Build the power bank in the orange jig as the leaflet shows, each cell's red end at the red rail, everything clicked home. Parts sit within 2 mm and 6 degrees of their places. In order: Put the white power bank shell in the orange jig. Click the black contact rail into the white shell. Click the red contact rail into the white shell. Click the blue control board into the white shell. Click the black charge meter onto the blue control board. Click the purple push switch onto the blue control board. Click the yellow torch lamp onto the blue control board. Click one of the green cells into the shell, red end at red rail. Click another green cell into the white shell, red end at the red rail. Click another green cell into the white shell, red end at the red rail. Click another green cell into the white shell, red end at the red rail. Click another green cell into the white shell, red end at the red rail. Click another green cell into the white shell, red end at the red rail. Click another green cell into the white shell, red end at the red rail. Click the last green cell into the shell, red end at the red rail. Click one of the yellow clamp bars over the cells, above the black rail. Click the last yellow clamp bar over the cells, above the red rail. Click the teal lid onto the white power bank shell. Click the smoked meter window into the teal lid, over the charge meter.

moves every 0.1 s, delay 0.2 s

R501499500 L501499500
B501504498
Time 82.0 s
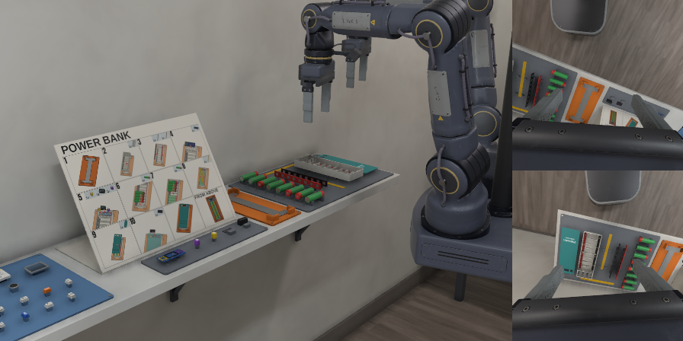C519 R570588716500600500457500410110e649533716 L534592633500600500458500409110e589532577

B504513492
R500500498 L500500498 B509526484
B513538477
B516548471
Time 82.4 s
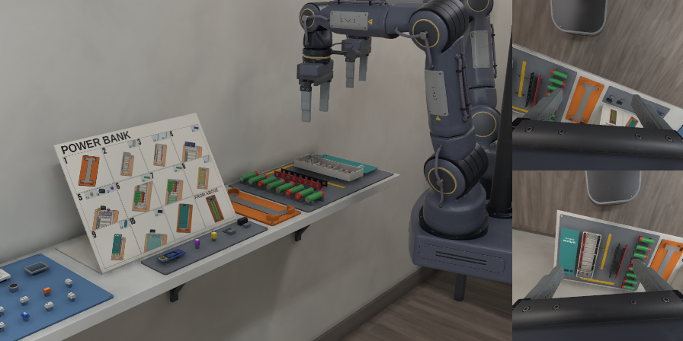C519 R569588714500600500455500411110e646533712 L531592633500600500455500411110e583532575

B519554467
B521558464
B520556465
B519556466
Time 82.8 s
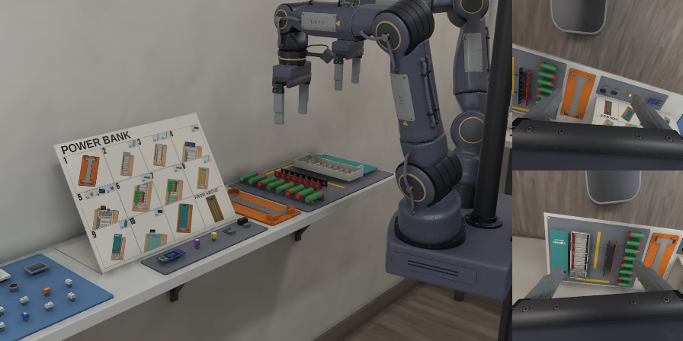C519 R561588705500600500448500415110e640533699 L516592627500600500448500415110e567532567

B517549470
B514541475
B510530482
B506517489
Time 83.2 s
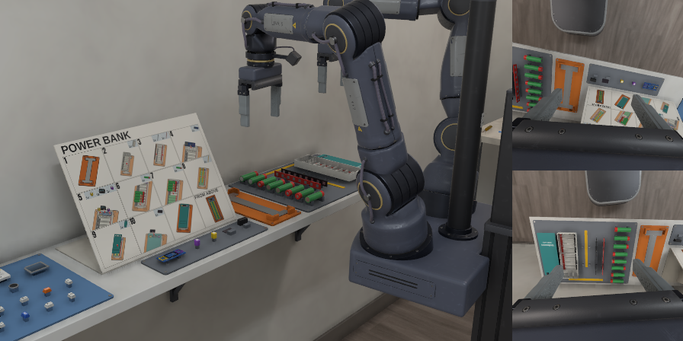C519 R550588696500600500440500420110e629533682 L498593622500600500440500420110e543532558

hold
hold
hold
hold
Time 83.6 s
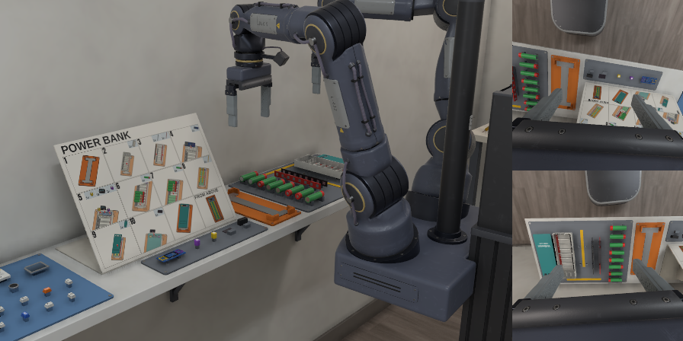C519 R548588694500600500438500422110e624533676 L494592622500600500438500422110e534532555

hold
hold
hold
R503510507500500500480 L498509496500500500460
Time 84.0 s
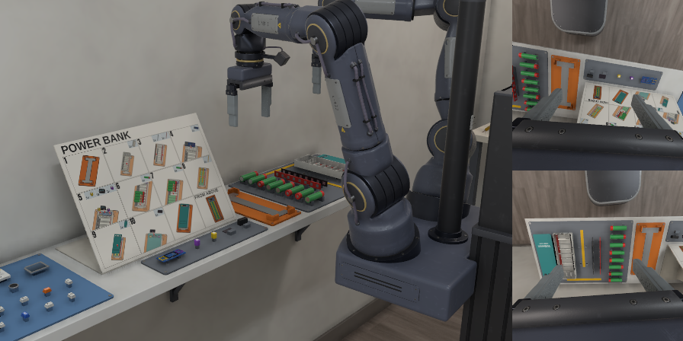C519 R548588694500600500438500422110e624533676 L494592622500600500438500422110e534532555

R505522514500501500500 L494521493500501500460
R507533521 L490532490500502500460
R509539527500502500500 L488539487
R510542529 L487542486500502500460
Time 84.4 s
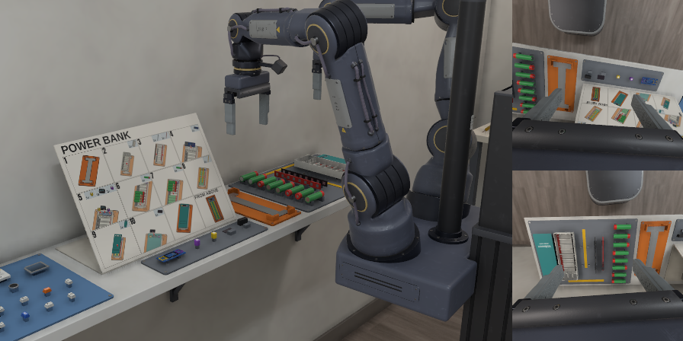C519 R549595698500600500437500422109e624533677 L492599620500600500437500422106e534532555

R510543529501502501500 L487544486500502501460
R509543528501502501500 L487543486501502501464
R509541528500502500500 L487542486501502500500
R509542529 L487542486500502500500
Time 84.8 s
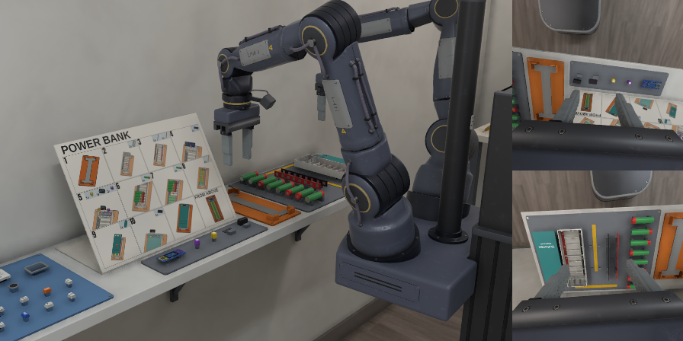C519 R553614711500600500435500424090e623534680 L486618615500600500435500424049e532532556

R509543529501501500500 L487542486500502501500
R510543529501502501500 L489535489
R509540527 L493525491500501500500
R508534523500502500500 L497512495
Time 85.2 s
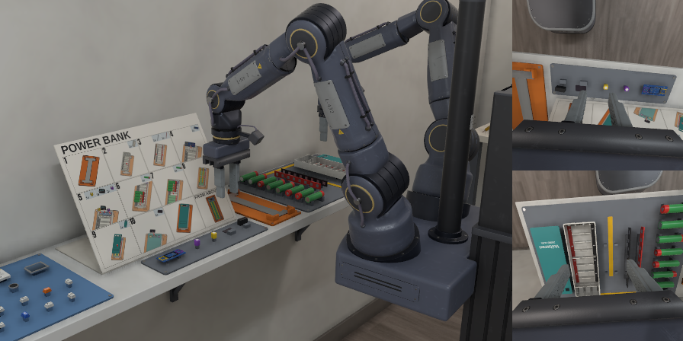C519 R557633724500600500433500425090e618538687 L480636609500600500433500426034e526534560

R506526518
R504513509
hold
hold
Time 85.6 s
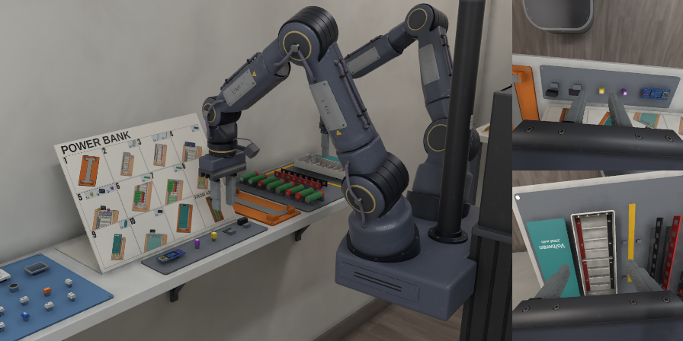C519 R560646733500600499432500427090e613543695 L478641607500600500432500427034e522536562

R500499499
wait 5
R501498499
L501499499
hold
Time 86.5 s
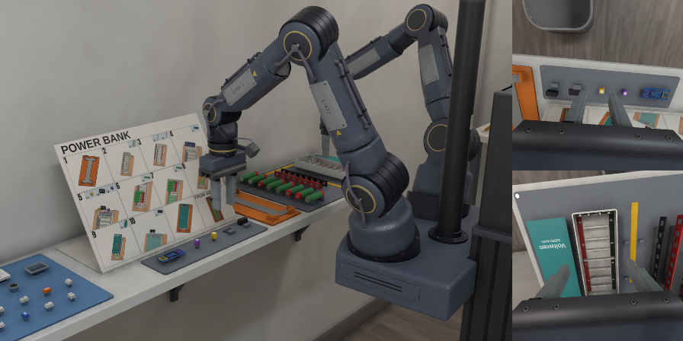C519 R560647733500600500432500427090e612544696 L478641607500600500432500427034e522536562

hold
hold
R494509504
R489518508
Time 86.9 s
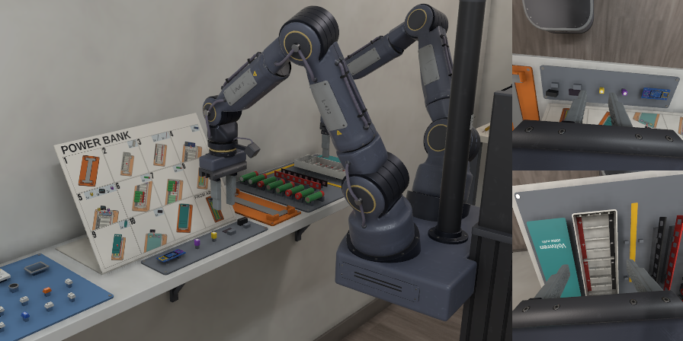C519 R560646733500600500432500427090e613544695 L478641607500600500432500427034e523535562

R489522509
R492520506501500501500
R496518503
R499515501
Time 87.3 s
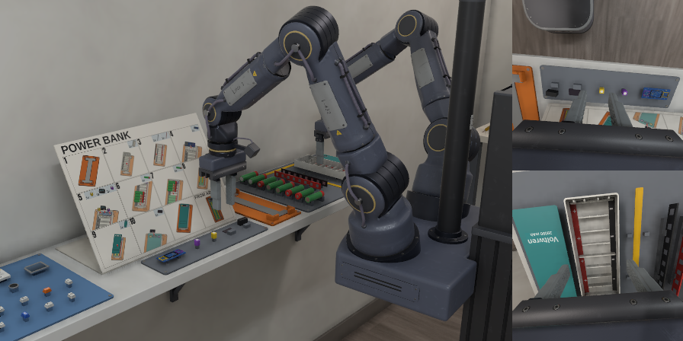C519 R555654737500600500432500427090e608548700 L478641607500600500432500427034e523536562

R501508500
R501502499
hold
R501499499500500500476
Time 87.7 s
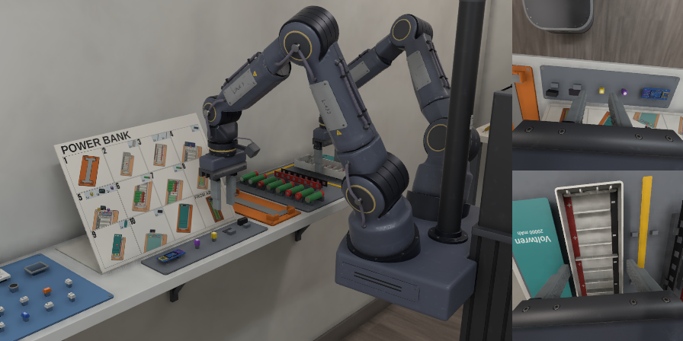C519 R555659737499600500432500427090e605551702 L478641607500600500432500427034e523535562

hold
hold
hold
hold
hold
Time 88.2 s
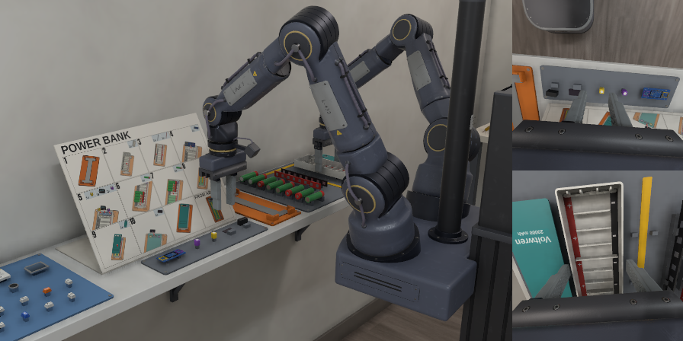C519 R555659737500600500432500427082e605551702 L478641607500600500432500427034e523535562

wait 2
R501486499
R499473498
R493467491
R485470481
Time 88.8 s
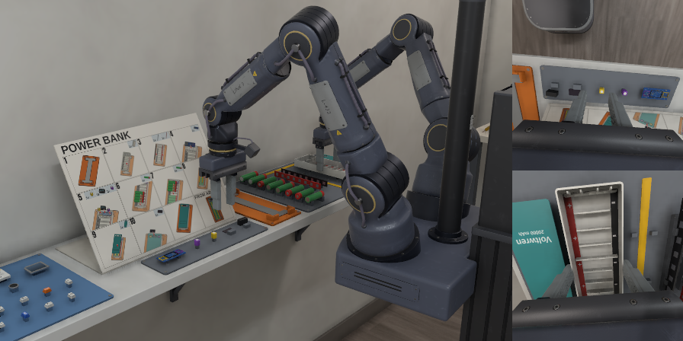C519 R555656737499600500432500427075e607548700 L478641607500600500432500427034e523535562

R476481470
R469493461
R466499455
R468500453500499500500
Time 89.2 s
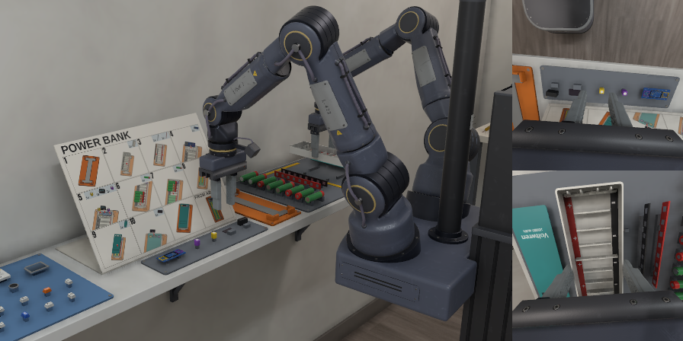C519 R549646730499600500432500427075e606545696 L478641607500600500432500427034e523535562

R471499454e481500491
R471500452e480501490 L501499499
R472500452e478502488
R472500452
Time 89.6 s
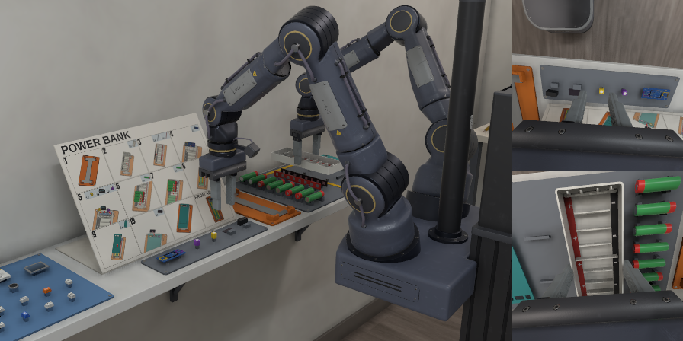C519 R534646710500600501432500426075e597544691 L478641607500600500432500427034e523535562

R471499451
R473500453
R477500461
R482499469
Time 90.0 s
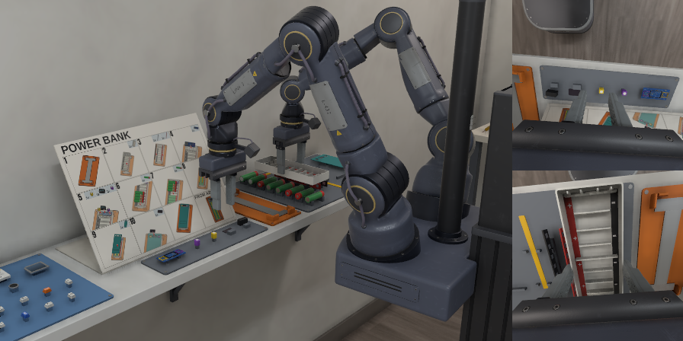C519 R521646689500600501432500426075e587545685 L478641607500600500432500427034e523536562

R491499484
R498499494
hold
hold
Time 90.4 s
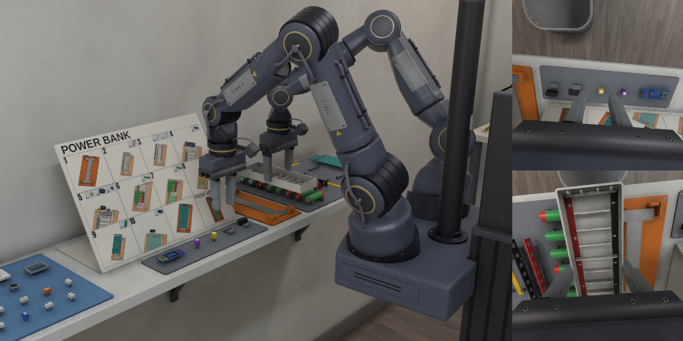C519 R513646676500600501432500426075e580546679 L478641607500600500432500427034e523536562

hold
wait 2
R502500502
hold
hold
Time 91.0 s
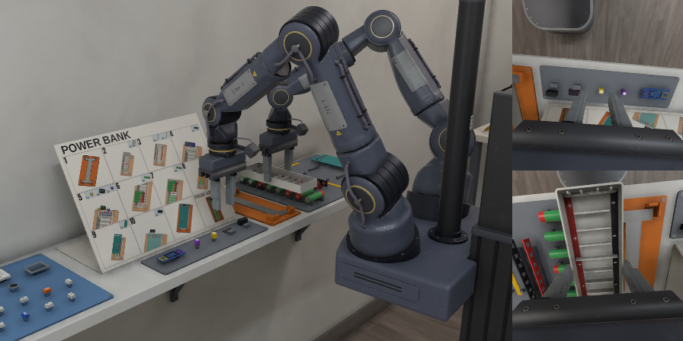C519 R513646676500600500432500426075e580546679 L478641607500600500432500427034e523536562

hold
R491503494
R481507488
R472511483
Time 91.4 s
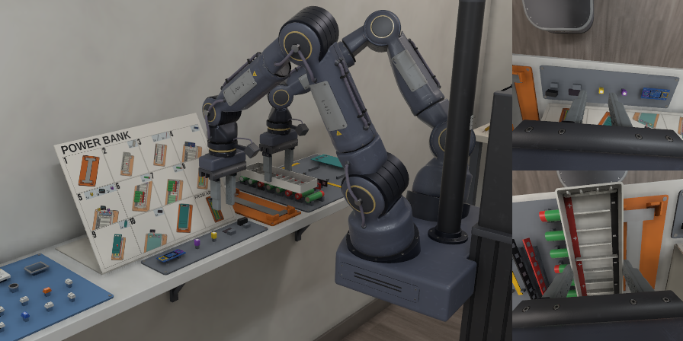C519 R513647676500600500432500426075e580546680 L478641607500600500432500427034e523536562

R468512480
R471513482
R478514486500501501500
R488514493
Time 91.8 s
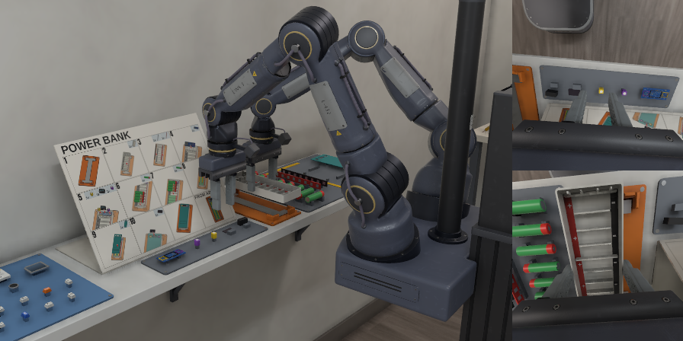C519 R500652669500600500432501426075e569553676 L478641607500600500432500427034e523536562

R496514497
R500513500
R502511500
R501507500
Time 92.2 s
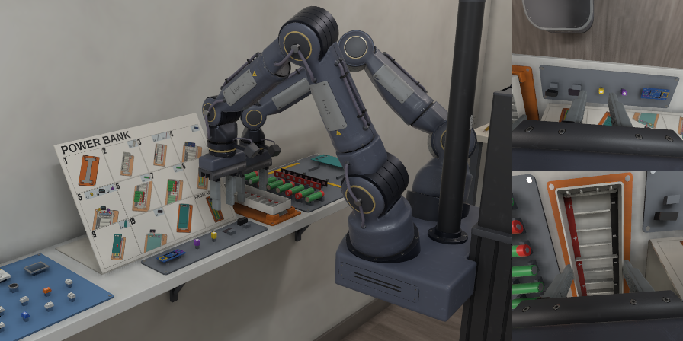C519 R495658666500600501432500427075e562558673 L478641607500600500432500427034e523536562

hold
hold
R501500500500500500513
hold
hold
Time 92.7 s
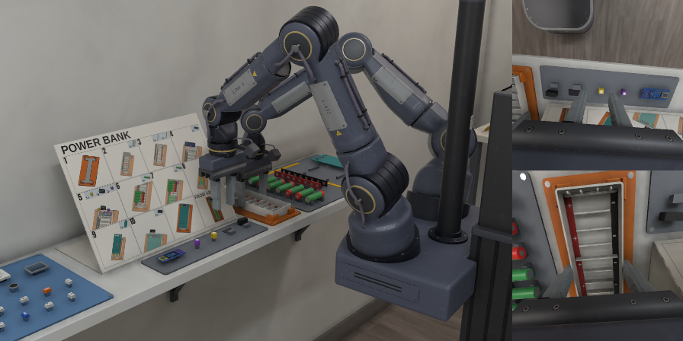C519 R495661666500600500432500427075e561560674 L478641607500600500432500427034e523536562

hold
R502497500
R502486501
R502475504500500500460
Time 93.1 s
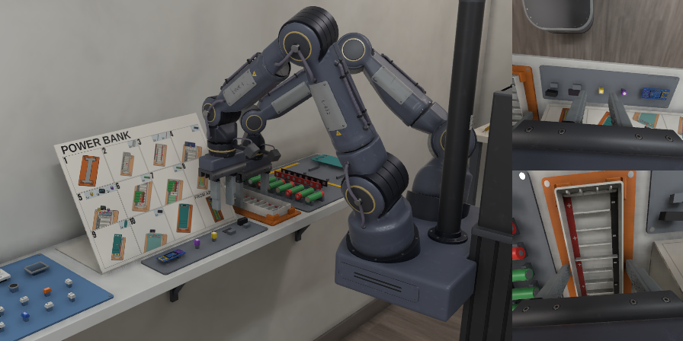C519 R495661666500600500432500427088e561560674 L478641607500600500432500427034e523536562

R505475520500500500460
R509482538500500500460
R512489550500500500460
R516493552500500500460e517500527
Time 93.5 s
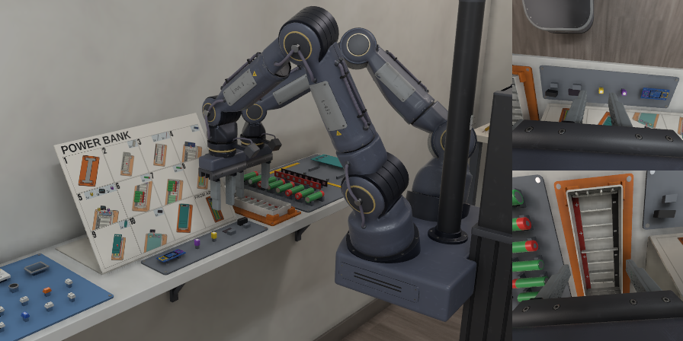C519 R496653670500600500432500427084e565557675 L478641607500600500432500427034e523536562

R525495549500500500460
R534497544500500500466
R542498535
R548499528
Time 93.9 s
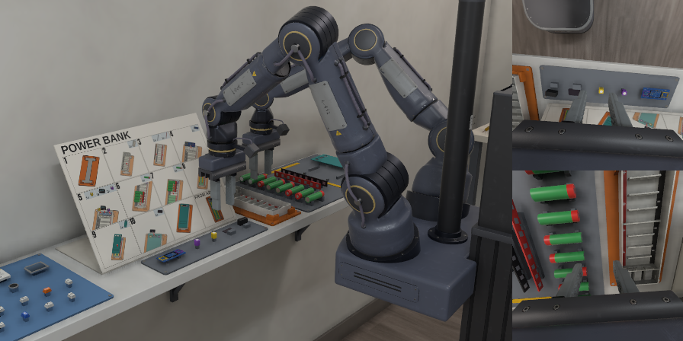C519 R503650691500600500432500427046e573555685 L478641607500600500432500427034e523535562

R550499525
R549499523
R544499520
R534499515
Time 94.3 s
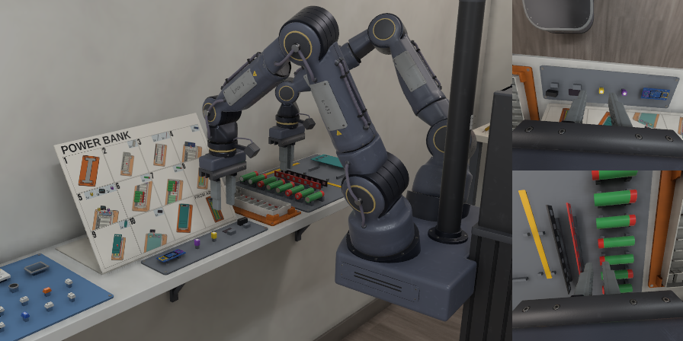C519 R523649705499600500432500427014e588549691 L478641607500600500432500427034e523535562

R518499507
hold
hold
hold
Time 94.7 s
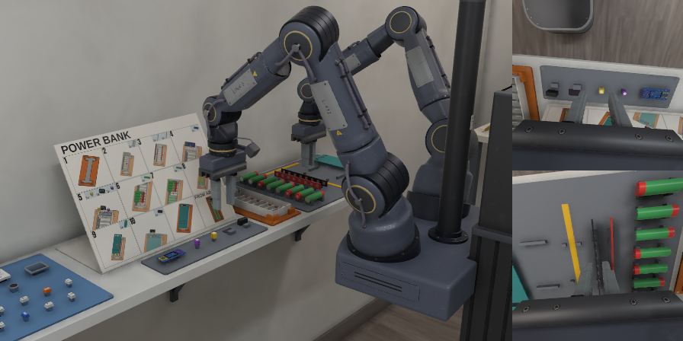C519 R537649711499600500432500427014e598545692 L478641607500600500432500427034e523535562

R501500500
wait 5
R500499499
hold
hold
R501499499
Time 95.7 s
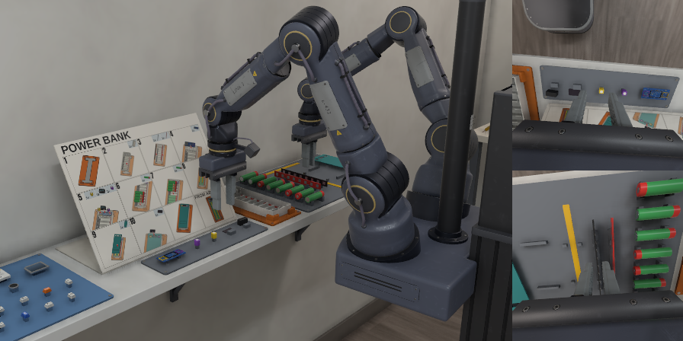C519 R537649711500600500432500427014e598545692 L478641607500600500432500427034e523535562

hold
R500501500
R497510504500499500500
R494519508
R496521507
R498516503500500500500
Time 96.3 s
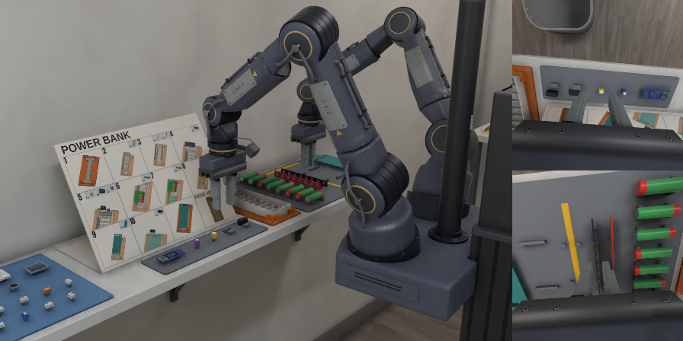C519 R536651712500600500432500426014e597546693 L478641607500600500432500427034e523535562

R500508500
hold
hold
R501499500500500500486
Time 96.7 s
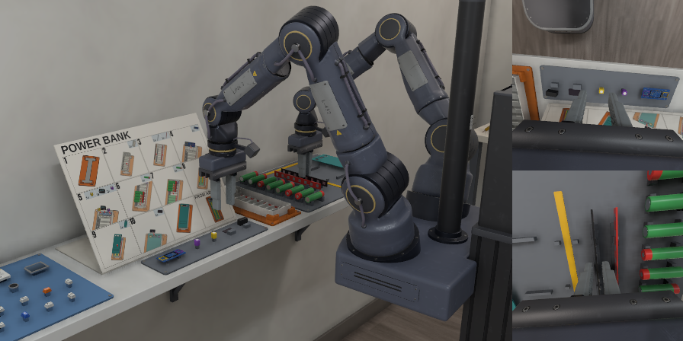C519 R535658714500600500432500426014e593550696 L478641607500600500432500427034e523535562

hold
hold
hold
hold
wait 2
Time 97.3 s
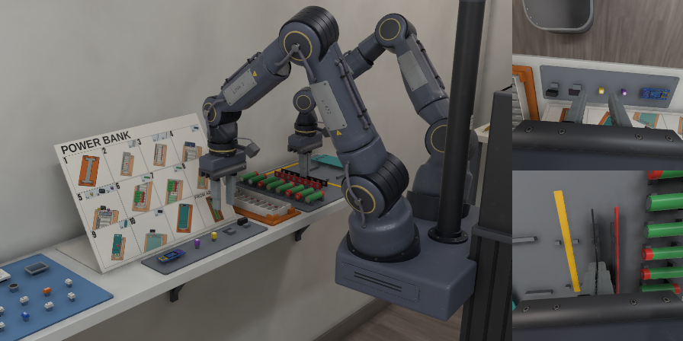C519 R535658714500600500432500426002e593550696 L478641607500600500432500427034e523535562

hold
R500487499
R498475495
R489478482
R479488468
R471495458
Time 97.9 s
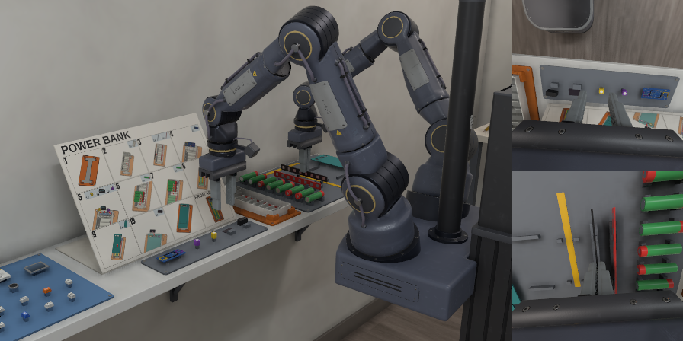C519 R534653713500600500433500426002e595548694 L478641607500600500432500427034e523535562

R470499455
R469501454e474506487
R469501454
R469500455
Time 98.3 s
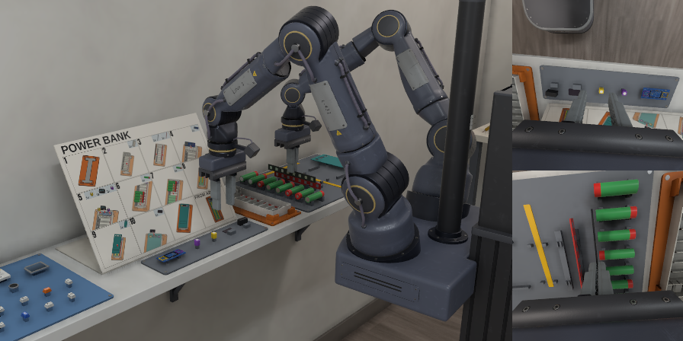C519 R523650697500600500432500426002e587547688 L478641607500600500432500427034e523535562

R468500453
R469501454
R470501455
R474500461
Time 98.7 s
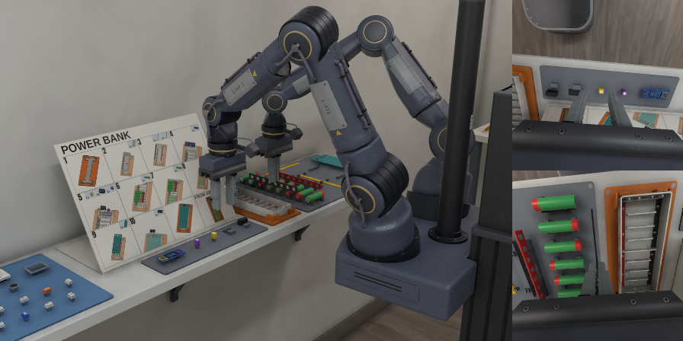C519 R508650677501600500432500426002e575550680 L478641607500600500432500427034e523535562

R481500471
R490500485
R498500495
hold
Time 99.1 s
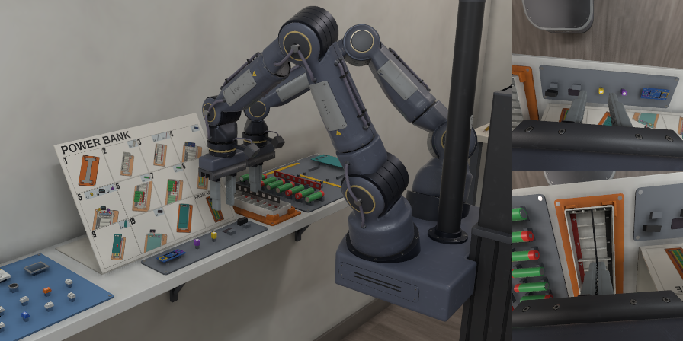C519 R497651661501600500432501426002e565555671 L478641607500600500432500427034e523535562

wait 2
R501499500
R500499500
R496502496500501501500
R493506492
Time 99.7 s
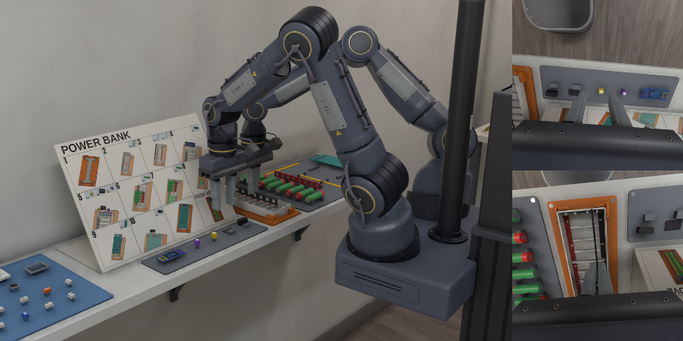C519 R496651659500600500432500426002e564555670 L478641607500600500432500427034e523535562

R495508494
R498507498
R500506499
R500504499
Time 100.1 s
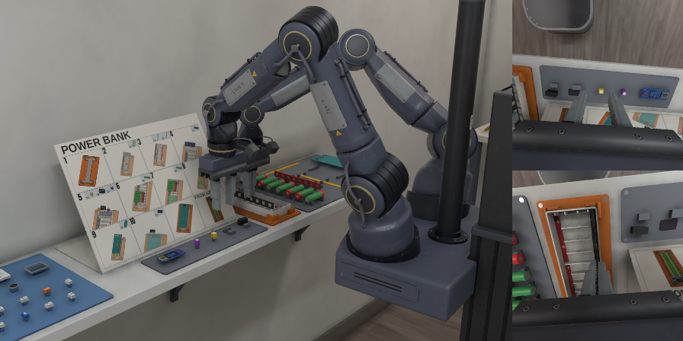C519 R493654657500600500432500427002e561557669 L478641607500600500432500427034e523535562

R500503499
R500504500
R500504501
R501504500
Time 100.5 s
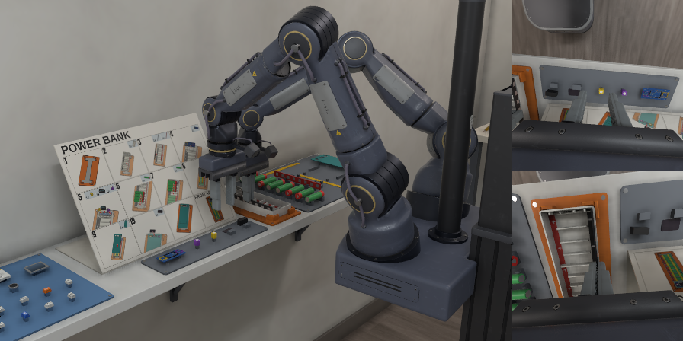C519 R493656657500600500432500427002e560559669 L478641607500600500432500427034e523535562

R501502500
hold
hold
R501500500500500500511
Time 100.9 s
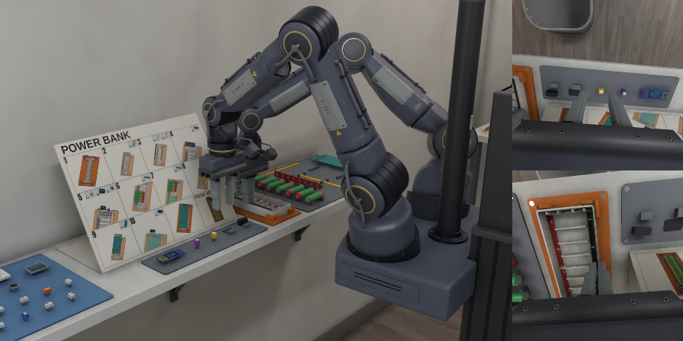C519 R492657657500600500432500427002e560559669 L478641607500600500432500427034e523535562

hold
hold
hold
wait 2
R501498500
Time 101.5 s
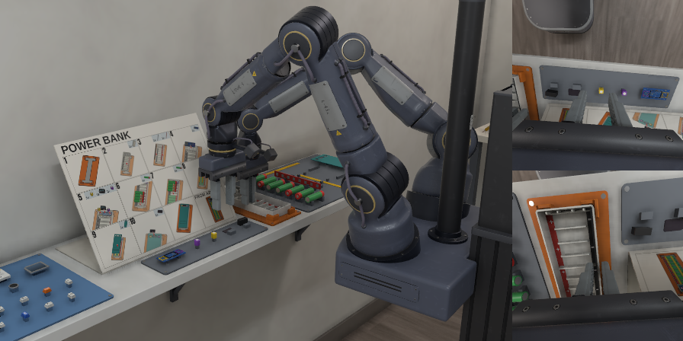C519 R492658657500600500432500427013e559560669 L478641607500600500432500427034e523535562

R501495501
R501495498
R501497494
R501500493
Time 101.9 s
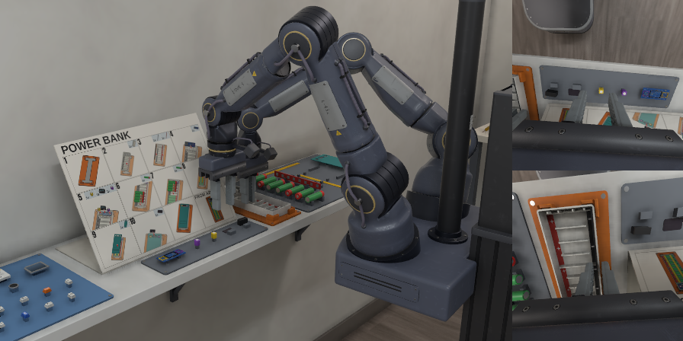C519 R492657657500600500432500427013e560559669 L478641607500600500432500427034e523535562

R501504497
R501508499
R502511500
R503512500
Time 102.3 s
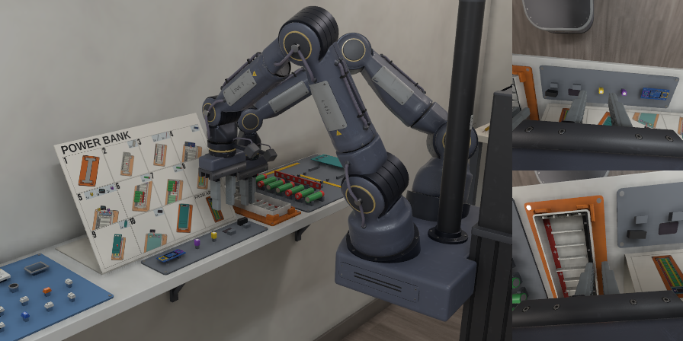C519 R492658655500600500432500427013e559559668 L478641607500600500432500427034e523535562

hold
hold
R503498500
R503486502500500500500
R510480514
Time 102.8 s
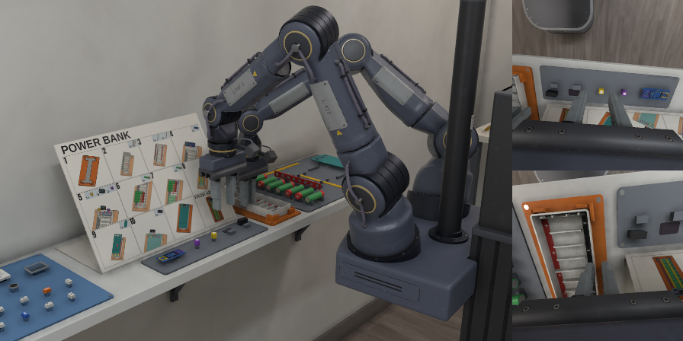C519 R492658655499600500432500427013e559560667 L478641607500600500432500427034e522535562

R521481527e522484520
R530489538
R534495542
R535497544
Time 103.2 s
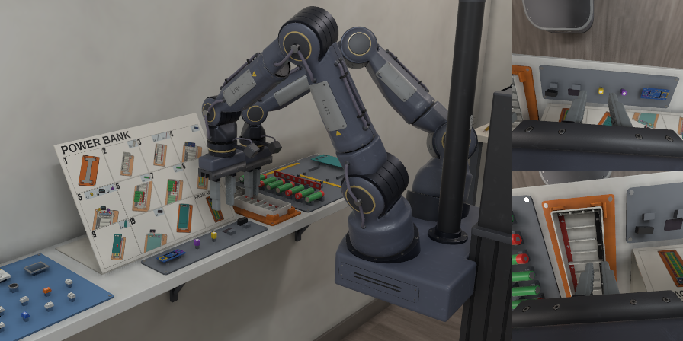C519 R496652661499600501432500427013e565555671 L478641607500600500432500427034e523535562

R535497544
R536497545
R536497545
R536497545
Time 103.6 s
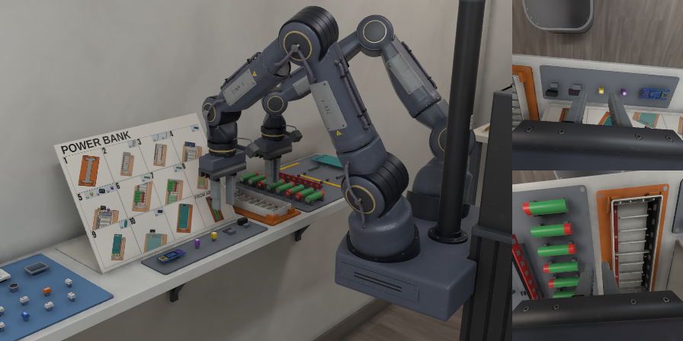C519 R511651679499600500432500427013e577549681 L478641607500600500432500427034e523535562

R534497542
R529498536
R523498528500500499500
R513498515
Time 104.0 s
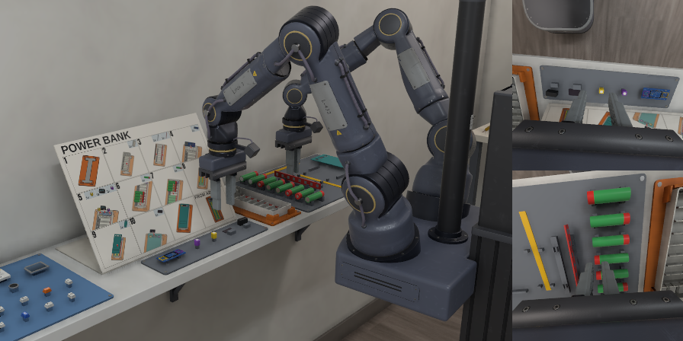C519 R528649700499600500432499427013e593545690 L478641607500600500432500427034e523535562

R505499505
R501499500500500500500
hold
hold
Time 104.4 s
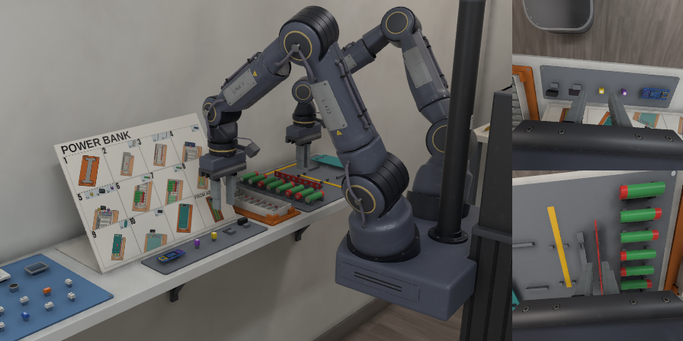C519 R532649706500600500432500427013e595545691 L478641607500600500432500427034e523535562

R495510503
R490520506
R492522506
R497517503
R500509500
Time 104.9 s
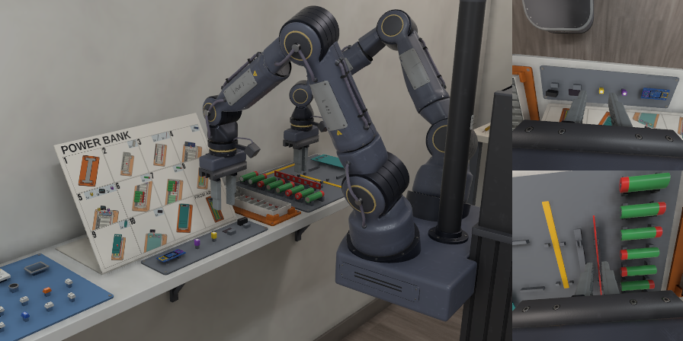C519 R530654707500600500432500427013e591548692 L478641607500600500432500427034e523535562

R501502499
hold
R501499500500500500488
hold
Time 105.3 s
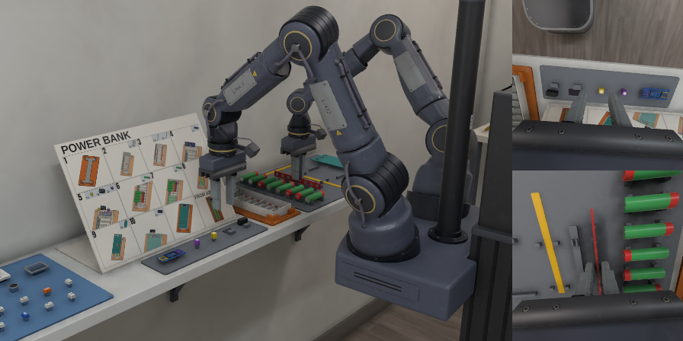C519 R529658708500600500432500427013e589550694 L478641607500600500432500427034e523535562

hold
hold
hold
hold
hold
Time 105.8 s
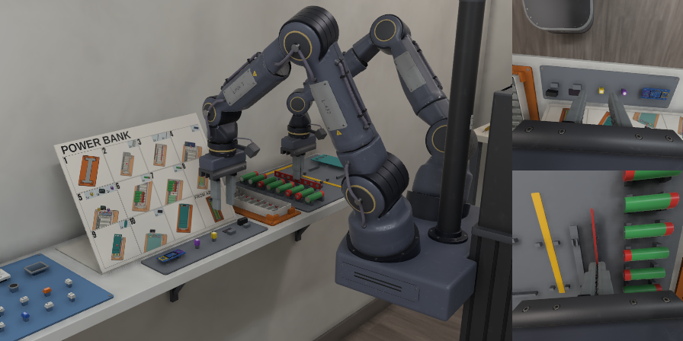C519 R529658708500600500432500427002e589550694 L478641607500600500432500427034e523535562

hold
R500488499 L494503495503500503506
R499477497e509493497 L486506489505500506500
R491478484e502494493 L476510482508500509500
R483486471e491497489 L468513477511500512500
R475494461e481500486 L463515474512500514500
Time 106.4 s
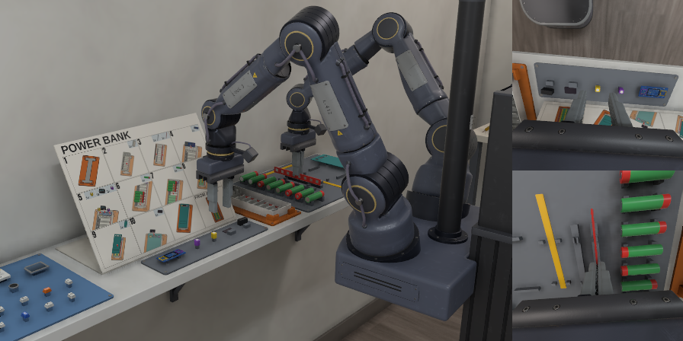C519 R529653708500600500432500427002e591549693 L475642605496600504432500426040e523535560

R473499457e476503485 L463515474513500514500
R472501455e474505483 L464514475513500514500
R473501455e475506482 L466513476511500513500
R473501456e475508481 L474510480509500511500
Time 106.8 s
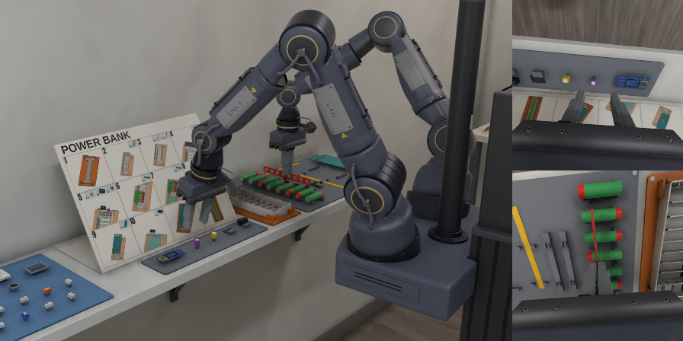C519 R519650693500600500432500427002e584548687 L460649595478595521432501427040e521537555

R473501457e474509480 L481507485507500508500
R478501464e478508482 L491502493
R484501473e484506487 L498499499
R492500485e491504493
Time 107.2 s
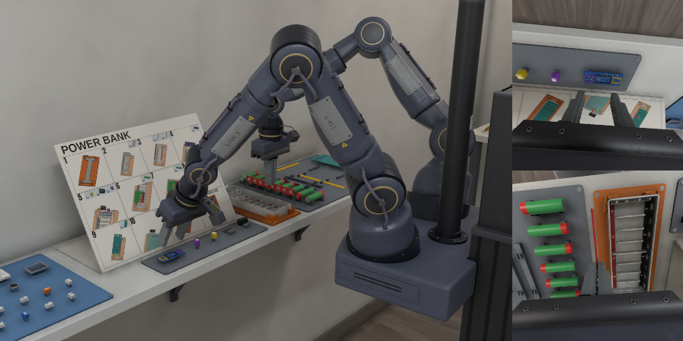C519 R506651674500600500432500427002e573551679 L448654586464587534432500427040e515543544

Re497502498
hold
hold
hold
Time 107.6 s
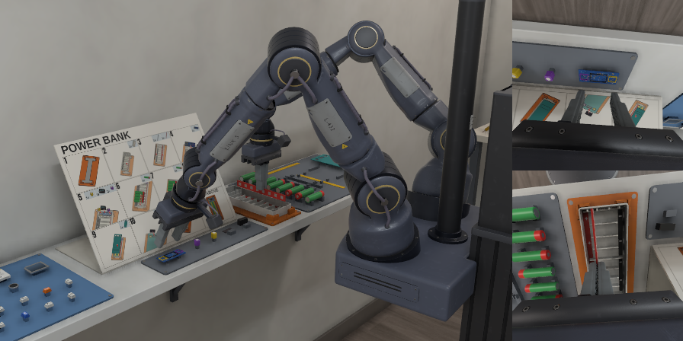C519 R501651666500600500432500427002e569553675 L447654586464587534432500427040e515543544

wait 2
L502499501
R502499501
hold
L502499500500500501500
hold
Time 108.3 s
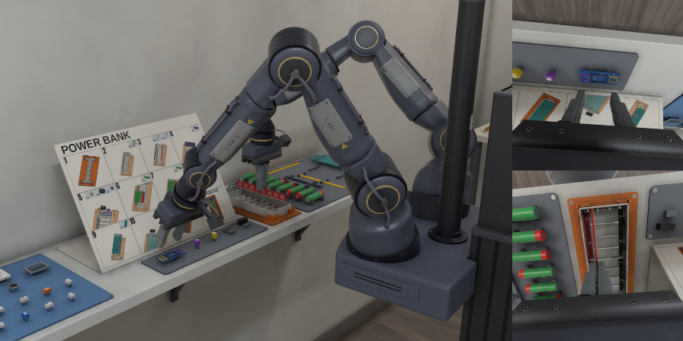C519 R502651666500600500432500427002e569553675 L447654586464587534432500427040e515543544

R502500501501500500500
R506503505502500501500
R510506508502499502500
R508507507
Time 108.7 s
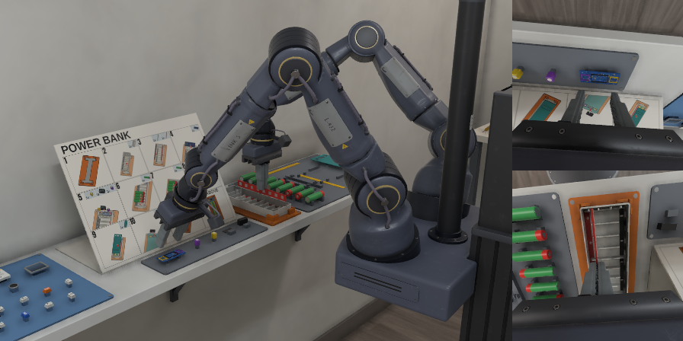C519 R502652667500600501432500427002e569553675 L447654586463586534432500427040e515543544

R504508503
R502507502
R503504502
R502503502
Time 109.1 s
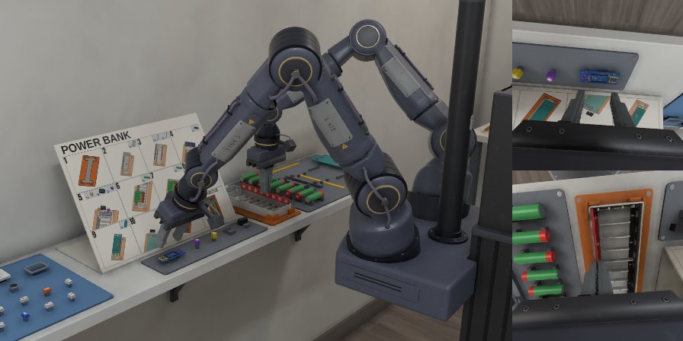C519 R504655669498600502433501426002e570552676 L447654586463586534432500427040e515543544

R501504501
R501505501
R501504500
hold
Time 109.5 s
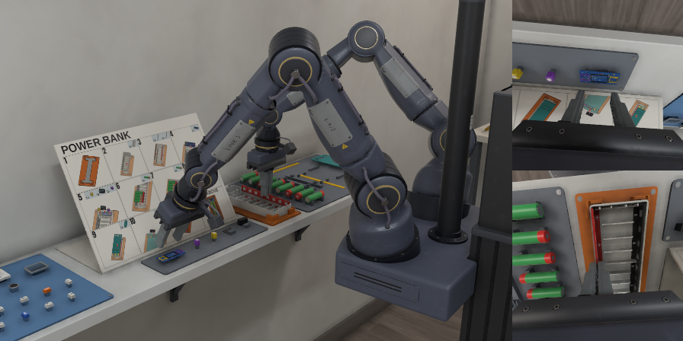C519 R504657670498600502432500426002e569553676 L447654586463586534432500427040e515543544

hold
R501501500500500501511 L503506498
R501500500500500500500 L504512496
R501498500499500499500 L504513497500499500500
R502496501498500498500 L503512499500499500486
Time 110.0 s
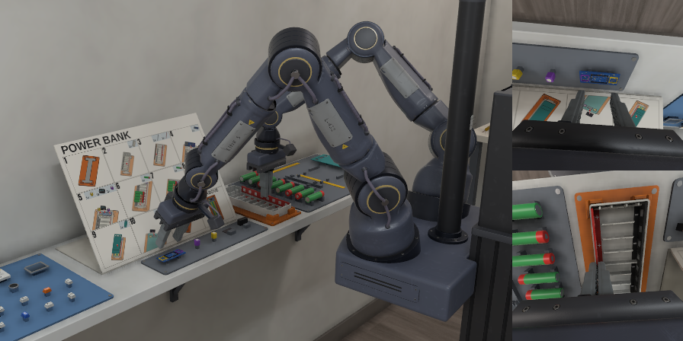C519 R504657670498600502432500426002e569553676 L448655586463586534432500427040e514544543

R503496504 L502506500500500500500
R503498506
R503503504
R502507502
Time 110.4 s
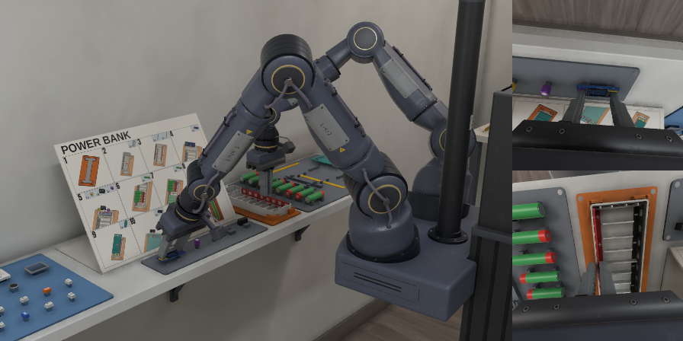C519 R505657671500600500432500426013e569554678 L448660585463586534432500426035e512546542

R503510501
R504512501
R505512501
R505512501
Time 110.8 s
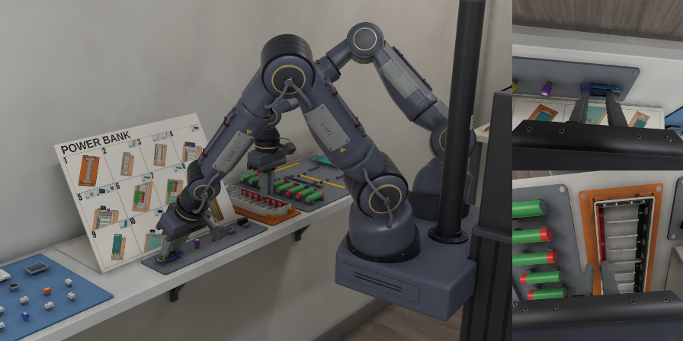C519 R505658671500600500432500426013e569554678 L448660585463586534432500426026e511546542

hold
hold
R503499501501500499500 L501489500
R505486502501500499540 L501479500500500500514
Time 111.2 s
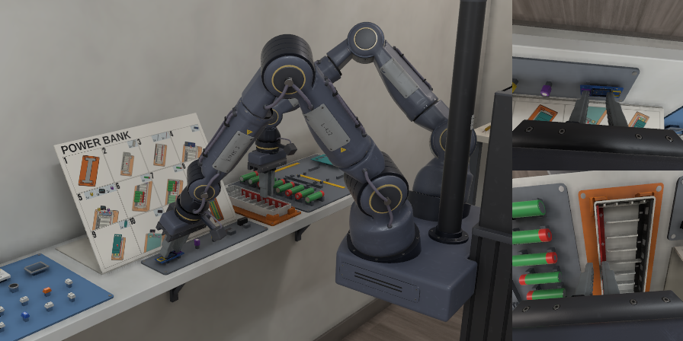C519 R505658671498600500432499426013e569554678 L448660585463586534432500426026e511547542

R516478507500500500540 L498481501
R530477514500500501540 L495491501
R541482521500500500540
R547486524500500500540
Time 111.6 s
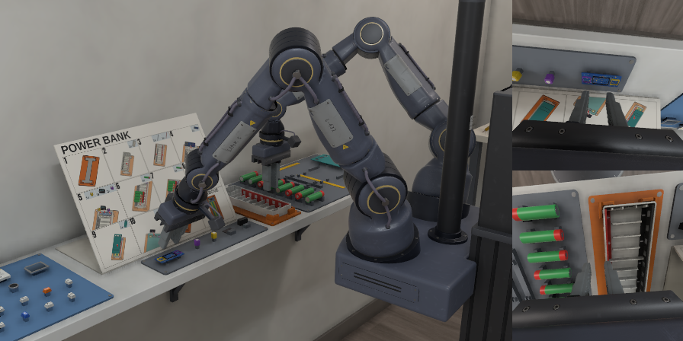C519 R510652674499600500432499426028e573551678 L447654585463586534432500426026e515544543

R550488524
R551488525500500499500 L501499500
R549489525
R548489524
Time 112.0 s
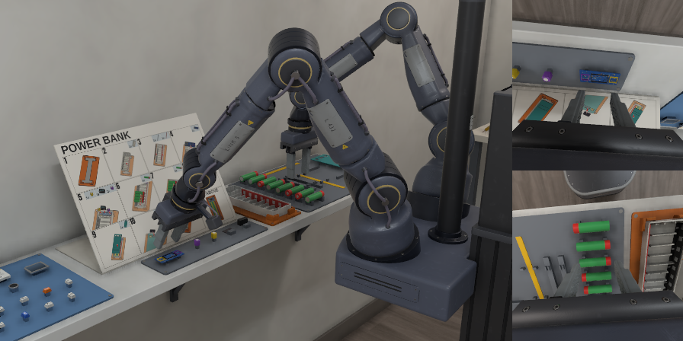C519 R530646683498600500432499426053e592542682 L447654585463586534432500426040e515544543

R542490521
R532492516
R518496509
hold
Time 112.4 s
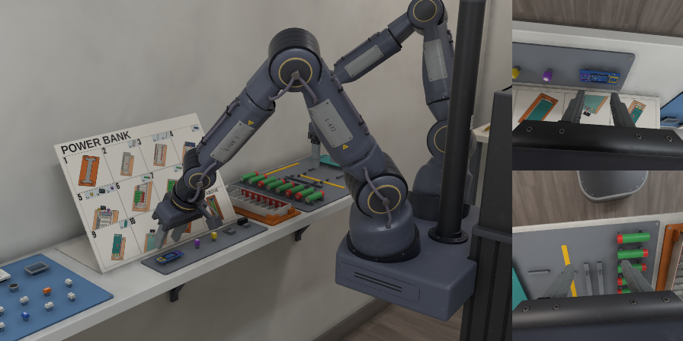C519 R550642694499600500432499426075e612536682 L447654585463586534432500426040e515544543

R501500500
hold
hold
L503506498500501500500
L505513496500502500500
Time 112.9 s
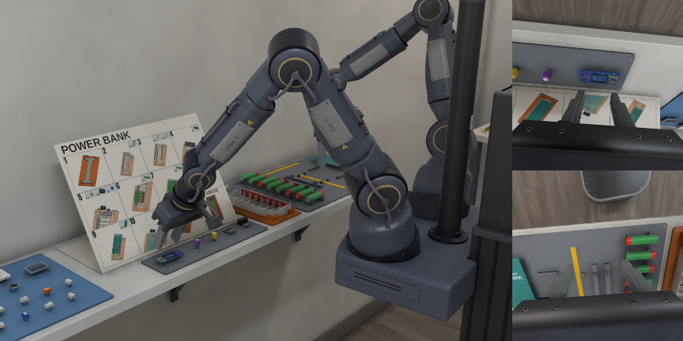C519 R551641694499600500432500426075e613536682 L446654585463586534432500426040e515544543

L504515497500502500500
L502512498
L501506500
hold
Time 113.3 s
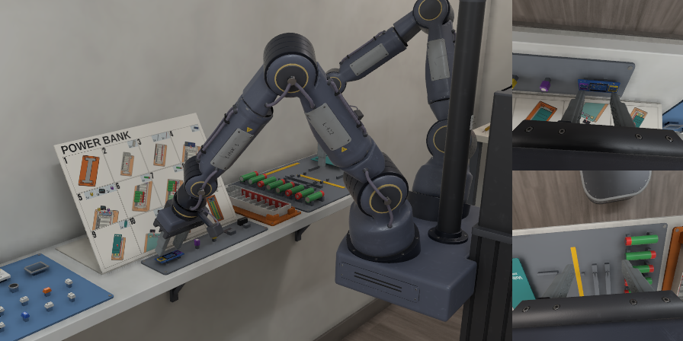C519 R551641694500600500432500426075e613536682 L448659584464586535431500428040e512546541

L501501499500500500486
hold
hold
hold
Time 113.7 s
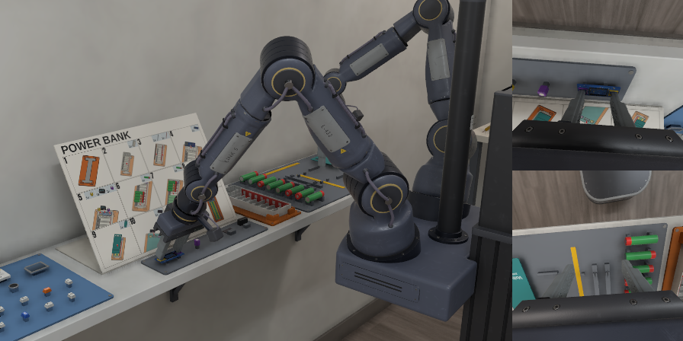C519 R551641694499600500432500426075e613536682 L448660584464586535431500428040e511547540

L501501500
L501500500499500500500
hold
hold
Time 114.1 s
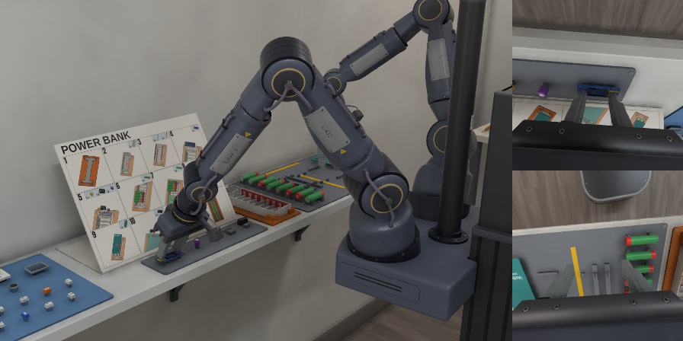C519 R551641694500600500432500426075e613536682 L448660584464586535431501428035e511547540

L501487500
L502474501
L507468509
L513470519
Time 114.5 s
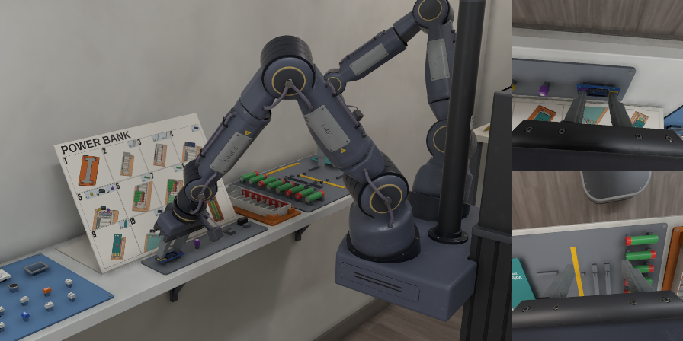C519 R551641694500600500432500426075e613536682 L448658584464587535431500428035e512546541

L521481532499500499500
L527493542499500498500
L528499546499500499500
L528499545499500499500
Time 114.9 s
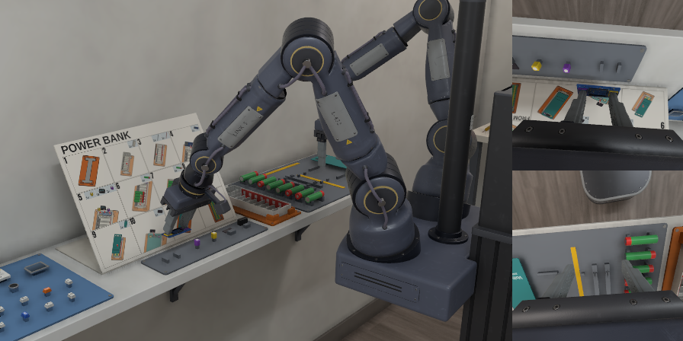C519 R551641694500600500432500426075e613536682 L453647592465587534431500428035e521539547

L529499545499500499500
L528499545499500498500
L529499546
L530499547499500499500
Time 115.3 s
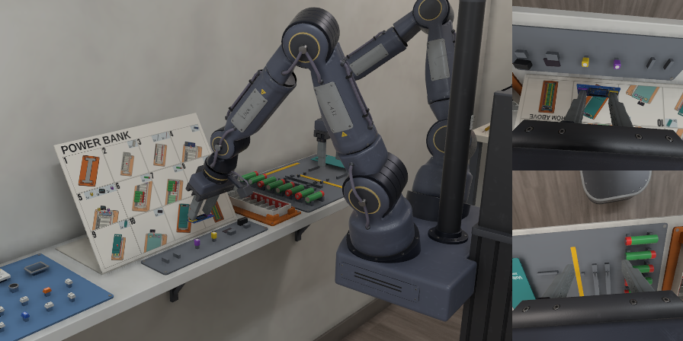C519 R551641694500600500432500426075e613536682 L465647611466588532431500428035e523535559

L530499547499500499500
L530499547499500499500
L530499547499500498500
L529499547
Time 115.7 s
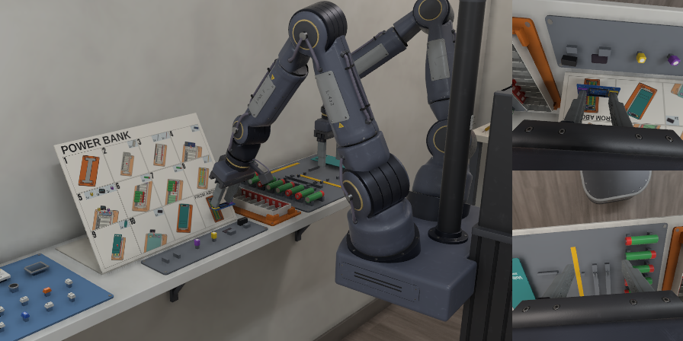C519 R551641695500600500432500426075e613536682 L477647631468590530431500428035e529533576

L529500547499500499500e521505539
L527500547499500499500e520507538
R501499499 L515502548499500498500
L500506550499500498500
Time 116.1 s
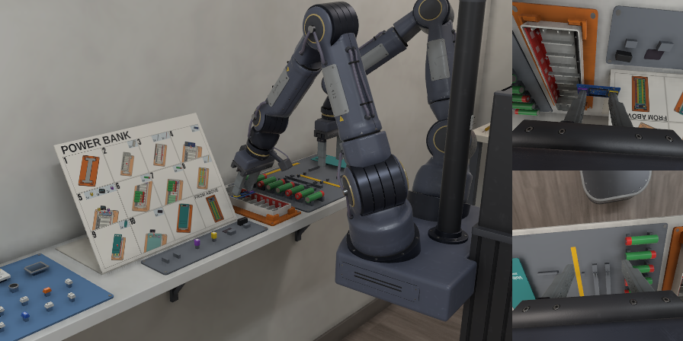C519 R551641695500600500432500426075e613536682 L490647652469591529431500427035e537534593

L481509544499500498500
L468510536
L466509527500500499500
L470508520500500499500
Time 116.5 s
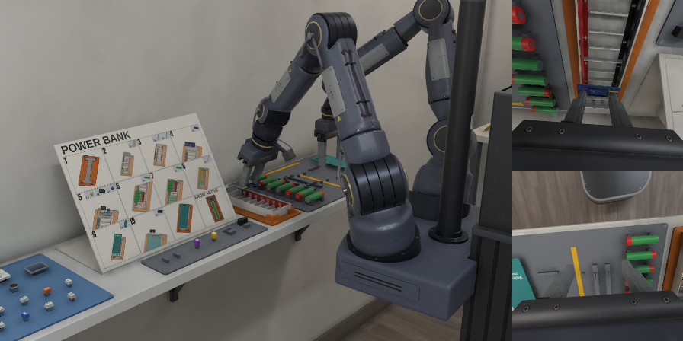C519 R552641695499600500432500426075e613535682 L490650673472592526432499427035e536542609

L481504511
hold
hold
hold
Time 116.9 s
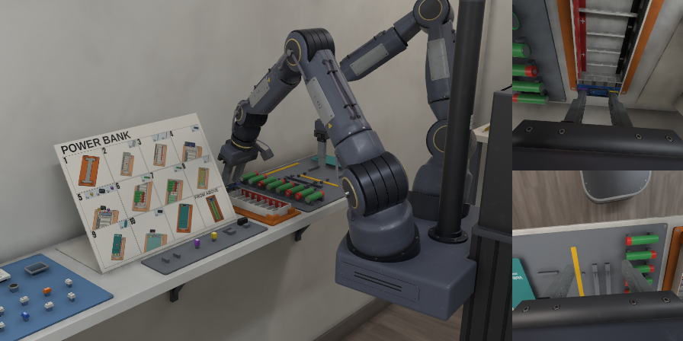C519 R552641695499600500432500426075e613535682 L478653683473593525432500427035e527550615

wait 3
L500499499
L499499499
hold
hold
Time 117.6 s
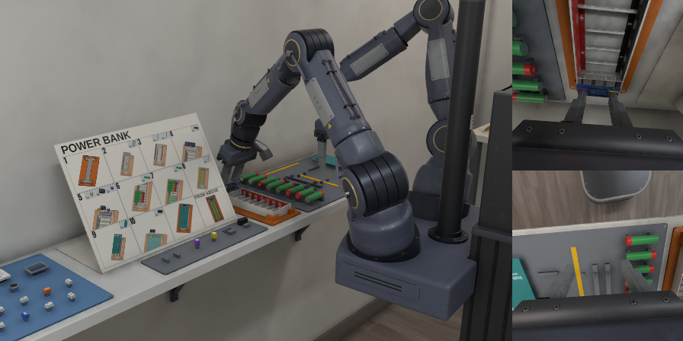C519 R552641695499600500432500426075e613535682 L478653683473593526432500427035e527550615

hold
L500504499500499500500
L500508498500498500500
L499508499
L498506501500499501500
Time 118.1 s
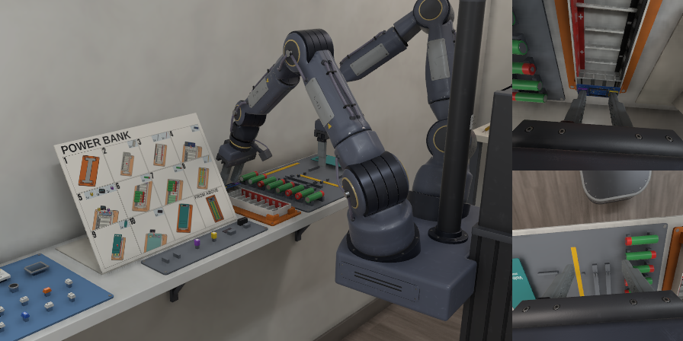C519 R552641694499600500432500426075e613535682 L478654683473593526432500427035e527550616

L499505501503499505500
L500504500507500508500
L501505498507500507500
L501505498505500505500
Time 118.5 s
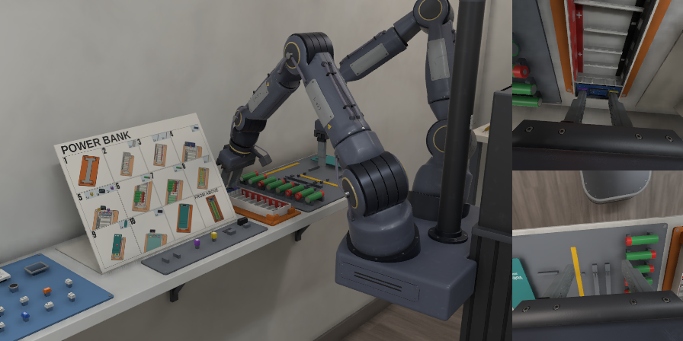C519 R552641695499600500432500426075e613535682 L477657683469591526433499425035e528552618

L501503499
hold
hold
L501505498
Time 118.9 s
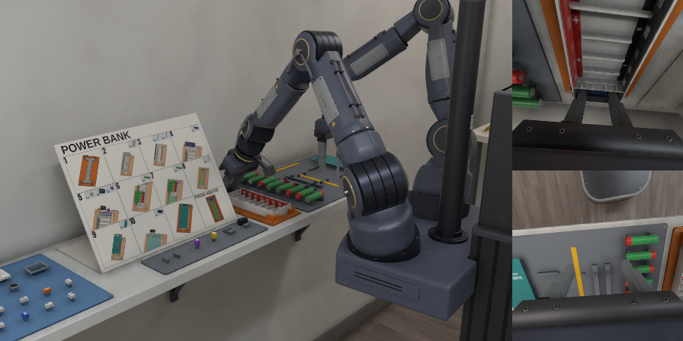C519 R552641694499600500432500426075e613535682 L477659683462586534433500425035e532551620

L501508498
L501511498
L501513498
hold
hold
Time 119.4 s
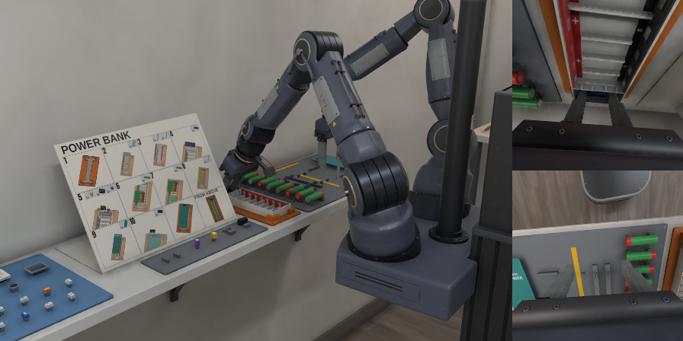C519 R552641694499600500432500426075e613535682 L477659683462586534433500426035e533552621

L501506498
L501500498499500499510
L501499498499500499504
L501497498
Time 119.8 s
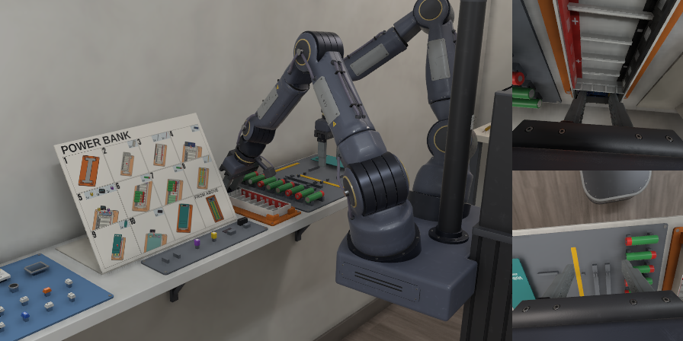C519 R552642695500600500432500426075e613536682 L477659683462586534433500426035e533552621

L502487498
L505478498499500499496
L518482492496501495496
L531490486492502491500
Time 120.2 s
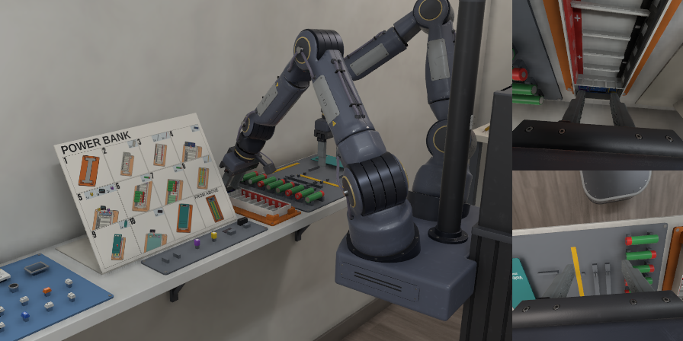C519 R552641695499600500432500426075e613535682 L477656683463587533433500426034e533550619

L538497478490502489500
L538500473489502488500
L528501465487503487500
L513502459487503486500
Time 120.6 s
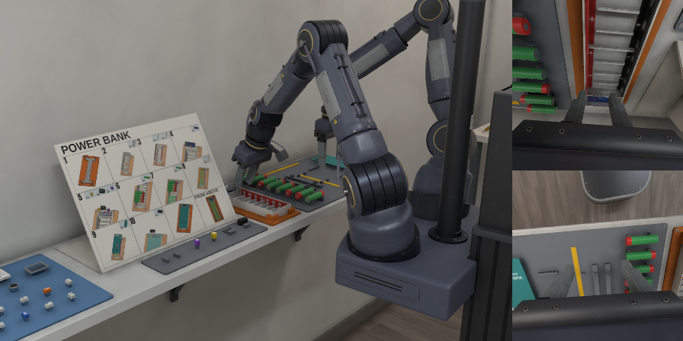C519 R552641695499600500432500426075e613535682 L491652675475594523431500427035e534545612

L499504452487503486500
L490504447487503487500
L488504447488503488500
L487504447487503488500
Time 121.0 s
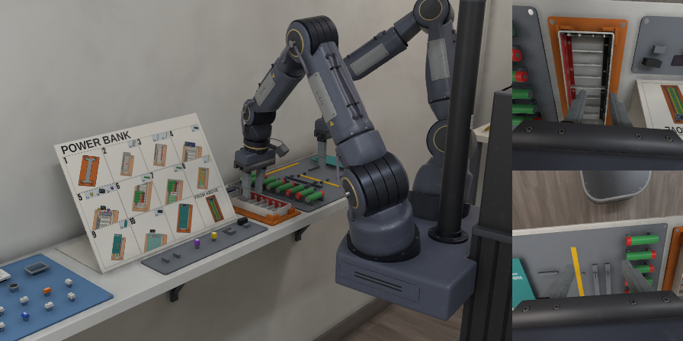C519 R552641695499600500432500426075e613535682 L494653657495600505428500430035e528542604

L491502459490503490500
L494501473493502494500
L497500486496501497500
hold
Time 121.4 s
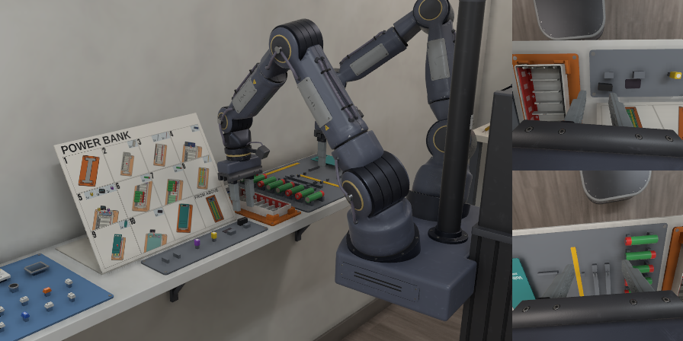C519 R551641694499600500432500426075e613535682 L489655638510599489425501434035e519544598

hold
hold
hold
L500508499
L499515499501499501500
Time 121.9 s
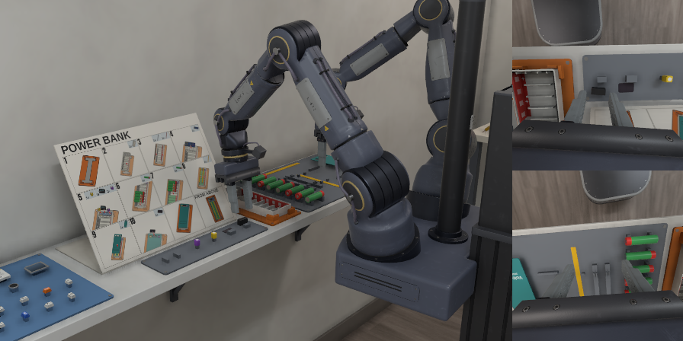C519 R552641694499600500432500426075e613535682 L489655636512598487425500434035e518544597

L499516499
L500513499
L501508499
hold
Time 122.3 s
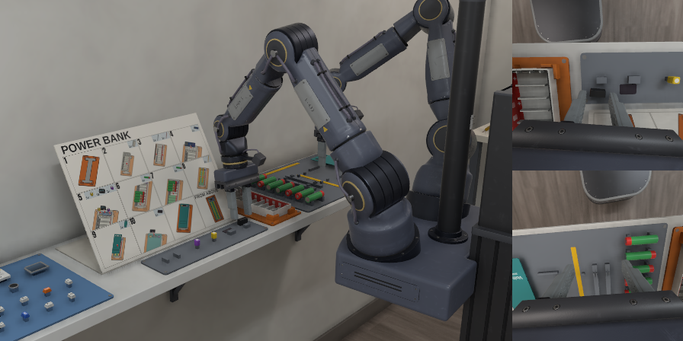C519 R552641694499600500432500426075e613535682 L488661636511599487425500434035e516547600

hold
L501499500500500500481
hold
hold
L500500499
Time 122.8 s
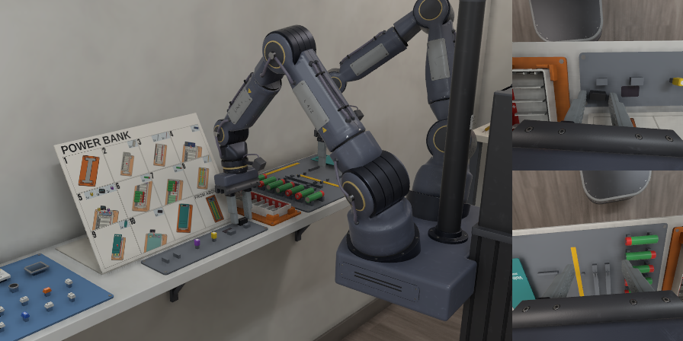C519 R552641694499600500432500426075e613535682 L488662636511599487425500434035e515547600

hold
hold
hold
hold
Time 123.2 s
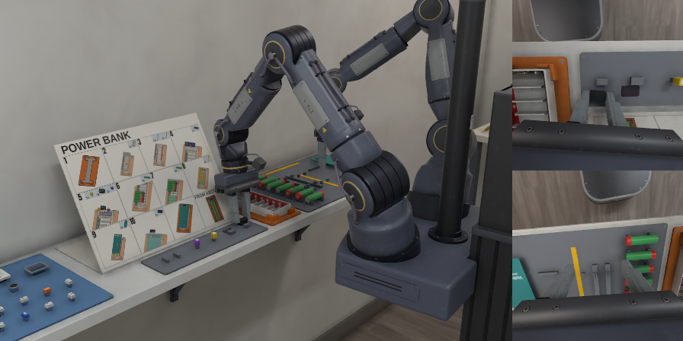C519 R552641694499600500432500426075e613535682 L488662636511599487425500434025e515547600

L501489499500501501500
L501480498502501502500
L502483497506500505500
L502492496510500509500
L502499496512500511500
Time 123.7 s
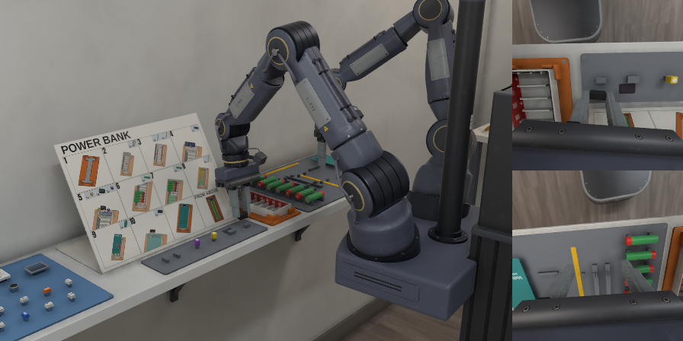C519 R552641695499600500432500426075e613535682 L488657635509599490425500434025e517545598

L502500495513500512500
L502500495514500512500
L503500495514500512500
L503500495513500512500
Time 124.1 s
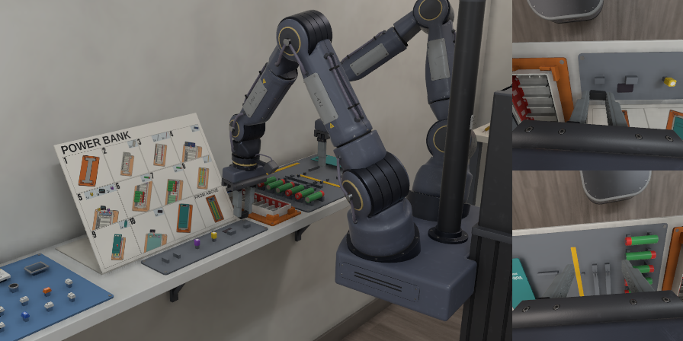C519 R552641694500600500432500426075e613535682 L489657634492599508425500434025e522539589

L503500495513500512500
L503500496514500512500
L503499496514500512500
L503499495513500512500
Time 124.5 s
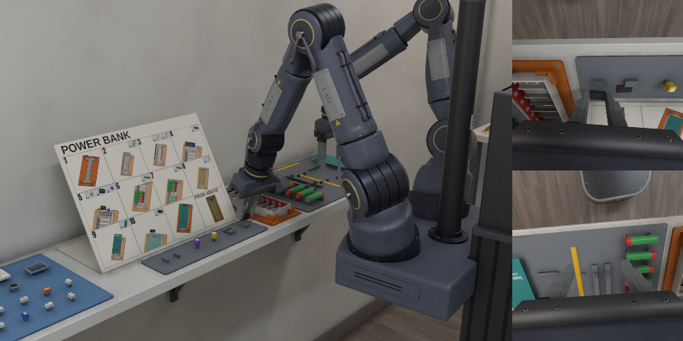C519 R552641694500600500432500426075e613535682 L490657632476593528425500434025e528535584

L502499495513500512500
L502498495514500513500
L502498495514500512500
L503498494513500512500
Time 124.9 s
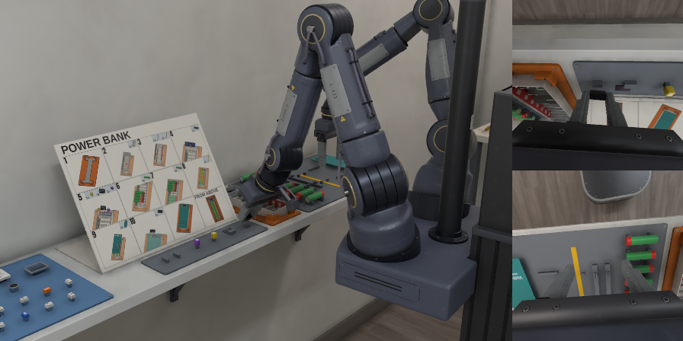C519 R552641694499600500432500426075e613535682 L491657630460580545425500434025e533534590

L503498494513500512500
L503497495514500513500
L503498495514500512500
L503502495512501510500
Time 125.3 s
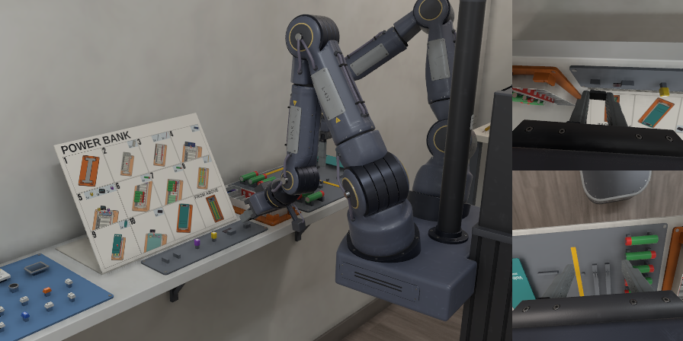C519 R552641694499600500432500426075e613535682 L492656627448561559425500434025e528541601

L503508495510501509500
L502513497506500505500
L501515499503500502510
L501510500
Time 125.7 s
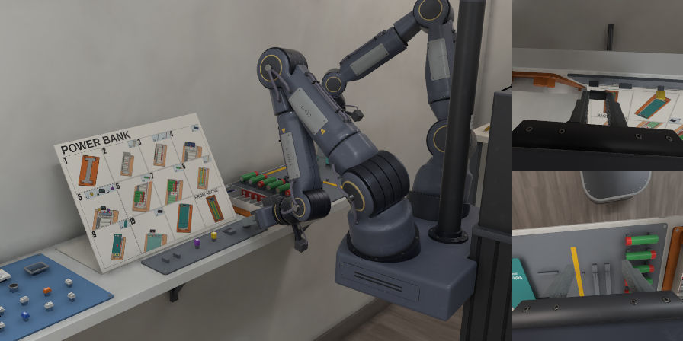C519 R552641694499600500432500426075e613535682 L493658625441544568425499434025e513561616

hold
hold
L500500500
hold
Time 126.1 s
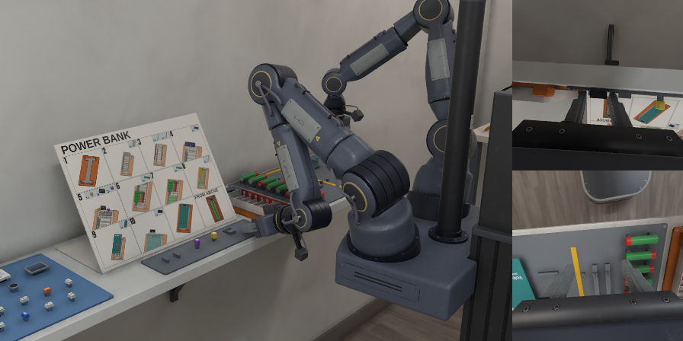C519 R552641694499600500432500426075e613535682 L494662625440542568425500434035e507570619

hold
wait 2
L500488500
L500477500499500500500
L501476500496500497500
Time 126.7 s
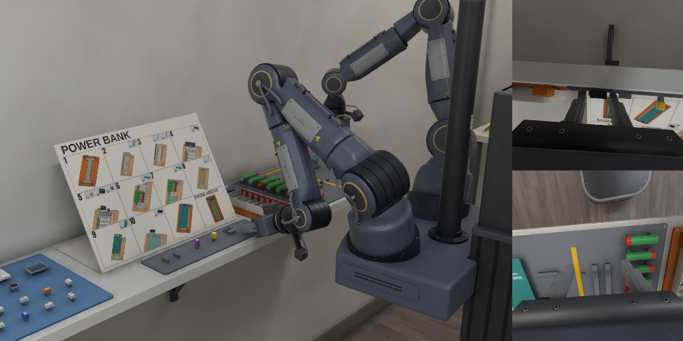C519 R551641695500600500432500426075e613535682 L493660626440542568425500434035e509567618

L501483500492500493500e542441465
L500491500488500490500e545445459
L500499499487500488500e538458459
L500501499486500488500
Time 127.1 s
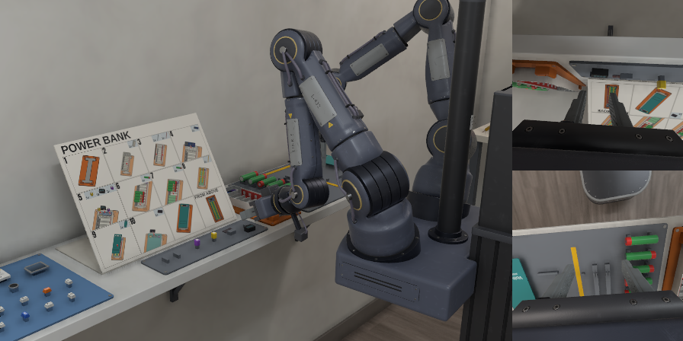C519 R552641694500600500432500426075e613536682 L493653626444552565424499435035e520549608

L501501499486500488500
L501500499486499488500
L501501498486499487500
L502501498486500487500
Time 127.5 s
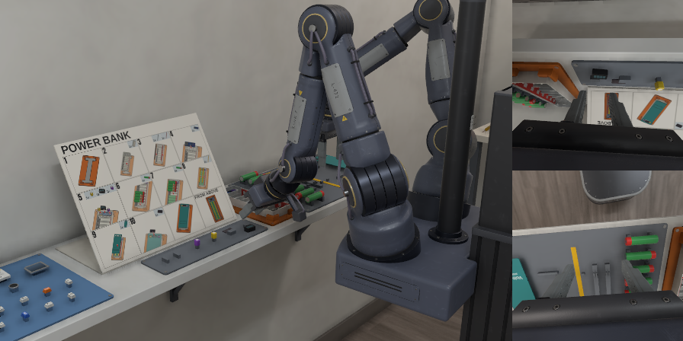C519 R552641694500600500432500426075e613536682 L493653626456575550424499435035e535533588

L501500498486500488500
L501499498486500488500
L501499498486500488500
L501499498486500488500
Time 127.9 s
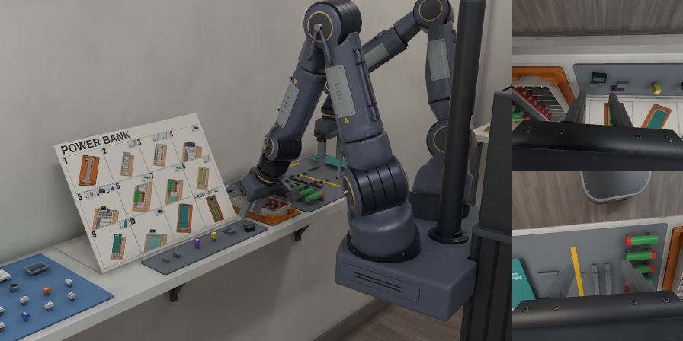C519 R552641694499600500432500426075e613536682 L493653626469588535424500435035e536531580

L502499498486500488500
L502499498486500488500
L502498498487499488500
L502498499489499489500
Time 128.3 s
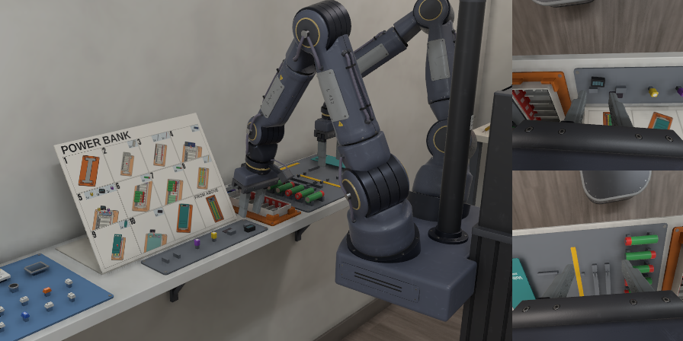C519 R552641694499600500432500426075e613536682 L493653625486598515424499435035e530533577

L502498499492500492500
hold
L501500499499500499500
hold
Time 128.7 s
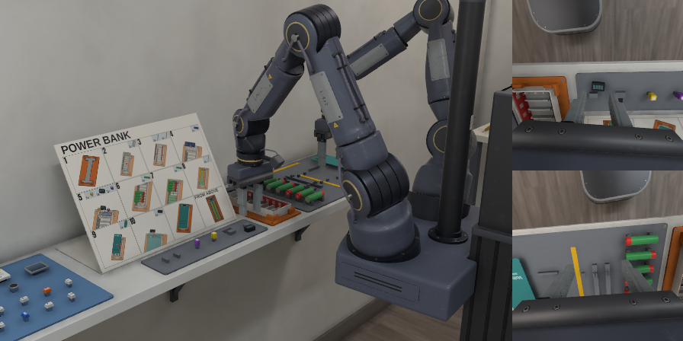C519 R552641694499600500432500426075e613536682 L494652625499600501425500434035e526535582

hold
hold
L500508499
L500516499499501500500
L500518499
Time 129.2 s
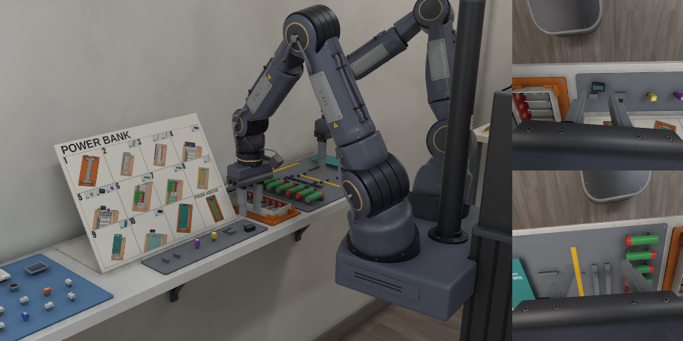C519 R552641694499600500432500426075e613536682 L494652625500600500425500434035e525536582

L500516499
L501514499
L501511499
L501506500
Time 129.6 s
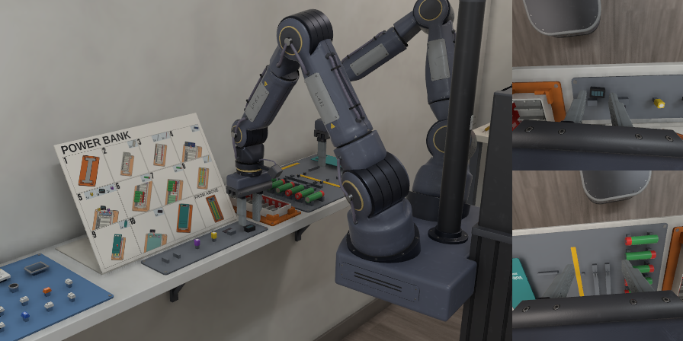C519 R552641694499600500432500426075e613536682 L493660625500600499424500435035e522538587

hold
hold
L500499499501500500481
L500500499
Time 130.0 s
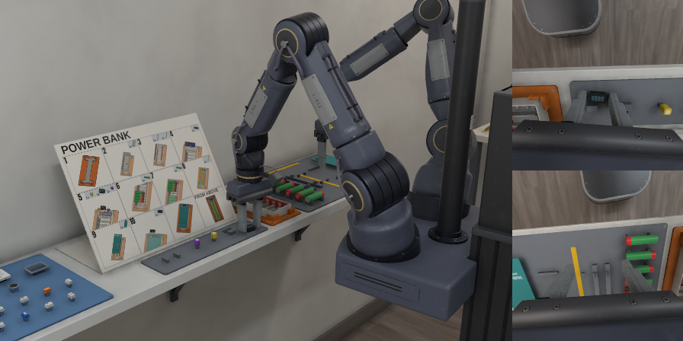C519 R552641694499600500432500426075e613536682 L494663625500600499424500435035e521540589

hold
hold
hold
hold
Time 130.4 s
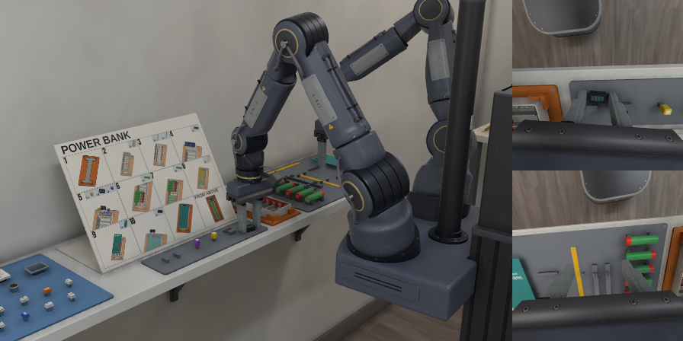C519 R552641694499600500432500426075e613536682 L494663625500600500424500435028e520540589

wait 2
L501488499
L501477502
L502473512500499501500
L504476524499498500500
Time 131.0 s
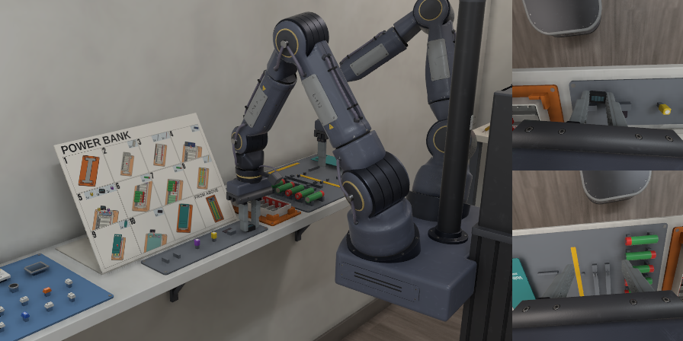C519 R551641695500600500432500426075e613536682 L494661625500600500424500435025e521539588

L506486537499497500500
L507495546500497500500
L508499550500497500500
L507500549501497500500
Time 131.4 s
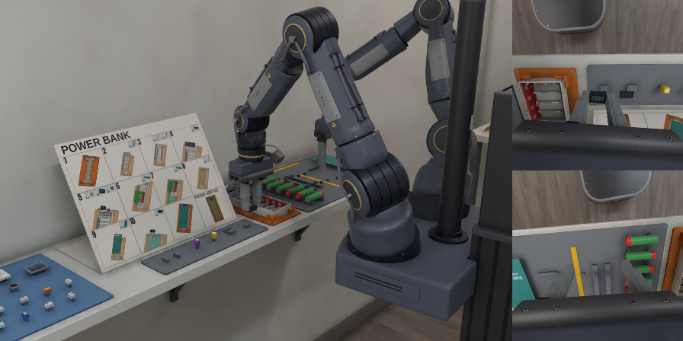C519 R552641694499600500432500426075e613536682 L495652635500600499426499433026e525537589

L506500550501496500500
L502500549501496500500
L492500547501497500500
L480500542
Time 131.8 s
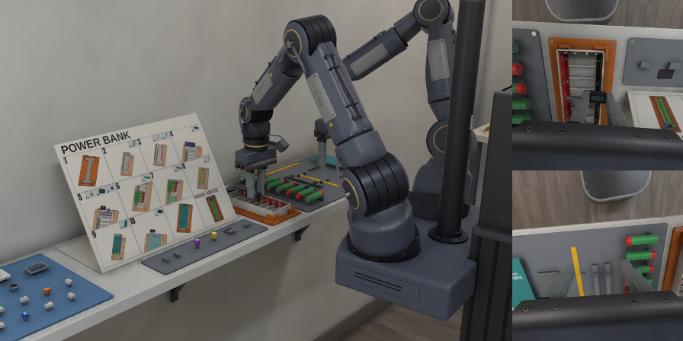C519 R552641694499600500432500426075e613536682 L498652657500600499430499429025e526543604

L468501535500499500500
L461501527
L464501518
L473501512
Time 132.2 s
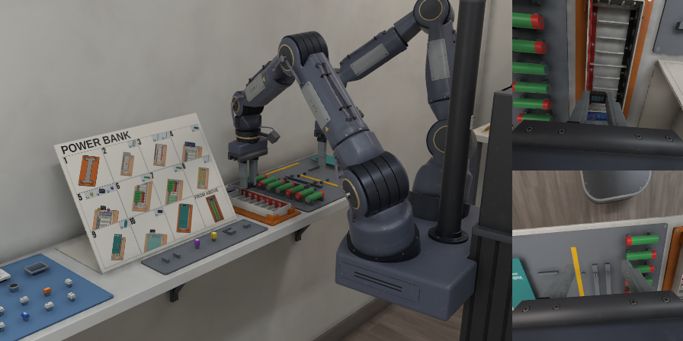C519 R552641695499600500432500426075e613535682 L490652676500600499432499427025e523554617

L485500506
hold
hold
hold
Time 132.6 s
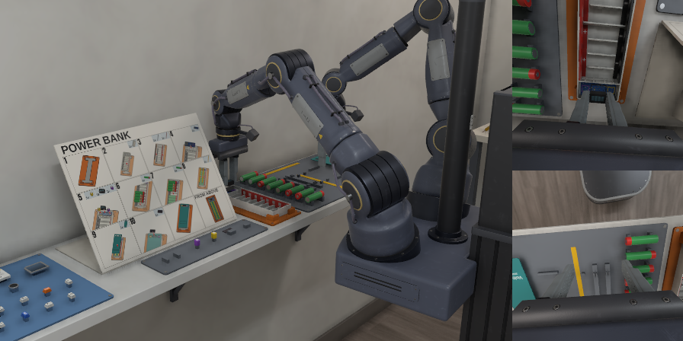C519 R552641695499600500432500426075e614535682 L478653682500600499432499427025e517563622

hold
L500509498501499500500
L500517498501498500500
L501516498
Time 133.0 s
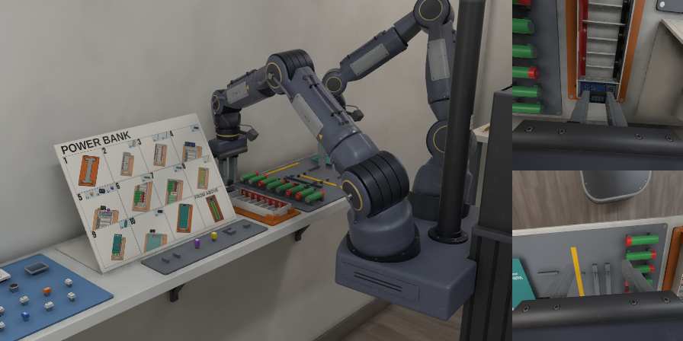C519 R552641695499600500432500426075e614535682 L478653682500600499432499427025e517563621

L501509499
L501504499
hold
hold
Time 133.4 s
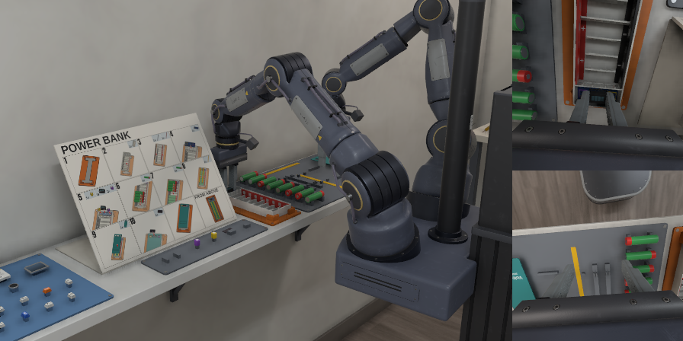C519 R552641695499600500432500426075e614535682 L478659682500600500433500426025e516565623

L501500499500500500510
L501500499500500500506
hold
hold
L500496499
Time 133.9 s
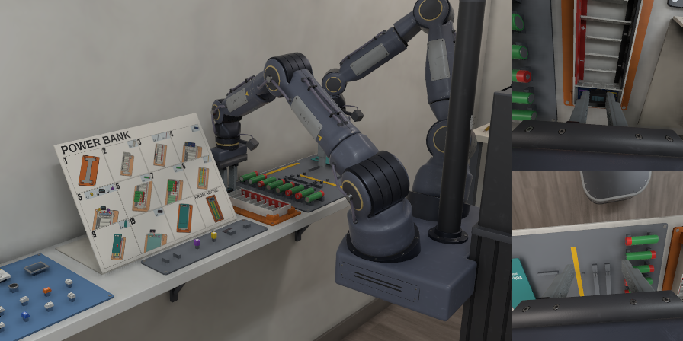C519 R552641695499600500432500426075e613536682 L478659682500600500433500426032e516565622

L500491499
L500491499500500500469
L500495499
hold
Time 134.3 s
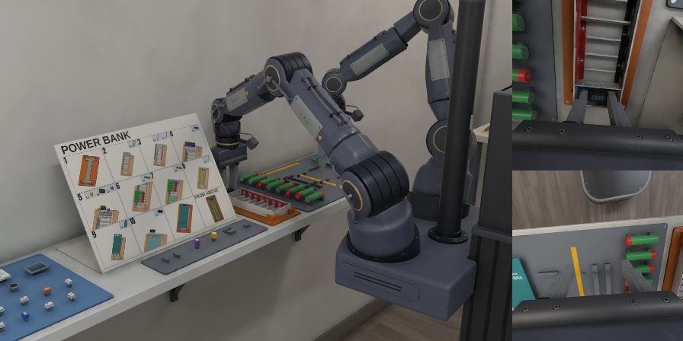C519 R552641695499600500432500426075e614535682 L478657682500600500433500426024e516564622

hold
L501501499
L501503499
L501506499
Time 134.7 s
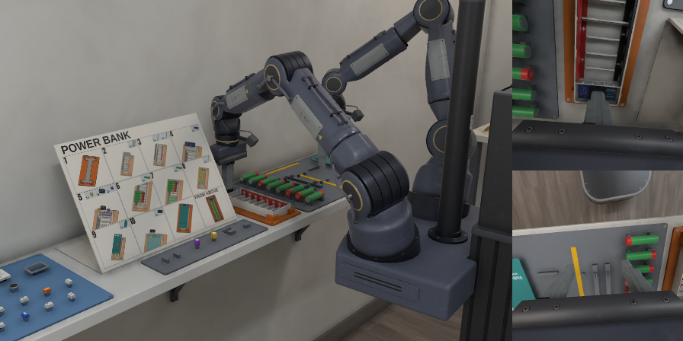C519 R552641695499600500432500426075e614535682 L478657682500600500433500426000e516564622

L501510499
L501512499
L501512499
hold
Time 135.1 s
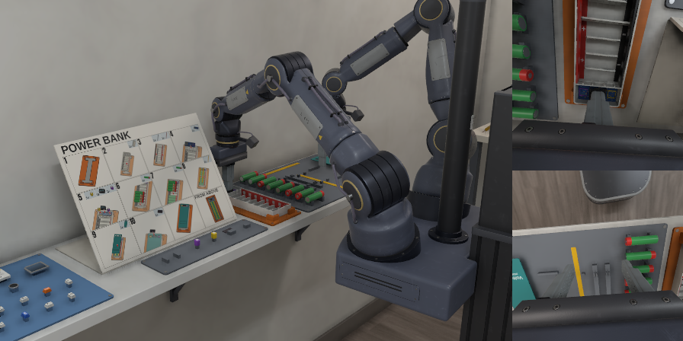C519 R552641694499600500432500426075e613535682 L478658682500600500433500426000e516564622

hold
hold
L500500499
L502489498500500500520
L513483493
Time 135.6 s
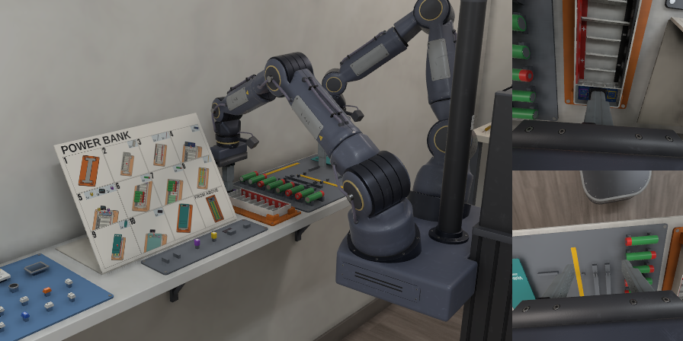C519 R552641694499600500432500426075e613536682 L478658682500600500433500426000e516565622

L526483486
L536489479
L541495475
L535499467
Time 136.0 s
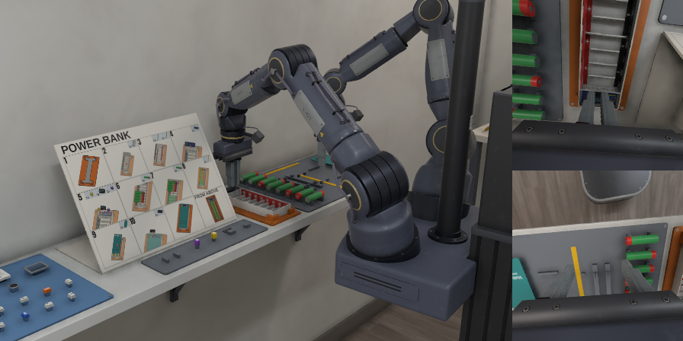C519 R552641695499600500432500426075e614536682 L483653679500600500433500426016e520558619

L525499459
L507499453
L489499453
L478500453
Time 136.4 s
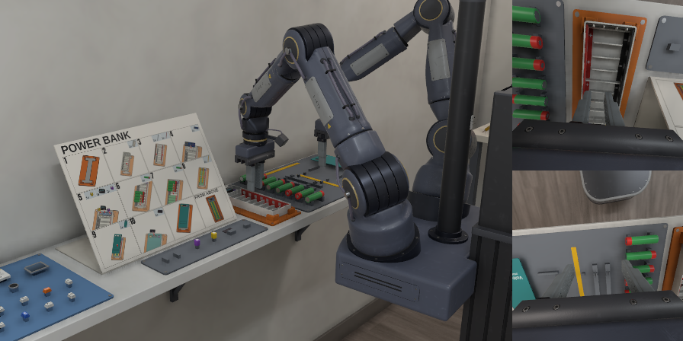C519 R552641695499600500432500426075e613536682 L498652665499600500433500426020e527546609

L475500454e491492474
L475499453500500500500e492494475
L476499455
L474499453
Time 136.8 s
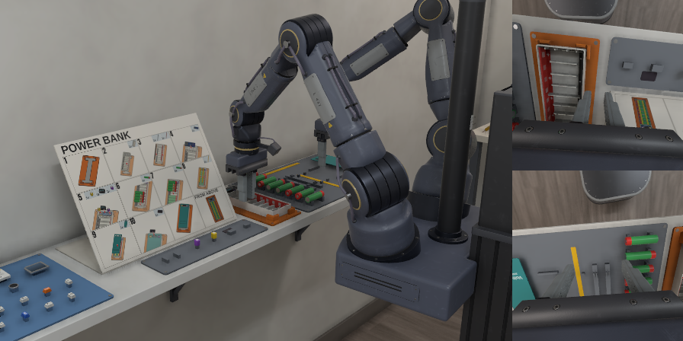C519 R552641695499600500432500426075e613535682 L490652645500600500433500426020e523541596

L474499454
L475500455
L475500455
L475499455500501500500
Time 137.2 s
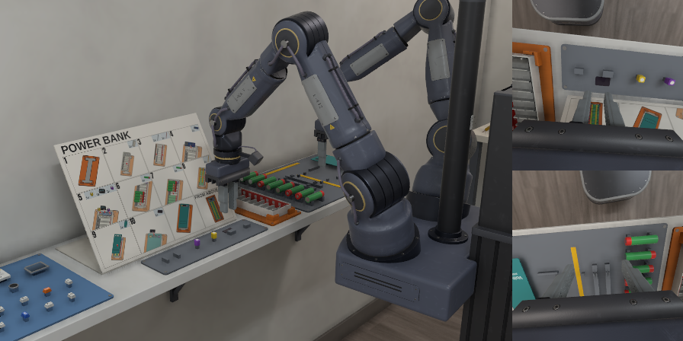C519 R552641694499600500432500426075e613536682 L479652625500600501433500426020e520539585

L476499456
L480499462
L486499473
L492499485
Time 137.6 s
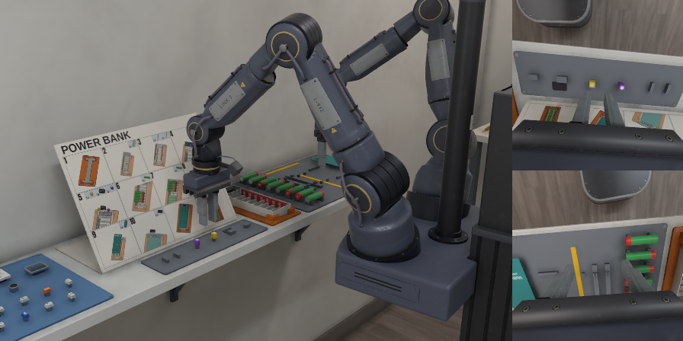C519 R552641694499600500432500426075e613536682 L467652606500600501432501426020e516539575

hold
hold
hold
hold
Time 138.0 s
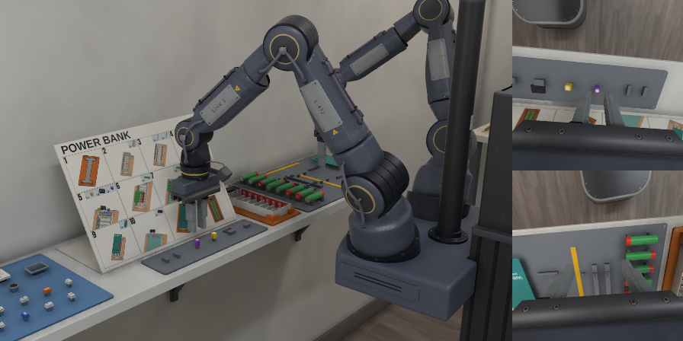C519 R551641694499600500432500426075e613536682 L463652599500600501432501426020e515540572

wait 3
L502500501
hold
L501499500
hold
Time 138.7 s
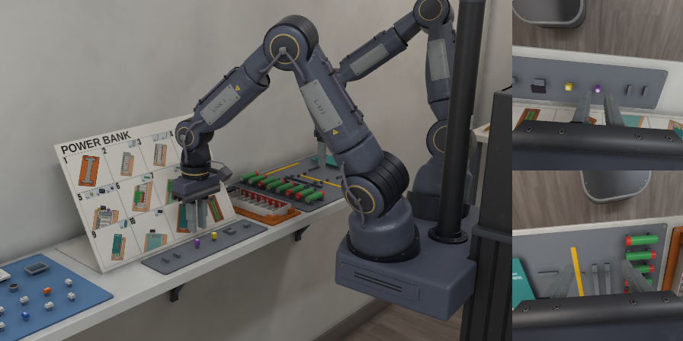C519 R552641694499600500432500426075e613536682 L463652599500600501433500426020e515540572

L500500499
L500508500
L499516500499501500500
L499517500
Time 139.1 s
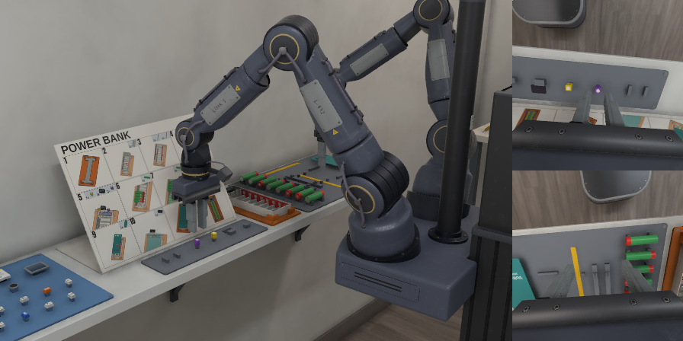C519 R552641694499600500432500426075e613536682 L463652599500600501432500426020e515540572

L500514500
L501507499
hold
hold
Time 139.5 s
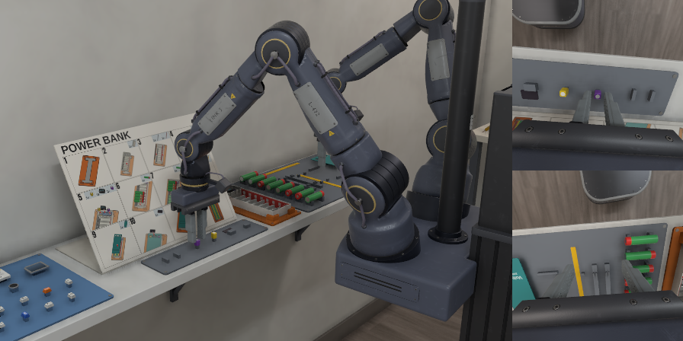C519 R551641694499600500432500426075e613536682 L463659599500600500432500427020e511543575

L501499500500500501480
hold
L501499500500500500500
hold
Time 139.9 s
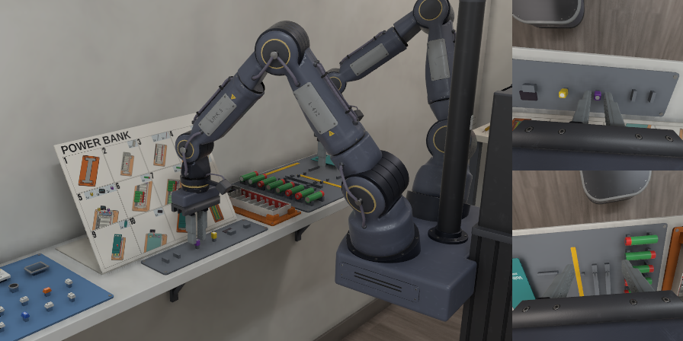C519 R552641694499600500432500426075e613536682 L463659599499600500432499427020e511543575

hold
hold
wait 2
L501488500
L502477503
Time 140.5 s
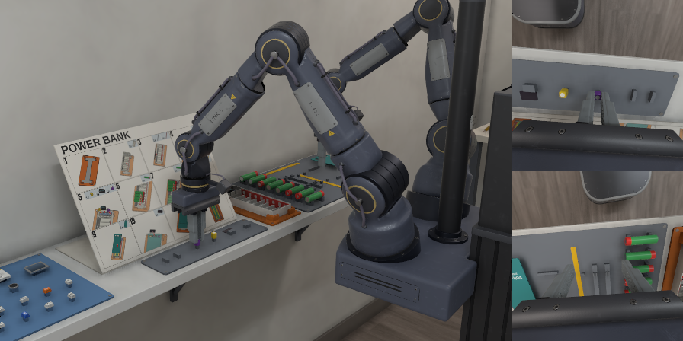C519 R552641694499600500432500426075e613536682 L463659599500600500432500427010e511543575

L509477515
L517484529
L522492539
L524497544
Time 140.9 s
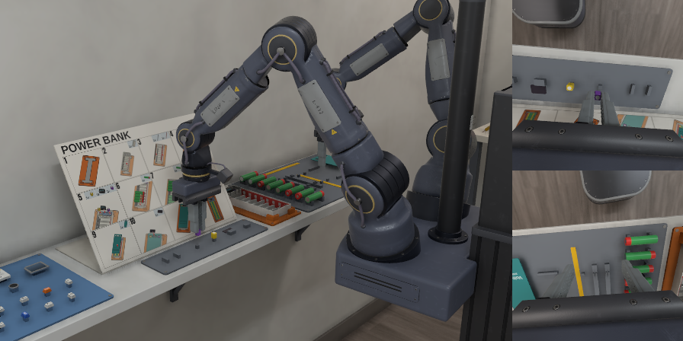C519 R552641694500600500432500426075e613535682 L464652602500600500432500427010e515540574

L526500546
L526500546
L525499547
L525499546
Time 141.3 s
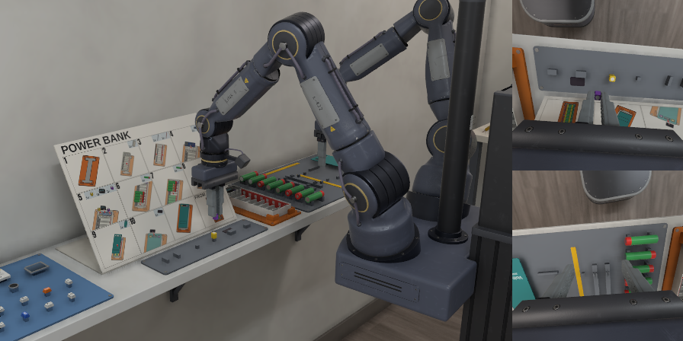C519 R552641694500600500432500426075e613536682 L476651623500600499432499427010e519539584

L526500546
L525500545501499500500
L525499546e511507530
L524499545e512508531
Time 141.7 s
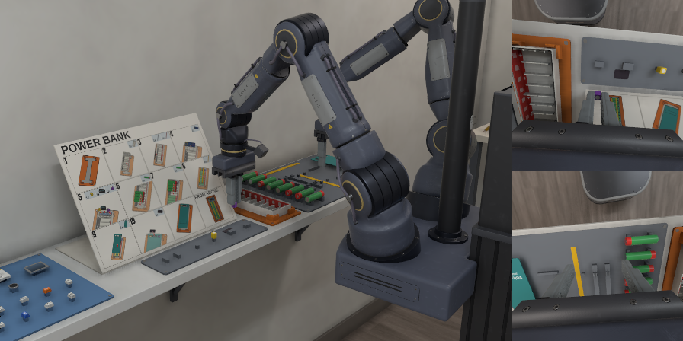C519 R552641694499600500432500426075e613536682 L485650640500600499432499427010e521541593

L524499545
L521500546
L510500547
L496501546
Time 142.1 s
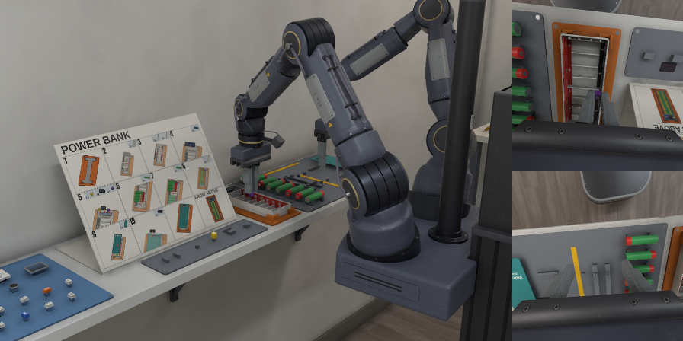C519 R552641695499600500432500426075e613535682 L497650663500600500432499426010e527546609

L478501538
L464501529
L464501520
L471501514501500500500
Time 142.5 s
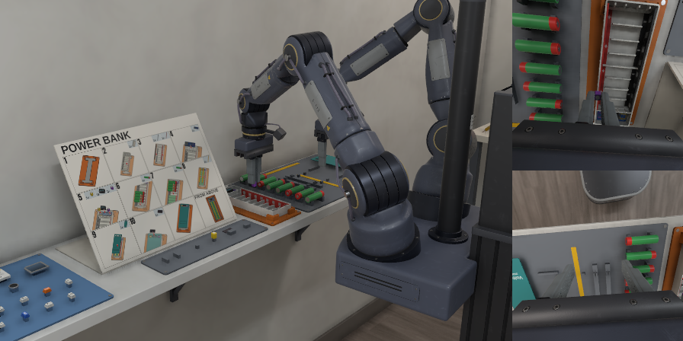C519 R552641695499600500432500426075e613535682 L494651680500600499433499426010e526554619

L485500506
L495499501
hold
hold
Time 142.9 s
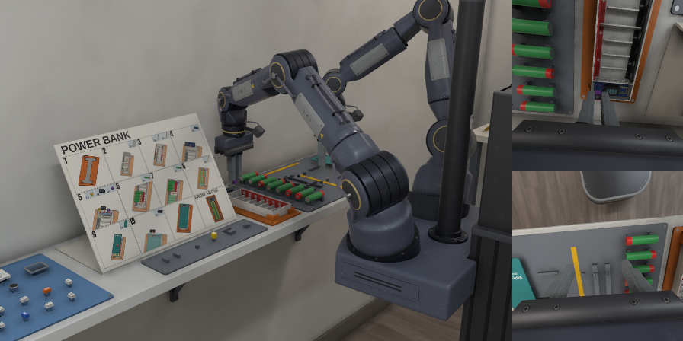C519 R552641695499600500432500426075e613535682 L482652687500600500433500426010e519563624

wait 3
L500499498
hold
hold
L500500498
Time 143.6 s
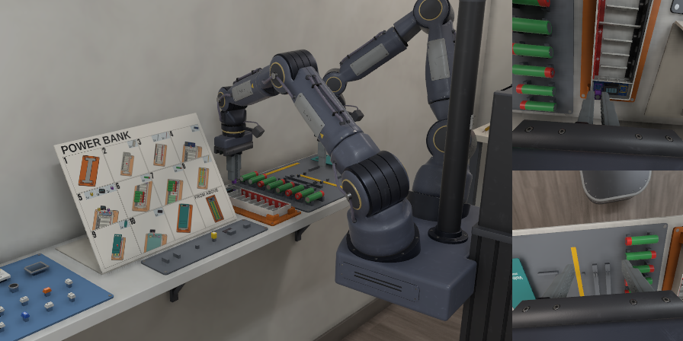C519 R552641695499600500432500426075e613535682 L482651687500600500432500426010e519563624

hold
L500501499501500501500
L500508500505500505500
L501516499508500509500
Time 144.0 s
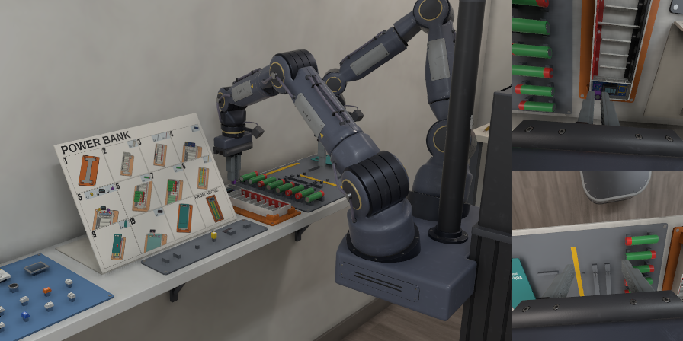C519 R552641695499600500432500426075e613535682 L482652686500600500432500426010e519563623

L501515498506500507500
L501508499
hold
hold
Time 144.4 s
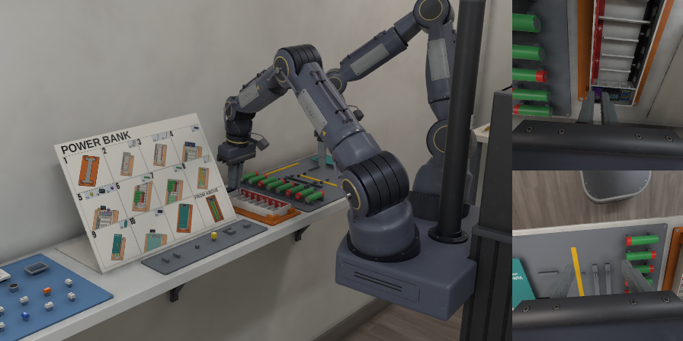C519 R552641694499600500432500426075e613535682 L482657686491599508432500426010e522560622

L500500499498500498500
L500498499497500496500
hold
L500499499499500499500
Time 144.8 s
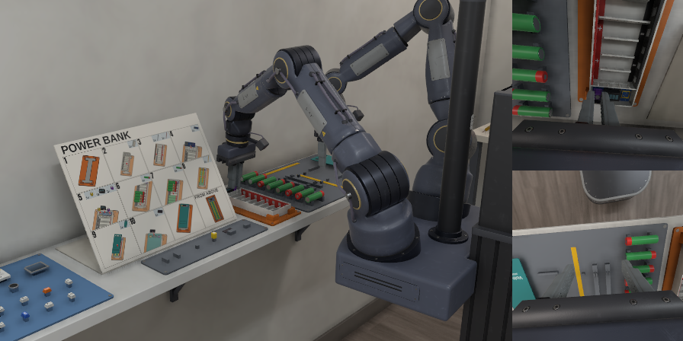C519 R552641695499600500432500426075e613535682 L482657686494600506432500426010e520561623

L500500499
L500502499
hold
hold
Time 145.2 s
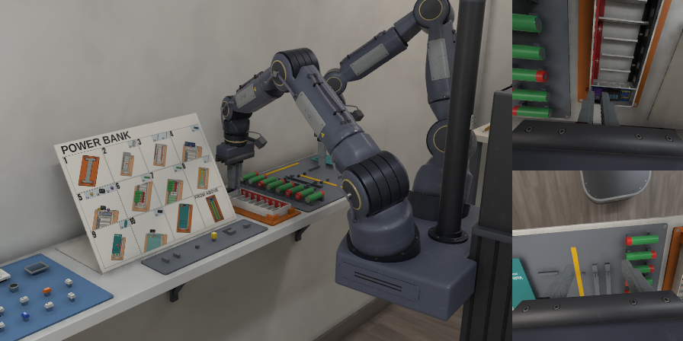C519 R552641695499600500432500426075e613535682 L482657686495600505432500426010e520562623

L501500499
L501499499
hold
L501500499
L500501499
L500502499
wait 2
L501499499
L501497499
hold
L500499499
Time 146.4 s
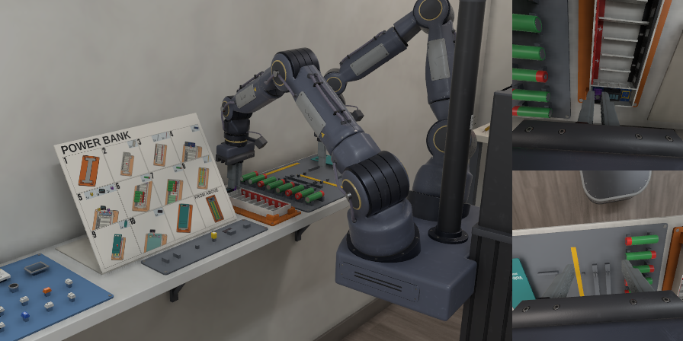C519 R552641695499600500432500426075e613535682 L482657686495600505433500426010e520562623

L501501500
L501502500
L500501499
L500502499
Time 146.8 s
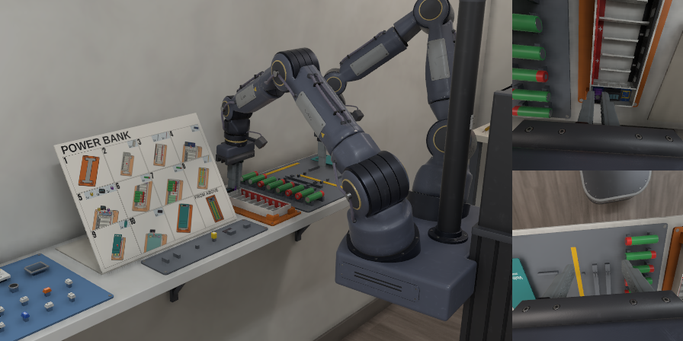C519 R552641695499600500432500426075e613535682 L482657686495600505433500426010e520562623

hold
hold
L500502499500500500510
L500502499500500500506
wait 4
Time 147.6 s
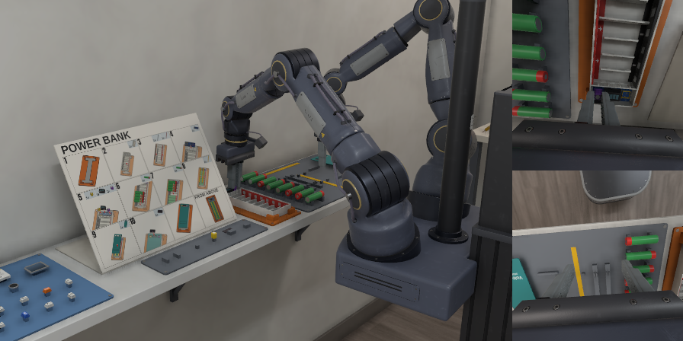C519 R552641695499600500432500426075e613535682 L482658686495600505432500426016e520562624

L500499499499500498500
L500496499496500496500
L498494496496500496500
L495495490
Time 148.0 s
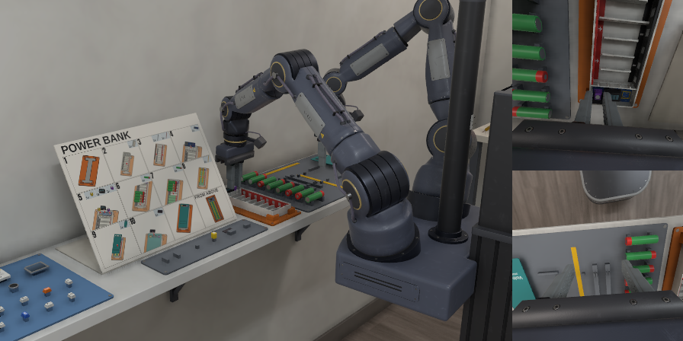C519 R552641695499600500432500426075e613535682 L482657686497600503432500426016e520563624

L494499489
L497502494
L499506498
L500510499
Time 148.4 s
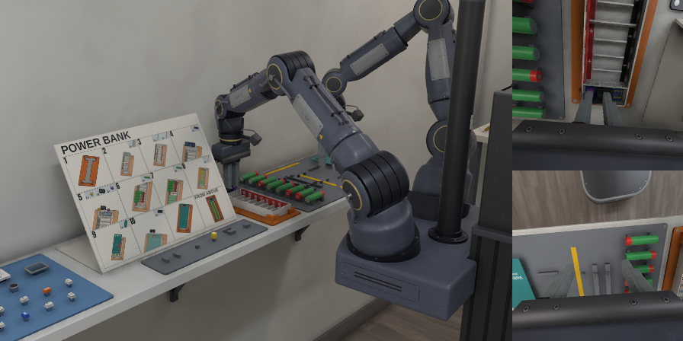C519 R552641694499600500432500426075e613535682 L480656684500600500432500426016e518564623

L500512499
L500512498
hold
hold
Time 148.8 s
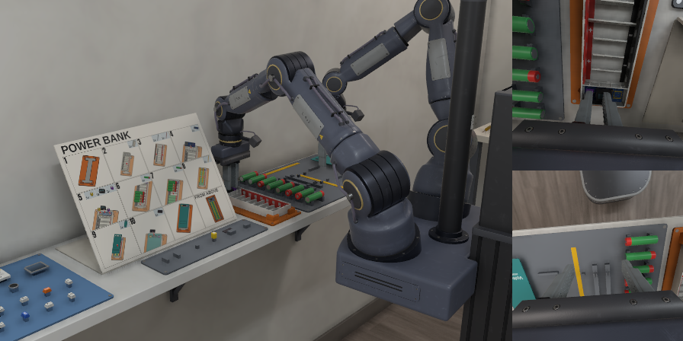C519 R552641694499600500432500426075e613535682 L480657684500600501432501426016e517564623

hold
L500499498499500500500
L503487496500500500504
L515483488
L530486477
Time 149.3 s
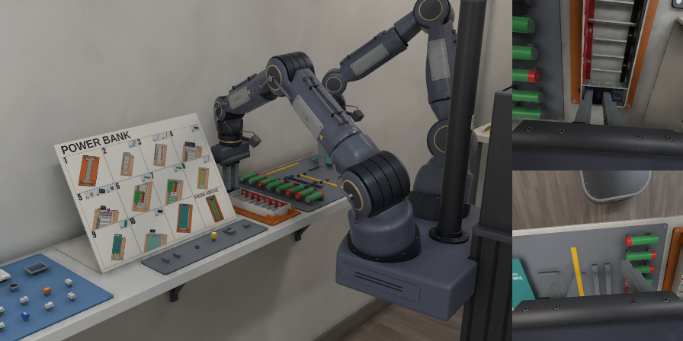C519 R552642695499600500432500426075e613536682 L480657684501600501432501426016e517565623

L538493469500499500500
L539497463499495500500
L527499456499486500500
L512499450499477500500
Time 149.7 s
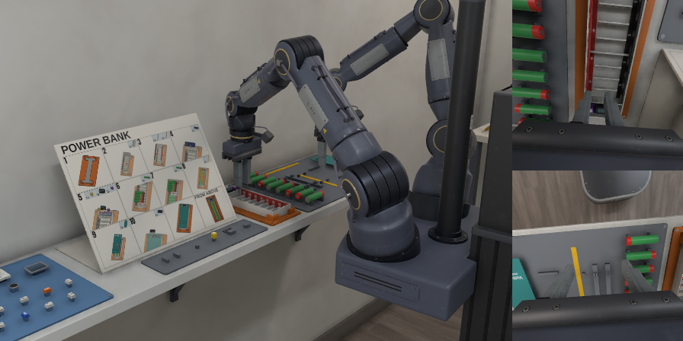C519 R552641694499600500432500426075e614535682 L490652675500600502433501426020e523553615

L494499447500469500500
L482499447500463499500
L476500448500461499500
L475500450499461499500
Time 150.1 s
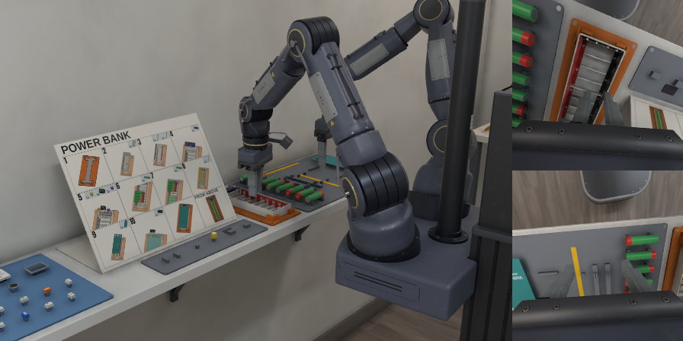C519 R552641694499600500432500426075e613535682 L495652652499600501466501406020e528541601

L475499450499461500500
L474499449499461500500
L475500449500461500500
L476500451500463500500e496499492
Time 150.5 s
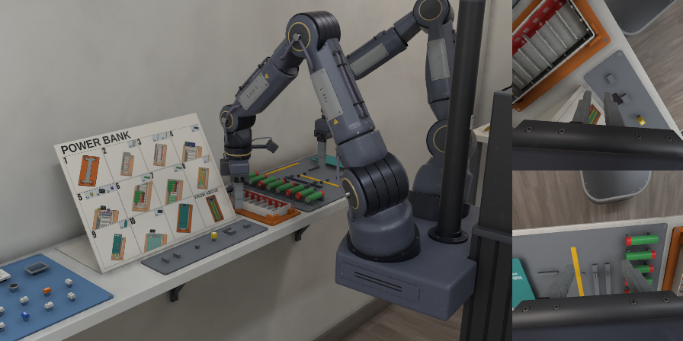C519 R552641694499600500432500426075e613535682 L485652633500600501517501402020e527538595

L481499460499470500500
L486499471499478500500
L493499484500488500500
L498499494500496500500
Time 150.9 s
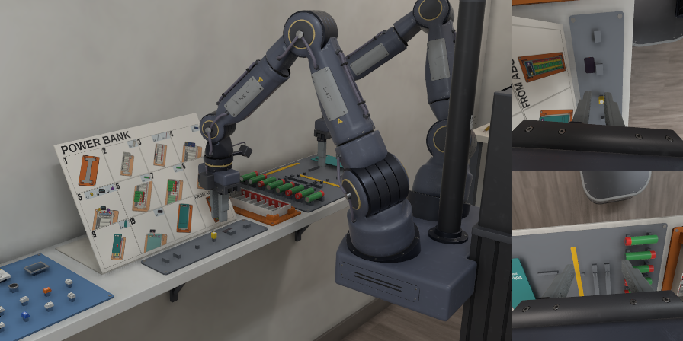C519 R552641694499600500432500426075e613535682 L474652612500600500568500427020e525538590

hold
hold
hold
hold
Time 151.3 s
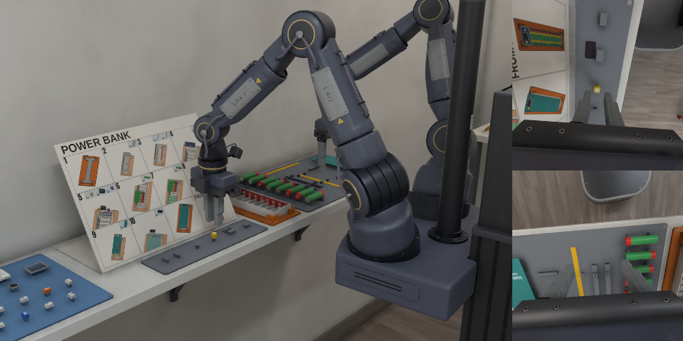C519 R552641694499600500432500426075e613535682 L472652609500600500574500432020e525538590

hold
L501500500
L501500501
hold
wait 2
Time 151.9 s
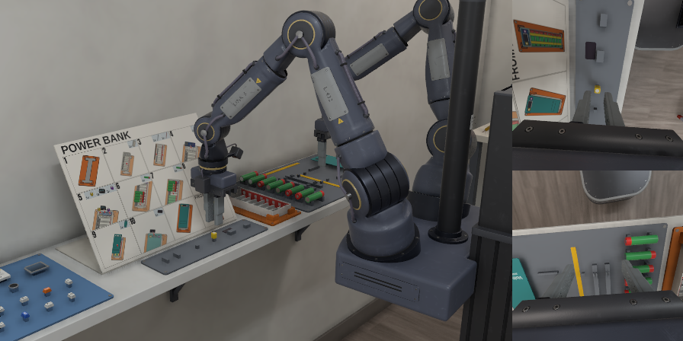C519 R552641694499600500432500426075e613535682 L472652609500600500573500432020e525538590

L500508498
L500516498
L500517498
L500514499
L500507499
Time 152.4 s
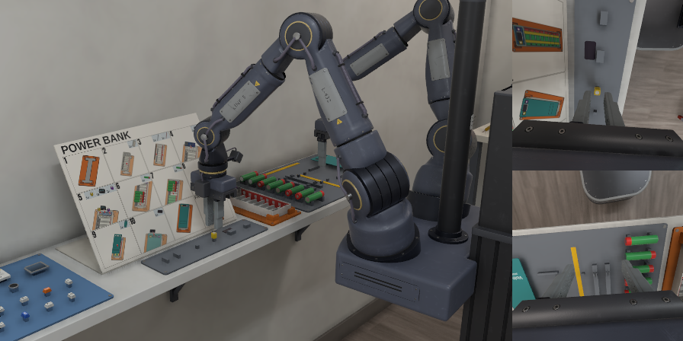C519 R552641694499600500432500426075e613535682 L472655609500600500573500432020e523539592

hold
hold
L501500499500499501480
hold
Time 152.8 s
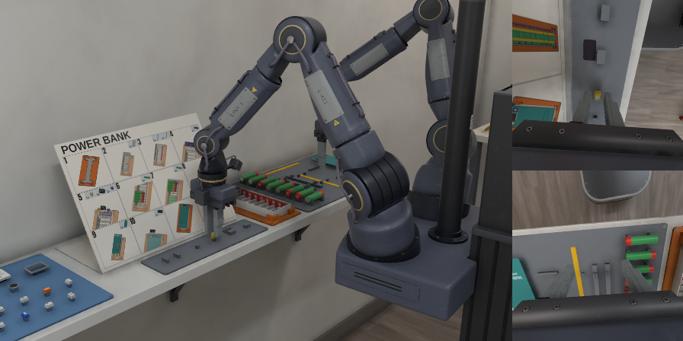C519 R552641694499600500432500426075e613535682 L472659609500600500573500432020e521541593

L501499500500500500500
hold
hold
hold
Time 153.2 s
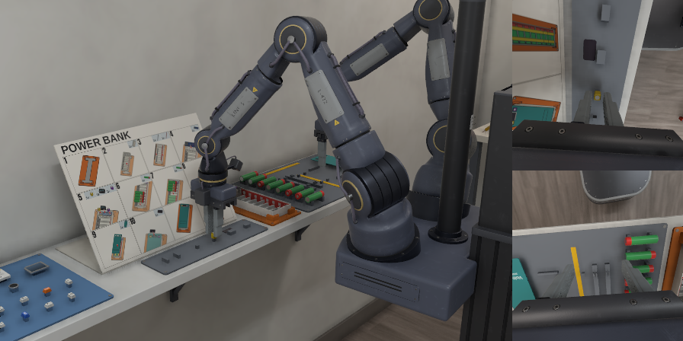C519 R552641694499600500432500426075e613535682 L472659609500600500574500432011e521541593

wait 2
L501487500
L503476503
L511477516
L520485531
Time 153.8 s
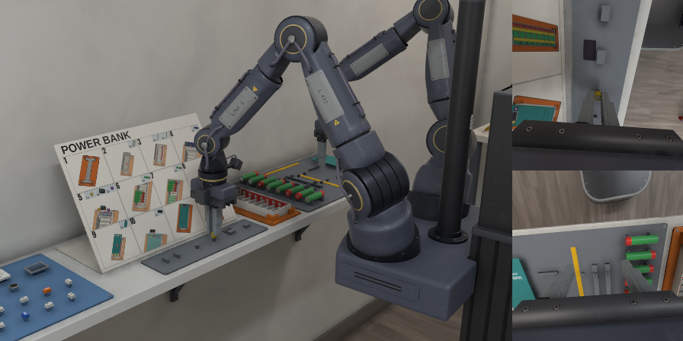C519 R551641694500600500432500426075e613535682 L472657609500600500574500432010e522540593

L525494541
L528498546
L528499546
L529499546
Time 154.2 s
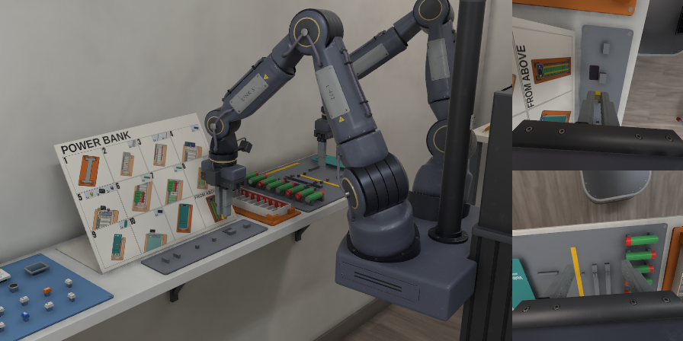C519 R552641694500600500432500426075e613535682 L481651623500600500574500432010e532538598

L529500546
L528500547
L521500549
L512500550
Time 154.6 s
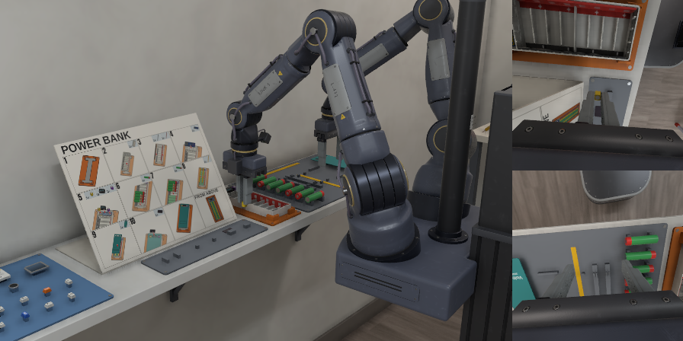C519 R552641694499600500432500426075e613535682 L493651643500600500574500433010e540540608

L492500546
L473501539
L459501532
L455501527
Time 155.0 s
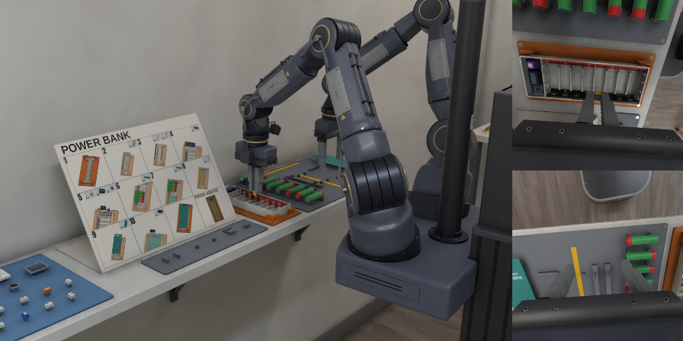C519 R552641695499600500432500426075e613535682 L496651662500600499574500432010e541546617

L461501520
L470500515
L483499508
hold
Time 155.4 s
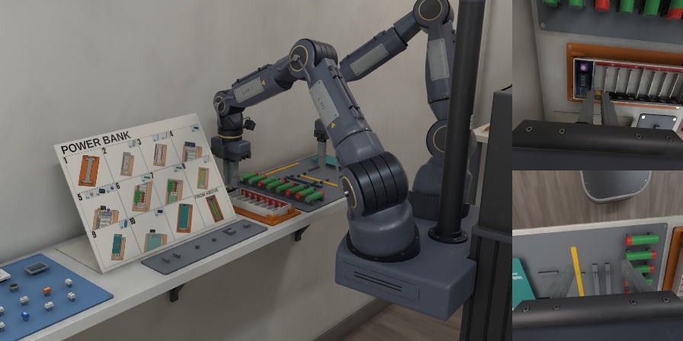C519 R552641695499600500432500426075e613535682 L479652675500600499574499432010e529559626

hold
hold
hold
hold
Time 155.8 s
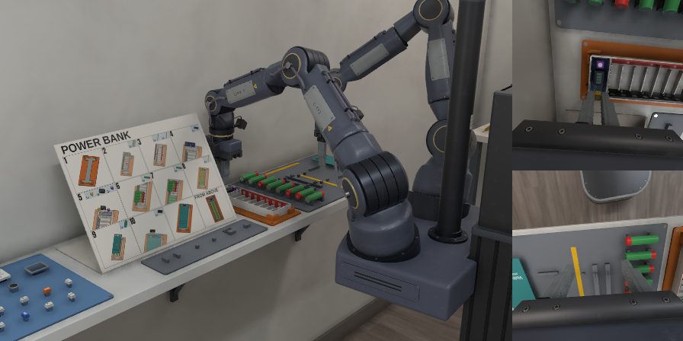C519 R552641694499600500432500426075e613535682 L474652677500600500574500432010e526562627

hold
hold
L500499498
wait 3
R494504488 L500509499500501500500
R486510476 L500517499501502500500
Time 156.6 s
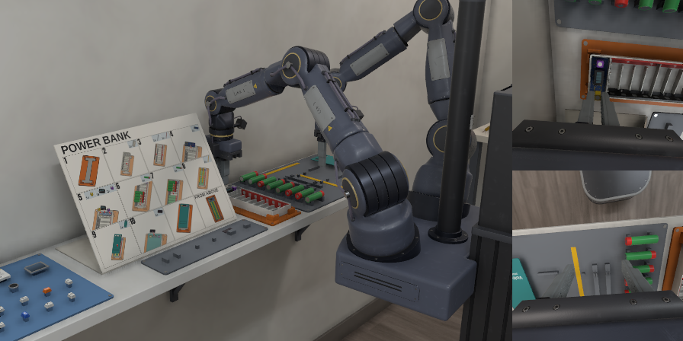C519 R552641695499600500432500426075e613535682 L474651677500600500574500432010e526562627

R480516465501500499500 L500516498
R477517460e467507499 L500508498
R479515463 L500503499
R484512471
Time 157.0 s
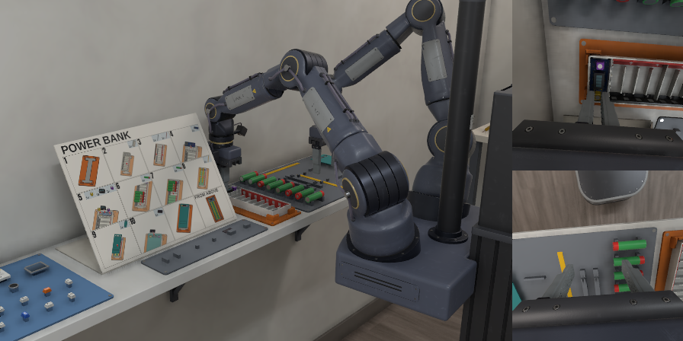C519 R546646686500600501432500426075e606536681 L474657677500600500572500431010e525564628

R492506484
R497502494
hold
hold
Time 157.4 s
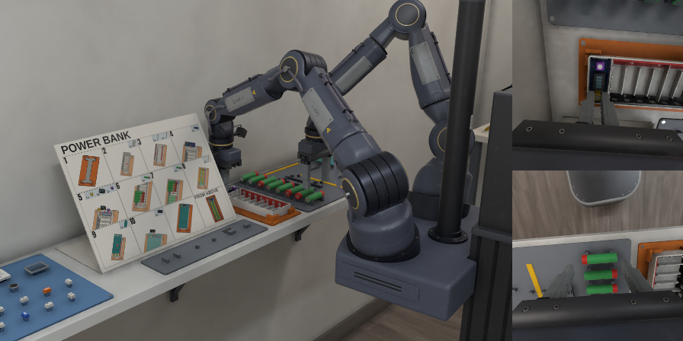C519 R539651674501600501432501427075e596539680 L474658677500600501572501431010e525564628

hold
hold
L501500499
R500499499
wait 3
R500507499499500500500 L501500499500500500510
R500515498 L501500499500500500506
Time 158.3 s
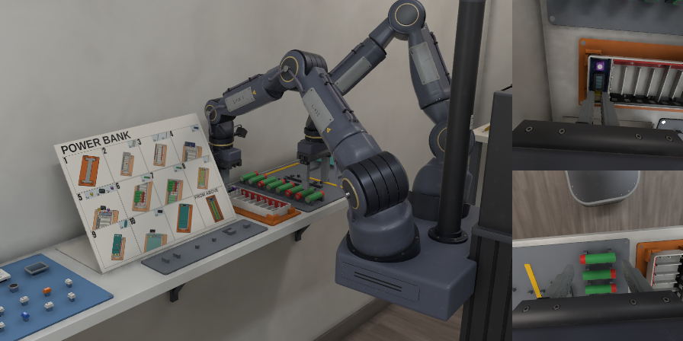C519 R539651674500600501432501426075e596539680 L474658677500600501573501431010e525564628

R501517499 L500497499500499500500
R501513499500500500480 L501494498
R501507499 L505495495500499500500
L509497492
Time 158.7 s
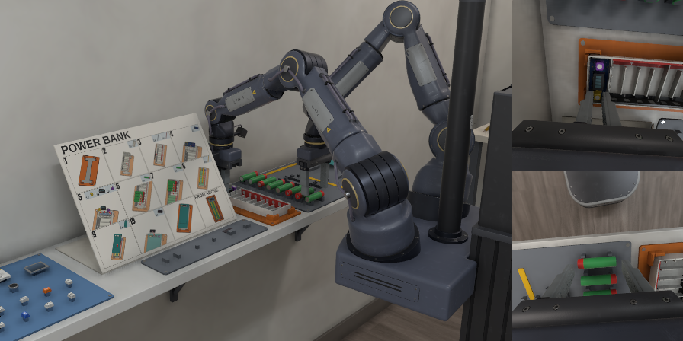C519 R538656674500600500432500426075e592541681 L474657677500600501573501432020e525564628

L507501494
L503504498
L501508500
L501512499
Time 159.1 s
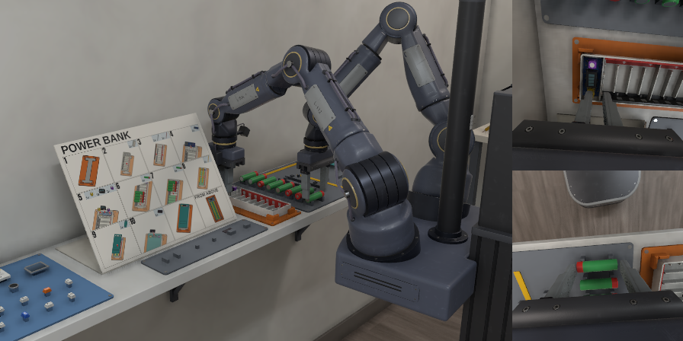C519 R539658673500600500432500426065e591541681 L476656675500600501574501432016e527561627

L501513499
R500500500
hold
hold
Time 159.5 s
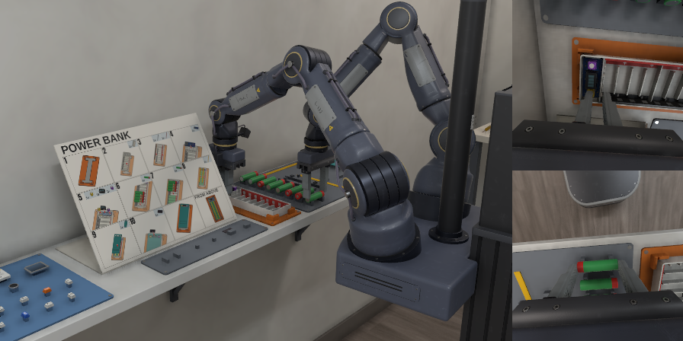C519 R539658673500600500432500426064e591541681 L476657675499600501574502432015e527561627

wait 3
R499500501
hold
R500500500
hold
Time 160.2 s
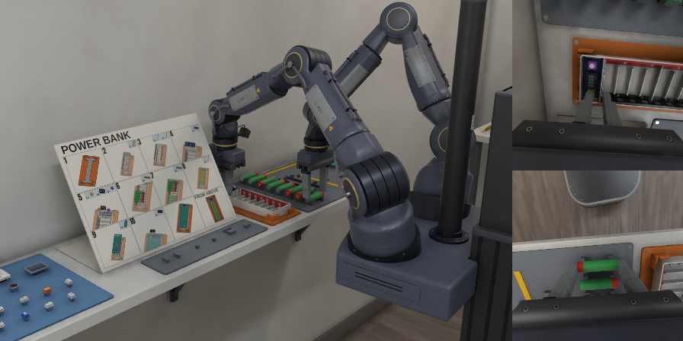C519 R539658673500600500432500426064e590542681 L476657675499600502573502432015e527562627

hold
L501500499
L503488498500500500513
L514477494
L528471487
L537472481500501500500
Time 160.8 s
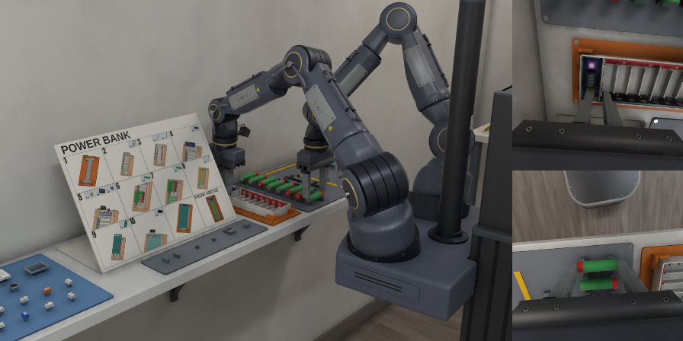C519 R539658673501600499432500426064e591542681 L476656675499600501574502432016e528560626

R500498500 L537477476500502500500
R500489500 L525483465500506500500
R498480498 L510488455499510499500
R489480488499500501500 L497494450499512499500e497483470
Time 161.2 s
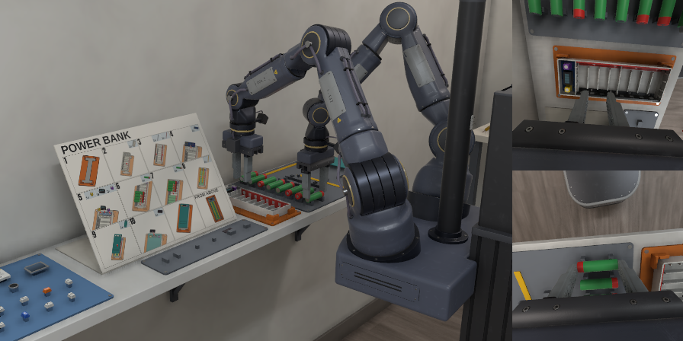C519 R539658674501600499432500426064e591541681 L490644668498600502572503431028e538547617

R478485480499500502500 L489498449499513500500
R470494472498500502500 L486500448499514500500
R465500468497500502500 L485500448499514500500
R464502466497500502500 L486500449499514500500
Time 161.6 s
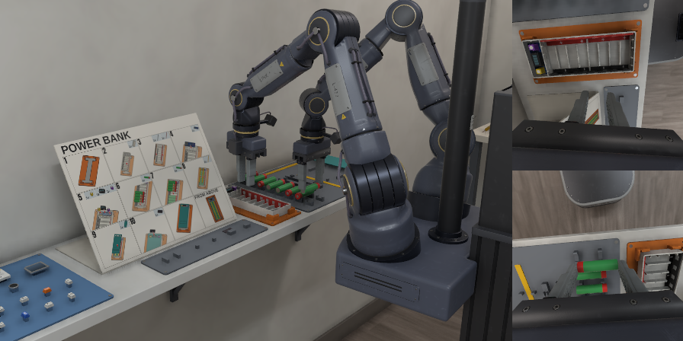C519 R534650670499600499432498427064e592540679 L490641647499600502560502420028e538538603

R465502468498500503500 L487499450499514500500
R471502473498500503500 L486499449499513500500
R480501480498500502500 L487500452500513500500
R489500489 L490500461500511500500
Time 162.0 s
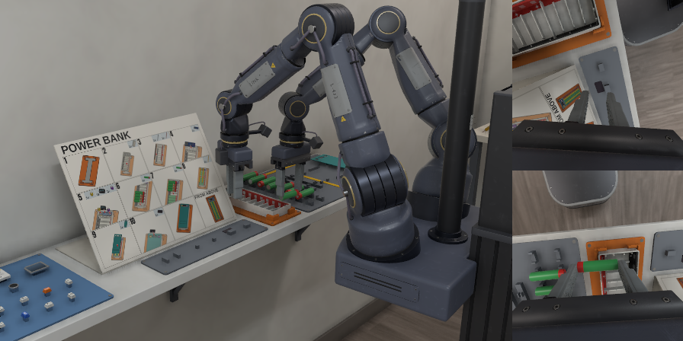C519 R518651656496600495432494427064e580544674 L483641625499600501541501409028e533534588

L494499473499507500500
L497499486499503500500
hold
R501500500
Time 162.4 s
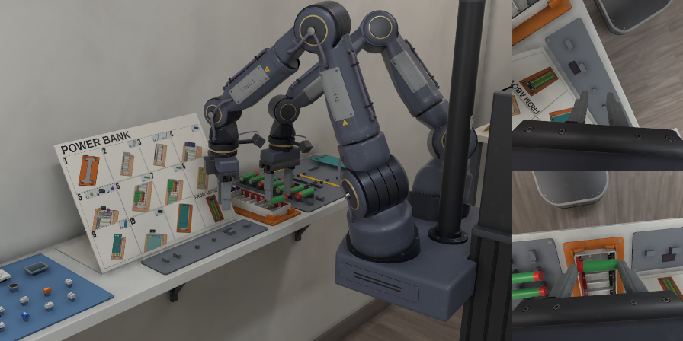C519 R512651650495600494432492427064e576546672 L478642608500600501526501403028e531533577

hold
hold
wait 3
R502499500 L502499501
hold
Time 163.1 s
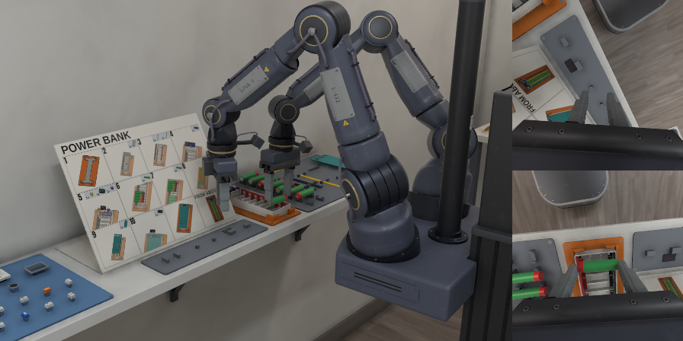C519 R512651650495600493432492427064e576546672 L478642607500600501526501403028e530533576

R502499500
hold
hold
R500503500
R500507500500500501500
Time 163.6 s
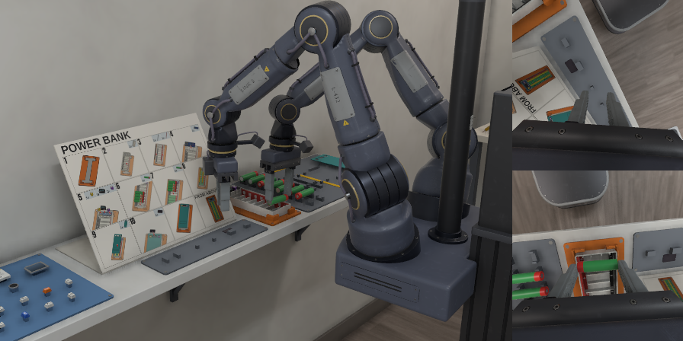C519 R512651650495600493432492427064e576546672 L478641607500600501526501403028e531533576

R501509501
R503507502500500500500
R502506501502500498500
R501506499505500496500
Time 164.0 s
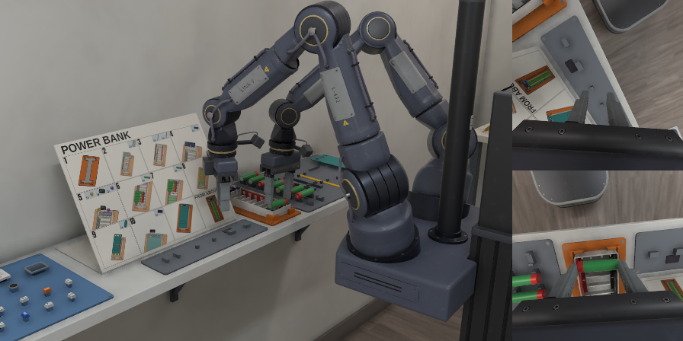C519 R512654651494600493432491427064e575547672 L478641607500600501526501403028e531533576

R500506498505500496500
R500504499503500497500
R501502500
hold
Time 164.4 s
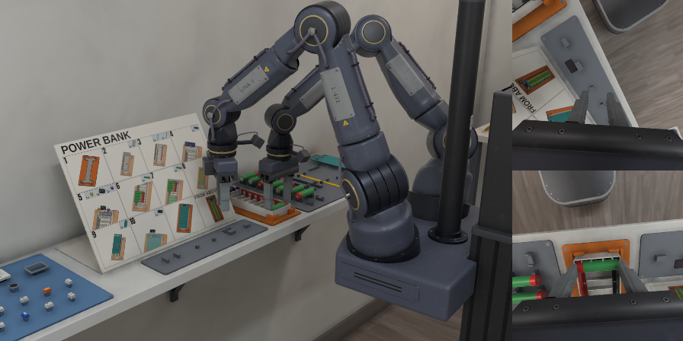C519 R512657650499600499432499427064e571548669 L478641607500600501526501403028e531533576

R501501500
hold
R501501500500500500510
R501501500500500500507
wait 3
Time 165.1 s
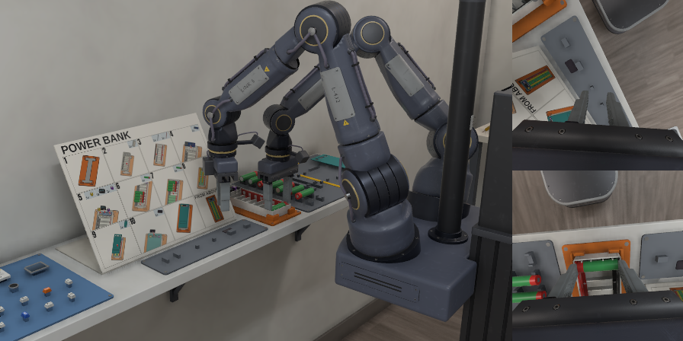C519 R512657650500600499432500427066e570549669 L478641607500600501526501403028e530533577

R501496500500500501500
R502492501
R507493507
R512497515
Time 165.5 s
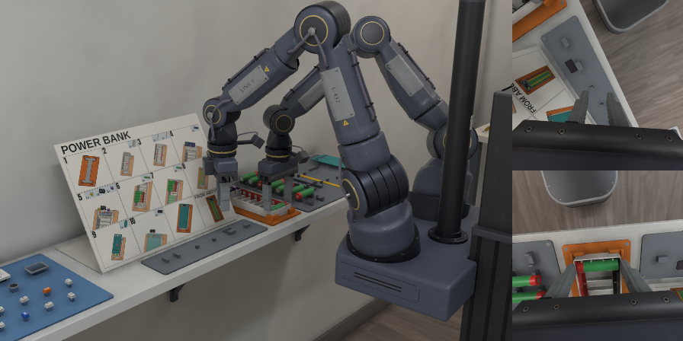C519 R512657651500600500432500427071e571548669 L478642607500600501526501403028e531533576

R515499519
R515500518
R510505510e503501508
R504510504e496505505
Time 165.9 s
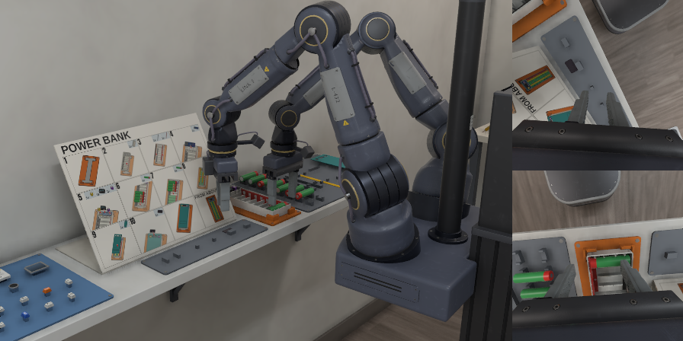C519 R516655656499600500432499427071e575546672 L478641607500600501526501403028e530533576

R501511500e493505501
R502510499e493505499
R502507499e495504499
Re495504499
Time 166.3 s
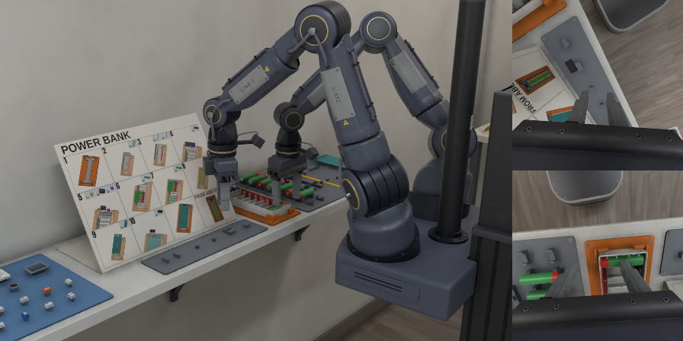C519 R518658659499600499432499427071e575547674 L478641607500600501526501403028e530533577

hold
hold
R502495500501500499500
R503485502501500500504
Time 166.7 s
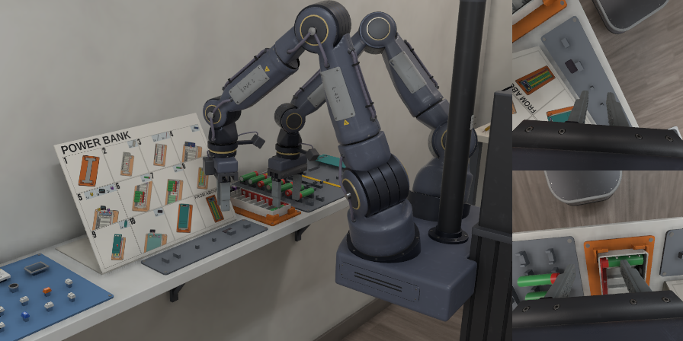C519 R518658659498600498432497427071e575547674 L478641607500600501526501403028e530533577

R509481513
R517485525
R524491536
R526496540501500499500
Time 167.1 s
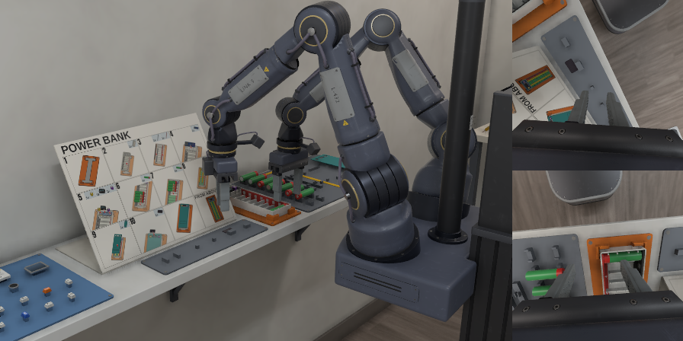C519 R520654661498600499432498427071e580545675 L478641607500600501526501403028e530533576

R523498535
R518498526501500499500
R510498514
hold
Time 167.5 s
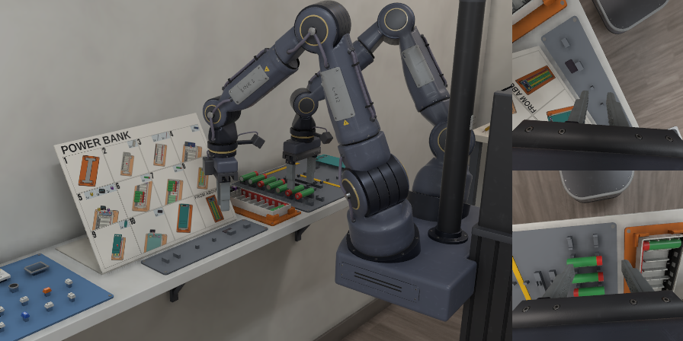C519 R530651676499600500432499427075e590542681 L478641607500600501526501403028e530533576

hold
hold
hold
hold
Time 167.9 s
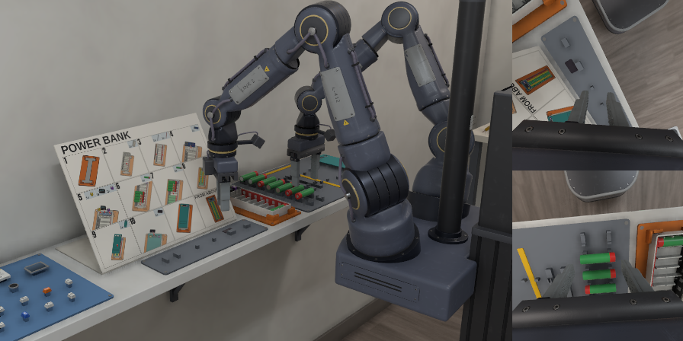C519 R532651680499600500432500427075e592541682 L478641607500600501526501403028e530533576

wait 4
R501508499
R501516499500500499500
R501516499
R500512500
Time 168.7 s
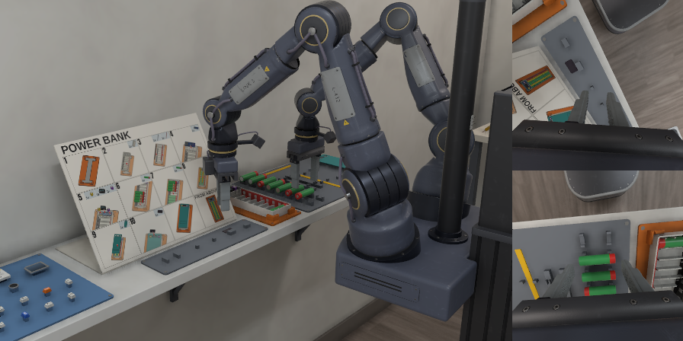C519 R532654680500600500432500426075e591542682 L478641607500600501526501403028e530533577

R501507500
hold
hold
R501499499500500500480
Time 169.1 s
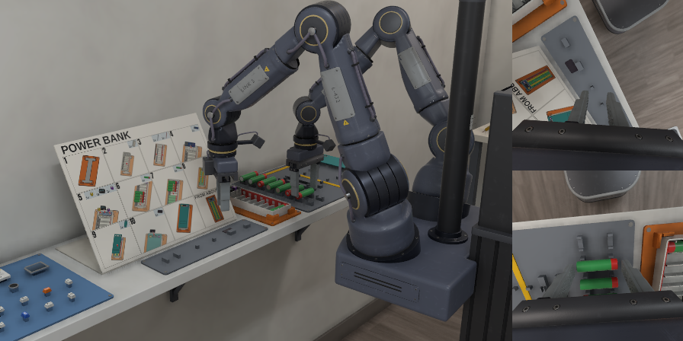C519 R532658680500600500432500427075e587544683 L478641607500600501526501403028e530533576

hold
hold
hold
hold
hold
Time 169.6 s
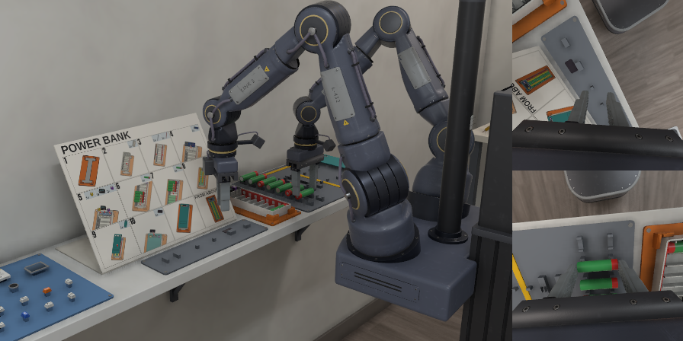C519 R532658680500600500432500427064e587544683 L478641607500600501526501403028e530533576

R500486500
R499475498500496500500
R496478494500480500500
R492487490501462500500
R488494487501451500500e493508510
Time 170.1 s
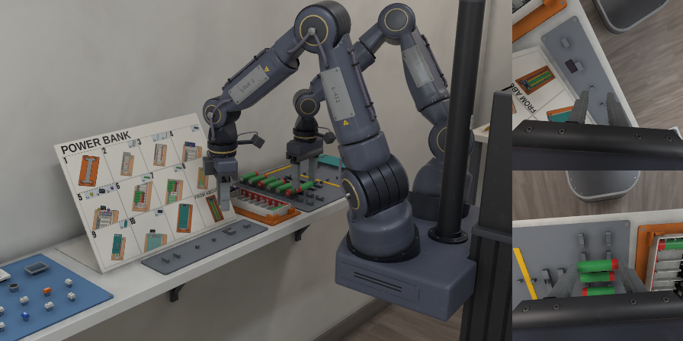C519 R531652679500600500437500423064e590542682 L478641607500600501526501403028e530533577

R486499485502446500500e489511511
R486501485502445500500
R487501484502445500500
R486500484501444501500
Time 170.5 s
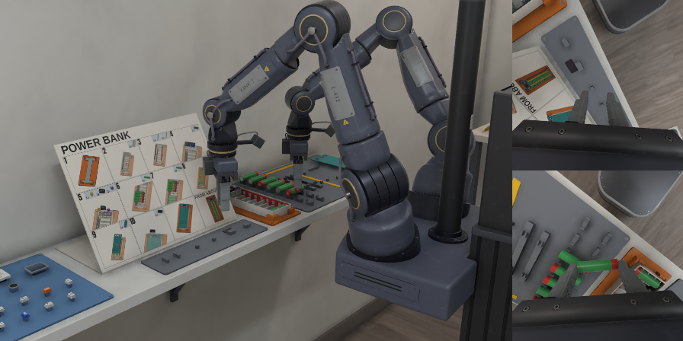C519 R526650674500600502506502400064e589545686 L478642607500600501526501403028e530532577

R486501485501444501500
R486501485501445502500
R486501483501444502500
R486500483501443502500
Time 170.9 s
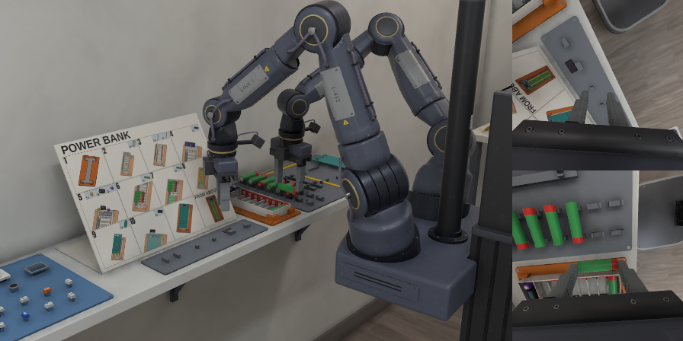C519 R518651666496600502584505446064e583551690 L478641607500600501526501403028e530532577

R486501484500444502500
R486501484500445502500
R487500484500445502500e486524512
R489500486499454502500
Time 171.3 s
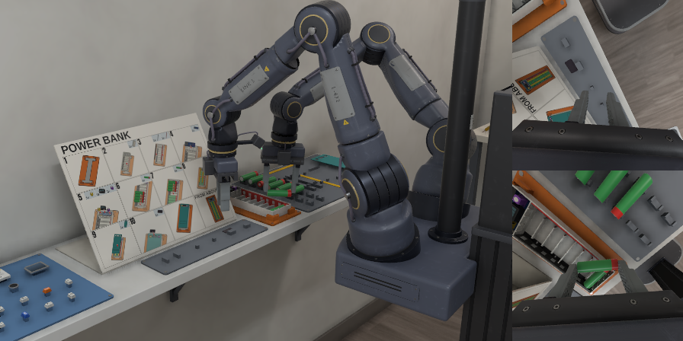C519 R512651660493600499598507518064e579556693 L478641607500600501526501403028e530532577

R493500489499465501500
R497500494500481501500
R499500498500494501500
hold
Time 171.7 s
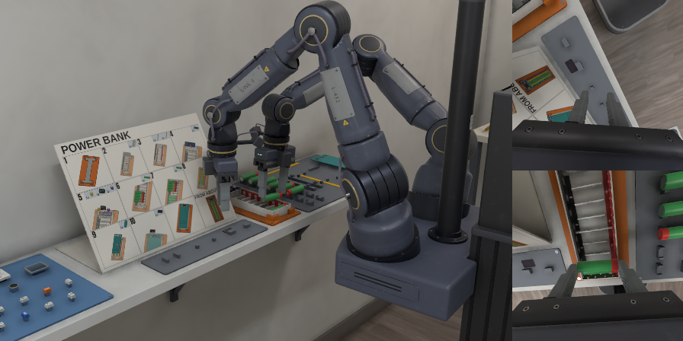C519 R508651654494600494569509571064e574564697 L478641607500600501526501403028e531533576

R501499500500500500500
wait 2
R502503499500499500500
R502507499
R502508500
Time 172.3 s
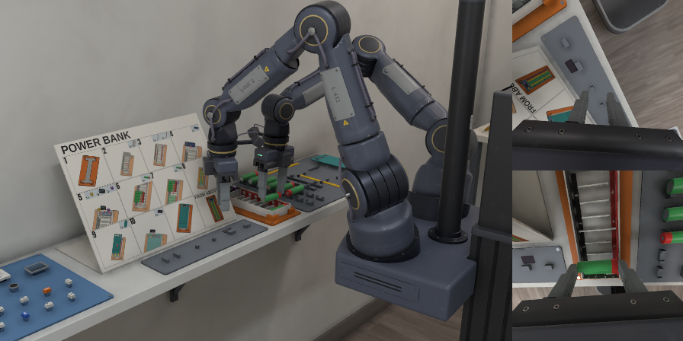C519 R508651654493600494568509573064e574565697 L478641607500600501526501403028e530533576

R502507501501500499500
R502506501503500497500
R501506499505500496500
R500505499505500496500
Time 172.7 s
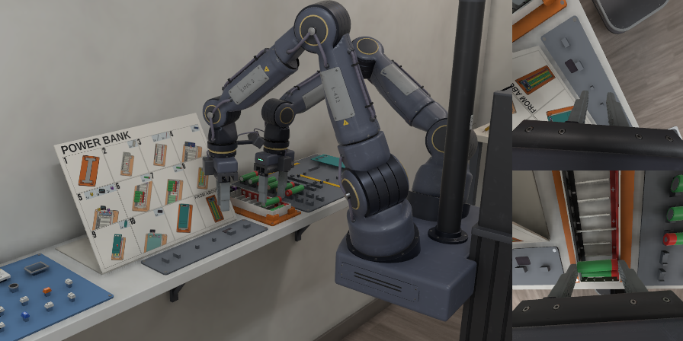C519 R508655654494600494567508574064e572566697 L478641607500600501526501403028e531533576

R500505499
R500503500501500499500
hold
hold
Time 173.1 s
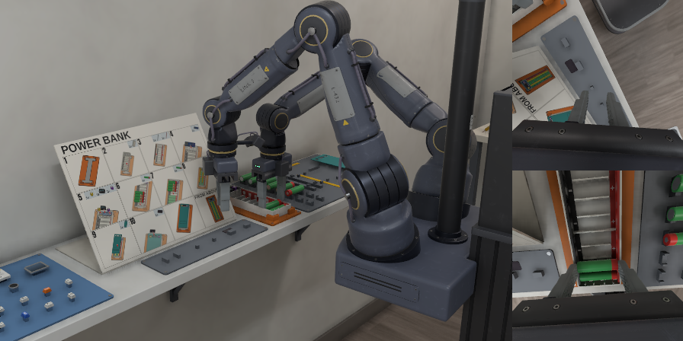C519 R508657654500600500567500574064e568568694 L478641607500600501526501403028e531533576

R501501500500500500510
R501501500500500500507
hold
hold
hold
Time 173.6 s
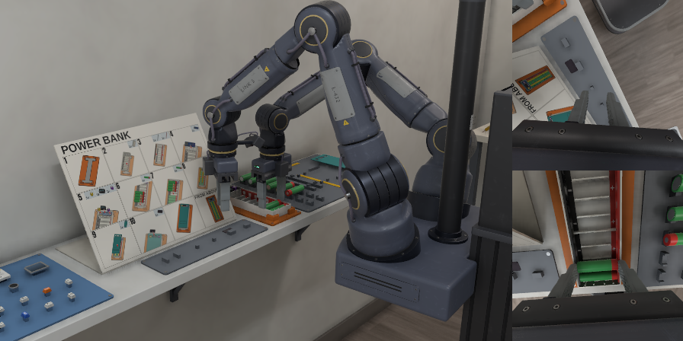C519 R508657654500600500567500574064e568568694 L478641607500600501526501403028e530533577

hold
R501500499
R501496499
R502492501
R508492507
R514497514
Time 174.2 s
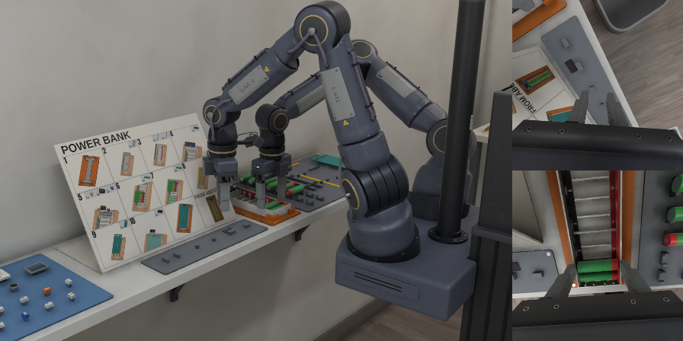C519 R508657654500600500567500574071e568568694 L478642607500600501526501403028e530533577

R517499517
R516500517
R510505510
R504510503
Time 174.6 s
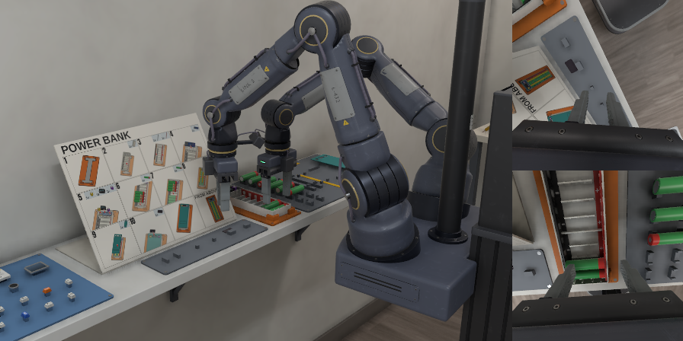C519 R513655660500600500567500574071e575564698 L478641607500600501526501403028e530533576

R502510499
R502510499
R501508500
hold
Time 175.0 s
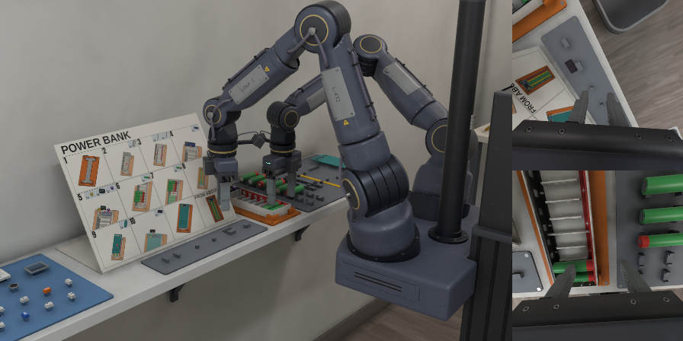C519 R515658661500600500567501574071e575565699 L478641607500600501526501403028e530533577

hold
R501494500501501499500
R502482501501504499505
R503480504500519500500
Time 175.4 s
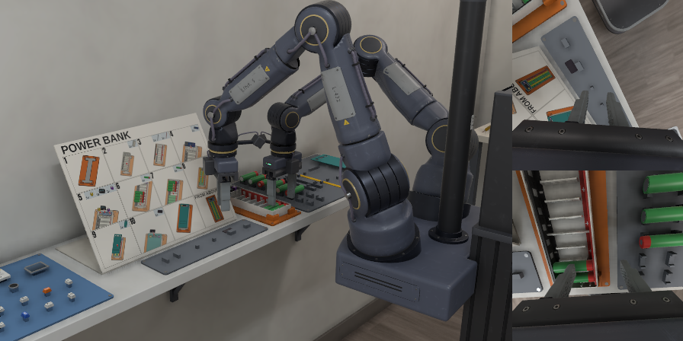C519 R515658662499600499567502574071e576565699 L478642607500600501526501403028e530533577

R505487509500536500500e510488497
R506495513501548500500e509488496
R507498515501554499500
R507498515500556499500
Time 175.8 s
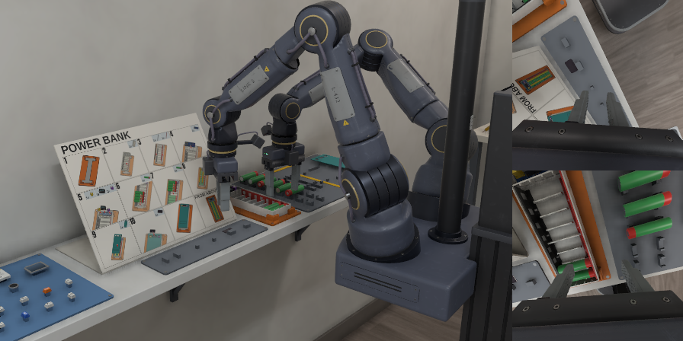C519 R516652664499600499585502552076e579561698 L478641607500600501526501403028e531533576

R508499515500557500500
R508499515500556500500
R508499515500557500500
R507498515500556500500
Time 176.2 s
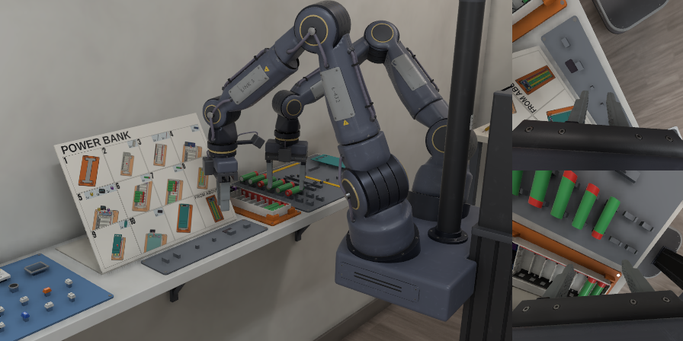C519 R519652671499600500592501462076e584553693 L478641607500600501526501403028e530533576

R507498515500556500500
R507499515500556500500
R507499515500556500500e503494494
R507499515500556500500
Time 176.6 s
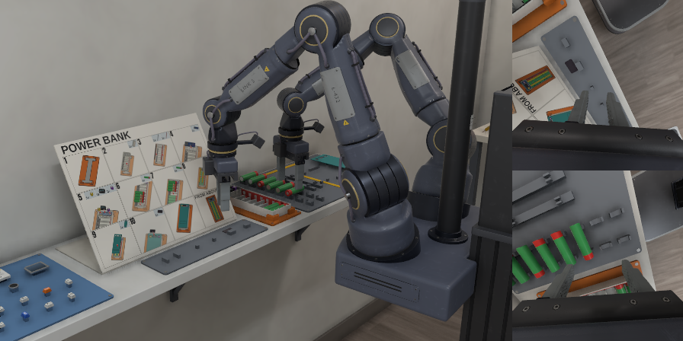C519 R522651677500600500542500409076e586549690 L478641607500600501526501403028e530533576

R507499515500556500500
R506499512500547500500
R505498509500535500500
R503499505500519500500
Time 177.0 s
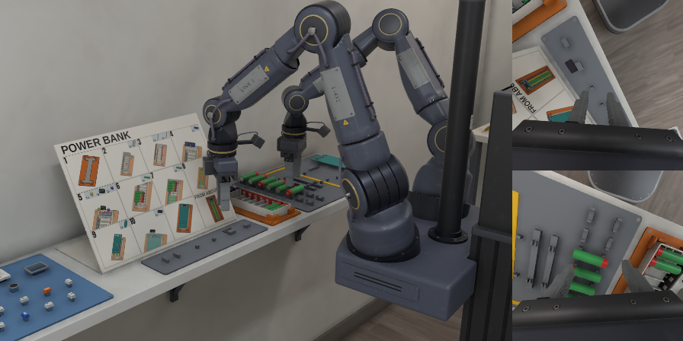C519 R524651683500600500460500408076e587546687 L478641607500600501526501403028e530533577

R502500501500506500500
hold
hold
hold
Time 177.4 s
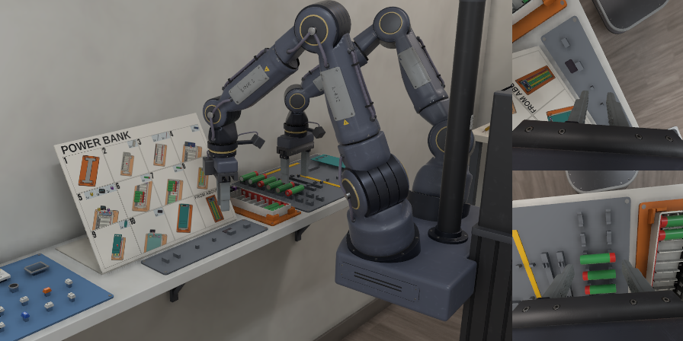C519 R525651686500600500432500427076e588545685 L478641607500600501526501403028e530533577

R501507499
R501515499
R501516500
R501513500500500501500
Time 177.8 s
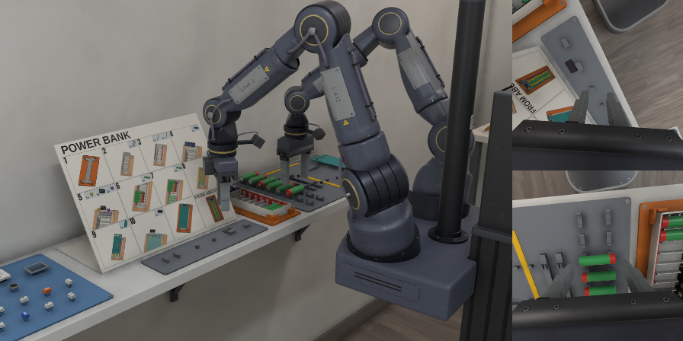C519 R526653686500600500432500426076e587545685 L478641607500600501526501403028e530533577

R501507500
hold
hold
R501499499500500500479
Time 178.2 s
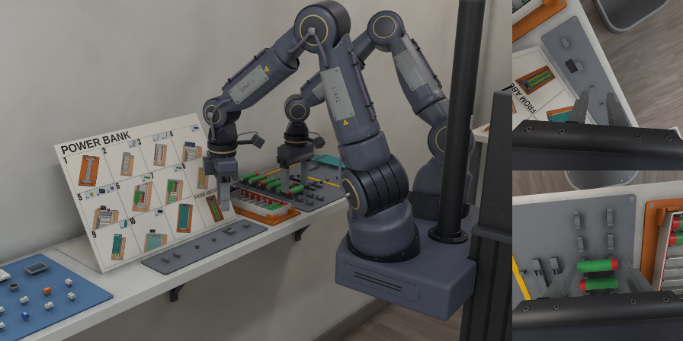C519 R525658686500600500432500426076e584547686 L478641607500600501526501403028e530533577

hold
hold
hold
hold
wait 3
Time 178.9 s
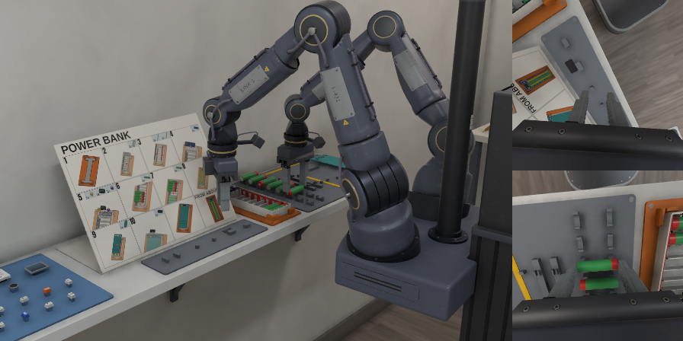C519 R525658686500600500432500426064e584547686 L478641607500600501526501403028e530533577

R501487500500499500500
R500475499500495500500
R496477493501480500500
R492487488501463499500
R489495485501452499500
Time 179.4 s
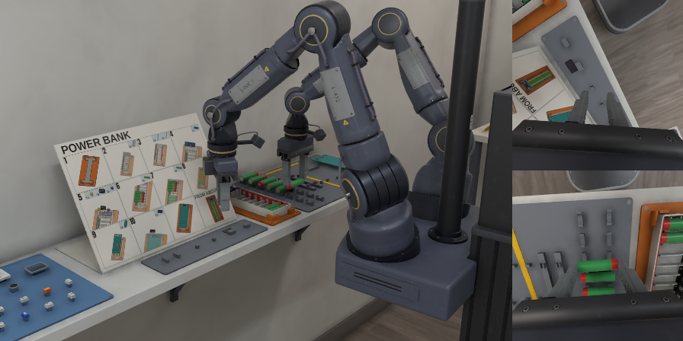C519 R525651685500600500438500422064e587545685 L478641607500600501526501403028e530533577

R488499484502446500500
R488501483502444500500
R488500483501445500500
R487500483501444501500e491513511
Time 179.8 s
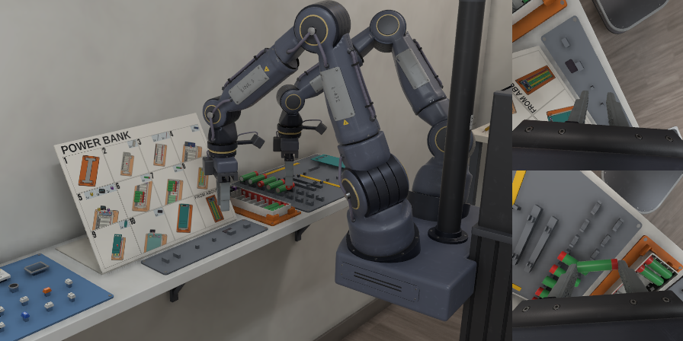C519 R520650679500600503506503400064e585547687 L478641607500600501526501403028e530533577

R488500483501444502500e492514511
R488501483501444502500e491514509
R487501482501445502500e490514509
R487500482501445502500
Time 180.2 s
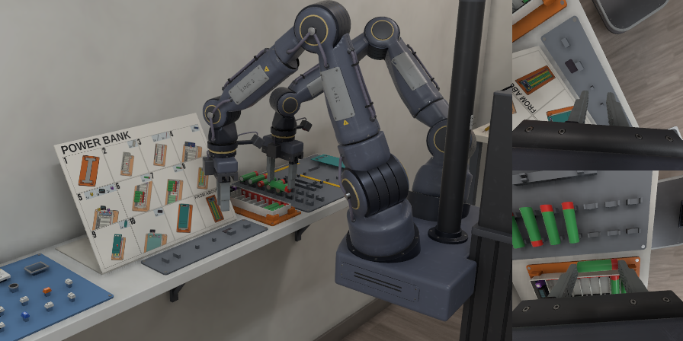C519 R514650672496600503579504439064e582552691 L478642607500600501526501403028e530533577

R488501482500444502500
R488501482500444502500
R488500483500446502500
R491500485500454501500
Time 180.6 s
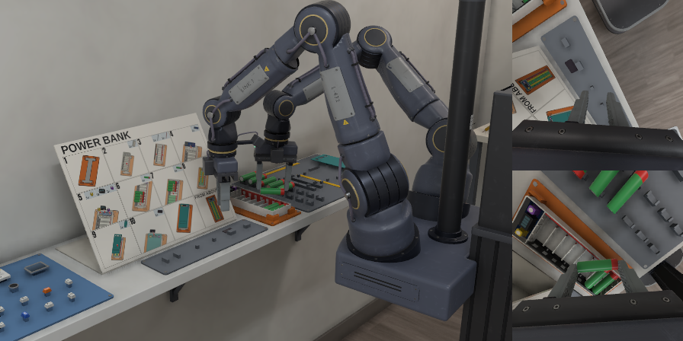C519 R508651664493600499598507519064e577559694 L478641607500600501526501403028e530532577

R494500489499466501500
R497500494499481501500
hold
R501499499
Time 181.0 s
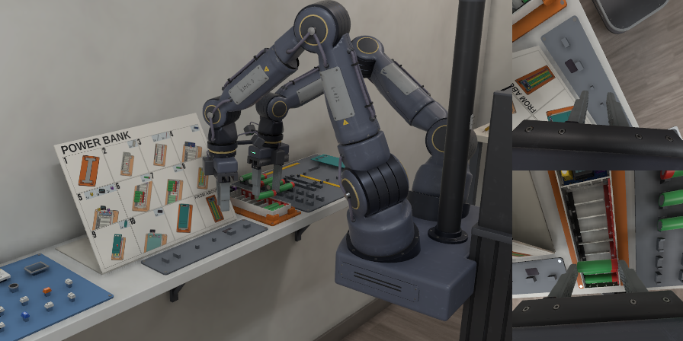C519 R504651658494600494569509571064e573565697 L478641607500600501526501403028e530532577

hold
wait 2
R501503500500499499500
R501507500
R502508501
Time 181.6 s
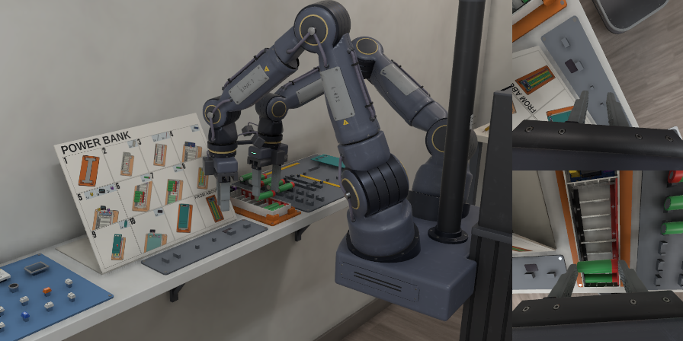C519 R504651658494600493568509573064e572566697 L478641607500600501526501403028e530532577

R502507501501500500500
R502507500503500498500
R501506499505500496500
R500505499505500496500e489506493
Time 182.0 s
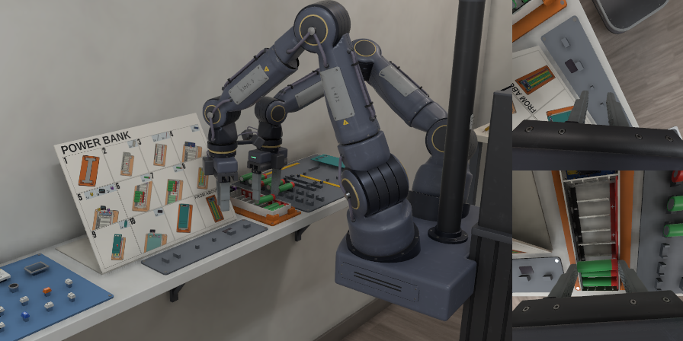C519 R504655658495600494567508574064e571568697 L478641607500600501526501403028e530532577

R500504499503500498500
R501503500501500499500
hold
hold
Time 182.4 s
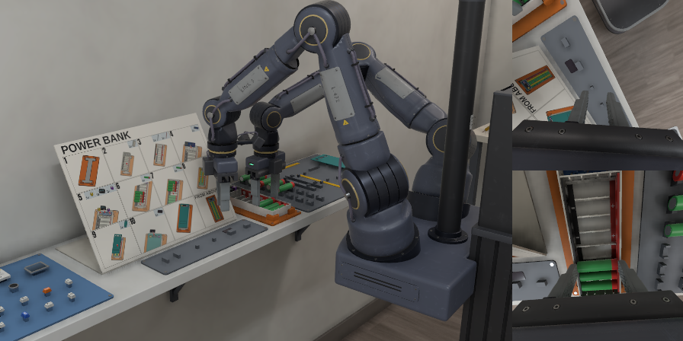C519 R504657658500600500567500574064e567569694 L478641607500600501526501403028e530532577

R501501500500500500510
R501501500500500500507
hold
hold
hold
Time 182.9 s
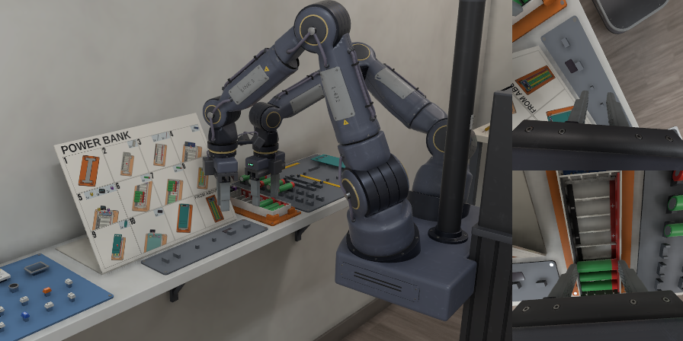C519 R504657658500600500567500574065e567570694 L478641607500600501526501403028e530532577

hold
R501498500
R501493500
R504492504500501500500
R511495510
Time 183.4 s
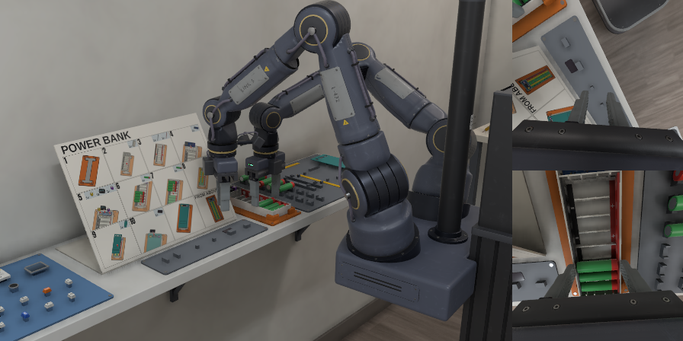C519 R504656658501600500567500574071e567569694 L478641607500600501526501403028e530532577

R516498516
R517499517
R514503513
R507508506
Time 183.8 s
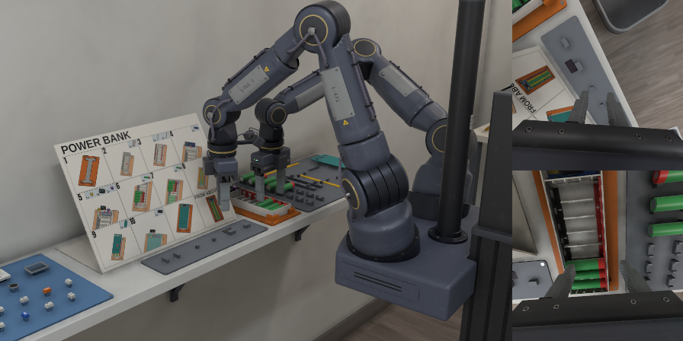C519 R509655664500600500568500573071e573567698 L478641607500600501526501403028e530532577

R502510501
R501510499
R502510499
hold
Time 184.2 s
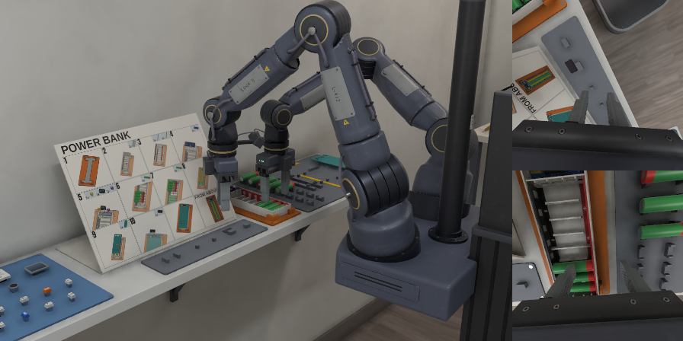C519 R511658665500600500568500573071e574567699 L478641607500600501526501403028e530532577

hold
R502494500501500499500
R502483501501504499504
R502480505501520500500
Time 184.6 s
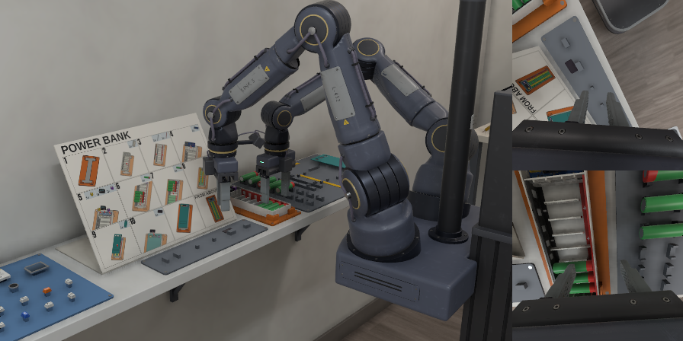C519 R511658665499600499568501573071e574567700 L478642607500600501526501403028e530532577

R504487510501536500500
R505494514500548500500e508489497
R505498516500554500500e508490497
R506499517500556500500
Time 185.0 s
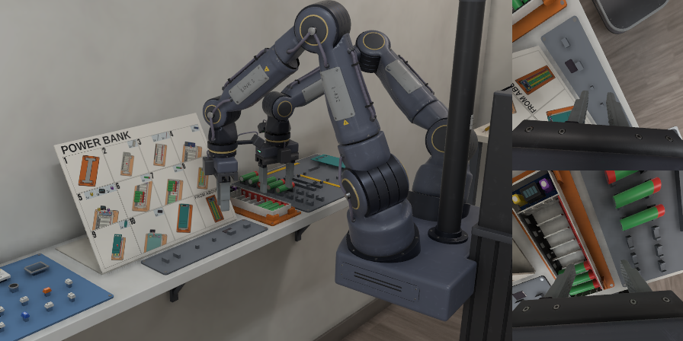C519 R512652669499600500594501534075e578561698 L478641607500600501526501403028e530532576

R506498516500557500500
R506498516500556500500
R506499516500556500500
R506499517500557500500
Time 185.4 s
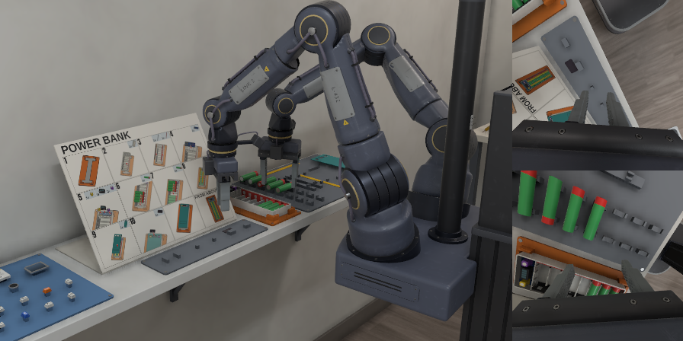C519 R514652676499600500593501462075e581557696 L478641607500600501526501403028e530533576

R506499516500556500500
R505498516500555500500
R505498516500556500500e502495494
R505499516500556500500e502495495
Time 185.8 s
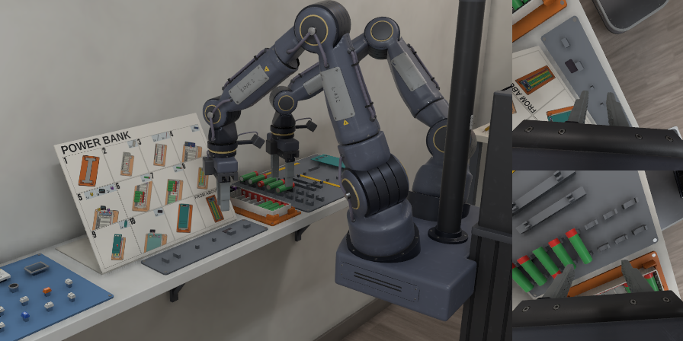C519 R516651683500600500532500405075e583552692 L478641607500600501526501403028e530533576

R506499516500554500500
R505499514500547500500
R504499510500535500500
R502499505501520500500
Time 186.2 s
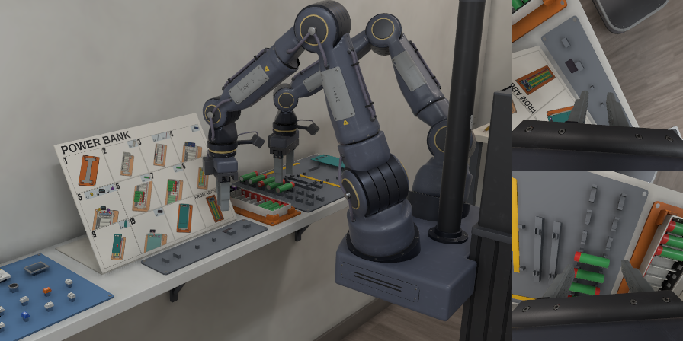C519 R518651690500600500453500412075e584549689 L478641607500600501526501403028e530532576

hold
R501499499500500500500
hold
hold
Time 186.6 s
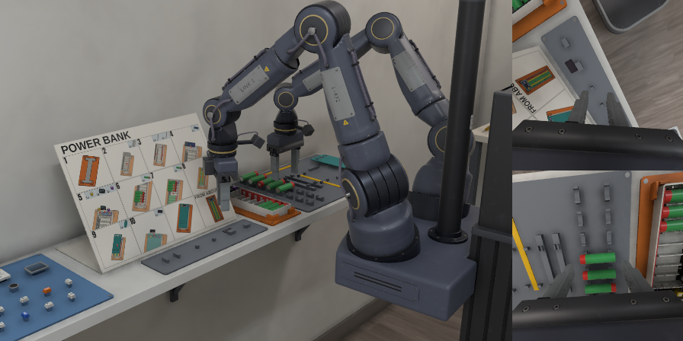C519 R519651692501600501432501426075e583548687 L478641607500600501526501403028e530533577

hold
R501508500500500501500
R501516500
R502517500
R502513500
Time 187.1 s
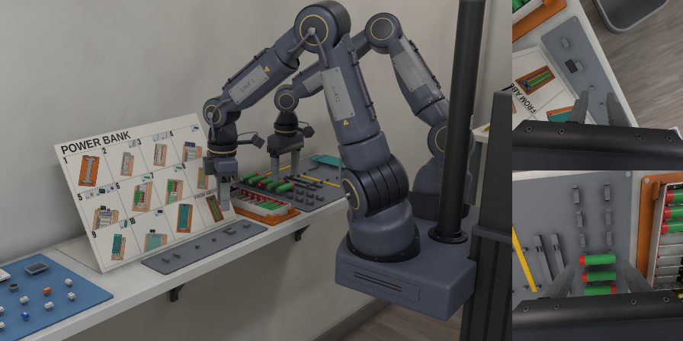C519 R519653692500600500432500426075e583549687 L478641607500600501526501403028e530533577

R501507500
hold
R501499499
R501499499500500500480
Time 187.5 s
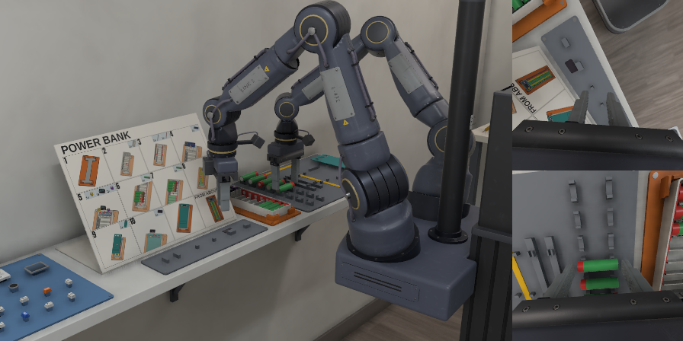C519 R519658692500600500432500426075e581551688 L478641607500600501526501403028e530533577

hold
hold
hold
hold
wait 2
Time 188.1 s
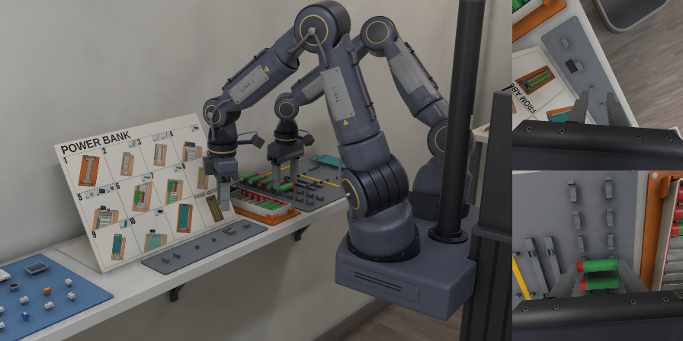C519 R519658692500600500432500426064e581551688 L478641607500600501526501403028e530533577

hold
R501488500
R500478497
R493478486499500501500
R485485474498500502500
R478493464498500502500
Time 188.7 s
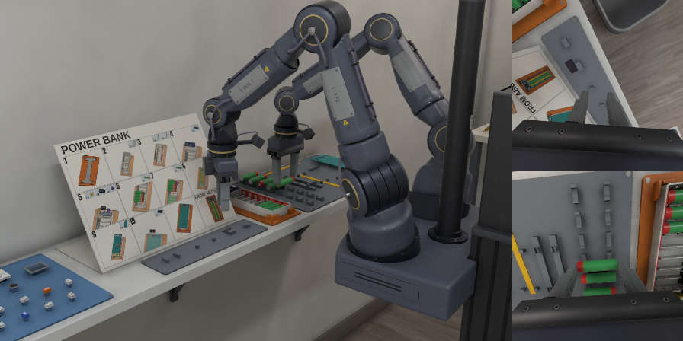C519 R519652691500600500432500426064e583549687 L478641607500600501526501403028e530533577

R476499459497500502500
R474502457497500503500
R475502458497501503500
R480502464498500503500
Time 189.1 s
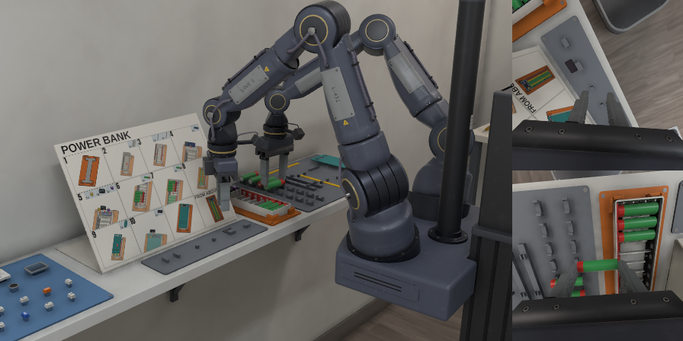C519 R509650676497600496432495427064e578549682 L478641607500600501526501403028e530533577

R485501474498500502500e488507493
R493500487e494505499
hold
hold
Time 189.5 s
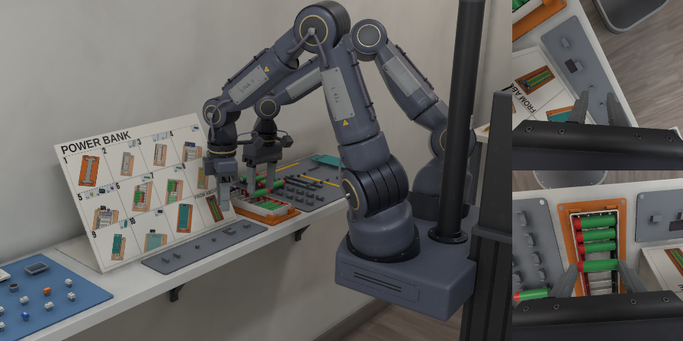C519 R500651662494600494432491427064e571552677 L478642607500600501526501403028e530533576

hold
hold
R501503500
R500507501501500500500
R501508502
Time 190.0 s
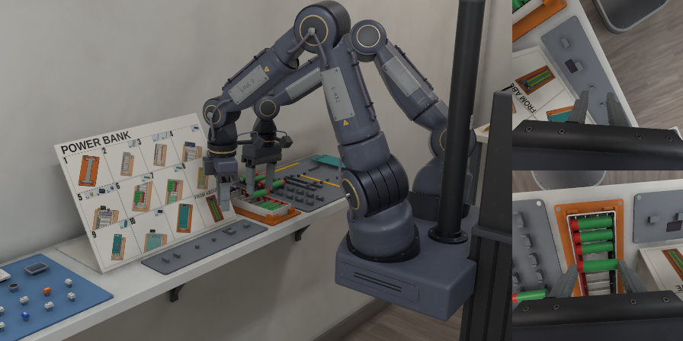C519 R500652662494600493432491427064e570553677 L478641607500600501526501403028e531533576

R502507501
R502506500503500498500
R501506500505500496500
R500505499505500496500
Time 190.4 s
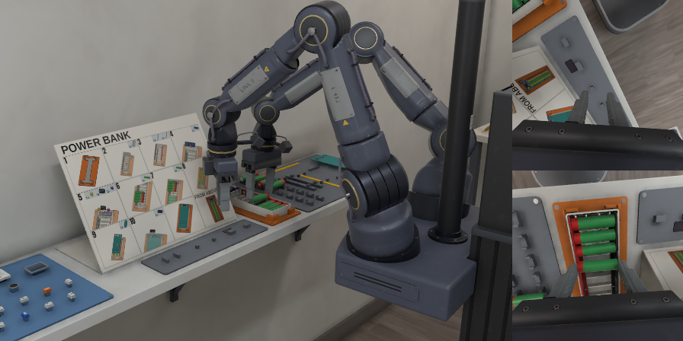C519 R500655662494600494432492427064e569554677 L478641607500600501526501403028e531533576

R500505499503500497500
hold
R501501500
hold
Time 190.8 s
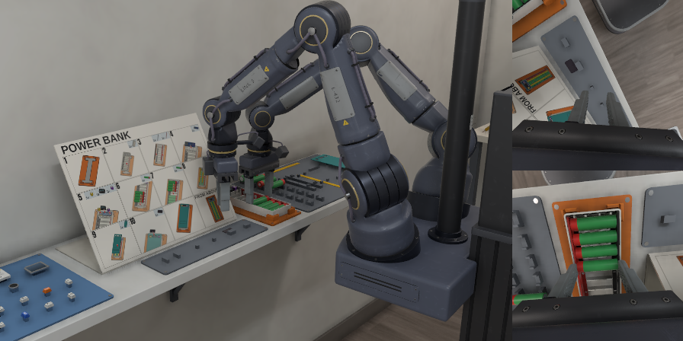C519 R500657662500600500432500427064e565555673 L478641607500600501526501403028e531533576

hold
R501501500500500500510
R501501500500500500507
hold
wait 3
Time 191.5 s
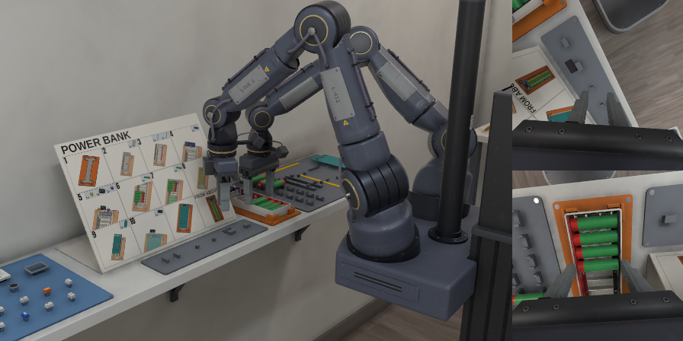C519 R500657662500600500432500427071e565556673 L478641607500600501526501403028e530533577

R501498500
R501493500
R505492504
R511495511
R516498516
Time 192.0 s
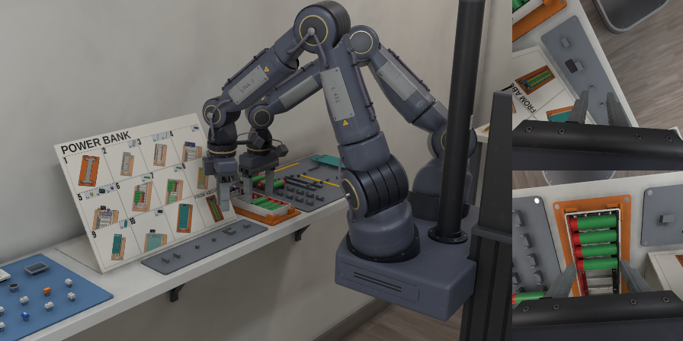C519 R500656662500600500432500427071e565555673 L478642607500600501526501403028e530533576

R517499518
R514503513
R507508506
R503510501
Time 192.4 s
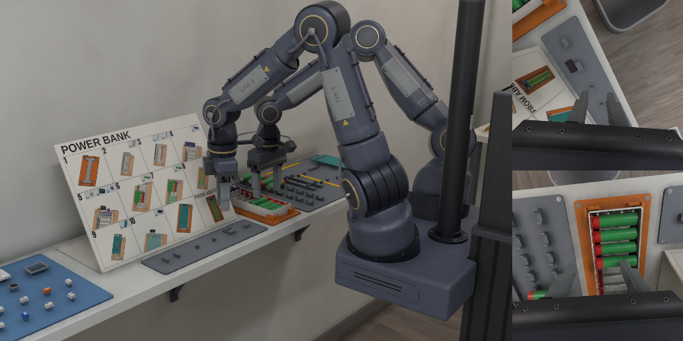C519 R506655669500600500432500427071e570552676 L478641607500600501526501403028e530533576

R502510499
R502510499 L501500500
hold
hold
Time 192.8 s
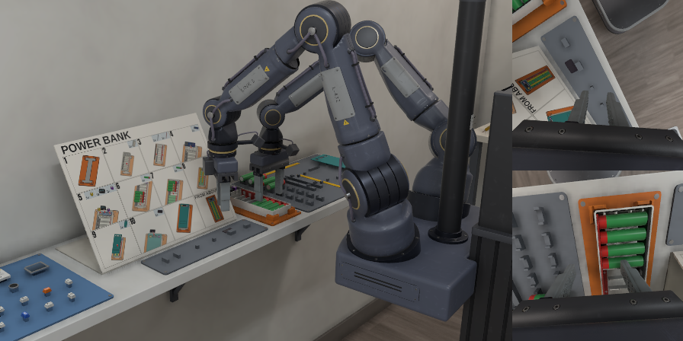C519 R507658669499600500432499427071e570553677 L478641607500600501526501403028e530533577

hold
R502494500501500499500
R502483504501500500504
R504480519
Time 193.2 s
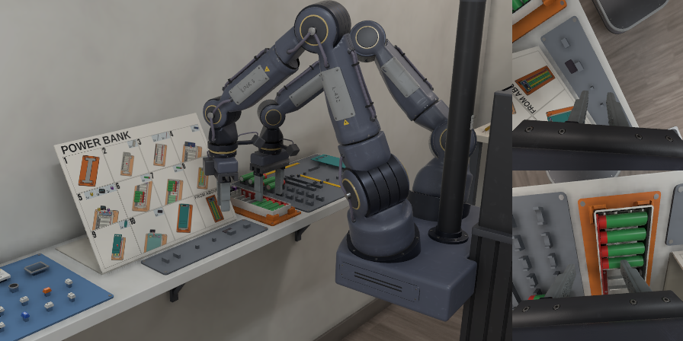C519 R507658670499600500432499427071e571552677 L478642607500600501526501403028e530533577

R508486536
R509493548500500499500
R510496552
R510498545
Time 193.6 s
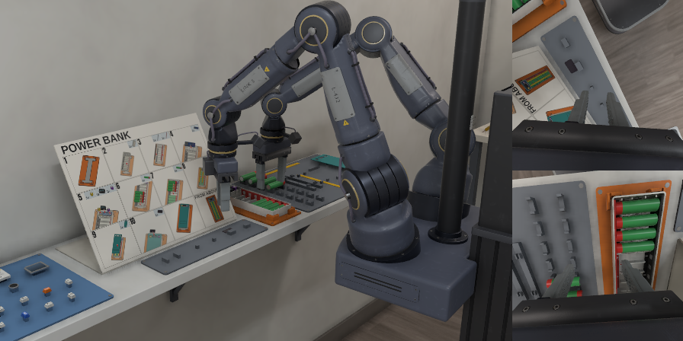C519 R509652680498600500432499427075e575550680 L478642607500600501526501403028e531533576

R508498534
R504498519501500499500
R502499506
hold
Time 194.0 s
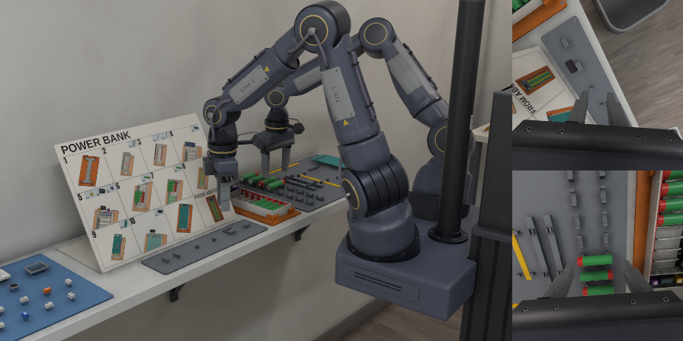C519 R512651698499600500432499427075e579552688 L478642608500600501526501403028e530533576

hold
hold
R501508499500500501500
R501515499
R501516500
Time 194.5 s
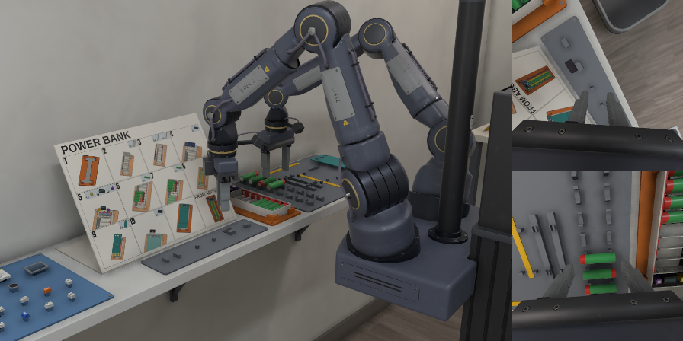C519 R512651698500600501432500427075e579552688 L478642607500600501526501403028e531533576

R501513499
R501507499e498506505
Re500504505
hold
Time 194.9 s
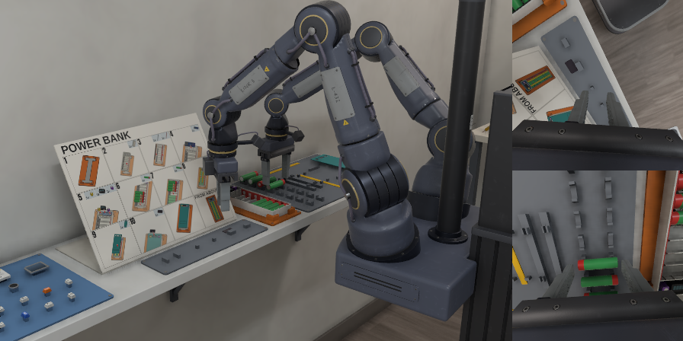C519 R512657698499600500432500427075e577555689 L478642607500600501526501403028e531533577

R501500499500500500480
hold
hold
R501499500
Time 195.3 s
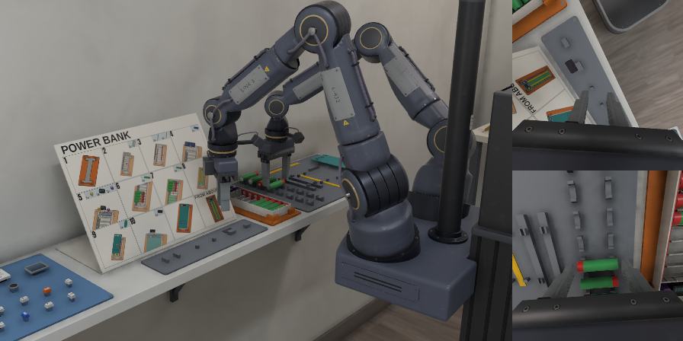C519 R512658698499600500432500427075e577555690 L478642607500600501526501403028e531533576

hold
hold
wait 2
R501488500
R500478497
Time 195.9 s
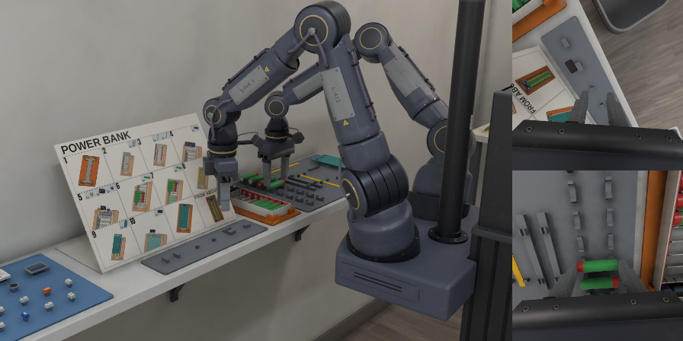C519 R512658698500600500432500427064e577555690 L478642607500600501526501403028e531533576

R493477485499499501500
R487485472498499501500
R482494461498500502500
R479499456497500503500
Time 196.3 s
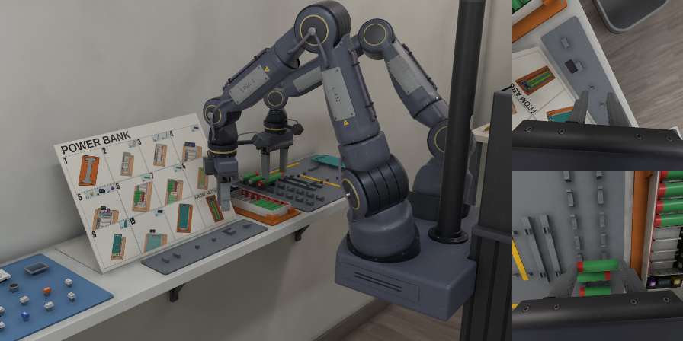C519 R509650692499600499433498426064e578553687 L478642607500600501526501403028e531533576

R479502455497500503500
R479502455497500503500
R483502462498500502500
R487501472
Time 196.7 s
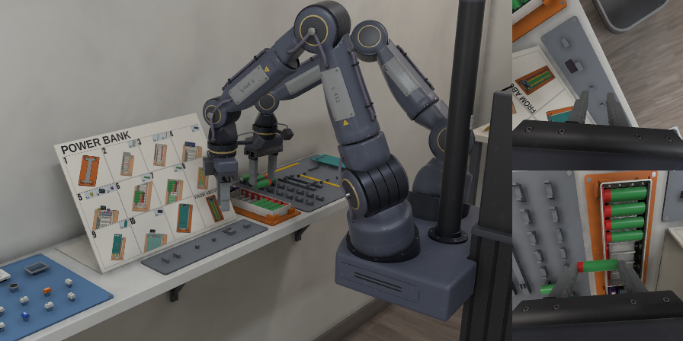C519 R501651675495600496433494426064e573553682 L478642607500600501526501403028e531533576

R493500485499500501500
hold
hold
hold
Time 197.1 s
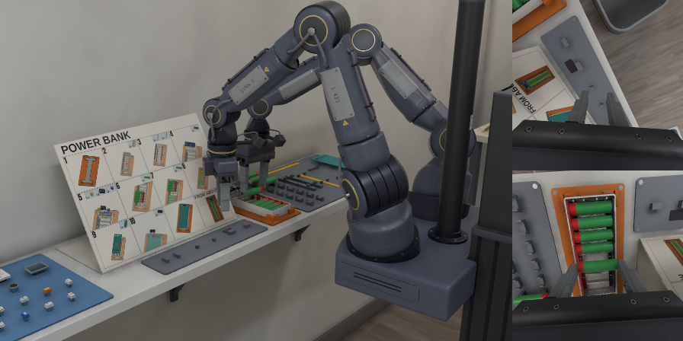C519 R496651665494600494433491426064e568555677 L478642607500600501526501403028e531533576

hold
R501503500500501500500
R501507500500502500500
R502508501
R503507501501500500500
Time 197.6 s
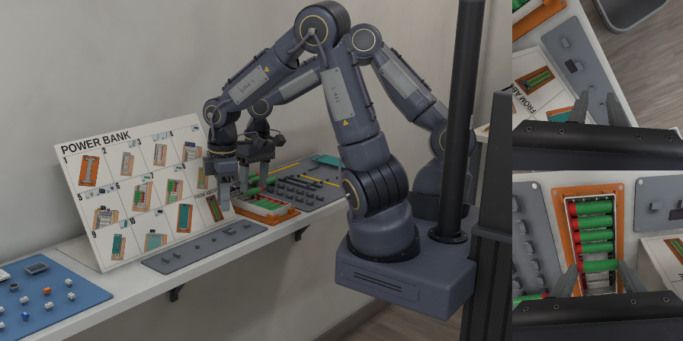C519 R496652666494600494432491427064e568555677 L478642607500600501526501403028e531533576

R502507501503500498500
R501506499505500496500
R500505499505500496500
R500504499503500497500
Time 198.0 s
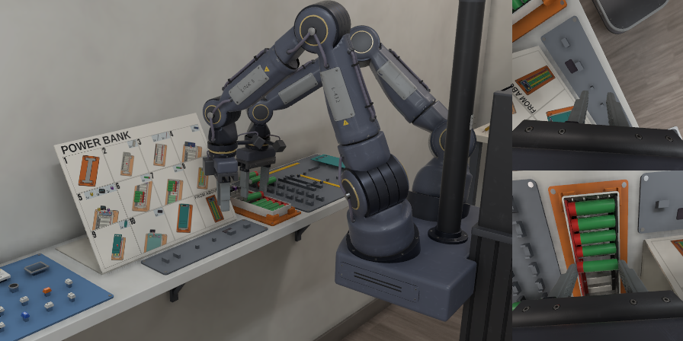C519 R496656666495600495431493428064e566556676 L478642607500600501526501403028e531533576

R501503499
hold
hold
R501501500500500500510
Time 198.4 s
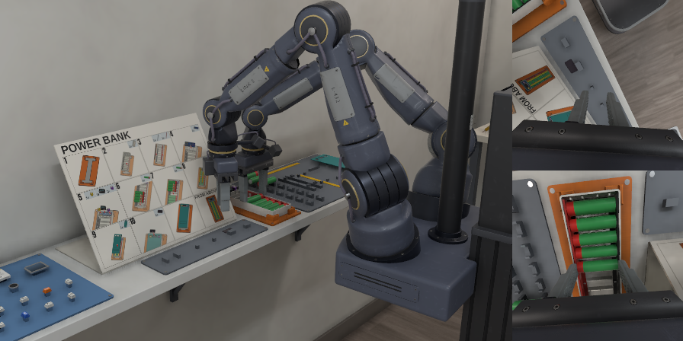C519 R496657666500600500431500427064e563558673 L478642607500600501526501403028e531533576

R501501500500500500507
hold
hold
hold
hold
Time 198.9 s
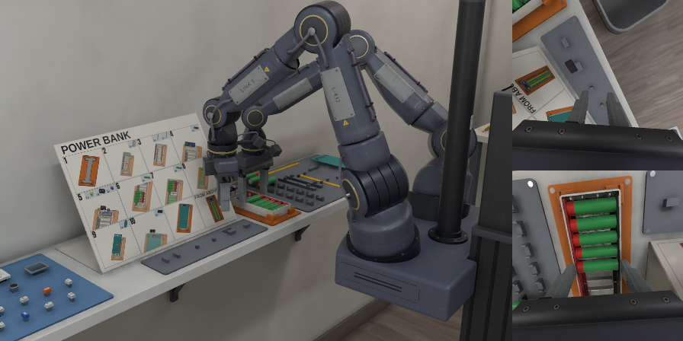C519 R496657666500600500431500427074e563558673 L478642607500600501526501403028e530533577

R501498500
R502493500500499500500
R505491503
R511495510
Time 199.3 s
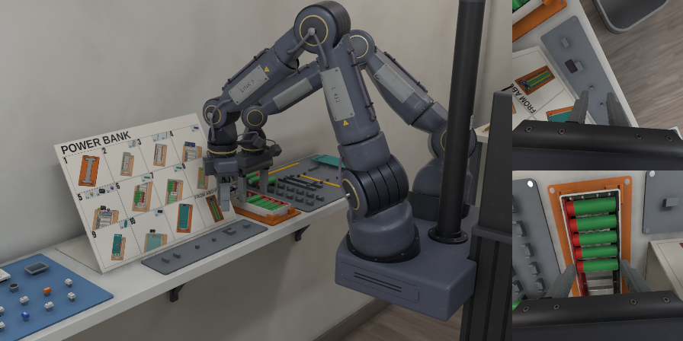C519 R496657666500600500431500427071e563558673 L478642607500600501526501403028e530533577

R515499516
R517499518
R513502514
R507507506
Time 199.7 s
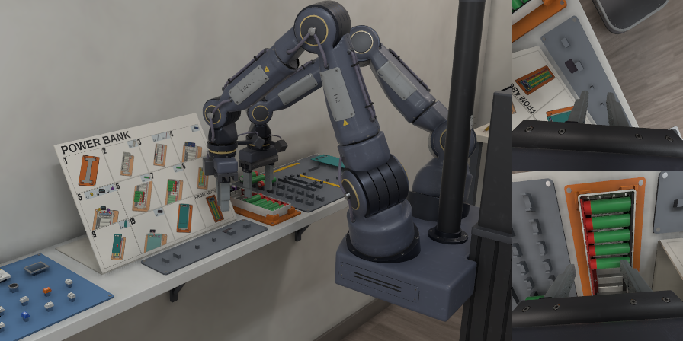C519 R500655670500600500432500427071e566556676 L478642607500600501526501403028e531533576

R503511501
R502510499
R502510499
hold
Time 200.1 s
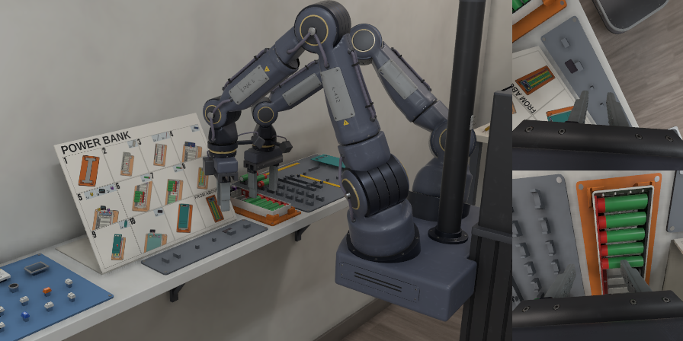C519 R503658673499600500432499427071e568555678 L478641607500600501526501403028e530533576

hold
R502497499
R502487501501500499504
R501482511
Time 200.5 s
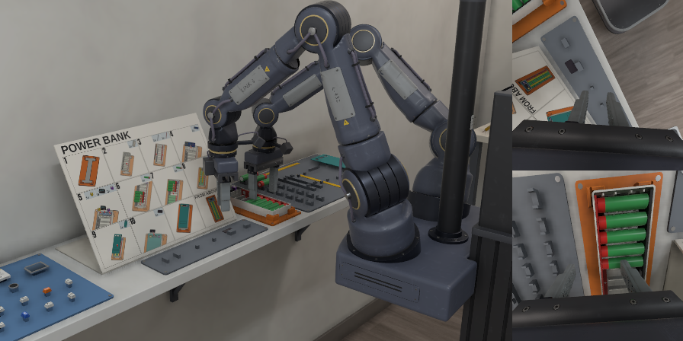C519 R503658673499600499432499427071e568555678 L478642607500600501526501403028e530533577

R503483523500500500500
R504490535
R505495543
R505497547
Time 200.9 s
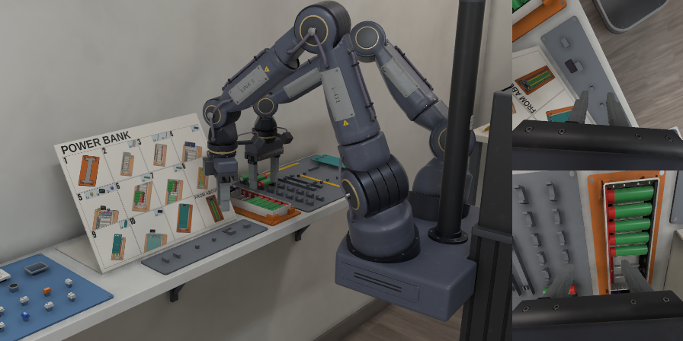C519 R503652680499600500432499427075e571553680 L478642607500600501526501403028e531533576

R505498544e505509520
R504499537e504509517
R503499526e502507511
R502499514501500499500e500505505
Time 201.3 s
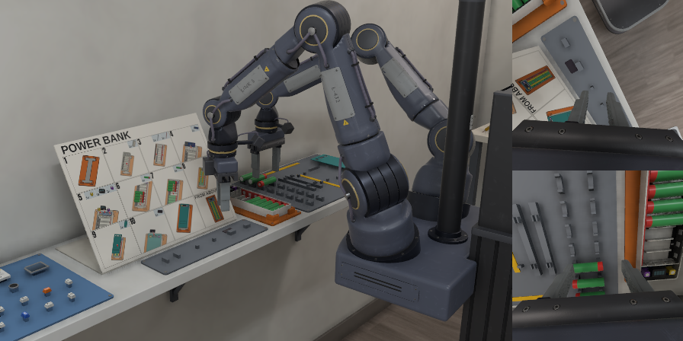C519 R505651699499600499432499427075e574556688 L478641607500600501526501403028e531533576

R502499504
hold
hold
hold
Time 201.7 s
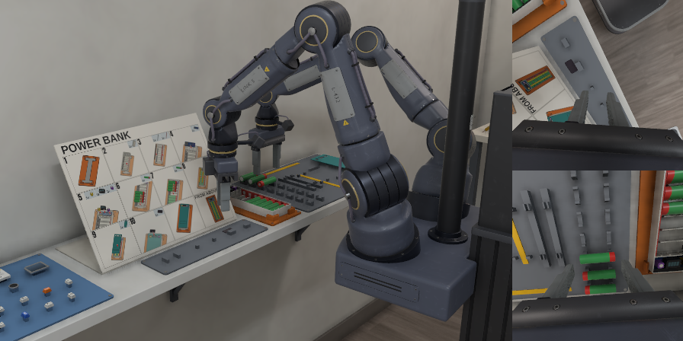C519 R506651704500600500432500427075e575558691 L478642607500600501526501403028e531533576

R501508499
R501515499500500501500
R502516499
R501512499
R501507499
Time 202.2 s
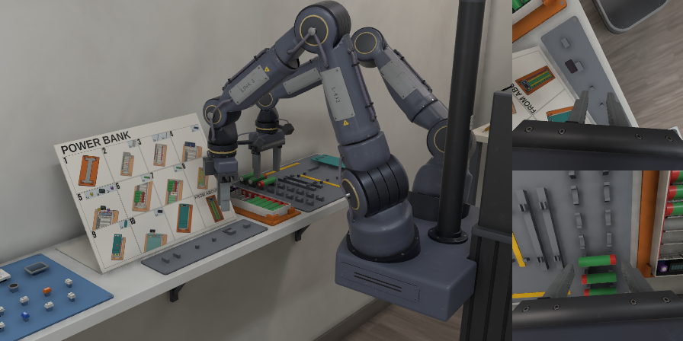C519 R506655704500600500432500427075e574559691 L478642607500600501526501403028e531533576

hold
hold
R501499499500500500480
hold
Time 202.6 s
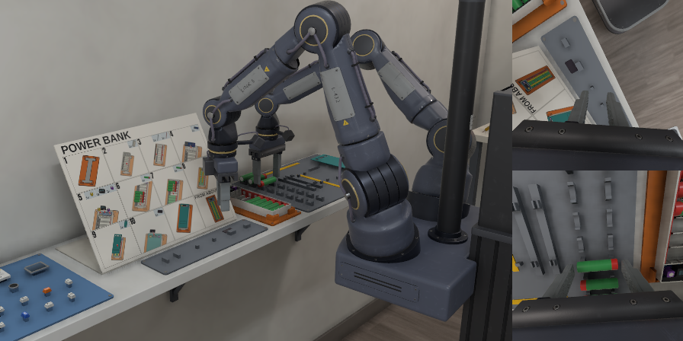C519 R506658704500600500432500427075e573560692 L478642607500600501526501403028e531533576

hold
hold
hold
hold
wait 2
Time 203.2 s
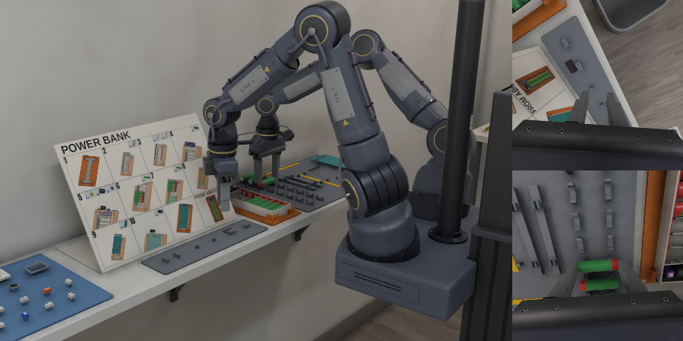C519 R506658704500600500432500427064e573560692 L478642607500600501526501403028e531533576

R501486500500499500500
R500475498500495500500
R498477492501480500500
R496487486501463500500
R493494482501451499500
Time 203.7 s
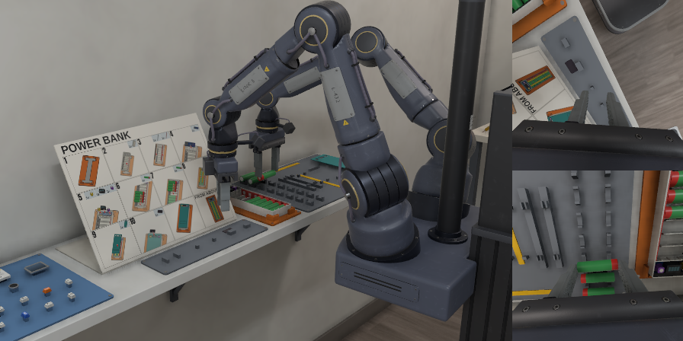C519 R506652703499600500437500422064e575558691 L478642607500600501526501403028e531533576

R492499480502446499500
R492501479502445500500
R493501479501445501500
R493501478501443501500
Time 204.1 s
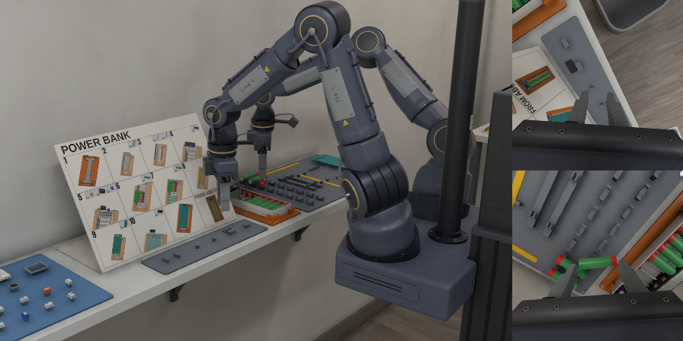C519 R502650695500600502506502400065e574559691 L478642607500600501526501403028e531533576

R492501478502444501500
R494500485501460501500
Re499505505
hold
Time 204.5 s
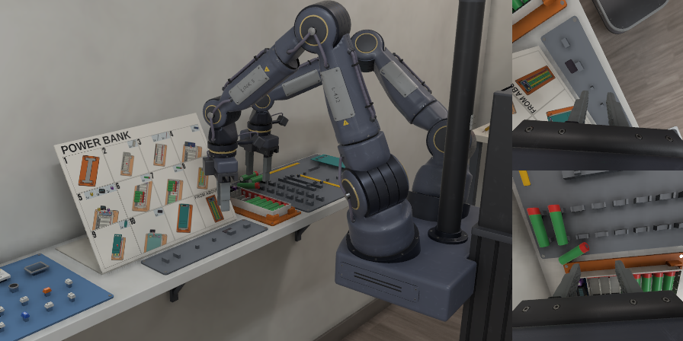C519 R498650686496600503577505436055e573561692 L478642607500600501526501403028e531533576

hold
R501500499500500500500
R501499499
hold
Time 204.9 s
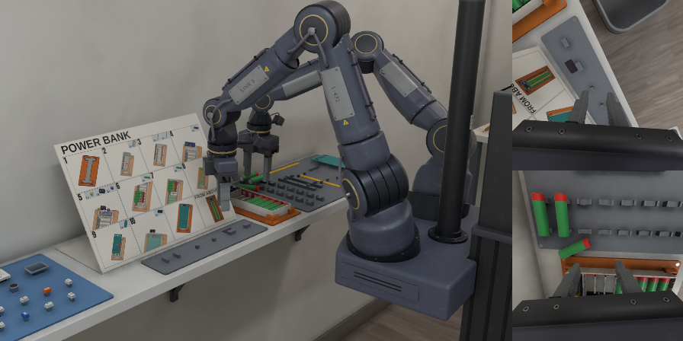C519 R498650686496600502581505441055e573562694 L478642607500600501526501403028e530532577

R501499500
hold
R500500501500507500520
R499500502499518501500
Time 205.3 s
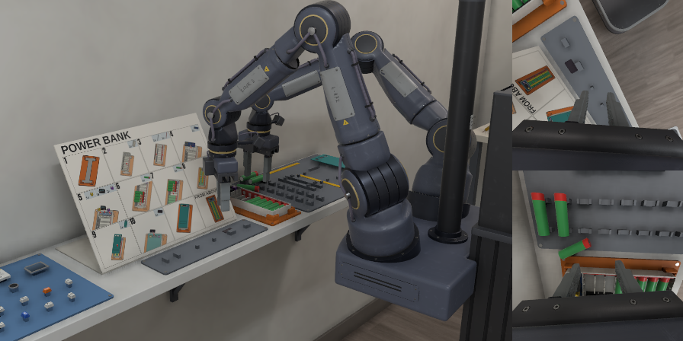C519 R498650686496600502581505441055e573562694 L478642607500600501526501403028e530532577

R498500503498531501500
R497499506498544502500
R497500507498550502500
R497500506499551502500
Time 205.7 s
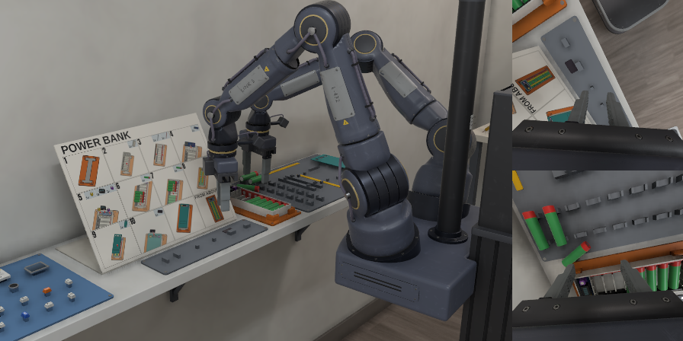C519 R497651687496600502555504417075e572562692 L478642607500600501526501403028e530532577

R496500507499552502500
R496499507499551503500
R496500507500552503500
R496500507501553503500e492499487
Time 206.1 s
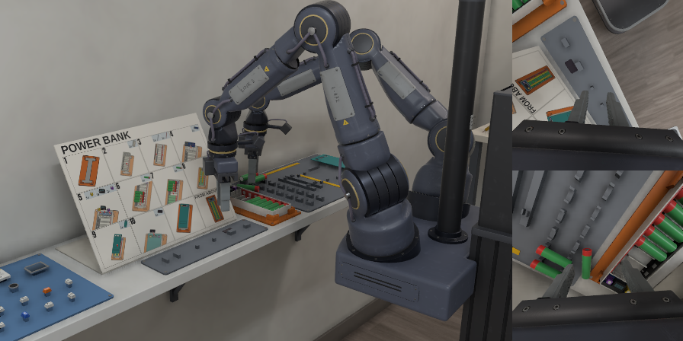C519 R495651690495600504482503402075e570559687 L478642607500600501526501403028e530532577

R497500507501552503500
R497500507501552503500
R497499507502552502500
R498499507503552501500
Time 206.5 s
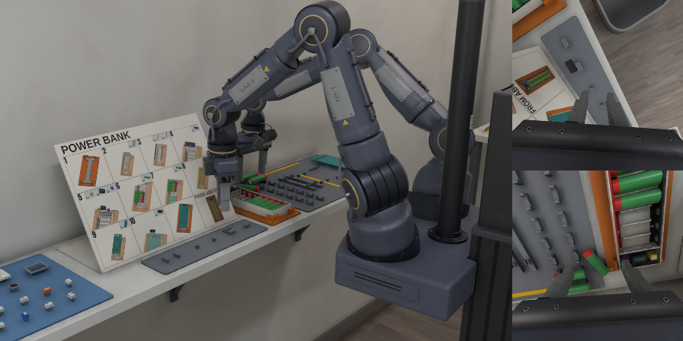C519 R493651693495600509418501443075e567558682 L478642607500600501526501403028e530532577

R498500506502546501500
R498500505502539501500
R500500504502526501500
R500499501501511501500
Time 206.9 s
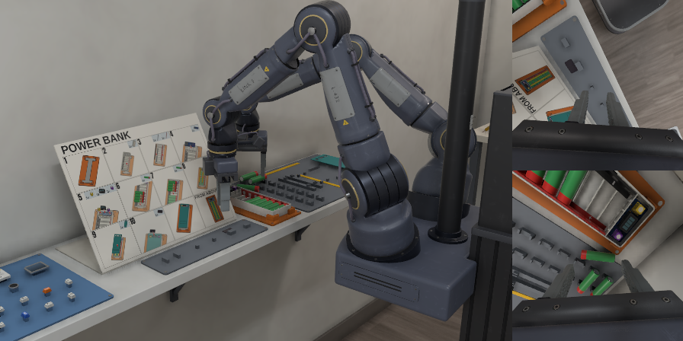C519 R492651696502599513401500512075e561560674 L478642607500600501526501403028e530532577

hold
hold
hold
hold
hold
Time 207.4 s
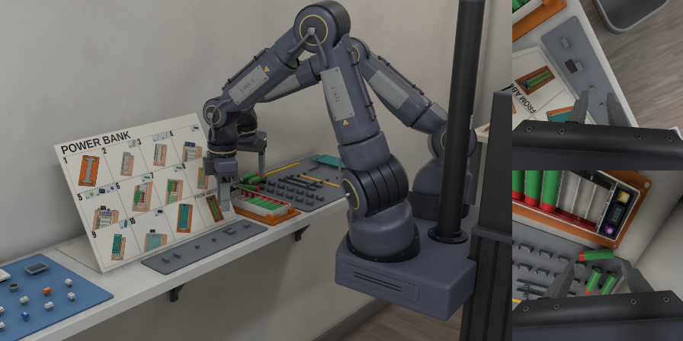C519 R491651697503599514404499527075e559561672 L478642607500600501526501403028e530532576

R502499500
hold
R502499501
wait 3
R501510498
R501520496500499499500
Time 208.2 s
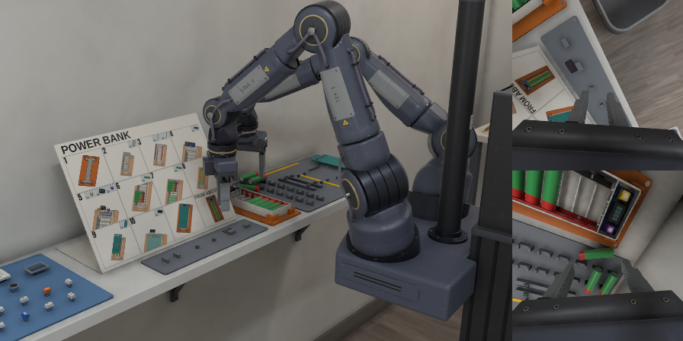C519 R492651697503599514404499527075e560561672 L478642607500600501526501403028e530532577

R502521498
R502516500
R501508500
R501502500
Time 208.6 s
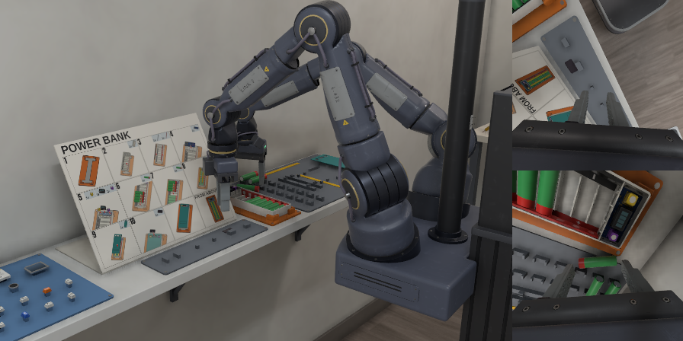C519 R492658696504599514404501526075e557564672 L478642607500600501526501403028e530533577

hold
R501499500500500500480
hold
hold
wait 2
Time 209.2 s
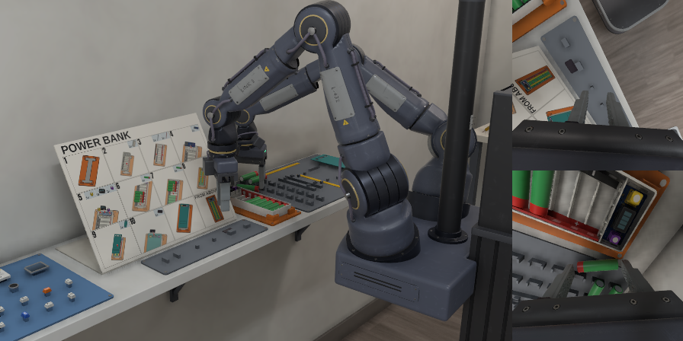C519 R492660697504599514404501526075e557565672 L478642607500600501526501403028e530532576

hold
hold
hold
R501486500
R503473497499499501500
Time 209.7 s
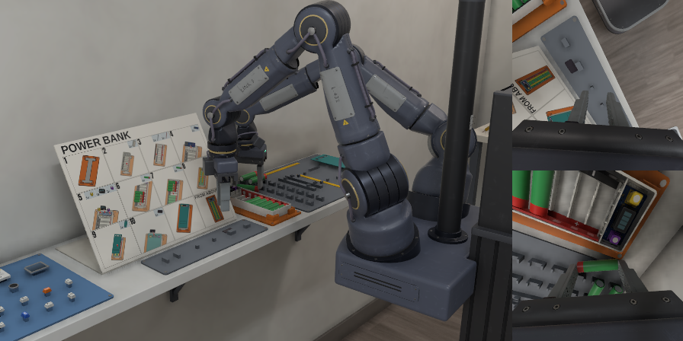C519 R492660696504599514404501526064e557565672 L478642607500600501526501403028e530532577

R508472483498494503500
R514479468496487504500
R514489457495475504500e523477502
R511497453493464504500
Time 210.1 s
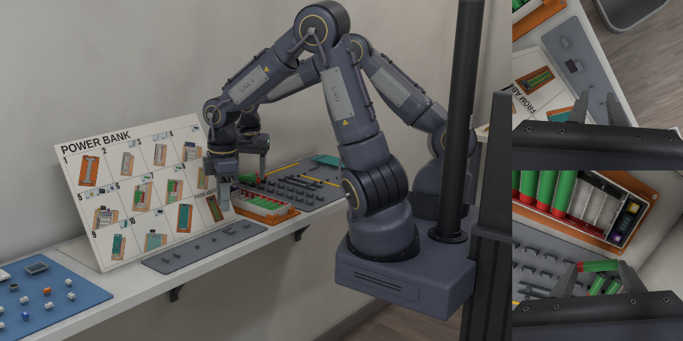C519 R494651692501599512402498520064e561559672 L478642607500600501526501403028e530532576

R501502460493453503500
R490504473495448501500
R487504481496453500500
R491503487497465500500
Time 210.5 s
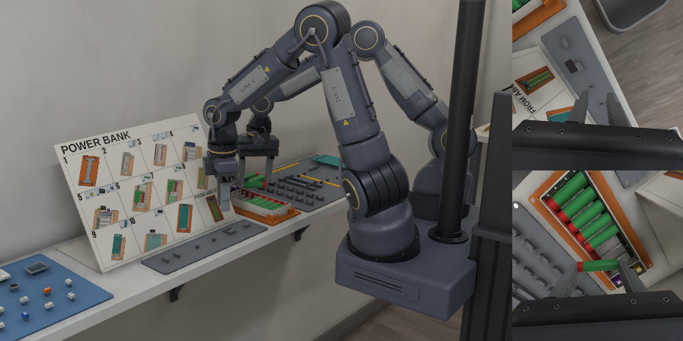C519 R496650674492600500408493462064e569552674 L478642607500600501526501403028e530533577

R496500493498481501500
R500499498500494501500
R501499500500499500500
hold
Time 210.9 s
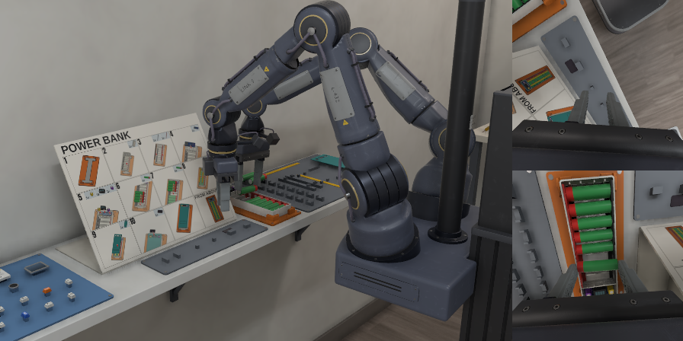C519 R492651669493600494432491427064e566557679 L478642607500600501526501403028e530533576

hold
hold
R501503500
R501507500501500500500
R502508501
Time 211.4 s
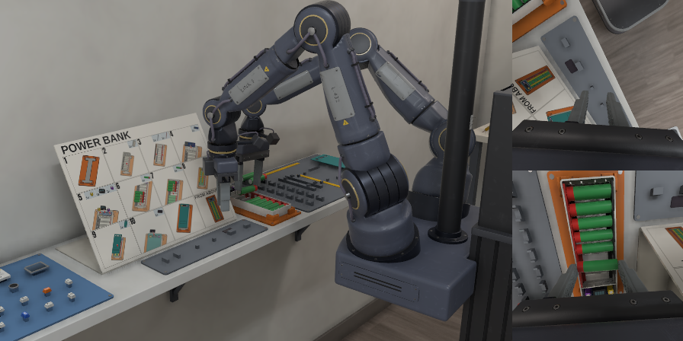C519 R492651669494600493432491427064e566558679 L478642607500600501526501403028e530533577

R502507501
R502506500503500498500
R501506499505500496500
R500505499505500496500
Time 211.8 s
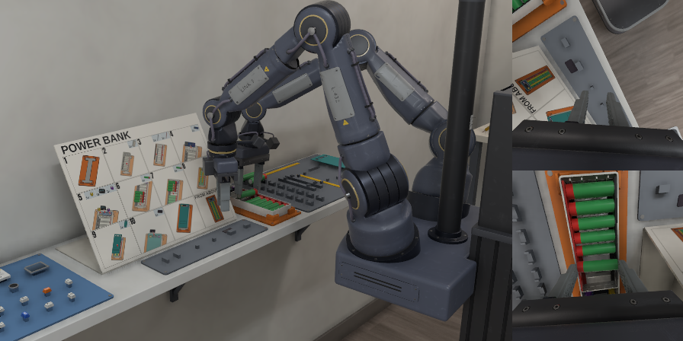C519 R492655670494600495432492427064e564559678 L478642607500600501526501403028e530533577

R500505500503500497500
hold
hold
hold
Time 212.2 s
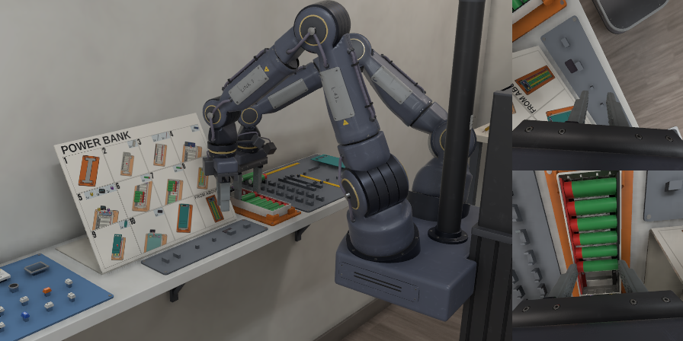C519 R492657669499600500432500427064e561561675 L478642607500600501526501403028e530533577

R501501499500500500510
R501501499500500500507
hold
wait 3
R501498500
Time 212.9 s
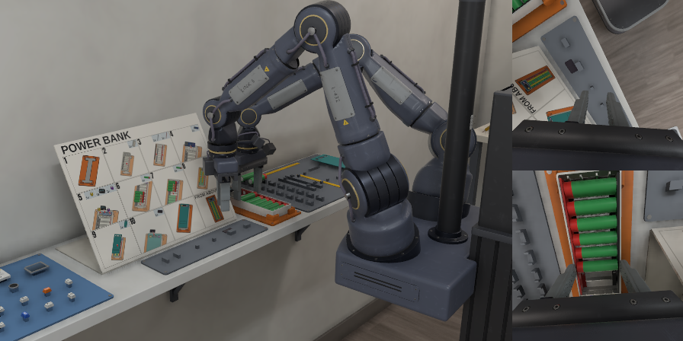C519 R492657669500600501432500427071e561561675 L478642607500600501526501403028e530533577

R501493500500501500500
R505492504
R511495511
R516498517
R517499517
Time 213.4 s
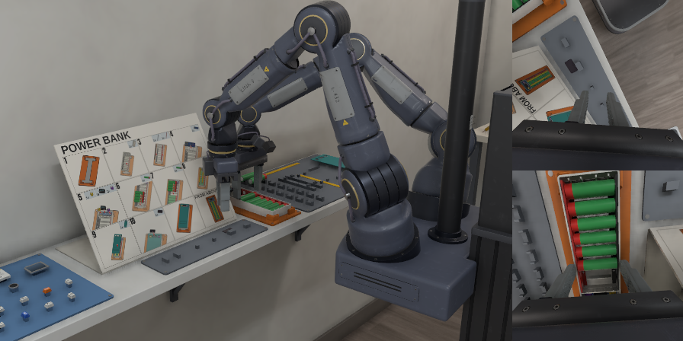C519 R492656670500600501432500427071e562560675 L478642607500600501526501403028e530533577

R513502514
R506508506
R502510501
R502510499
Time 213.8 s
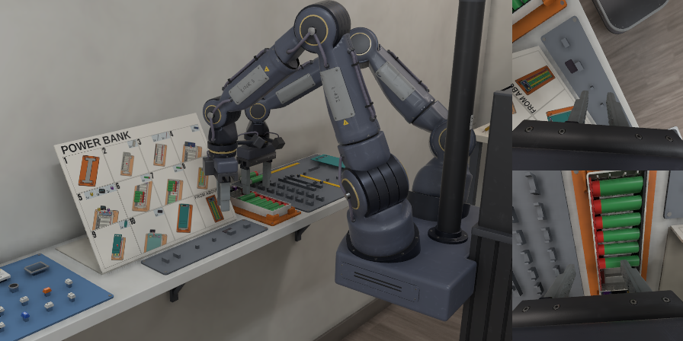C519 R498656676500600500432500427071e566557679 L478642607500600501526501403028e530533577

R502510499
hold
hold
R502496500
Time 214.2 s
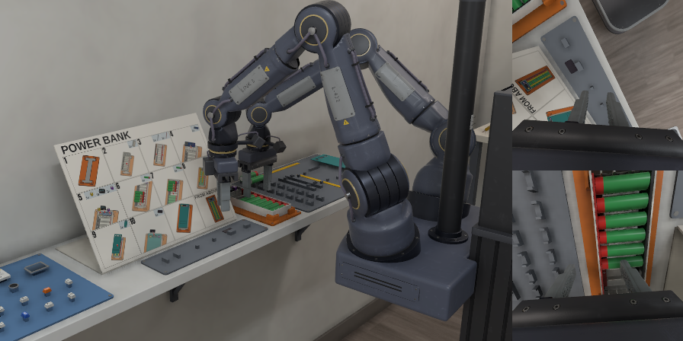C519 R499658677499600500432499427071e566558680 L478642607500600501526501403028e530532577

R502486502501500499504
R501481513
R501484526500500501500
R501491538
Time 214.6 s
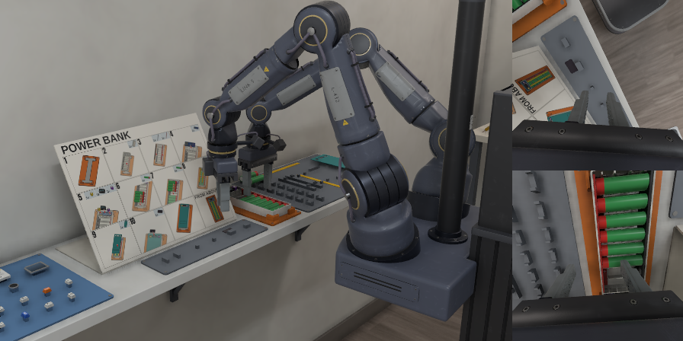C519 R499656677499600500432500427071e567557679 L478642608500600501526501403028e530533577

R501495545500500500500e504510521
R501498549501500499500
R502499546
R502498538
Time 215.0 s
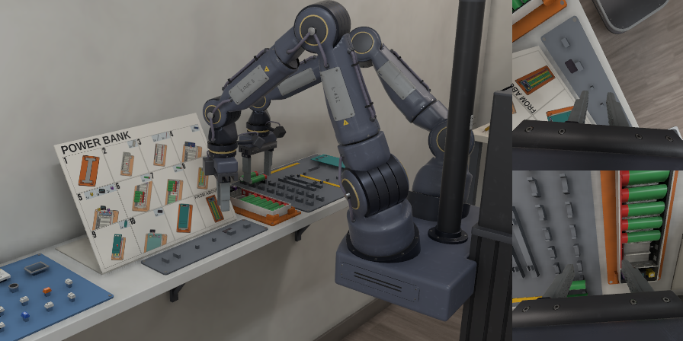C519 R499651692499600500432499427075e570558686 L478642607500600501526501403028e530532577

R501498529500500500500
R501499515
hold
hold
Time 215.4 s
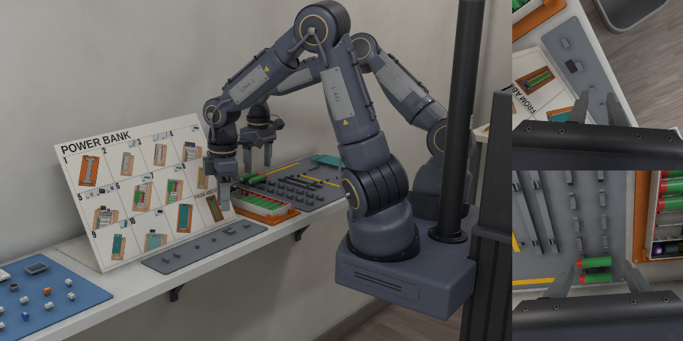C519 R499651709500600500432500427075e570563692 L478642607500600501526501403028e530532577

hold
hold
R501507500
R501515500500499500500
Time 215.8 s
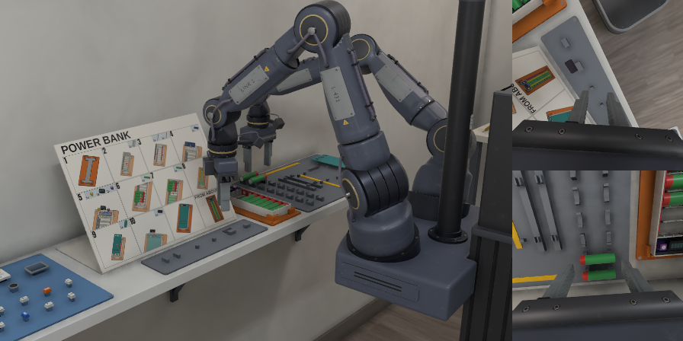C519 R499651710500600500432500427075e570563692 L478642607500600501526501403028e530532576

R501517500
R501513500
R501507500
hold
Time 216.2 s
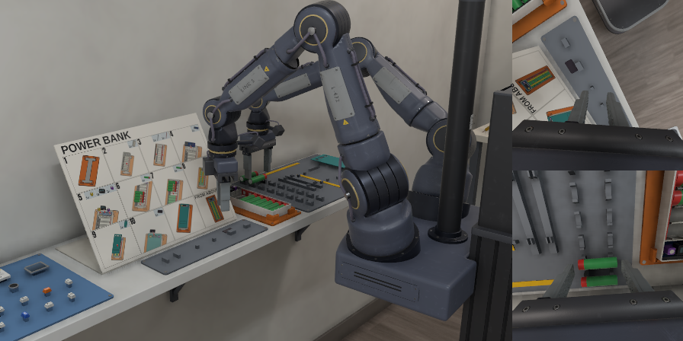C519 R499657710500600500432500426075e569565693 L478642608500600501526501403028e530532577

hold
R501499499500500500480
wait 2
R501499500
hold
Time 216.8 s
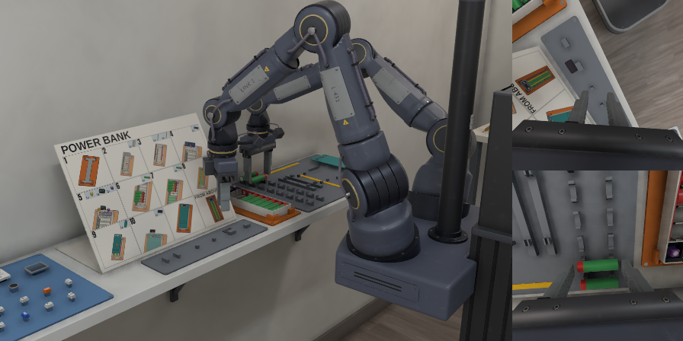C519 R499658710500600500432500426075e569566693 L478642607500600501526501403028e530532577

hold
hold
hold
R501487499
R500476496
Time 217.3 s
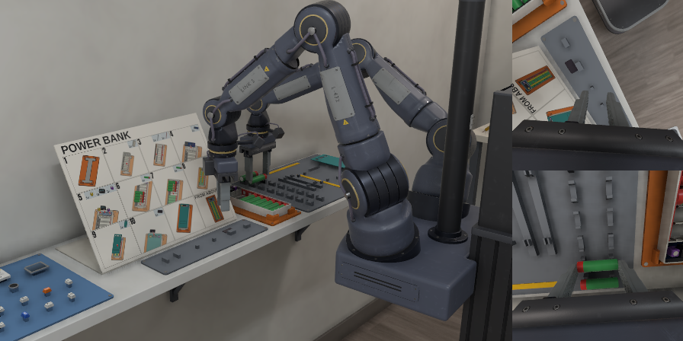C519 R499658710500600500432500426064e569566693 L478642607500600501526501403028e530532577

R495478482499500501500
R491486467498500501500
R488495456498500502500
R486499450497500502500
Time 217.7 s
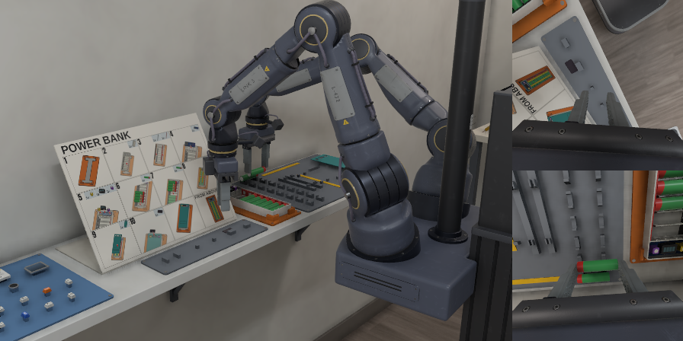C519 R498651705499600499432499426064e570563691 L478642607500600501526501403028e530532577

R486502449497501502500
R486503449497501503500
R488501458498500503500
R492500468e492503491
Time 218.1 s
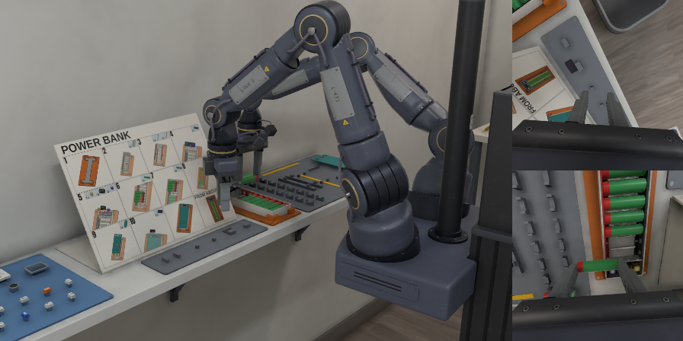C519 R491651684496600496432494427064e566561684 L478642607500600501526501403028e530532577

R496500482499500501500
hold
hold
hold
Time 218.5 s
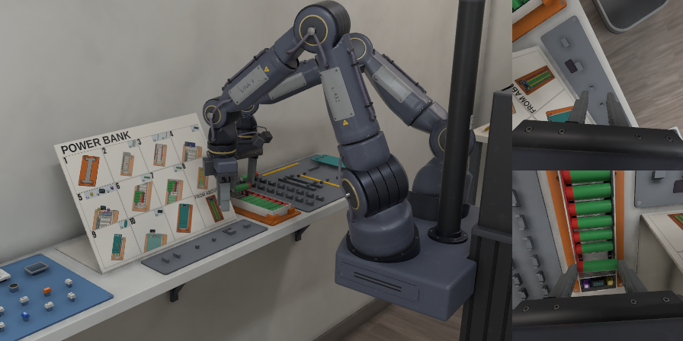C519 R487651673494600494432491427064e563561680 L478642607500600501526501403028e530533577

hold
R501504500
R502508500
R503508501
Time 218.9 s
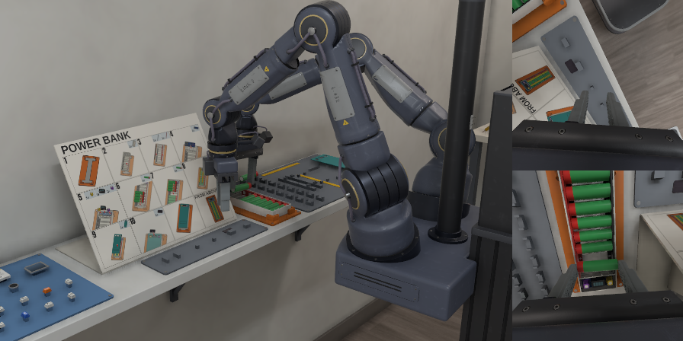C519 R487651673494600494432491427064e563561680 L478642607500600501526501403028e530532577

R502506502501500500500
R502506501503500498500
R501506499505500496500
R500505499504500496500
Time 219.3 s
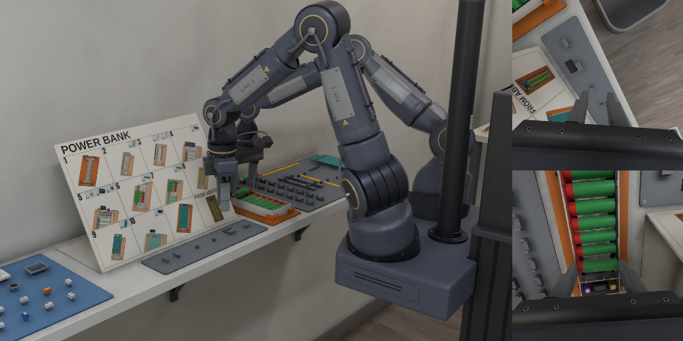C519 R488655674494600495432492427064e562562680 L478642607500600501526501403028e530532577

R500505499503500497500
hold
hold
hold
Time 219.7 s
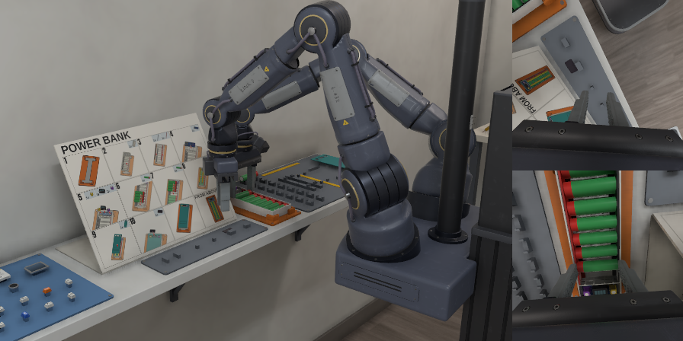C519 R488657673500600500432500427064e559565676 L478642607500600501526501403028e530532577

R501501500500500500510
R501501500500500500507
hold
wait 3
R502498500
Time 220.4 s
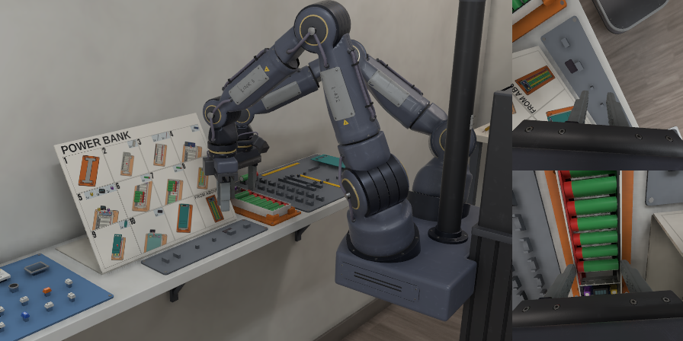C519 R488657673500600500432500427074e559565676 L478642607500600501526501403028e530533577

R502494500
R505492504
R511494511
R516498516
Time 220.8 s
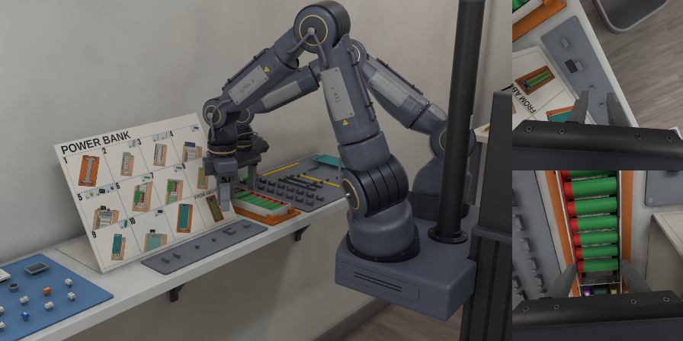C519 R488657673500600500432500427071e559564676 L478642607500600501526501403028e530533577

R517499518
R513502513
R507507506
R503511501
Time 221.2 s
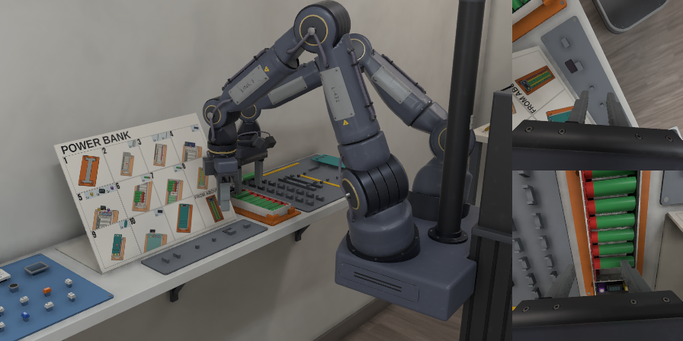C519 R493655679500600500432500427071e563561680 L478642607500600501526501403028e530533577

R502510499
R502511499500500499500
hold
hold
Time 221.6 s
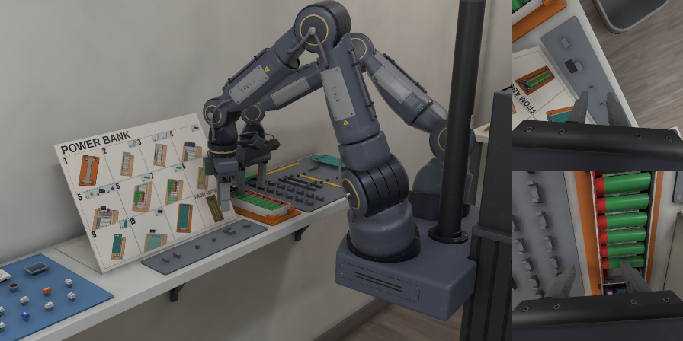C519 R495658681499600500432499427071e564561681 L478642607500600501526501403028e530532577

R502495500
R501485502501500500504
R499481514503500502500
R499485528504500504500
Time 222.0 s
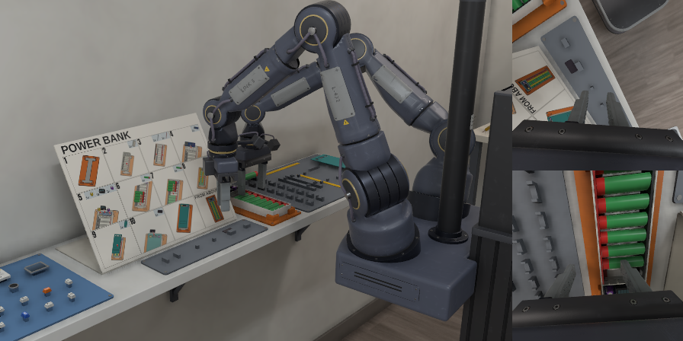C519 R495658681499600499432499427071e564561681 L478642607500600501526501403028e530533577

R499492541506500506500
R498496550507500508500
R498497551508500508500
R498498549508500507500
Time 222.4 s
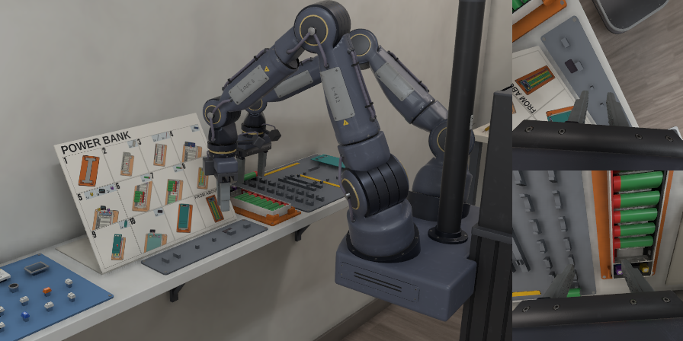C519 R494652695492599507432500427075e569558685 L478642607500600501526501403028e530533577

R498498541506500506500
R499498528504500505500
R500498515
hold
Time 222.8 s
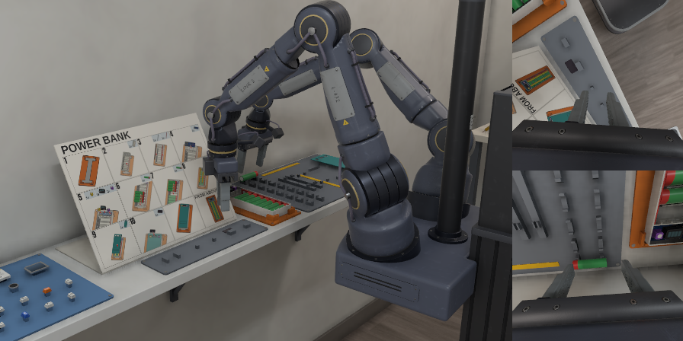C519 R493651712484597515432500427075e571559689 L478642607500600501526501403028e530532576

hold
hold
hold
hold
hold
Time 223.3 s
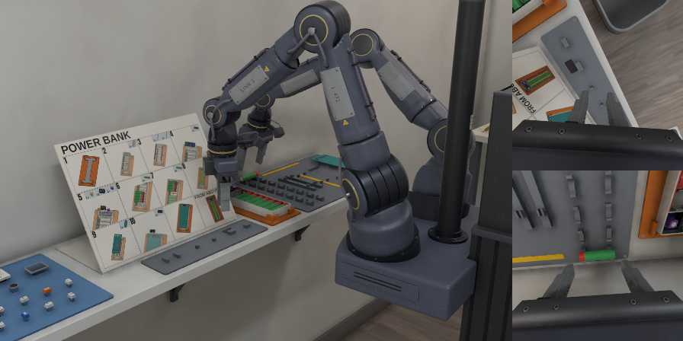C519 R493651716481597517432500427075e572559690 L478642607500600501526501403028e531532576

R502507499
R503515499501500501500
R502517500
R500512500
R500507500
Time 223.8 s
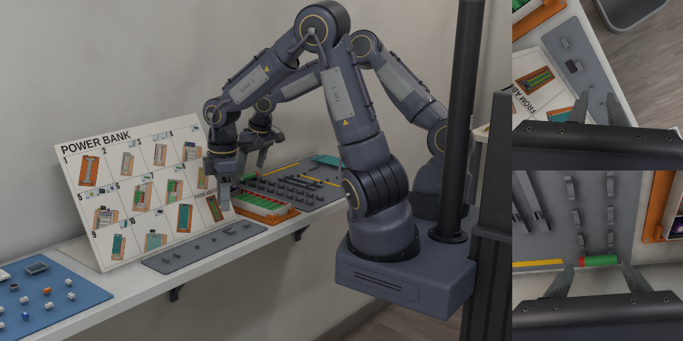C519 R493655716481596518432500427075e571560690 L478642607500600501526501403028e530532576

hold
R501499500
R501498500500500500480
hold
hold
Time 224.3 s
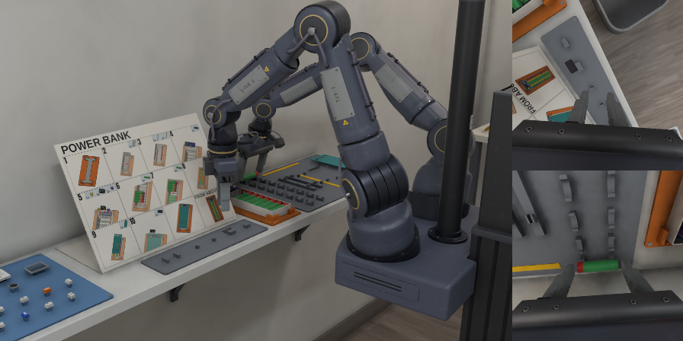C519 R493658716481596518432500427075e570561690 L478642607500600501526501403028e530532576

hold
hold
hold
hold
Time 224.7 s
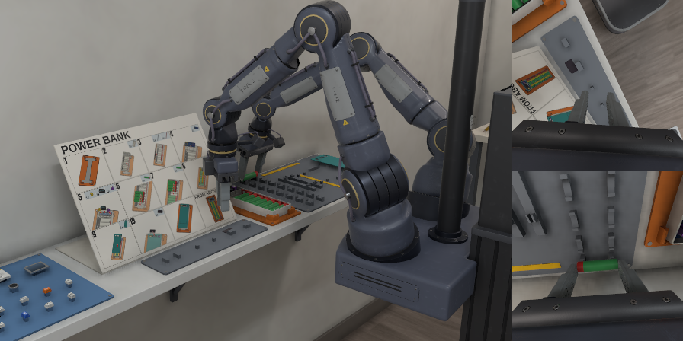C519 R493658716481596518432500427064e570561690 L478642607500600501526501403028e530532576

hold
R501487499
R500476496
R497477481497500498500
R494488465494500496500
R490496454492499495500e489506493
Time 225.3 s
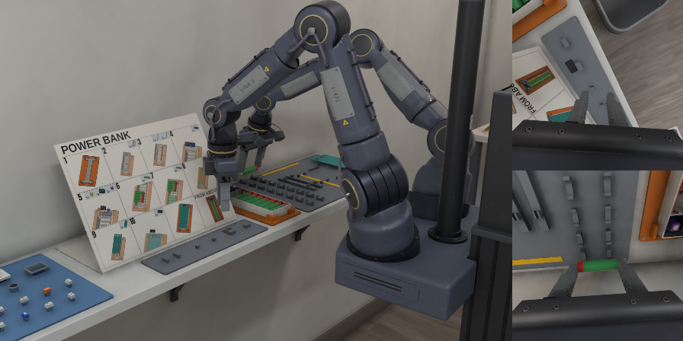C519 R493652715481597518432500427064e572559689 L478642607500600501526501403028e530532576

R489500448490499495500
R489502444490500495500
R489502446491500495500
R491501456492500496500
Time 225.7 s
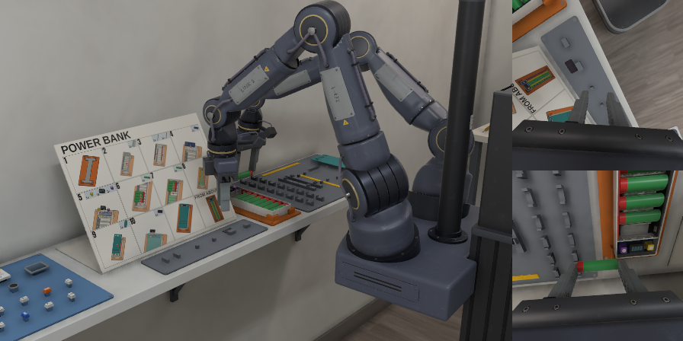C519 R488650694488599505432495426064e568560685 L478642607500600501526501403028e530532577

R494501469494500497500
R498500483
hold
R501499499499499500500
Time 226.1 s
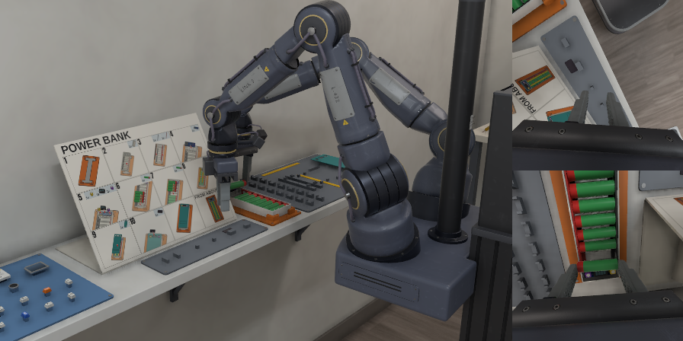C519 R484651677494600495432492427064e561564680 L478642607500600501526501403028e530532577

hold
R501499500500500500500
hold
hold
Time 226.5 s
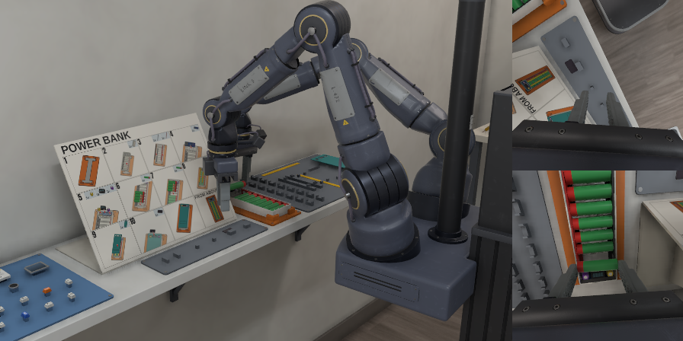C519 R484651677494600494432492427064e561565680 L478642607500600501526501403028e530532577

R501503500
R501507500500501501500
R501509501
R502508501
R502506501502500498500
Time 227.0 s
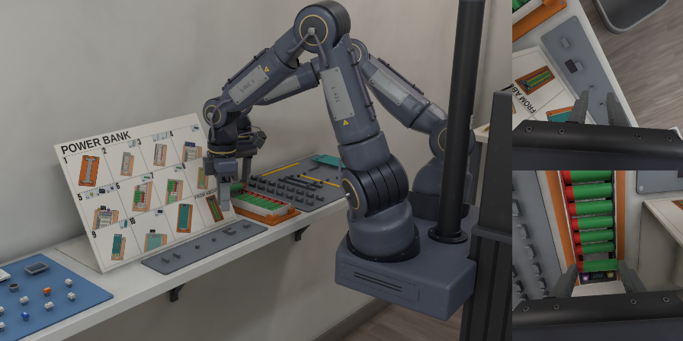C519 R484653677494600494432491427064e560565680 L478642607500600501526501403028e530532577

R501505500505500496500
R500505499505500496500
R500505499504500497500
hold
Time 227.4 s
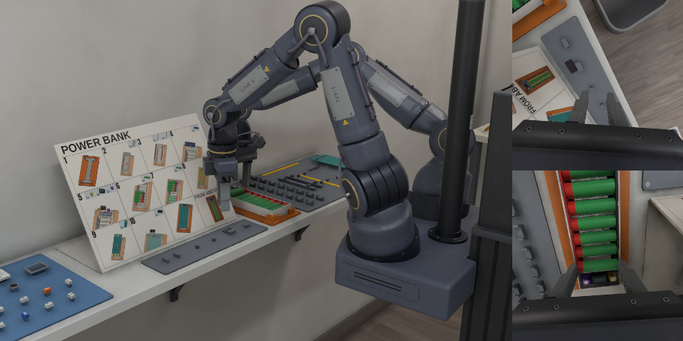C519 R484656677496600497432496427064e558567678 L478642607500600501526501403028e530532577

hold
R501501500
hold
R501501500500500500510
R501501500500500500507
hold
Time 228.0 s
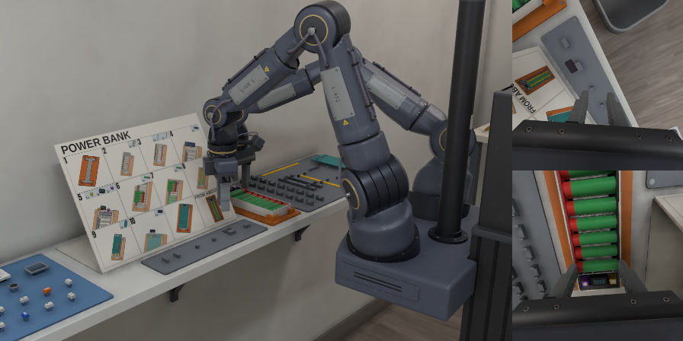C519 R484657677499600501431500427064e556568676 L478642607500600501526501403028e530532577

hold
hold
R501496500
R503492501
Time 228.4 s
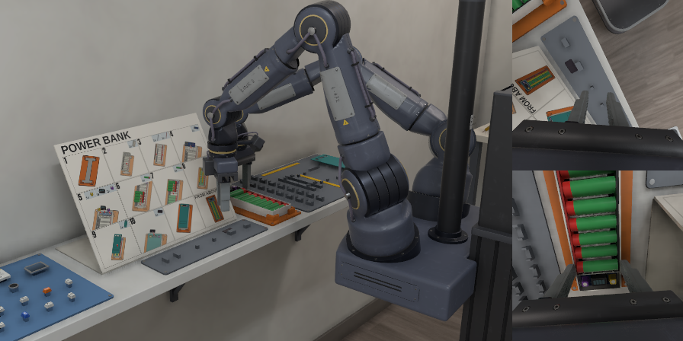C519 R483657677499600501431500427071e556568676 L478642607500600501526501403028e530533577

R508493506499499500500
R515496513
R518499517500500500500
R517500515
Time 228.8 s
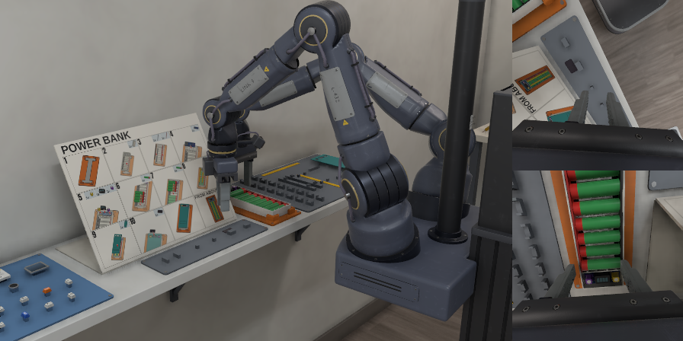C519 R487655680500600500432500427071e559565679 L478642607500600501526501403028e530532577

R511505509
R505509503
R502511500
R502511499
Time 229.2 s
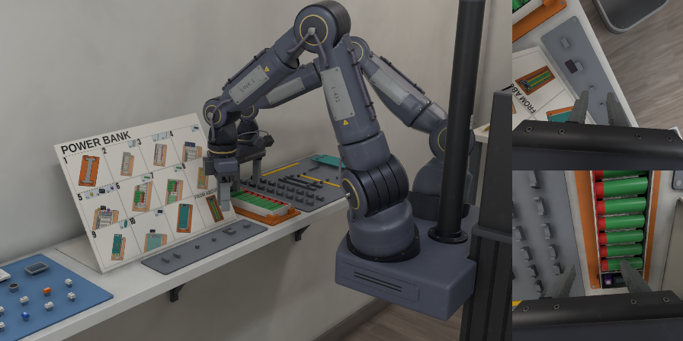C519 R491657684499600500432500427071e562563681 L478642607500600501526501403028e530532577

R502509499
hold
hold
R502494500501500499500
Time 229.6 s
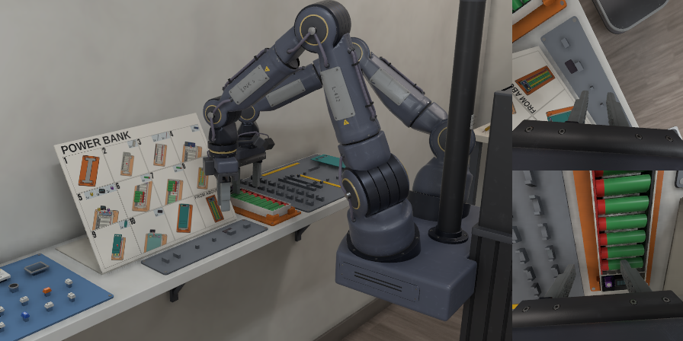C519 R491658684498600500432498427071e562564682 L478642607500600501526501403028e530532577

R504482502501496500460
R511480507501481500460
R522488514500465500460
R529495520500453500460e525495528
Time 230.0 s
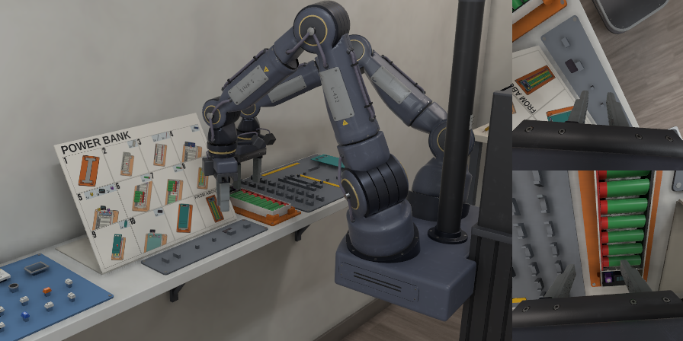C519 R492654685498600500436499423069e563562682 L478642607500600501526501403028e530533577

R532498523501446500500
R534499523501443499500
R534499522501443499500
R535500523500442499500
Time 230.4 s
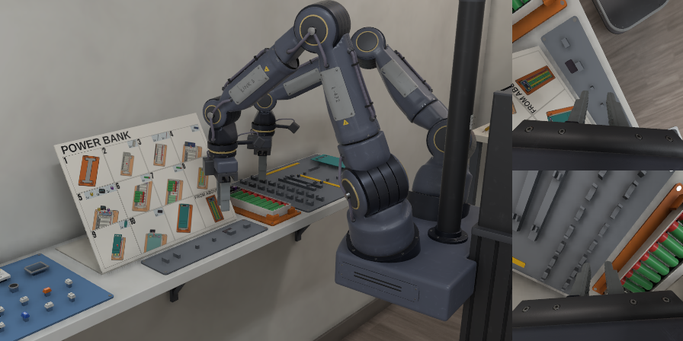C519 R504652693498600499503500400021e574559692 L478642608500600501526501403028e530533577

R534500523500443500500
R534500524501442500500
R533499523501443500500
R534499523501443500500e532505519
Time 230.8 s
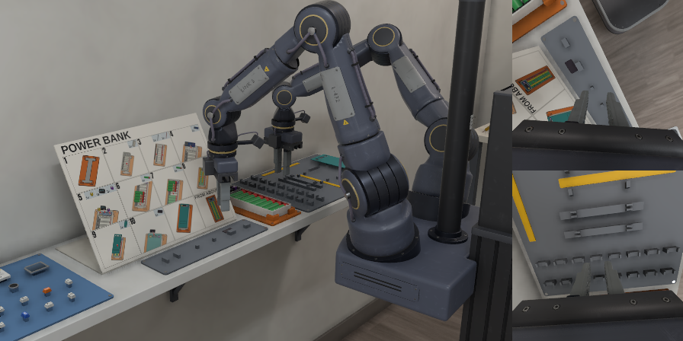C519 R519652703499600499578500438021e588558702 L478642608500600501526501403028e530532577

R534500523501442500500
R533500522500443500500
R533499523500444500500
R527500518501454500500
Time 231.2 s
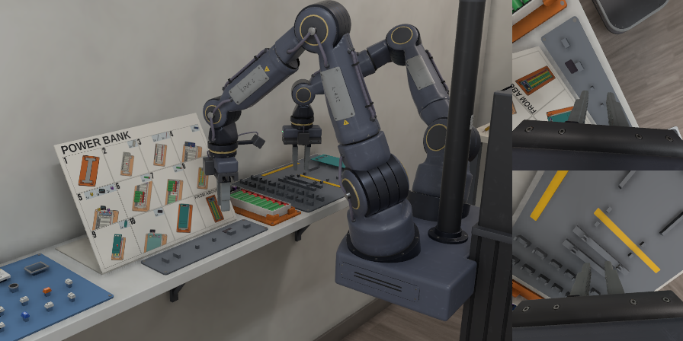C519 R533652713500600500598500519021e602559709 L478642608500600501526501403028e530533577

R519500513501466500500
R510499506500482500500
hold
hold
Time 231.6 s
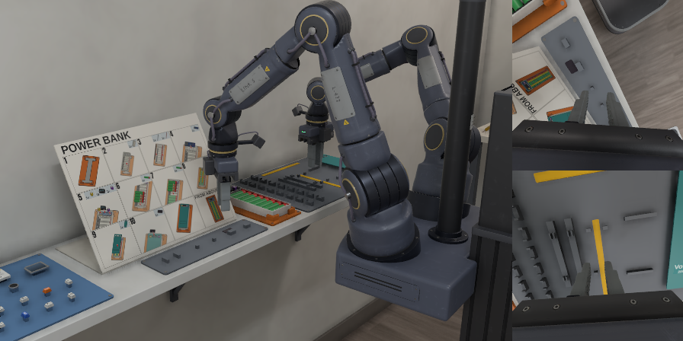C519 R543652721499600500570500572021e614560712 L478641608500600501526501403028e530533577

R500500499500500500500
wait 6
R500499499
hold
hold
hold
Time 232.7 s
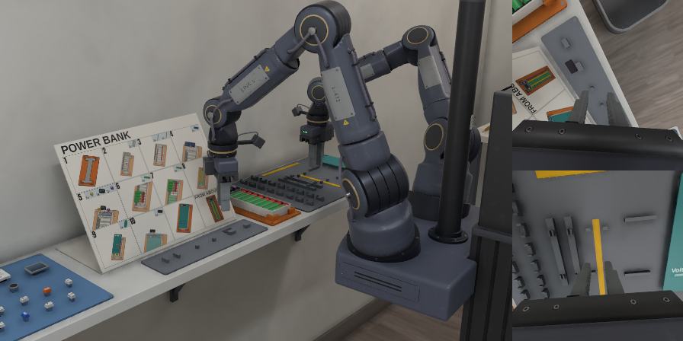C519 R543652721499600500568500573021e614560713 L478642608500600501526501403028e530533577

R502509499
R503518499500500499500
R503522499
R503519500
R502516500
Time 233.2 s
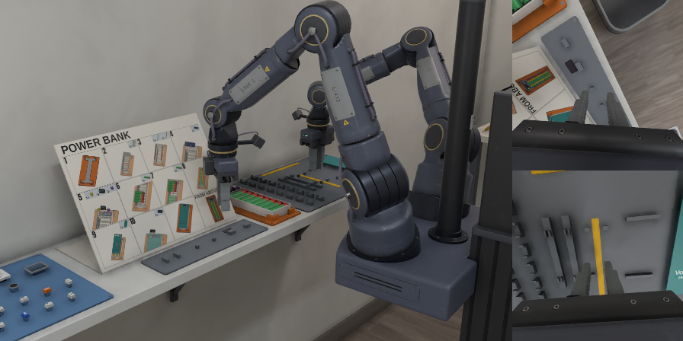C519 R544658720500600500568500573021e613563714 L478642608500600501526501403028e530533577

R501512499
R500507499
hold
R501501499500499500479
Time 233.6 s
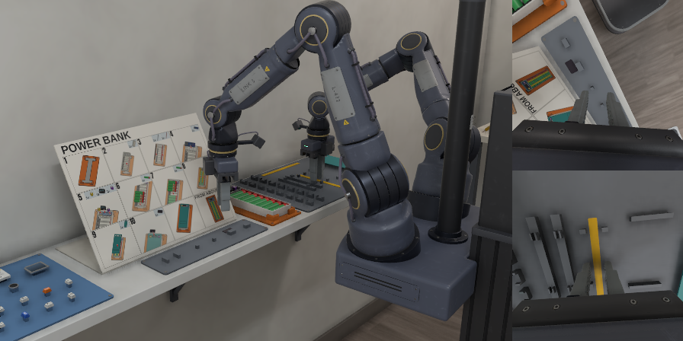C519 R545664721500600500568500573021e612565716 L478641608500600501526501403028e530533577

hold
hold
hold
hold
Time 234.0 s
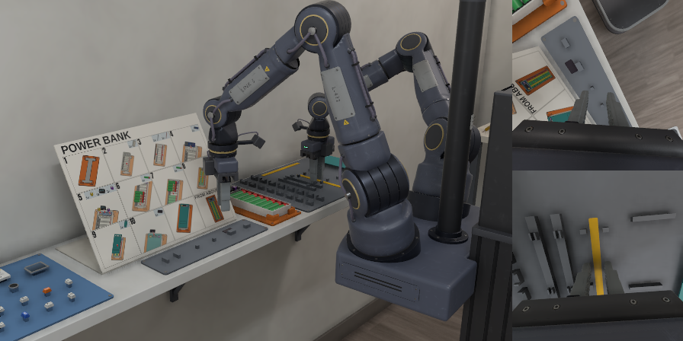C519 R545664721500600500568500574015e612565716 L478642608500600501526501403028e530533577

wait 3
R501489499
R500477498500502500500e506492496
R496470493500509500500
R491473486500519500500
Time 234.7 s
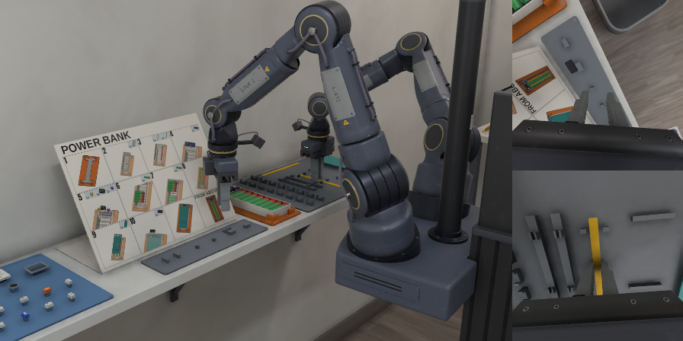C519 R544661720500600500568500573011e613563715 L478642608500600501526501403028e530533577

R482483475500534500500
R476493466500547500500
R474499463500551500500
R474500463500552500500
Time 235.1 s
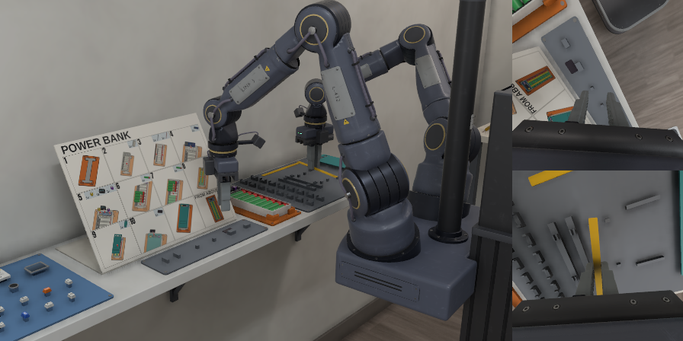C519 R540652715500600500587500550011e610559711 L478641608500600501526501403028e530532577

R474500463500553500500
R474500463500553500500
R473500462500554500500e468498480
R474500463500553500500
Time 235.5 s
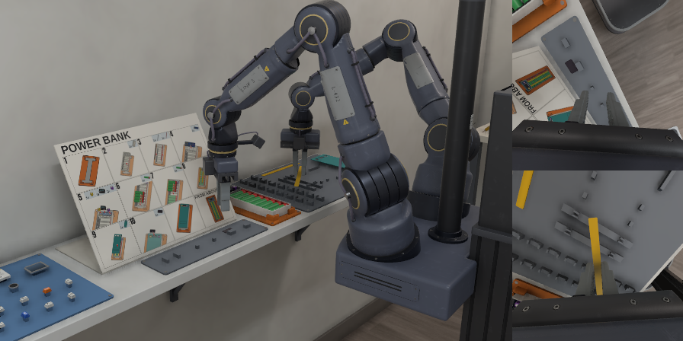C519 R528652699500600500597500475011e596555704 L478642608500600501526501403028e530532577

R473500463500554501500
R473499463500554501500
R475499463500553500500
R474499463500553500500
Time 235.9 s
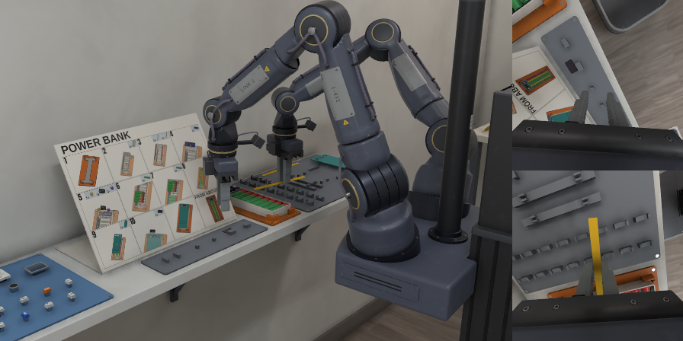C519 R516653683500600500549500413012e583554693 L478642608500600501526501403028e530532577

R474500463500553500500
R476500465500551500500
R480500471500541501500
R487500481500528501500e488504483
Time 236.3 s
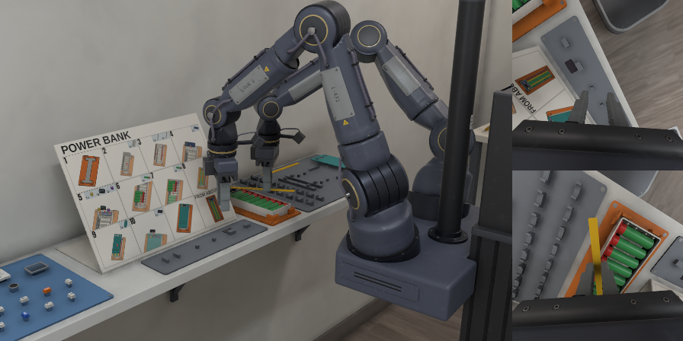C519 R503653665501600500463500407011e567554675 L478642607500600501526501403028e530532577

R494499491500515501500e494503493
R499499497e498502499
hold
R501499500500500500500
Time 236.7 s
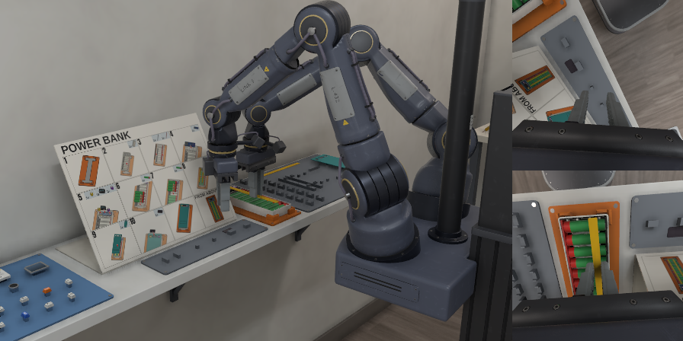C519 R498653658500600500433500426011e564555670 L478642607500600501526501403028e530533577

hold
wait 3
R502500501
hold
R502499501
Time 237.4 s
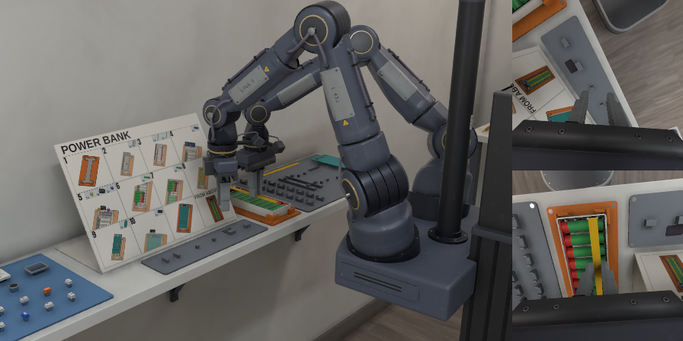C519 R497653658500600500432500426011e564555670 L478642607500600501526501403028e530533576

hold
hold
hold
R501506500500501500500
R501512500
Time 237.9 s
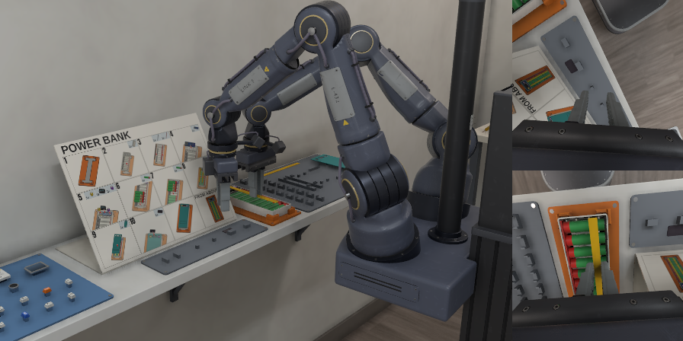C519 R498653658500600500432500426011e564555671 L478642607500600501526501403028e530533576

R501512500
R501508500
R501503500500500501500
hold
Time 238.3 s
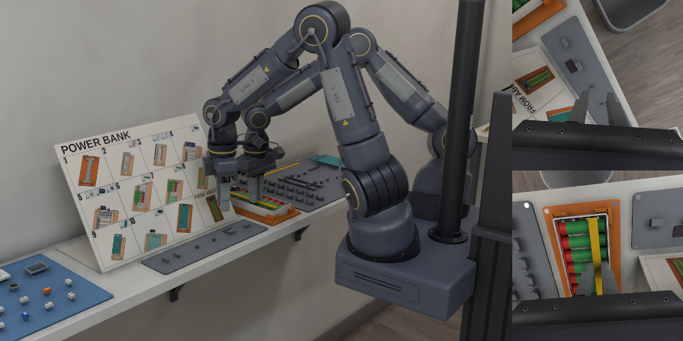C519 R498658658500600500432500427011e563557671 L478642607500600501526501403028e530533577

hold
R501500500500500500510
R501500500500500500506
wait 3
R501500500
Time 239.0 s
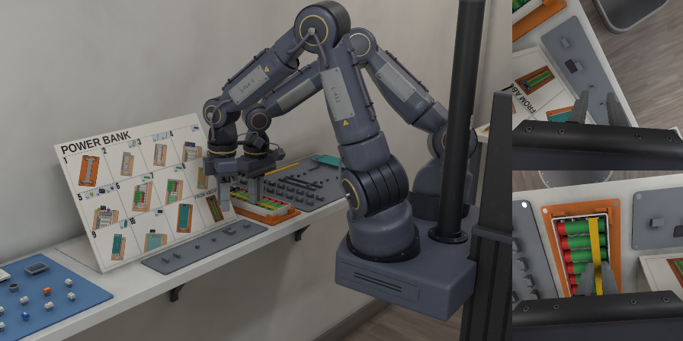C519 R497658658500600500432500427011e563557671 L478642607500600501526501403028e530533577

hold
R501497500
R501495501
R500496509
R500498517
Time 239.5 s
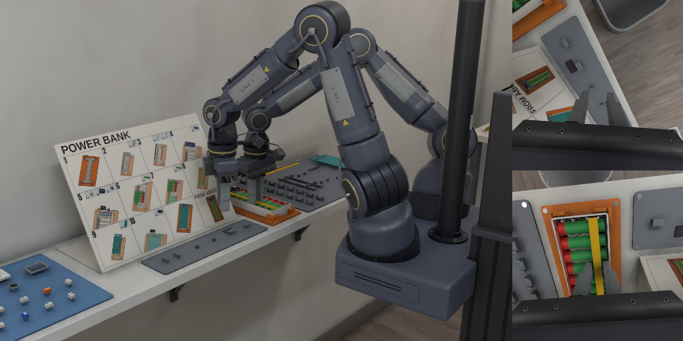C519 R497658658500600500432500427017e563557671 L478642607500600501526501403028e530533577

R500502514
R501504505
hold
hold
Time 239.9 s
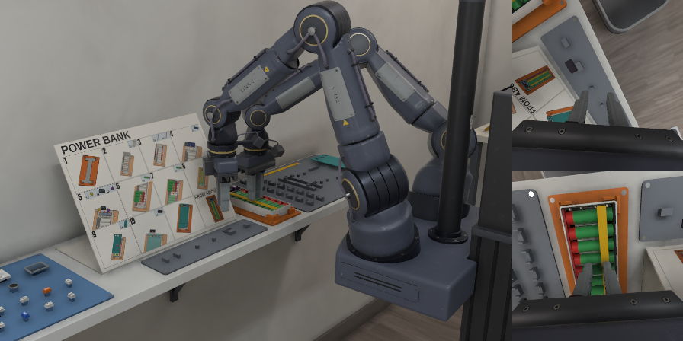C519 R497657663500600500432500427017e563557673 L478642607500600501526501403028e530533576

hold
R502509499
R502514499
R503514499500500499500
R503513499
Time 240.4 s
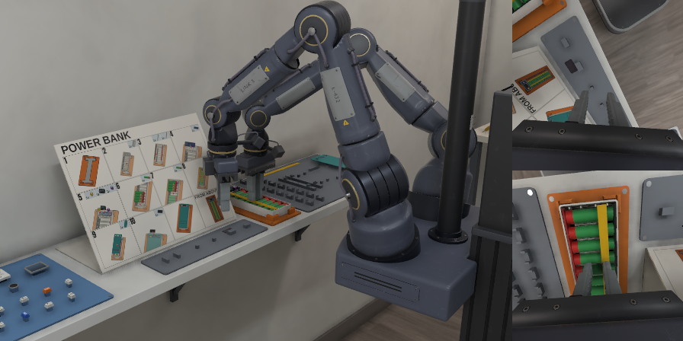C519 R497658663499600500432499427016e563557673 L478642607500600501526501403028e530533577

R502508500
R502503500
R502502500
hold
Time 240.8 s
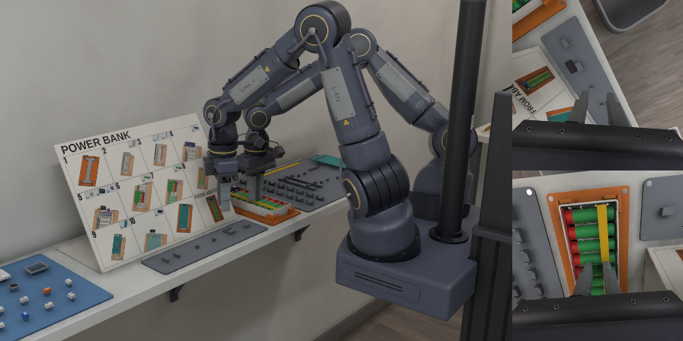C519 R497658663499600500432499427017e563557673 L478642607500600501526501403028e530533577

R501502500
hold
R501500500500500500504
R501491501
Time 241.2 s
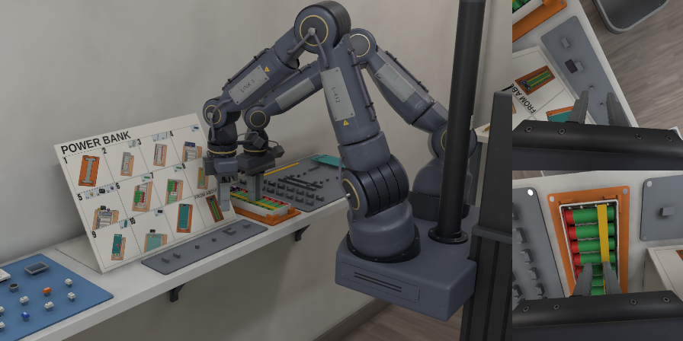C519 R497658663500600500432500427017e563557673 L478642607500600501526501403028e530533577

R502483505
R506485520502500502500
R510494537503500504500
R511500548504500504500
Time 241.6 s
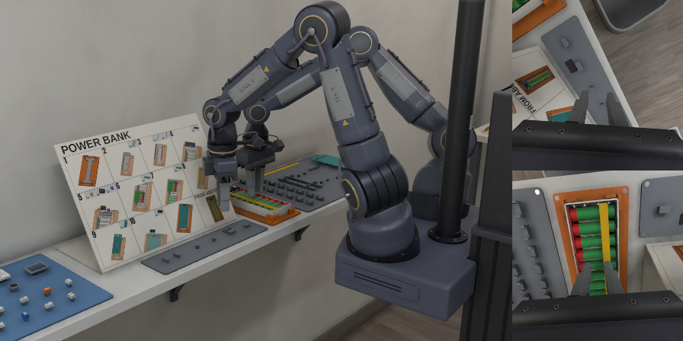C519 R497653665499600500432500427021e565556673 L478642607500600501526501403028e530533576

R512502552504500504500
R513502553504500505500
R513502552505500505500
R512502553505500505500
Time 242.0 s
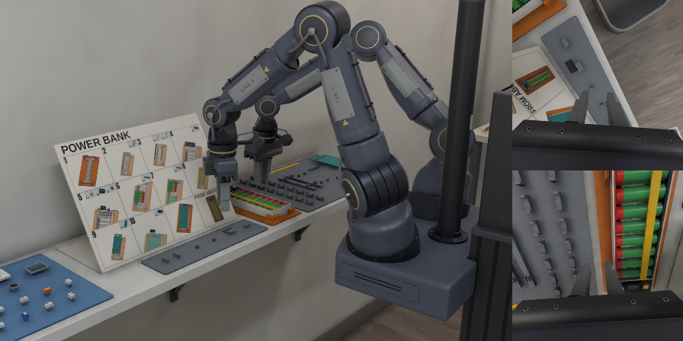C519 R502653686493600506432500427021e572553680 L478642607500600501526501403028e530533576

R512502553504500504500e515503522
R512502554504500504500e515505522
R512502551505500505500e513505519
R512502552505500505500
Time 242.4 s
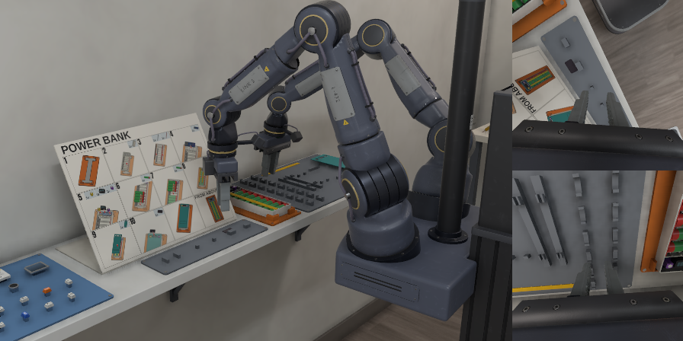C519 R507655709487598512432500427021e579553689 L478641607500600501526501403028e530532577

R512501552504500505500
R512502553504500505500
R511502550505500504500
R510502541504500504500
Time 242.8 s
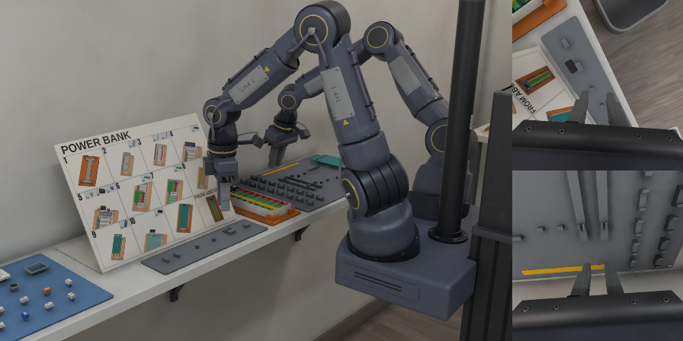C519 R513656732480596518432499427021e585555697 L478642607500600501526501403028e530532577

R508500532503500503500
R505499517
hold
R500499499
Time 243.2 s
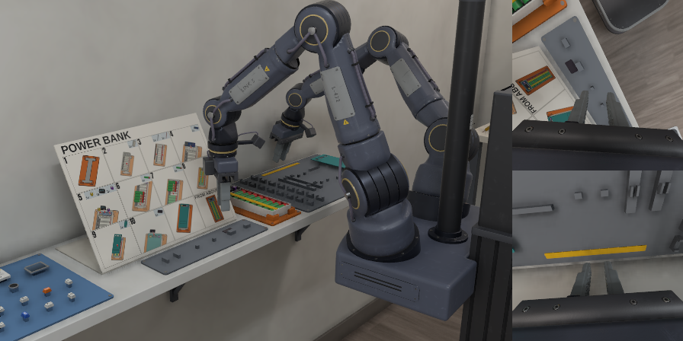C519 R517656749475594523432500427021e590559704 L478641608500600501526501403028e530532577

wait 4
R500499499
hold
hold
hold
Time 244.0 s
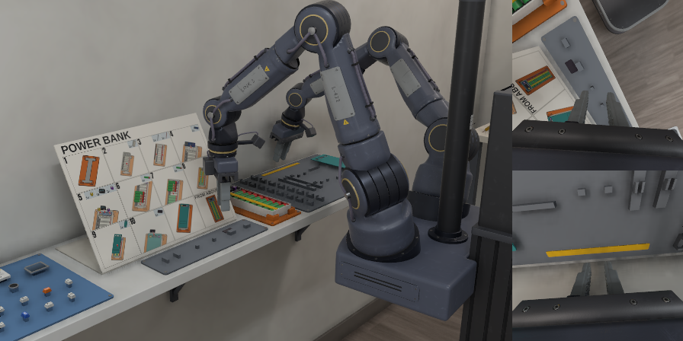C519 R516656749475594523432500427021e589559704 L478642608500600501526501403028e530532577

R501508498
R501516497501500501500
R501517498
R501511498
R505505496
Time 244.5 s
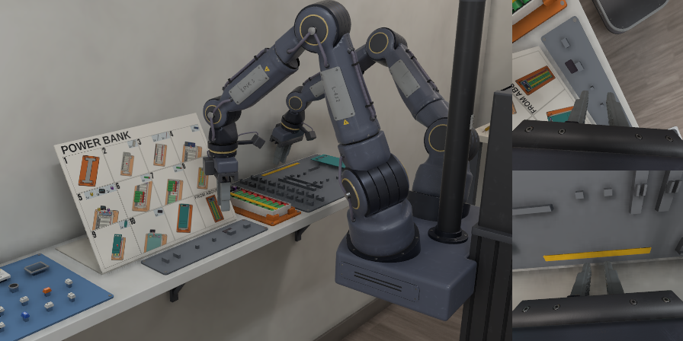C519 R516661748474594524432500426021e588561704 L478642608500600501526501403028e530532577

R509502492
R512502489
R513502488
R514502489
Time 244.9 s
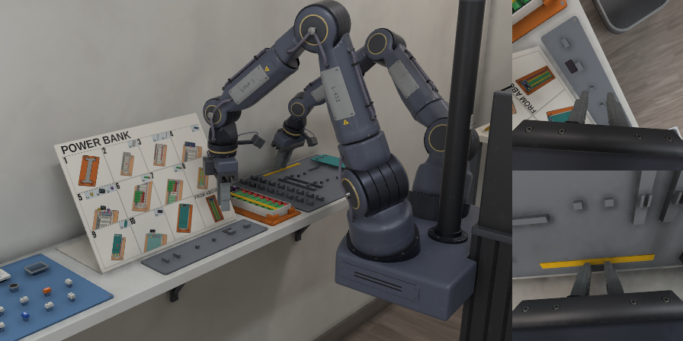C519 R518663747474593524432500426021e588560704 L478642608500600501526501403028e530532577

R514502489
R513502489
R512502490
R508502493
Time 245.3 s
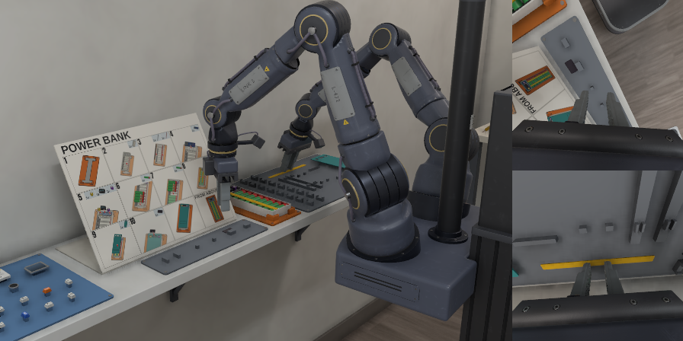C519 R523663742474593524432500427021e591556701 L478642607500600501526501403028e530532577

hold
hold
hold
R501489499
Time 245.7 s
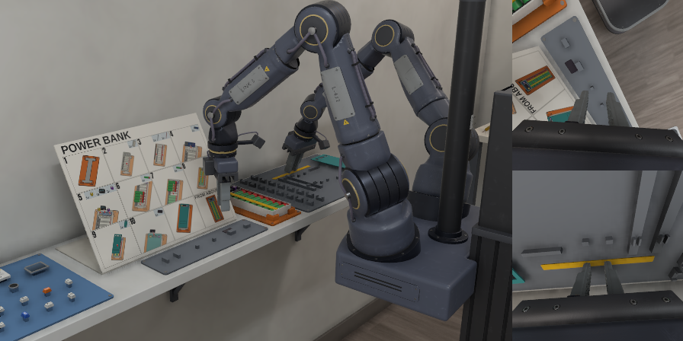C519 R525663740474593524432500426021e592554700 L478642607500600501526501403028e530532577

R501477499500498500500
R501472498499486499500
R505476496498471497500
R508486495498458495500
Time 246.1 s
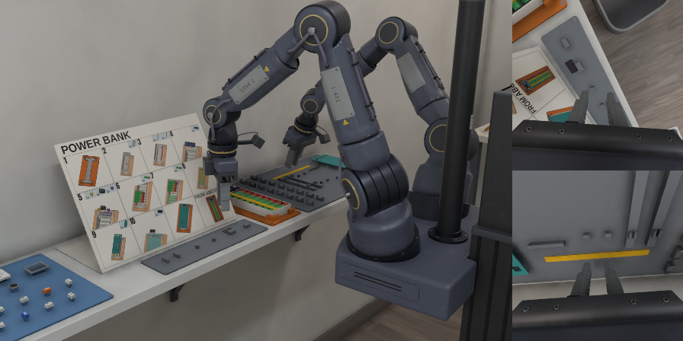C519 R525657739473594523435500424021e594552699 L478642608500600501526501403028e530533577

R509495494498450493500
R510500494499447491500
R510500496501447490500
R506500502504450489500
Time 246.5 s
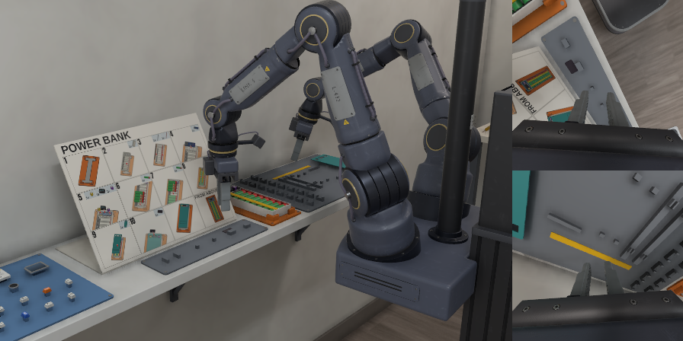C519 R529652737474597502493501400021e606556707 L478641608500600501526501403028e530532577

R502500509506454488500
R498500512507464489500
R496499512507476491500
R497499507505487495500
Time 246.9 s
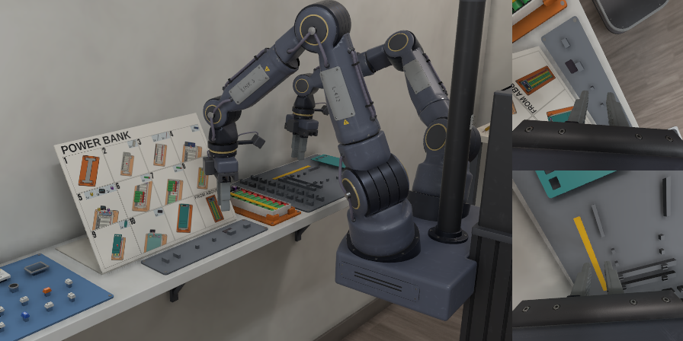C519 R531652740493600495561501421021e603564713 L478642608500600501526501403028e530532577

Re497505502
hold
R501500499500500500500
hold
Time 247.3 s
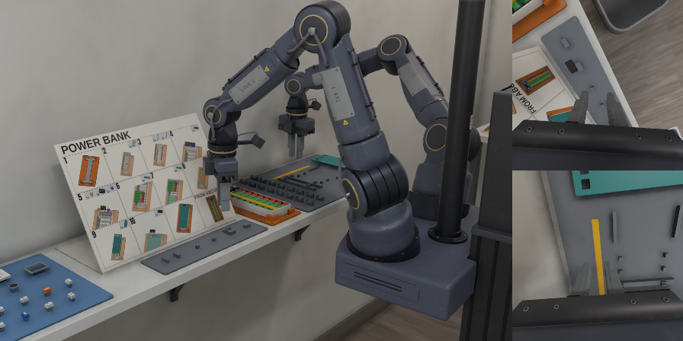C519 R529652742499600500573501432021e598567713 L478642608500600501526501403028e530532576

hold
R500508498
R500517497
R500521497
R500519498500500500500
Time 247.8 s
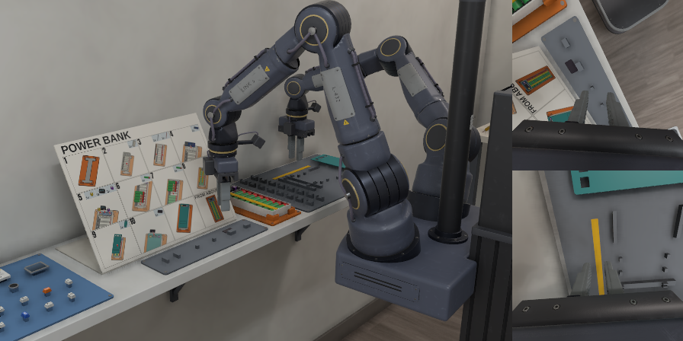C519 R529655742500600500573500432021e598568714 L478641608500600501526501403028e531533576

R500517499
R501512500
R501507499
hold
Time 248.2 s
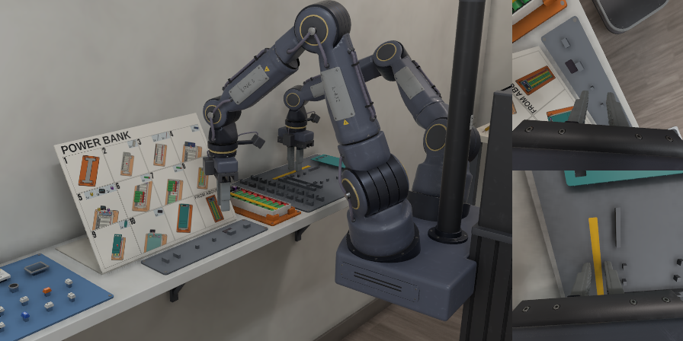C519 R529663741500600500573500432021e596571715 L478642608500600501526501403028e531533576

hold
R501501499500500500479
hold
hold
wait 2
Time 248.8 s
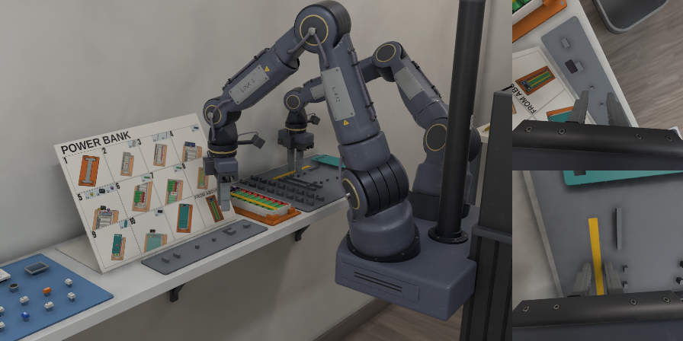C519 R529664742500600500573500432021e596572716 L478642608500600501526501403028e530533577

hold
hold
hold
R500488499
R500476497
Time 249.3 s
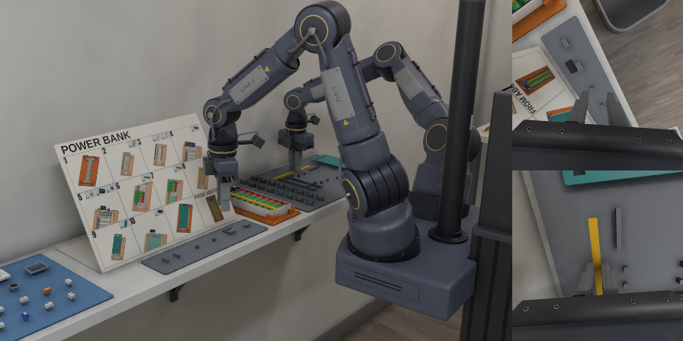C519 R529664741500600500573500432011e596572716 L478642608500600501526501403028e530533577

R496469488500503500500
R492472476500507500500
R486483463500511500500
R482494455500514500500
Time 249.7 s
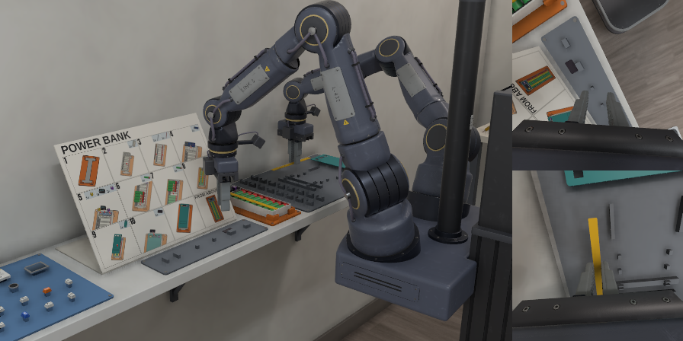C519 R527653736499600500570501428011e596565712 L478641608500600501526501403028e531533576

R481499450500517500500
R482499450500520500500
R483499448500524500500e481493483
R484500448499528500500
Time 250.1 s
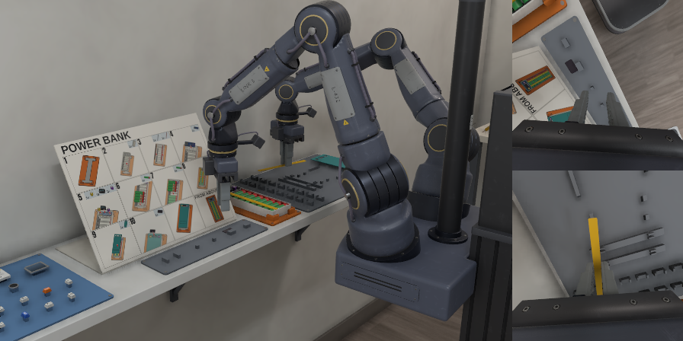C519 R520652719500600501553501415011e592561707 L478642608500600501526501403028e531533576

R485501448499533500500
R486500449500537500500
R487500449500539500500
R487500448500539500500
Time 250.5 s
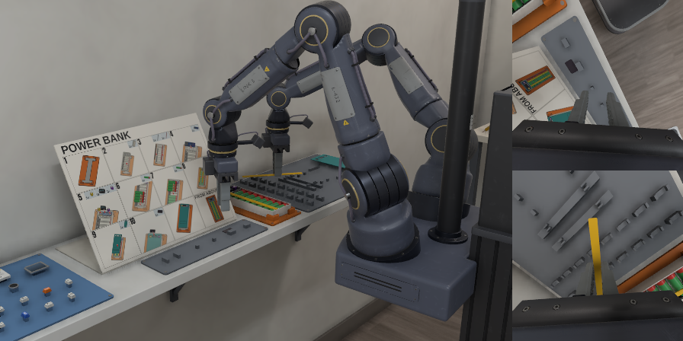C519 R513652697500600500511500401011e583558698 L478642608500600501526501403028e531533576

R487500449500539500500
R488500451500537501500
R490500460500531501500
R493500471499522500500
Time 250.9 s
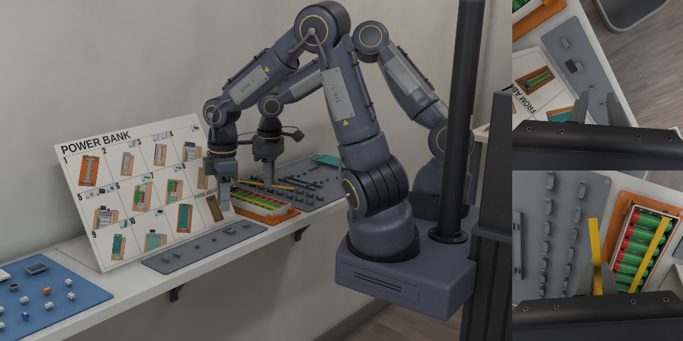C519 R506653675501600501455501411011e574554685 L478642607500600501526501403028e531533576

R497500485499511500500
hold
hold
hold
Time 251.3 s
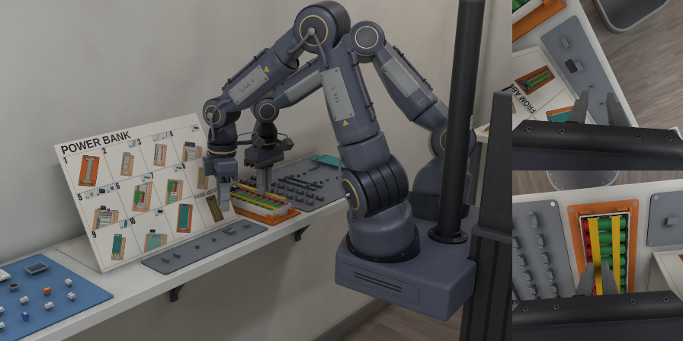C519 R503653664500600500432500427011e569553676 L478642607500600501526501403028e531533577

hold
hold
hold
R501499501
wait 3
R501506500501501501500
R501512500
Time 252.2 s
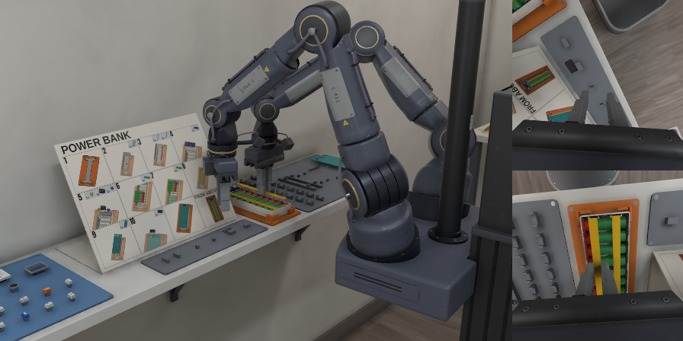C519 R503653664500600500432500426011e569553676 L478642607500600501526501403028e531533576

R502512500
R502508500
hold
R501500500
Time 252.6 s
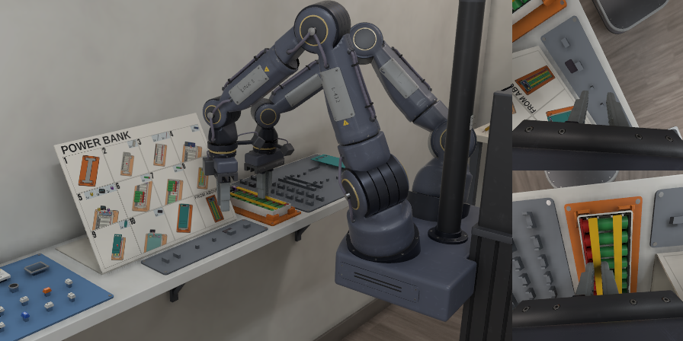C519 R503657664500600501432500427011e568554676 L478642607500600501526501403028e531533576

R501500500
hold
R501500500500500500510
R501500500500500500506
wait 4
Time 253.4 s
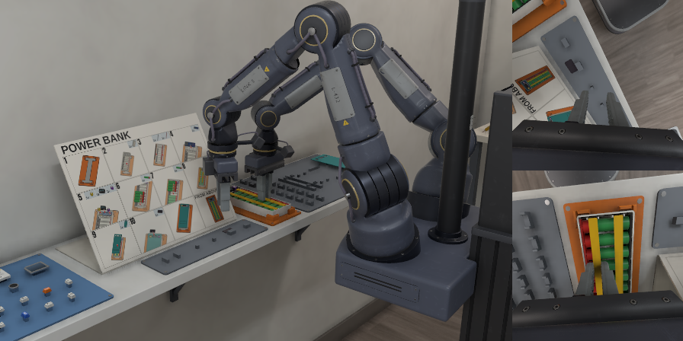C519 R503658664500600501432500427015e567555676 L478642607500600501526501403028e530533577

hold
R501497500
R500495500
R492495500
R485498500e490511502
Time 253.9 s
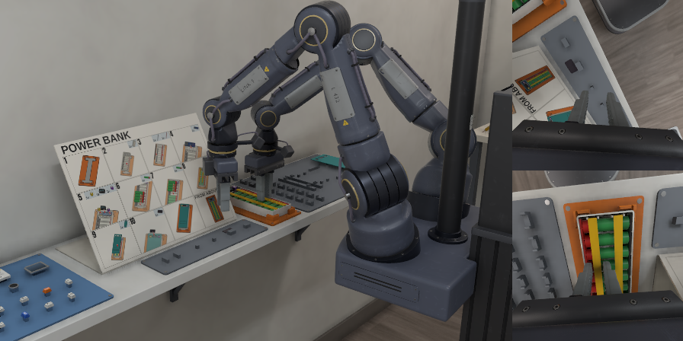C519 R503657664500600501432500427017e567554676 L478642607500600501526501403028e531533576

R488502500e491510503
R496504500
R500503500
hold
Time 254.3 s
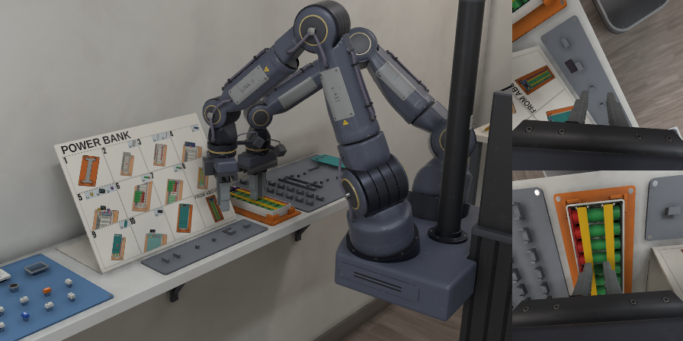C519 R498657665500600501432500427017e565557676 L478642607500600501526501403028e530533577

hold
R502508499
R502514499
R503514499
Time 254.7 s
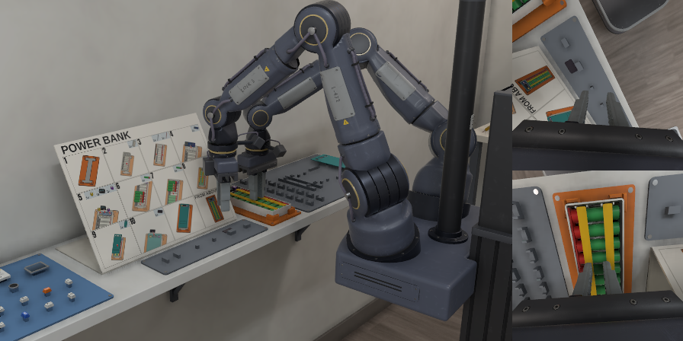C519 R498657665500600501432500427017e564557676 L478642607500600501526501403028e530532577

R502513499
R502508499
R502503500
R502502500
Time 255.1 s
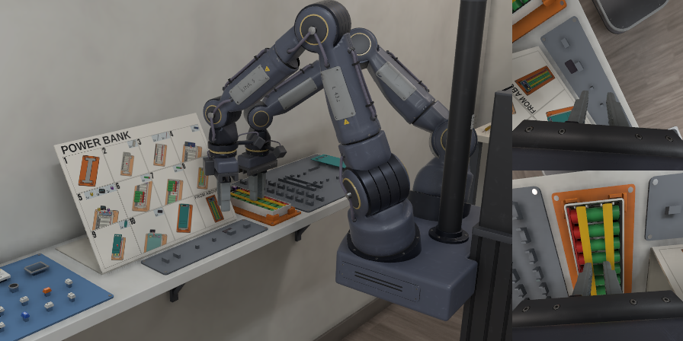C519 R498658665499600501431500427017e564558676 L478642607500600501526501403028e530532577

hold
hold
R501502500
hold
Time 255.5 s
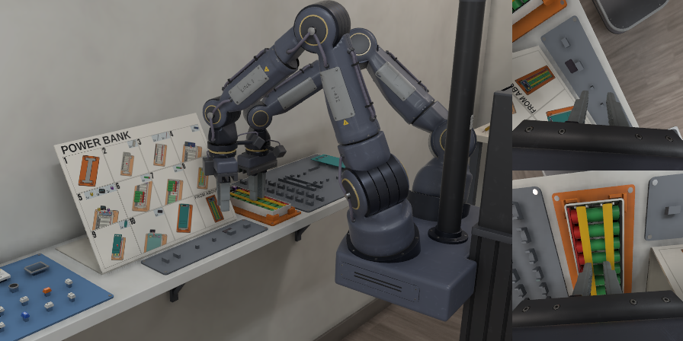C519 R498658665500600501431500427017e564558676 L478642607500600501526501403028e530533577

R502500500500500500540
R503491501500500500540
R506481505500500501540
R516483517501500501540
R528491531501501500540
R535497538500500500540
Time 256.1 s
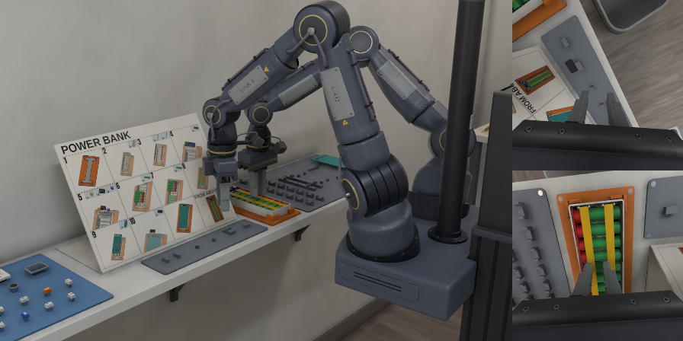C519 R499654665499600501431500427021e567555676 L478642607500600501526501403028e530532577

R538498541499500500537
R539498542
R538498541
R538498541
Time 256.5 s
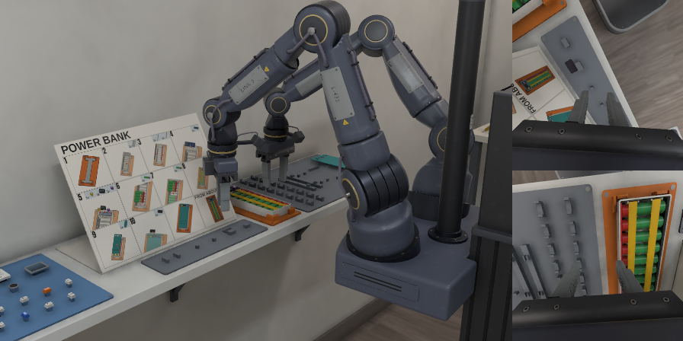C519 R515651683499600501431500428065e582548686 L478642607500600501526501403028e530532577

R537498540
R538498540
R538498541
R537498540500499500500
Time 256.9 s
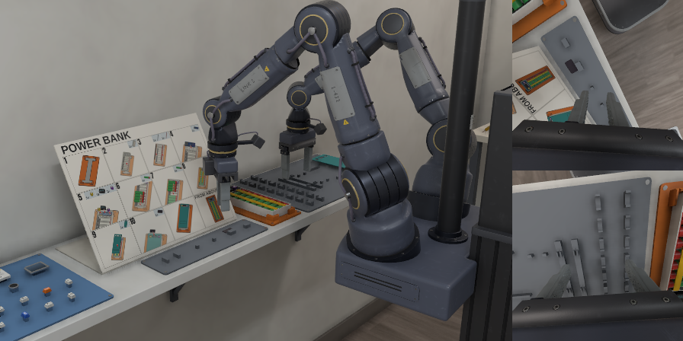C519 R529651698499600501431500427087e593546690 L478642607500600501526501403028e530532577

R537499540e526500511
R538499541e525501510
R537498540e522502508
R536497540e520502507
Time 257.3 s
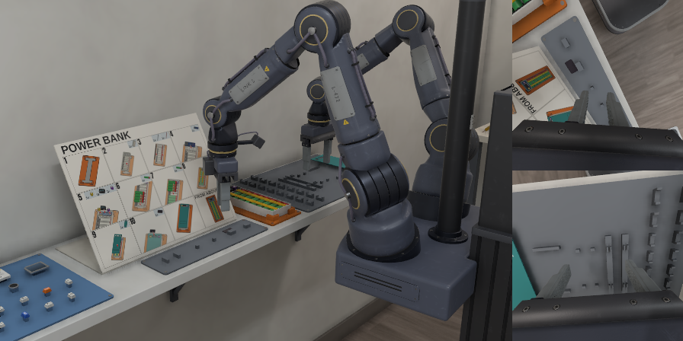C519 R546650716499600500432499427087e605544695 L478642607500600501526501403028e530532577

R537498540
R538498541
R536499538
R531498533
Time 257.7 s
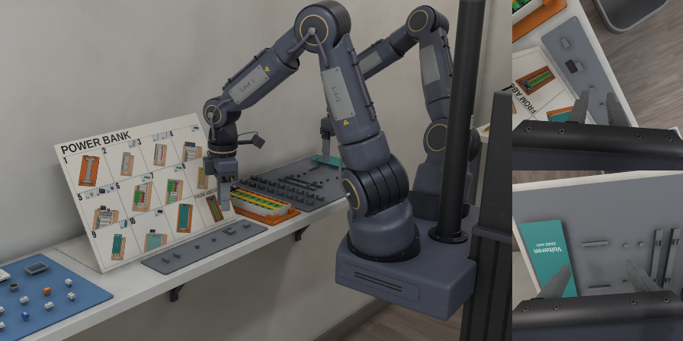C519 R562650734499600500432499427087e615545698 L478641608500600501526501403028e530533577

R524498526
R513499514
hold
hold
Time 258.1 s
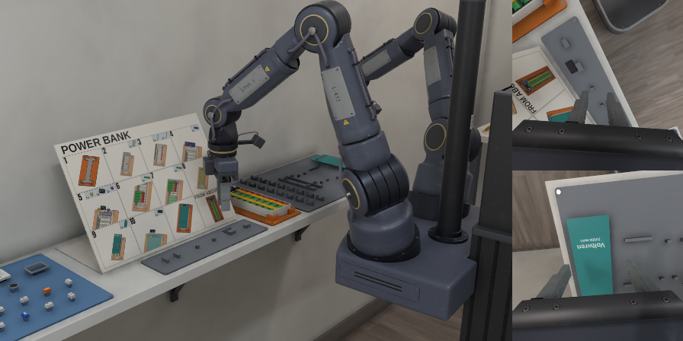C519 R575649749499600500432499427087e620547700 L478641608500600501526501403028e530533577

hold
hold
hold
hold
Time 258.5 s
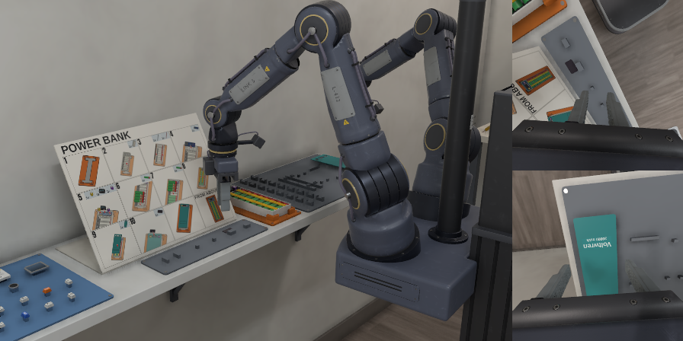C519 R576649750499600500432500427087e620547701 L478641608500600501526501403028e530533577

R500499498
R499499498
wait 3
R496507503500499499500
R491515507
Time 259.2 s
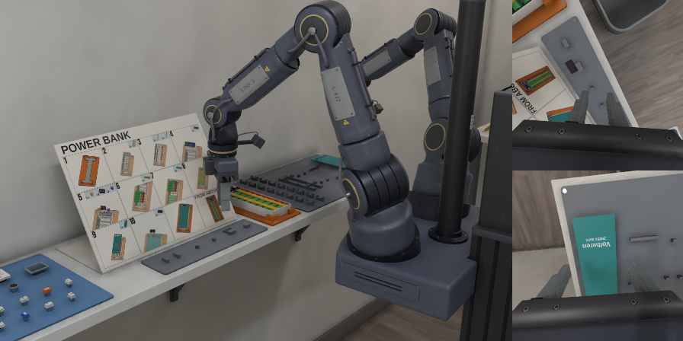C519 R576649750499600500432500427087e620547701 L478641608500600501526501403028e530533577

R487521511
R487523512500499500500
R491520508
R497513503
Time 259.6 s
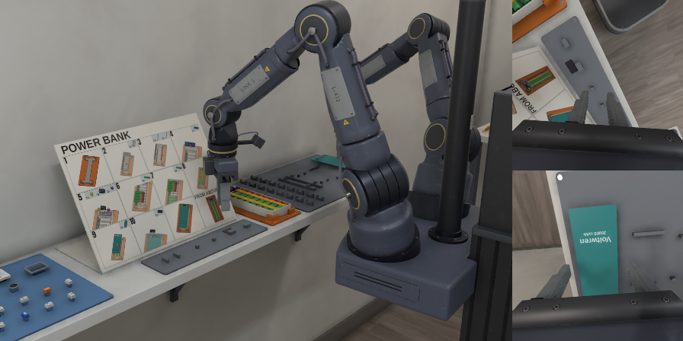C519 R572655753500600500432500426087e616551705 L478642608500600501526501403028e530533577

R500506500
hold
hold
R500499500500500500479
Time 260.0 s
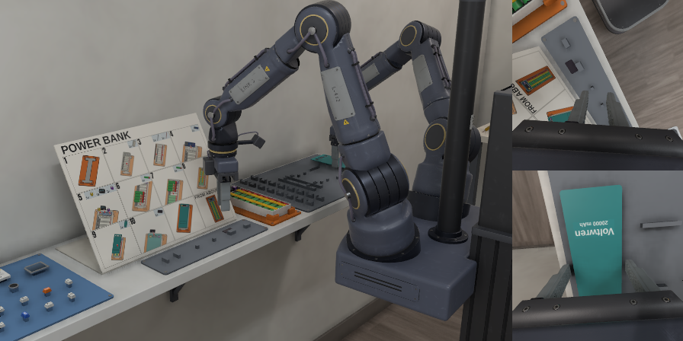C519 R570662755500600500433500426087e613556709 L478641608500600501526501403028e530532577

hold
hold
hold
hold
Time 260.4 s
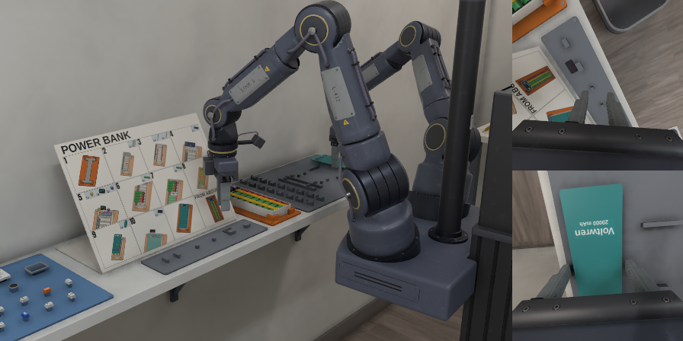C519 R570662755500600500433500426087e613556709 L478641608500600501526501403028e530533577

hold
hold
hold
R500487499
R498475496500500500490
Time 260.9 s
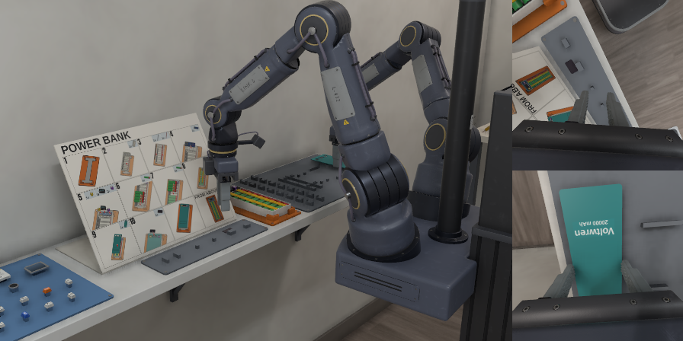C519 R570662755500600500433500426073e613556709 L478641608500600501526501403028e530533577

R490473485
R480481473
R471489464
R468496460500501500500
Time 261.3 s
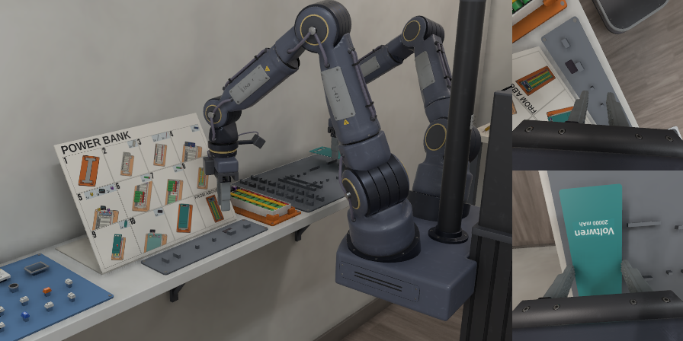C519 R567653751500600500433500426073e614552706 L478641608500600501526501403028e530533577

R467499457
R467498457e485497492
R467498457
R467499457
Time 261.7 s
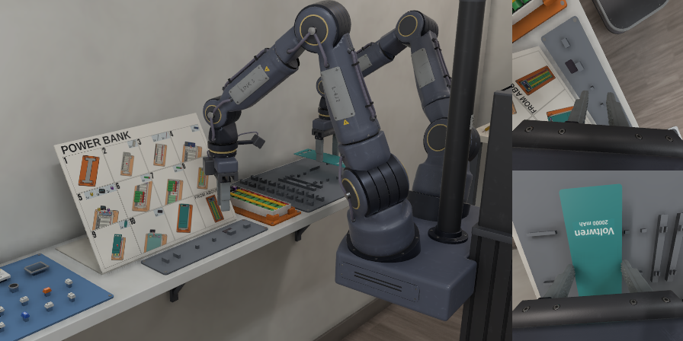C519 R552652734500600500432501426073e608548700 L478642608500600501526501403028e530533577

R467499458
R467498459
R467498457
R468498458
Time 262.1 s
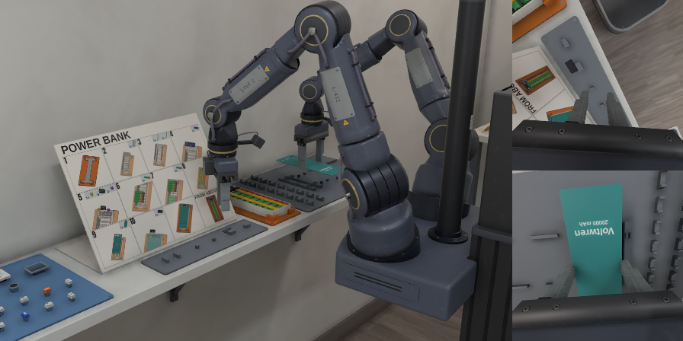C519 R536651714500600500432500426073e597548695 L478642608500600501526501403028e531533577

R468499459
R466499458
R467498459
R468498459
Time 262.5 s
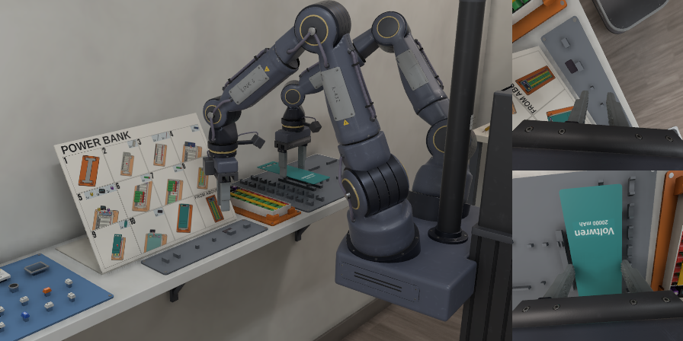C519 R523651698501600500432501426073e589548691 L478642607500600501526501403028e531533577

R474499466500501500500
R479499473e482507491
R489499485
R498499496
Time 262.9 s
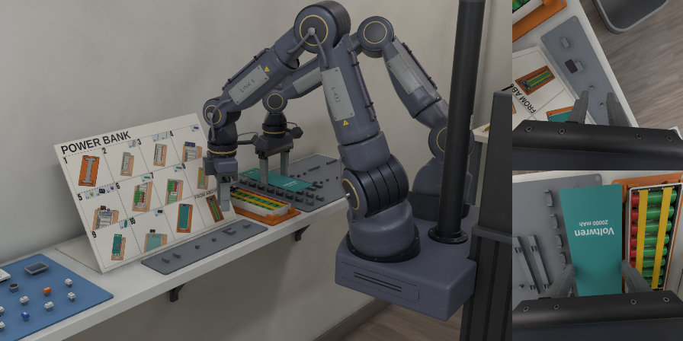C519 R508651681501600500432501427073e575552683 L478642607500600501526501403028e530532577

hold
R501499500500500501500
hold
hold
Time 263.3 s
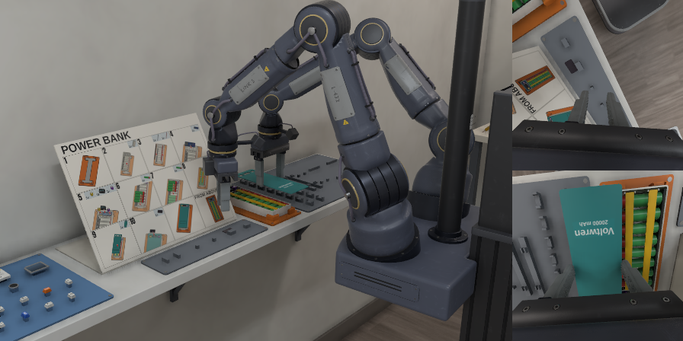C519 R508651680500600500432500427073e575552683 L478642607500600501526501403028e530532577

hold
hold
R502499501
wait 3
R485504482500499500500
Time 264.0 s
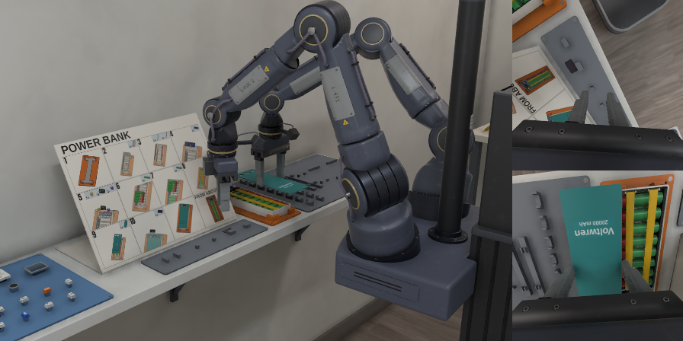C519 R508651680500600500432500427073e575552683 L478642607500600501526501403028e530532577

R470509466
R469511464500499500500
R478509475
R490507487
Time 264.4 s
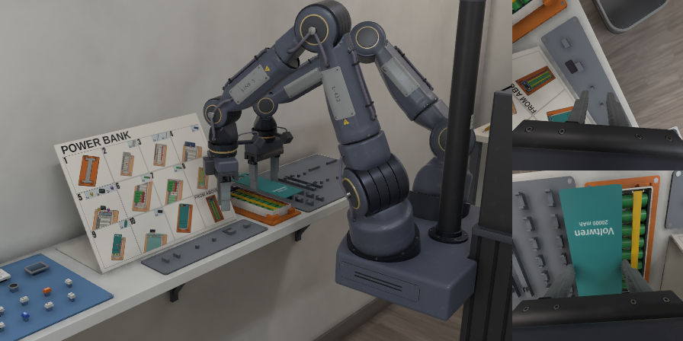C519 R501653673501600500432500426073e569555679 L478642608500600501526501403028e530532577

R498505496
R501504500
R501505500
R501503500
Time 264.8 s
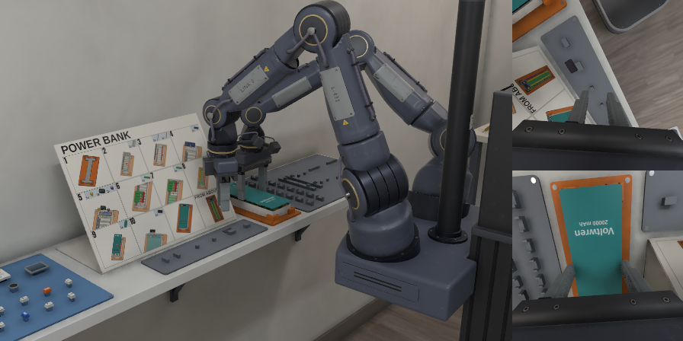C519 R495656666500600500433500426073e563559676 L478642607500600501526501403028e530532577

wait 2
R501502500
R501503500
R501505500
R501507500
hold
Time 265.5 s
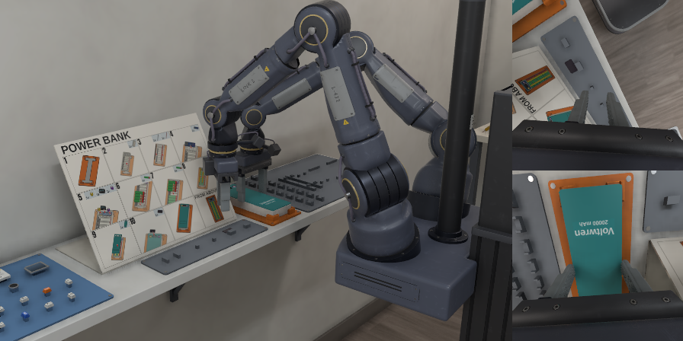C519 R495657666500600500433500426073e562560676 L478642607500600501526501403028e530532577

R502507500
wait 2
R502502500
R502498500
R502497500
hold
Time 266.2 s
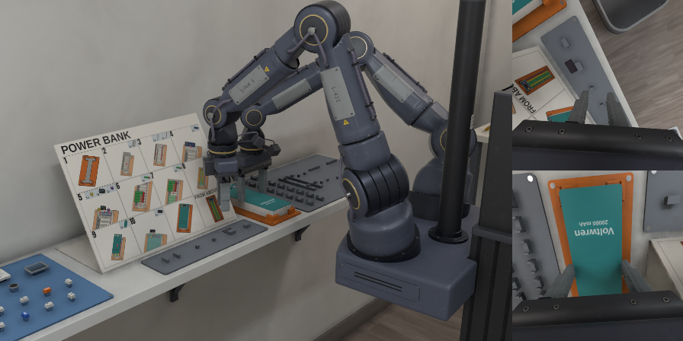C519 R495658666500600500433500426073e562559676 L478642607500600501526501403028e530533577

hold
hold
R501498500 L501501502500504502510
R501500500500500500511 L501503504499508504500
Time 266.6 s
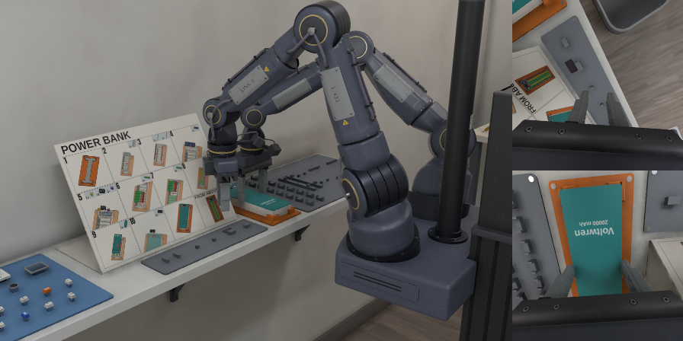C519 R495657666500600500433500426073e563559676 L478642607500600501526501403028e530532576

L501504507499512506500
R501498500500500500537 L501505509499515507500
R502490501 L501506509499516508500
R507481503 L501505509499515508500
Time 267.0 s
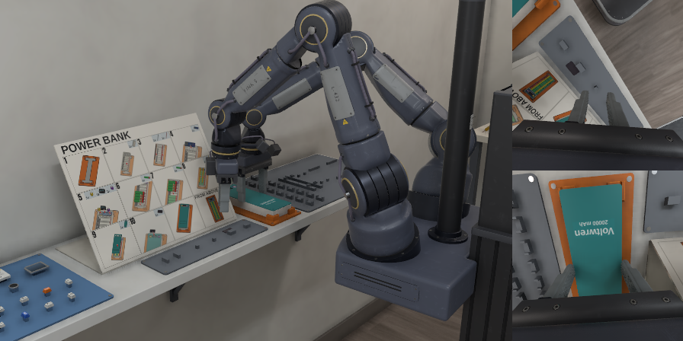C519 R495658666500600500433500426073e562559676 L478643610493600500512501401032e531532577

R521482512 L502505509500516508500
R535488521 L502505510501516508500
R542492526 L501505511501516509500
R545492528e536483519 L501505511502516509500
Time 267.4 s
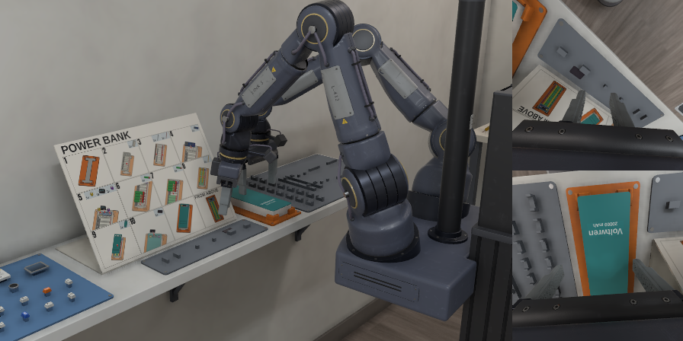C519 R501651670500600500433500426110e567555677 L478646614482598503488500401038e532532579

R544493528 L501505510502515508500
R545493528 L501505510503516507500
R544493527 L502505511503516507500
R545493528 L501505510504516508500
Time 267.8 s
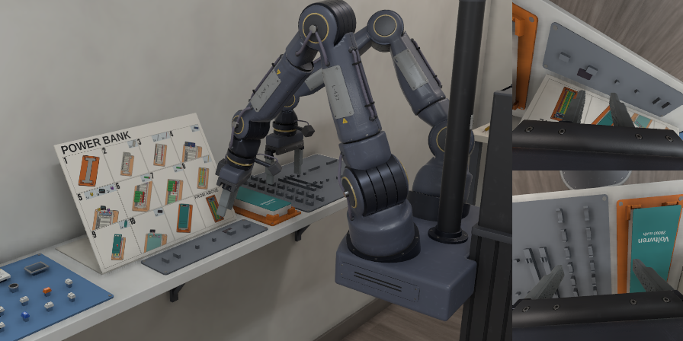C519 R520648682500600500433500426110e583547684 L478649618472595511465500406038e533532580

R545493528 L502505511504516507500
R545493527 L502505511504515506500
R545493527 L502504509504513506500
R544493527 L502502506503510504500
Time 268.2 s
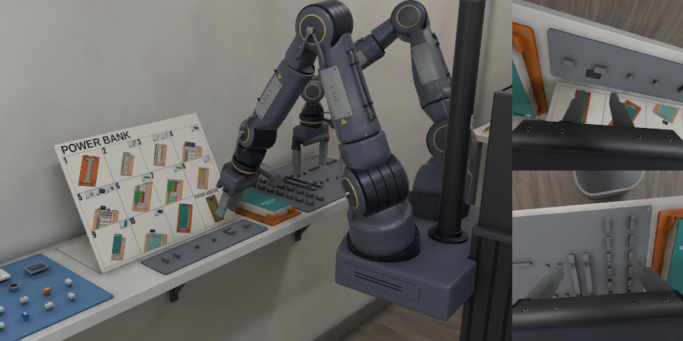C519 R539645694500600500433500426110e600541687 L479651623466591523443500418038e532533580

R543493527 L501501503502505502500
R542493526
R537494523
R528495517
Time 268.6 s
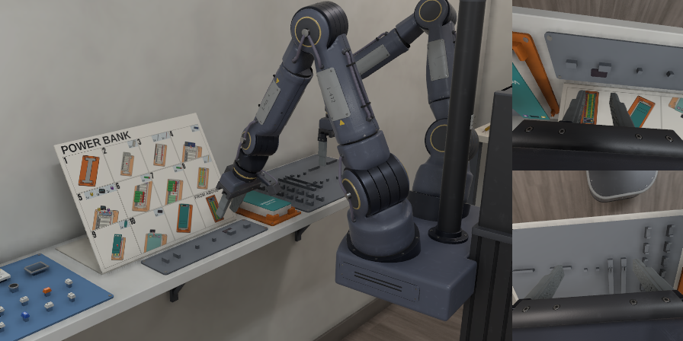C519 R558643706500600500433500426110e616537686 L479652626465588531434500425038e529533580

R515497509
R505499502
hold
hold
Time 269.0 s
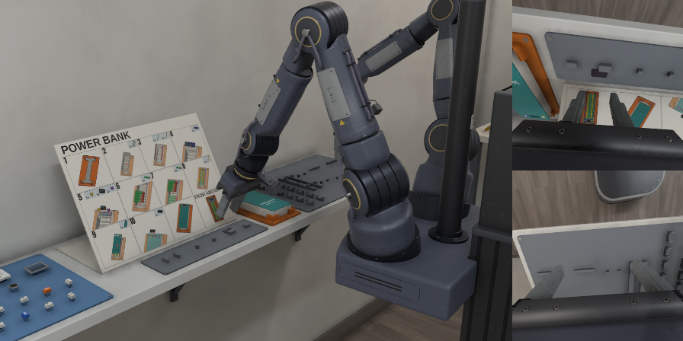C519 R568641712500600500433500426110e624536683 L479652626465588531434500425038e529533580

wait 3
R500499499 L500499498
hold
hold
L501500499
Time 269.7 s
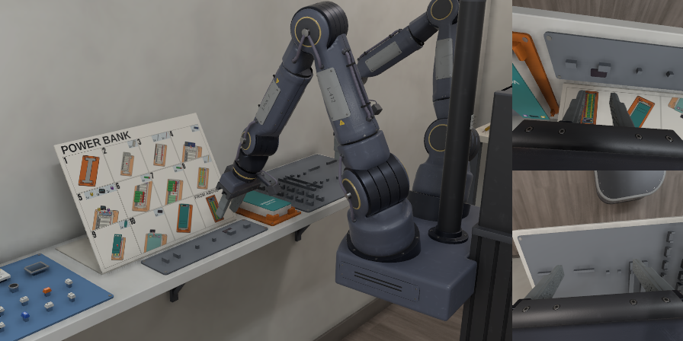C519 R568641712500600500433500426110e624536683 L479652626465588531434500425038e529533579

hold
L501502500
L501513500500501500500
L501524500
L500525500
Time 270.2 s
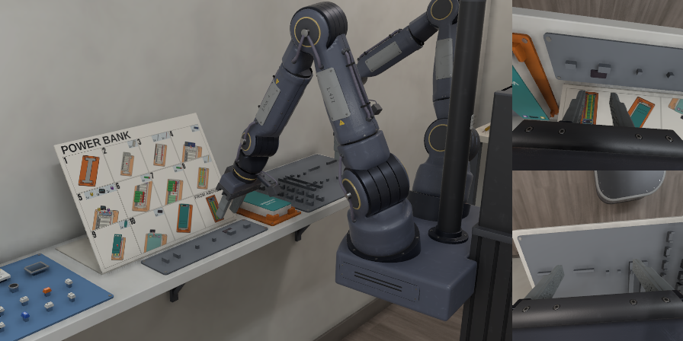C519 R568641712500600500433500426110e624536683 L479653626465588531434500425038e529534580

L500519500
L501510499
hold
hold
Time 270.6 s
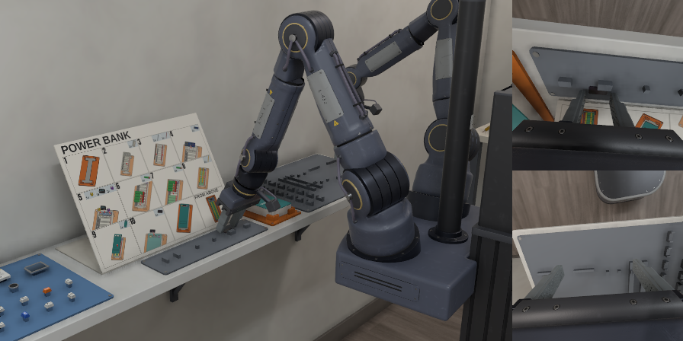C519 R568641712500600500433500426110e624536683 L479663626465588531433500426038e523538590

L501501499500500500487
hold
hold
hold
hold
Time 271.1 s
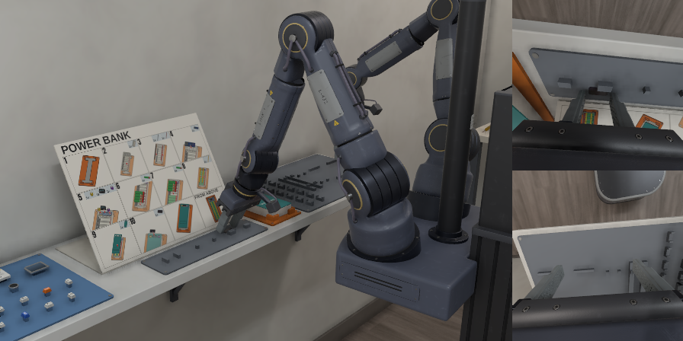C519 R568641712500600500433500426110e624536683 L479663626465588532433500426037e523539590

hold
L501501499500500500494
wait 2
L501490499
L501478501
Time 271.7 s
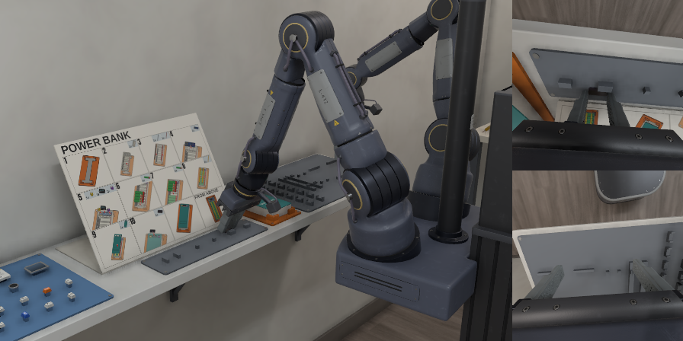C519 R568641712500600500433500426110e624536683 L479663626465588532433500426029e524539591

L505472512
L511476524
L515485537500501500500
L518494544
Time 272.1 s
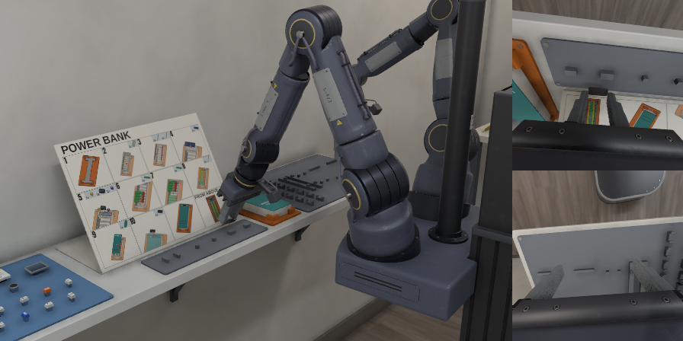C519 R568641712500600500433500426110e624536683 L480656628465588532433500426029e528535585

L520498548
L520498548
L519498548
L516498548501501500500
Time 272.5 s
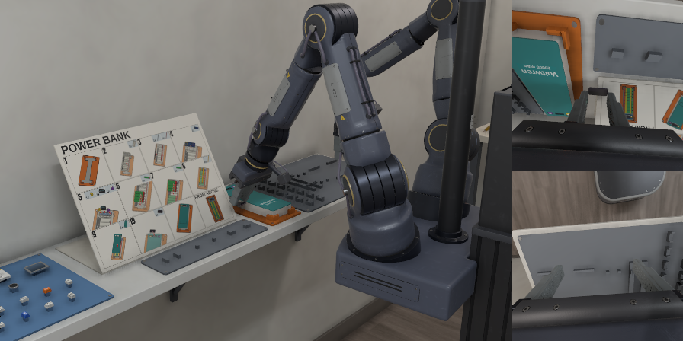C519 R568641712500600500433500426110e624536683 L487652646465588532433500426029e537535595

L506498548
L493498547
L475499539
L463499529
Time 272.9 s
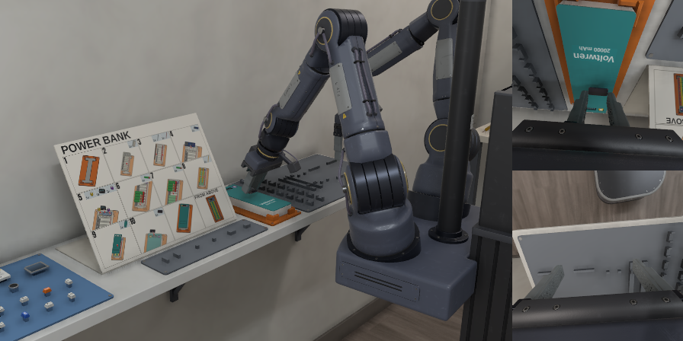C519 R568641712500600500433500426110e624536683 L493651667465588532432500427029e543539608

L463499520
L471498512
L484498506
hold
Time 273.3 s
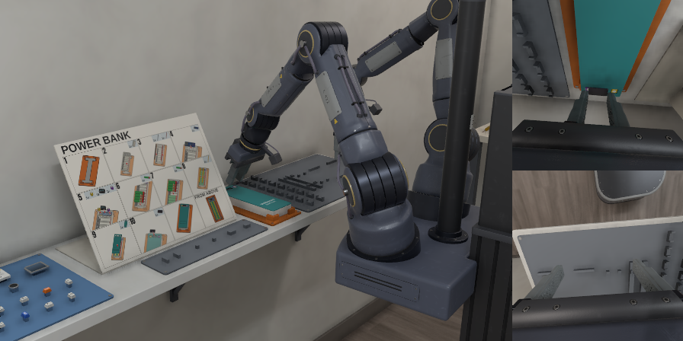C519 R568641712500600500433500426110e624536683 L480651682466588532432500427029e533546614

L500499499
hold
hold
L502506498
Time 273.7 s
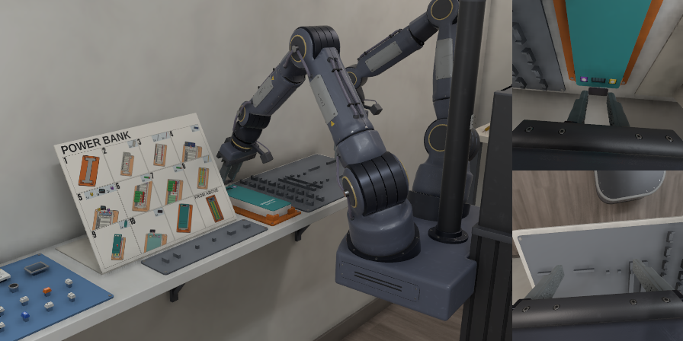C519 R568641712500600500433500426110e624536683 L476651683465588533432500427029e530548615

L503513498
L502512498
L501507498
L500503498
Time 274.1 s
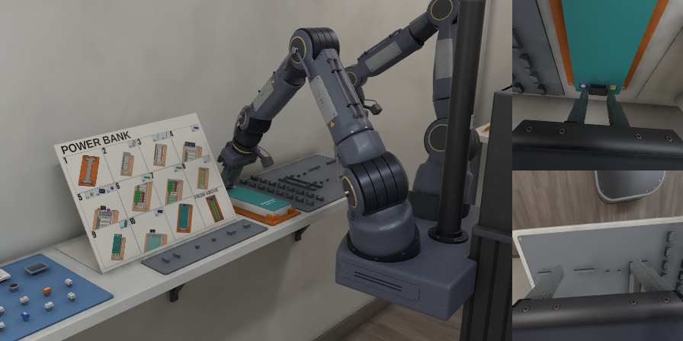C519 R568641712500600500433500426110e624536683 L477654683465588533432500427029e530549616

L500501499
hold
hold
L500501499500500500510
L500501499500500500506
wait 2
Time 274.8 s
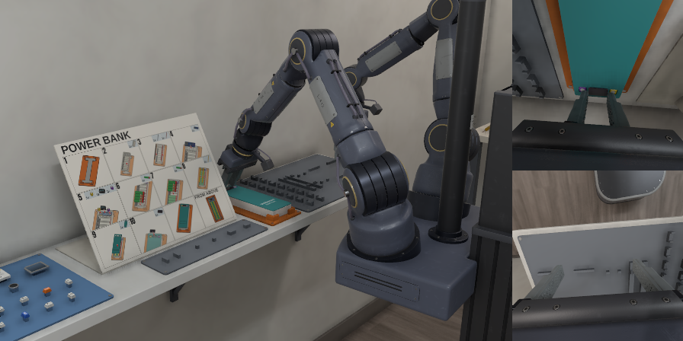C519 R568641712500600500433500426110e624536683 L477656683465588533432500427029e530550617

L500500498
hold
L500498499
L500496499499500500500
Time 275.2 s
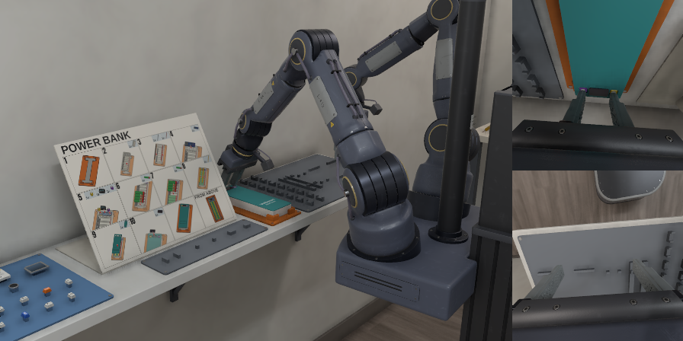C519 R568641712500600500433500426110e624536683 L477656683465588533432500427035e530550617

L504495504
L511497512
L513500513
L507503506
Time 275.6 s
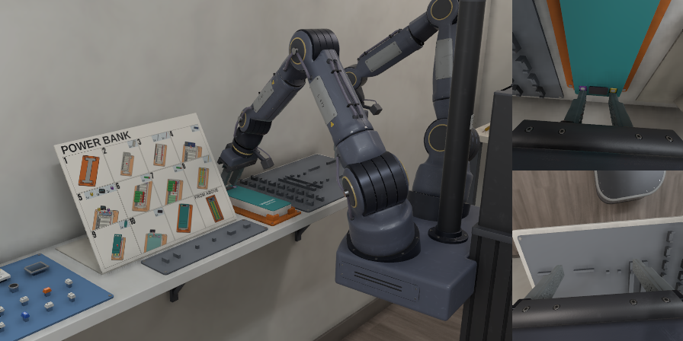C519 R568641712500600500433500426110e624536683 L477655684465588532432500427035e530550617

L502503500
hold
L500502499
hold
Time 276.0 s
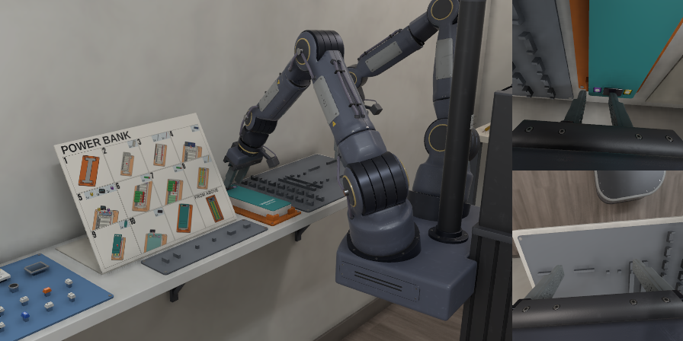C519 R568641712500600500433500426110e624536683 L480655687465588532432500427035e533551620

hold
L500507498
L500512498
L500512498
hold
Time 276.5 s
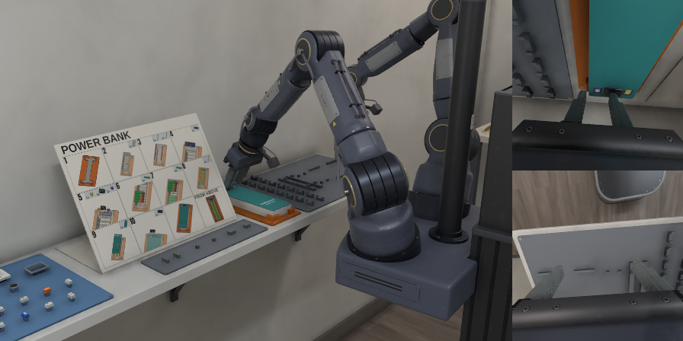C519 R568641712500600500433500426110e624536683 L481656687465588532432499427035e533551620

L500506498
L500502498
L500501498
hold
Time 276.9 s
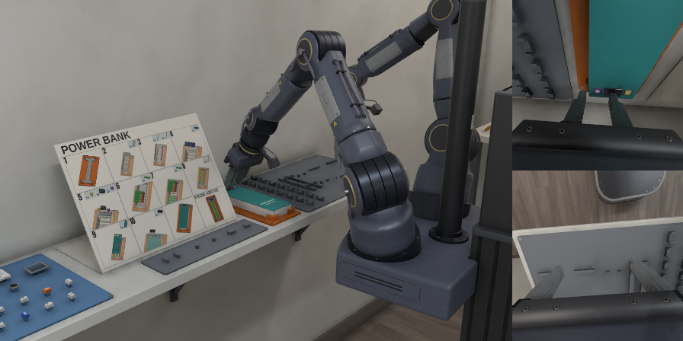C519 R568641712500600500433500426110e623536684 L481656687464588531432499427035e534551621

hold
hold
L501488498500500500540
L504475495499500499540
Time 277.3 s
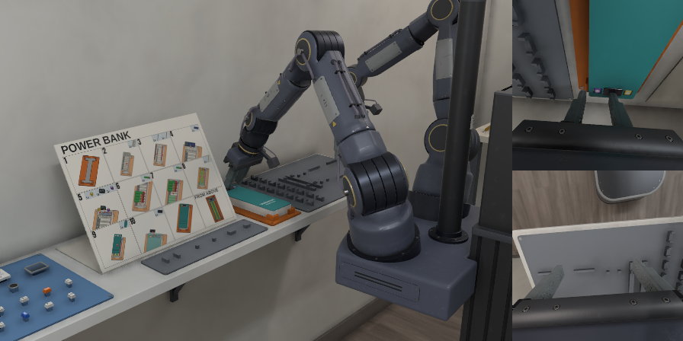C519 R568641712500600500433500426110e624536683 L481656687465588532432499427035e533551620

L515464486497500497540
L524462475495500495540
L525466463494500493540
L519475454493500491540
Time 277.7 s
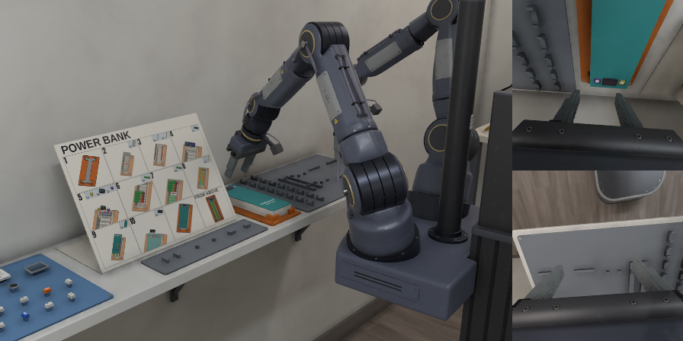C519 R568641712500600500433500426110e624536683 L485644683467590529432499427062e535546615

L510485447492500490500
L503494442491500490500
L500500439491500490500
L499501440491500491500
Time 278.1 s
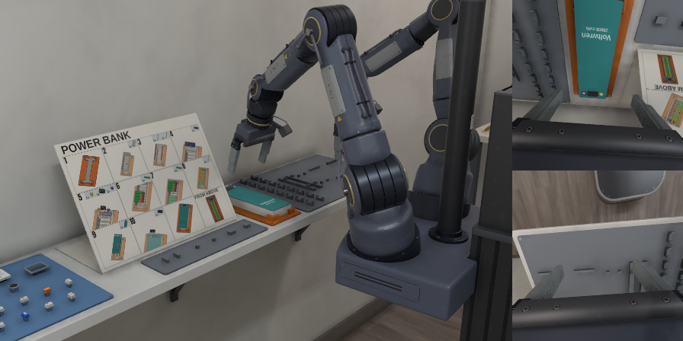C519 R568641712500600500433500426110e624536683 L491635660481597517432500427109e535535593

L499500440491500491500
L499499440492500491500
L499500450493500492500
L500500464494500494500
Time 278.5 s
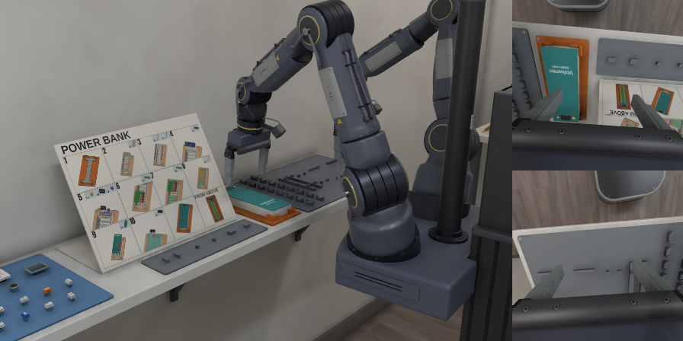C519 R568641712500600500433500426110e624536683 L490635638492600506432500427109e532533583

L500500481
L500500493
hold
hold
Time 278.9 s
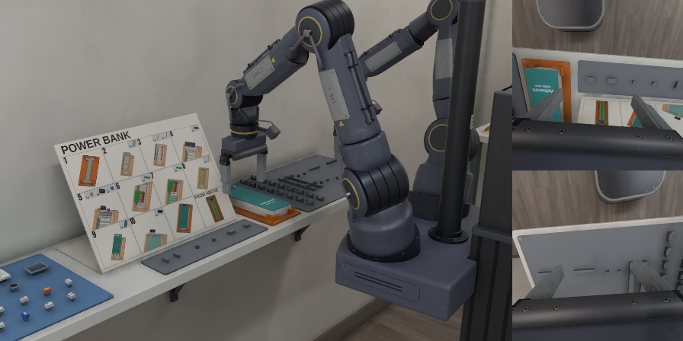C519 R568641712500600500433500426110e624536683 L490635625499600500431500427109e531532575

L501499499
hold
hold
hold
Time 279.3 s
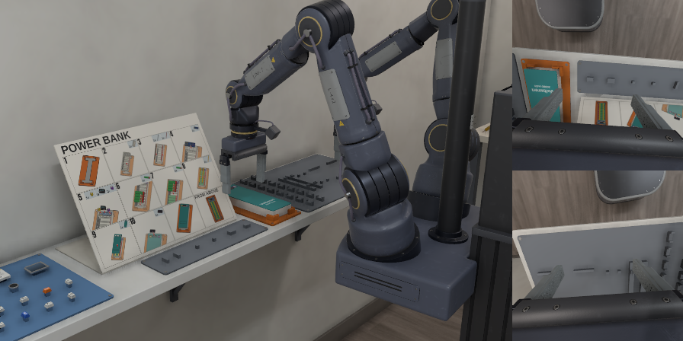C519 R568641712500600500433500426110e624536683 L490635625499600500431499427109e531532575

hold
hold
hold
hold
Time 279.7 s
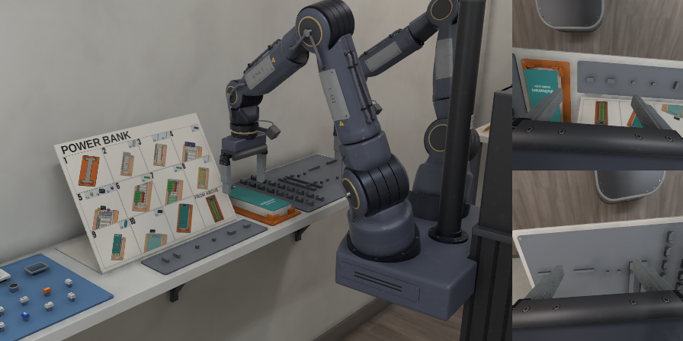C519 R568641712500600500433500426110e624536683 L490635625499600500432499427109e531532575

done
